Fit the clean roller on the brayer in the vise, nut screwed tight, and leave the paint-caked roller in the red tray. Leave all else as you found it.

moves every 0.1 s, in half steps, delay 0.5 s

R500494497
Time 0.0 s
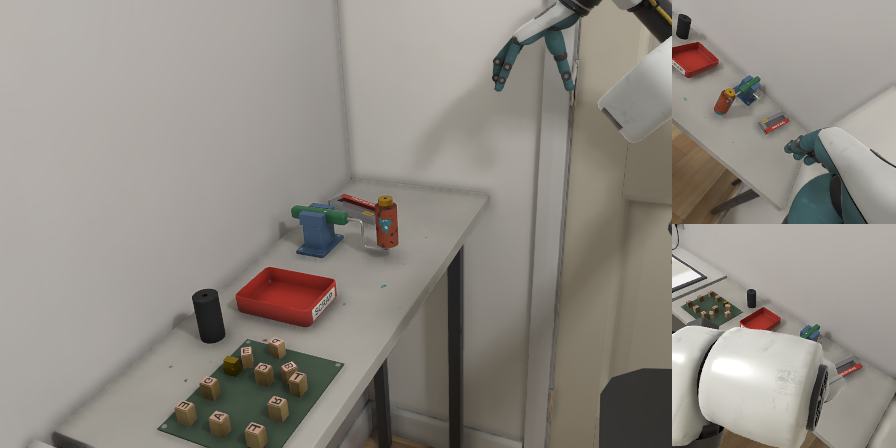C526 R584579533500600500407500536096t515488623i521606624m504606625r487607622l472604602e659589508

hold
Ri501500500r500489501l500498501
Ri502500500m501500500r500458494l502476507
Rm502500500r502436467l506446496
Rm502500500r503448447l507438468
Ri501500500r502476456l504462454
Rl502488462
Rl500500484
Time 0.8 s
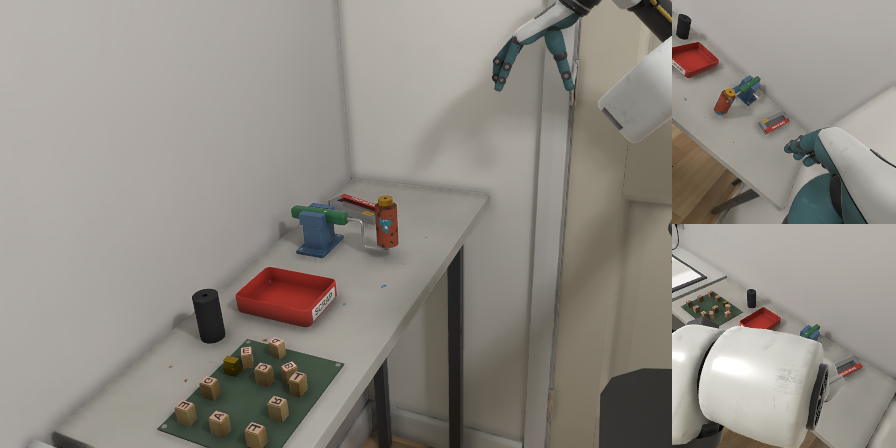C526 R584579533500600500407500536096t515488623i522605624m504606625r487591622l472598605e659588507

Rr500501495l501500494
Rr500500498l500500498 B501505500
Rr500500498 B503516500
Rr500500498 B506531500
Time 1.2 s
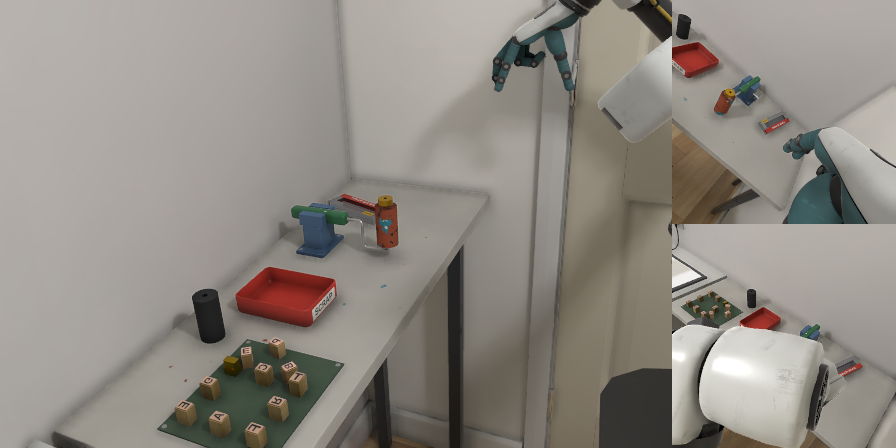C526 R584579533500600500407500536096t515488623i524605624m506606625r490540571l478539565e659588507

Rr500500498 B508544500
B510552500
B511555501
B510551501
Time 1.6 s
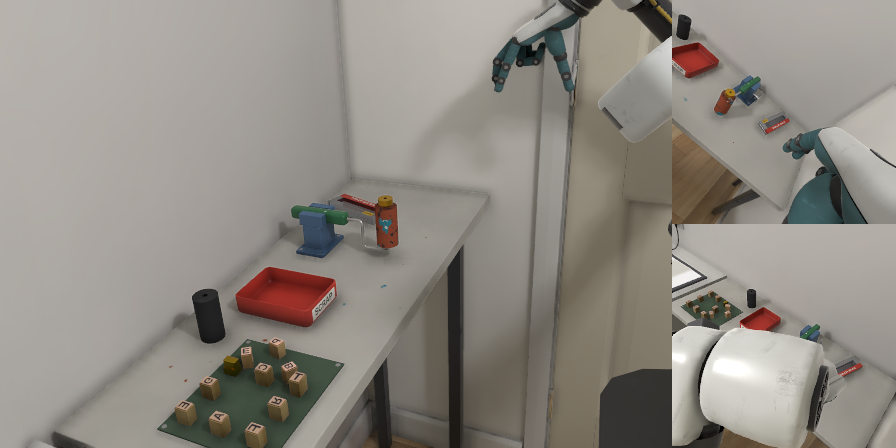C526 R584579533500600499407500536096t515488623i524605624m506606625r490540568l479539560e659588507

B508544500
B506531500
B503516500
hold
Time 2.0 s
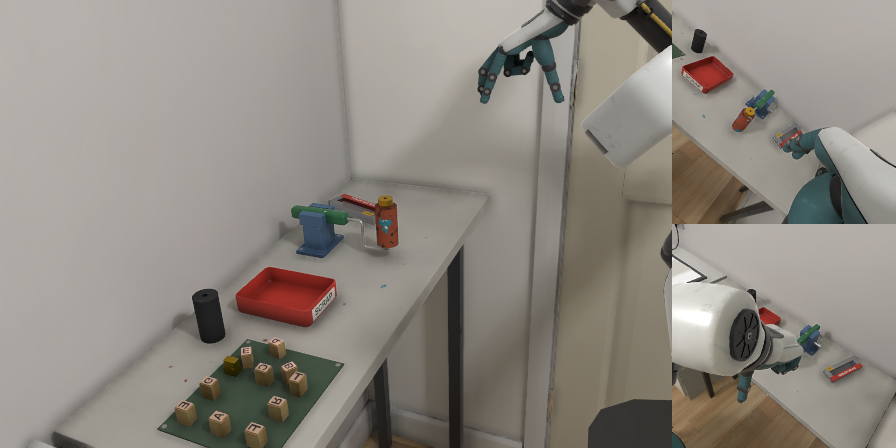C526 R573579514500600500407500536096t515488623i524605624m506606625r490540566l478539560e651587491

hold
hold
hold
hold
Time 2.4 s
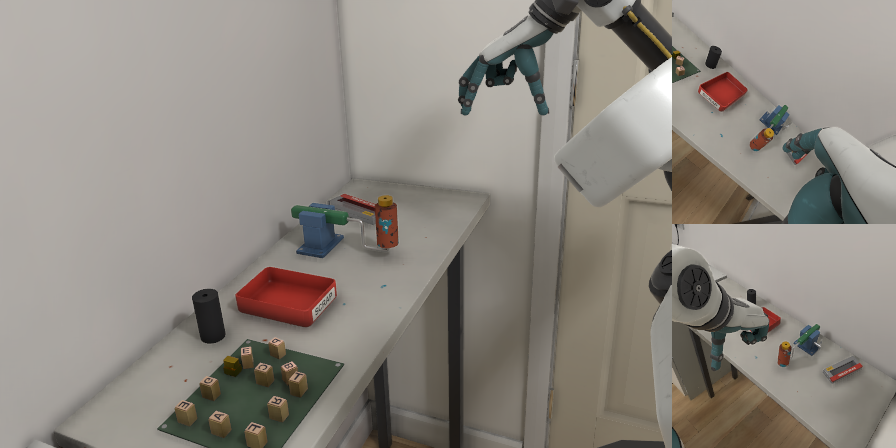C526 R563578499500600500407500536096t515488623i524605624m506606625r490540566l478539560e638589475

R499494494
hold
hold
hold
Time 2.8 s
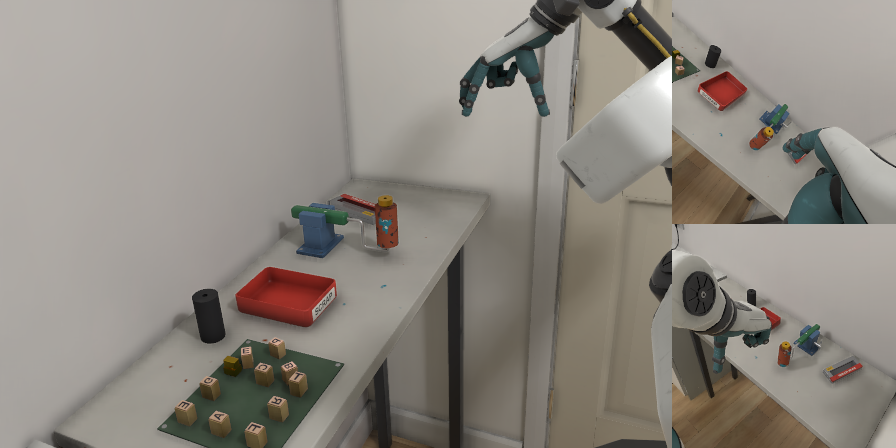C526 R564579501500600500407500536096t515488623i524605624m506606625r490540566l478539560e639588475

hold
R501492496
R502482497e499492502
R505464497502500501500e503478502
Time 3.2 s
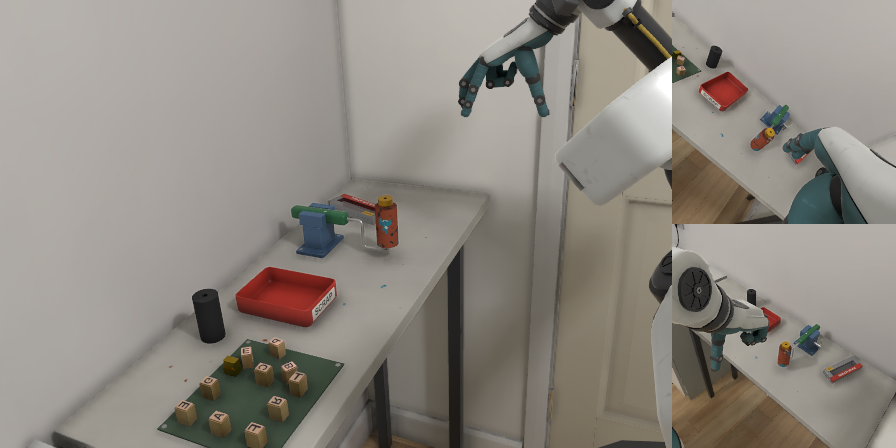C526 R564579500500600500407500536096t515488623i524605624m506606625r490540566l478539560e639588475

R507446495e511450496
R504436495e526416480
R501432496e531402473
R498440499e521418483
R496446499e512432491
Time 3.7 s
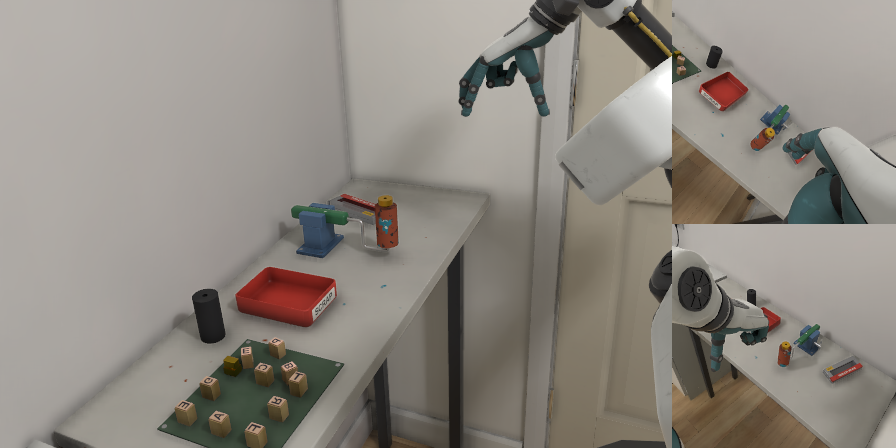C526 R564577500500600500407500536096t515488623i524605624m506606625r490540566l478539560e640585474

R496450499e508440496
R496450499e508442496
R497458498e504456505
R496470499500500500500e495480516
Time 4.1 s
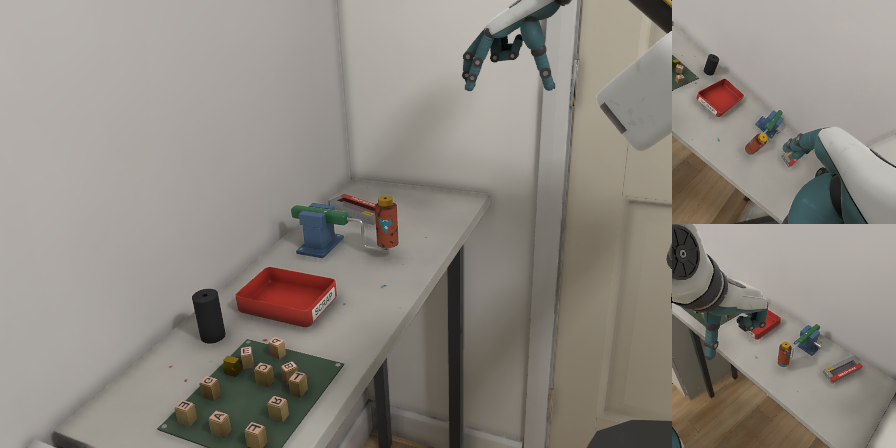C526 R565565500500600500407499536096t515488623i524605624m506606625r490540566l478539560e646566469

R494486498e493498515
Re493504510
hold
hold
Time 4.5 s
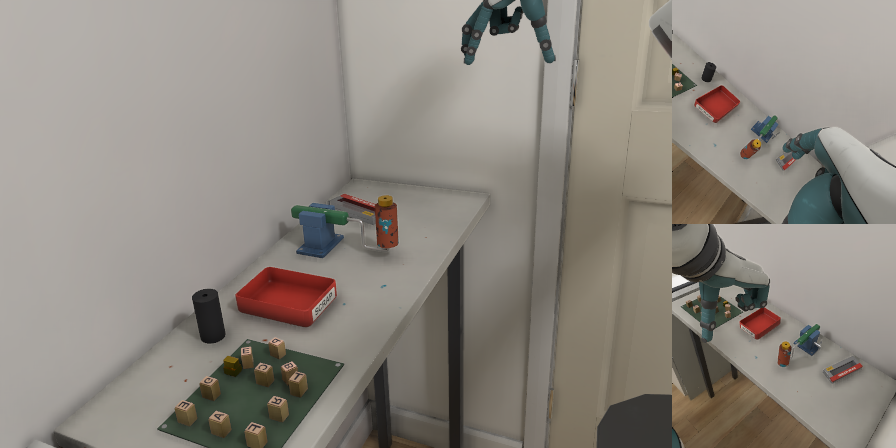C526 R565556500500600500407500536096t515488623i524605624m506606625r490540566l478539560e648553467

hold
R501494498500500500500
hold
R499498502
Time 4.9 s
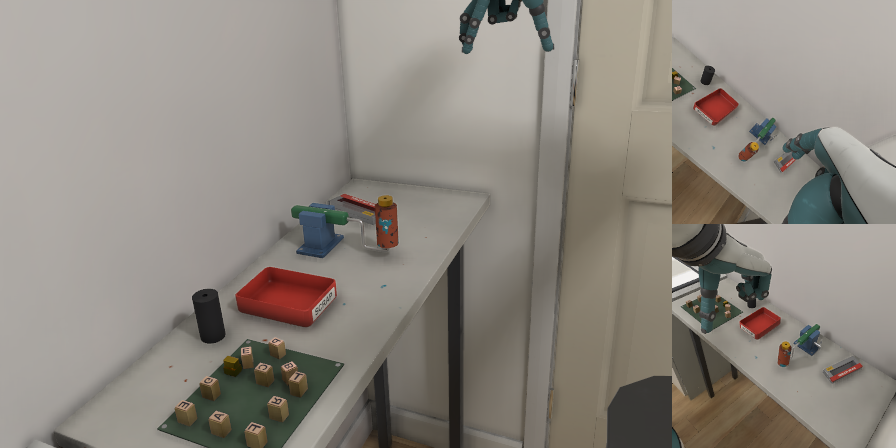C526 R564554500500600500407500536096t515488623i524605624m506606625r490540566l478539560e647553469

R495500506502500501500
R491506516
R487512523503502502500
R484518528
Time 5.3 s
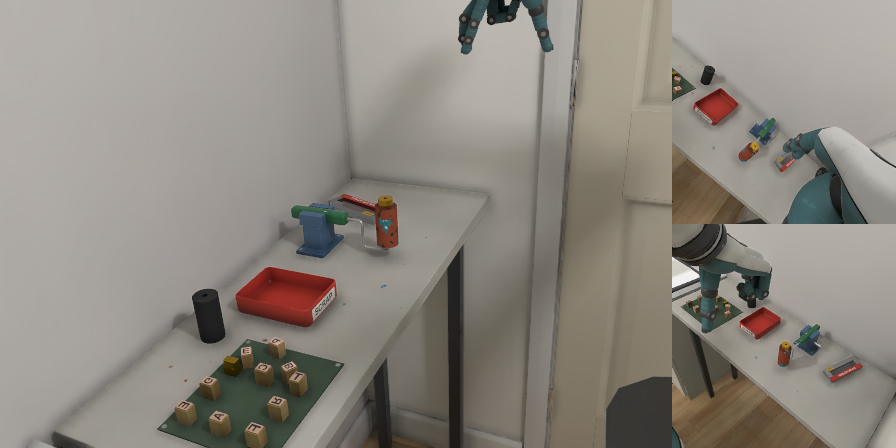C526 R564554500500600500407500536096t515488623i524605624m506606625r490540566l478539560e648552469

R477524533502502504500
R474530538503502502500
R468536539505504504500e447574537
R463540539503504502500e440580532
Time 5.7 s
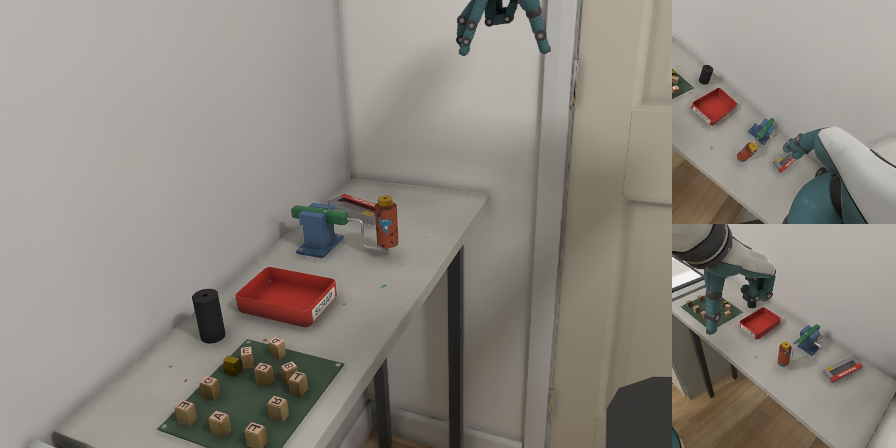C526 R563556503500600500407499536096t515488623i524605624m506606625r490540566l478539560e645555471

R457546537502504504500e433580529
R453550535502506501500e431576521
R450556530502506501500e428576516
R446554524502506501500e426572509
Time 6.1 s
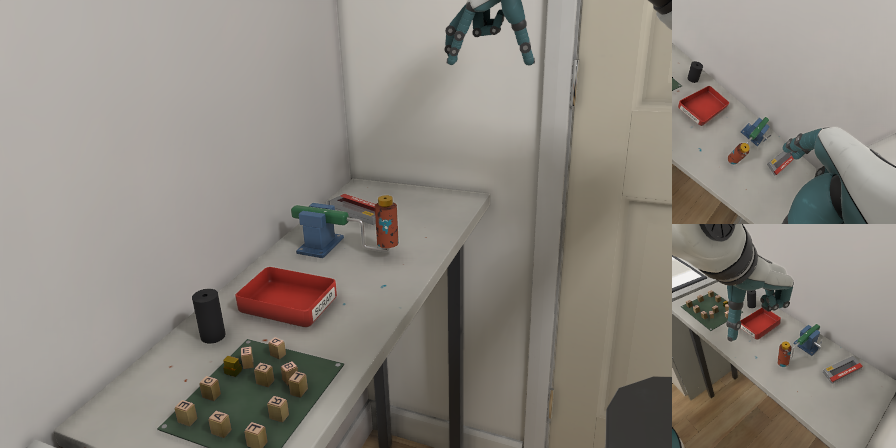C526 R558562510497600502407497537096t515488623i524605624m506606625r490540566l478539560e638566477

R443558519500506500500
R442556511500508500500
R442556504498508499500
R444554498500506497500
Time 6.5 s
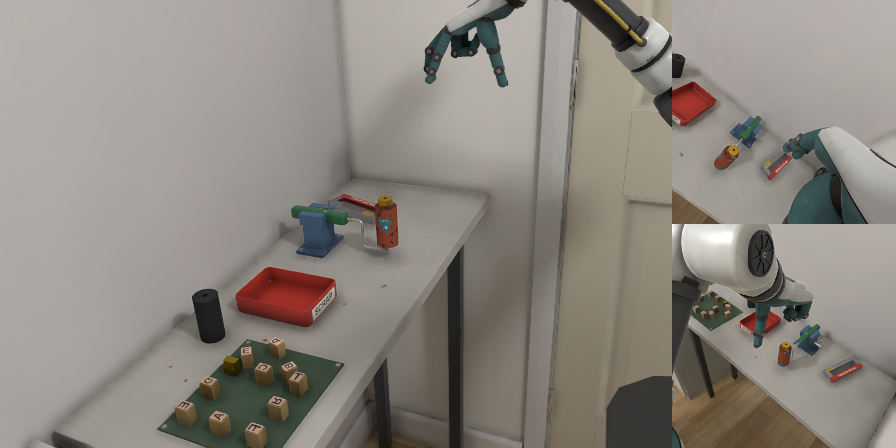C526 R549572518496600503409495540096t515488623i524605624m506606625r490540566l478539560e624582482

R446550492500504497500
R448546486500504497500
R453540482498506496500
R459534481
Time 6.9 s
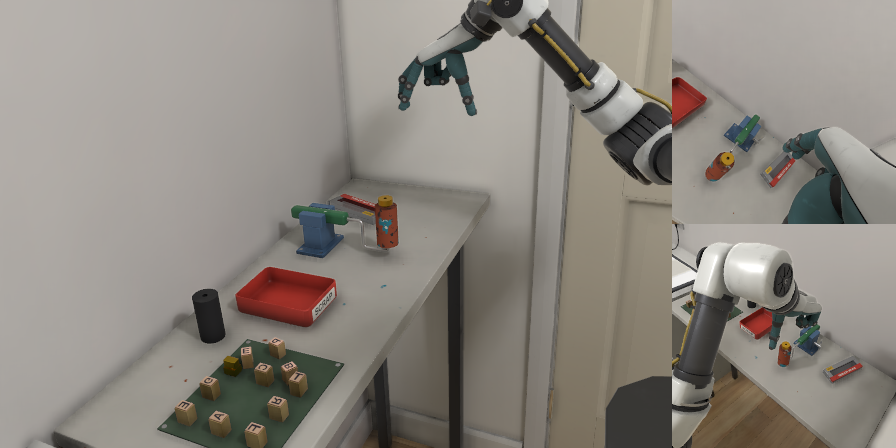C526 R539583522495600503410495544096t515488623i524605624m506606625r490540566l478539560e612593482

R465528481500504497500
R473520482500502497500
R481512485
R487506490498500499500
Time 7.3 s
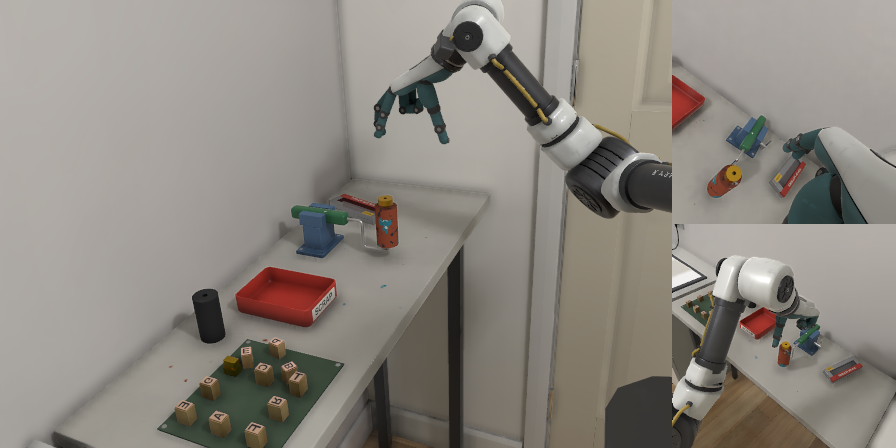C526 R527595521497600501412497548096t515488623i524605624m506606625r490540566l478539560e594605478

hold
hold
hold
hold
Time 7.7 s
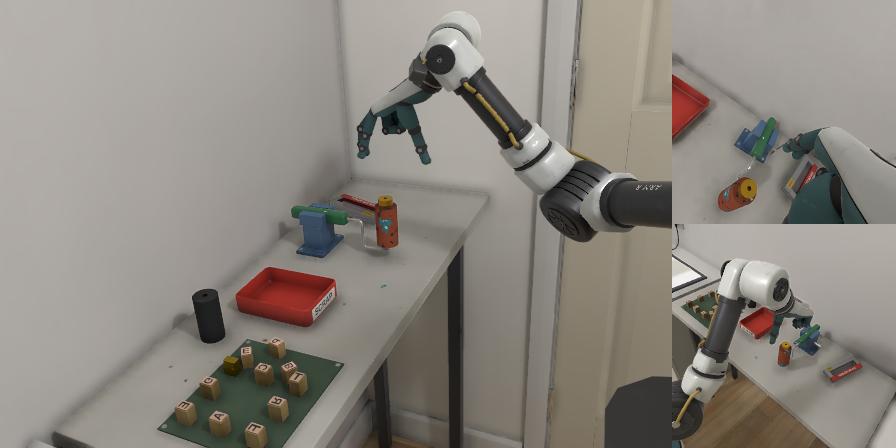C526 R521601518500600500413499550096t515488623i524605624m506606625r490540566l478539560e588610474

hold
R501494496
R502494494
R502494494
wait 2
R496506499502514501500t500509501i500488501m500491500
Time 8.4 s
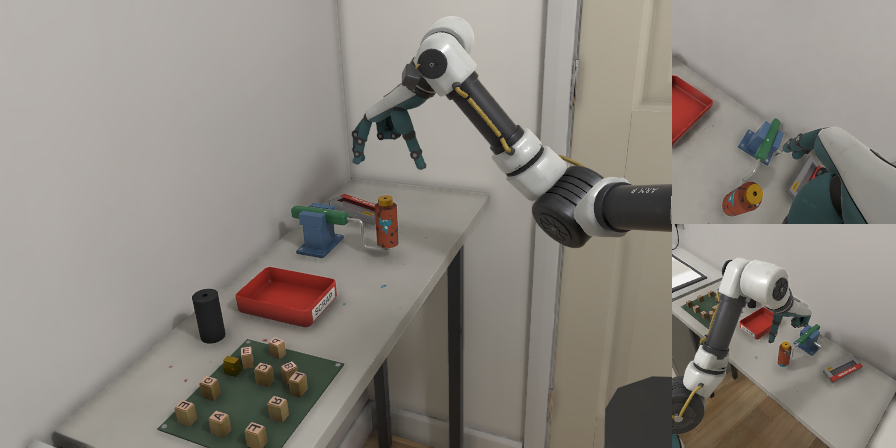C526 R519602517500600500413500550096t515488623i524605624m506606625r490540566l478539560e585610473

R492516501502528501500t500512501i500485501m500488500
R489522502500536500500t500513501i500487500m500488500
R490520500500536500500t500512500i500489500m500488500
R493518500500536500500t500513500i500488500m500488500
R496516499501536498500t500512500i500488500m500488500
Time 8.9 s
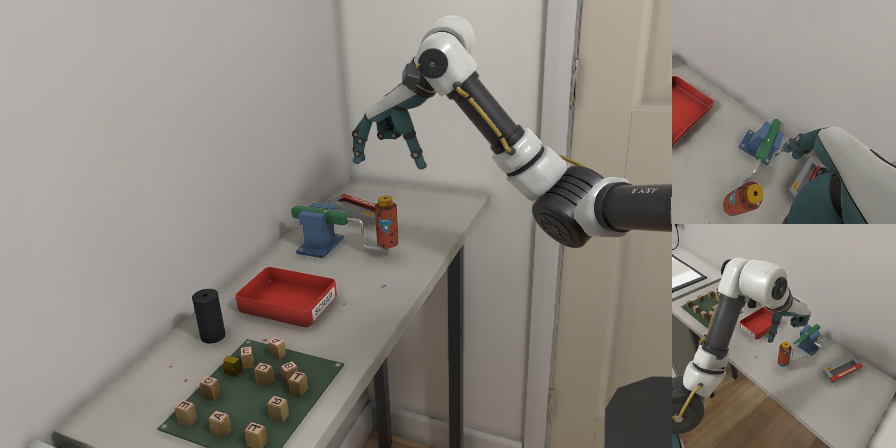C526 R519602517500600500413500550096t515488623i524605624m506606625r490540566l478539560e585610473

R498514499501538498500t500512500i500488500m500488500
R498514499500538500500t500511500i500495500m500488500
R500512497502536501500i500495500m500495500
R500512497502534501500t500502500i500498500m500496500
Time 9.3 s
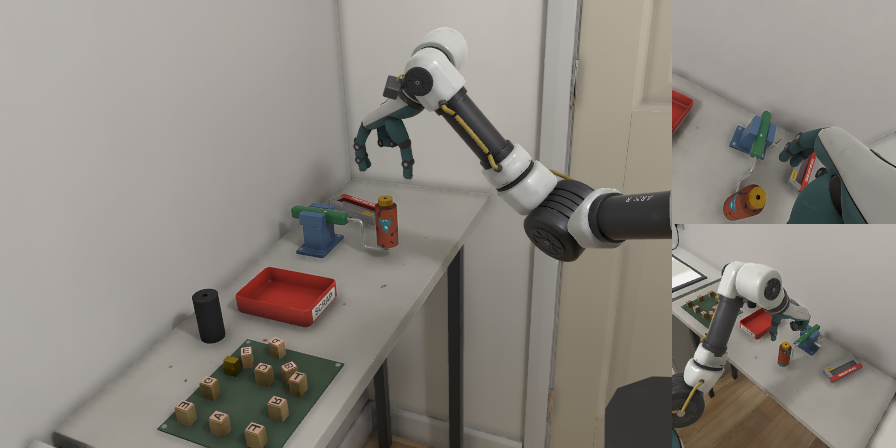C526 R517607518500600500428500570069t515504624i524587625m506590625r490540566l478539560e579616468

R501506496501522498500t500499500i500499500
Rt500506499i500496499m500495499r500501499l501501499
R501496498t500500499i500499500m500499500r500501500l501500500
Rt500507499i500496499m500497499r500500499l500500499
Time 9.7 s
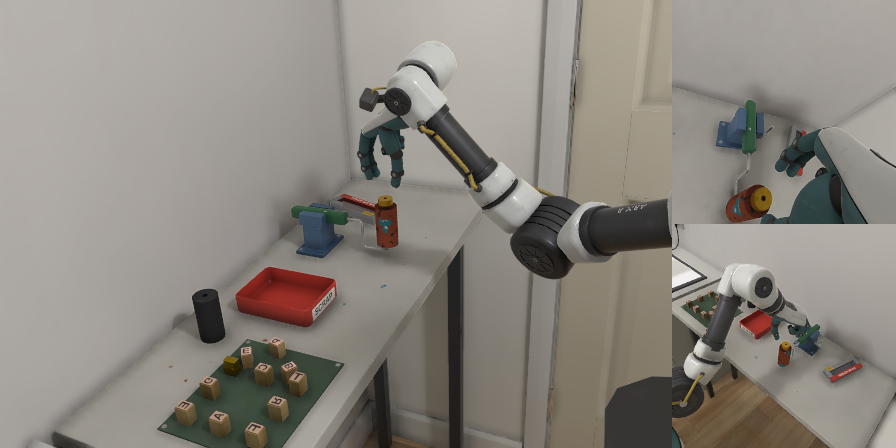C526 R516611518500600500448500586041t515519624i524574625m506575625r490540566l478539560e573619463

Rt500498500i500502500m500501500r500500501l500500501
Rt500499501
R501498496
R502512497
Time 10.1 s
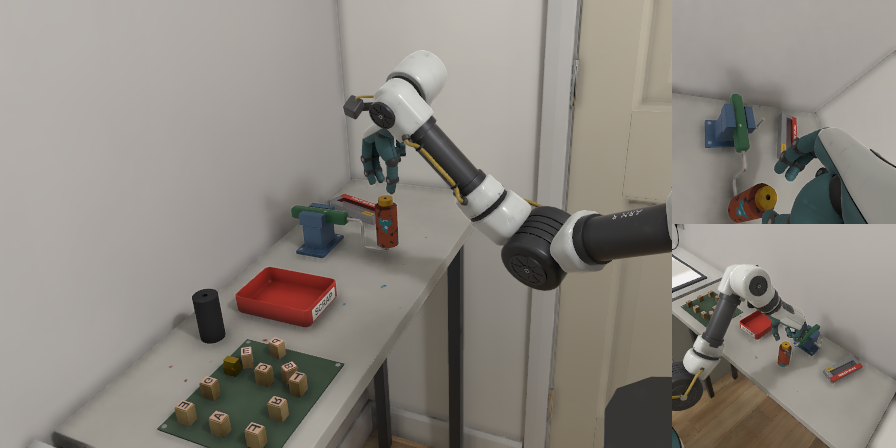C526 R516612518500600500460500591034t515522624i524571625m506571625r490540566l479539559e571620461

R502526497t500501500i500501500
R502534497t501507499i500498500m500498500r500500499l500500499
R501530496t500505500i500497501m500496501
R501518496t500505500i500490500m500490500
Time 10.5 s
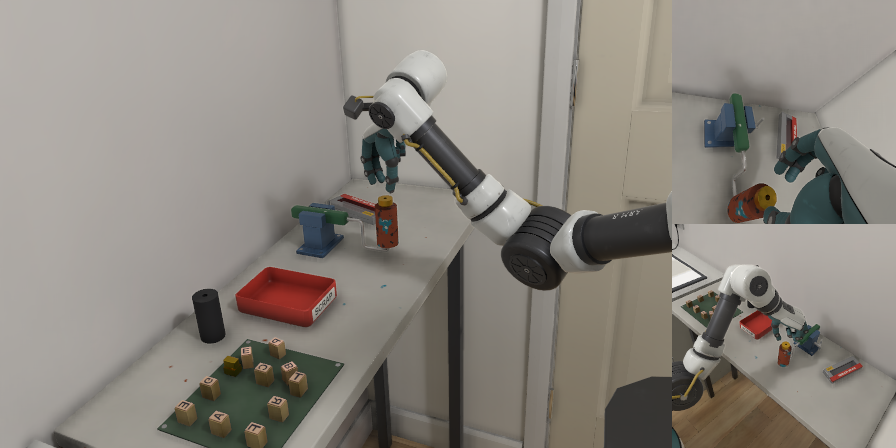C526 R516613518500600500459500591035t515522624i524572625m506572625r490540567l479539560e571620461

R501506498t499503500i500490500m500495500
Rt500504500i500494500m500494500
Rt500504499i500499500m500498499
Rt501515496i499495498m500493497r500500498l501500499
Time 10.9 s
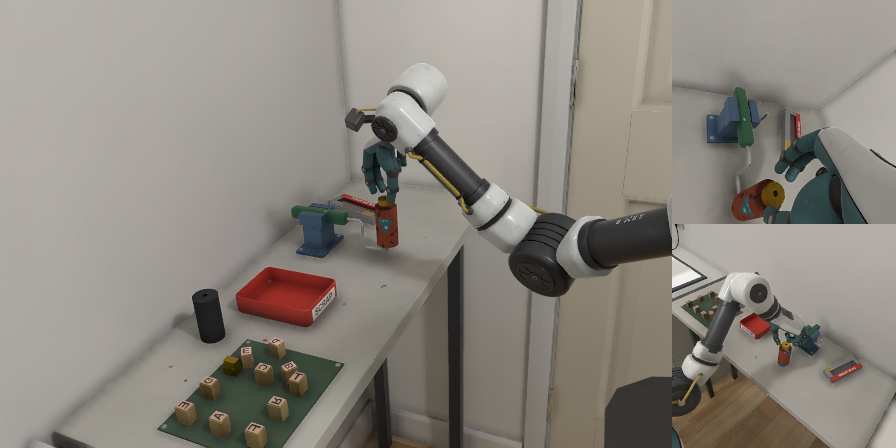C526 R516618518500600500459500591031t515525624i524572625m506571625r490540566l478539560e573623461

Rt502526491i498489496m500488495r500500497l501500497
Rt503530488i498487495m500486494
R501496498500478500500t503531488i498485495m499484494r500500497l501500497
R501496498500438500500t503531487m499484493r500500497
R501496498500404500500t503533486i497484495m499484493l501501498
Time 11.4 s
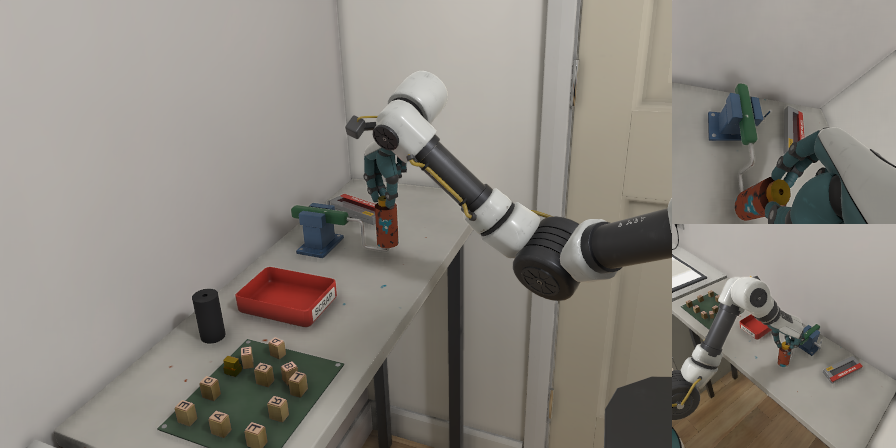C526 R516620518500600500459500591019t515529624i524563625m506563625r490540564l479539558e575625460

R501496498499390502500t502531487i497487495m500486493r500500497l500500498
R500496497499386502500t497527489m500489495l500500498
R499494494499386502500t492523491i498487495m501492496r500501497l500500498
R498494493499390502500t489521492m501494497l500501498
R499494494499394502500t489520493i499487496
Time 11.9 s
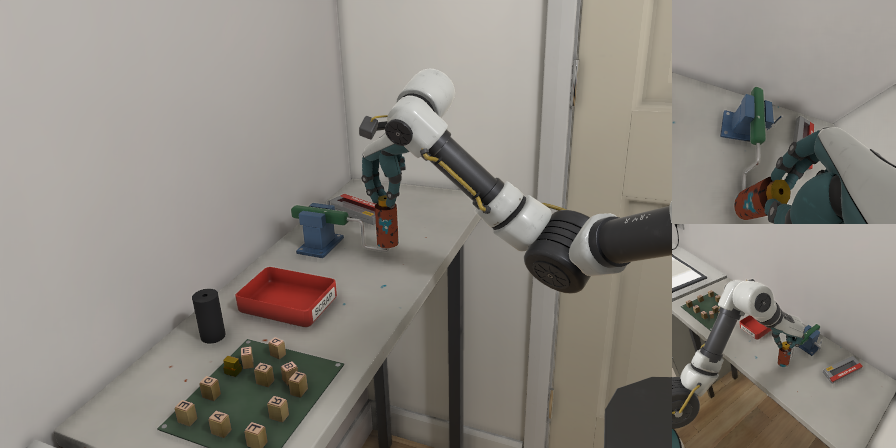C526 R516620518501600500437500578016t518530624i524562625m505561625r490540561l479539555e580624464

R500496497500400503500i499489497r500501499l500501499
R498494499502422501500t498511497i499495499m500495499
R497494498502458501500t504501500i499501500m500499500r500500501l500499501
R495494496t504499500i499503500m500502500r500499501l500499501
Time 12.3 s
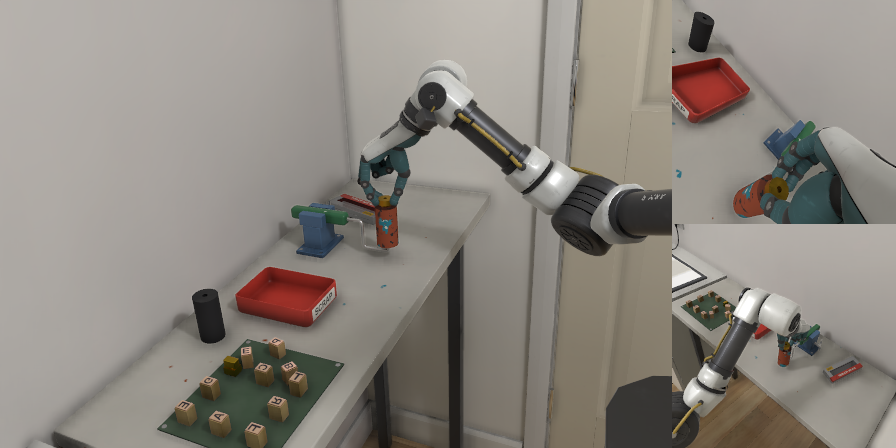C526 R516620518501600500400501504016t520531624i524563625m505561624r490541558l479540552e591612474

R495494494500498500500t502497500i499505500m500504500
R485494496500508500500t500494499i500509500m500510500r500500502l500500502
R471496505500520500500t497495499i500507500r500499503
R461496508501530498500t496497499r500500506l501499505
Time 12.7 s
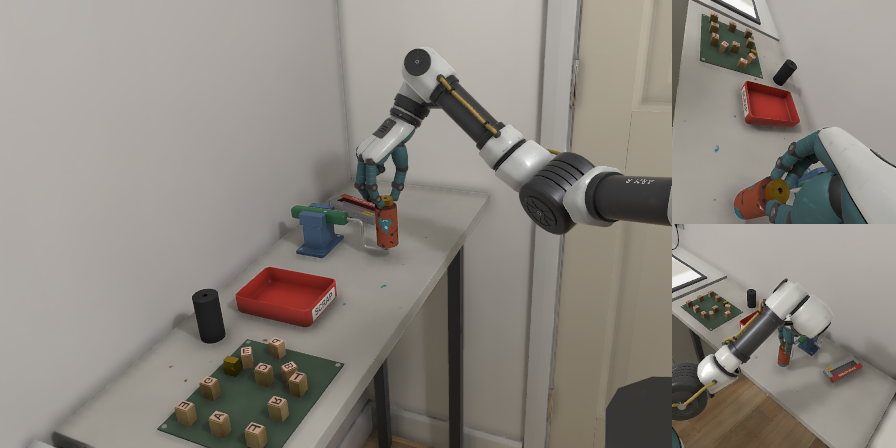C526 R516620518500600500411500454018t516529624i525562625m506562625r490541557l478541551e580605474

R458496503501536498500t495501499
R462496491500536500500t496505499m501501500l501500504
R474496478502536501500t499507499r500500502l500500502
R492496471502536501500t502508500
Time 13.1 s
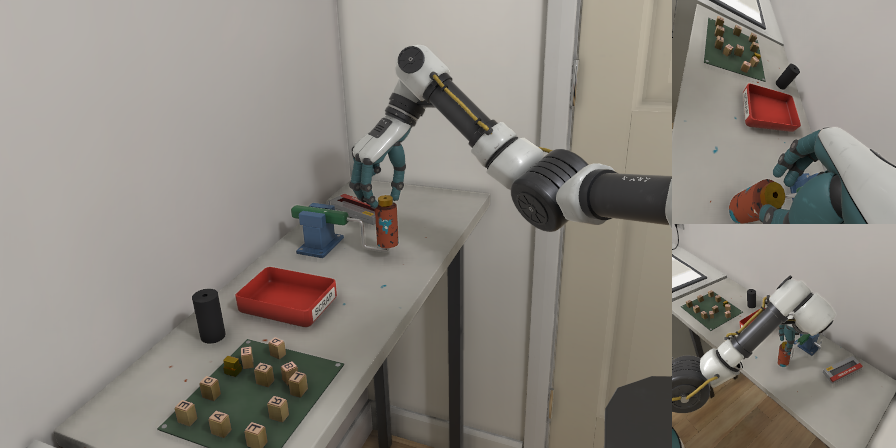C526 R514620518499600500411499455033t519520625i524569625m506568625r490541559l478540553e577603473

R510498470500536500500t504505501l500500501
R526498479500536500500r500500501
R536498492500536500500t504499501
R540498507500536500500t502496501
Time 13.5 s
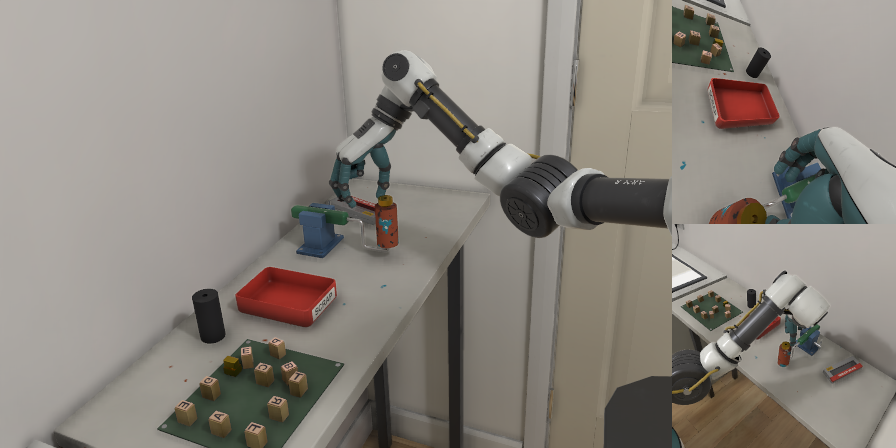C526 R505620518500600500402500479038t511519623i524572625m506572625r490540565l479539558e573606470

R537496523500536500500t501492502
R526496535500536500500t497490502
R512498544500536500500t493490501
R495498544501536498500t489494500
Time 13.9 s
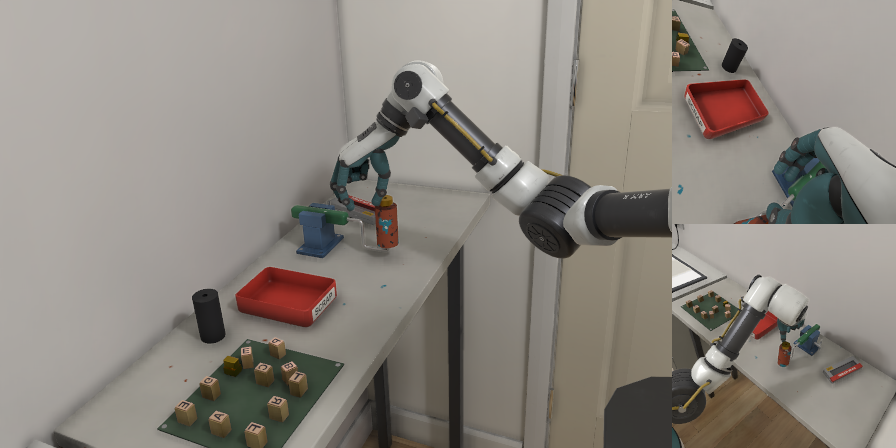C526 R508620514499600501400499503027t516530623i524572625m507572625r491540566l479539559e583614471

R478498536500536500500t490501499
R467496517500536500500t494505499
R467494500501534498500t498506499
R476494485503534500500t501507499
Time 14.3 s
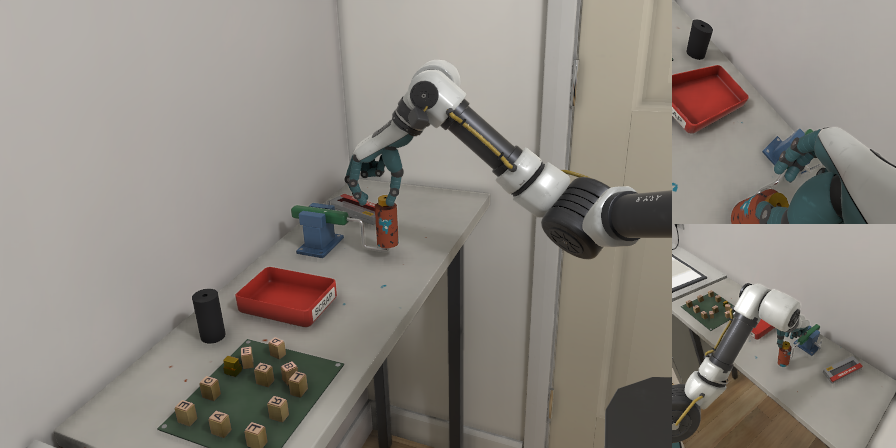C526 R513619520499600500404499528041t522516625i524572625m507572625r491540566l479539559e588615472

R489494472502534501500t505505500
R505498466500536500500t507502501
R521498469500536500500t508498501
R534498478501536498500t506494502
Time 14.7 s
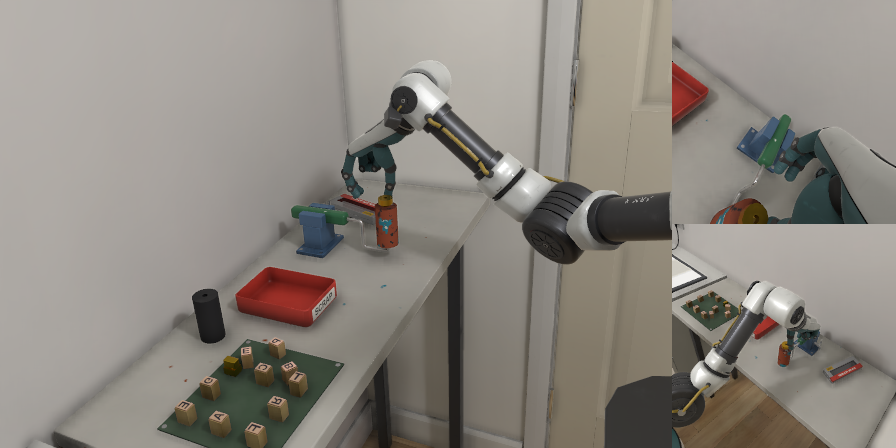C526 R509620525500600500412500548040t509516624i524572625m507572625r491540566l479539559e581615469

R543498493500536497500t503490502
R544496511498536499500t499490502
R538498526498536499500t496491501
R523496535500536500500t494495500
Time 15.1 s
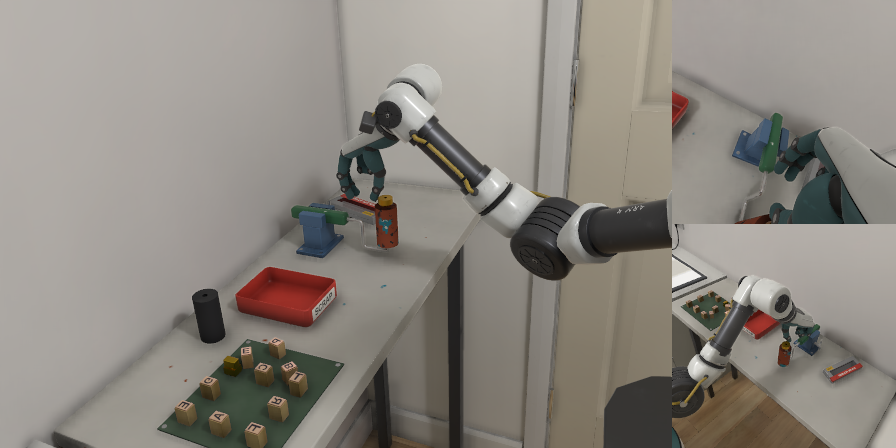C526 R508620520499600500428499569027t514530623i524572625m507572625r491540566l479539559e576620464

R507496540501536498500t493501499
R491496536501534498500t494506499
R477496523500534500500t498510499
R472496504502534501500t502511499
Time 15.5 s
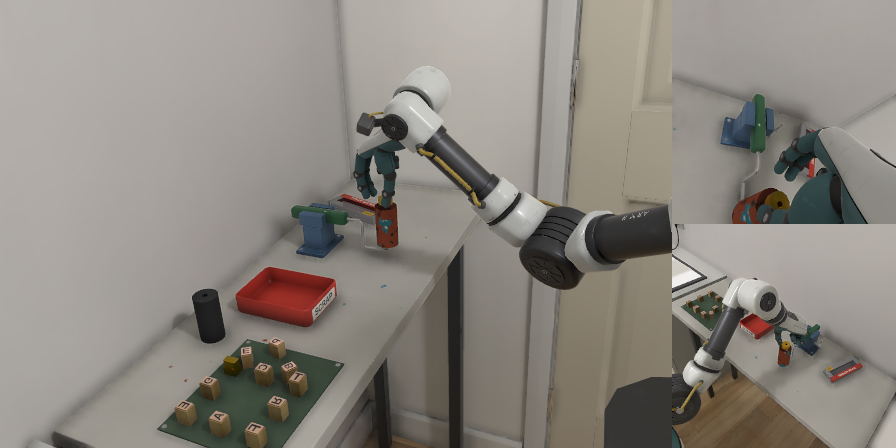C526 R515619520499600500444500583038t521518625i524572625m507572625r491540566l479539559e578622464

R472496487503536500500t506510500
R475496466501536498500t509505500
R480496450500536500500t508500501
R498496446500536500500t504499501i500499500m500499500
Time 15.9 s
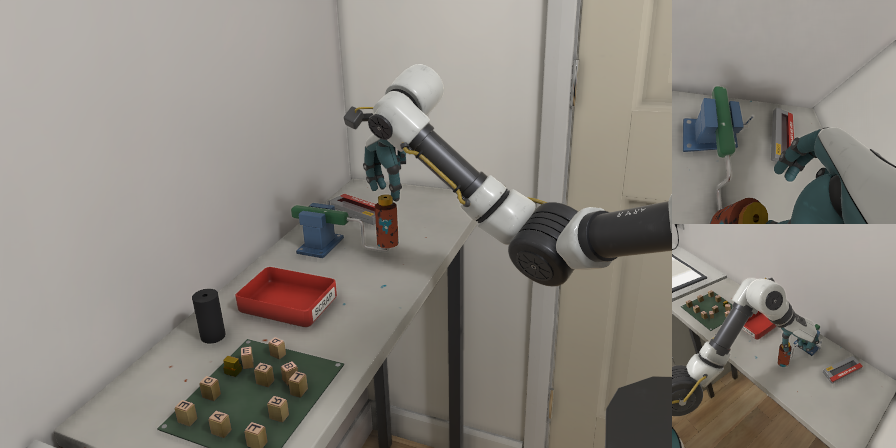C526 R516620529500600500468500595042t508515624i524572625m507572625r491540566l479539559e571619462

R529496455500536500500t501508499i499494499m499495499r500500498l500500499
R540496470500528500500t501519495i499489498m499490497r500500497l500500497
R528496486t499501500i500499500m500499500r499500500l501500500
Rt497491502m500502502l500500501
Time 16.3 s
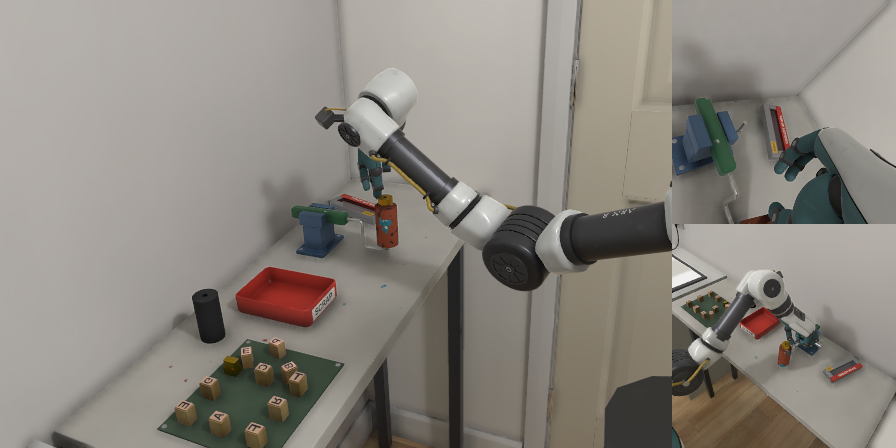C526 R511620524500600500492500600030t515527623i524572625m507572625r491540566l479539559e561618455

Rt494488502m500502502r500500502
R503496500498500499500t495490501l500500501
Rt499497500
Rt501501500
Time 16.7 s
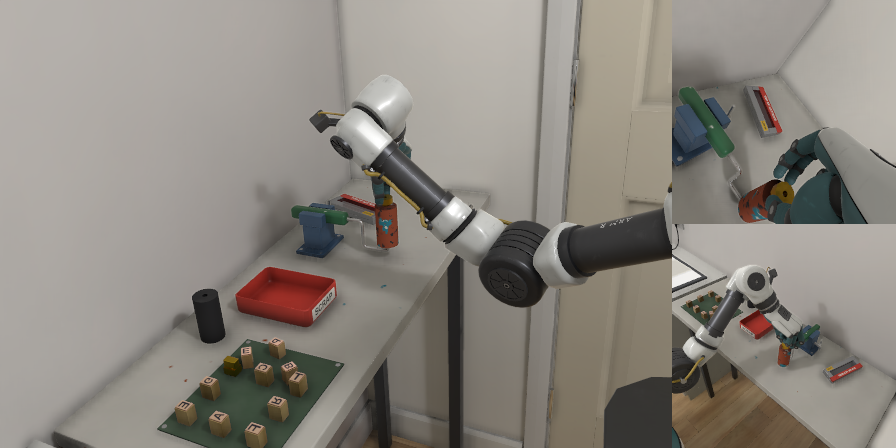C526 R515620518499600501510499599017t520534623i523564624m506568624r490540564l479539558e561622453

hold
hold
R501498496500496500500t500506500i500496501m500494500
R501500496500488500500
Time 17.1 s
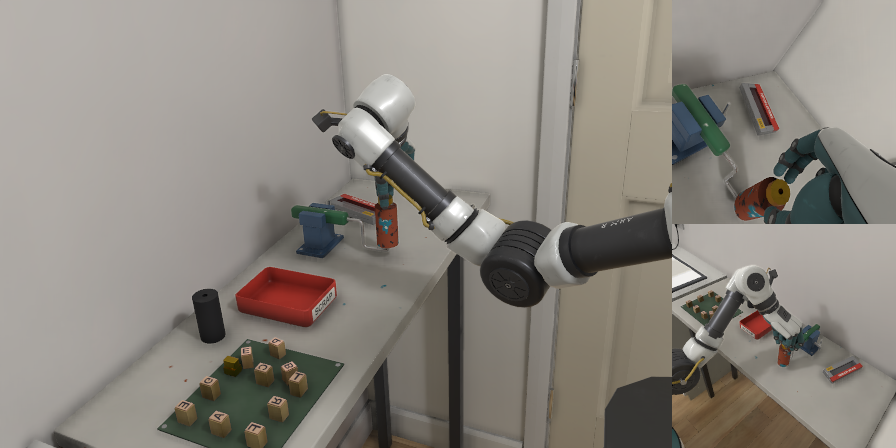C526 R516619518500600500511500599032t514522625i524569625m506570626r490540566l479539559e561622453

R501500496500456500500t500506500i500495500m500494499
R502498497500422500500t500503500m500498499
R502496497502400501500t500505499i500497499m500496498l500500499
R502494497502396501500t501511497i499495499m500494498r500500497l500500498
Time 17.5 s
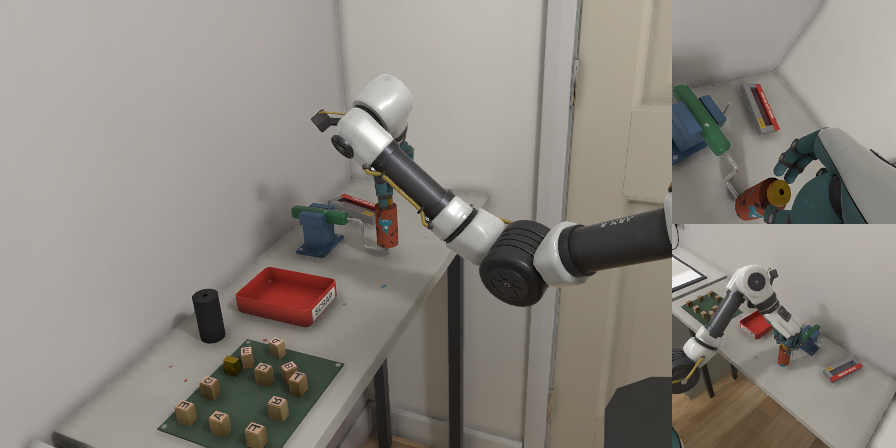C526 R516620518500600500510500599029t515525625i524569625m506569626r490540566l479539560e561621453

R502494497500394500500t500517494i499493498m500492497l501500497
R501494498500396500500r500500497
R501494498499396502500t499517494i499493498m500491497r500500497l501501497
R503492500499396502500r500500497
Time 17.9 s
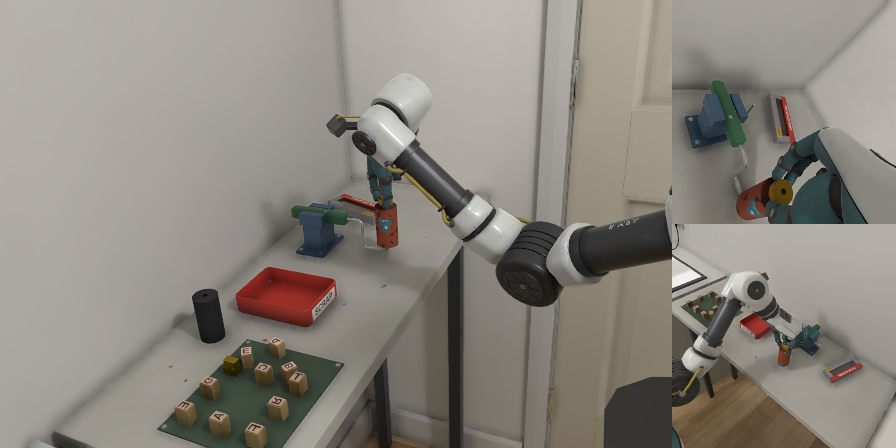C526 R516620518500600500475500597021t516529625i524564625m506565626r490540566l479539560e568624456

R502492501499396502500r500500497l500500498
R502492501500396503500r500500497l500500498
R502492501500400503500
R500492503500404503500t497517495m500493498r500501497l500501498
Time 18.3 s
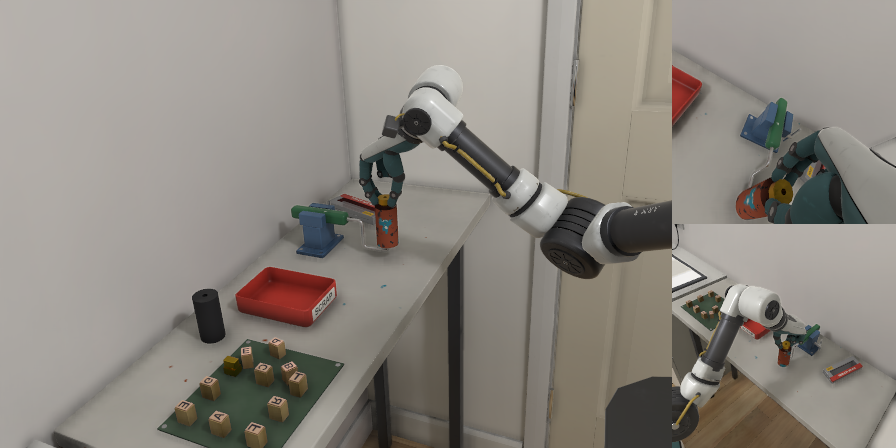C526 R516620517501600500412501548017t517530624i523561625m506563625r490540562l479539556e590619470

R499490502499434502500
R498488499500470500500
R498488499t495517495m499493497r499501499l500501499
hold
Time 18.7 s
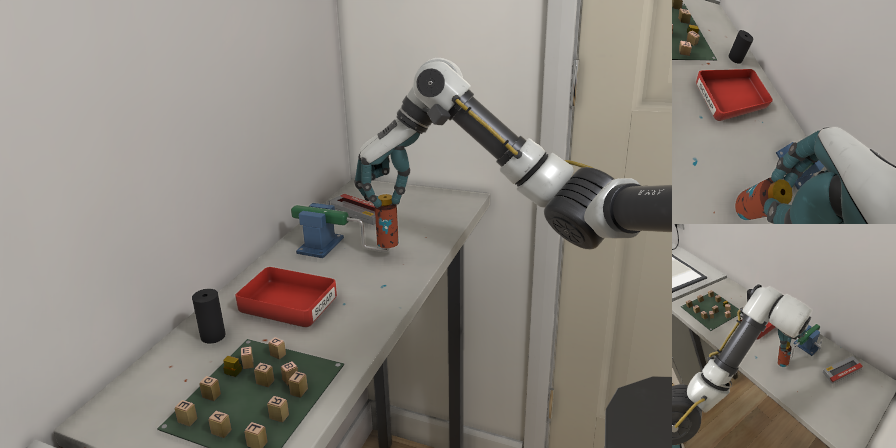C526 R516620518501600500401501488017t518530624i523561625m506563625r491540559l479540554e590612474

R498488499502500501500
Rt495517494r500502499
hold
R498490499502502501500t496510497i500496499m500496499r500501500
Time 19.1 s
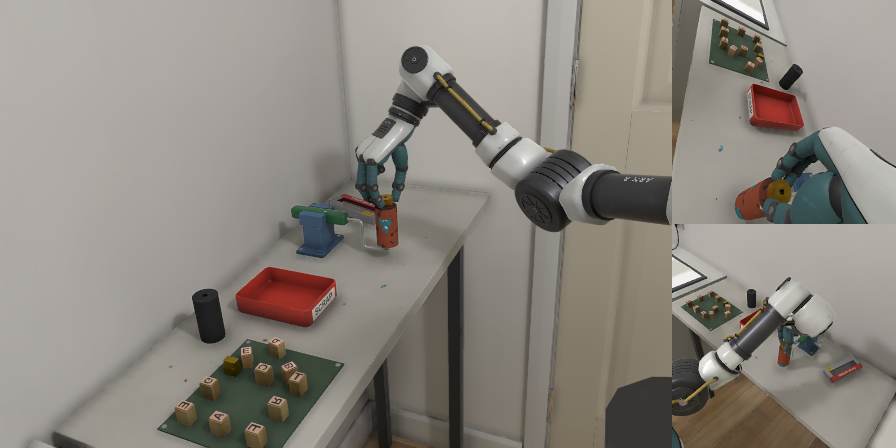C526 R516620518500600500412500452018t518530624i523562625m507563626r490541557l479541552e578603474

R498490499502504501500t499502500i500499500m500499500r500499500
R497492500502520501500t500498500i500502500m500502500
R500494500500554500500t500497500i499504500m500504500r500499500
R501498498500584500500t499495500i500507500m500507500r500499502l500499501
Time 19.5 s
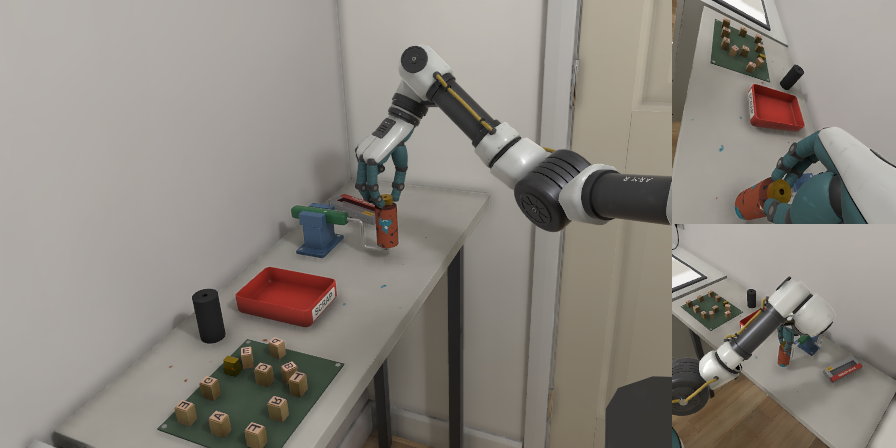C526 R516620518500600500413500451017t518530625i523562625m506563626r490543556l478541551e578603474

R501498496499600502500t498496499i500506500l501498503
R499496494499604502500t498498499r500499506l500498505
R499496494499604502500r500499504l500500504
R498496496500604500500t499501500l500500503
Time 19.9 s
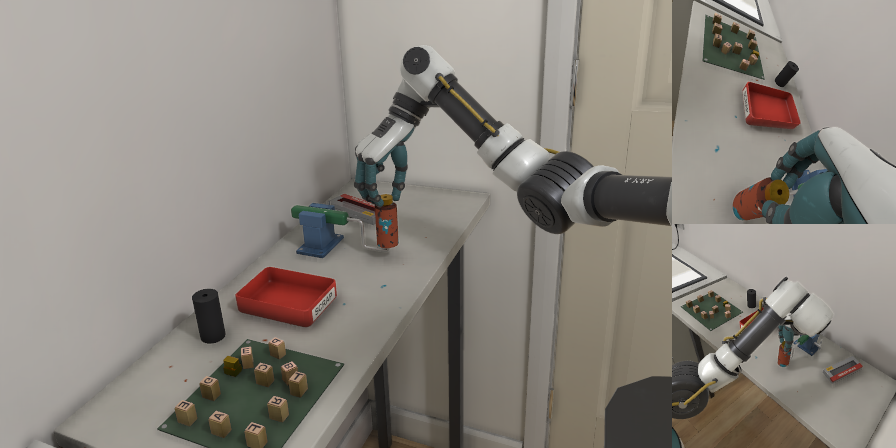C526 R516620518500600501409500460022t518526625i524563625m506564626r490542556l478541551e580604474

R500498497500604500500t499501500r500500502
R500496497500604500500r500500502l500500502
R501496496500606500500r500500502
R501498496500606500500r500500502l500500502
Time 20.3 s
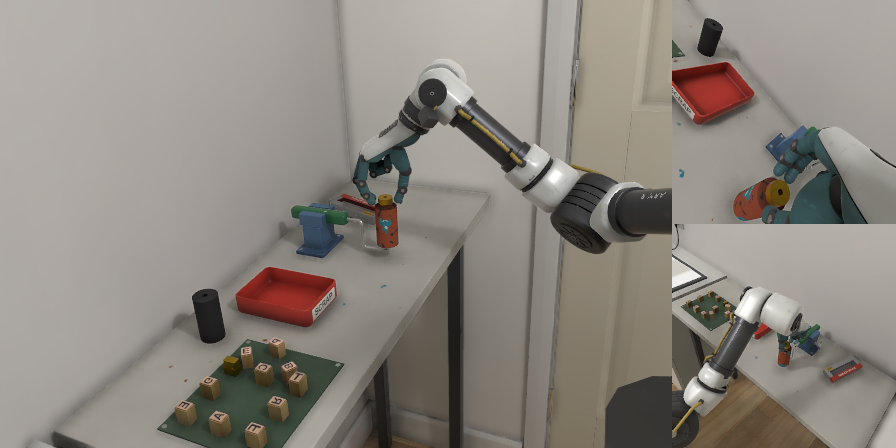C526 R516620518500600500406500535032t516523624i524569625m506570626r490540561l478539556e592616472

R501498496500604497500r500500502l501500501
R501496496500592497500t500504500i500496500m500494499r500500502l501499501
R501496496500552497500
R501496496500504497500t500504500i500495500m500494499
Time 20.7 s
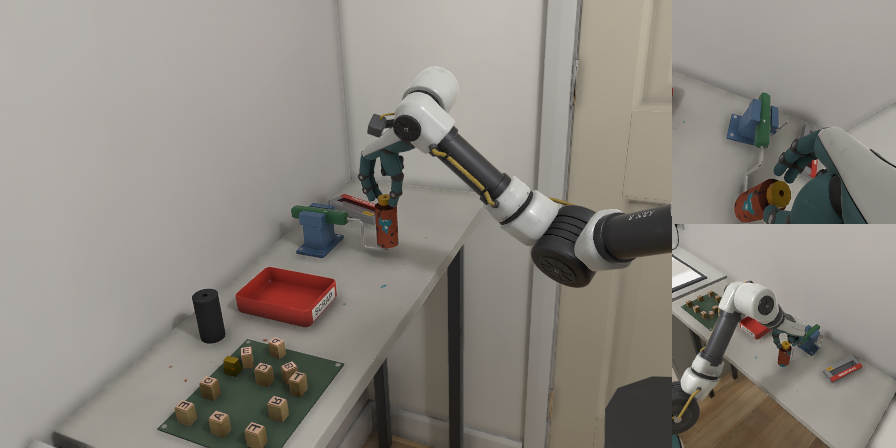C526 R516620518499600500444499583031t515524624i524569625m506570626r490540563l478540558e583623465

R502498497500452497500t500504500i500495500m501500500
R502496497500416500500m500501500
R502496497500398500500t499500500i500499500m500499500
R502494497500396500500t500506498i499498499m499495498r500500499l500500499
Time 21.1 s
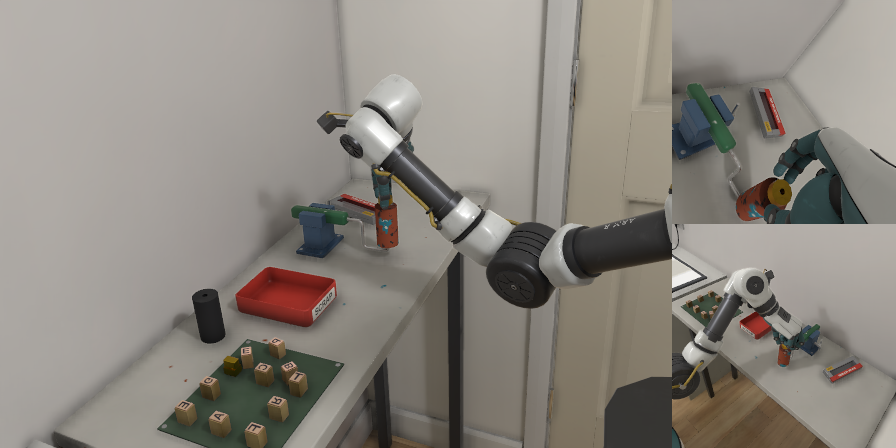C526 R516620518499600501508499600025t515526624i524567625m506567625r490540566l479539559e562622453

R501496498500396500500t501513496i499495498m500492497r500500497l500500497
R501496498500394500500t501516495i499493498m500492497l501500497
R501494498499394502500t500516495m500494498r500500497
R501494498499396502500r500500497l501501497
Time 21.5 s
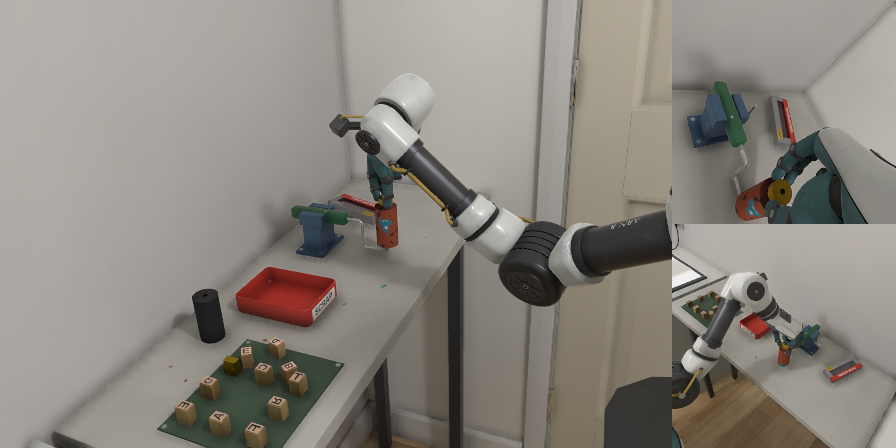C526 R516620518500600500463500593021t516528624i524563625m506566625r490540566l479539559e574625460

R500494500499396502500t499516496i499494498m500494498
R500494500499398502500r500500497
R500494500499400502500r500500497l500500498
R500494500499408502500
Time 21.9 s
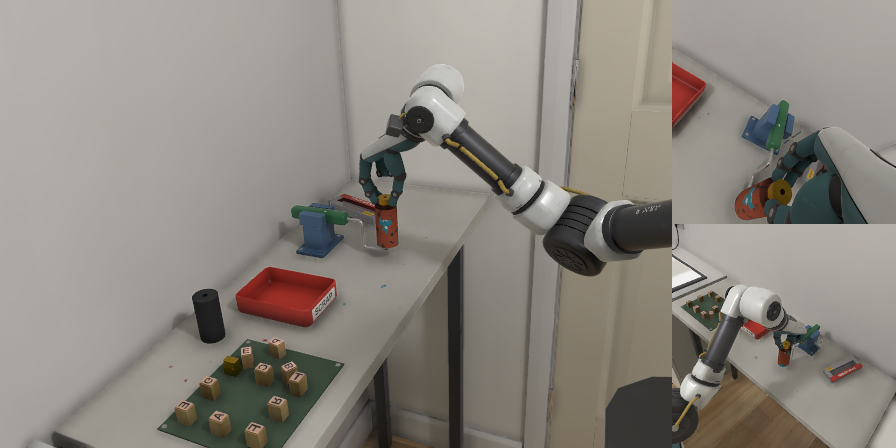C526 R516620518501600501411501545018t517529624i523562625m506563624r490540563l479539557e591618471

R498490499500440503500
R498488499t497515495i499493498m499494498r499501498l500501499
R498488499502494501500
hold
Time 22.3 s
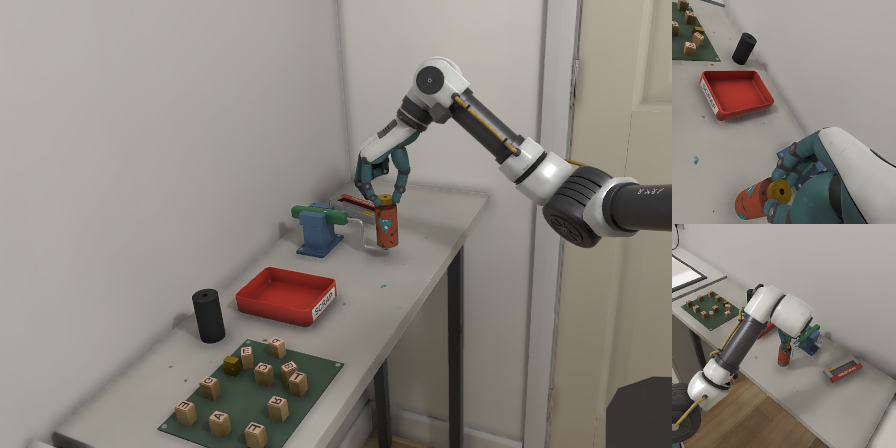C526 R516620518501600500403501477018t517529624i523562625m507563624r491540559l479540554e585609474

Rt496515495r500502499l500501499
hold
hold
R498492499500502500500t498508498i499496499m500497499
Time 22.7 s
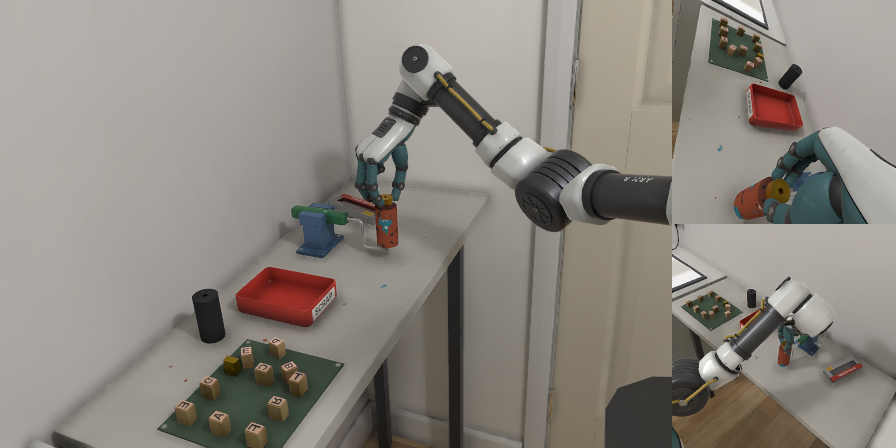C526 R516620518500600500412500452018t518530624i524562625m506563625r490541557l479541552e578603474

R498494499500512500500t501500500i500501500m500500501r500499500l500499501
R498494499500544500500t500498500i500502500m500502500
R500496497502576501500t500497500i500505500m500505500
R501498496500596503500t499497500
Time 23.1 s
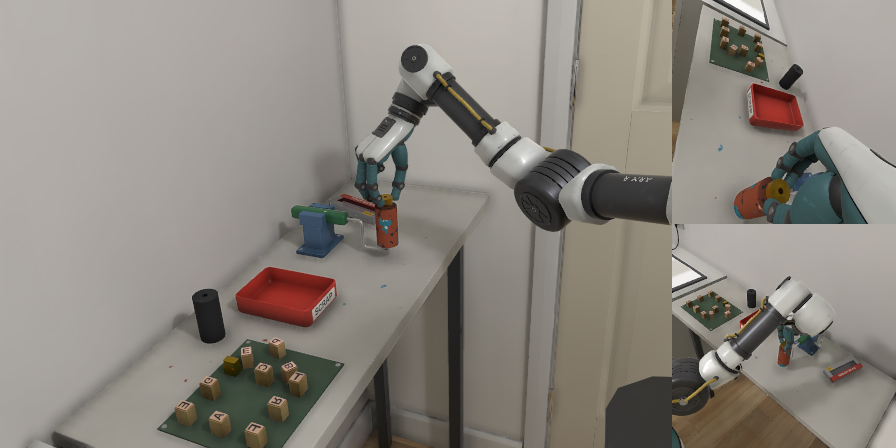C526 R516620518500600500412500452018t518529624i524562625m506563625r490542556l478541551e578603474

R502496494499600502500
R499496494499602502500i500503500m500502500r500499502l501500502
R498496496500604500500t498499500l501498503
R498498496500604500500m500502500r500499506l501499505
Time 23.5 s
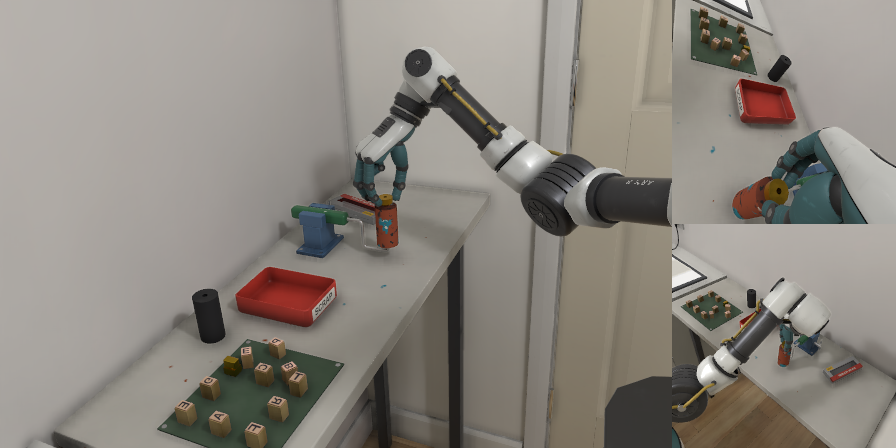C526 R516620518501600501403501478024t518526625i524565625m506565625r490541557l478541552e585609474

R500496497500604500500r500500504
R501496496500606500500t498500499r500500503l500500503
R501496496500604500500r500500502l500500502
R501496496498604499500t499500500r500500502l500500502
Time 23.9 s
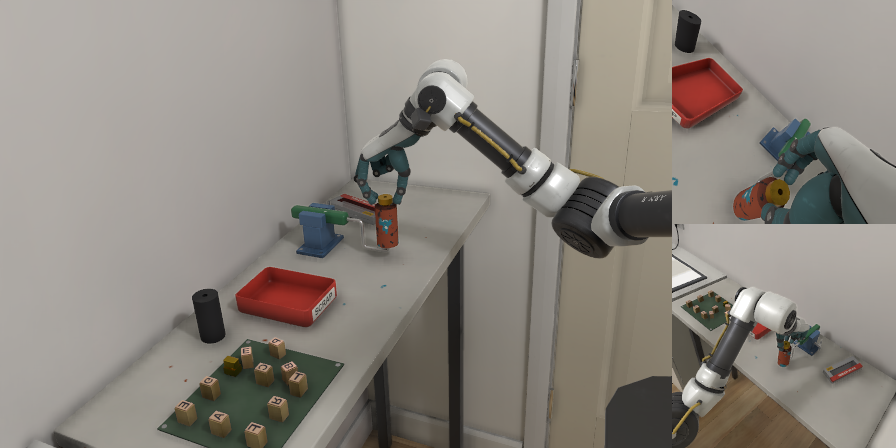C526 R516620518500600500411500546029t518524625i524569625m506569625r490540558l478540554e591618471

R501496496500600497500t500504500i500496500m500496500r500500503
R499496494500566497500
R499498494500522497500t500504500i500496500m500496500
R502498497500466497500t500503500i500496500m500501500
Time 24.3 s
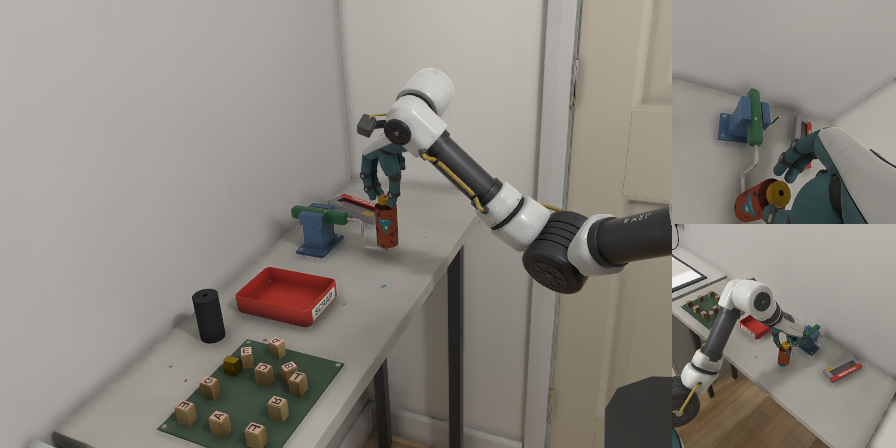C526 R516620518499600500455499589031t516524624i524569625m506570625r490540562l479539557e579624463

R504498498500424500500t500503500i500496500m500501500
R504496498500402500500t500504500
R502494497500396500500t500504499i500499499m500497499
R501494498500394500500t500511497i499497498m500494498r500500498l501500498
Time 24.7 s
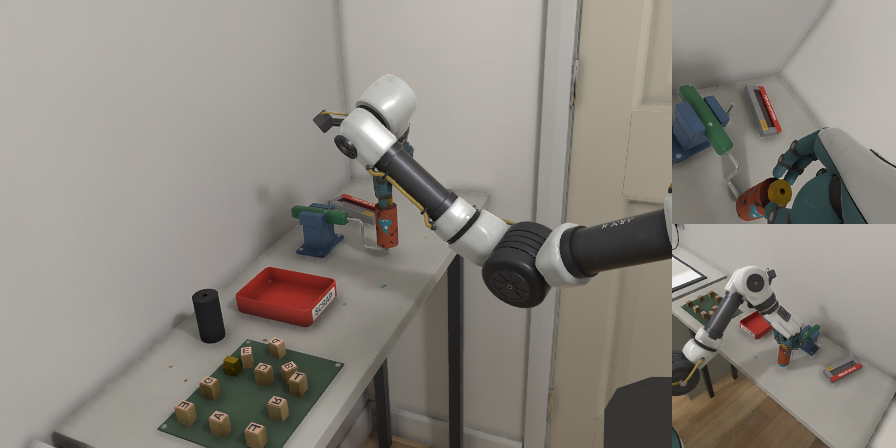C526 R516620518499600500508500600024t515528624i524566625m506567625r490540565l478539559e562622453

R501496498500394500500t500516495i499494498m500492498r500500497
R501494498500396500500m500494498l501500497
R503494500499396502500t499516495i499494499m500494499r500500497
R502494501499396502500r500500497l500500498
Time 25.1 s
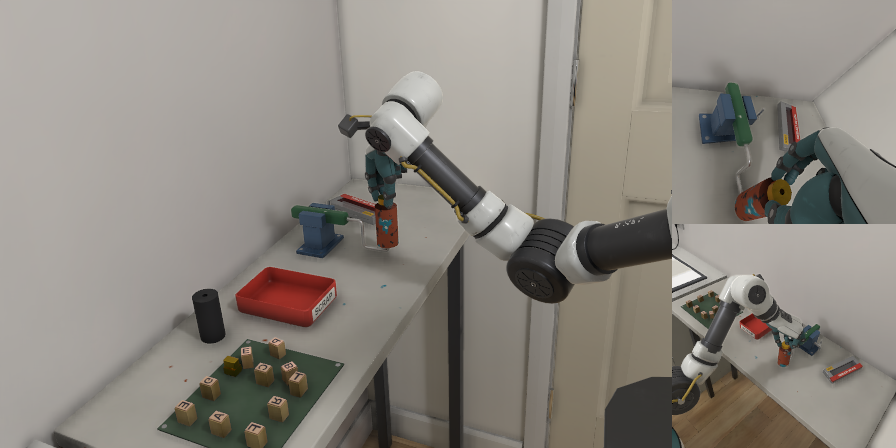C526 R516620518500600500460500592022t516529625i524563625m506568625r490540566l478539559e572625459

R502494501499394502500t498516495l500500498
R499494502499396502500m500495498r500500497l500500498
R499494502499402502500
R500492500500430503500t497516495r500501497l500501498
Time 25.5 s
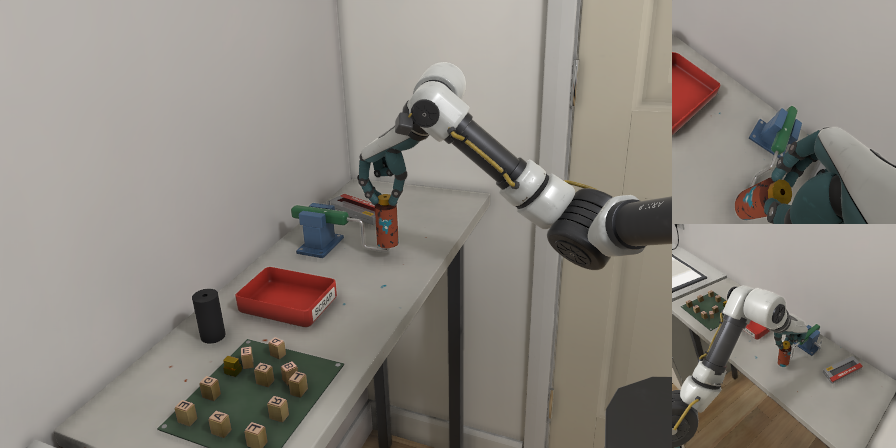C526 R516620518501600501406501534018t517530624i524562625m506564624r490540562l479539556e592616472

R498490499502464501500
R498488499
Rt495515495i499493498r499501499l500501498
hold
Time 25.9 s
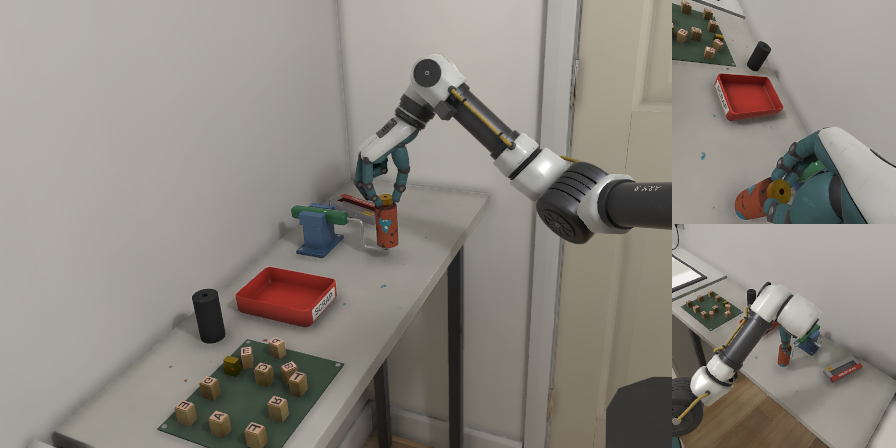C526 R516620518501600500406501466018t519530624i524562625m507563624r491540559l479539554e582606474

hold
R498490499500504503500t497510497i499496498m500496498
R498492499500512503500t499502500i500499500m500499500l500500501
R498494499500544500500t500499500i500502500m500502500
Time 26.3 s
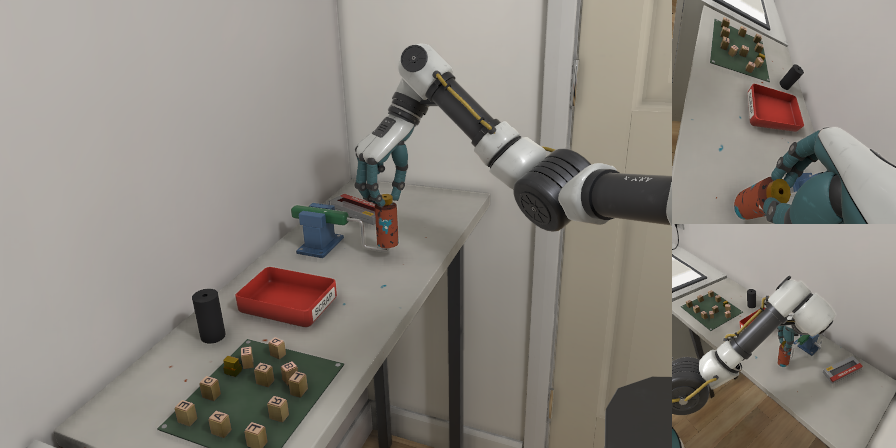C526 R516620518501600500413501452018t518530624i524562625m507563625r490541557l479541552e578603473

R498496499500576500500t500497500i500504500m500504500
R500498497500596500500t500496499i500505500m500505500
R501496496500602503500
R499496494500604503500
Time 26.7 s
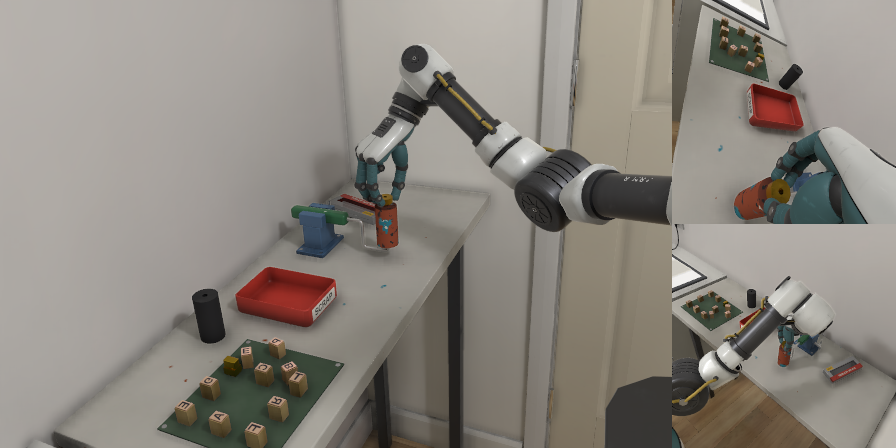C526 R516620518500600500412500453018t518529624i524562625m507563624r490541557l478541551e578603474

R499496494499602502500t499500500i500502500r500500502l501498502
R498496496499604502500t498500500r500499506l500499503
R500496497500606500500m500501500l501498504
R500496497500606500500t498500500l501499505
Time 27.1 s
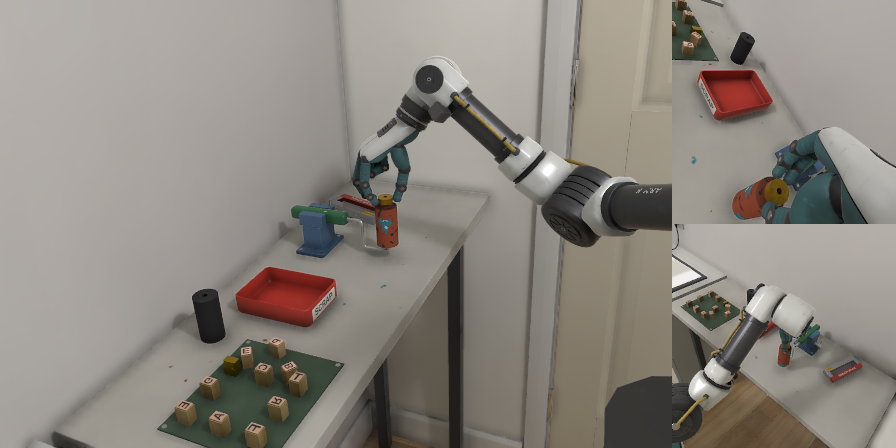C526 R516620518500600501401500512028t518525624i524567625m507568625r490541557l478541552e592613474

R501498496498606499500i499501500r500500502
R501498496498604499500r500500502
R501496496500600497500t499503500i500496500m500496500r500500503l500500502
R501496496500566497500
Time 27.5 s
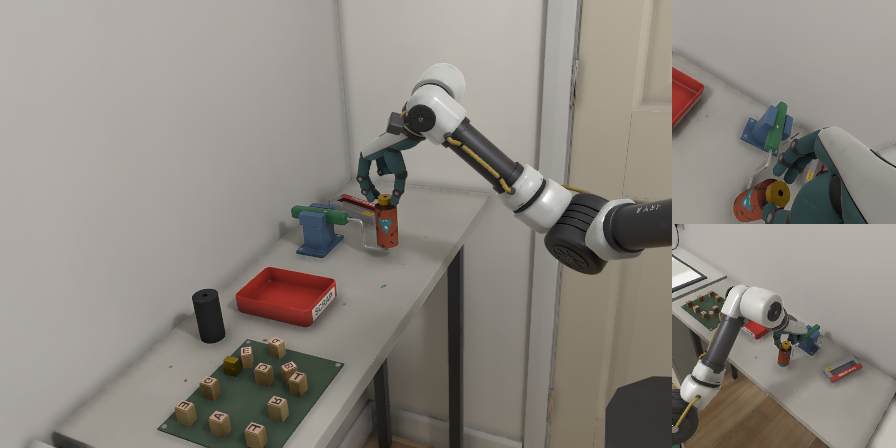C526 R516619518499600501433499574030t517524624i524569625m507569625r490540562l478540555e584622466

R499496494500522497500t500504500i500496500
R502498497500466497500i500496500m500496500
R502498497498424499500t500503500i500496500m500501500
R502496497500402500500t500501500i499500500m499500500
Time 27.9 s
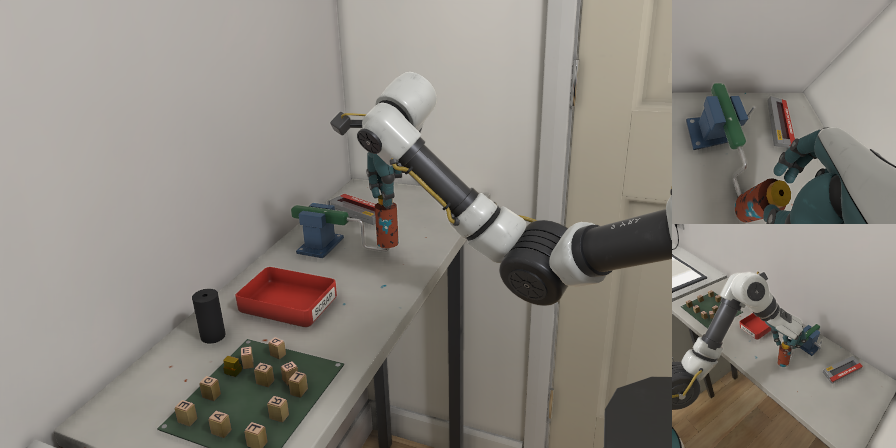C526 R516619518498600501497499600029t515525624i524569625m507569625r490540565l479539559e565623455

R502494497500396500500t500507498i499498499m499497499r500500499l500501499
R502494497500396500500t501513496i499496498m499494498r500500497l501500497
R501496498500394500500t500516495i499494498m500493497
R501494498500394500500i499494498m500494498r500500497l501501497
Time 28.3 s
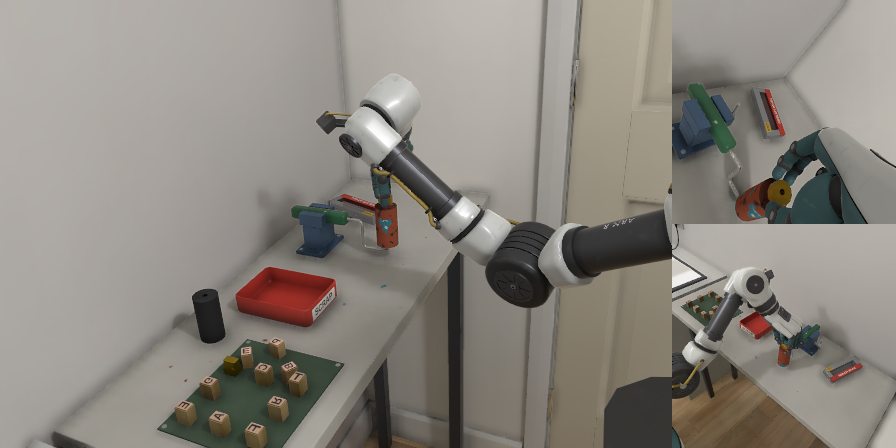C526 R516620518500600500485500599022t515528624i524563625m507566625r490540566l479539560e567624456

R501494498499396502500r500500497l501501497
R502494501499394502500
R502494501499396502500r500500497l500500498
R500494500499398502500l500500498
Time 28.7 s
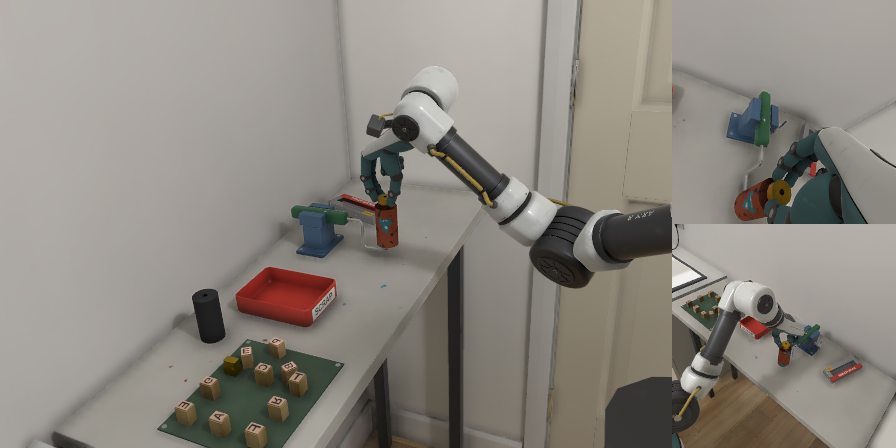C526 R516620518500600501430500572019t517529624i523562624m506564624r490540564l479539558e582623465

R499494502499404502500t498515496r500501497l500500498
R500492500499428502500
R498488499t496514496i499493498r500501498l500501498
R498488499502490501500
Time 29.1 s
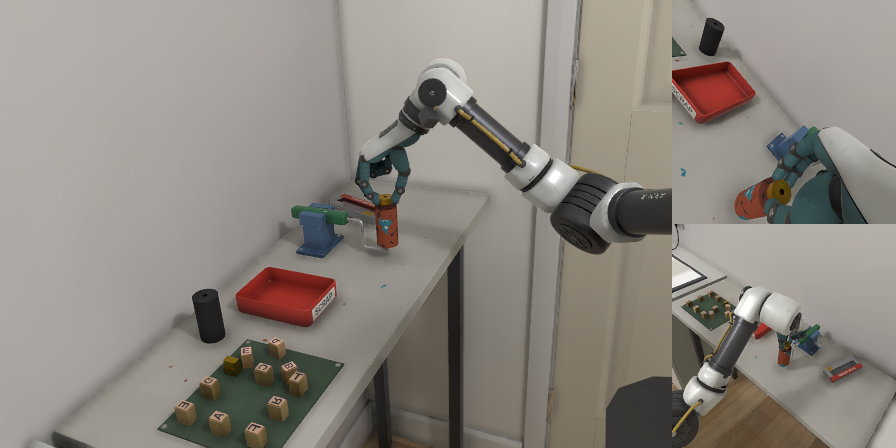C526 R516620518501600501400501507018t518529624i523562624m506563624r490540561l479540555e592614473

hold
Rr500501499l500501499
hold
hold
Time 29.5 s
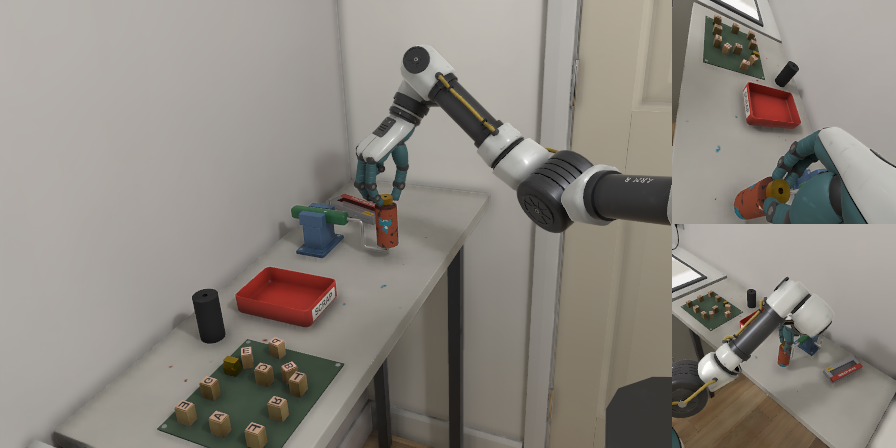C526 R516620518500600500412500453018t519530624i523563625m506563624r490541558l479540552e578603474

R498492499500504500500t497509498i500495499m500497499
R498492499500512500500t499502500i500499500m500499500
R498494499502542501500t500499500i500502500m500502500
R500496497502576501500t500497500i499504500m500504500
R501498496499596502500i500504500m500504500
R501496496499602502500m500503500
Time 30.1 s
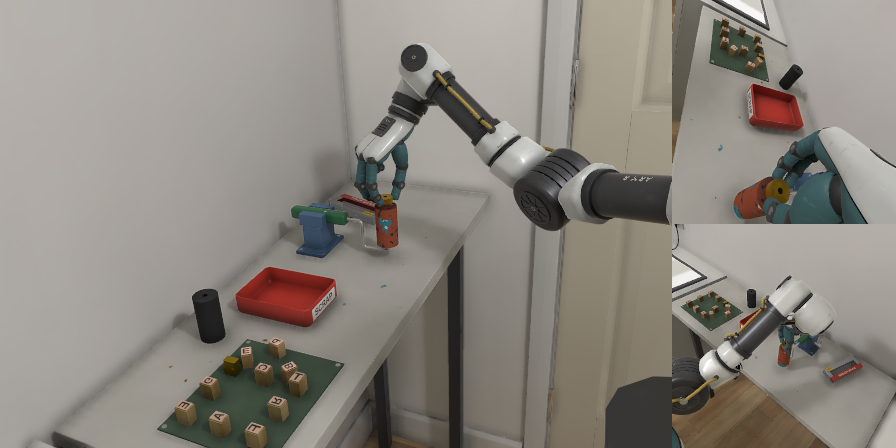C526 R516619518500600500412500452018t519530624i523563625m506563624r490542556l478542551e578603474

R499496494499604502500i500501500
R499496494500604503500
R498498496502604501500r500499501l500499501
R500496497500604500500t498499500i500501500m500501500r500499502l500498504
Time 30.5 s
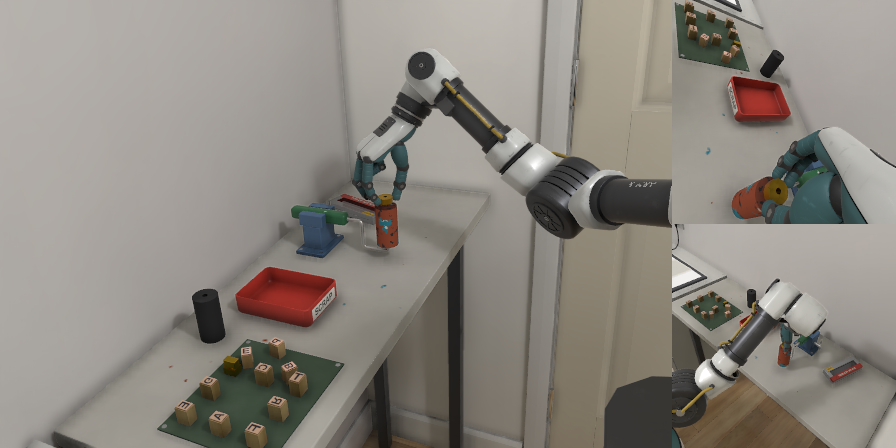C526 R516619518501600501403501477023t519527624i523565625m506565624r490542556l478542551e585608474

R500496497498604499500i500502500m500502501r500499506l500499503
R500496497498604499500t498499500r500499505
R501498496498604499500r500499504l501500502
R501498496500600497500t498505500i500497500m500496500r500500505l501499506
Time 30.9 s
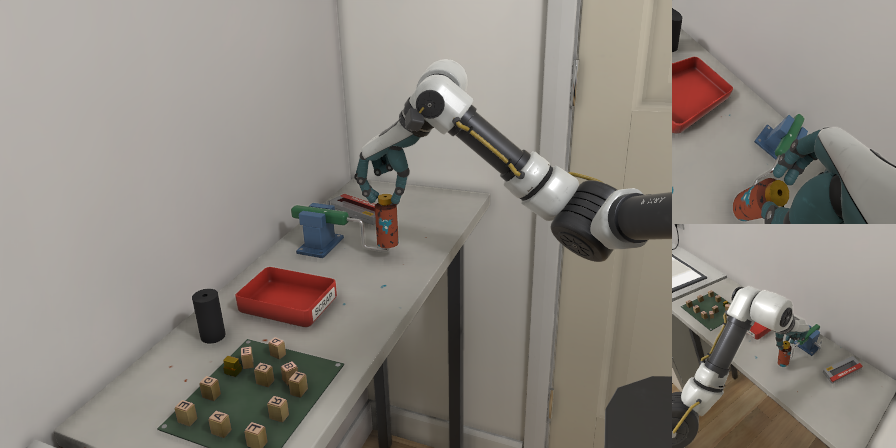C526 R516619518499600501416499554027t519526624i523567625m506568624r490542556l478542551e589620469

R501496496500566497500m500495500
R499496494500520497500m500495500
R502498497500466497500t500499500i500497500m500495500
R502498497500424500500i500497501m500500499
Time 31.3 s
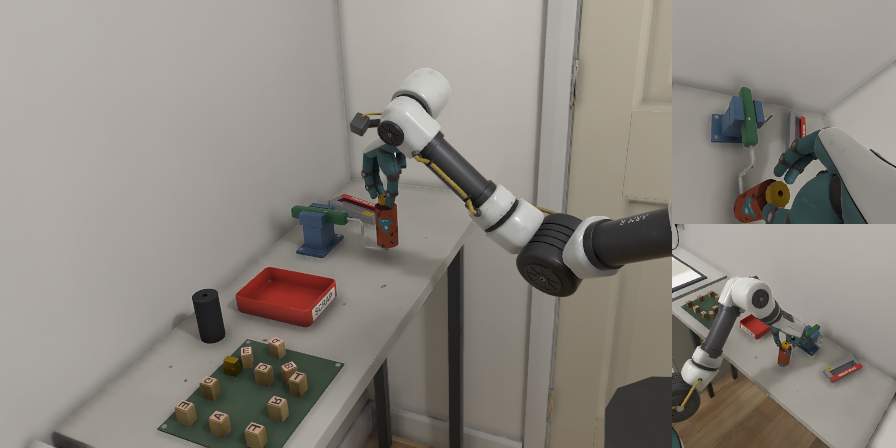C526 R516619518499600500472499596029t517525624i523569625m506569625r490540562l478540554e569624457

R502496497500402500500i500497501
R502494497500396500500t500503499i500501500m500498499
R502494497500394500500t501510498i500498499m500494499r500500498l500500499
R502496497500396500500t501517496i499495498m500491498r500500497l500500497
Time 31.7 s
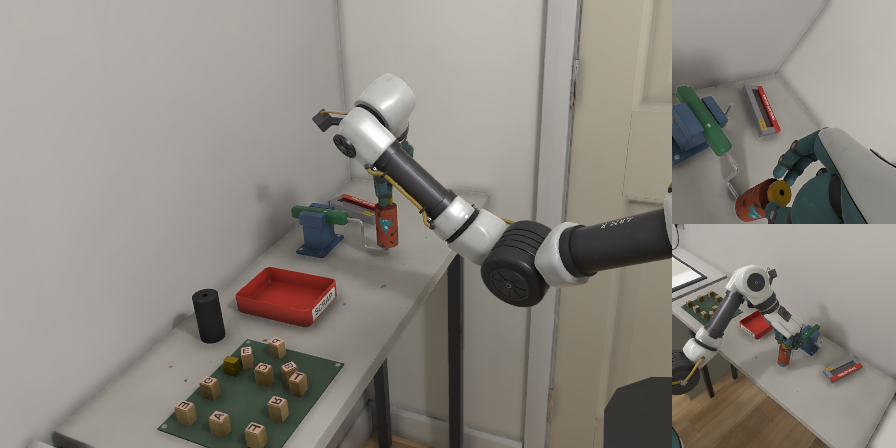C526 R516619518499600500506500600023t515528625i523566625m506566626r490541566l479539560e563622454

R501496496500394500500t501519495i499494498m500492497l501500497
R500496497499396502500i499493498m500492497r500500497
R500494497497394500500t500517495r500500497l501501498
R501494498499396502500l500500498
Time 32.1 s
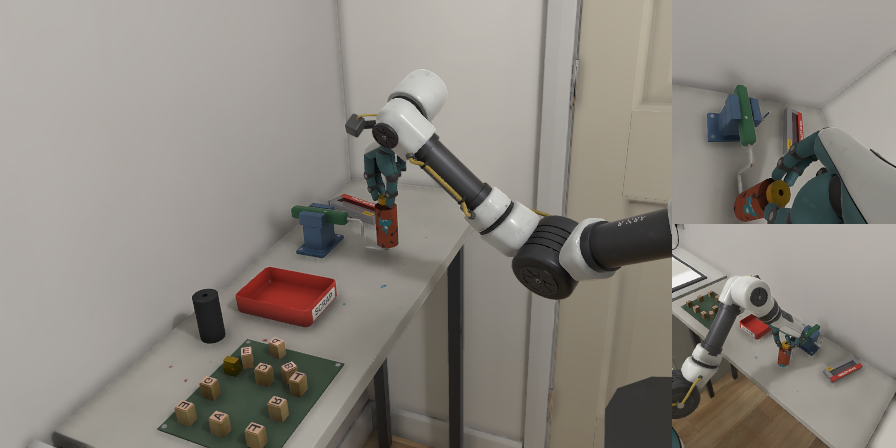C526 R516619518500600500451500587023t515526625i523563626m506565625r490541566l479539560e577624462

R501494498499400502500i499493498r500500497l500500498
R500494500499404502500t499517495l500500498
R500492497500428500500r499500497l500501498
R501490496502464501500
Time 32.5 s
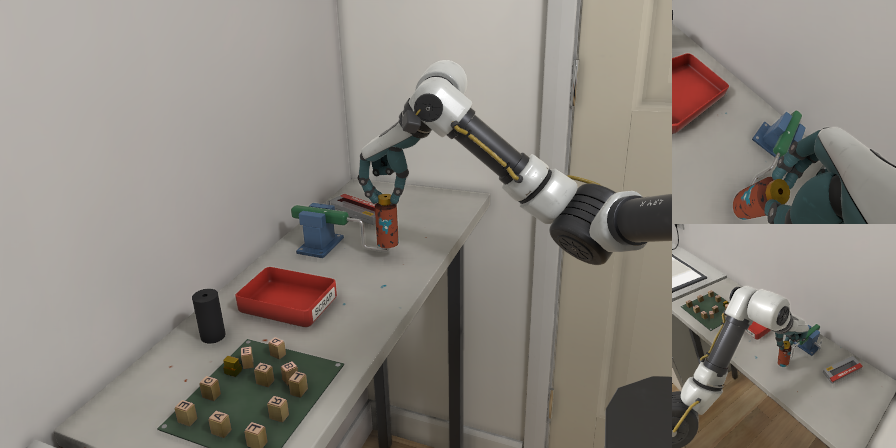C526 R516620518501600501406500534019t516529624i523563625m506562625r490541563l479539557e592616472

Rt497517495r500501498l500501498
R501490498
hold
Rr499501499l500501499
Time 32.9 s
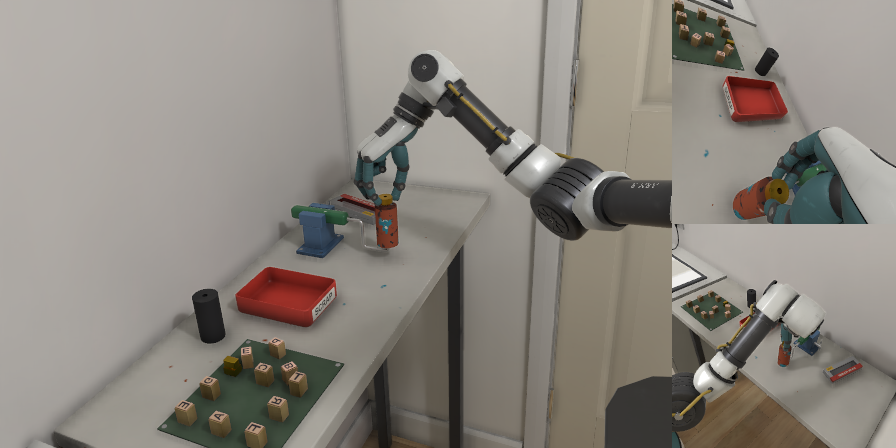C526 R516619518500600499408500460018t518529624i523564625m506562625r491540559l479540554e579604474

hold
Rt498511497i499495498m500495498r500501499
R500492497500506500500t499503500i500499500m500499500r501500500l500499500
R500494497500518500500t500498500i500502500m500502500r501499501
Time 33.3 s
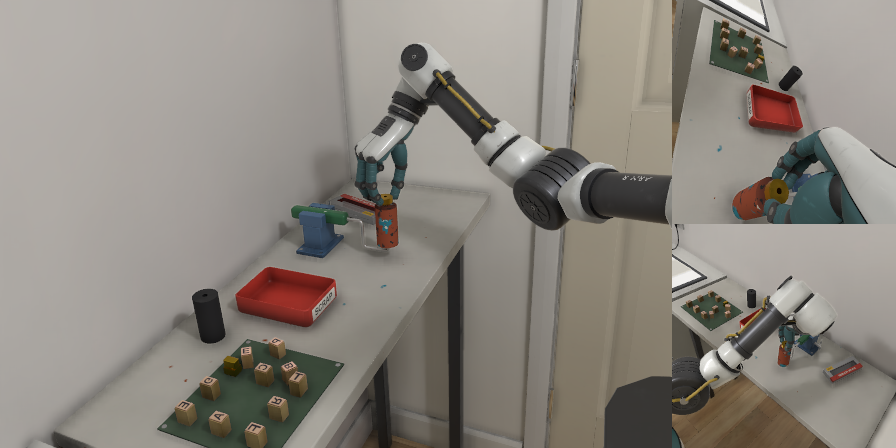C526 R516619518500600500413500451018t517529624i523564625m506562625r490541557l479541552e578603474

R501496498501552498500t500497500i500504500m500504500
R502498497501582498500t500496499i500506500m500507500r500499501l501500501
R502498494500598500500t499496499i500504500m500506500r499500503l501498503
R502498494502602501500t498498499r499499504l501499505
R501498496502604501500t498500500
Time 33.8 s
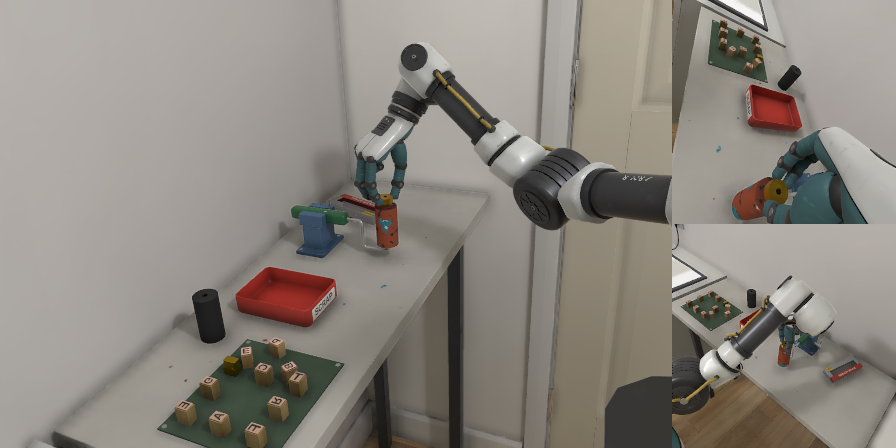C526 R516619518500600500411500455021t517527625i524564625m506562625r491542557l478541551e579603474

R498498496499604502500r500500505l500500502
R498496496499604502500r500500504l500500502
R500496497500606500500r500501503
R500496497500604500500r500500502l500500502
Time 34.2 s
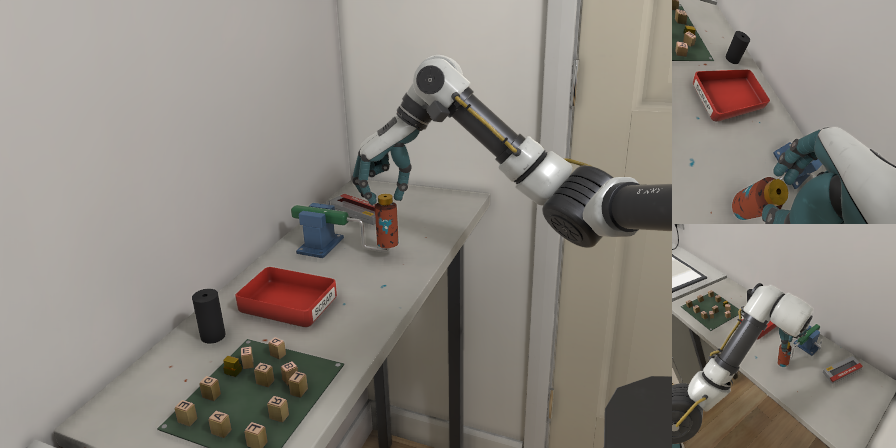C526 R516619518500600500400500506031t517523624i523569625m506569625r490541559l479540553e590611474

R501498496498604499500l500500502
R501496496500604497500
R501496496500596497500t500505500i500496500m500495500
R499496494500558497500
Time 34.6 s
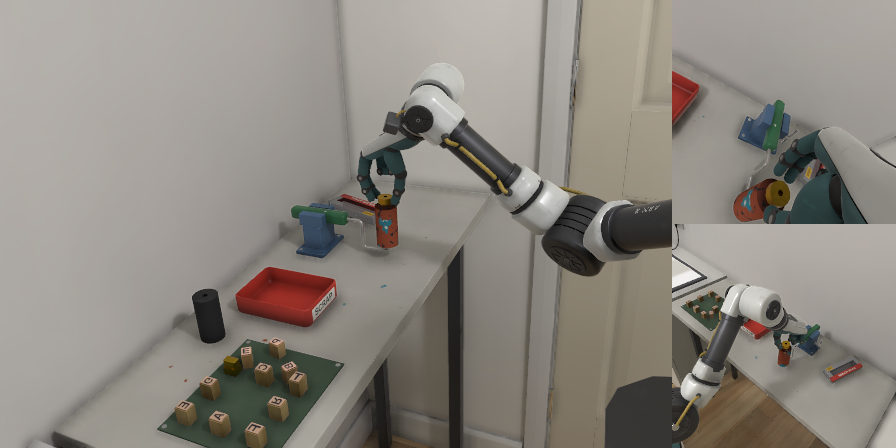C526 R516619518499600500436499577031t515524624i523569625m506570625r490540565l478539557e583623466

R501496496500510497500i500496500
R504496498501456498500t500504500i500495500m500495500
R504496498500418500500t500504500m500501500
R504496498500400500500t500504499i500499499m500499499
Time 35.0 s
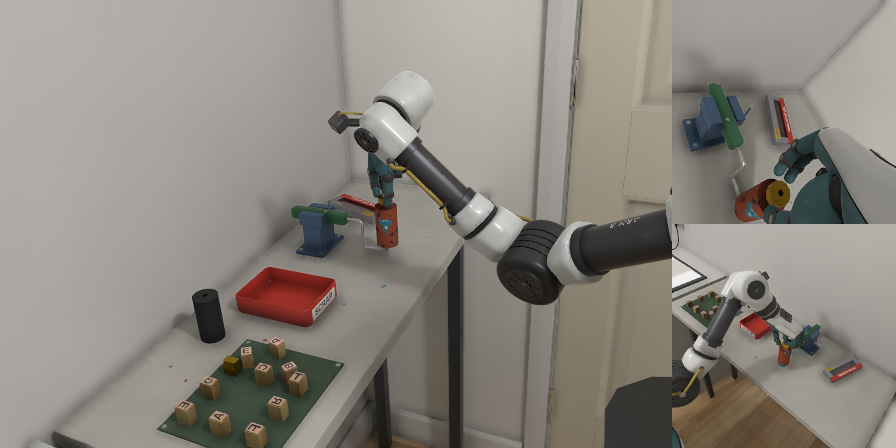C526 R516619518499600500492500600030t515524624i523569625m506569625r490540566l478539559e568624457

R502496497501396498500t499511497i500498499m500497498r500500498l501500498
R501496498501394498500t500516495i499495498m499492497r500500497
R501496498500394500500t500516495l501501497
R501496498499394502500t499517495i499494498m500493498r500500497
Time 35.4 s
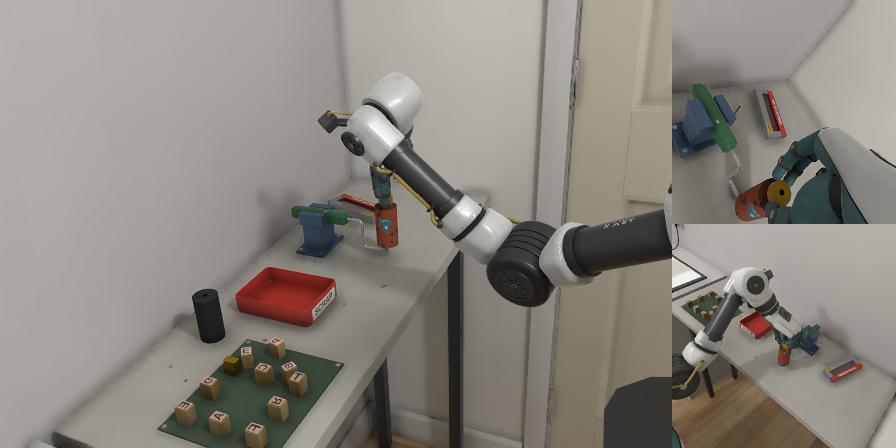C526 R516619518500600500481500598020t516528625i523563625m506564625r490540566l478539559e568624457

R503496500499394502500r500500497l501500498
R502494501499394502500l500500498
R502494501499396502500r500500497l500500498
R500496503499398502500l500500498
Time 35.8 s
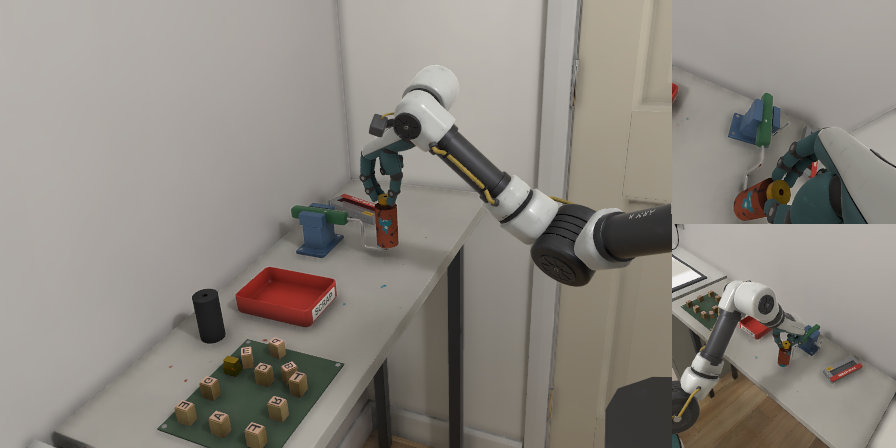C526 R516619518501600501422500562018t518530624i523562625m506563624r490540563l479540557e587621468

R499494502499406502500
R500492500500436503500t496516495r500501498l500501498
R498490499502470501500
hold
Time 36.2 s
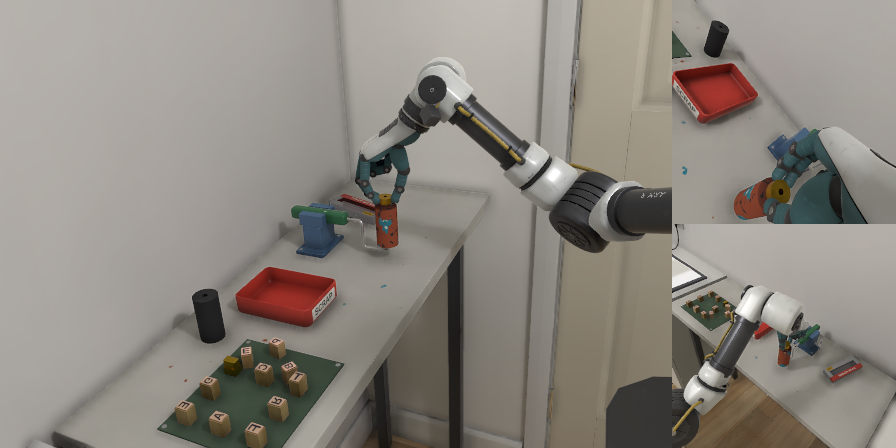C526 R516619518501600500400501504018t518530624i523562624m507563625r490540561l479540555e592613474

Rt495515495r500501499l500501499
R498490499
hold
Rt495516495m499493497r499501499
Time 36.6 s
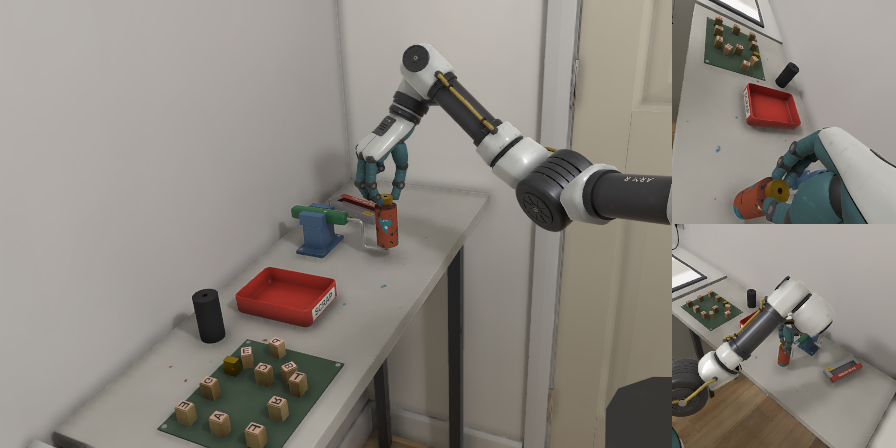C526 R516619518500600500412500453018t519530624i524563625m507563625r490541558l479541552e579603474

Rt497509497i499496499m500496498r500501499
R498492499500504503500t500501500i500499500m500499500r500499500
R500494500500522503500t500498500i500502500m500502500r500499501
R500496500500556500500t500497500i500504500m500505500
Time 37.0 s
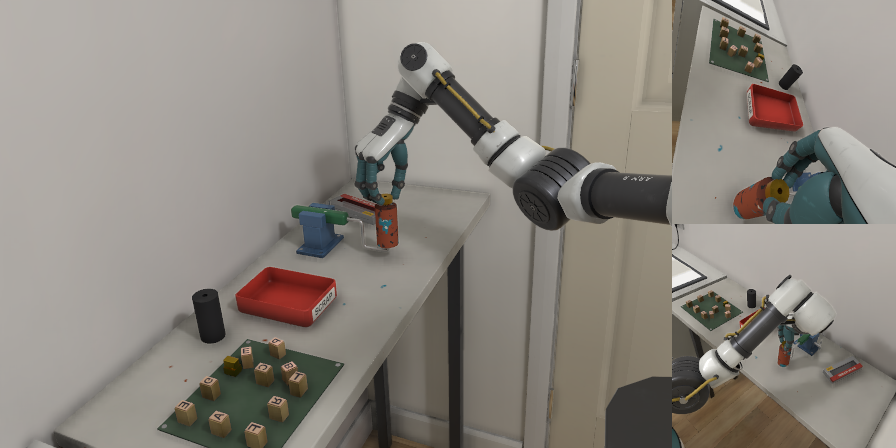C526 R516619518501600500412501452018t519530624i524563625m506563625r490542557l478542551e578603474

R500498497500586500500t499497500i500505500m500505500
R502498494500600500500i500503500
R502496494500602503500i500501500
R499496494500602503500t499499500m500501500r500500502l500499501
R498496496499604502500t497499499i500501500m500501500r500499504l500500503
R498496496499604502500l500499504
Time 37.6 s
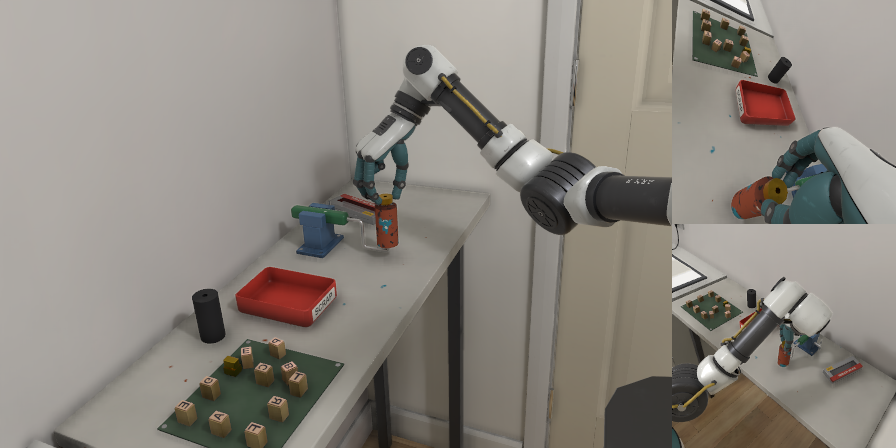C526 R516619519501600500403501475024t520526625i524566625m507566625r490541557l478542551e586609474

R500496497500604500500t497499500m500501500
R501496496500606500500i500501500r500501504l501497504
R501498496498604499500r500500504l501498503
R501498496498606499500r500501503l501499503
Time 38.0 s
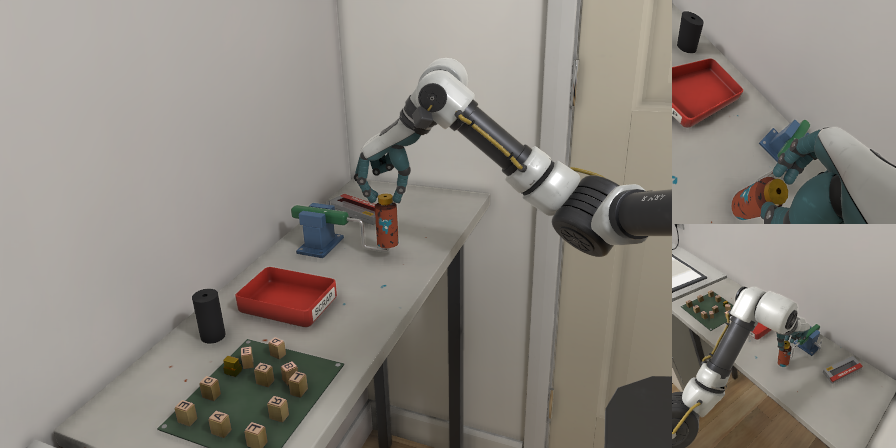C526 R516619518500600501407500536028t519525625i524568625m507568625r490541558l478542551e593616473

R499496494500588497500t500505500i500497500m500496500r500500502l500500502
R499496494500548497500
R500496497500498497500t500505500i500497501m500496501
R504498498500448497500t500505500i500497500m500495500
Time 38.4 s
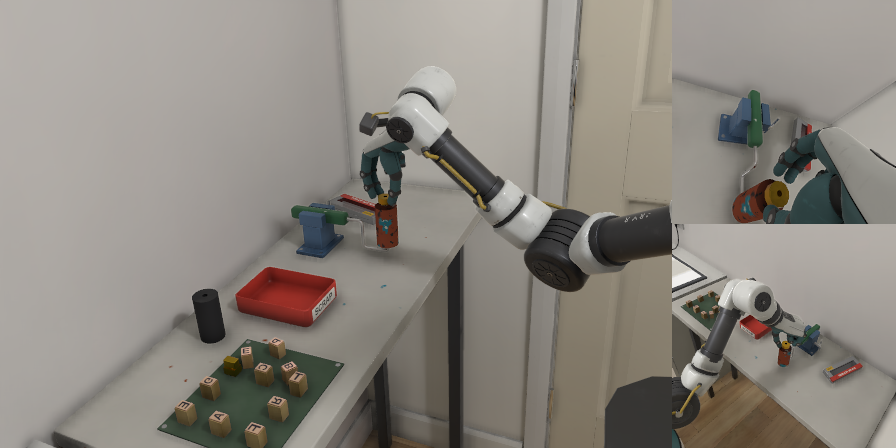C526 R516619518499600501453499588030t516524624i524569625m507570625r490540562l478540556e577624462

R504498498498414499500t499500500i500496500m499500500
R502496497500398500500t500503499i500499500m500498499
R500494497500394500500t500509497i499497499m500496498r500500499l501500499
R500494497500394500500t501517495i499495498m500493497r500500497l501500497
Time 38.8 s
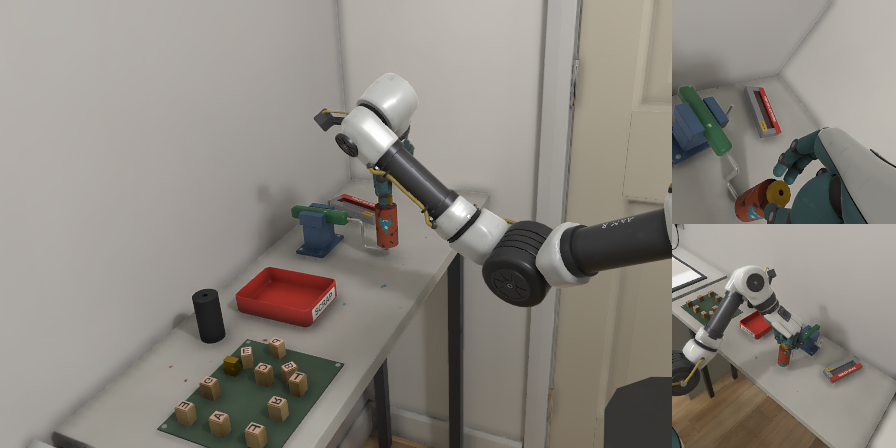C526 R516619518499600501508499600025t515527624i524567625m507567625r490541565l479539559e562622453

R502494497500396500500t500518495i499494498m499493498
R501494498499394502500t499518495r500500497
R503494500499394502500i499495499m500494498r500500497l501501497
R502494501499394502500
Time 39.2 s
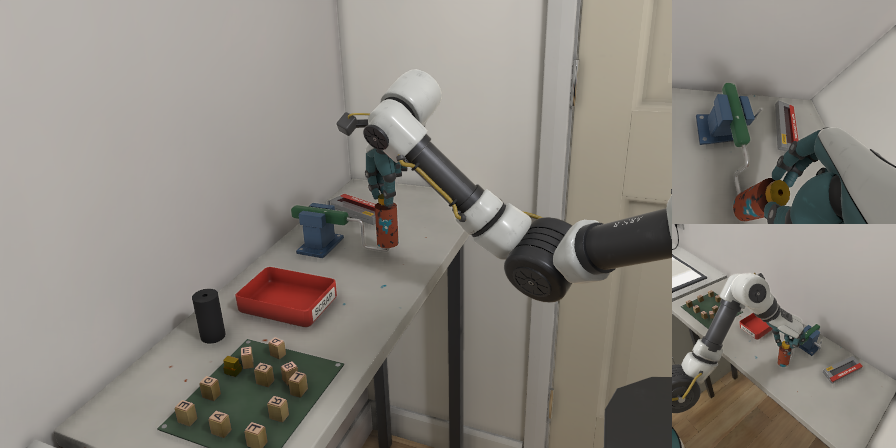C526 R516619518500600500453500588022t516527625i524564625m506565625r490541566l478539559e579623463

R502494501499396502500r500500497
R499494502499400502500t498516495m500493497r500500497l500500498
R499494502500410503500
R500490500500442503500
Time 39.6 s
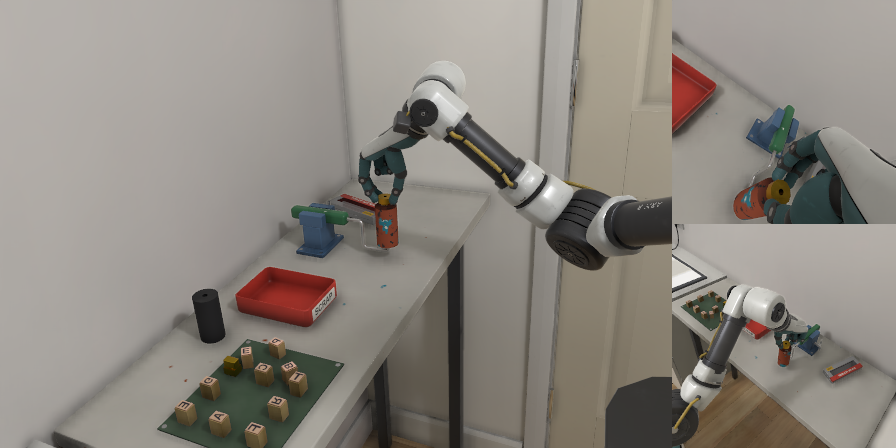C526 R516619518501600501410501544018t518529624i523562624m506563625r490540563l479539556e591618471

R500488497500474503500t496516495r499501498l500501499
hold
hold
R498490499502502501500t496511497i499495499m499495499
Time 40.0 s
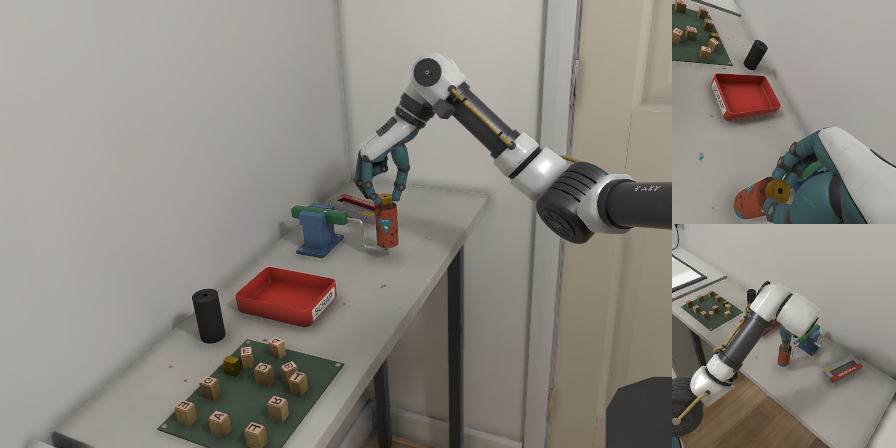C526 R516619518501600500403501476018t519530624i523563625m507563625r491540559l479540554e585608474

R498492499502512501500t499503499i500499499m500499499
R500494500500544500500t500499500i500501500m500501500r500500501
R501496498500576500500t500497500i500504500m501504500
R501496496500594500500t500496500i500505500m500505500
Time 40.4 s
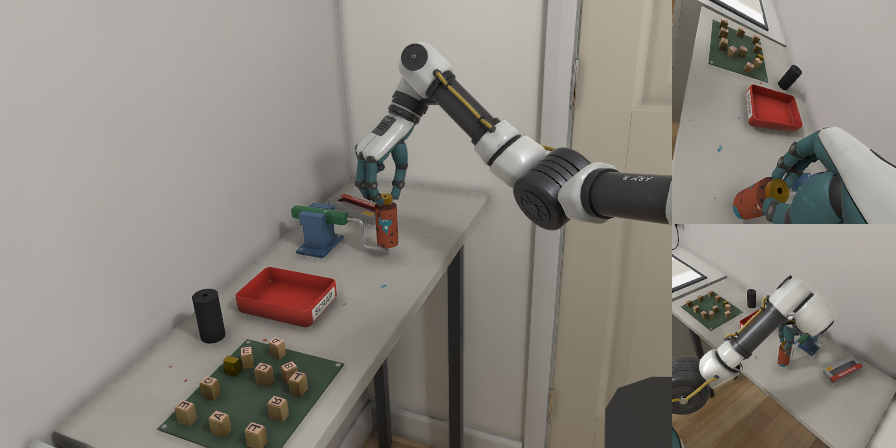C526 R516619518500600500412500452018t519530624i523563625m507563625r490541557l479541552e578603474

R500496493502600501500
R499496494500604503500t499498500i500502500r500500501l500499501
R498496496500604503500t498499500m500502500r500500503l500499504
R498496496499604502500t497499500r500500504l500499503
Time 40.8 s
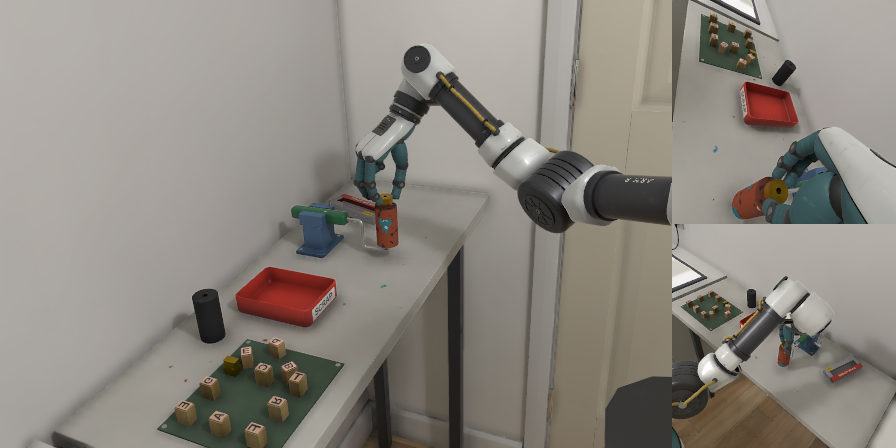C526 R516619518500600500407500463020t519528625i524564625m507563625r490541557l479541552e581605474

R500498497500604500500
R500496497500604500500t498500500i500501501r500500502l500500502
R501498496498604499500m500500501r500500502
R501496496498604499500r500500502
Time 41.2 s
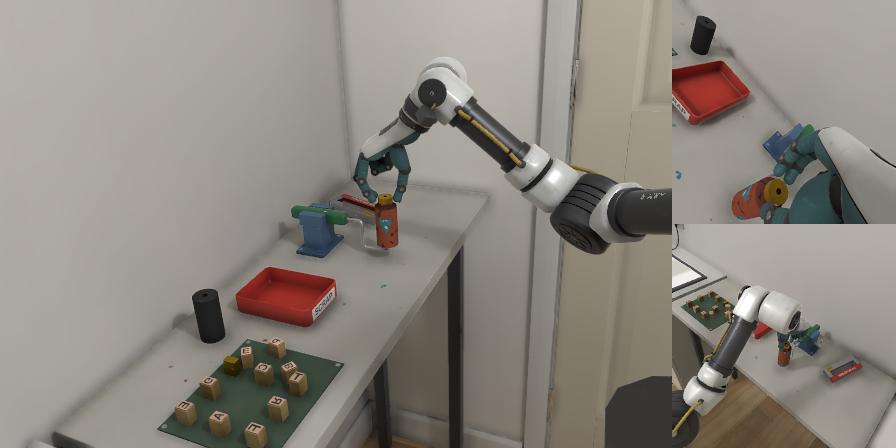C526 R516619518500600501407500538029t519524625i524569625m507568625r490541558l478540552e591618471

R501498496498600499500t499506500i500494500m500496501r500499504l501500503
R499496494500566497500i500492500m500494500
R501496496500522497500t500506500m500494500
R502496497500466497500t500502499i500498499m500499499
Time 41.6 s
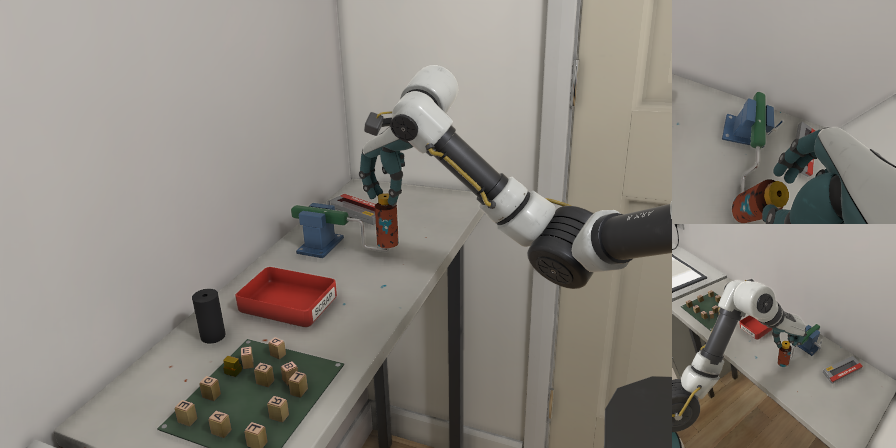C526 R516619519499600501455499589031t516524625i524570626m507569625r490541562l478539556e574624460

R503498500498424499500t501507498i500497498m499497498r500500499l500500499
R501496498500402500500t501513496i499495498m499494497r500500497l500500497
R502496497500396500500t501517495i499493498m499492497
R502496497500394500500m500494498r500500497
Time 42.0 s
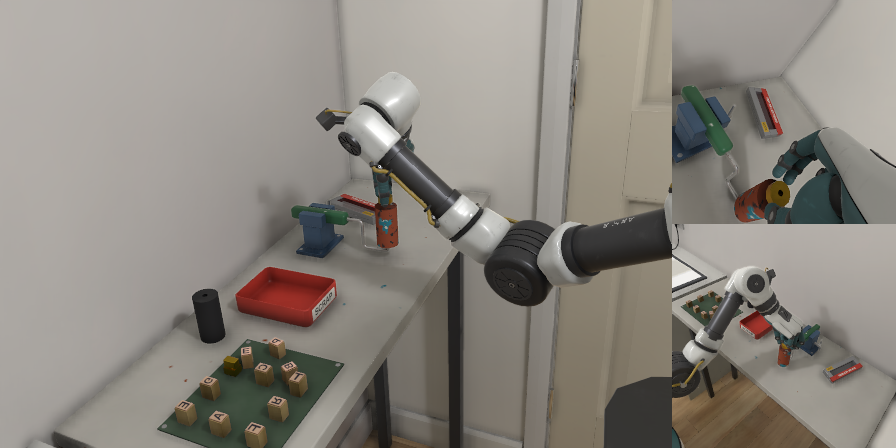C526 R516619518499600501509500600022t514527625i524564626m507566626r490540566l479539559e561621454

R503496500500394500500t499517495i499494498m500494498r500500497l501501498
R503496500500394500500l501501498
R503494500499396502500r500500497l501501498
R502494501499396502500t497516495r500500497l500500498
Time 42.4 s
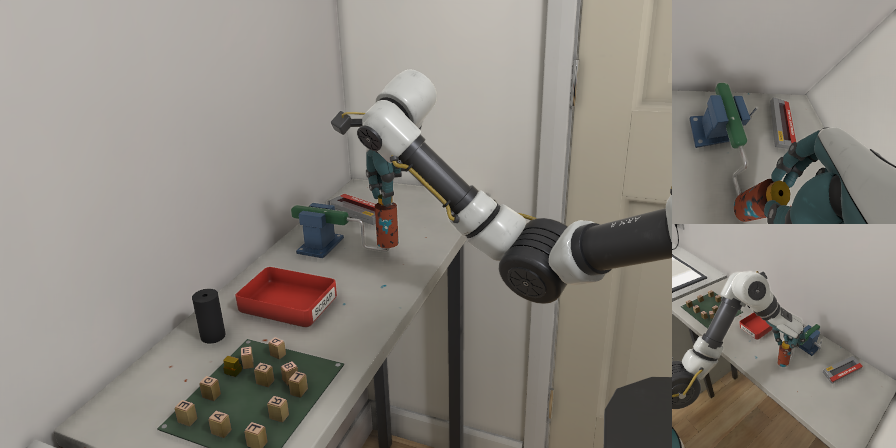C526 R516619518500600500460500592018t517529624i523561625m506563624r490540564l479540557e577624462

R503494502499394502500
R502496504499396502500r500501497l500500498
R500496503500404503500
R499492502500430503500
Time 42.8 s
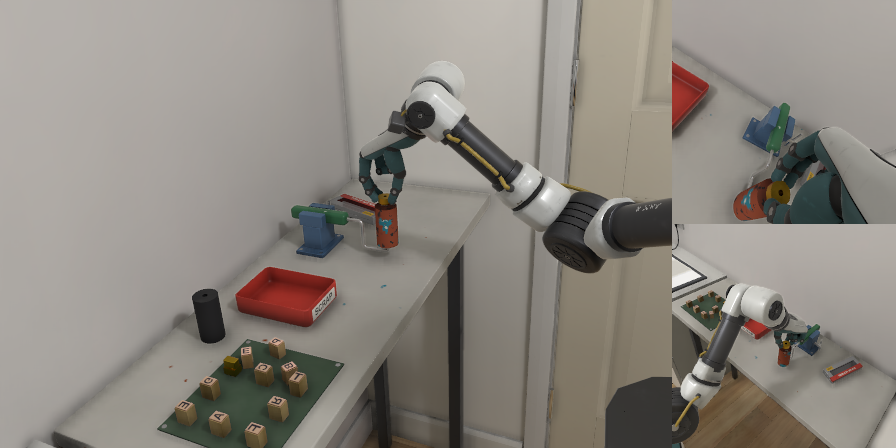C526 R516619518501600501409501542017t518530624i523561625m506563624r490540561l479540555e591616472

R500490500502464501500t495515495r500501499l500501499
R500488500
hold
Rt494515496i499492498r499501499
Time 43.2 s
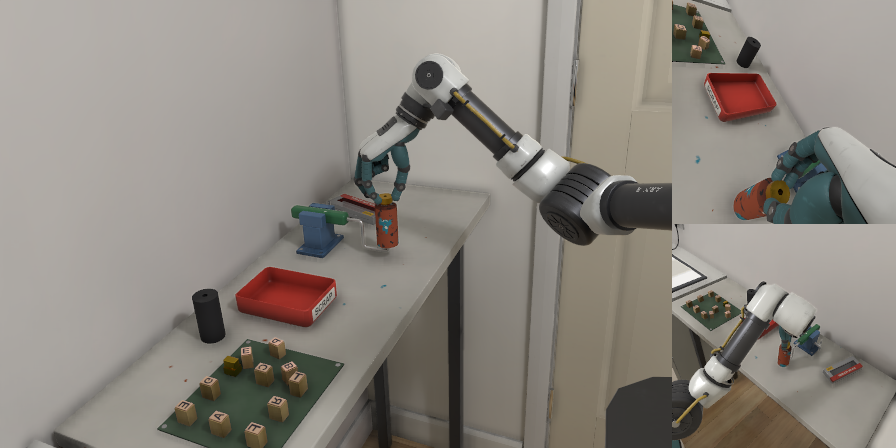C526 R516619518501600500404501473017t519530624i524561625m506563624r490540558l479540553e582606474

hold
hold
R499492502499504502500t496510497i499495498m500496498
R499494502500512500500t499502499i500499499m500499499
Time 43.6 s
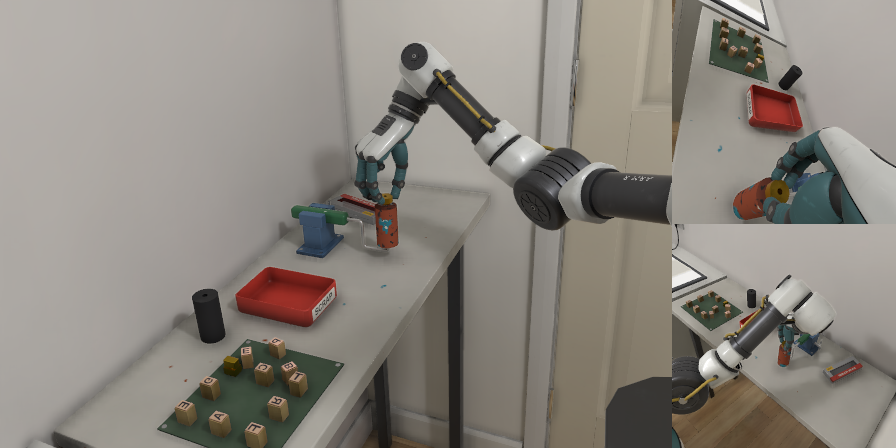C526 R516619518500600500412500452017t519530624i524562625m506563625r490541557l478541551e578603474

R499496502502544501500t500499500i500502500m500501500
R500496500502576501500t500497500i500504500m500503500
R502498497499596502500t499496499i499506500m500506500r500499501l500500501
R501498496499602502500t498495500i499506500r500499504l501498503
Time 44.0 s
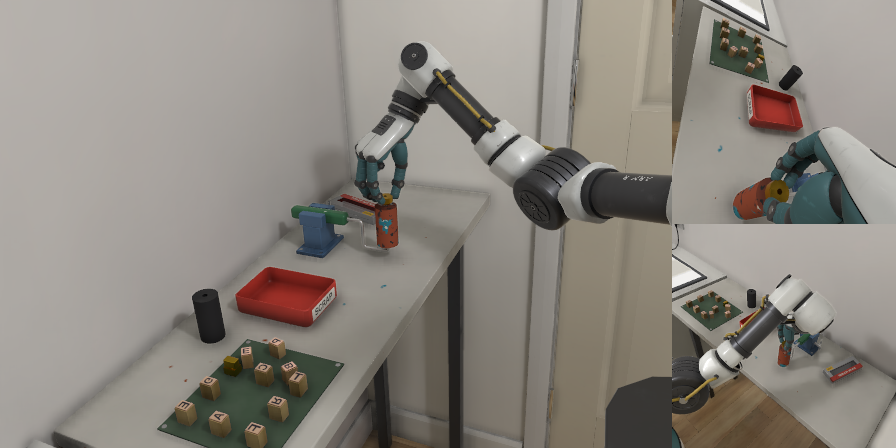C526 R516619518500600500412500452017t518530625i524562625m506563625r490542556l478542551e578603474

R499496494499604502500t497497500i499504500l501497503
R498496493500602500500r500499507l500499504
R498496496500604500500m500500501l500499503
R500498497500604500500r500500504
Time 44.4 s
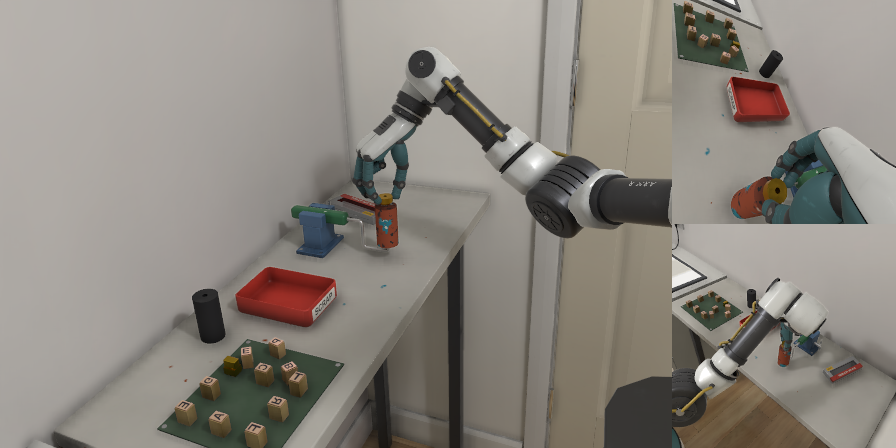C526 R516619519500600501401501486023t519527625i525566625m506565625r490542556l478542551e589610474

R500496497500604500500r500500502l501500502
R501496496500604500500r500500502l501500502
R501496496498606499500
R501498496500600497500t499505500i500496500m500495500l500500502
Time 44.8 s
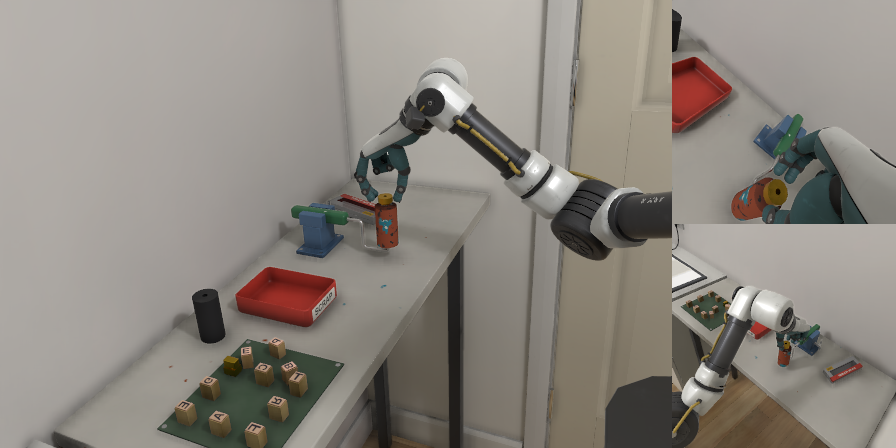C526 R516619518500600500411500546031t516523624i524570625m506570625r490540561l478539555e591617472

R499498494500566497500m500494500
R499496494500520497500t500505500i500496500m500494500
R502496497500466497500t500501500i500496500m500496500
R504496498501424498500i500496500m500499499
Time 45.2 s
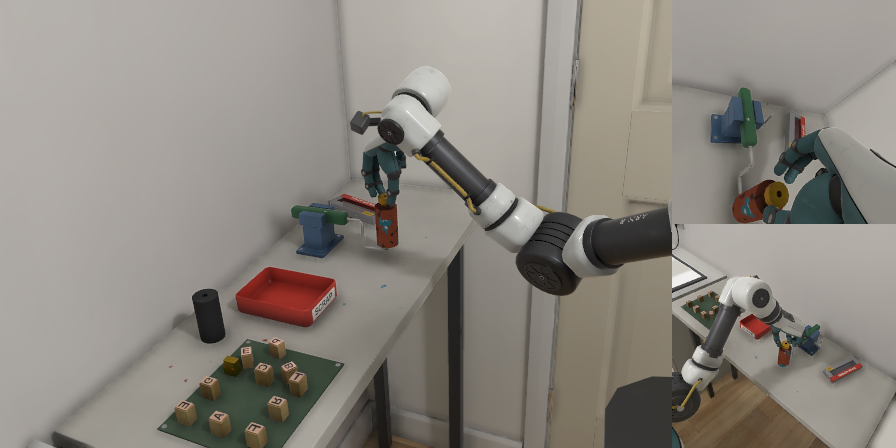C526 R516619519499600500463499593031t516523624i523570625m506569626r490540565l479539558e574624460

R504496498500402500500t500501499i500498500m500498499
R501496498500396500500t500508498m500496498r500500499l501500499
R500496497500396500500t501515496i499497498m500493497r500500497l501500497
R501496496500396500500t501519495i499494498m500492497
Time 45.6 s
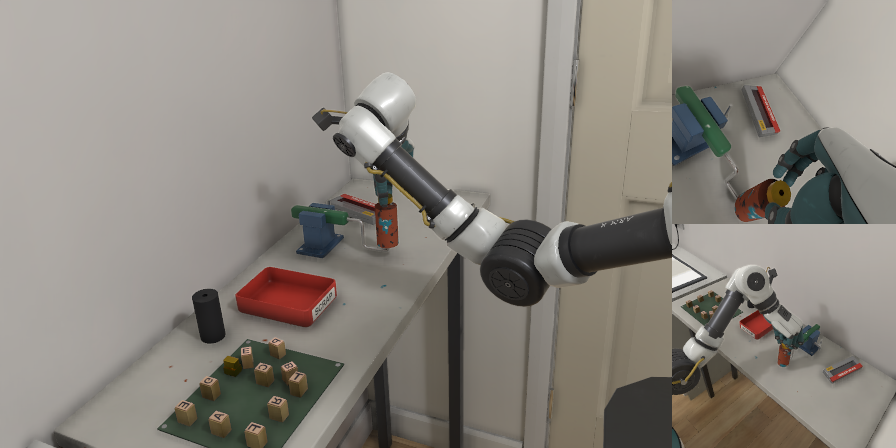C526 R516619518499600500506500600023t515527625i523566625m506565626r490540566l478539560e563622454

R501494498499396502500r500500497l501500497
R501494498499396502500t500517495m499492497r500500497l501500497
R500494500499396502500
R500494500499396502500t499516495r500500497l500500498
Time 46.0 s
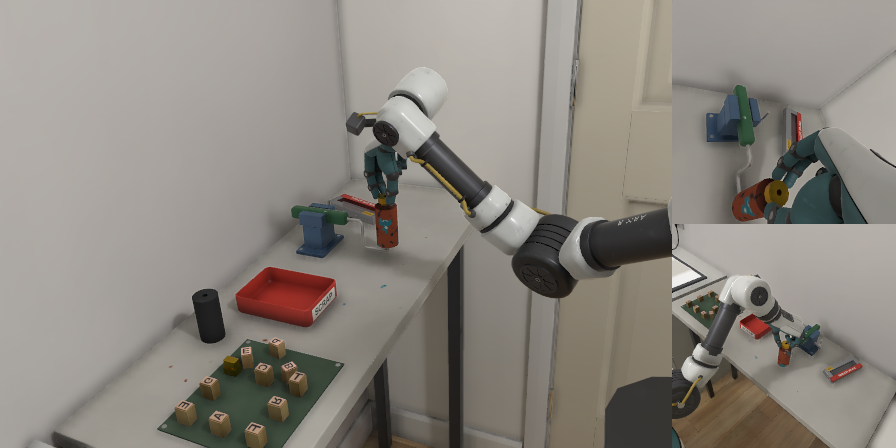C526 R516619518500600501451500587021t516527624i523563625m506563625r490540566l478539559e577624462

R500494500499400502500t498516495m500492497r500501497l500500498
R502494501499402502500
R500492500499428502500t497516495r500501497l500501498
R500490497500464500500
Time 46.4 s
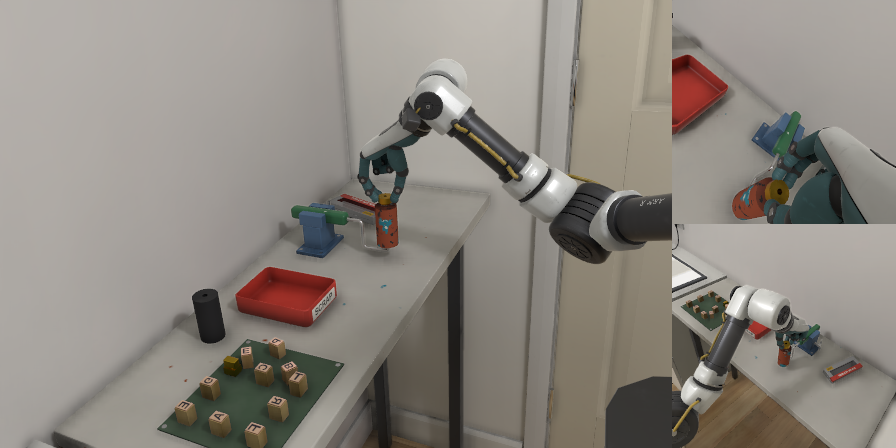C526 R516619518501600501403500525018t517529624i523562625m506562625r490540562l479539555e592614474

R500488497
Rt495516495r500501499l500501499
R501490498
hold
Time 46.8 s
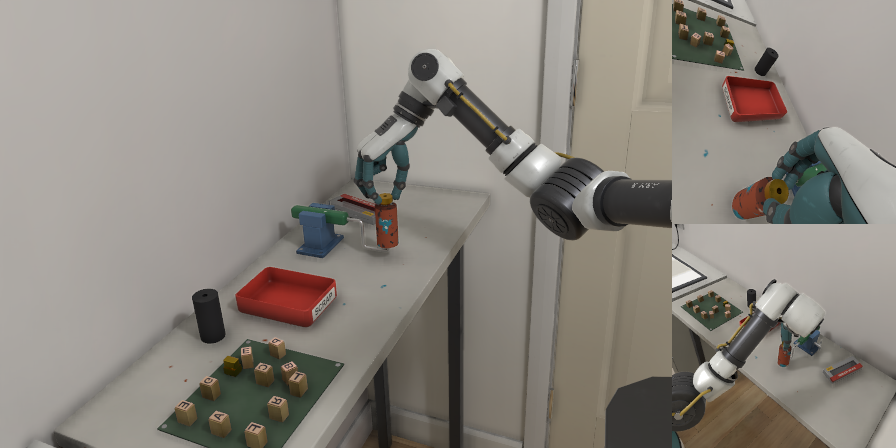C526 R516619518500600500409500459018t519529624i523563625m506562625r490540559l479539553e579603474

Rr499501499l500501500
Rt497510497i500496499m500494498
R500492500502504501500t499502500i500499500m500499500r501500500l500499500
R500494500502518501500t500498500i500502500m500501500r501499500l500499500
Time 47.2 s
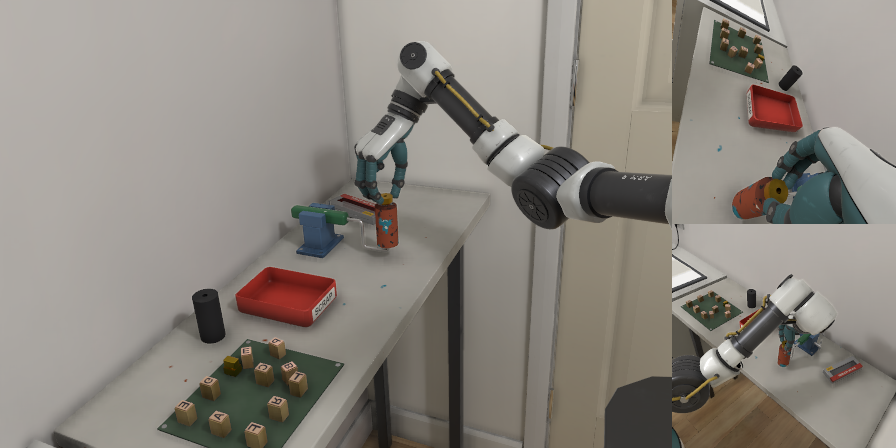C526 R516619518500600500413500451018t518529624i523563625m506562625r490541557l478541551e577602474

R501496498500552500500t500497500i500504500m500504500
R501498498500582500500t500496500i500505500m500505500
R501498496499598502500t500497500m500504500
R499496494499602502500t499498500i500501500m500504500r500500502l501500501
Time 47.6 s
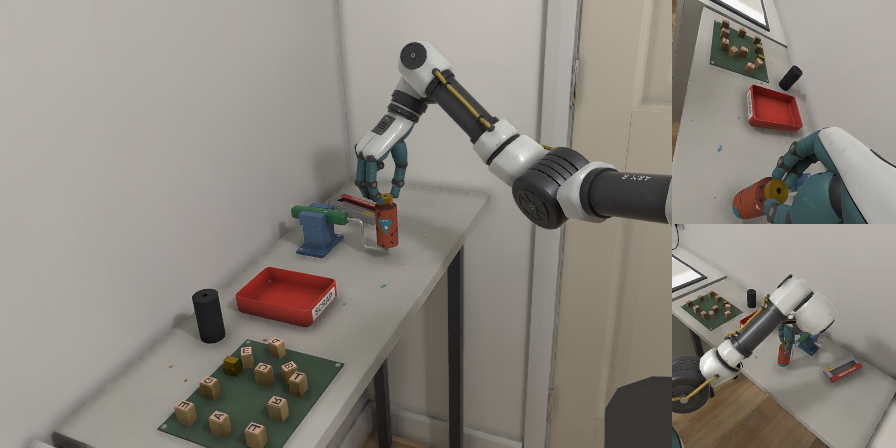C526 R516619518500600500412500452019t518529624i524563625m506563626r490542556l478542551e578602474

R499496494499602502500t498499500i500501500r499501504l501499503
R499496494500604500500r499499505
R498498496500604500500t498500500l500499506
R500498497500606500500r500498504
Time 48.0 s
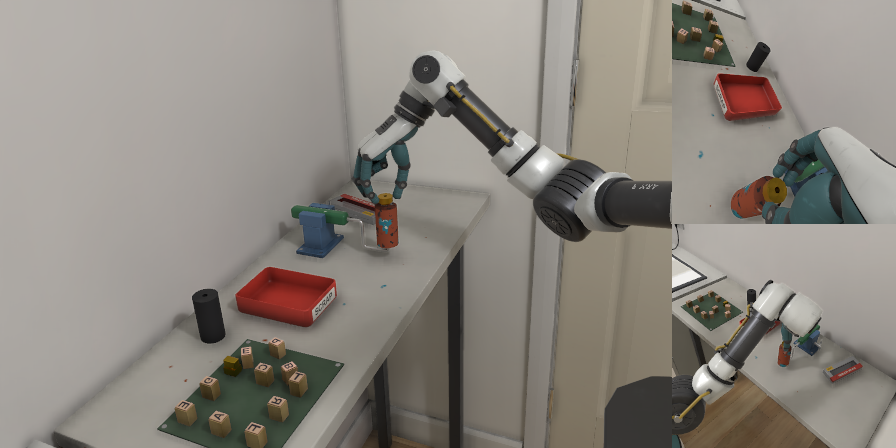C526 R516619519501600501401501489027t518525624i524568625m506567626r491541556l478541551e586608474

R500496497500604500500
R501496496500604500500r500500502
R501496496498606499500r500500502l501500501
R501496496500594497500t500505500i500496500m500494500r500501502l501500502
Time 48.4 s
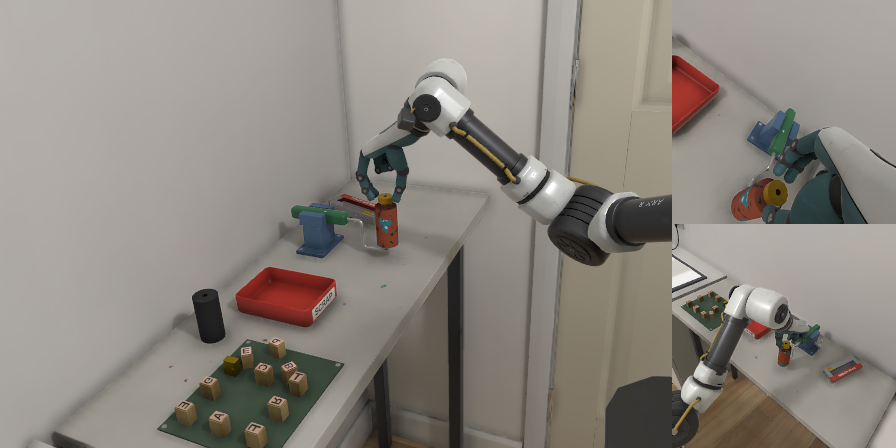C526 R516619518500600500417500556031t516524624i524569625m506570626r490541560l479540554e591618471

R499496494500558497500
R501498496500510497500t500505500i500495500m500494500
R504498498498456499500t500499500i500495500m500496500r500500501
R503498500500418500500t500503499i500499500m500497499
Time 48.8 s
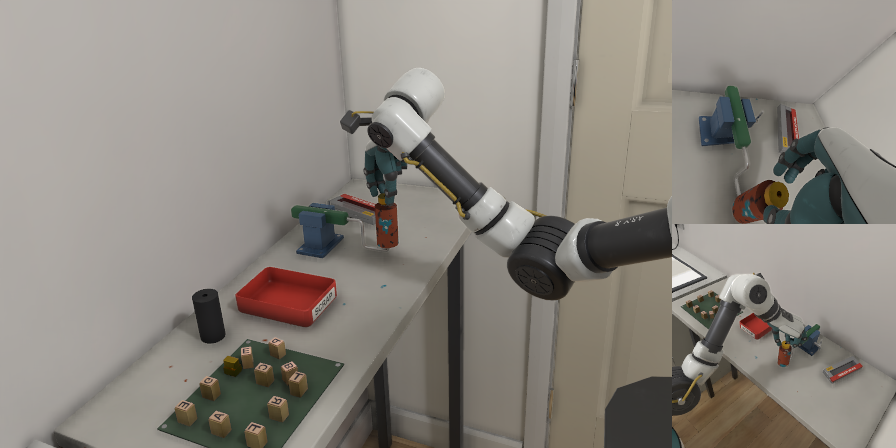C526 R516619519499600500484500599031t515524624i524569625m506570626r490540564l478539558e568623457

R501496498500400500500t500509498i499498499m500496498r500500499l500500498
R501494496501396498500t501517495i499496498m500494497r500500497
R502494497500394500500t500519494i499494498m500494497l501500497
R501494498500396500500i499496499r500500497l501500497
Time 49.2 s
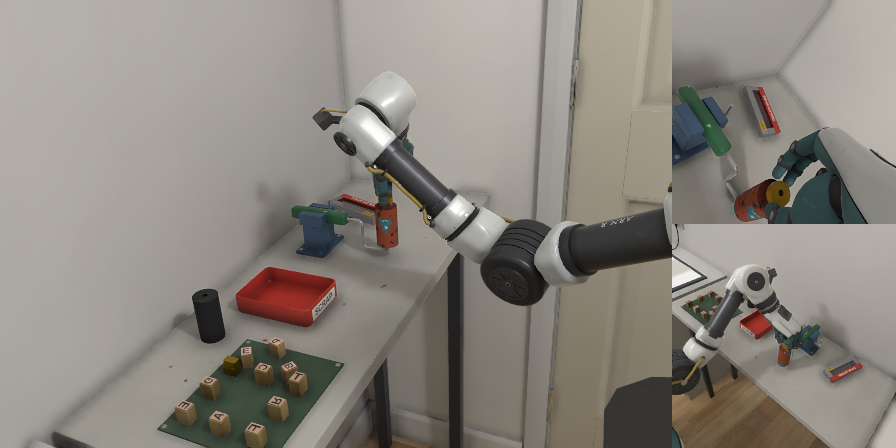C526 R516619518500600500497500600022t515527625i524564625m506564626r490540566l479539560e564622455

R501494498499394502500t499517495i499495499m499493497r500500497
R500494500499396502500r500500497l500500498
R502494501499396502500t498516495r500500497l500500498
R502494501499398502500r500500497l500500498
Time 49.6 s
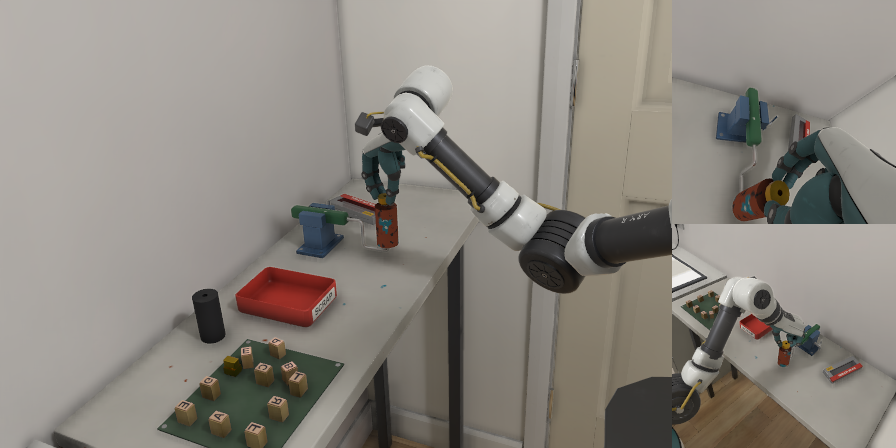C526 R516619518501600501441500581019t517529624i523562624m506562625r490540564l479539558e578623463

R502494501499398502500
R500494503499406502500t497516495r500501498l500501498
R500490500500436503500
R500488500
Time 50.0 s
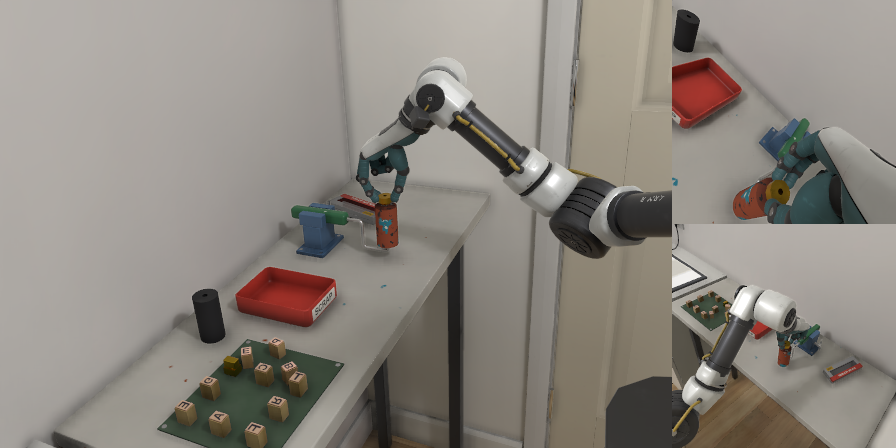C526 R516619518501600500401501513018t517529624i523562625m506563625r490540560l479539555e591613474

Rt496515496m500492497r499501499l500501499
R501492498500500500500
Rt498512497i500495498m500492497r500501499l500501499
Rt500510498i500497499m500493498r500501499l500501499
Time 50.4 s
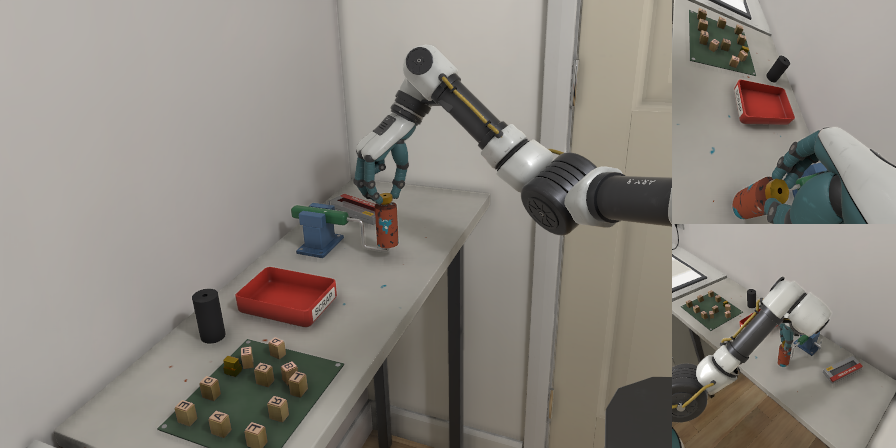C526 R516619518500600500409500458018t517530624i523563625m506563625r490540558l479540553e581605474

Rt500510497
Rt501511497r500501499
R502494497m500493497r500501499
R502484497500504500500
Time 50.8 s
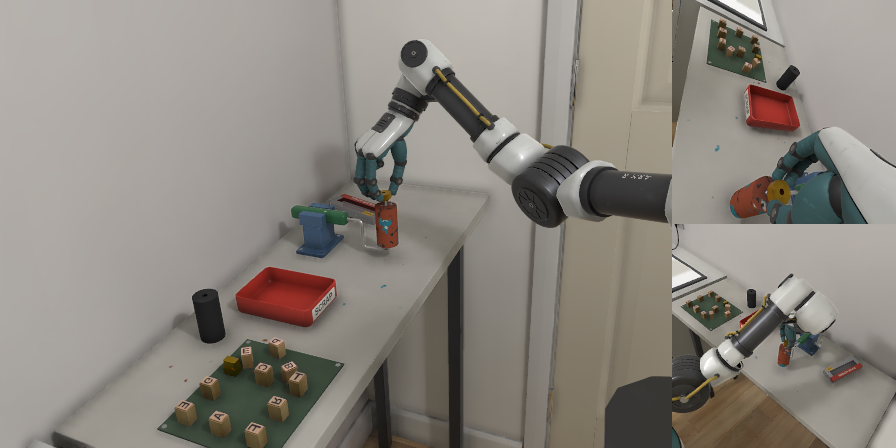C526 R516618519500600500412500452018t513530624i523562625m506564626r490541557l478541552e577602474

R502470497500512500500
R506464505500518500500
R511468516500520500500t501509497
R516486532500526500500
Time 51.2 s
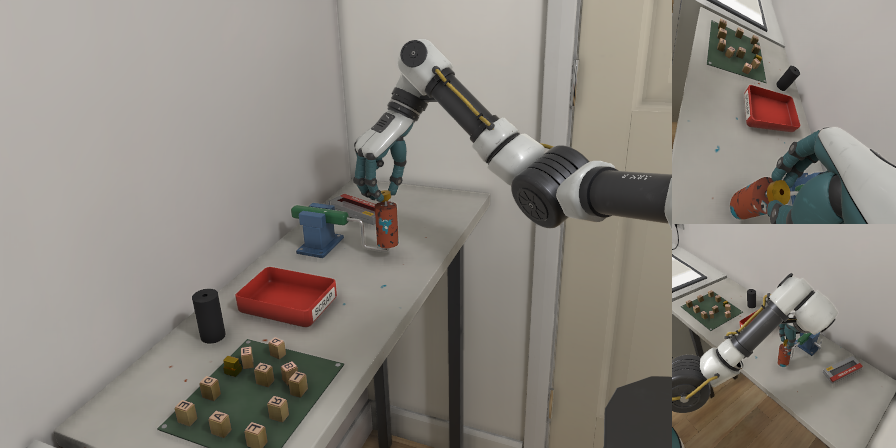C526 R516618519500600500412500452018t513530624i524562625m506564626r490542556l478542551e577602474

R519506545500532500500
R523530555500536500500
R525546557502536501500
R522558547502536501500
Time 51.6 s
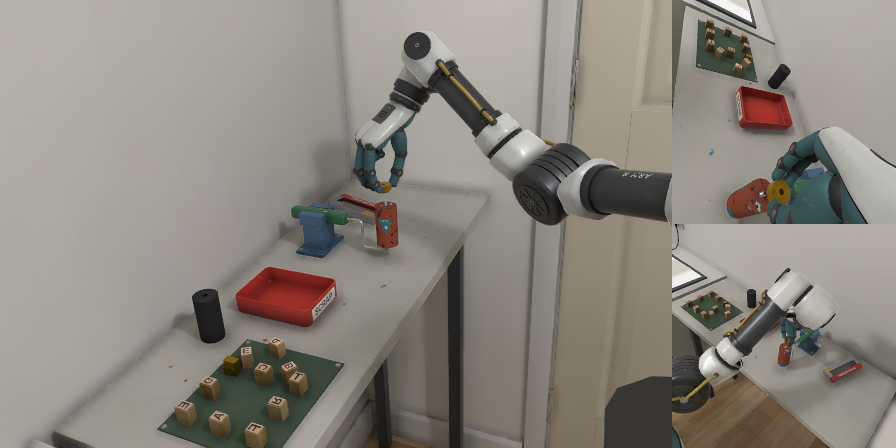C526 R517613520500600500408500460018t514530624i524562625m506564626r490543556l478542551e578601474

R517562533502536501500t501511498
R511562521500534500500t501510498
R508562513501532498500
R504564505503532500500
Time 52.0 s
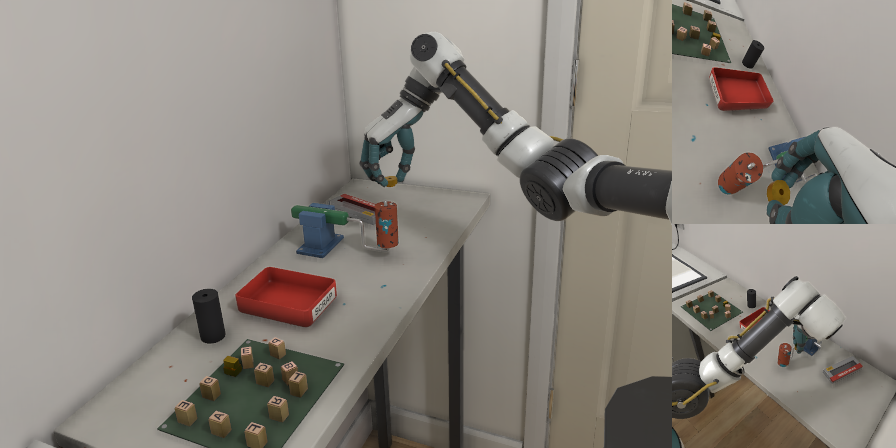C526 R521618531500600500401500484018t514529624i524562625m506564625r490543556l478542551e583601476

R501564498502530501500
R502556497502526501500
R502544497500520500500
R501530496500512500500
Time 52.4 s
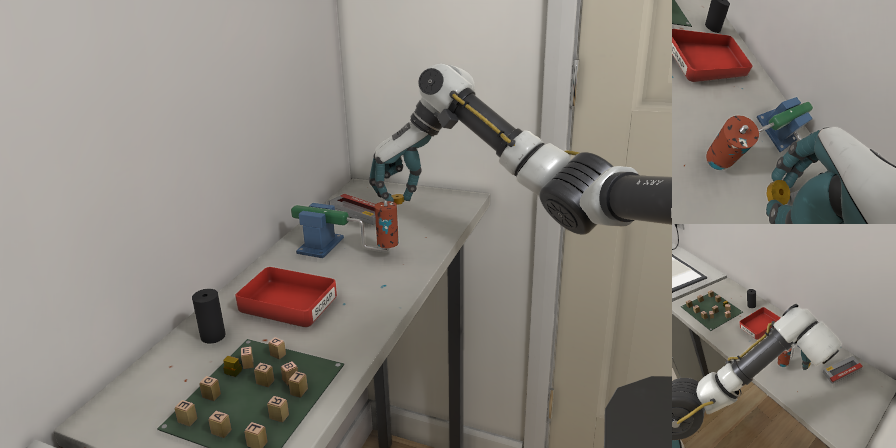C526 R523631537500600500400500508018t515529624i524562625m506564625r490543556l478542551e590608476

R501516496t500508498i499498499m500495498
R502506497t500503500i500499500m500498500
R501500498t500499500i500501500m500501500
Rt500497500i500503500m500503500
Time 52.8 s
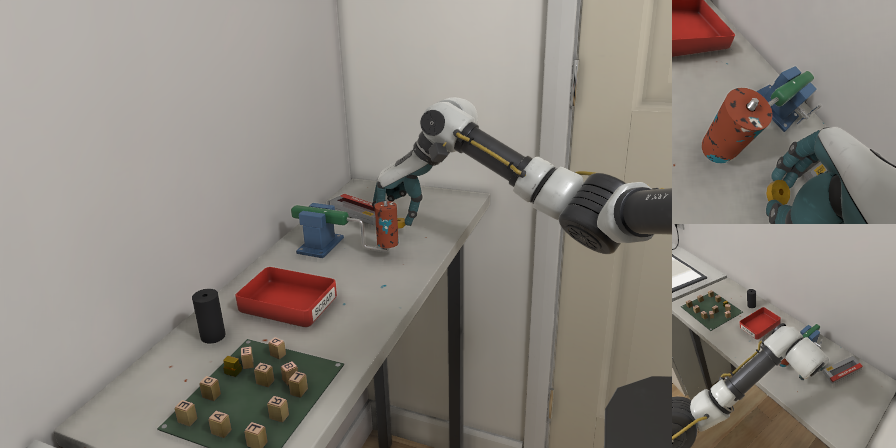C526 R524643537500600500403500526018t515529624i524562625m506564625r490543556l478542551e597616473

Rt500495500i500505500m500505500
Rt500493500i500508501m500508500r500499502l500500502
Rt500495500m500506500r500498506l501498505
Rr500499504l501497505
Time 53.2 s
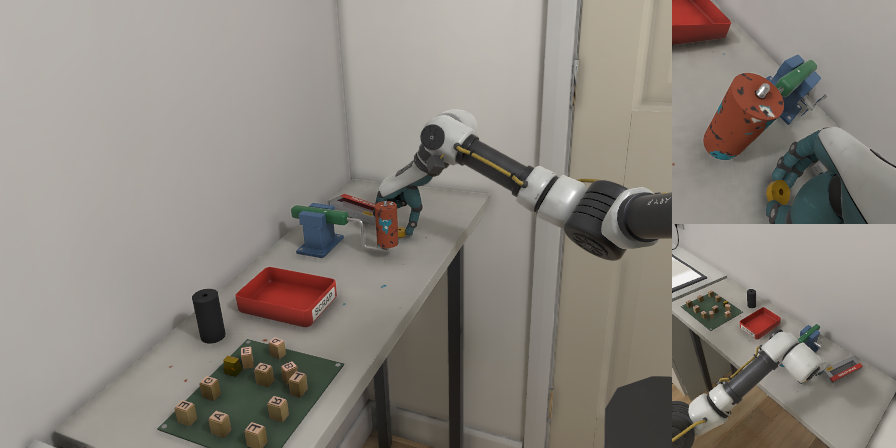C526 R523646537500600500404500528020t515529624i524562625m506564626r490543556l478542551e597617473

Ri500502500r500499507l501498505
R501486496t500497500i500504500m500503500l500500503
R501466496r500499505l500500502
R500440490r500500502l500500502
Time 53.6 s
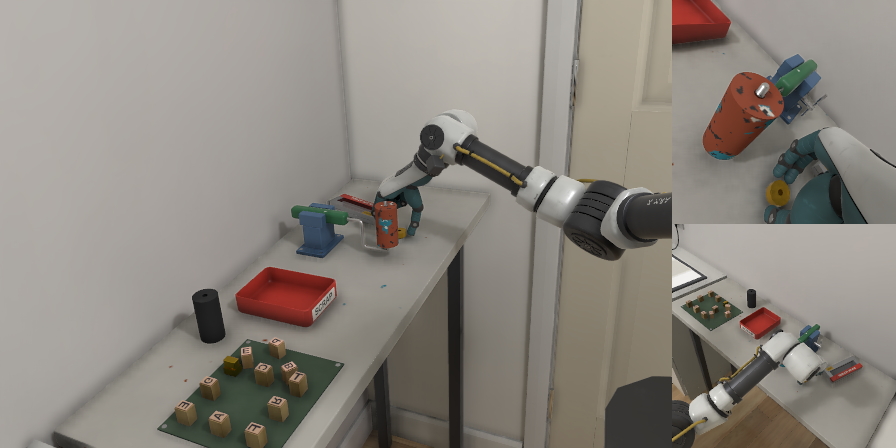C526 R523646537500600500404500528032t515523624i524569625m506571626r490542557l478542552e597617473

R495420476
R489410459t501494500i500506500m500505500
R480408440
R476416429
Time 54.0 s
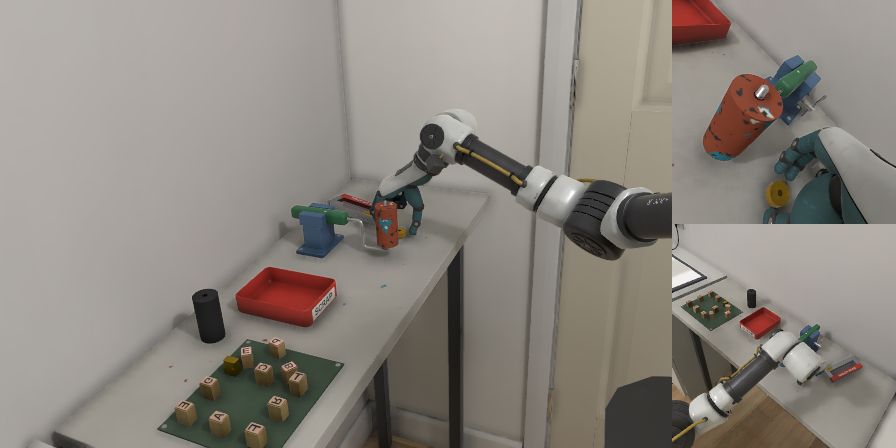C526 R523644537500600500404500528040t514520624i524574626m506575626r490540565l478540558e597616473

R474422428t500498500
R480448440
R487492458
R494530475t500504500i500498500m500498499
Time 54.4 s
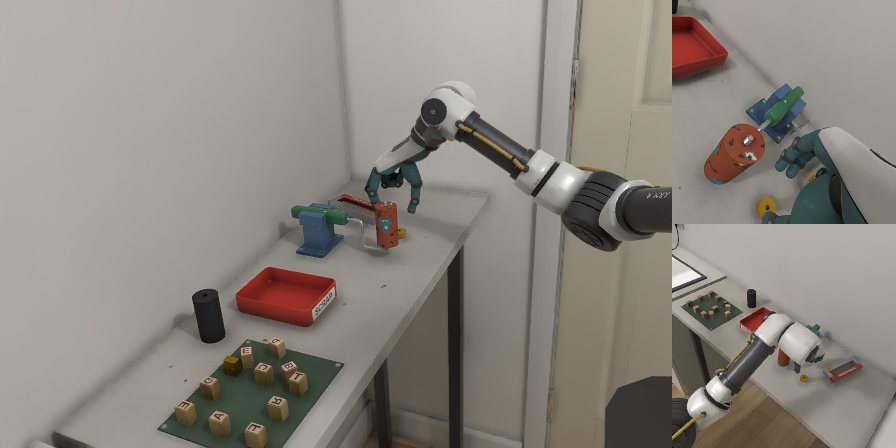C526 R522630532500600501404500528046t515516624i524578626m506578626r490540566l478540559e597614474

R498542489t500510499i500496499m500495498r500500499l500500499
R501534496t500510500i500490500m500490500r500500501l500499500
R501516498t500511500i500488500m500489500
R500504497t500501500i499500500m500501500r500500501
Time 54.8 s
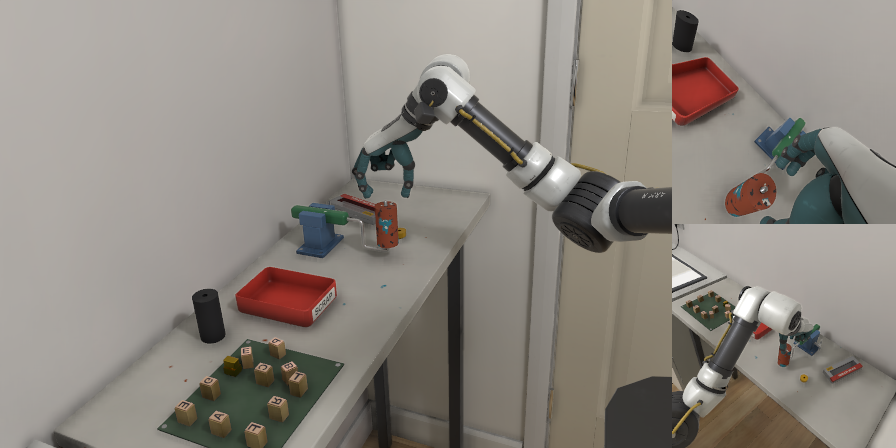C526 R517618519500600501404500528052t515513624i524580626m506580626r490540566l478540559e593614473

Rt501509498i499500499m500500499r500500498l501501499
Rt501518495i499496498m500496497r500500497l501501497
Rt502523493i499491498m500492497
Rr500500497l501500497
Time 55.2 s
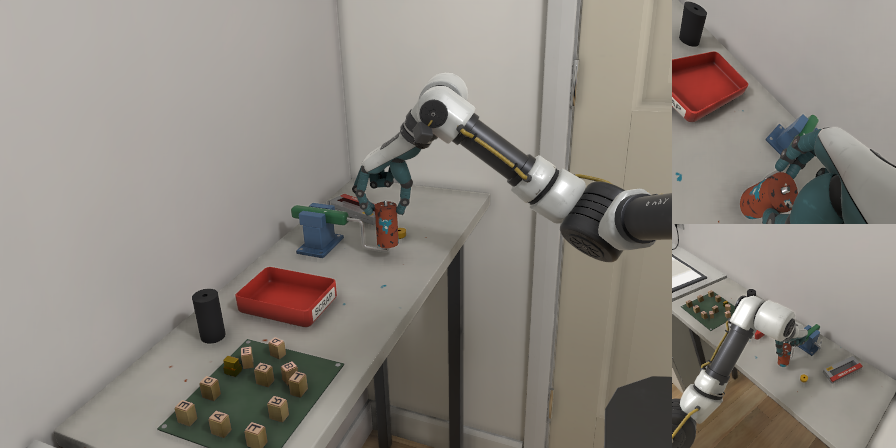C526 R516626518500600500404500528035t515521624i524572626m506572625r490540566l478539559e596618472

R500492497t501523493i499490498m500489497r500500497
R500474497l500500498
R500452497r500500497l500500498
R500424497l500500498
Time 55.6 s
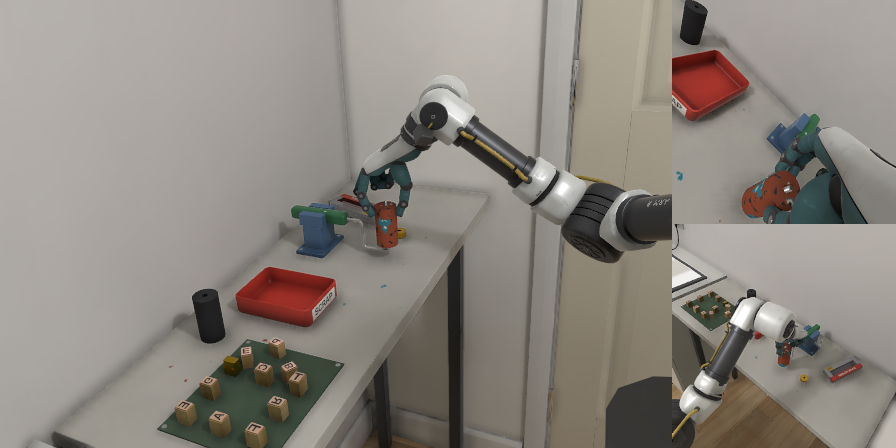C526 R516626518500600500404500528033t516524624i523571625m506573624r490540564l479540557e596618472

R500404497
R500396497r500501497l500501498
R498396493
R477420475
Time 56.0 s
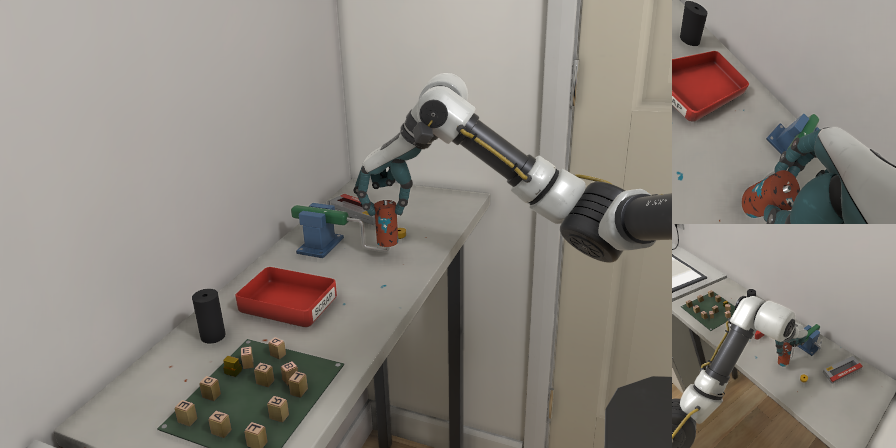C526 R516623518500600500404500528032t516524624i523570625m506572624r491540561l479540554e595617473

R449454454r499501499l500501499
R427498437
R419528431
R417538427r500501499
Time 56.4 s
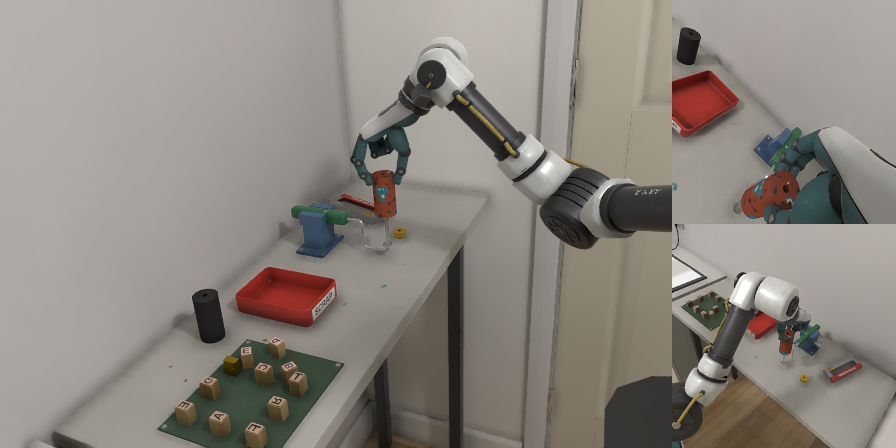C526 R516606518500600500404500528032t515525624i523571625m506573625r491541557l479540552e585609474

R416538426
R417534427
R417536427
R420536430
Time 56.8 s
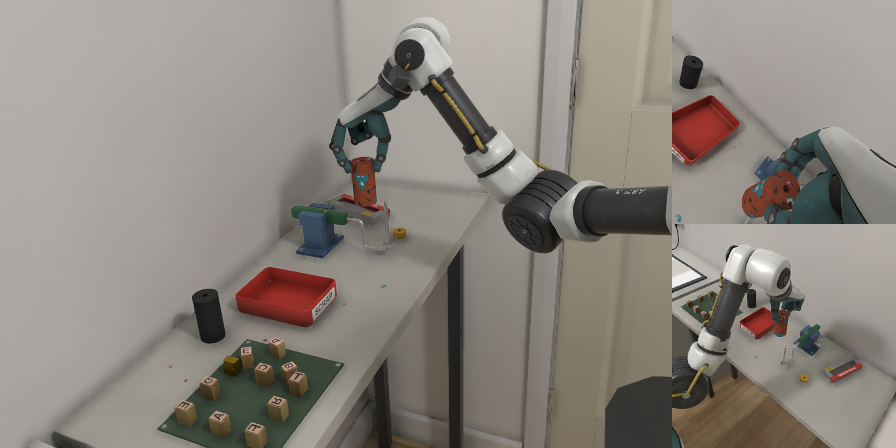C526 R503603507500600500404500528032t515525624i523571625m506573625r490542557l478541551e569611466

R424536435
R445534450
R469534469
R488522486
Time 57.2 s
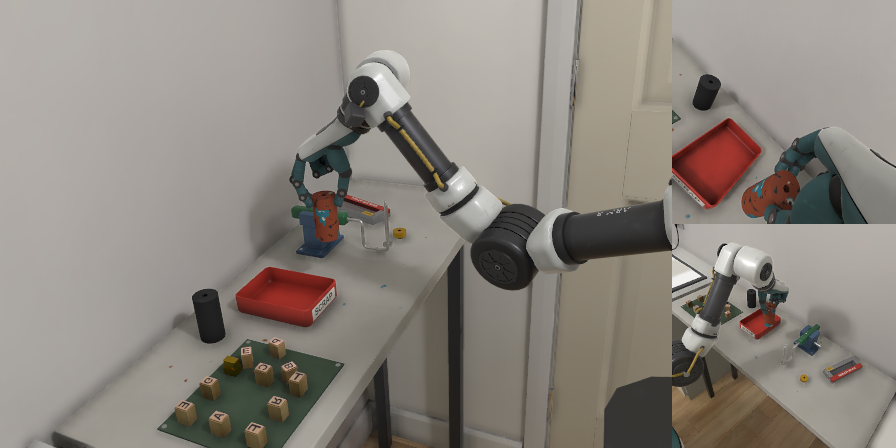C526 R486612493500600500404500528032t515525624i523571625m506573625r490542556l478541551e555617451

hold
hold
hold
R502516497
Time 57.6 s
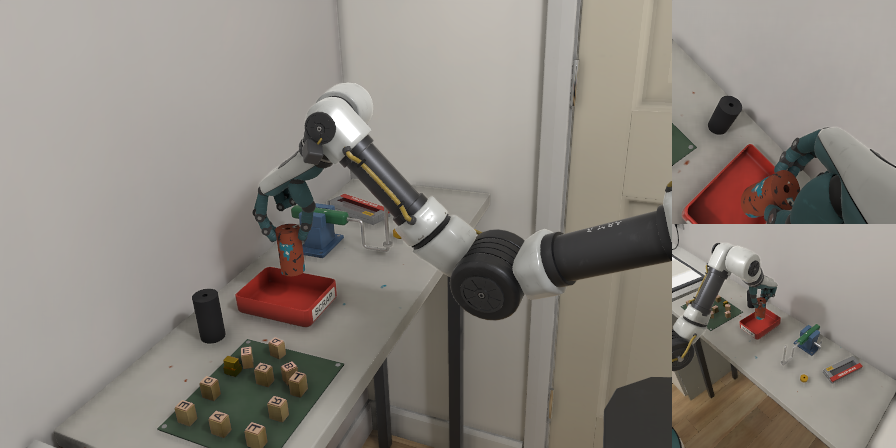C526 R474620483500600500404500528032t515525624i523571625m506573625r490542556l478541551e548619440

R502538497
R501548498
R501542498
R501528498
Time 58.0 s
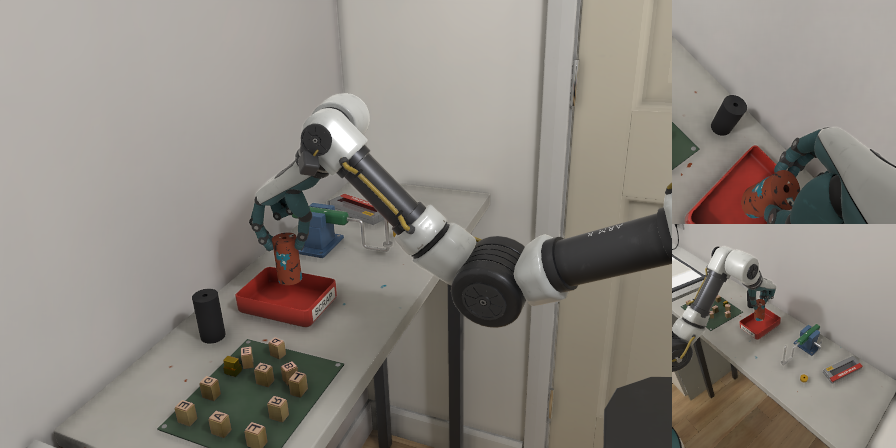C526 R474621483500600500404500528032t515525624i523571625m506573625r490542556l478541551e548620440

R502516497t502517496i499492499m500491498r500501500
R501506498t501506499i500497499m500497499r500501500
Rt500499500i500501500m500501500r500499500
Rt499497500i500503500m500503500r500499500
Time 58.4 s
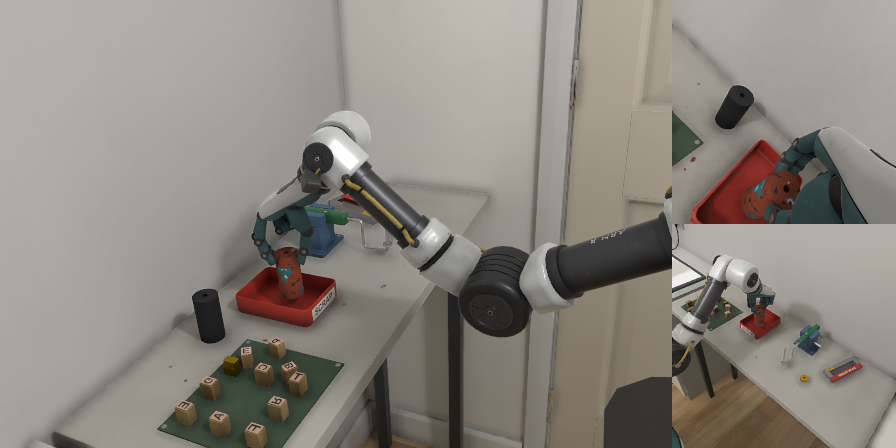C526 R474630483500600500404500528032t515525624i523571625m506573625r490542556l478541551e551624439

Rt499496500i500505500m500505500
Rt499492500i500508500m500507500r500499504l500500503
Rt500492500i500505500m500504500l500499503
Rt500495500r500499507l501498506
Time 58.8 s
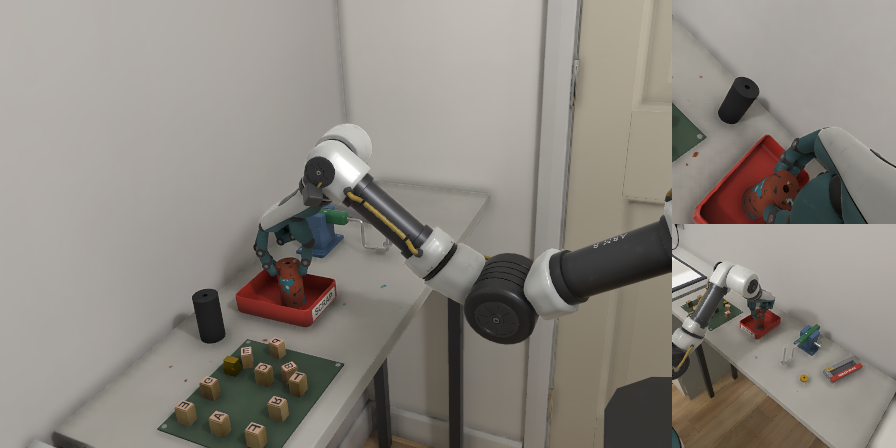C526 R474632483500600500404500528034t516523624i523571625m506573625r490543556l478541551e552626438

R501486496l500499503
R501468496r500500504l500500503
R493448492l500500502
R481436485r500500502
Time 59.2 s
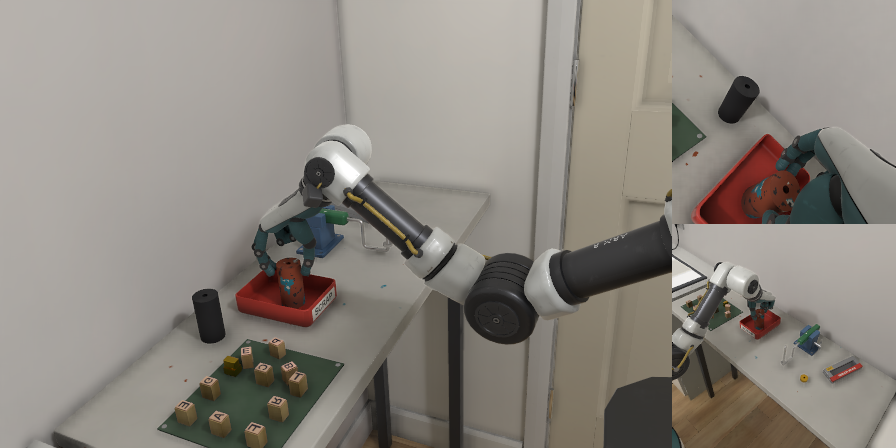C526 R474633483500600500404500528048t515516624i523579625m506580625r490541559l478541553e552626438

R459446471t500499500i500502500m500501500
R435468456l500500501
R418490446
R412500441
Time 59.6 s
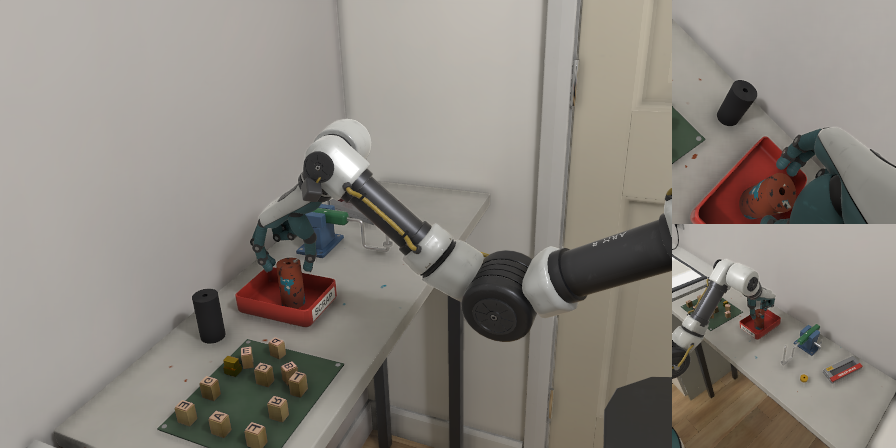C526 R474629483500600500404500528050t515514624i523579625m506580625r490541564l478540557e551625439

R414504442l501499501
R418506446
R435510456
R459518471
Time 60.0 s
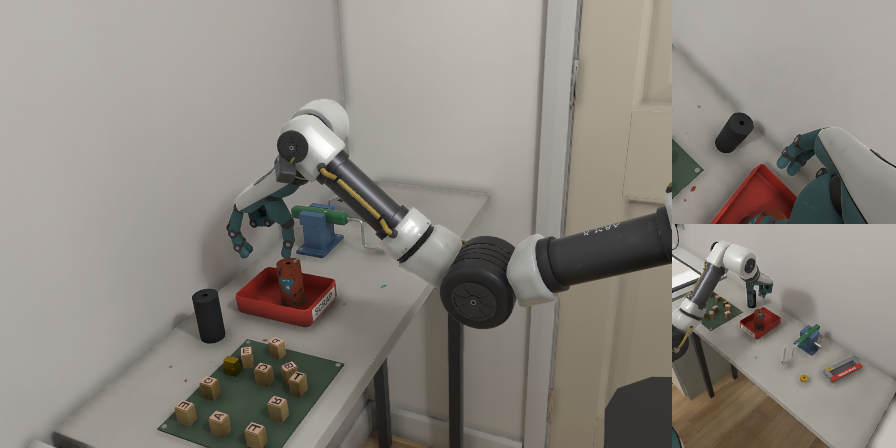C526 R462621475500600500404500528052t515513624i523581625m506581625r490540566l478540559e541614432

R481520485
hold
R500500497
hold
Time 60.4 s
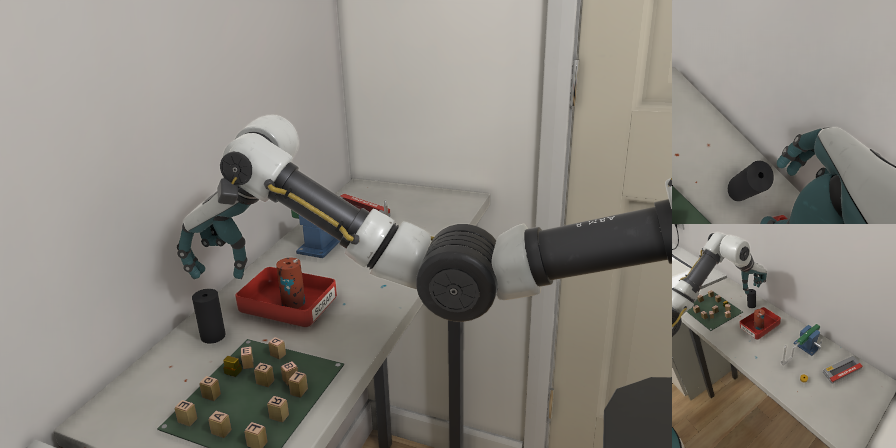C526 R445623465501600500404500528052t515513624i523581625m506581625r490540566l479539560e533604424

hold
R502510501
R502524504t500501500
R503532502t500507500i500497500m500497500l500500499
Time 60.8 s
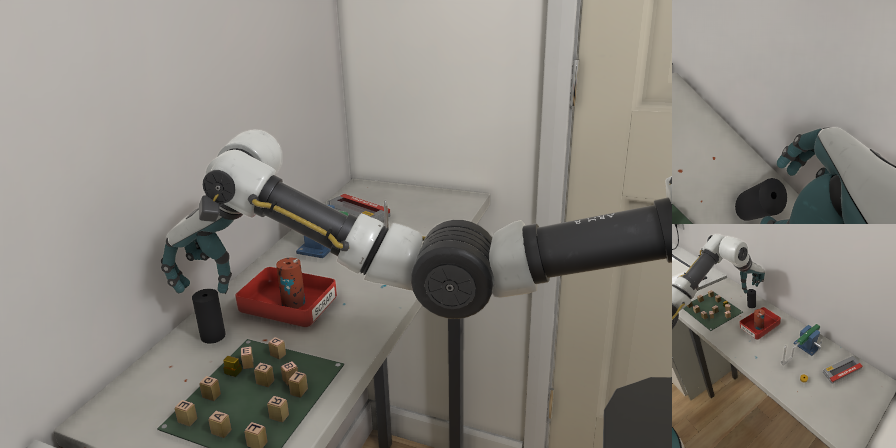C526 R443626464500600500404500528052t515513624i523581625m506581625r490540566l479539560e532604423

R503526500t500505500i500495500m500496500l500501500
R502516497t500512500i500488500m500489500
Rt500510500i500489500m500489500
Rt500502500i500499500m500499500
R500498497t501509498i500499500m500499499r500500498l500500498
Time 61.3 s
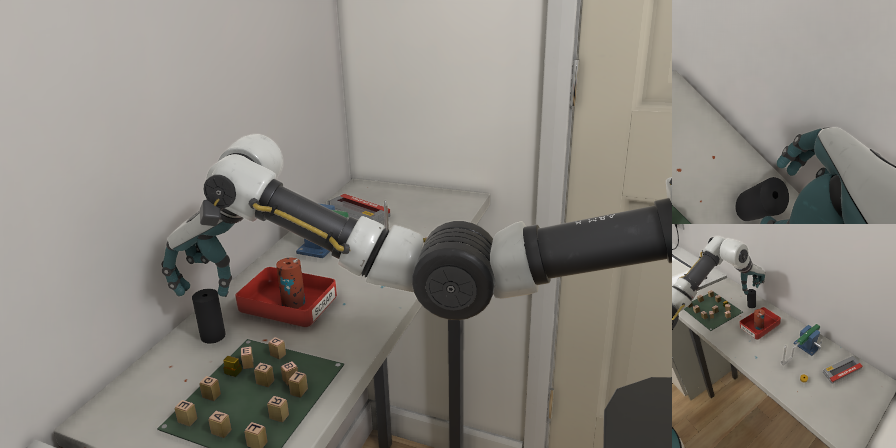C526 R442630464500600500404500528052t515514624i523581625m506581625r490540566l479539560e533605423

Rt502520494i499495498m500495497r500500497
Rt502522494i499491498m499490497l500500497
R502496497t502522494i499487497m499487496r500500497
Rt501521494r500500497l501501498
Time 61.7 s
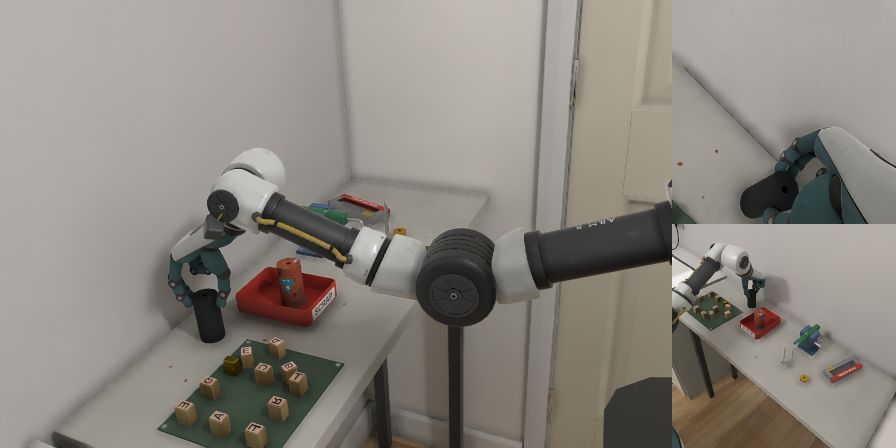C526 R443633464500600500404500528034t515522625i524571625m506571625r490540566l479540560e534607423

Rt501522494l501501498
R502484497r500500497l500501498
R502462497500502500500
R506440502r500501497l500500498
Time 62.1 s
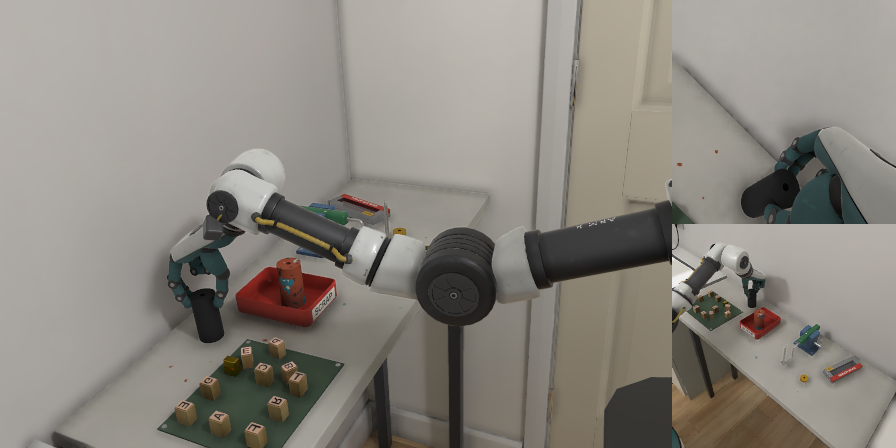C526 R442633464500600500404500528032t516525623i523572625m506573624r490540563l479540557e534606423

R514430511500504500500
R530436530500504500500m500488497r499501498l500501498
R547446553500504500500
R563456573500506500500
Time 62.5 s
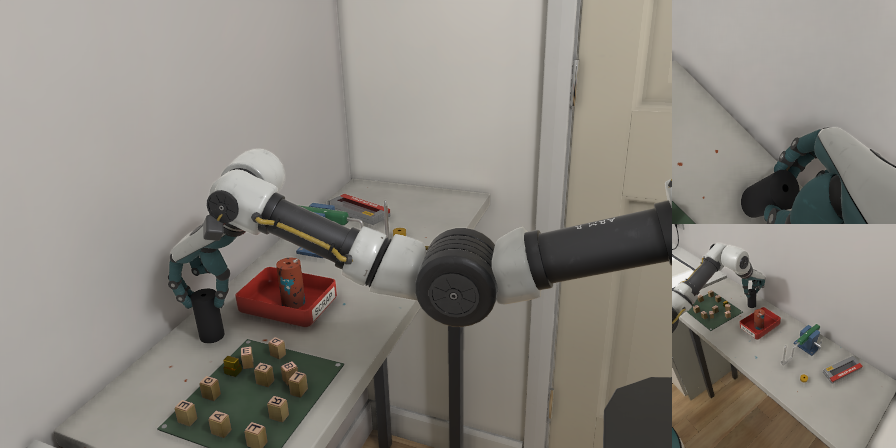C526 R443633464500600500404500528032t515525624i524571625m506572624r491540560l479541555e534607423

R572460580500506500500r500501499l500500499
R577460581500506500500
R578462579
R583462576501504498500
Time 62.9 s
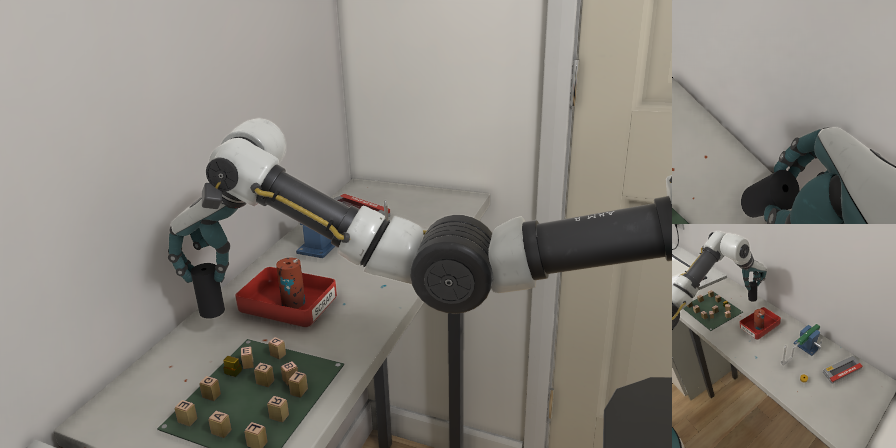C526 R446620469500600500405500530032t515525624i524571625m506572625r490541557l478541552e534603427

R587462571500506500500
R589462565500506500500
R592462560500506500500
R597464554
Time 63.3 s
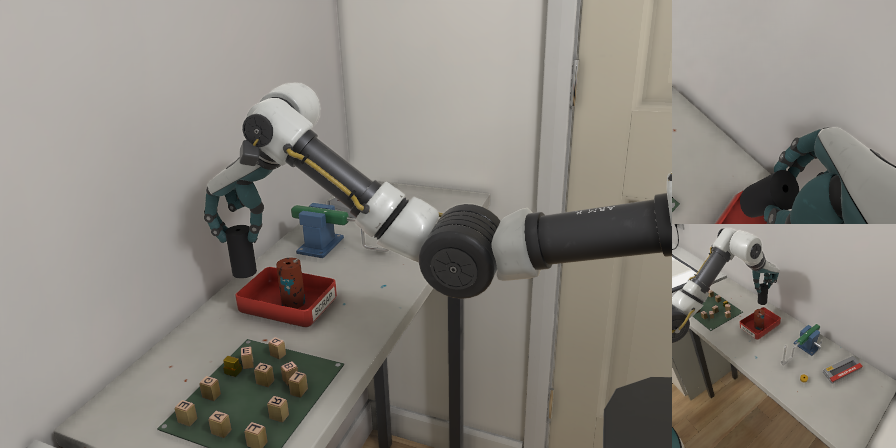C526 R460613485500600500406500534032t515524624i524571625m506572625r490542556l478542551e539604439

R601464549500504500500
R606462545500506500500
R606464543
R604468539500504500500
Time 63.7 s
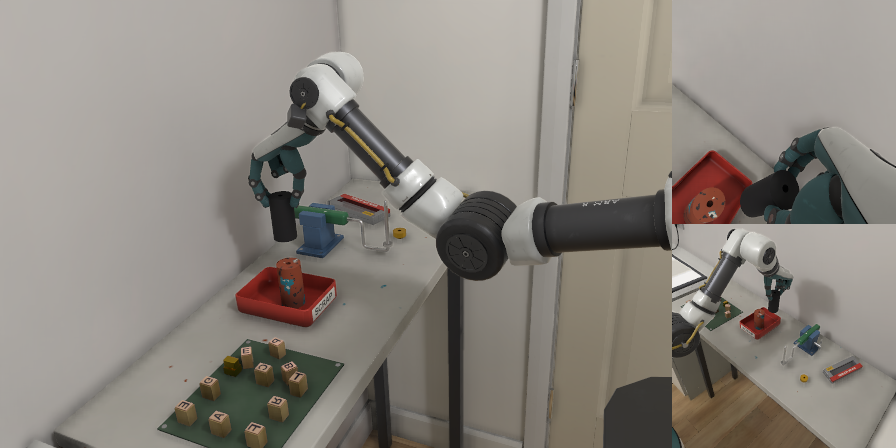C526 R477606500499600500407499537032t515524624i524571625m506572625r490542556l478542551e548606451

R599478538498506499500
R579498528498506499500
R546520515
R518528503500502500500
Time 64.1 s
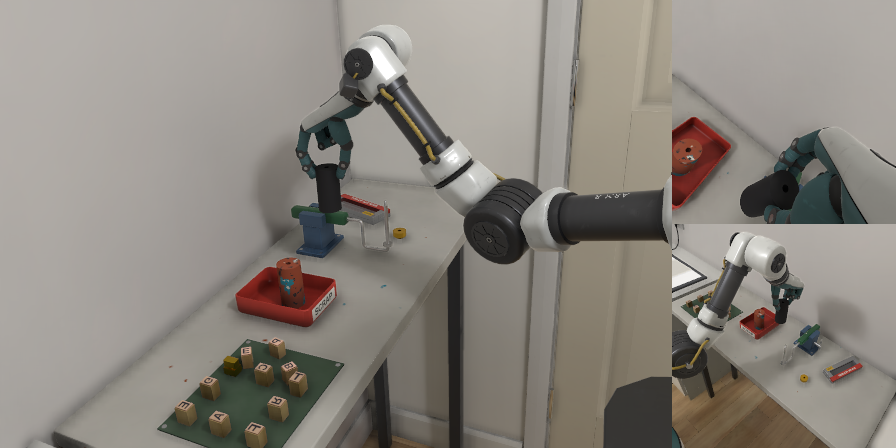C526 R495601509499600500408499540032t515524624i524571625m506572625r490542556l478542551e559607460

hold
hold
hold
hold
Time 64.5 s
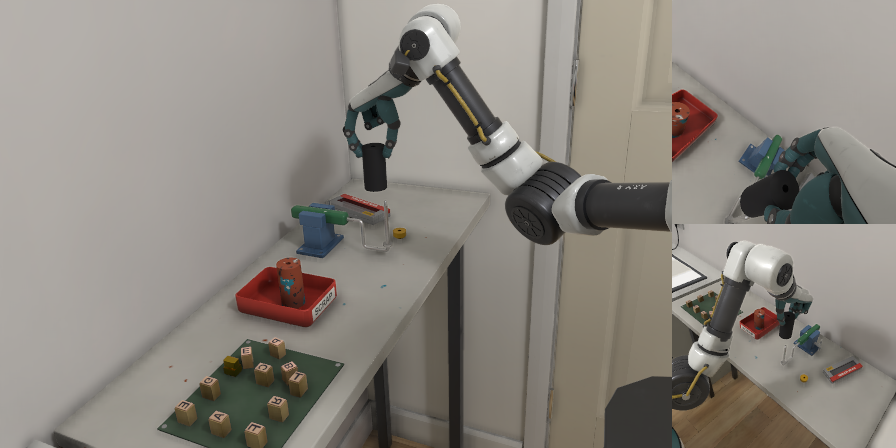C526 R514597517500600500410500544032t515524624i524571625m506572625r490542556l478542551e576607471

R504504498503500500500
R503512500506500499500
R503516500
R501512498
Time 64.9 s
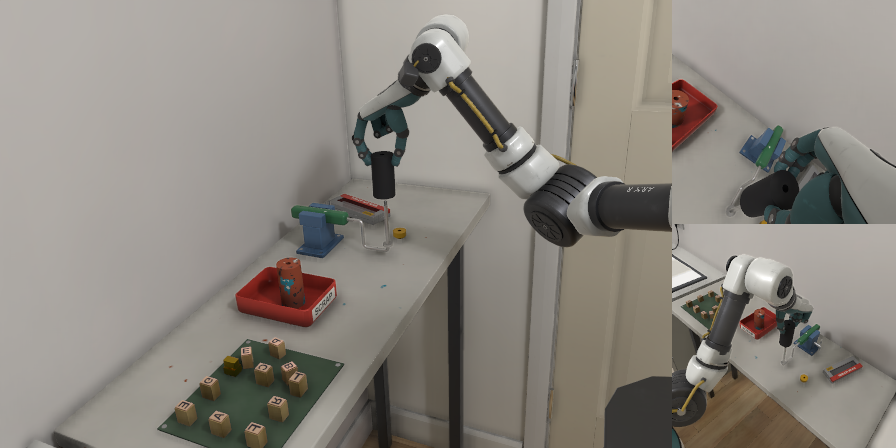C526 R516601518500600500410500544032t515524624i524571625m506572625r490542556l478542551e582609473

R502510497
R501510496
R502510497
R501508498
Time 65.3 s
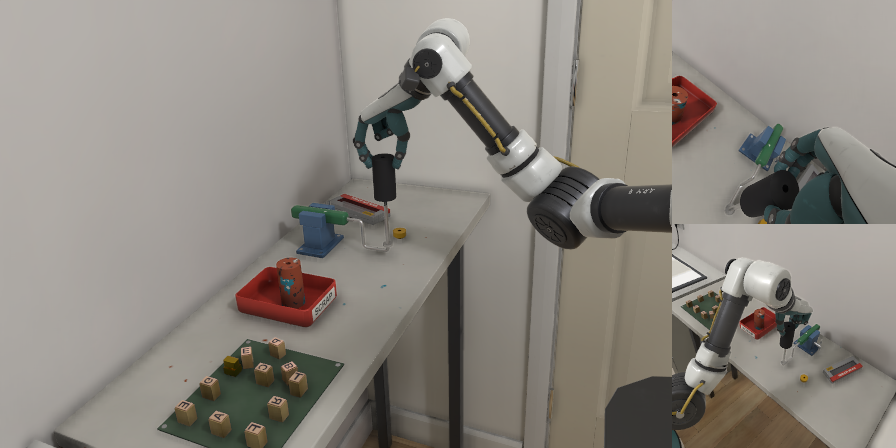C526 R517604518500600502410499544032t515524624i524571625m506572625r490542556l478542551e584611473

R501504498
hold
hold
hold
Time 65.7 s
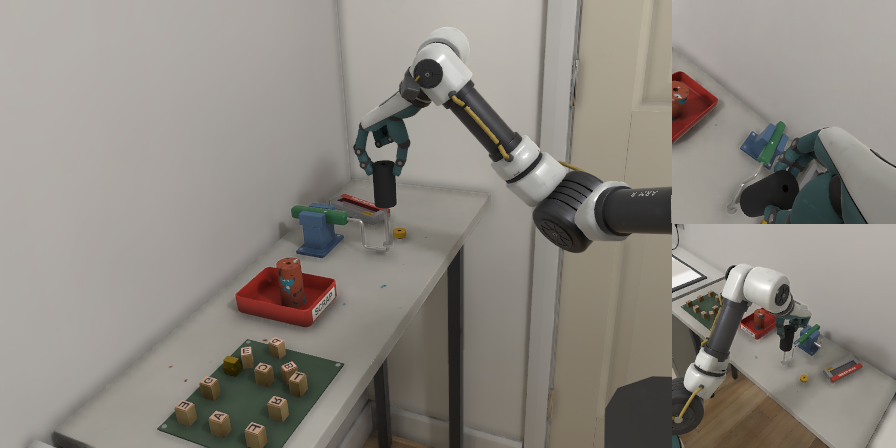C526 R517606518500600502410499544032t515524624i524571625m506572625r490542556l478542551e585612473

R502516497
R502538497
R502556497
R500560497
R500556497
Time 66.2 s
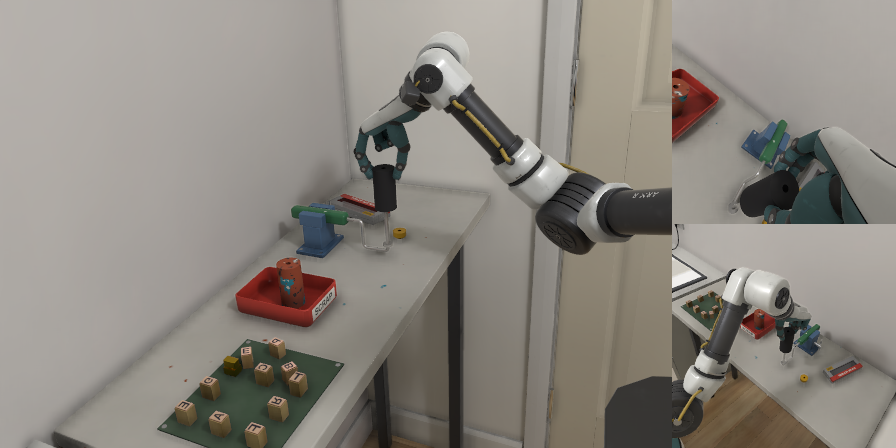C526 R517608518500600502410499544032t515524624i524571625m506572625r490542556l478542551e586613472

R501546498
R502528497
R501516498t500518495i498492498m500491497r500501500
R501506498t500506499i499497500m500497499
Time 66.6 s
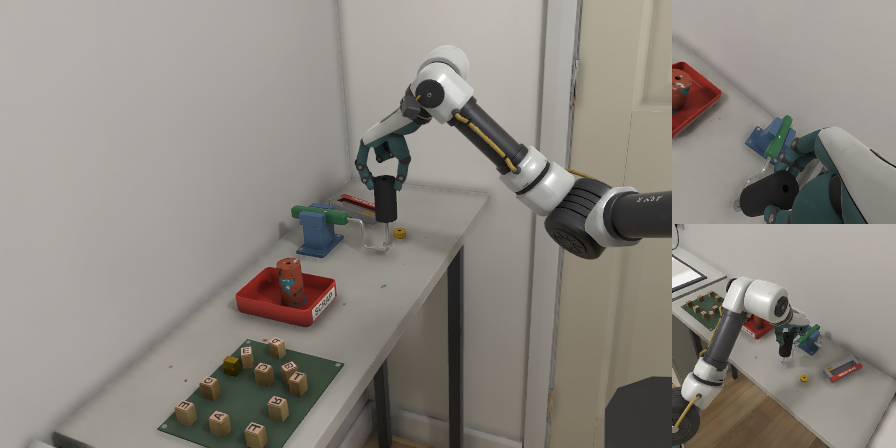C526 R517616518500600502410499544032t515524624i524571625m506572625r490542556l478542551e592617472

Rt500499500i500501500m500501500r500499500
Rt500497500i501503500m500503500r500499500
R501500498t500495500i501505500m500505500
Rt500491500i500508500m500508500r500499504l501498502
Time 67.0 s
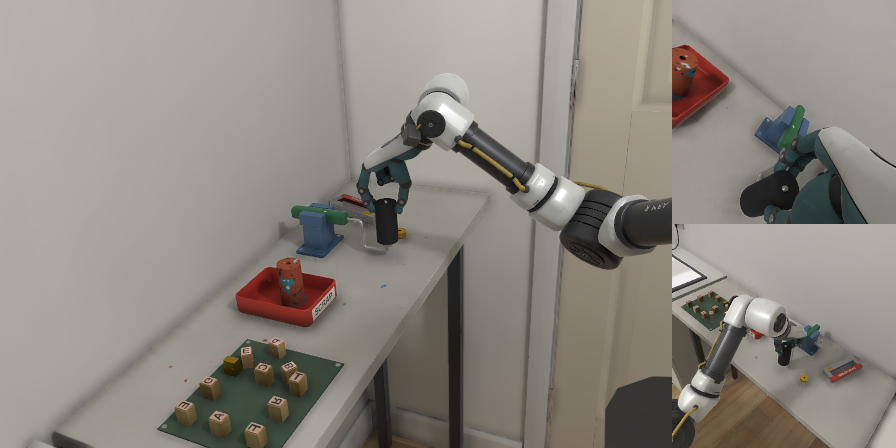C526 R517625518500600502410499544032t515524624i524570625m506572625r490542556l478542551e596620471

Rt500493500i500505500m500505500l501497503
Rm500502500r500499507l501498506
Rt500499500
R501492496r500500504l500500503
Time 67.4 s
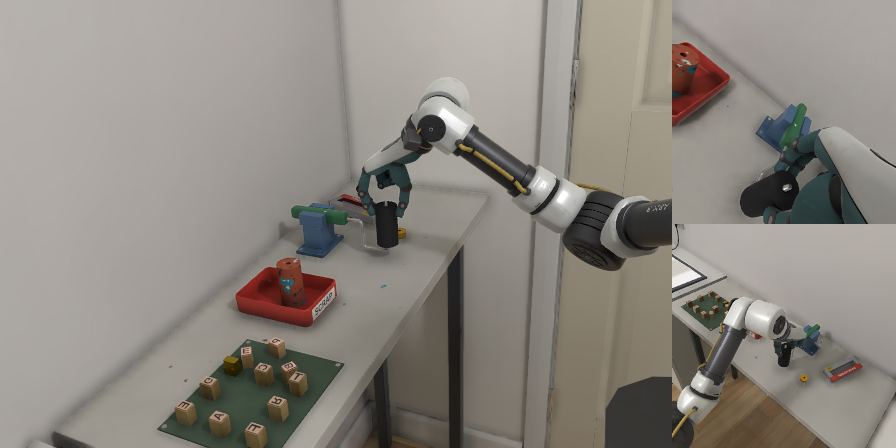C526 R517626518500600502410499544037t515522624i524573625m506574625r490542556l478542551e596620471

R502476497500498500500l500500502
R501456498500494500500r500500502l500500502
R504438505500492500500
R508438516500490500500t500505500i500495500m500495500
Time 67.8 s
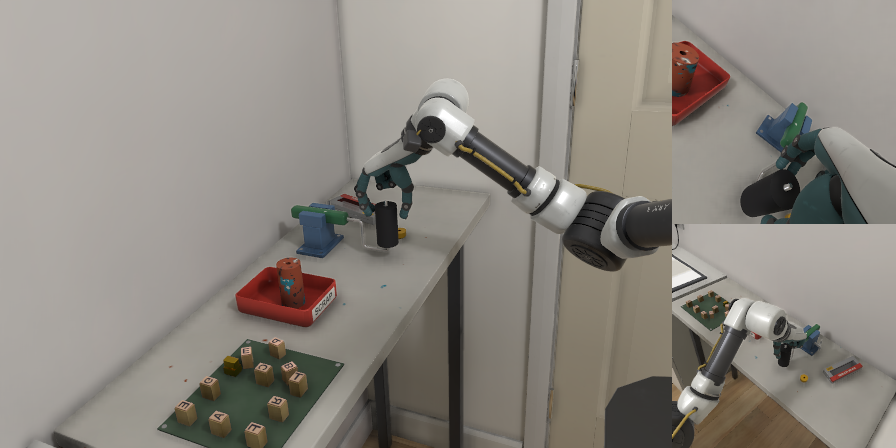C526 R517627518500600502410499544050t515514624i524579625m506580625r490541561l479539555e596620471

R515480536498488499500
R522532557498488499500t500505500m500495500
R525568567497490500500i499499500m500499500
R524576564499492502500t501511499i499495500m500495499r500500498l500500499
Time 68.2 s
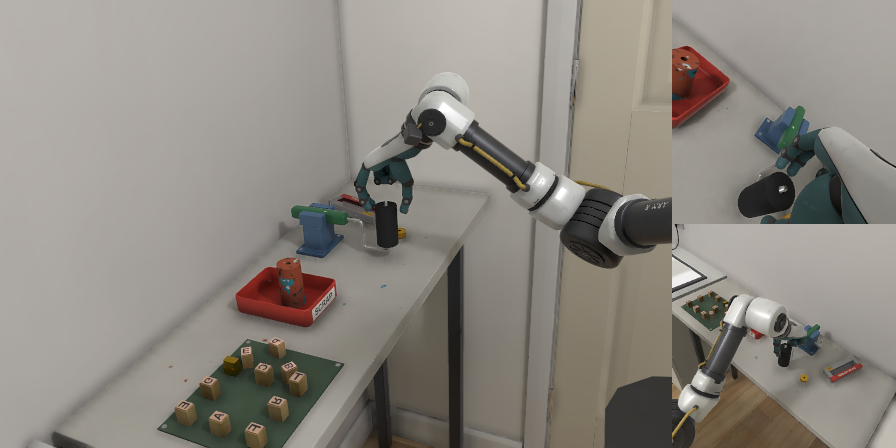C526 R517621518500600502409499542050t515514624i524579625m506580625r490540565l479539559e594617472

R520578550500492503500t500503500i500498500m500498500r499500500l501500500
R515574534502492501500t501511498i500494499m500493499r500500498l500500498
R508560516500494500500t499495501i500502501m500502501r500500501l500500501
R503544502500496500500i500503501l500500501
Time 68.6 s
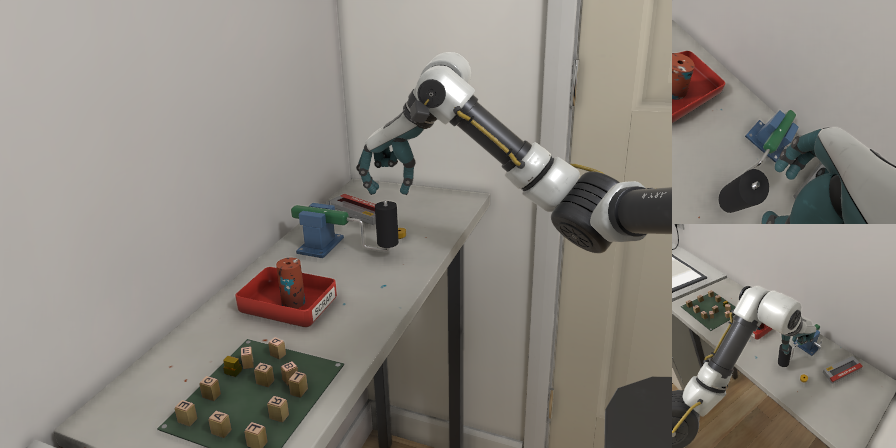C526 R519619525501600501407500536041t515519624i524574625m506575625r490540566l479539559e593613474

R501522498r500500502
R502506497t500497500i500501500
hold
hold
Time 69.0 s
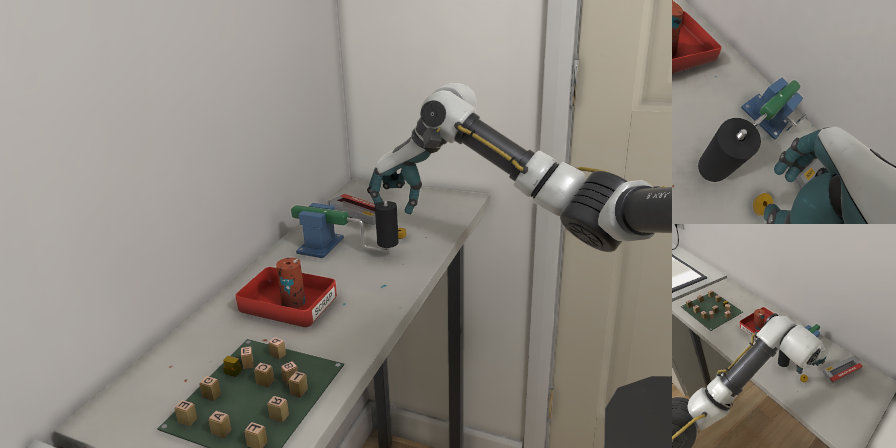C526 R523637537500600500404500529027t516527623i524570625m506570624r490540564l479539558e596615474

hold
R502506501
R503516502t500501500i500498500m500499500
R503520502t501506499i500496499m500497499r500500499l500500499
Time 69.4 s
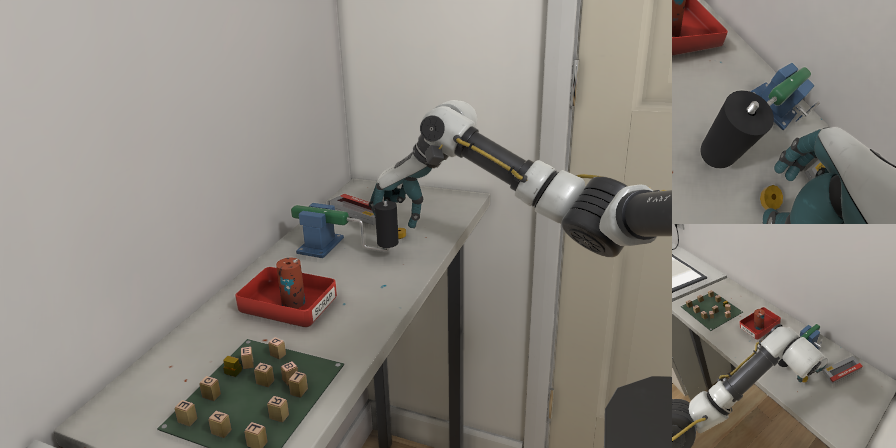C526 R523642537500600500404500528038t515521625i524573626m506573625r490540566l479539560e597616473

R503516500t500505500i500494500m500495500r500499500l501500500
R501510498t500511500i500495500m500489500r500499500
R501504496i500496500r500500501
Rt500503500i500494500m500495500
Rt500501499i500498499m500498499r500501500
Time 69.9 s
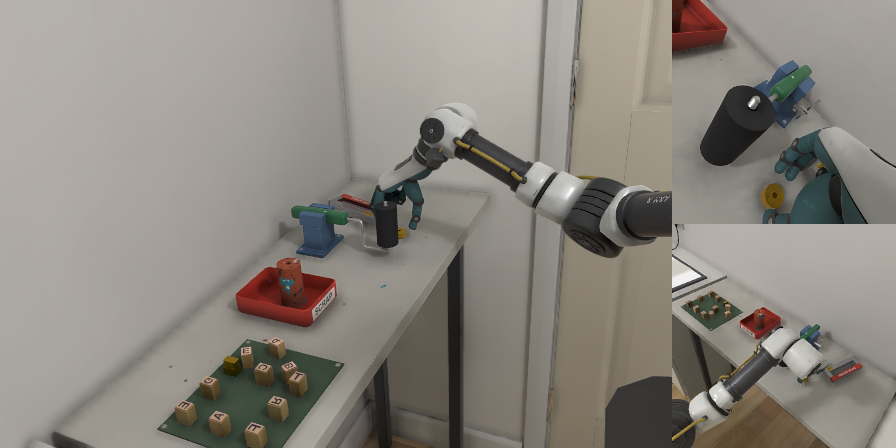C526 R523644538500600500404500528037t515521624i523572626m506573625r490540566l479539560e597616473

Rt500508498i500497499m500495498r500500498l500500498
Rt501515496i499495498m500493497r500500497
Rt501517495i499494499m500492497r500500497l500500497
R502486497500494500500t501517495i499493498m500491496r500500497l501500497
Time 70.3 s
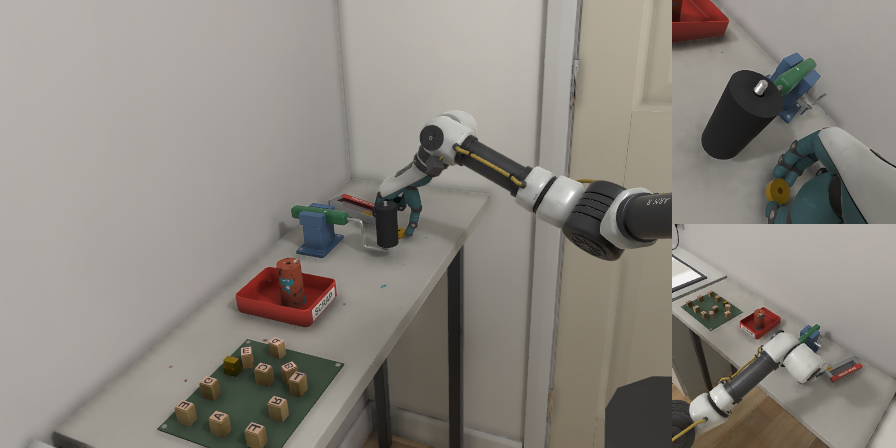C526 R523647538500600500404500528021t515529625i523566625m506565626r490540566l479539560e597617473

R502470497500486500500t501513496i499495499m500492497r500500497
R502452497500480500500t500510497i499496499m500493497r500500497l501501498
R499444494500476500500r500500497l500500498
R500442493500474500500l500500498
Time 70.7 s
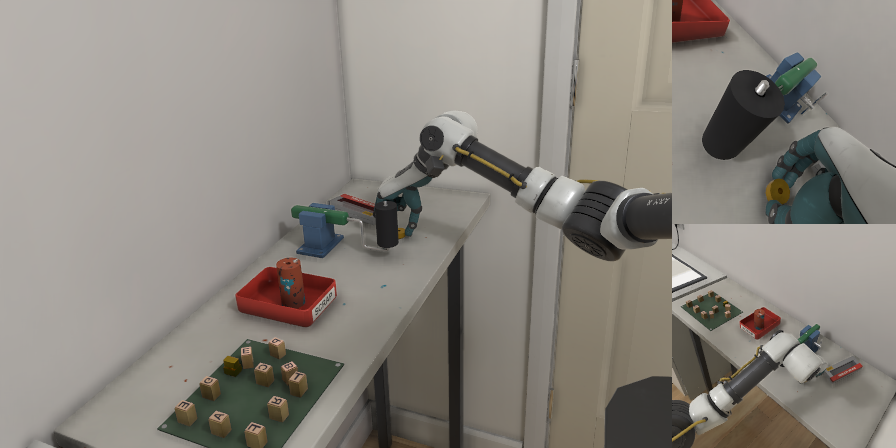C526 R523647538500600500404500528019t515530624i523564625m506564626r490540564l479539558e597617473

R499440492502474501500r500501497l500500498
R498442489500474500500
R496442485500472500500
R494442478500470500500r499501498l500501499
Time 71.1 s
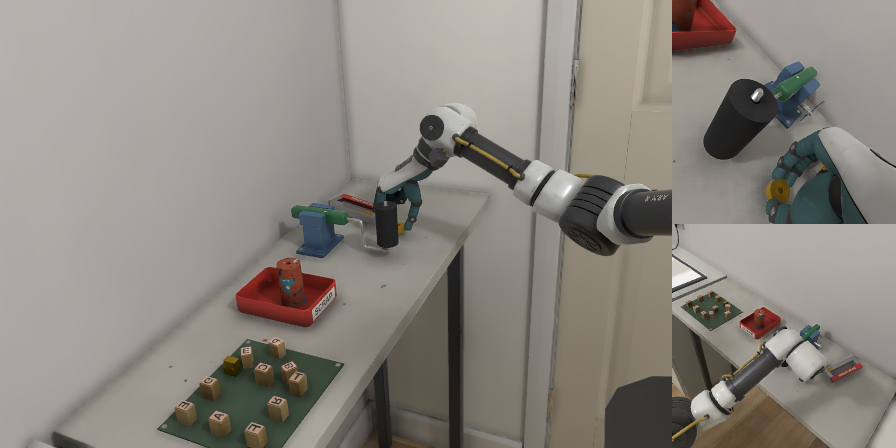C526 R523641538500600500402500519019t516530624i523564625m506564625r490540561l479540555e594613474

R493440470500468500500
R490440457500466500500
R484442442500464500500
R480450437500464500500r500502499l500501499
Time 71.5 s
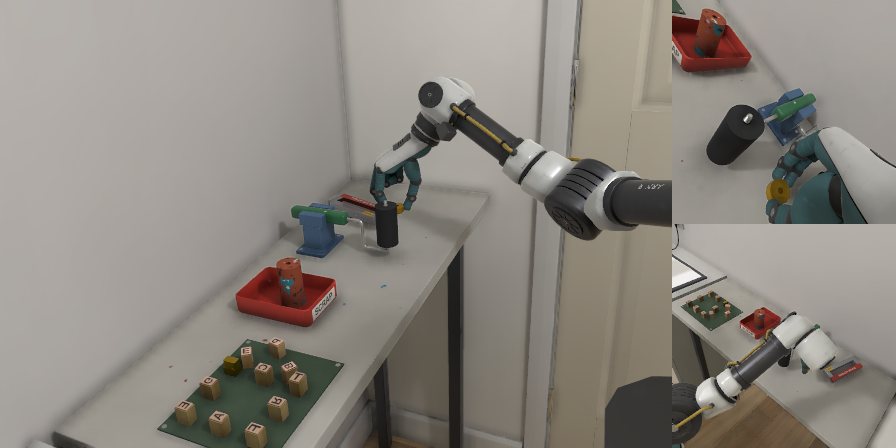C526 R523630537500600500400500500019t516530624i523563625m506564625r491541558l479540553e587606476

R482460441500466500500
R485478451500470500500i500497499
R491496463500476500500
R494506475500484500500t499511497
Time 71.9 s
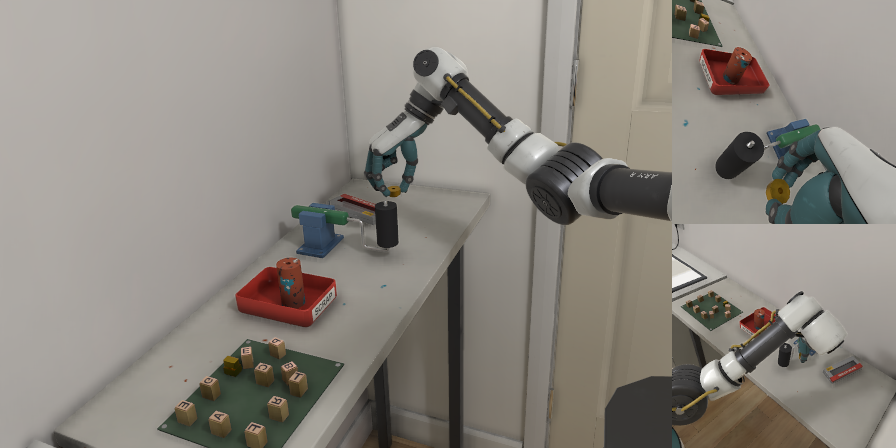C526 R521619530500600500402500478019t516530624i523563625m506564625r490541556l479541552e581601476

hold
R502498494500498500500
hold
hold
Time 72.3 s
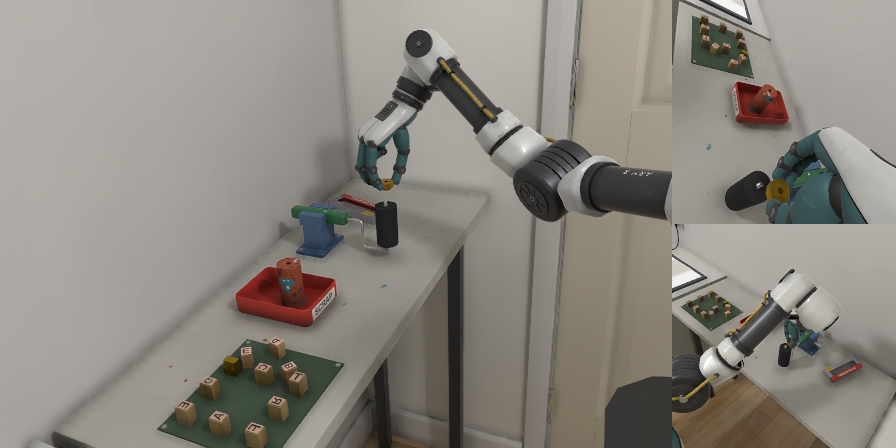C526 R517613520500600501410500456019t516530624i523563625m506564625r490543556l478542551e577600474

R504504498
R504512498
R505514496
R502512497
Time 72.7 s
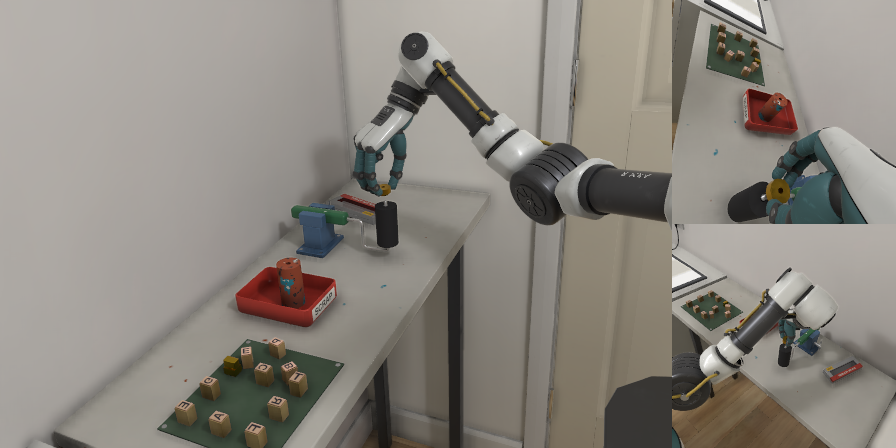C526 R516615518500600500412500452019t515530624i524563625m507564625r490543556l478542551e577601474

R502510497
R502508497
R502504497
hold
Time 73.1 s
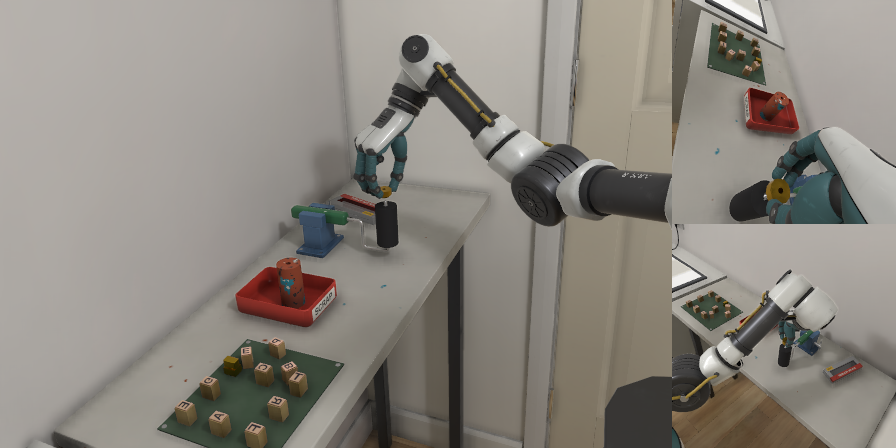C526 R516617518500600500412500452019t515530624i524563625m507564625r490543556l478542551e578602474

Rt501513496i499496499m499492497
Rt501514496i499495499m499491497
Rt501516495i499494498m499490496
R501500498500520500500
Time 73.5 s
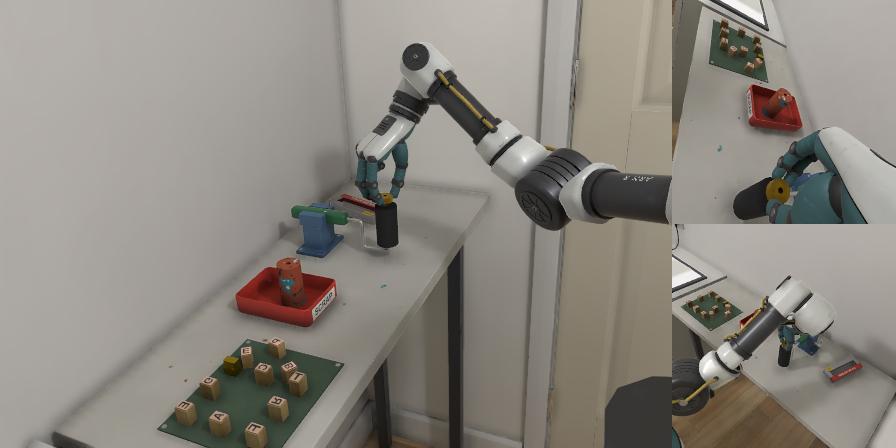C526 R517619518499600500412500452019t515530624i524563625m507564625r490543556l478542551e579603474

R502500497500556500500m500491496
R501498496500586500500
R502498494500602500500
R499500494500606500500
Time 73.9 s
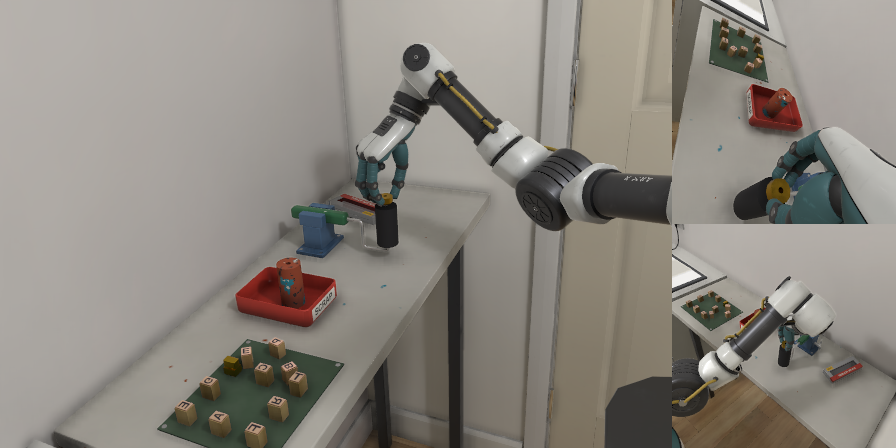C526 R517619518499600500412500452018t516530624i523563625m506564625r490543556l478542551e579603474

R499500494500610500500
R499498494499614502500
R499498494499612502500
R498498496500610500500
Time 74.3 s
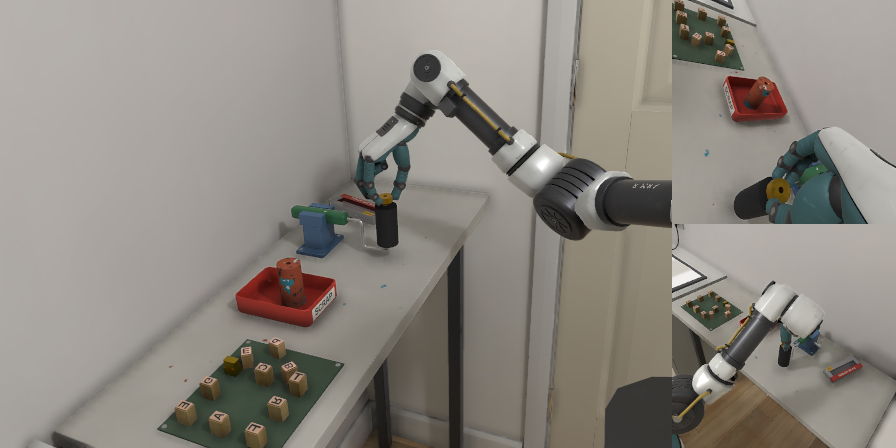C526 R517619518500600501400500490018t516531624i524563625m506564625r490543556l478542551e591612474

R498498496501612498500
R498498496501614498500
R499496494501590498500
R499492494501550498500
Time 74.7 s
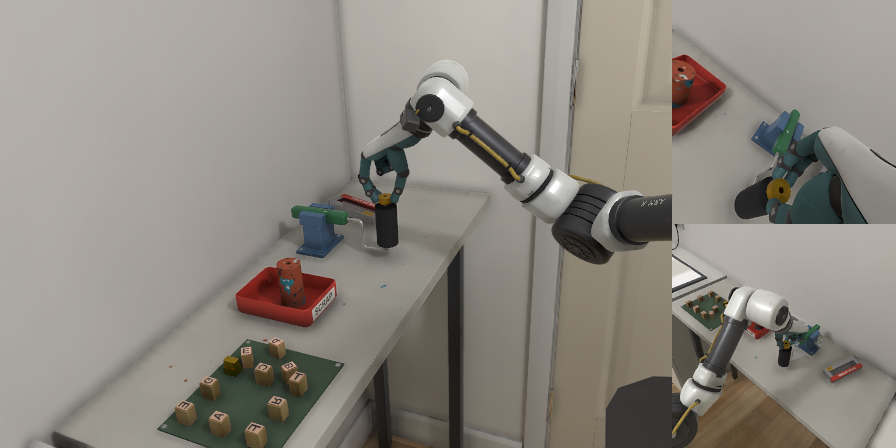C526 R517619518500600500415500553018t515531624i524563625m506564625r490543556l478542551e591619471

R501490496
hold
hold
R501494498t500512497i500496499m500492497
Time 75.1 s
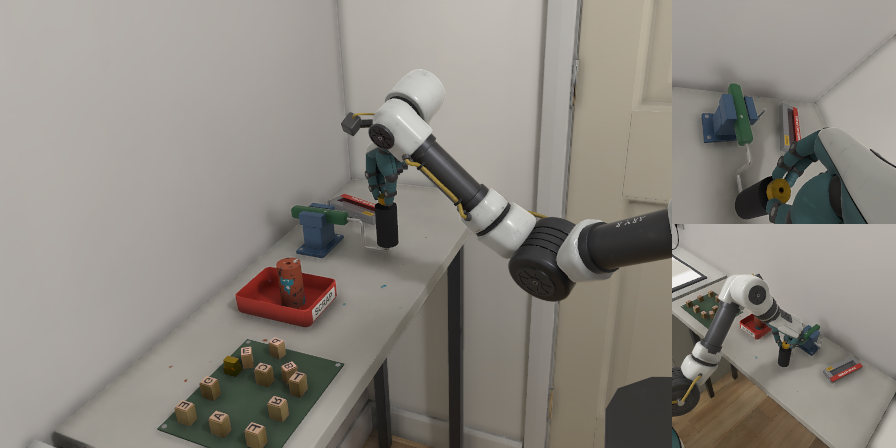C526 R516619518499600500483500599018t515531624i523563625m506564625r490543556l478542551e566623456

R500496503t500504499i500499500m500497499
R501496506t500499500i500501500m500501500
R498496509t500497500i500504500m500504500
R484498521500490500500t500496500i500506500m500506500
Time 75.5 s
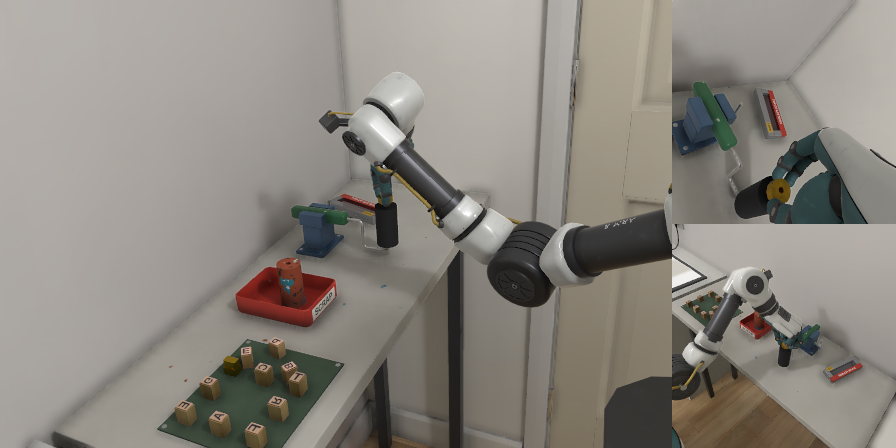C526 R516619518500600500496500600018t515531624i524563625m506565625r490543556l478542551e564623455

R470500530500480500500t501495499i500507500m500506500r500498504l500499504
R474498541500474500500t501498499m500504500r500499504l500499503
R492498544502472501500r500498507l501498506
R516496535502472501500t499502500i500502501r500499504l500500503
R535498517500470500500t497502500r500500504l500500503
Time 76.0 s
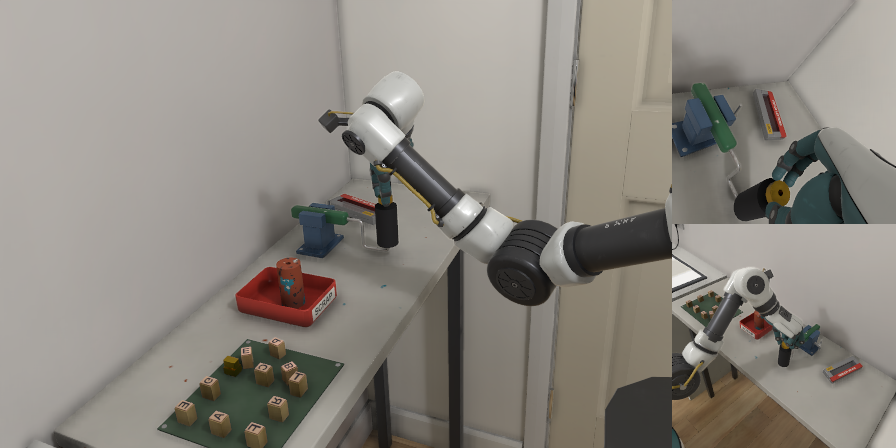C526 R515619519500600500496500600026t514525625i524565625m506567625r490543556l478542551e564621455

R540498490500470500500t495500500r500500502l500500502
R533498467500470500500t494496501r500500502
R507498450501470498500t496493501r500500502
R483498450501472498500t499492501r500500502l501500501
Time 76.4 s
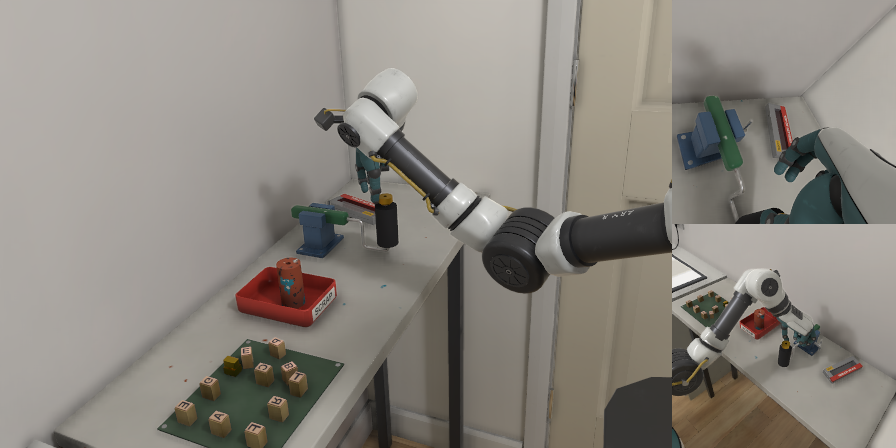C526 R511619527500600500479500598037t519520624i524571625m506572625r490541561l478540556e565618459

R461498465500472500500t501494501r500499501
R452498487499472502500t504498501
R459498514499472502500t505502501l500499501
R476498532500472500500t504505500
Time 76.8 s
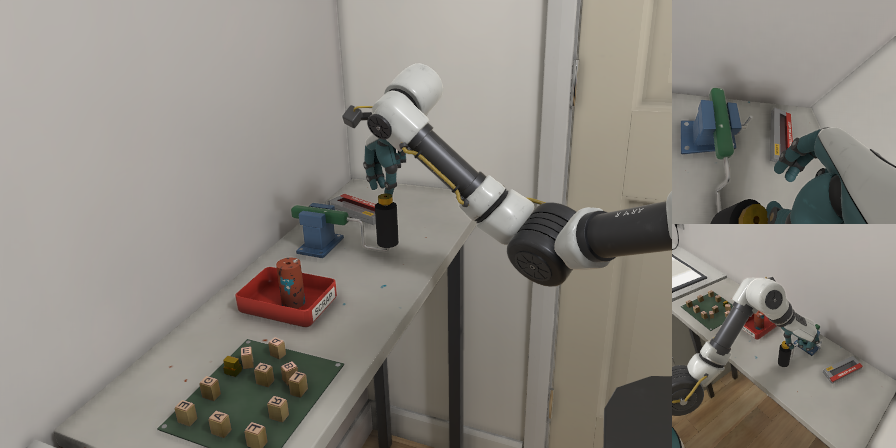C526 R518619525499600500460500592032t513525623i524573626m506572625r490541564l478540558e577622463

R499496537500472500500t502507499
R523496530502472501500t498507499
R540496510502472501500t494504499
R544498485501472498500t493499500
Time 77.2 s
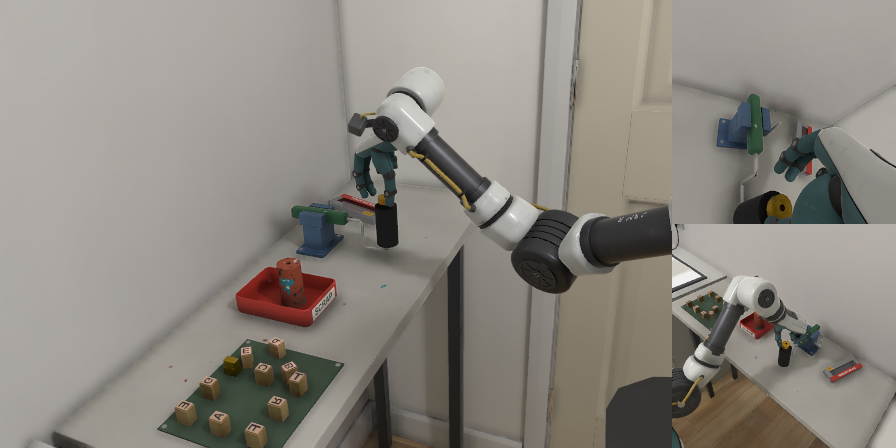C526 R511619520500600500445500583043t512515625i524572626m506572625r490540566l479540559e573622462

R532498461501470498500t495494501
R510498447500470500500t498491502
R483498452500472500500t502492502
R461498465500472500500t505496501
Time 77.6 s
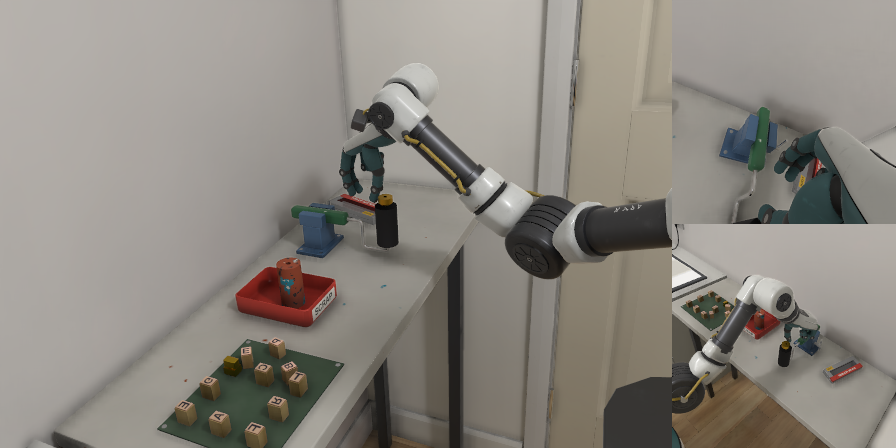C526 R509619526499600500428499570031t520526624i524572626m506572625r490540566l478539560e578617467

R452498491500472500500t506500500
R458498513500472500500t505505499
R480496530500472500500t501508499
R506496535500472500500t497507499
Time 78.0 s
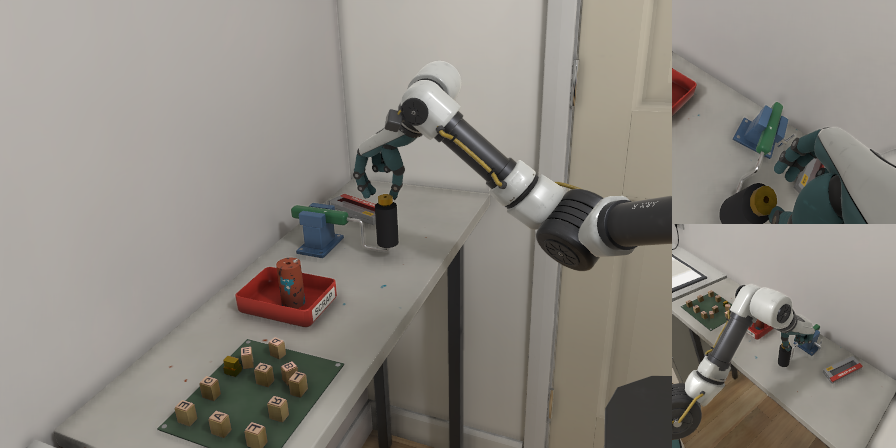C526 R515620520500600501416499554037t509521624i524572626m506572625r490540566l478539560e586619469

R532494524500472500500t495504500
R546496505500472500500t494499500
R545498481500472500500t495495501
R535498461500472500500t499491501
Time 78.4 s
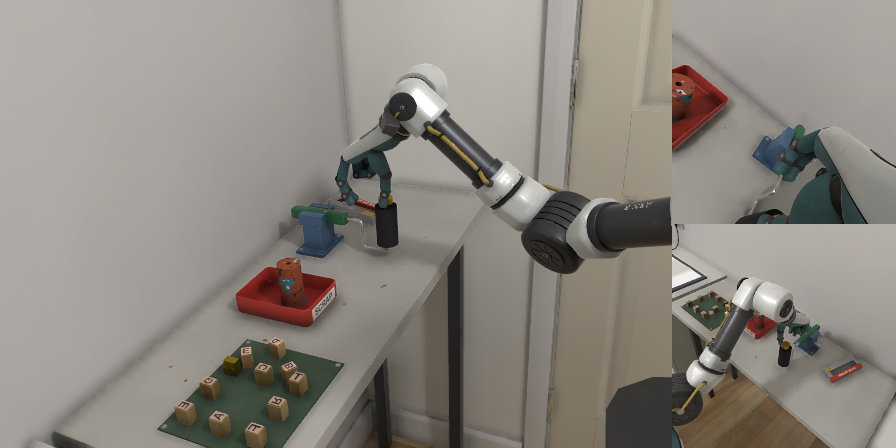C526 R506620519500600500407500536041t520517625i524572626m506572625r490540566l478539560e577615468

R509498449500472500500t502491502
R483498450500472500500t506495501
R461498468500472500500t506499501
R456498492500472500500t505505500
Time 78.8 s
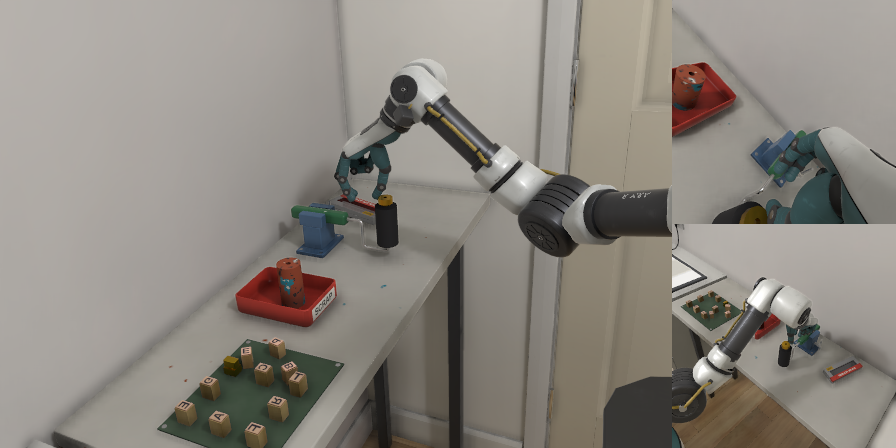C526 R509620523500600500402500520027t514530623i524572626m506572625r490540566l479539560e581612471

R465498516500472500500t501508499
R486498532500472500500t497509499
R515498534500472500500t492506499
R537496523500472500500t492501500
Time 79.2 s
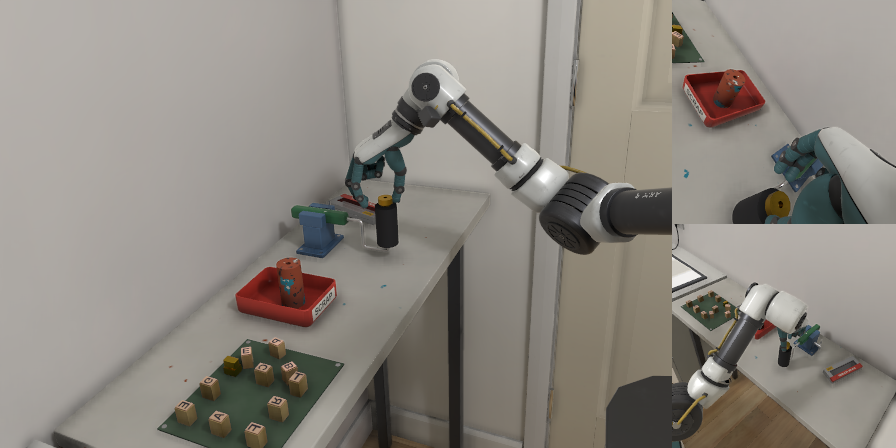C526 R512620515500600501400500499043t513514625i524572626m506572625r490540566l479539560e584613471

R552496502503472500500t494496500
R555496484501472498500t499495501i500499500
R543498483501472498500t503501500i500496499m500498499l500500499
R527496491500474500500t506511499i499493499m500495499r500500498l501501498
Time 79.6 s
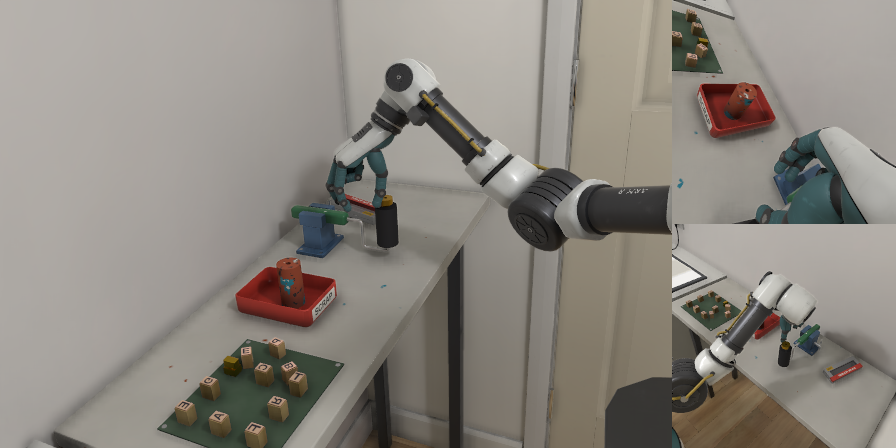C526 R505620517500600500402500482034t521523624i524572626m506572625r490540566l479539560e574608470

R512496497500482500500t505518496i499491498m500492498r500500497l501500497
Rt503516496m500493498r500500497l501501497
Rt502494501i501503501m500502501r500500502l500500502
Rt502492502i501505501r500500502l500500502
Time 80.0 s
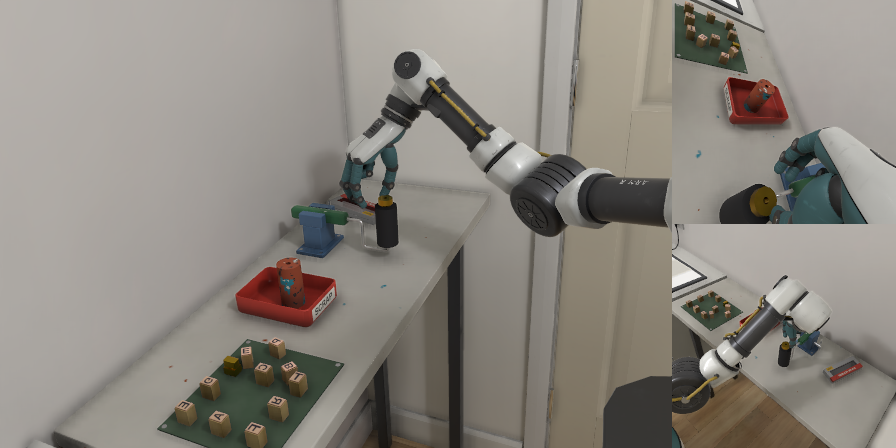C526 R514620519500600500408500461033t510523624i524572626m506572625r490540566l478539560e579605473

Rt502491501m500505502
Rt500496501i500502500m500502501r500500501l500500501
R502496497500502500500t499506500i500495500m500496500
R500496497500506500500t499507500i500495500m500495500
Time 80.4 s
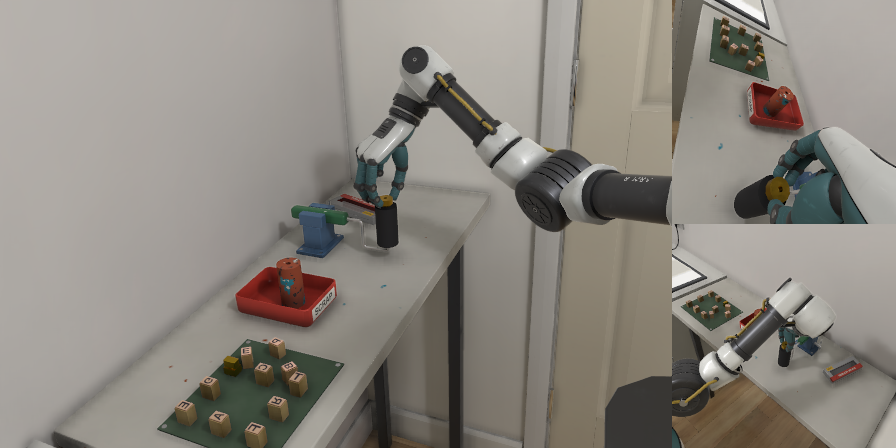C526 R517620519500600500413500452019t514531623i523566624m506565623r490540563l479539557e579603474

R498496496500508500500t500507500i500495500m500495500
R498496496500508500500t500501499i500495500m500495500
R501496496500528500500t500506498i499498499m500499499
R502496497500562500500t501517495i499494498m500495497r500501498l500500498
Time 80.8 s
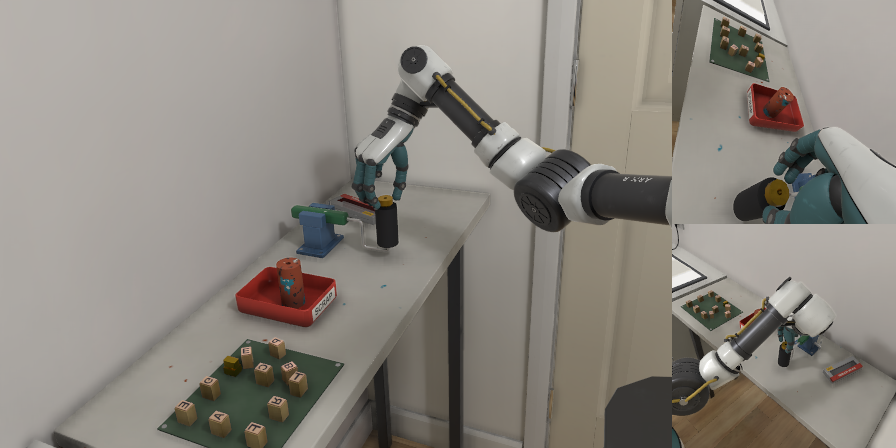C526 R516620518500600500413500452032t516522625i524570625m506570625r490540566l479539559e578603474

R502496497500590500500t503529490i498490496m500491495r500500497
R502496494502602501500t504532488i498487496m499489495l501500497
R498496493502604501500t505533486i498485494m499488494r500500497
R498494493500604503500i498484494r500500497l501501497
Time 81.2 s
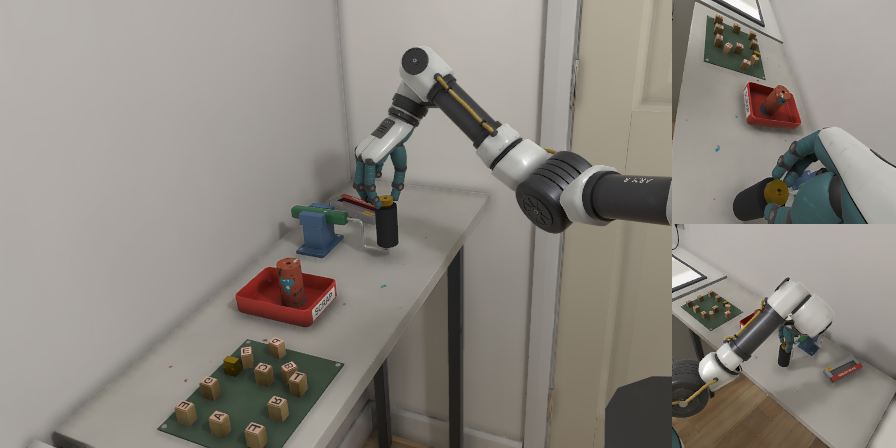C526 R516620518500600500410500457022t515526625i524563625m506563625r490540566l479539560e581605474

R496494495500604503500t506533486i498483494m500486494r500500497
R496494495500604500500r500500497l500500498
R496494495500604500500t507532487i497485495m500487495r500500497l500500498
R496496495500606500500t508530488i497487495m500488495l500500498
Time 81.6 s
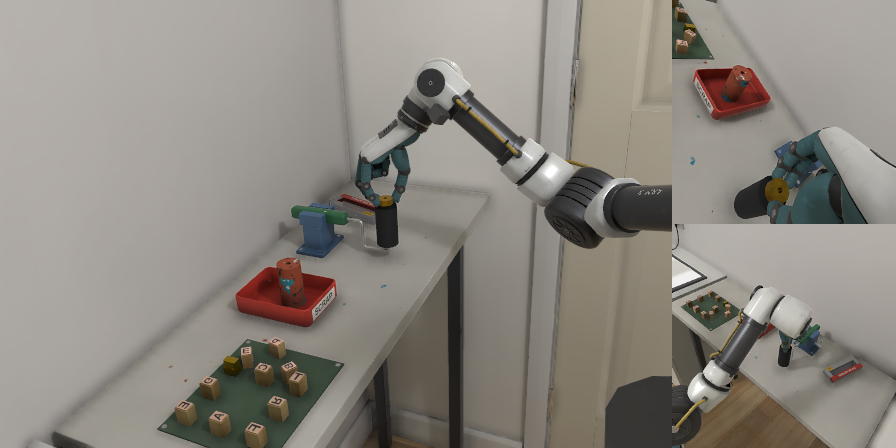C526 R517620518501600501401501516017t513530624i523563625m506562624r490540563l479539557e593615473

R498494493500584500500t508527490i497489496m500490496r500501498l500501498
R498494493501544498500t508524491i498489496m499491496
R498496493501514498500t507522492i499490496m499491496l500501499
Rt507521493r499501499l500501499
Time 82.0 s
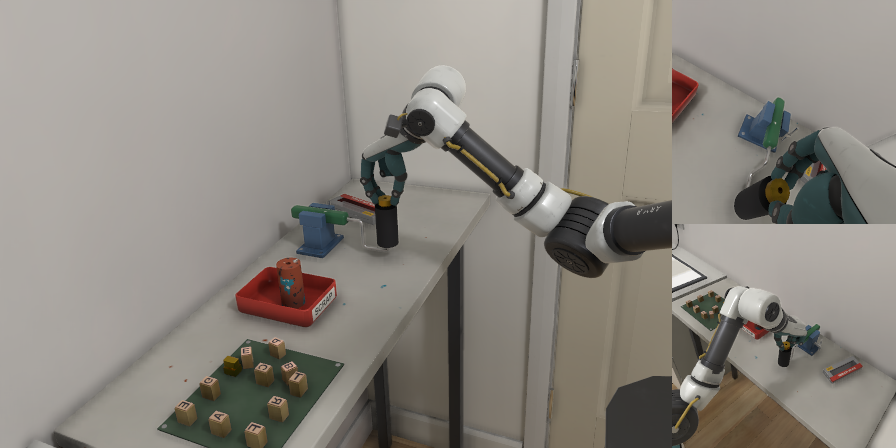C526 R516620518500600500436500577016t512530624i524562625m506562624r490540560l479540554e581624464

R496494495
R496494495498504499500t506524492i498487496m500490496r499501499
R496494495497530500500t506526490i498486495m500489495r500501499
R495494494499554502500t506527490r500502499
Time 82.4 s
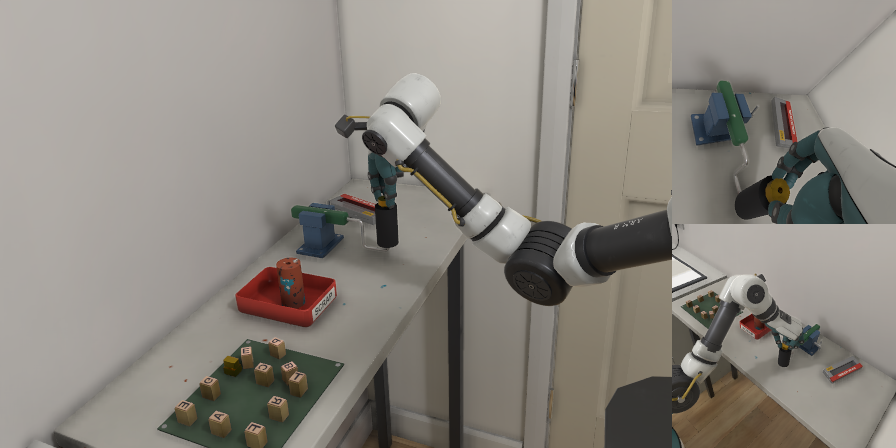C526 R517620518500600501477499597017t513530624i523563625m506562624r491541557l479541552e570625457

R495494494500544500500t506526490
hold
R496494495498504499500
Rt508525491i497487496
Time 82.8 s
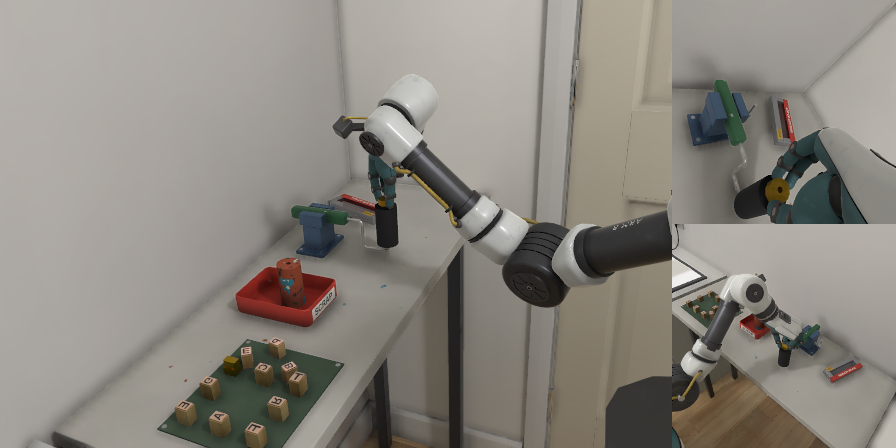C526 R517620518500600501479499598017t514530624i524563625m506562624r490541557l478542551e570625457

hold
R496494495500498500500t504513497i499493498m500494498
R494496495500496500500t499500500i501500500m500499500
R494496495500474500500t499498500i501502500m500502500
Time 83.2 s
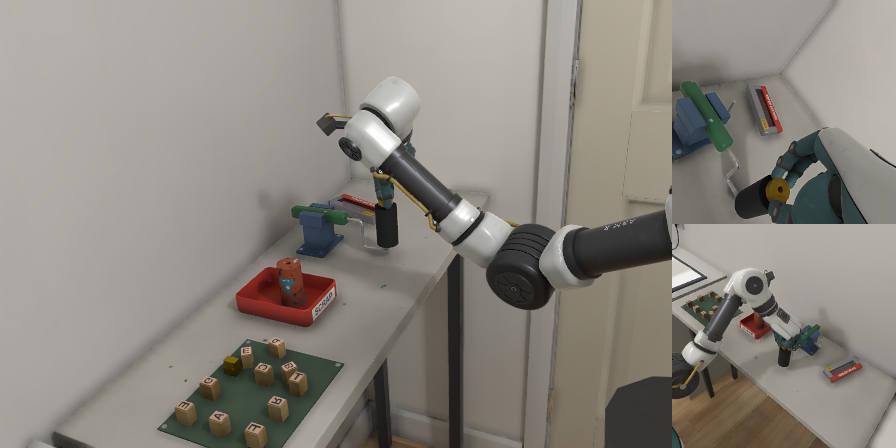C526 R516620518500600501505499600017t513531624i524563625m506563624r490543556l478542551e563623453

R495496496498438499500t500496500i500504500m500504500
R500496497498410499500t502494500i500506500m500505500r500499502l500499501
R502496497498398499500t503495500i500504500m500505500r500497503l500499504
R504496495500396500500t502497500m500503500r500499505l500499503
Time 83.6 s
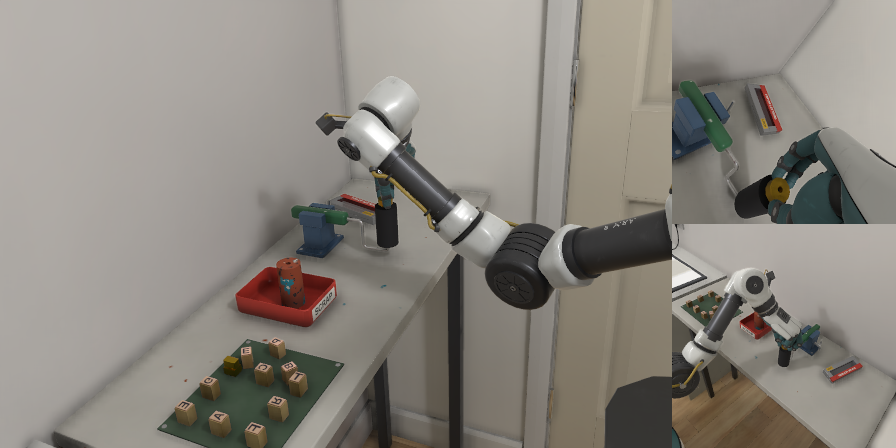C526 R516620518500600501505499600018t513530624i524564625m506563624r490543556l478542551e563623453

R502496497500398500500i499500500m500501500r500499503l501499505
R502496497500398500500t501500500r500500502l500500503
R501494498499400502500r500499505l500500503
R503494500499398502500l500500502
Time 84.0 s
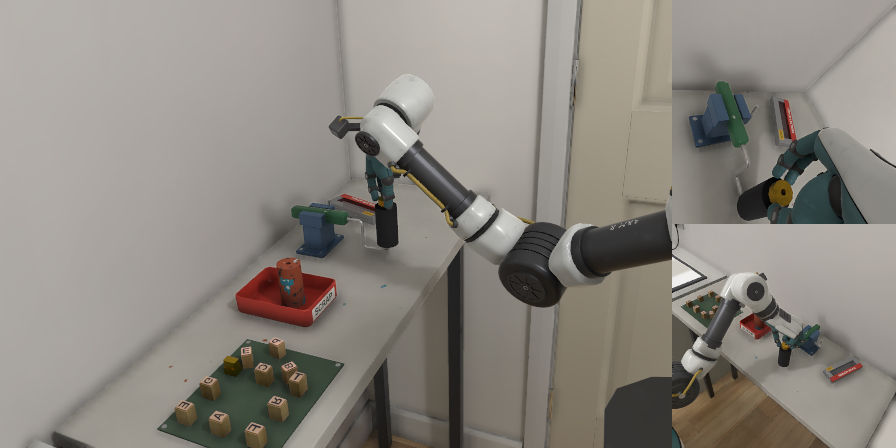C526 R515620518500600500462500593028t513525624i524569625m506568625r490542557l478541552e576625461

R503494500499398502500r500500504
R503496500500398500500r500500502
R501496498500402500500l501500501
R500496497500420500500t500505500i500496500m501496500l501499501
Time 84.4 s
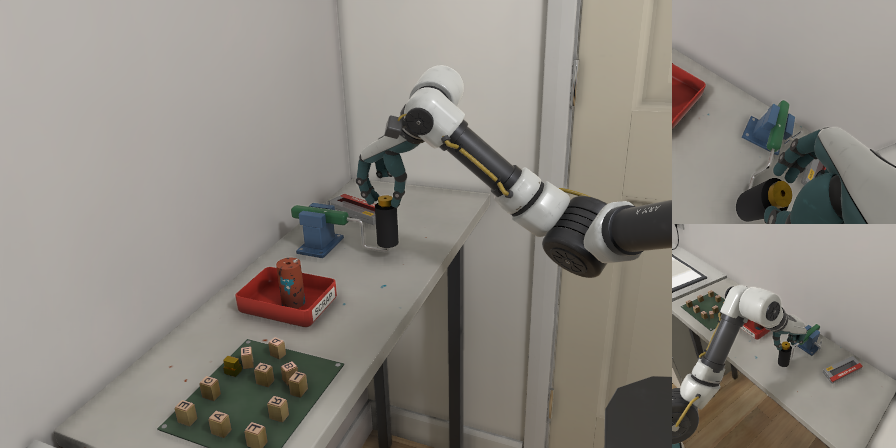C526 R516620517501600501411500546032t515523624i524569625m506570625r490541561l478540557e592617472

R500494497
R501494498500492500500i500496500m500496500
R502494497500506500500t500499500i500496500m500495500
R502496497500524500500i500496500
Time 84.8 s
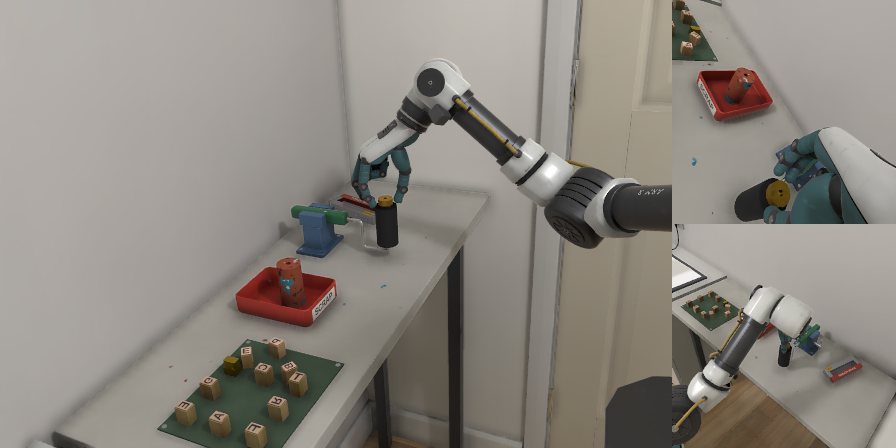C526 R516620518500600501401500487031t515523624i523569625m506570625r490540566l478540558e588611474

R501498498500560500500t500502500i500501500m500501500
R502498497502590501500t501512498i500497499m500498499r500500499l500500499
R504496495502602501500t502523493i499491497m499492496r500500497l500500498
R502494494500602503500t504533487i498485495m499486494l501500497
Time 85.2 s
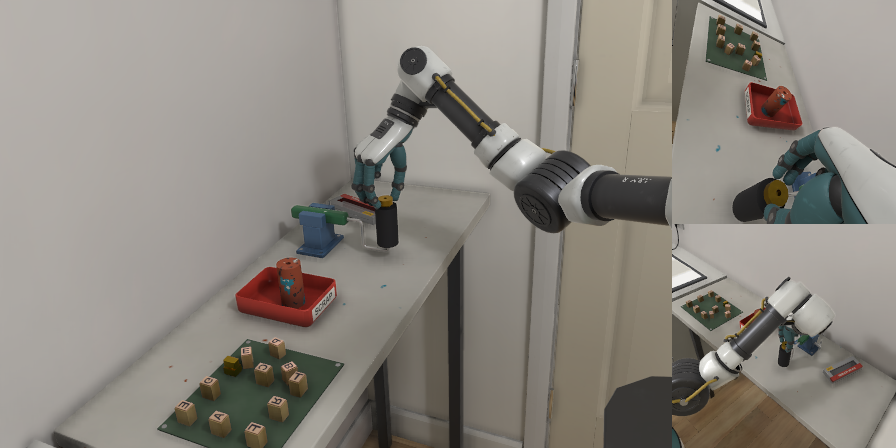C526 R516620518500600500411500454026t515525625i523566625m507567625r490540566l479539559e578604474

R498494493499570502500t506533486i497484494m499486494r500500497
Rt508532487i497483494m499486494r500500497l501501497
R498494496500508500500t511532487r500500497
Rt513531487i498486495r500500497l500500498
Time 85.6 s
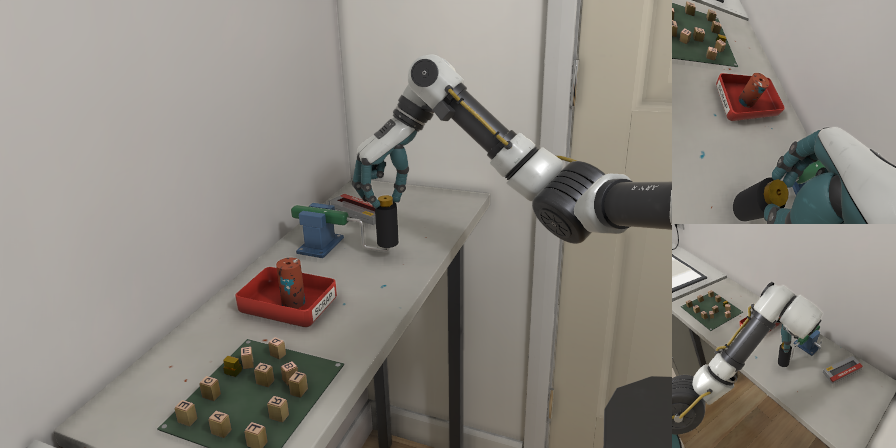C526 R516620518500600501400500497020t514528624i524563625m506563625r490540566l479539559e592613474

Rt513528489i498489495m500489495r500500497l500500498
R500494497500514500500t513523492i498491496m501491496l500500498
R498494496500542500500t513521493i498491497m501492497r500501497l500501498
R499494494500554500500t513520494i498491497
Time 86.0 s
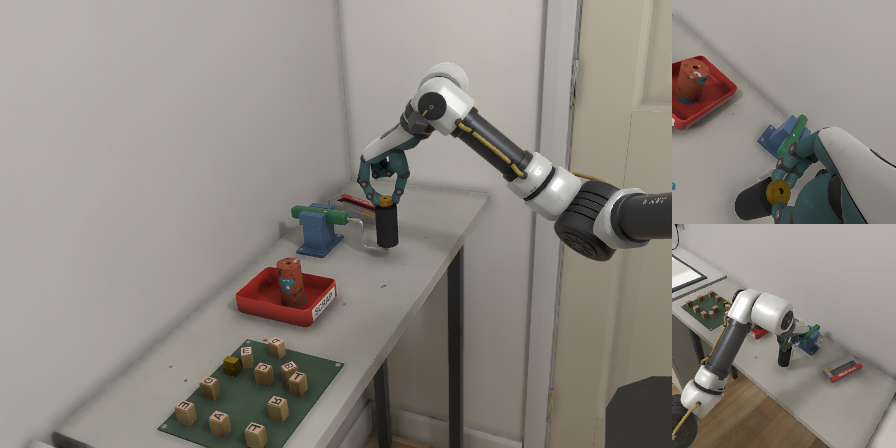C526 R516621518500600500407500536016t508530623i523561625m506562624r490540562l479539556e593617472

R499494494500536500500t514520494l500501499
R499494494500514500500t516519494i498492497r499501499l500501499
Rt517519495m499492497
Rr500501499
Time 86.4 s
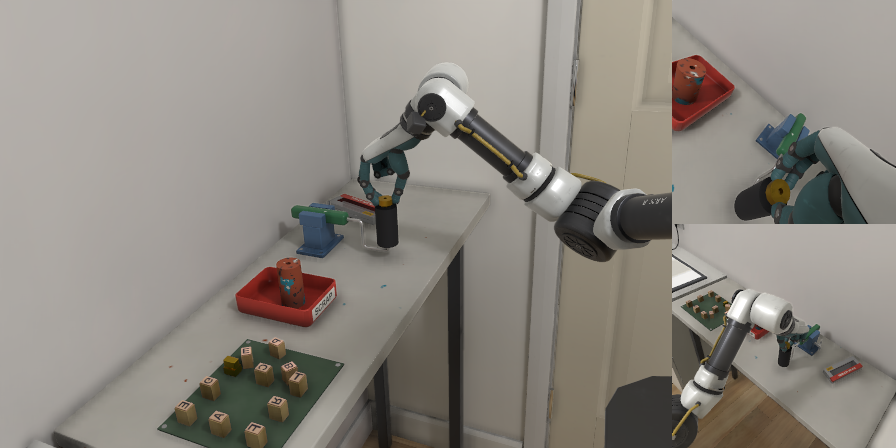C526 R516621518500600500408500539016t509530623i524561624m506562624r490540559l479540553e593617472

Rt509516495i498494498m500493497
R498496496500504500500t498506499i499498500m500497499
R498494496500506500500t493499499i500501500m501500500
R498494496500508500500t494497499i501503500m500502500r500499500
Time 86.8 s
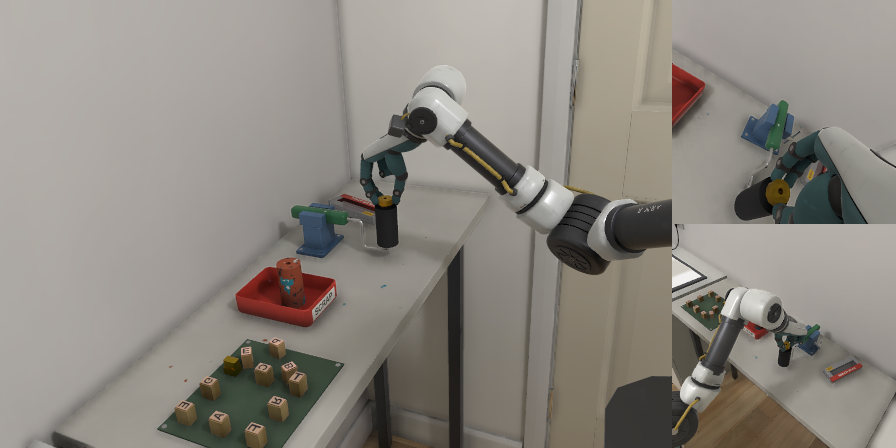C526 R516620518500600501420499560017t507530623i524561625m506563625r490541557l478541552e590621469

R500492497498508499500t496496499i501505499m501504499
R501474496t500489500i500512501m500512500r499500503l500499501
R505452496t503491501m500511500r500499504l500498505
R521430489t504494501i499508501m500507501r500499507l500499504
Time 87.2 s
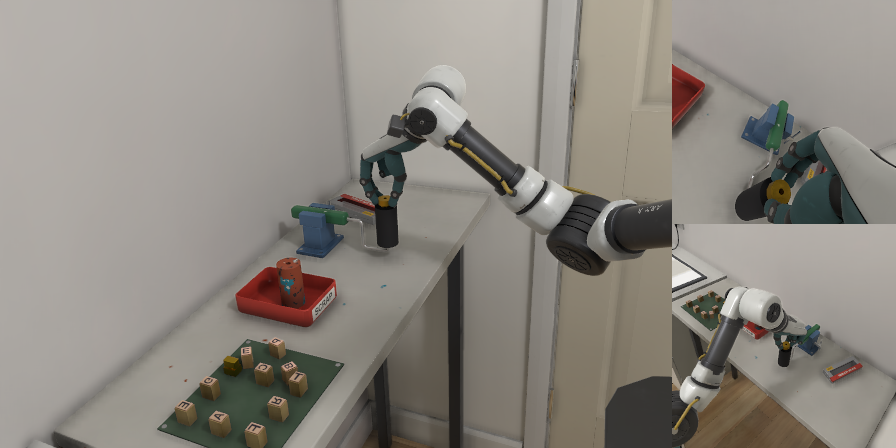C526 R516620518499600501421499561019t515529624i524561625m506564625r490542556l478541551e589621469

R540420477t503499500m500501500l500499503
R548430473r500500504l500500502
R541452476r500500502
R525476484r500500502l501500502
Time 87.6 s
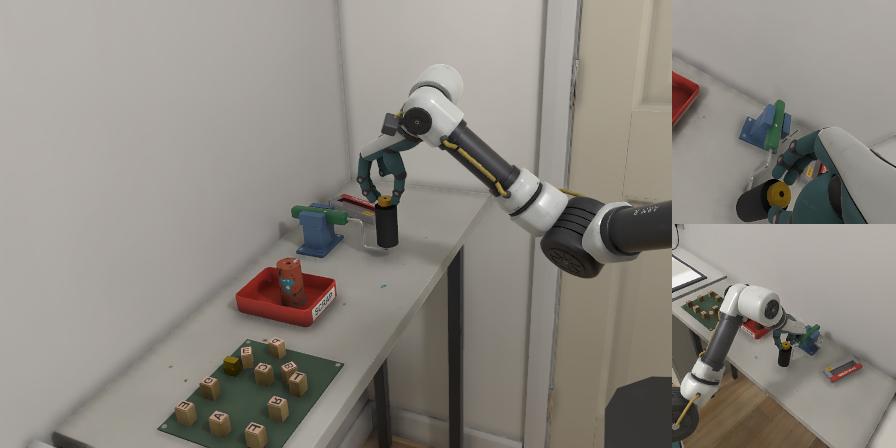C526 R516617517500600500424500565035t511521624i524570625m506572625r490541558l478541552e586619469

hold
Rl500500502
Rl500500502
hold
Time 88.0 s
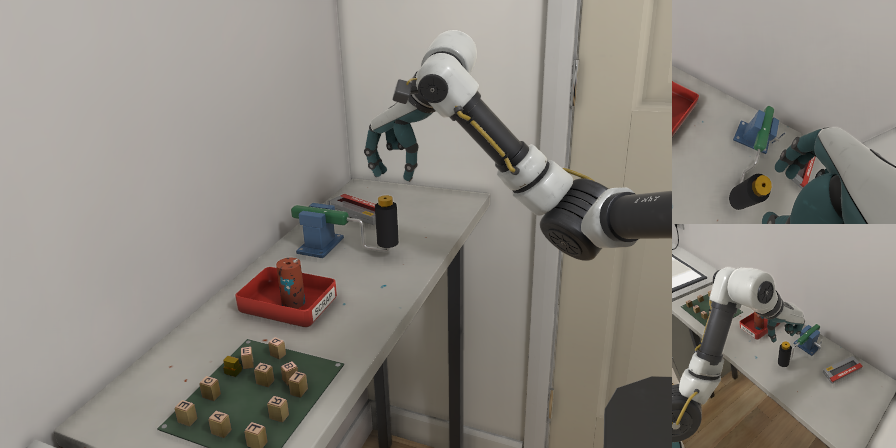C526 R523604514500600500424500565042t515518624i524575626m506576625r490540564l478540556e592614474

hold
hold
hold
hold
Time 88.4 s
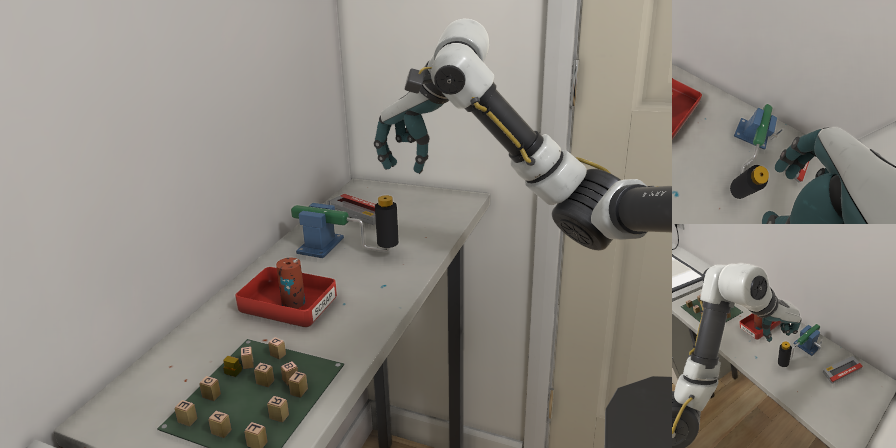C526 R525603513500600500424500565042t515518624i524575626m506576625r490540566l478540558e593613474

hold
hold
hold
hold
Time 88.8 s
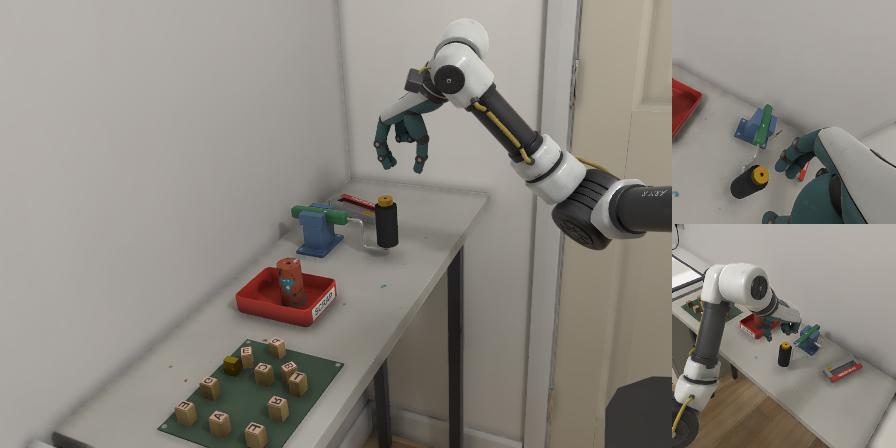C526 R525603513500600500424500565042t515518624i524575626m506576625r490540566l478540559e593613474

hold
hold
hold
hold
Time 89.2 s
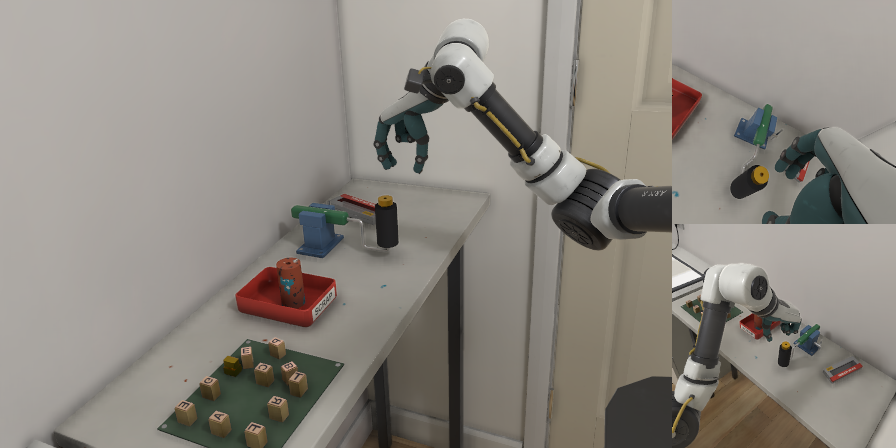C526 R525603513500600500424500565042t515518624i524575626m506576625r490540566l478540559e593613474

done
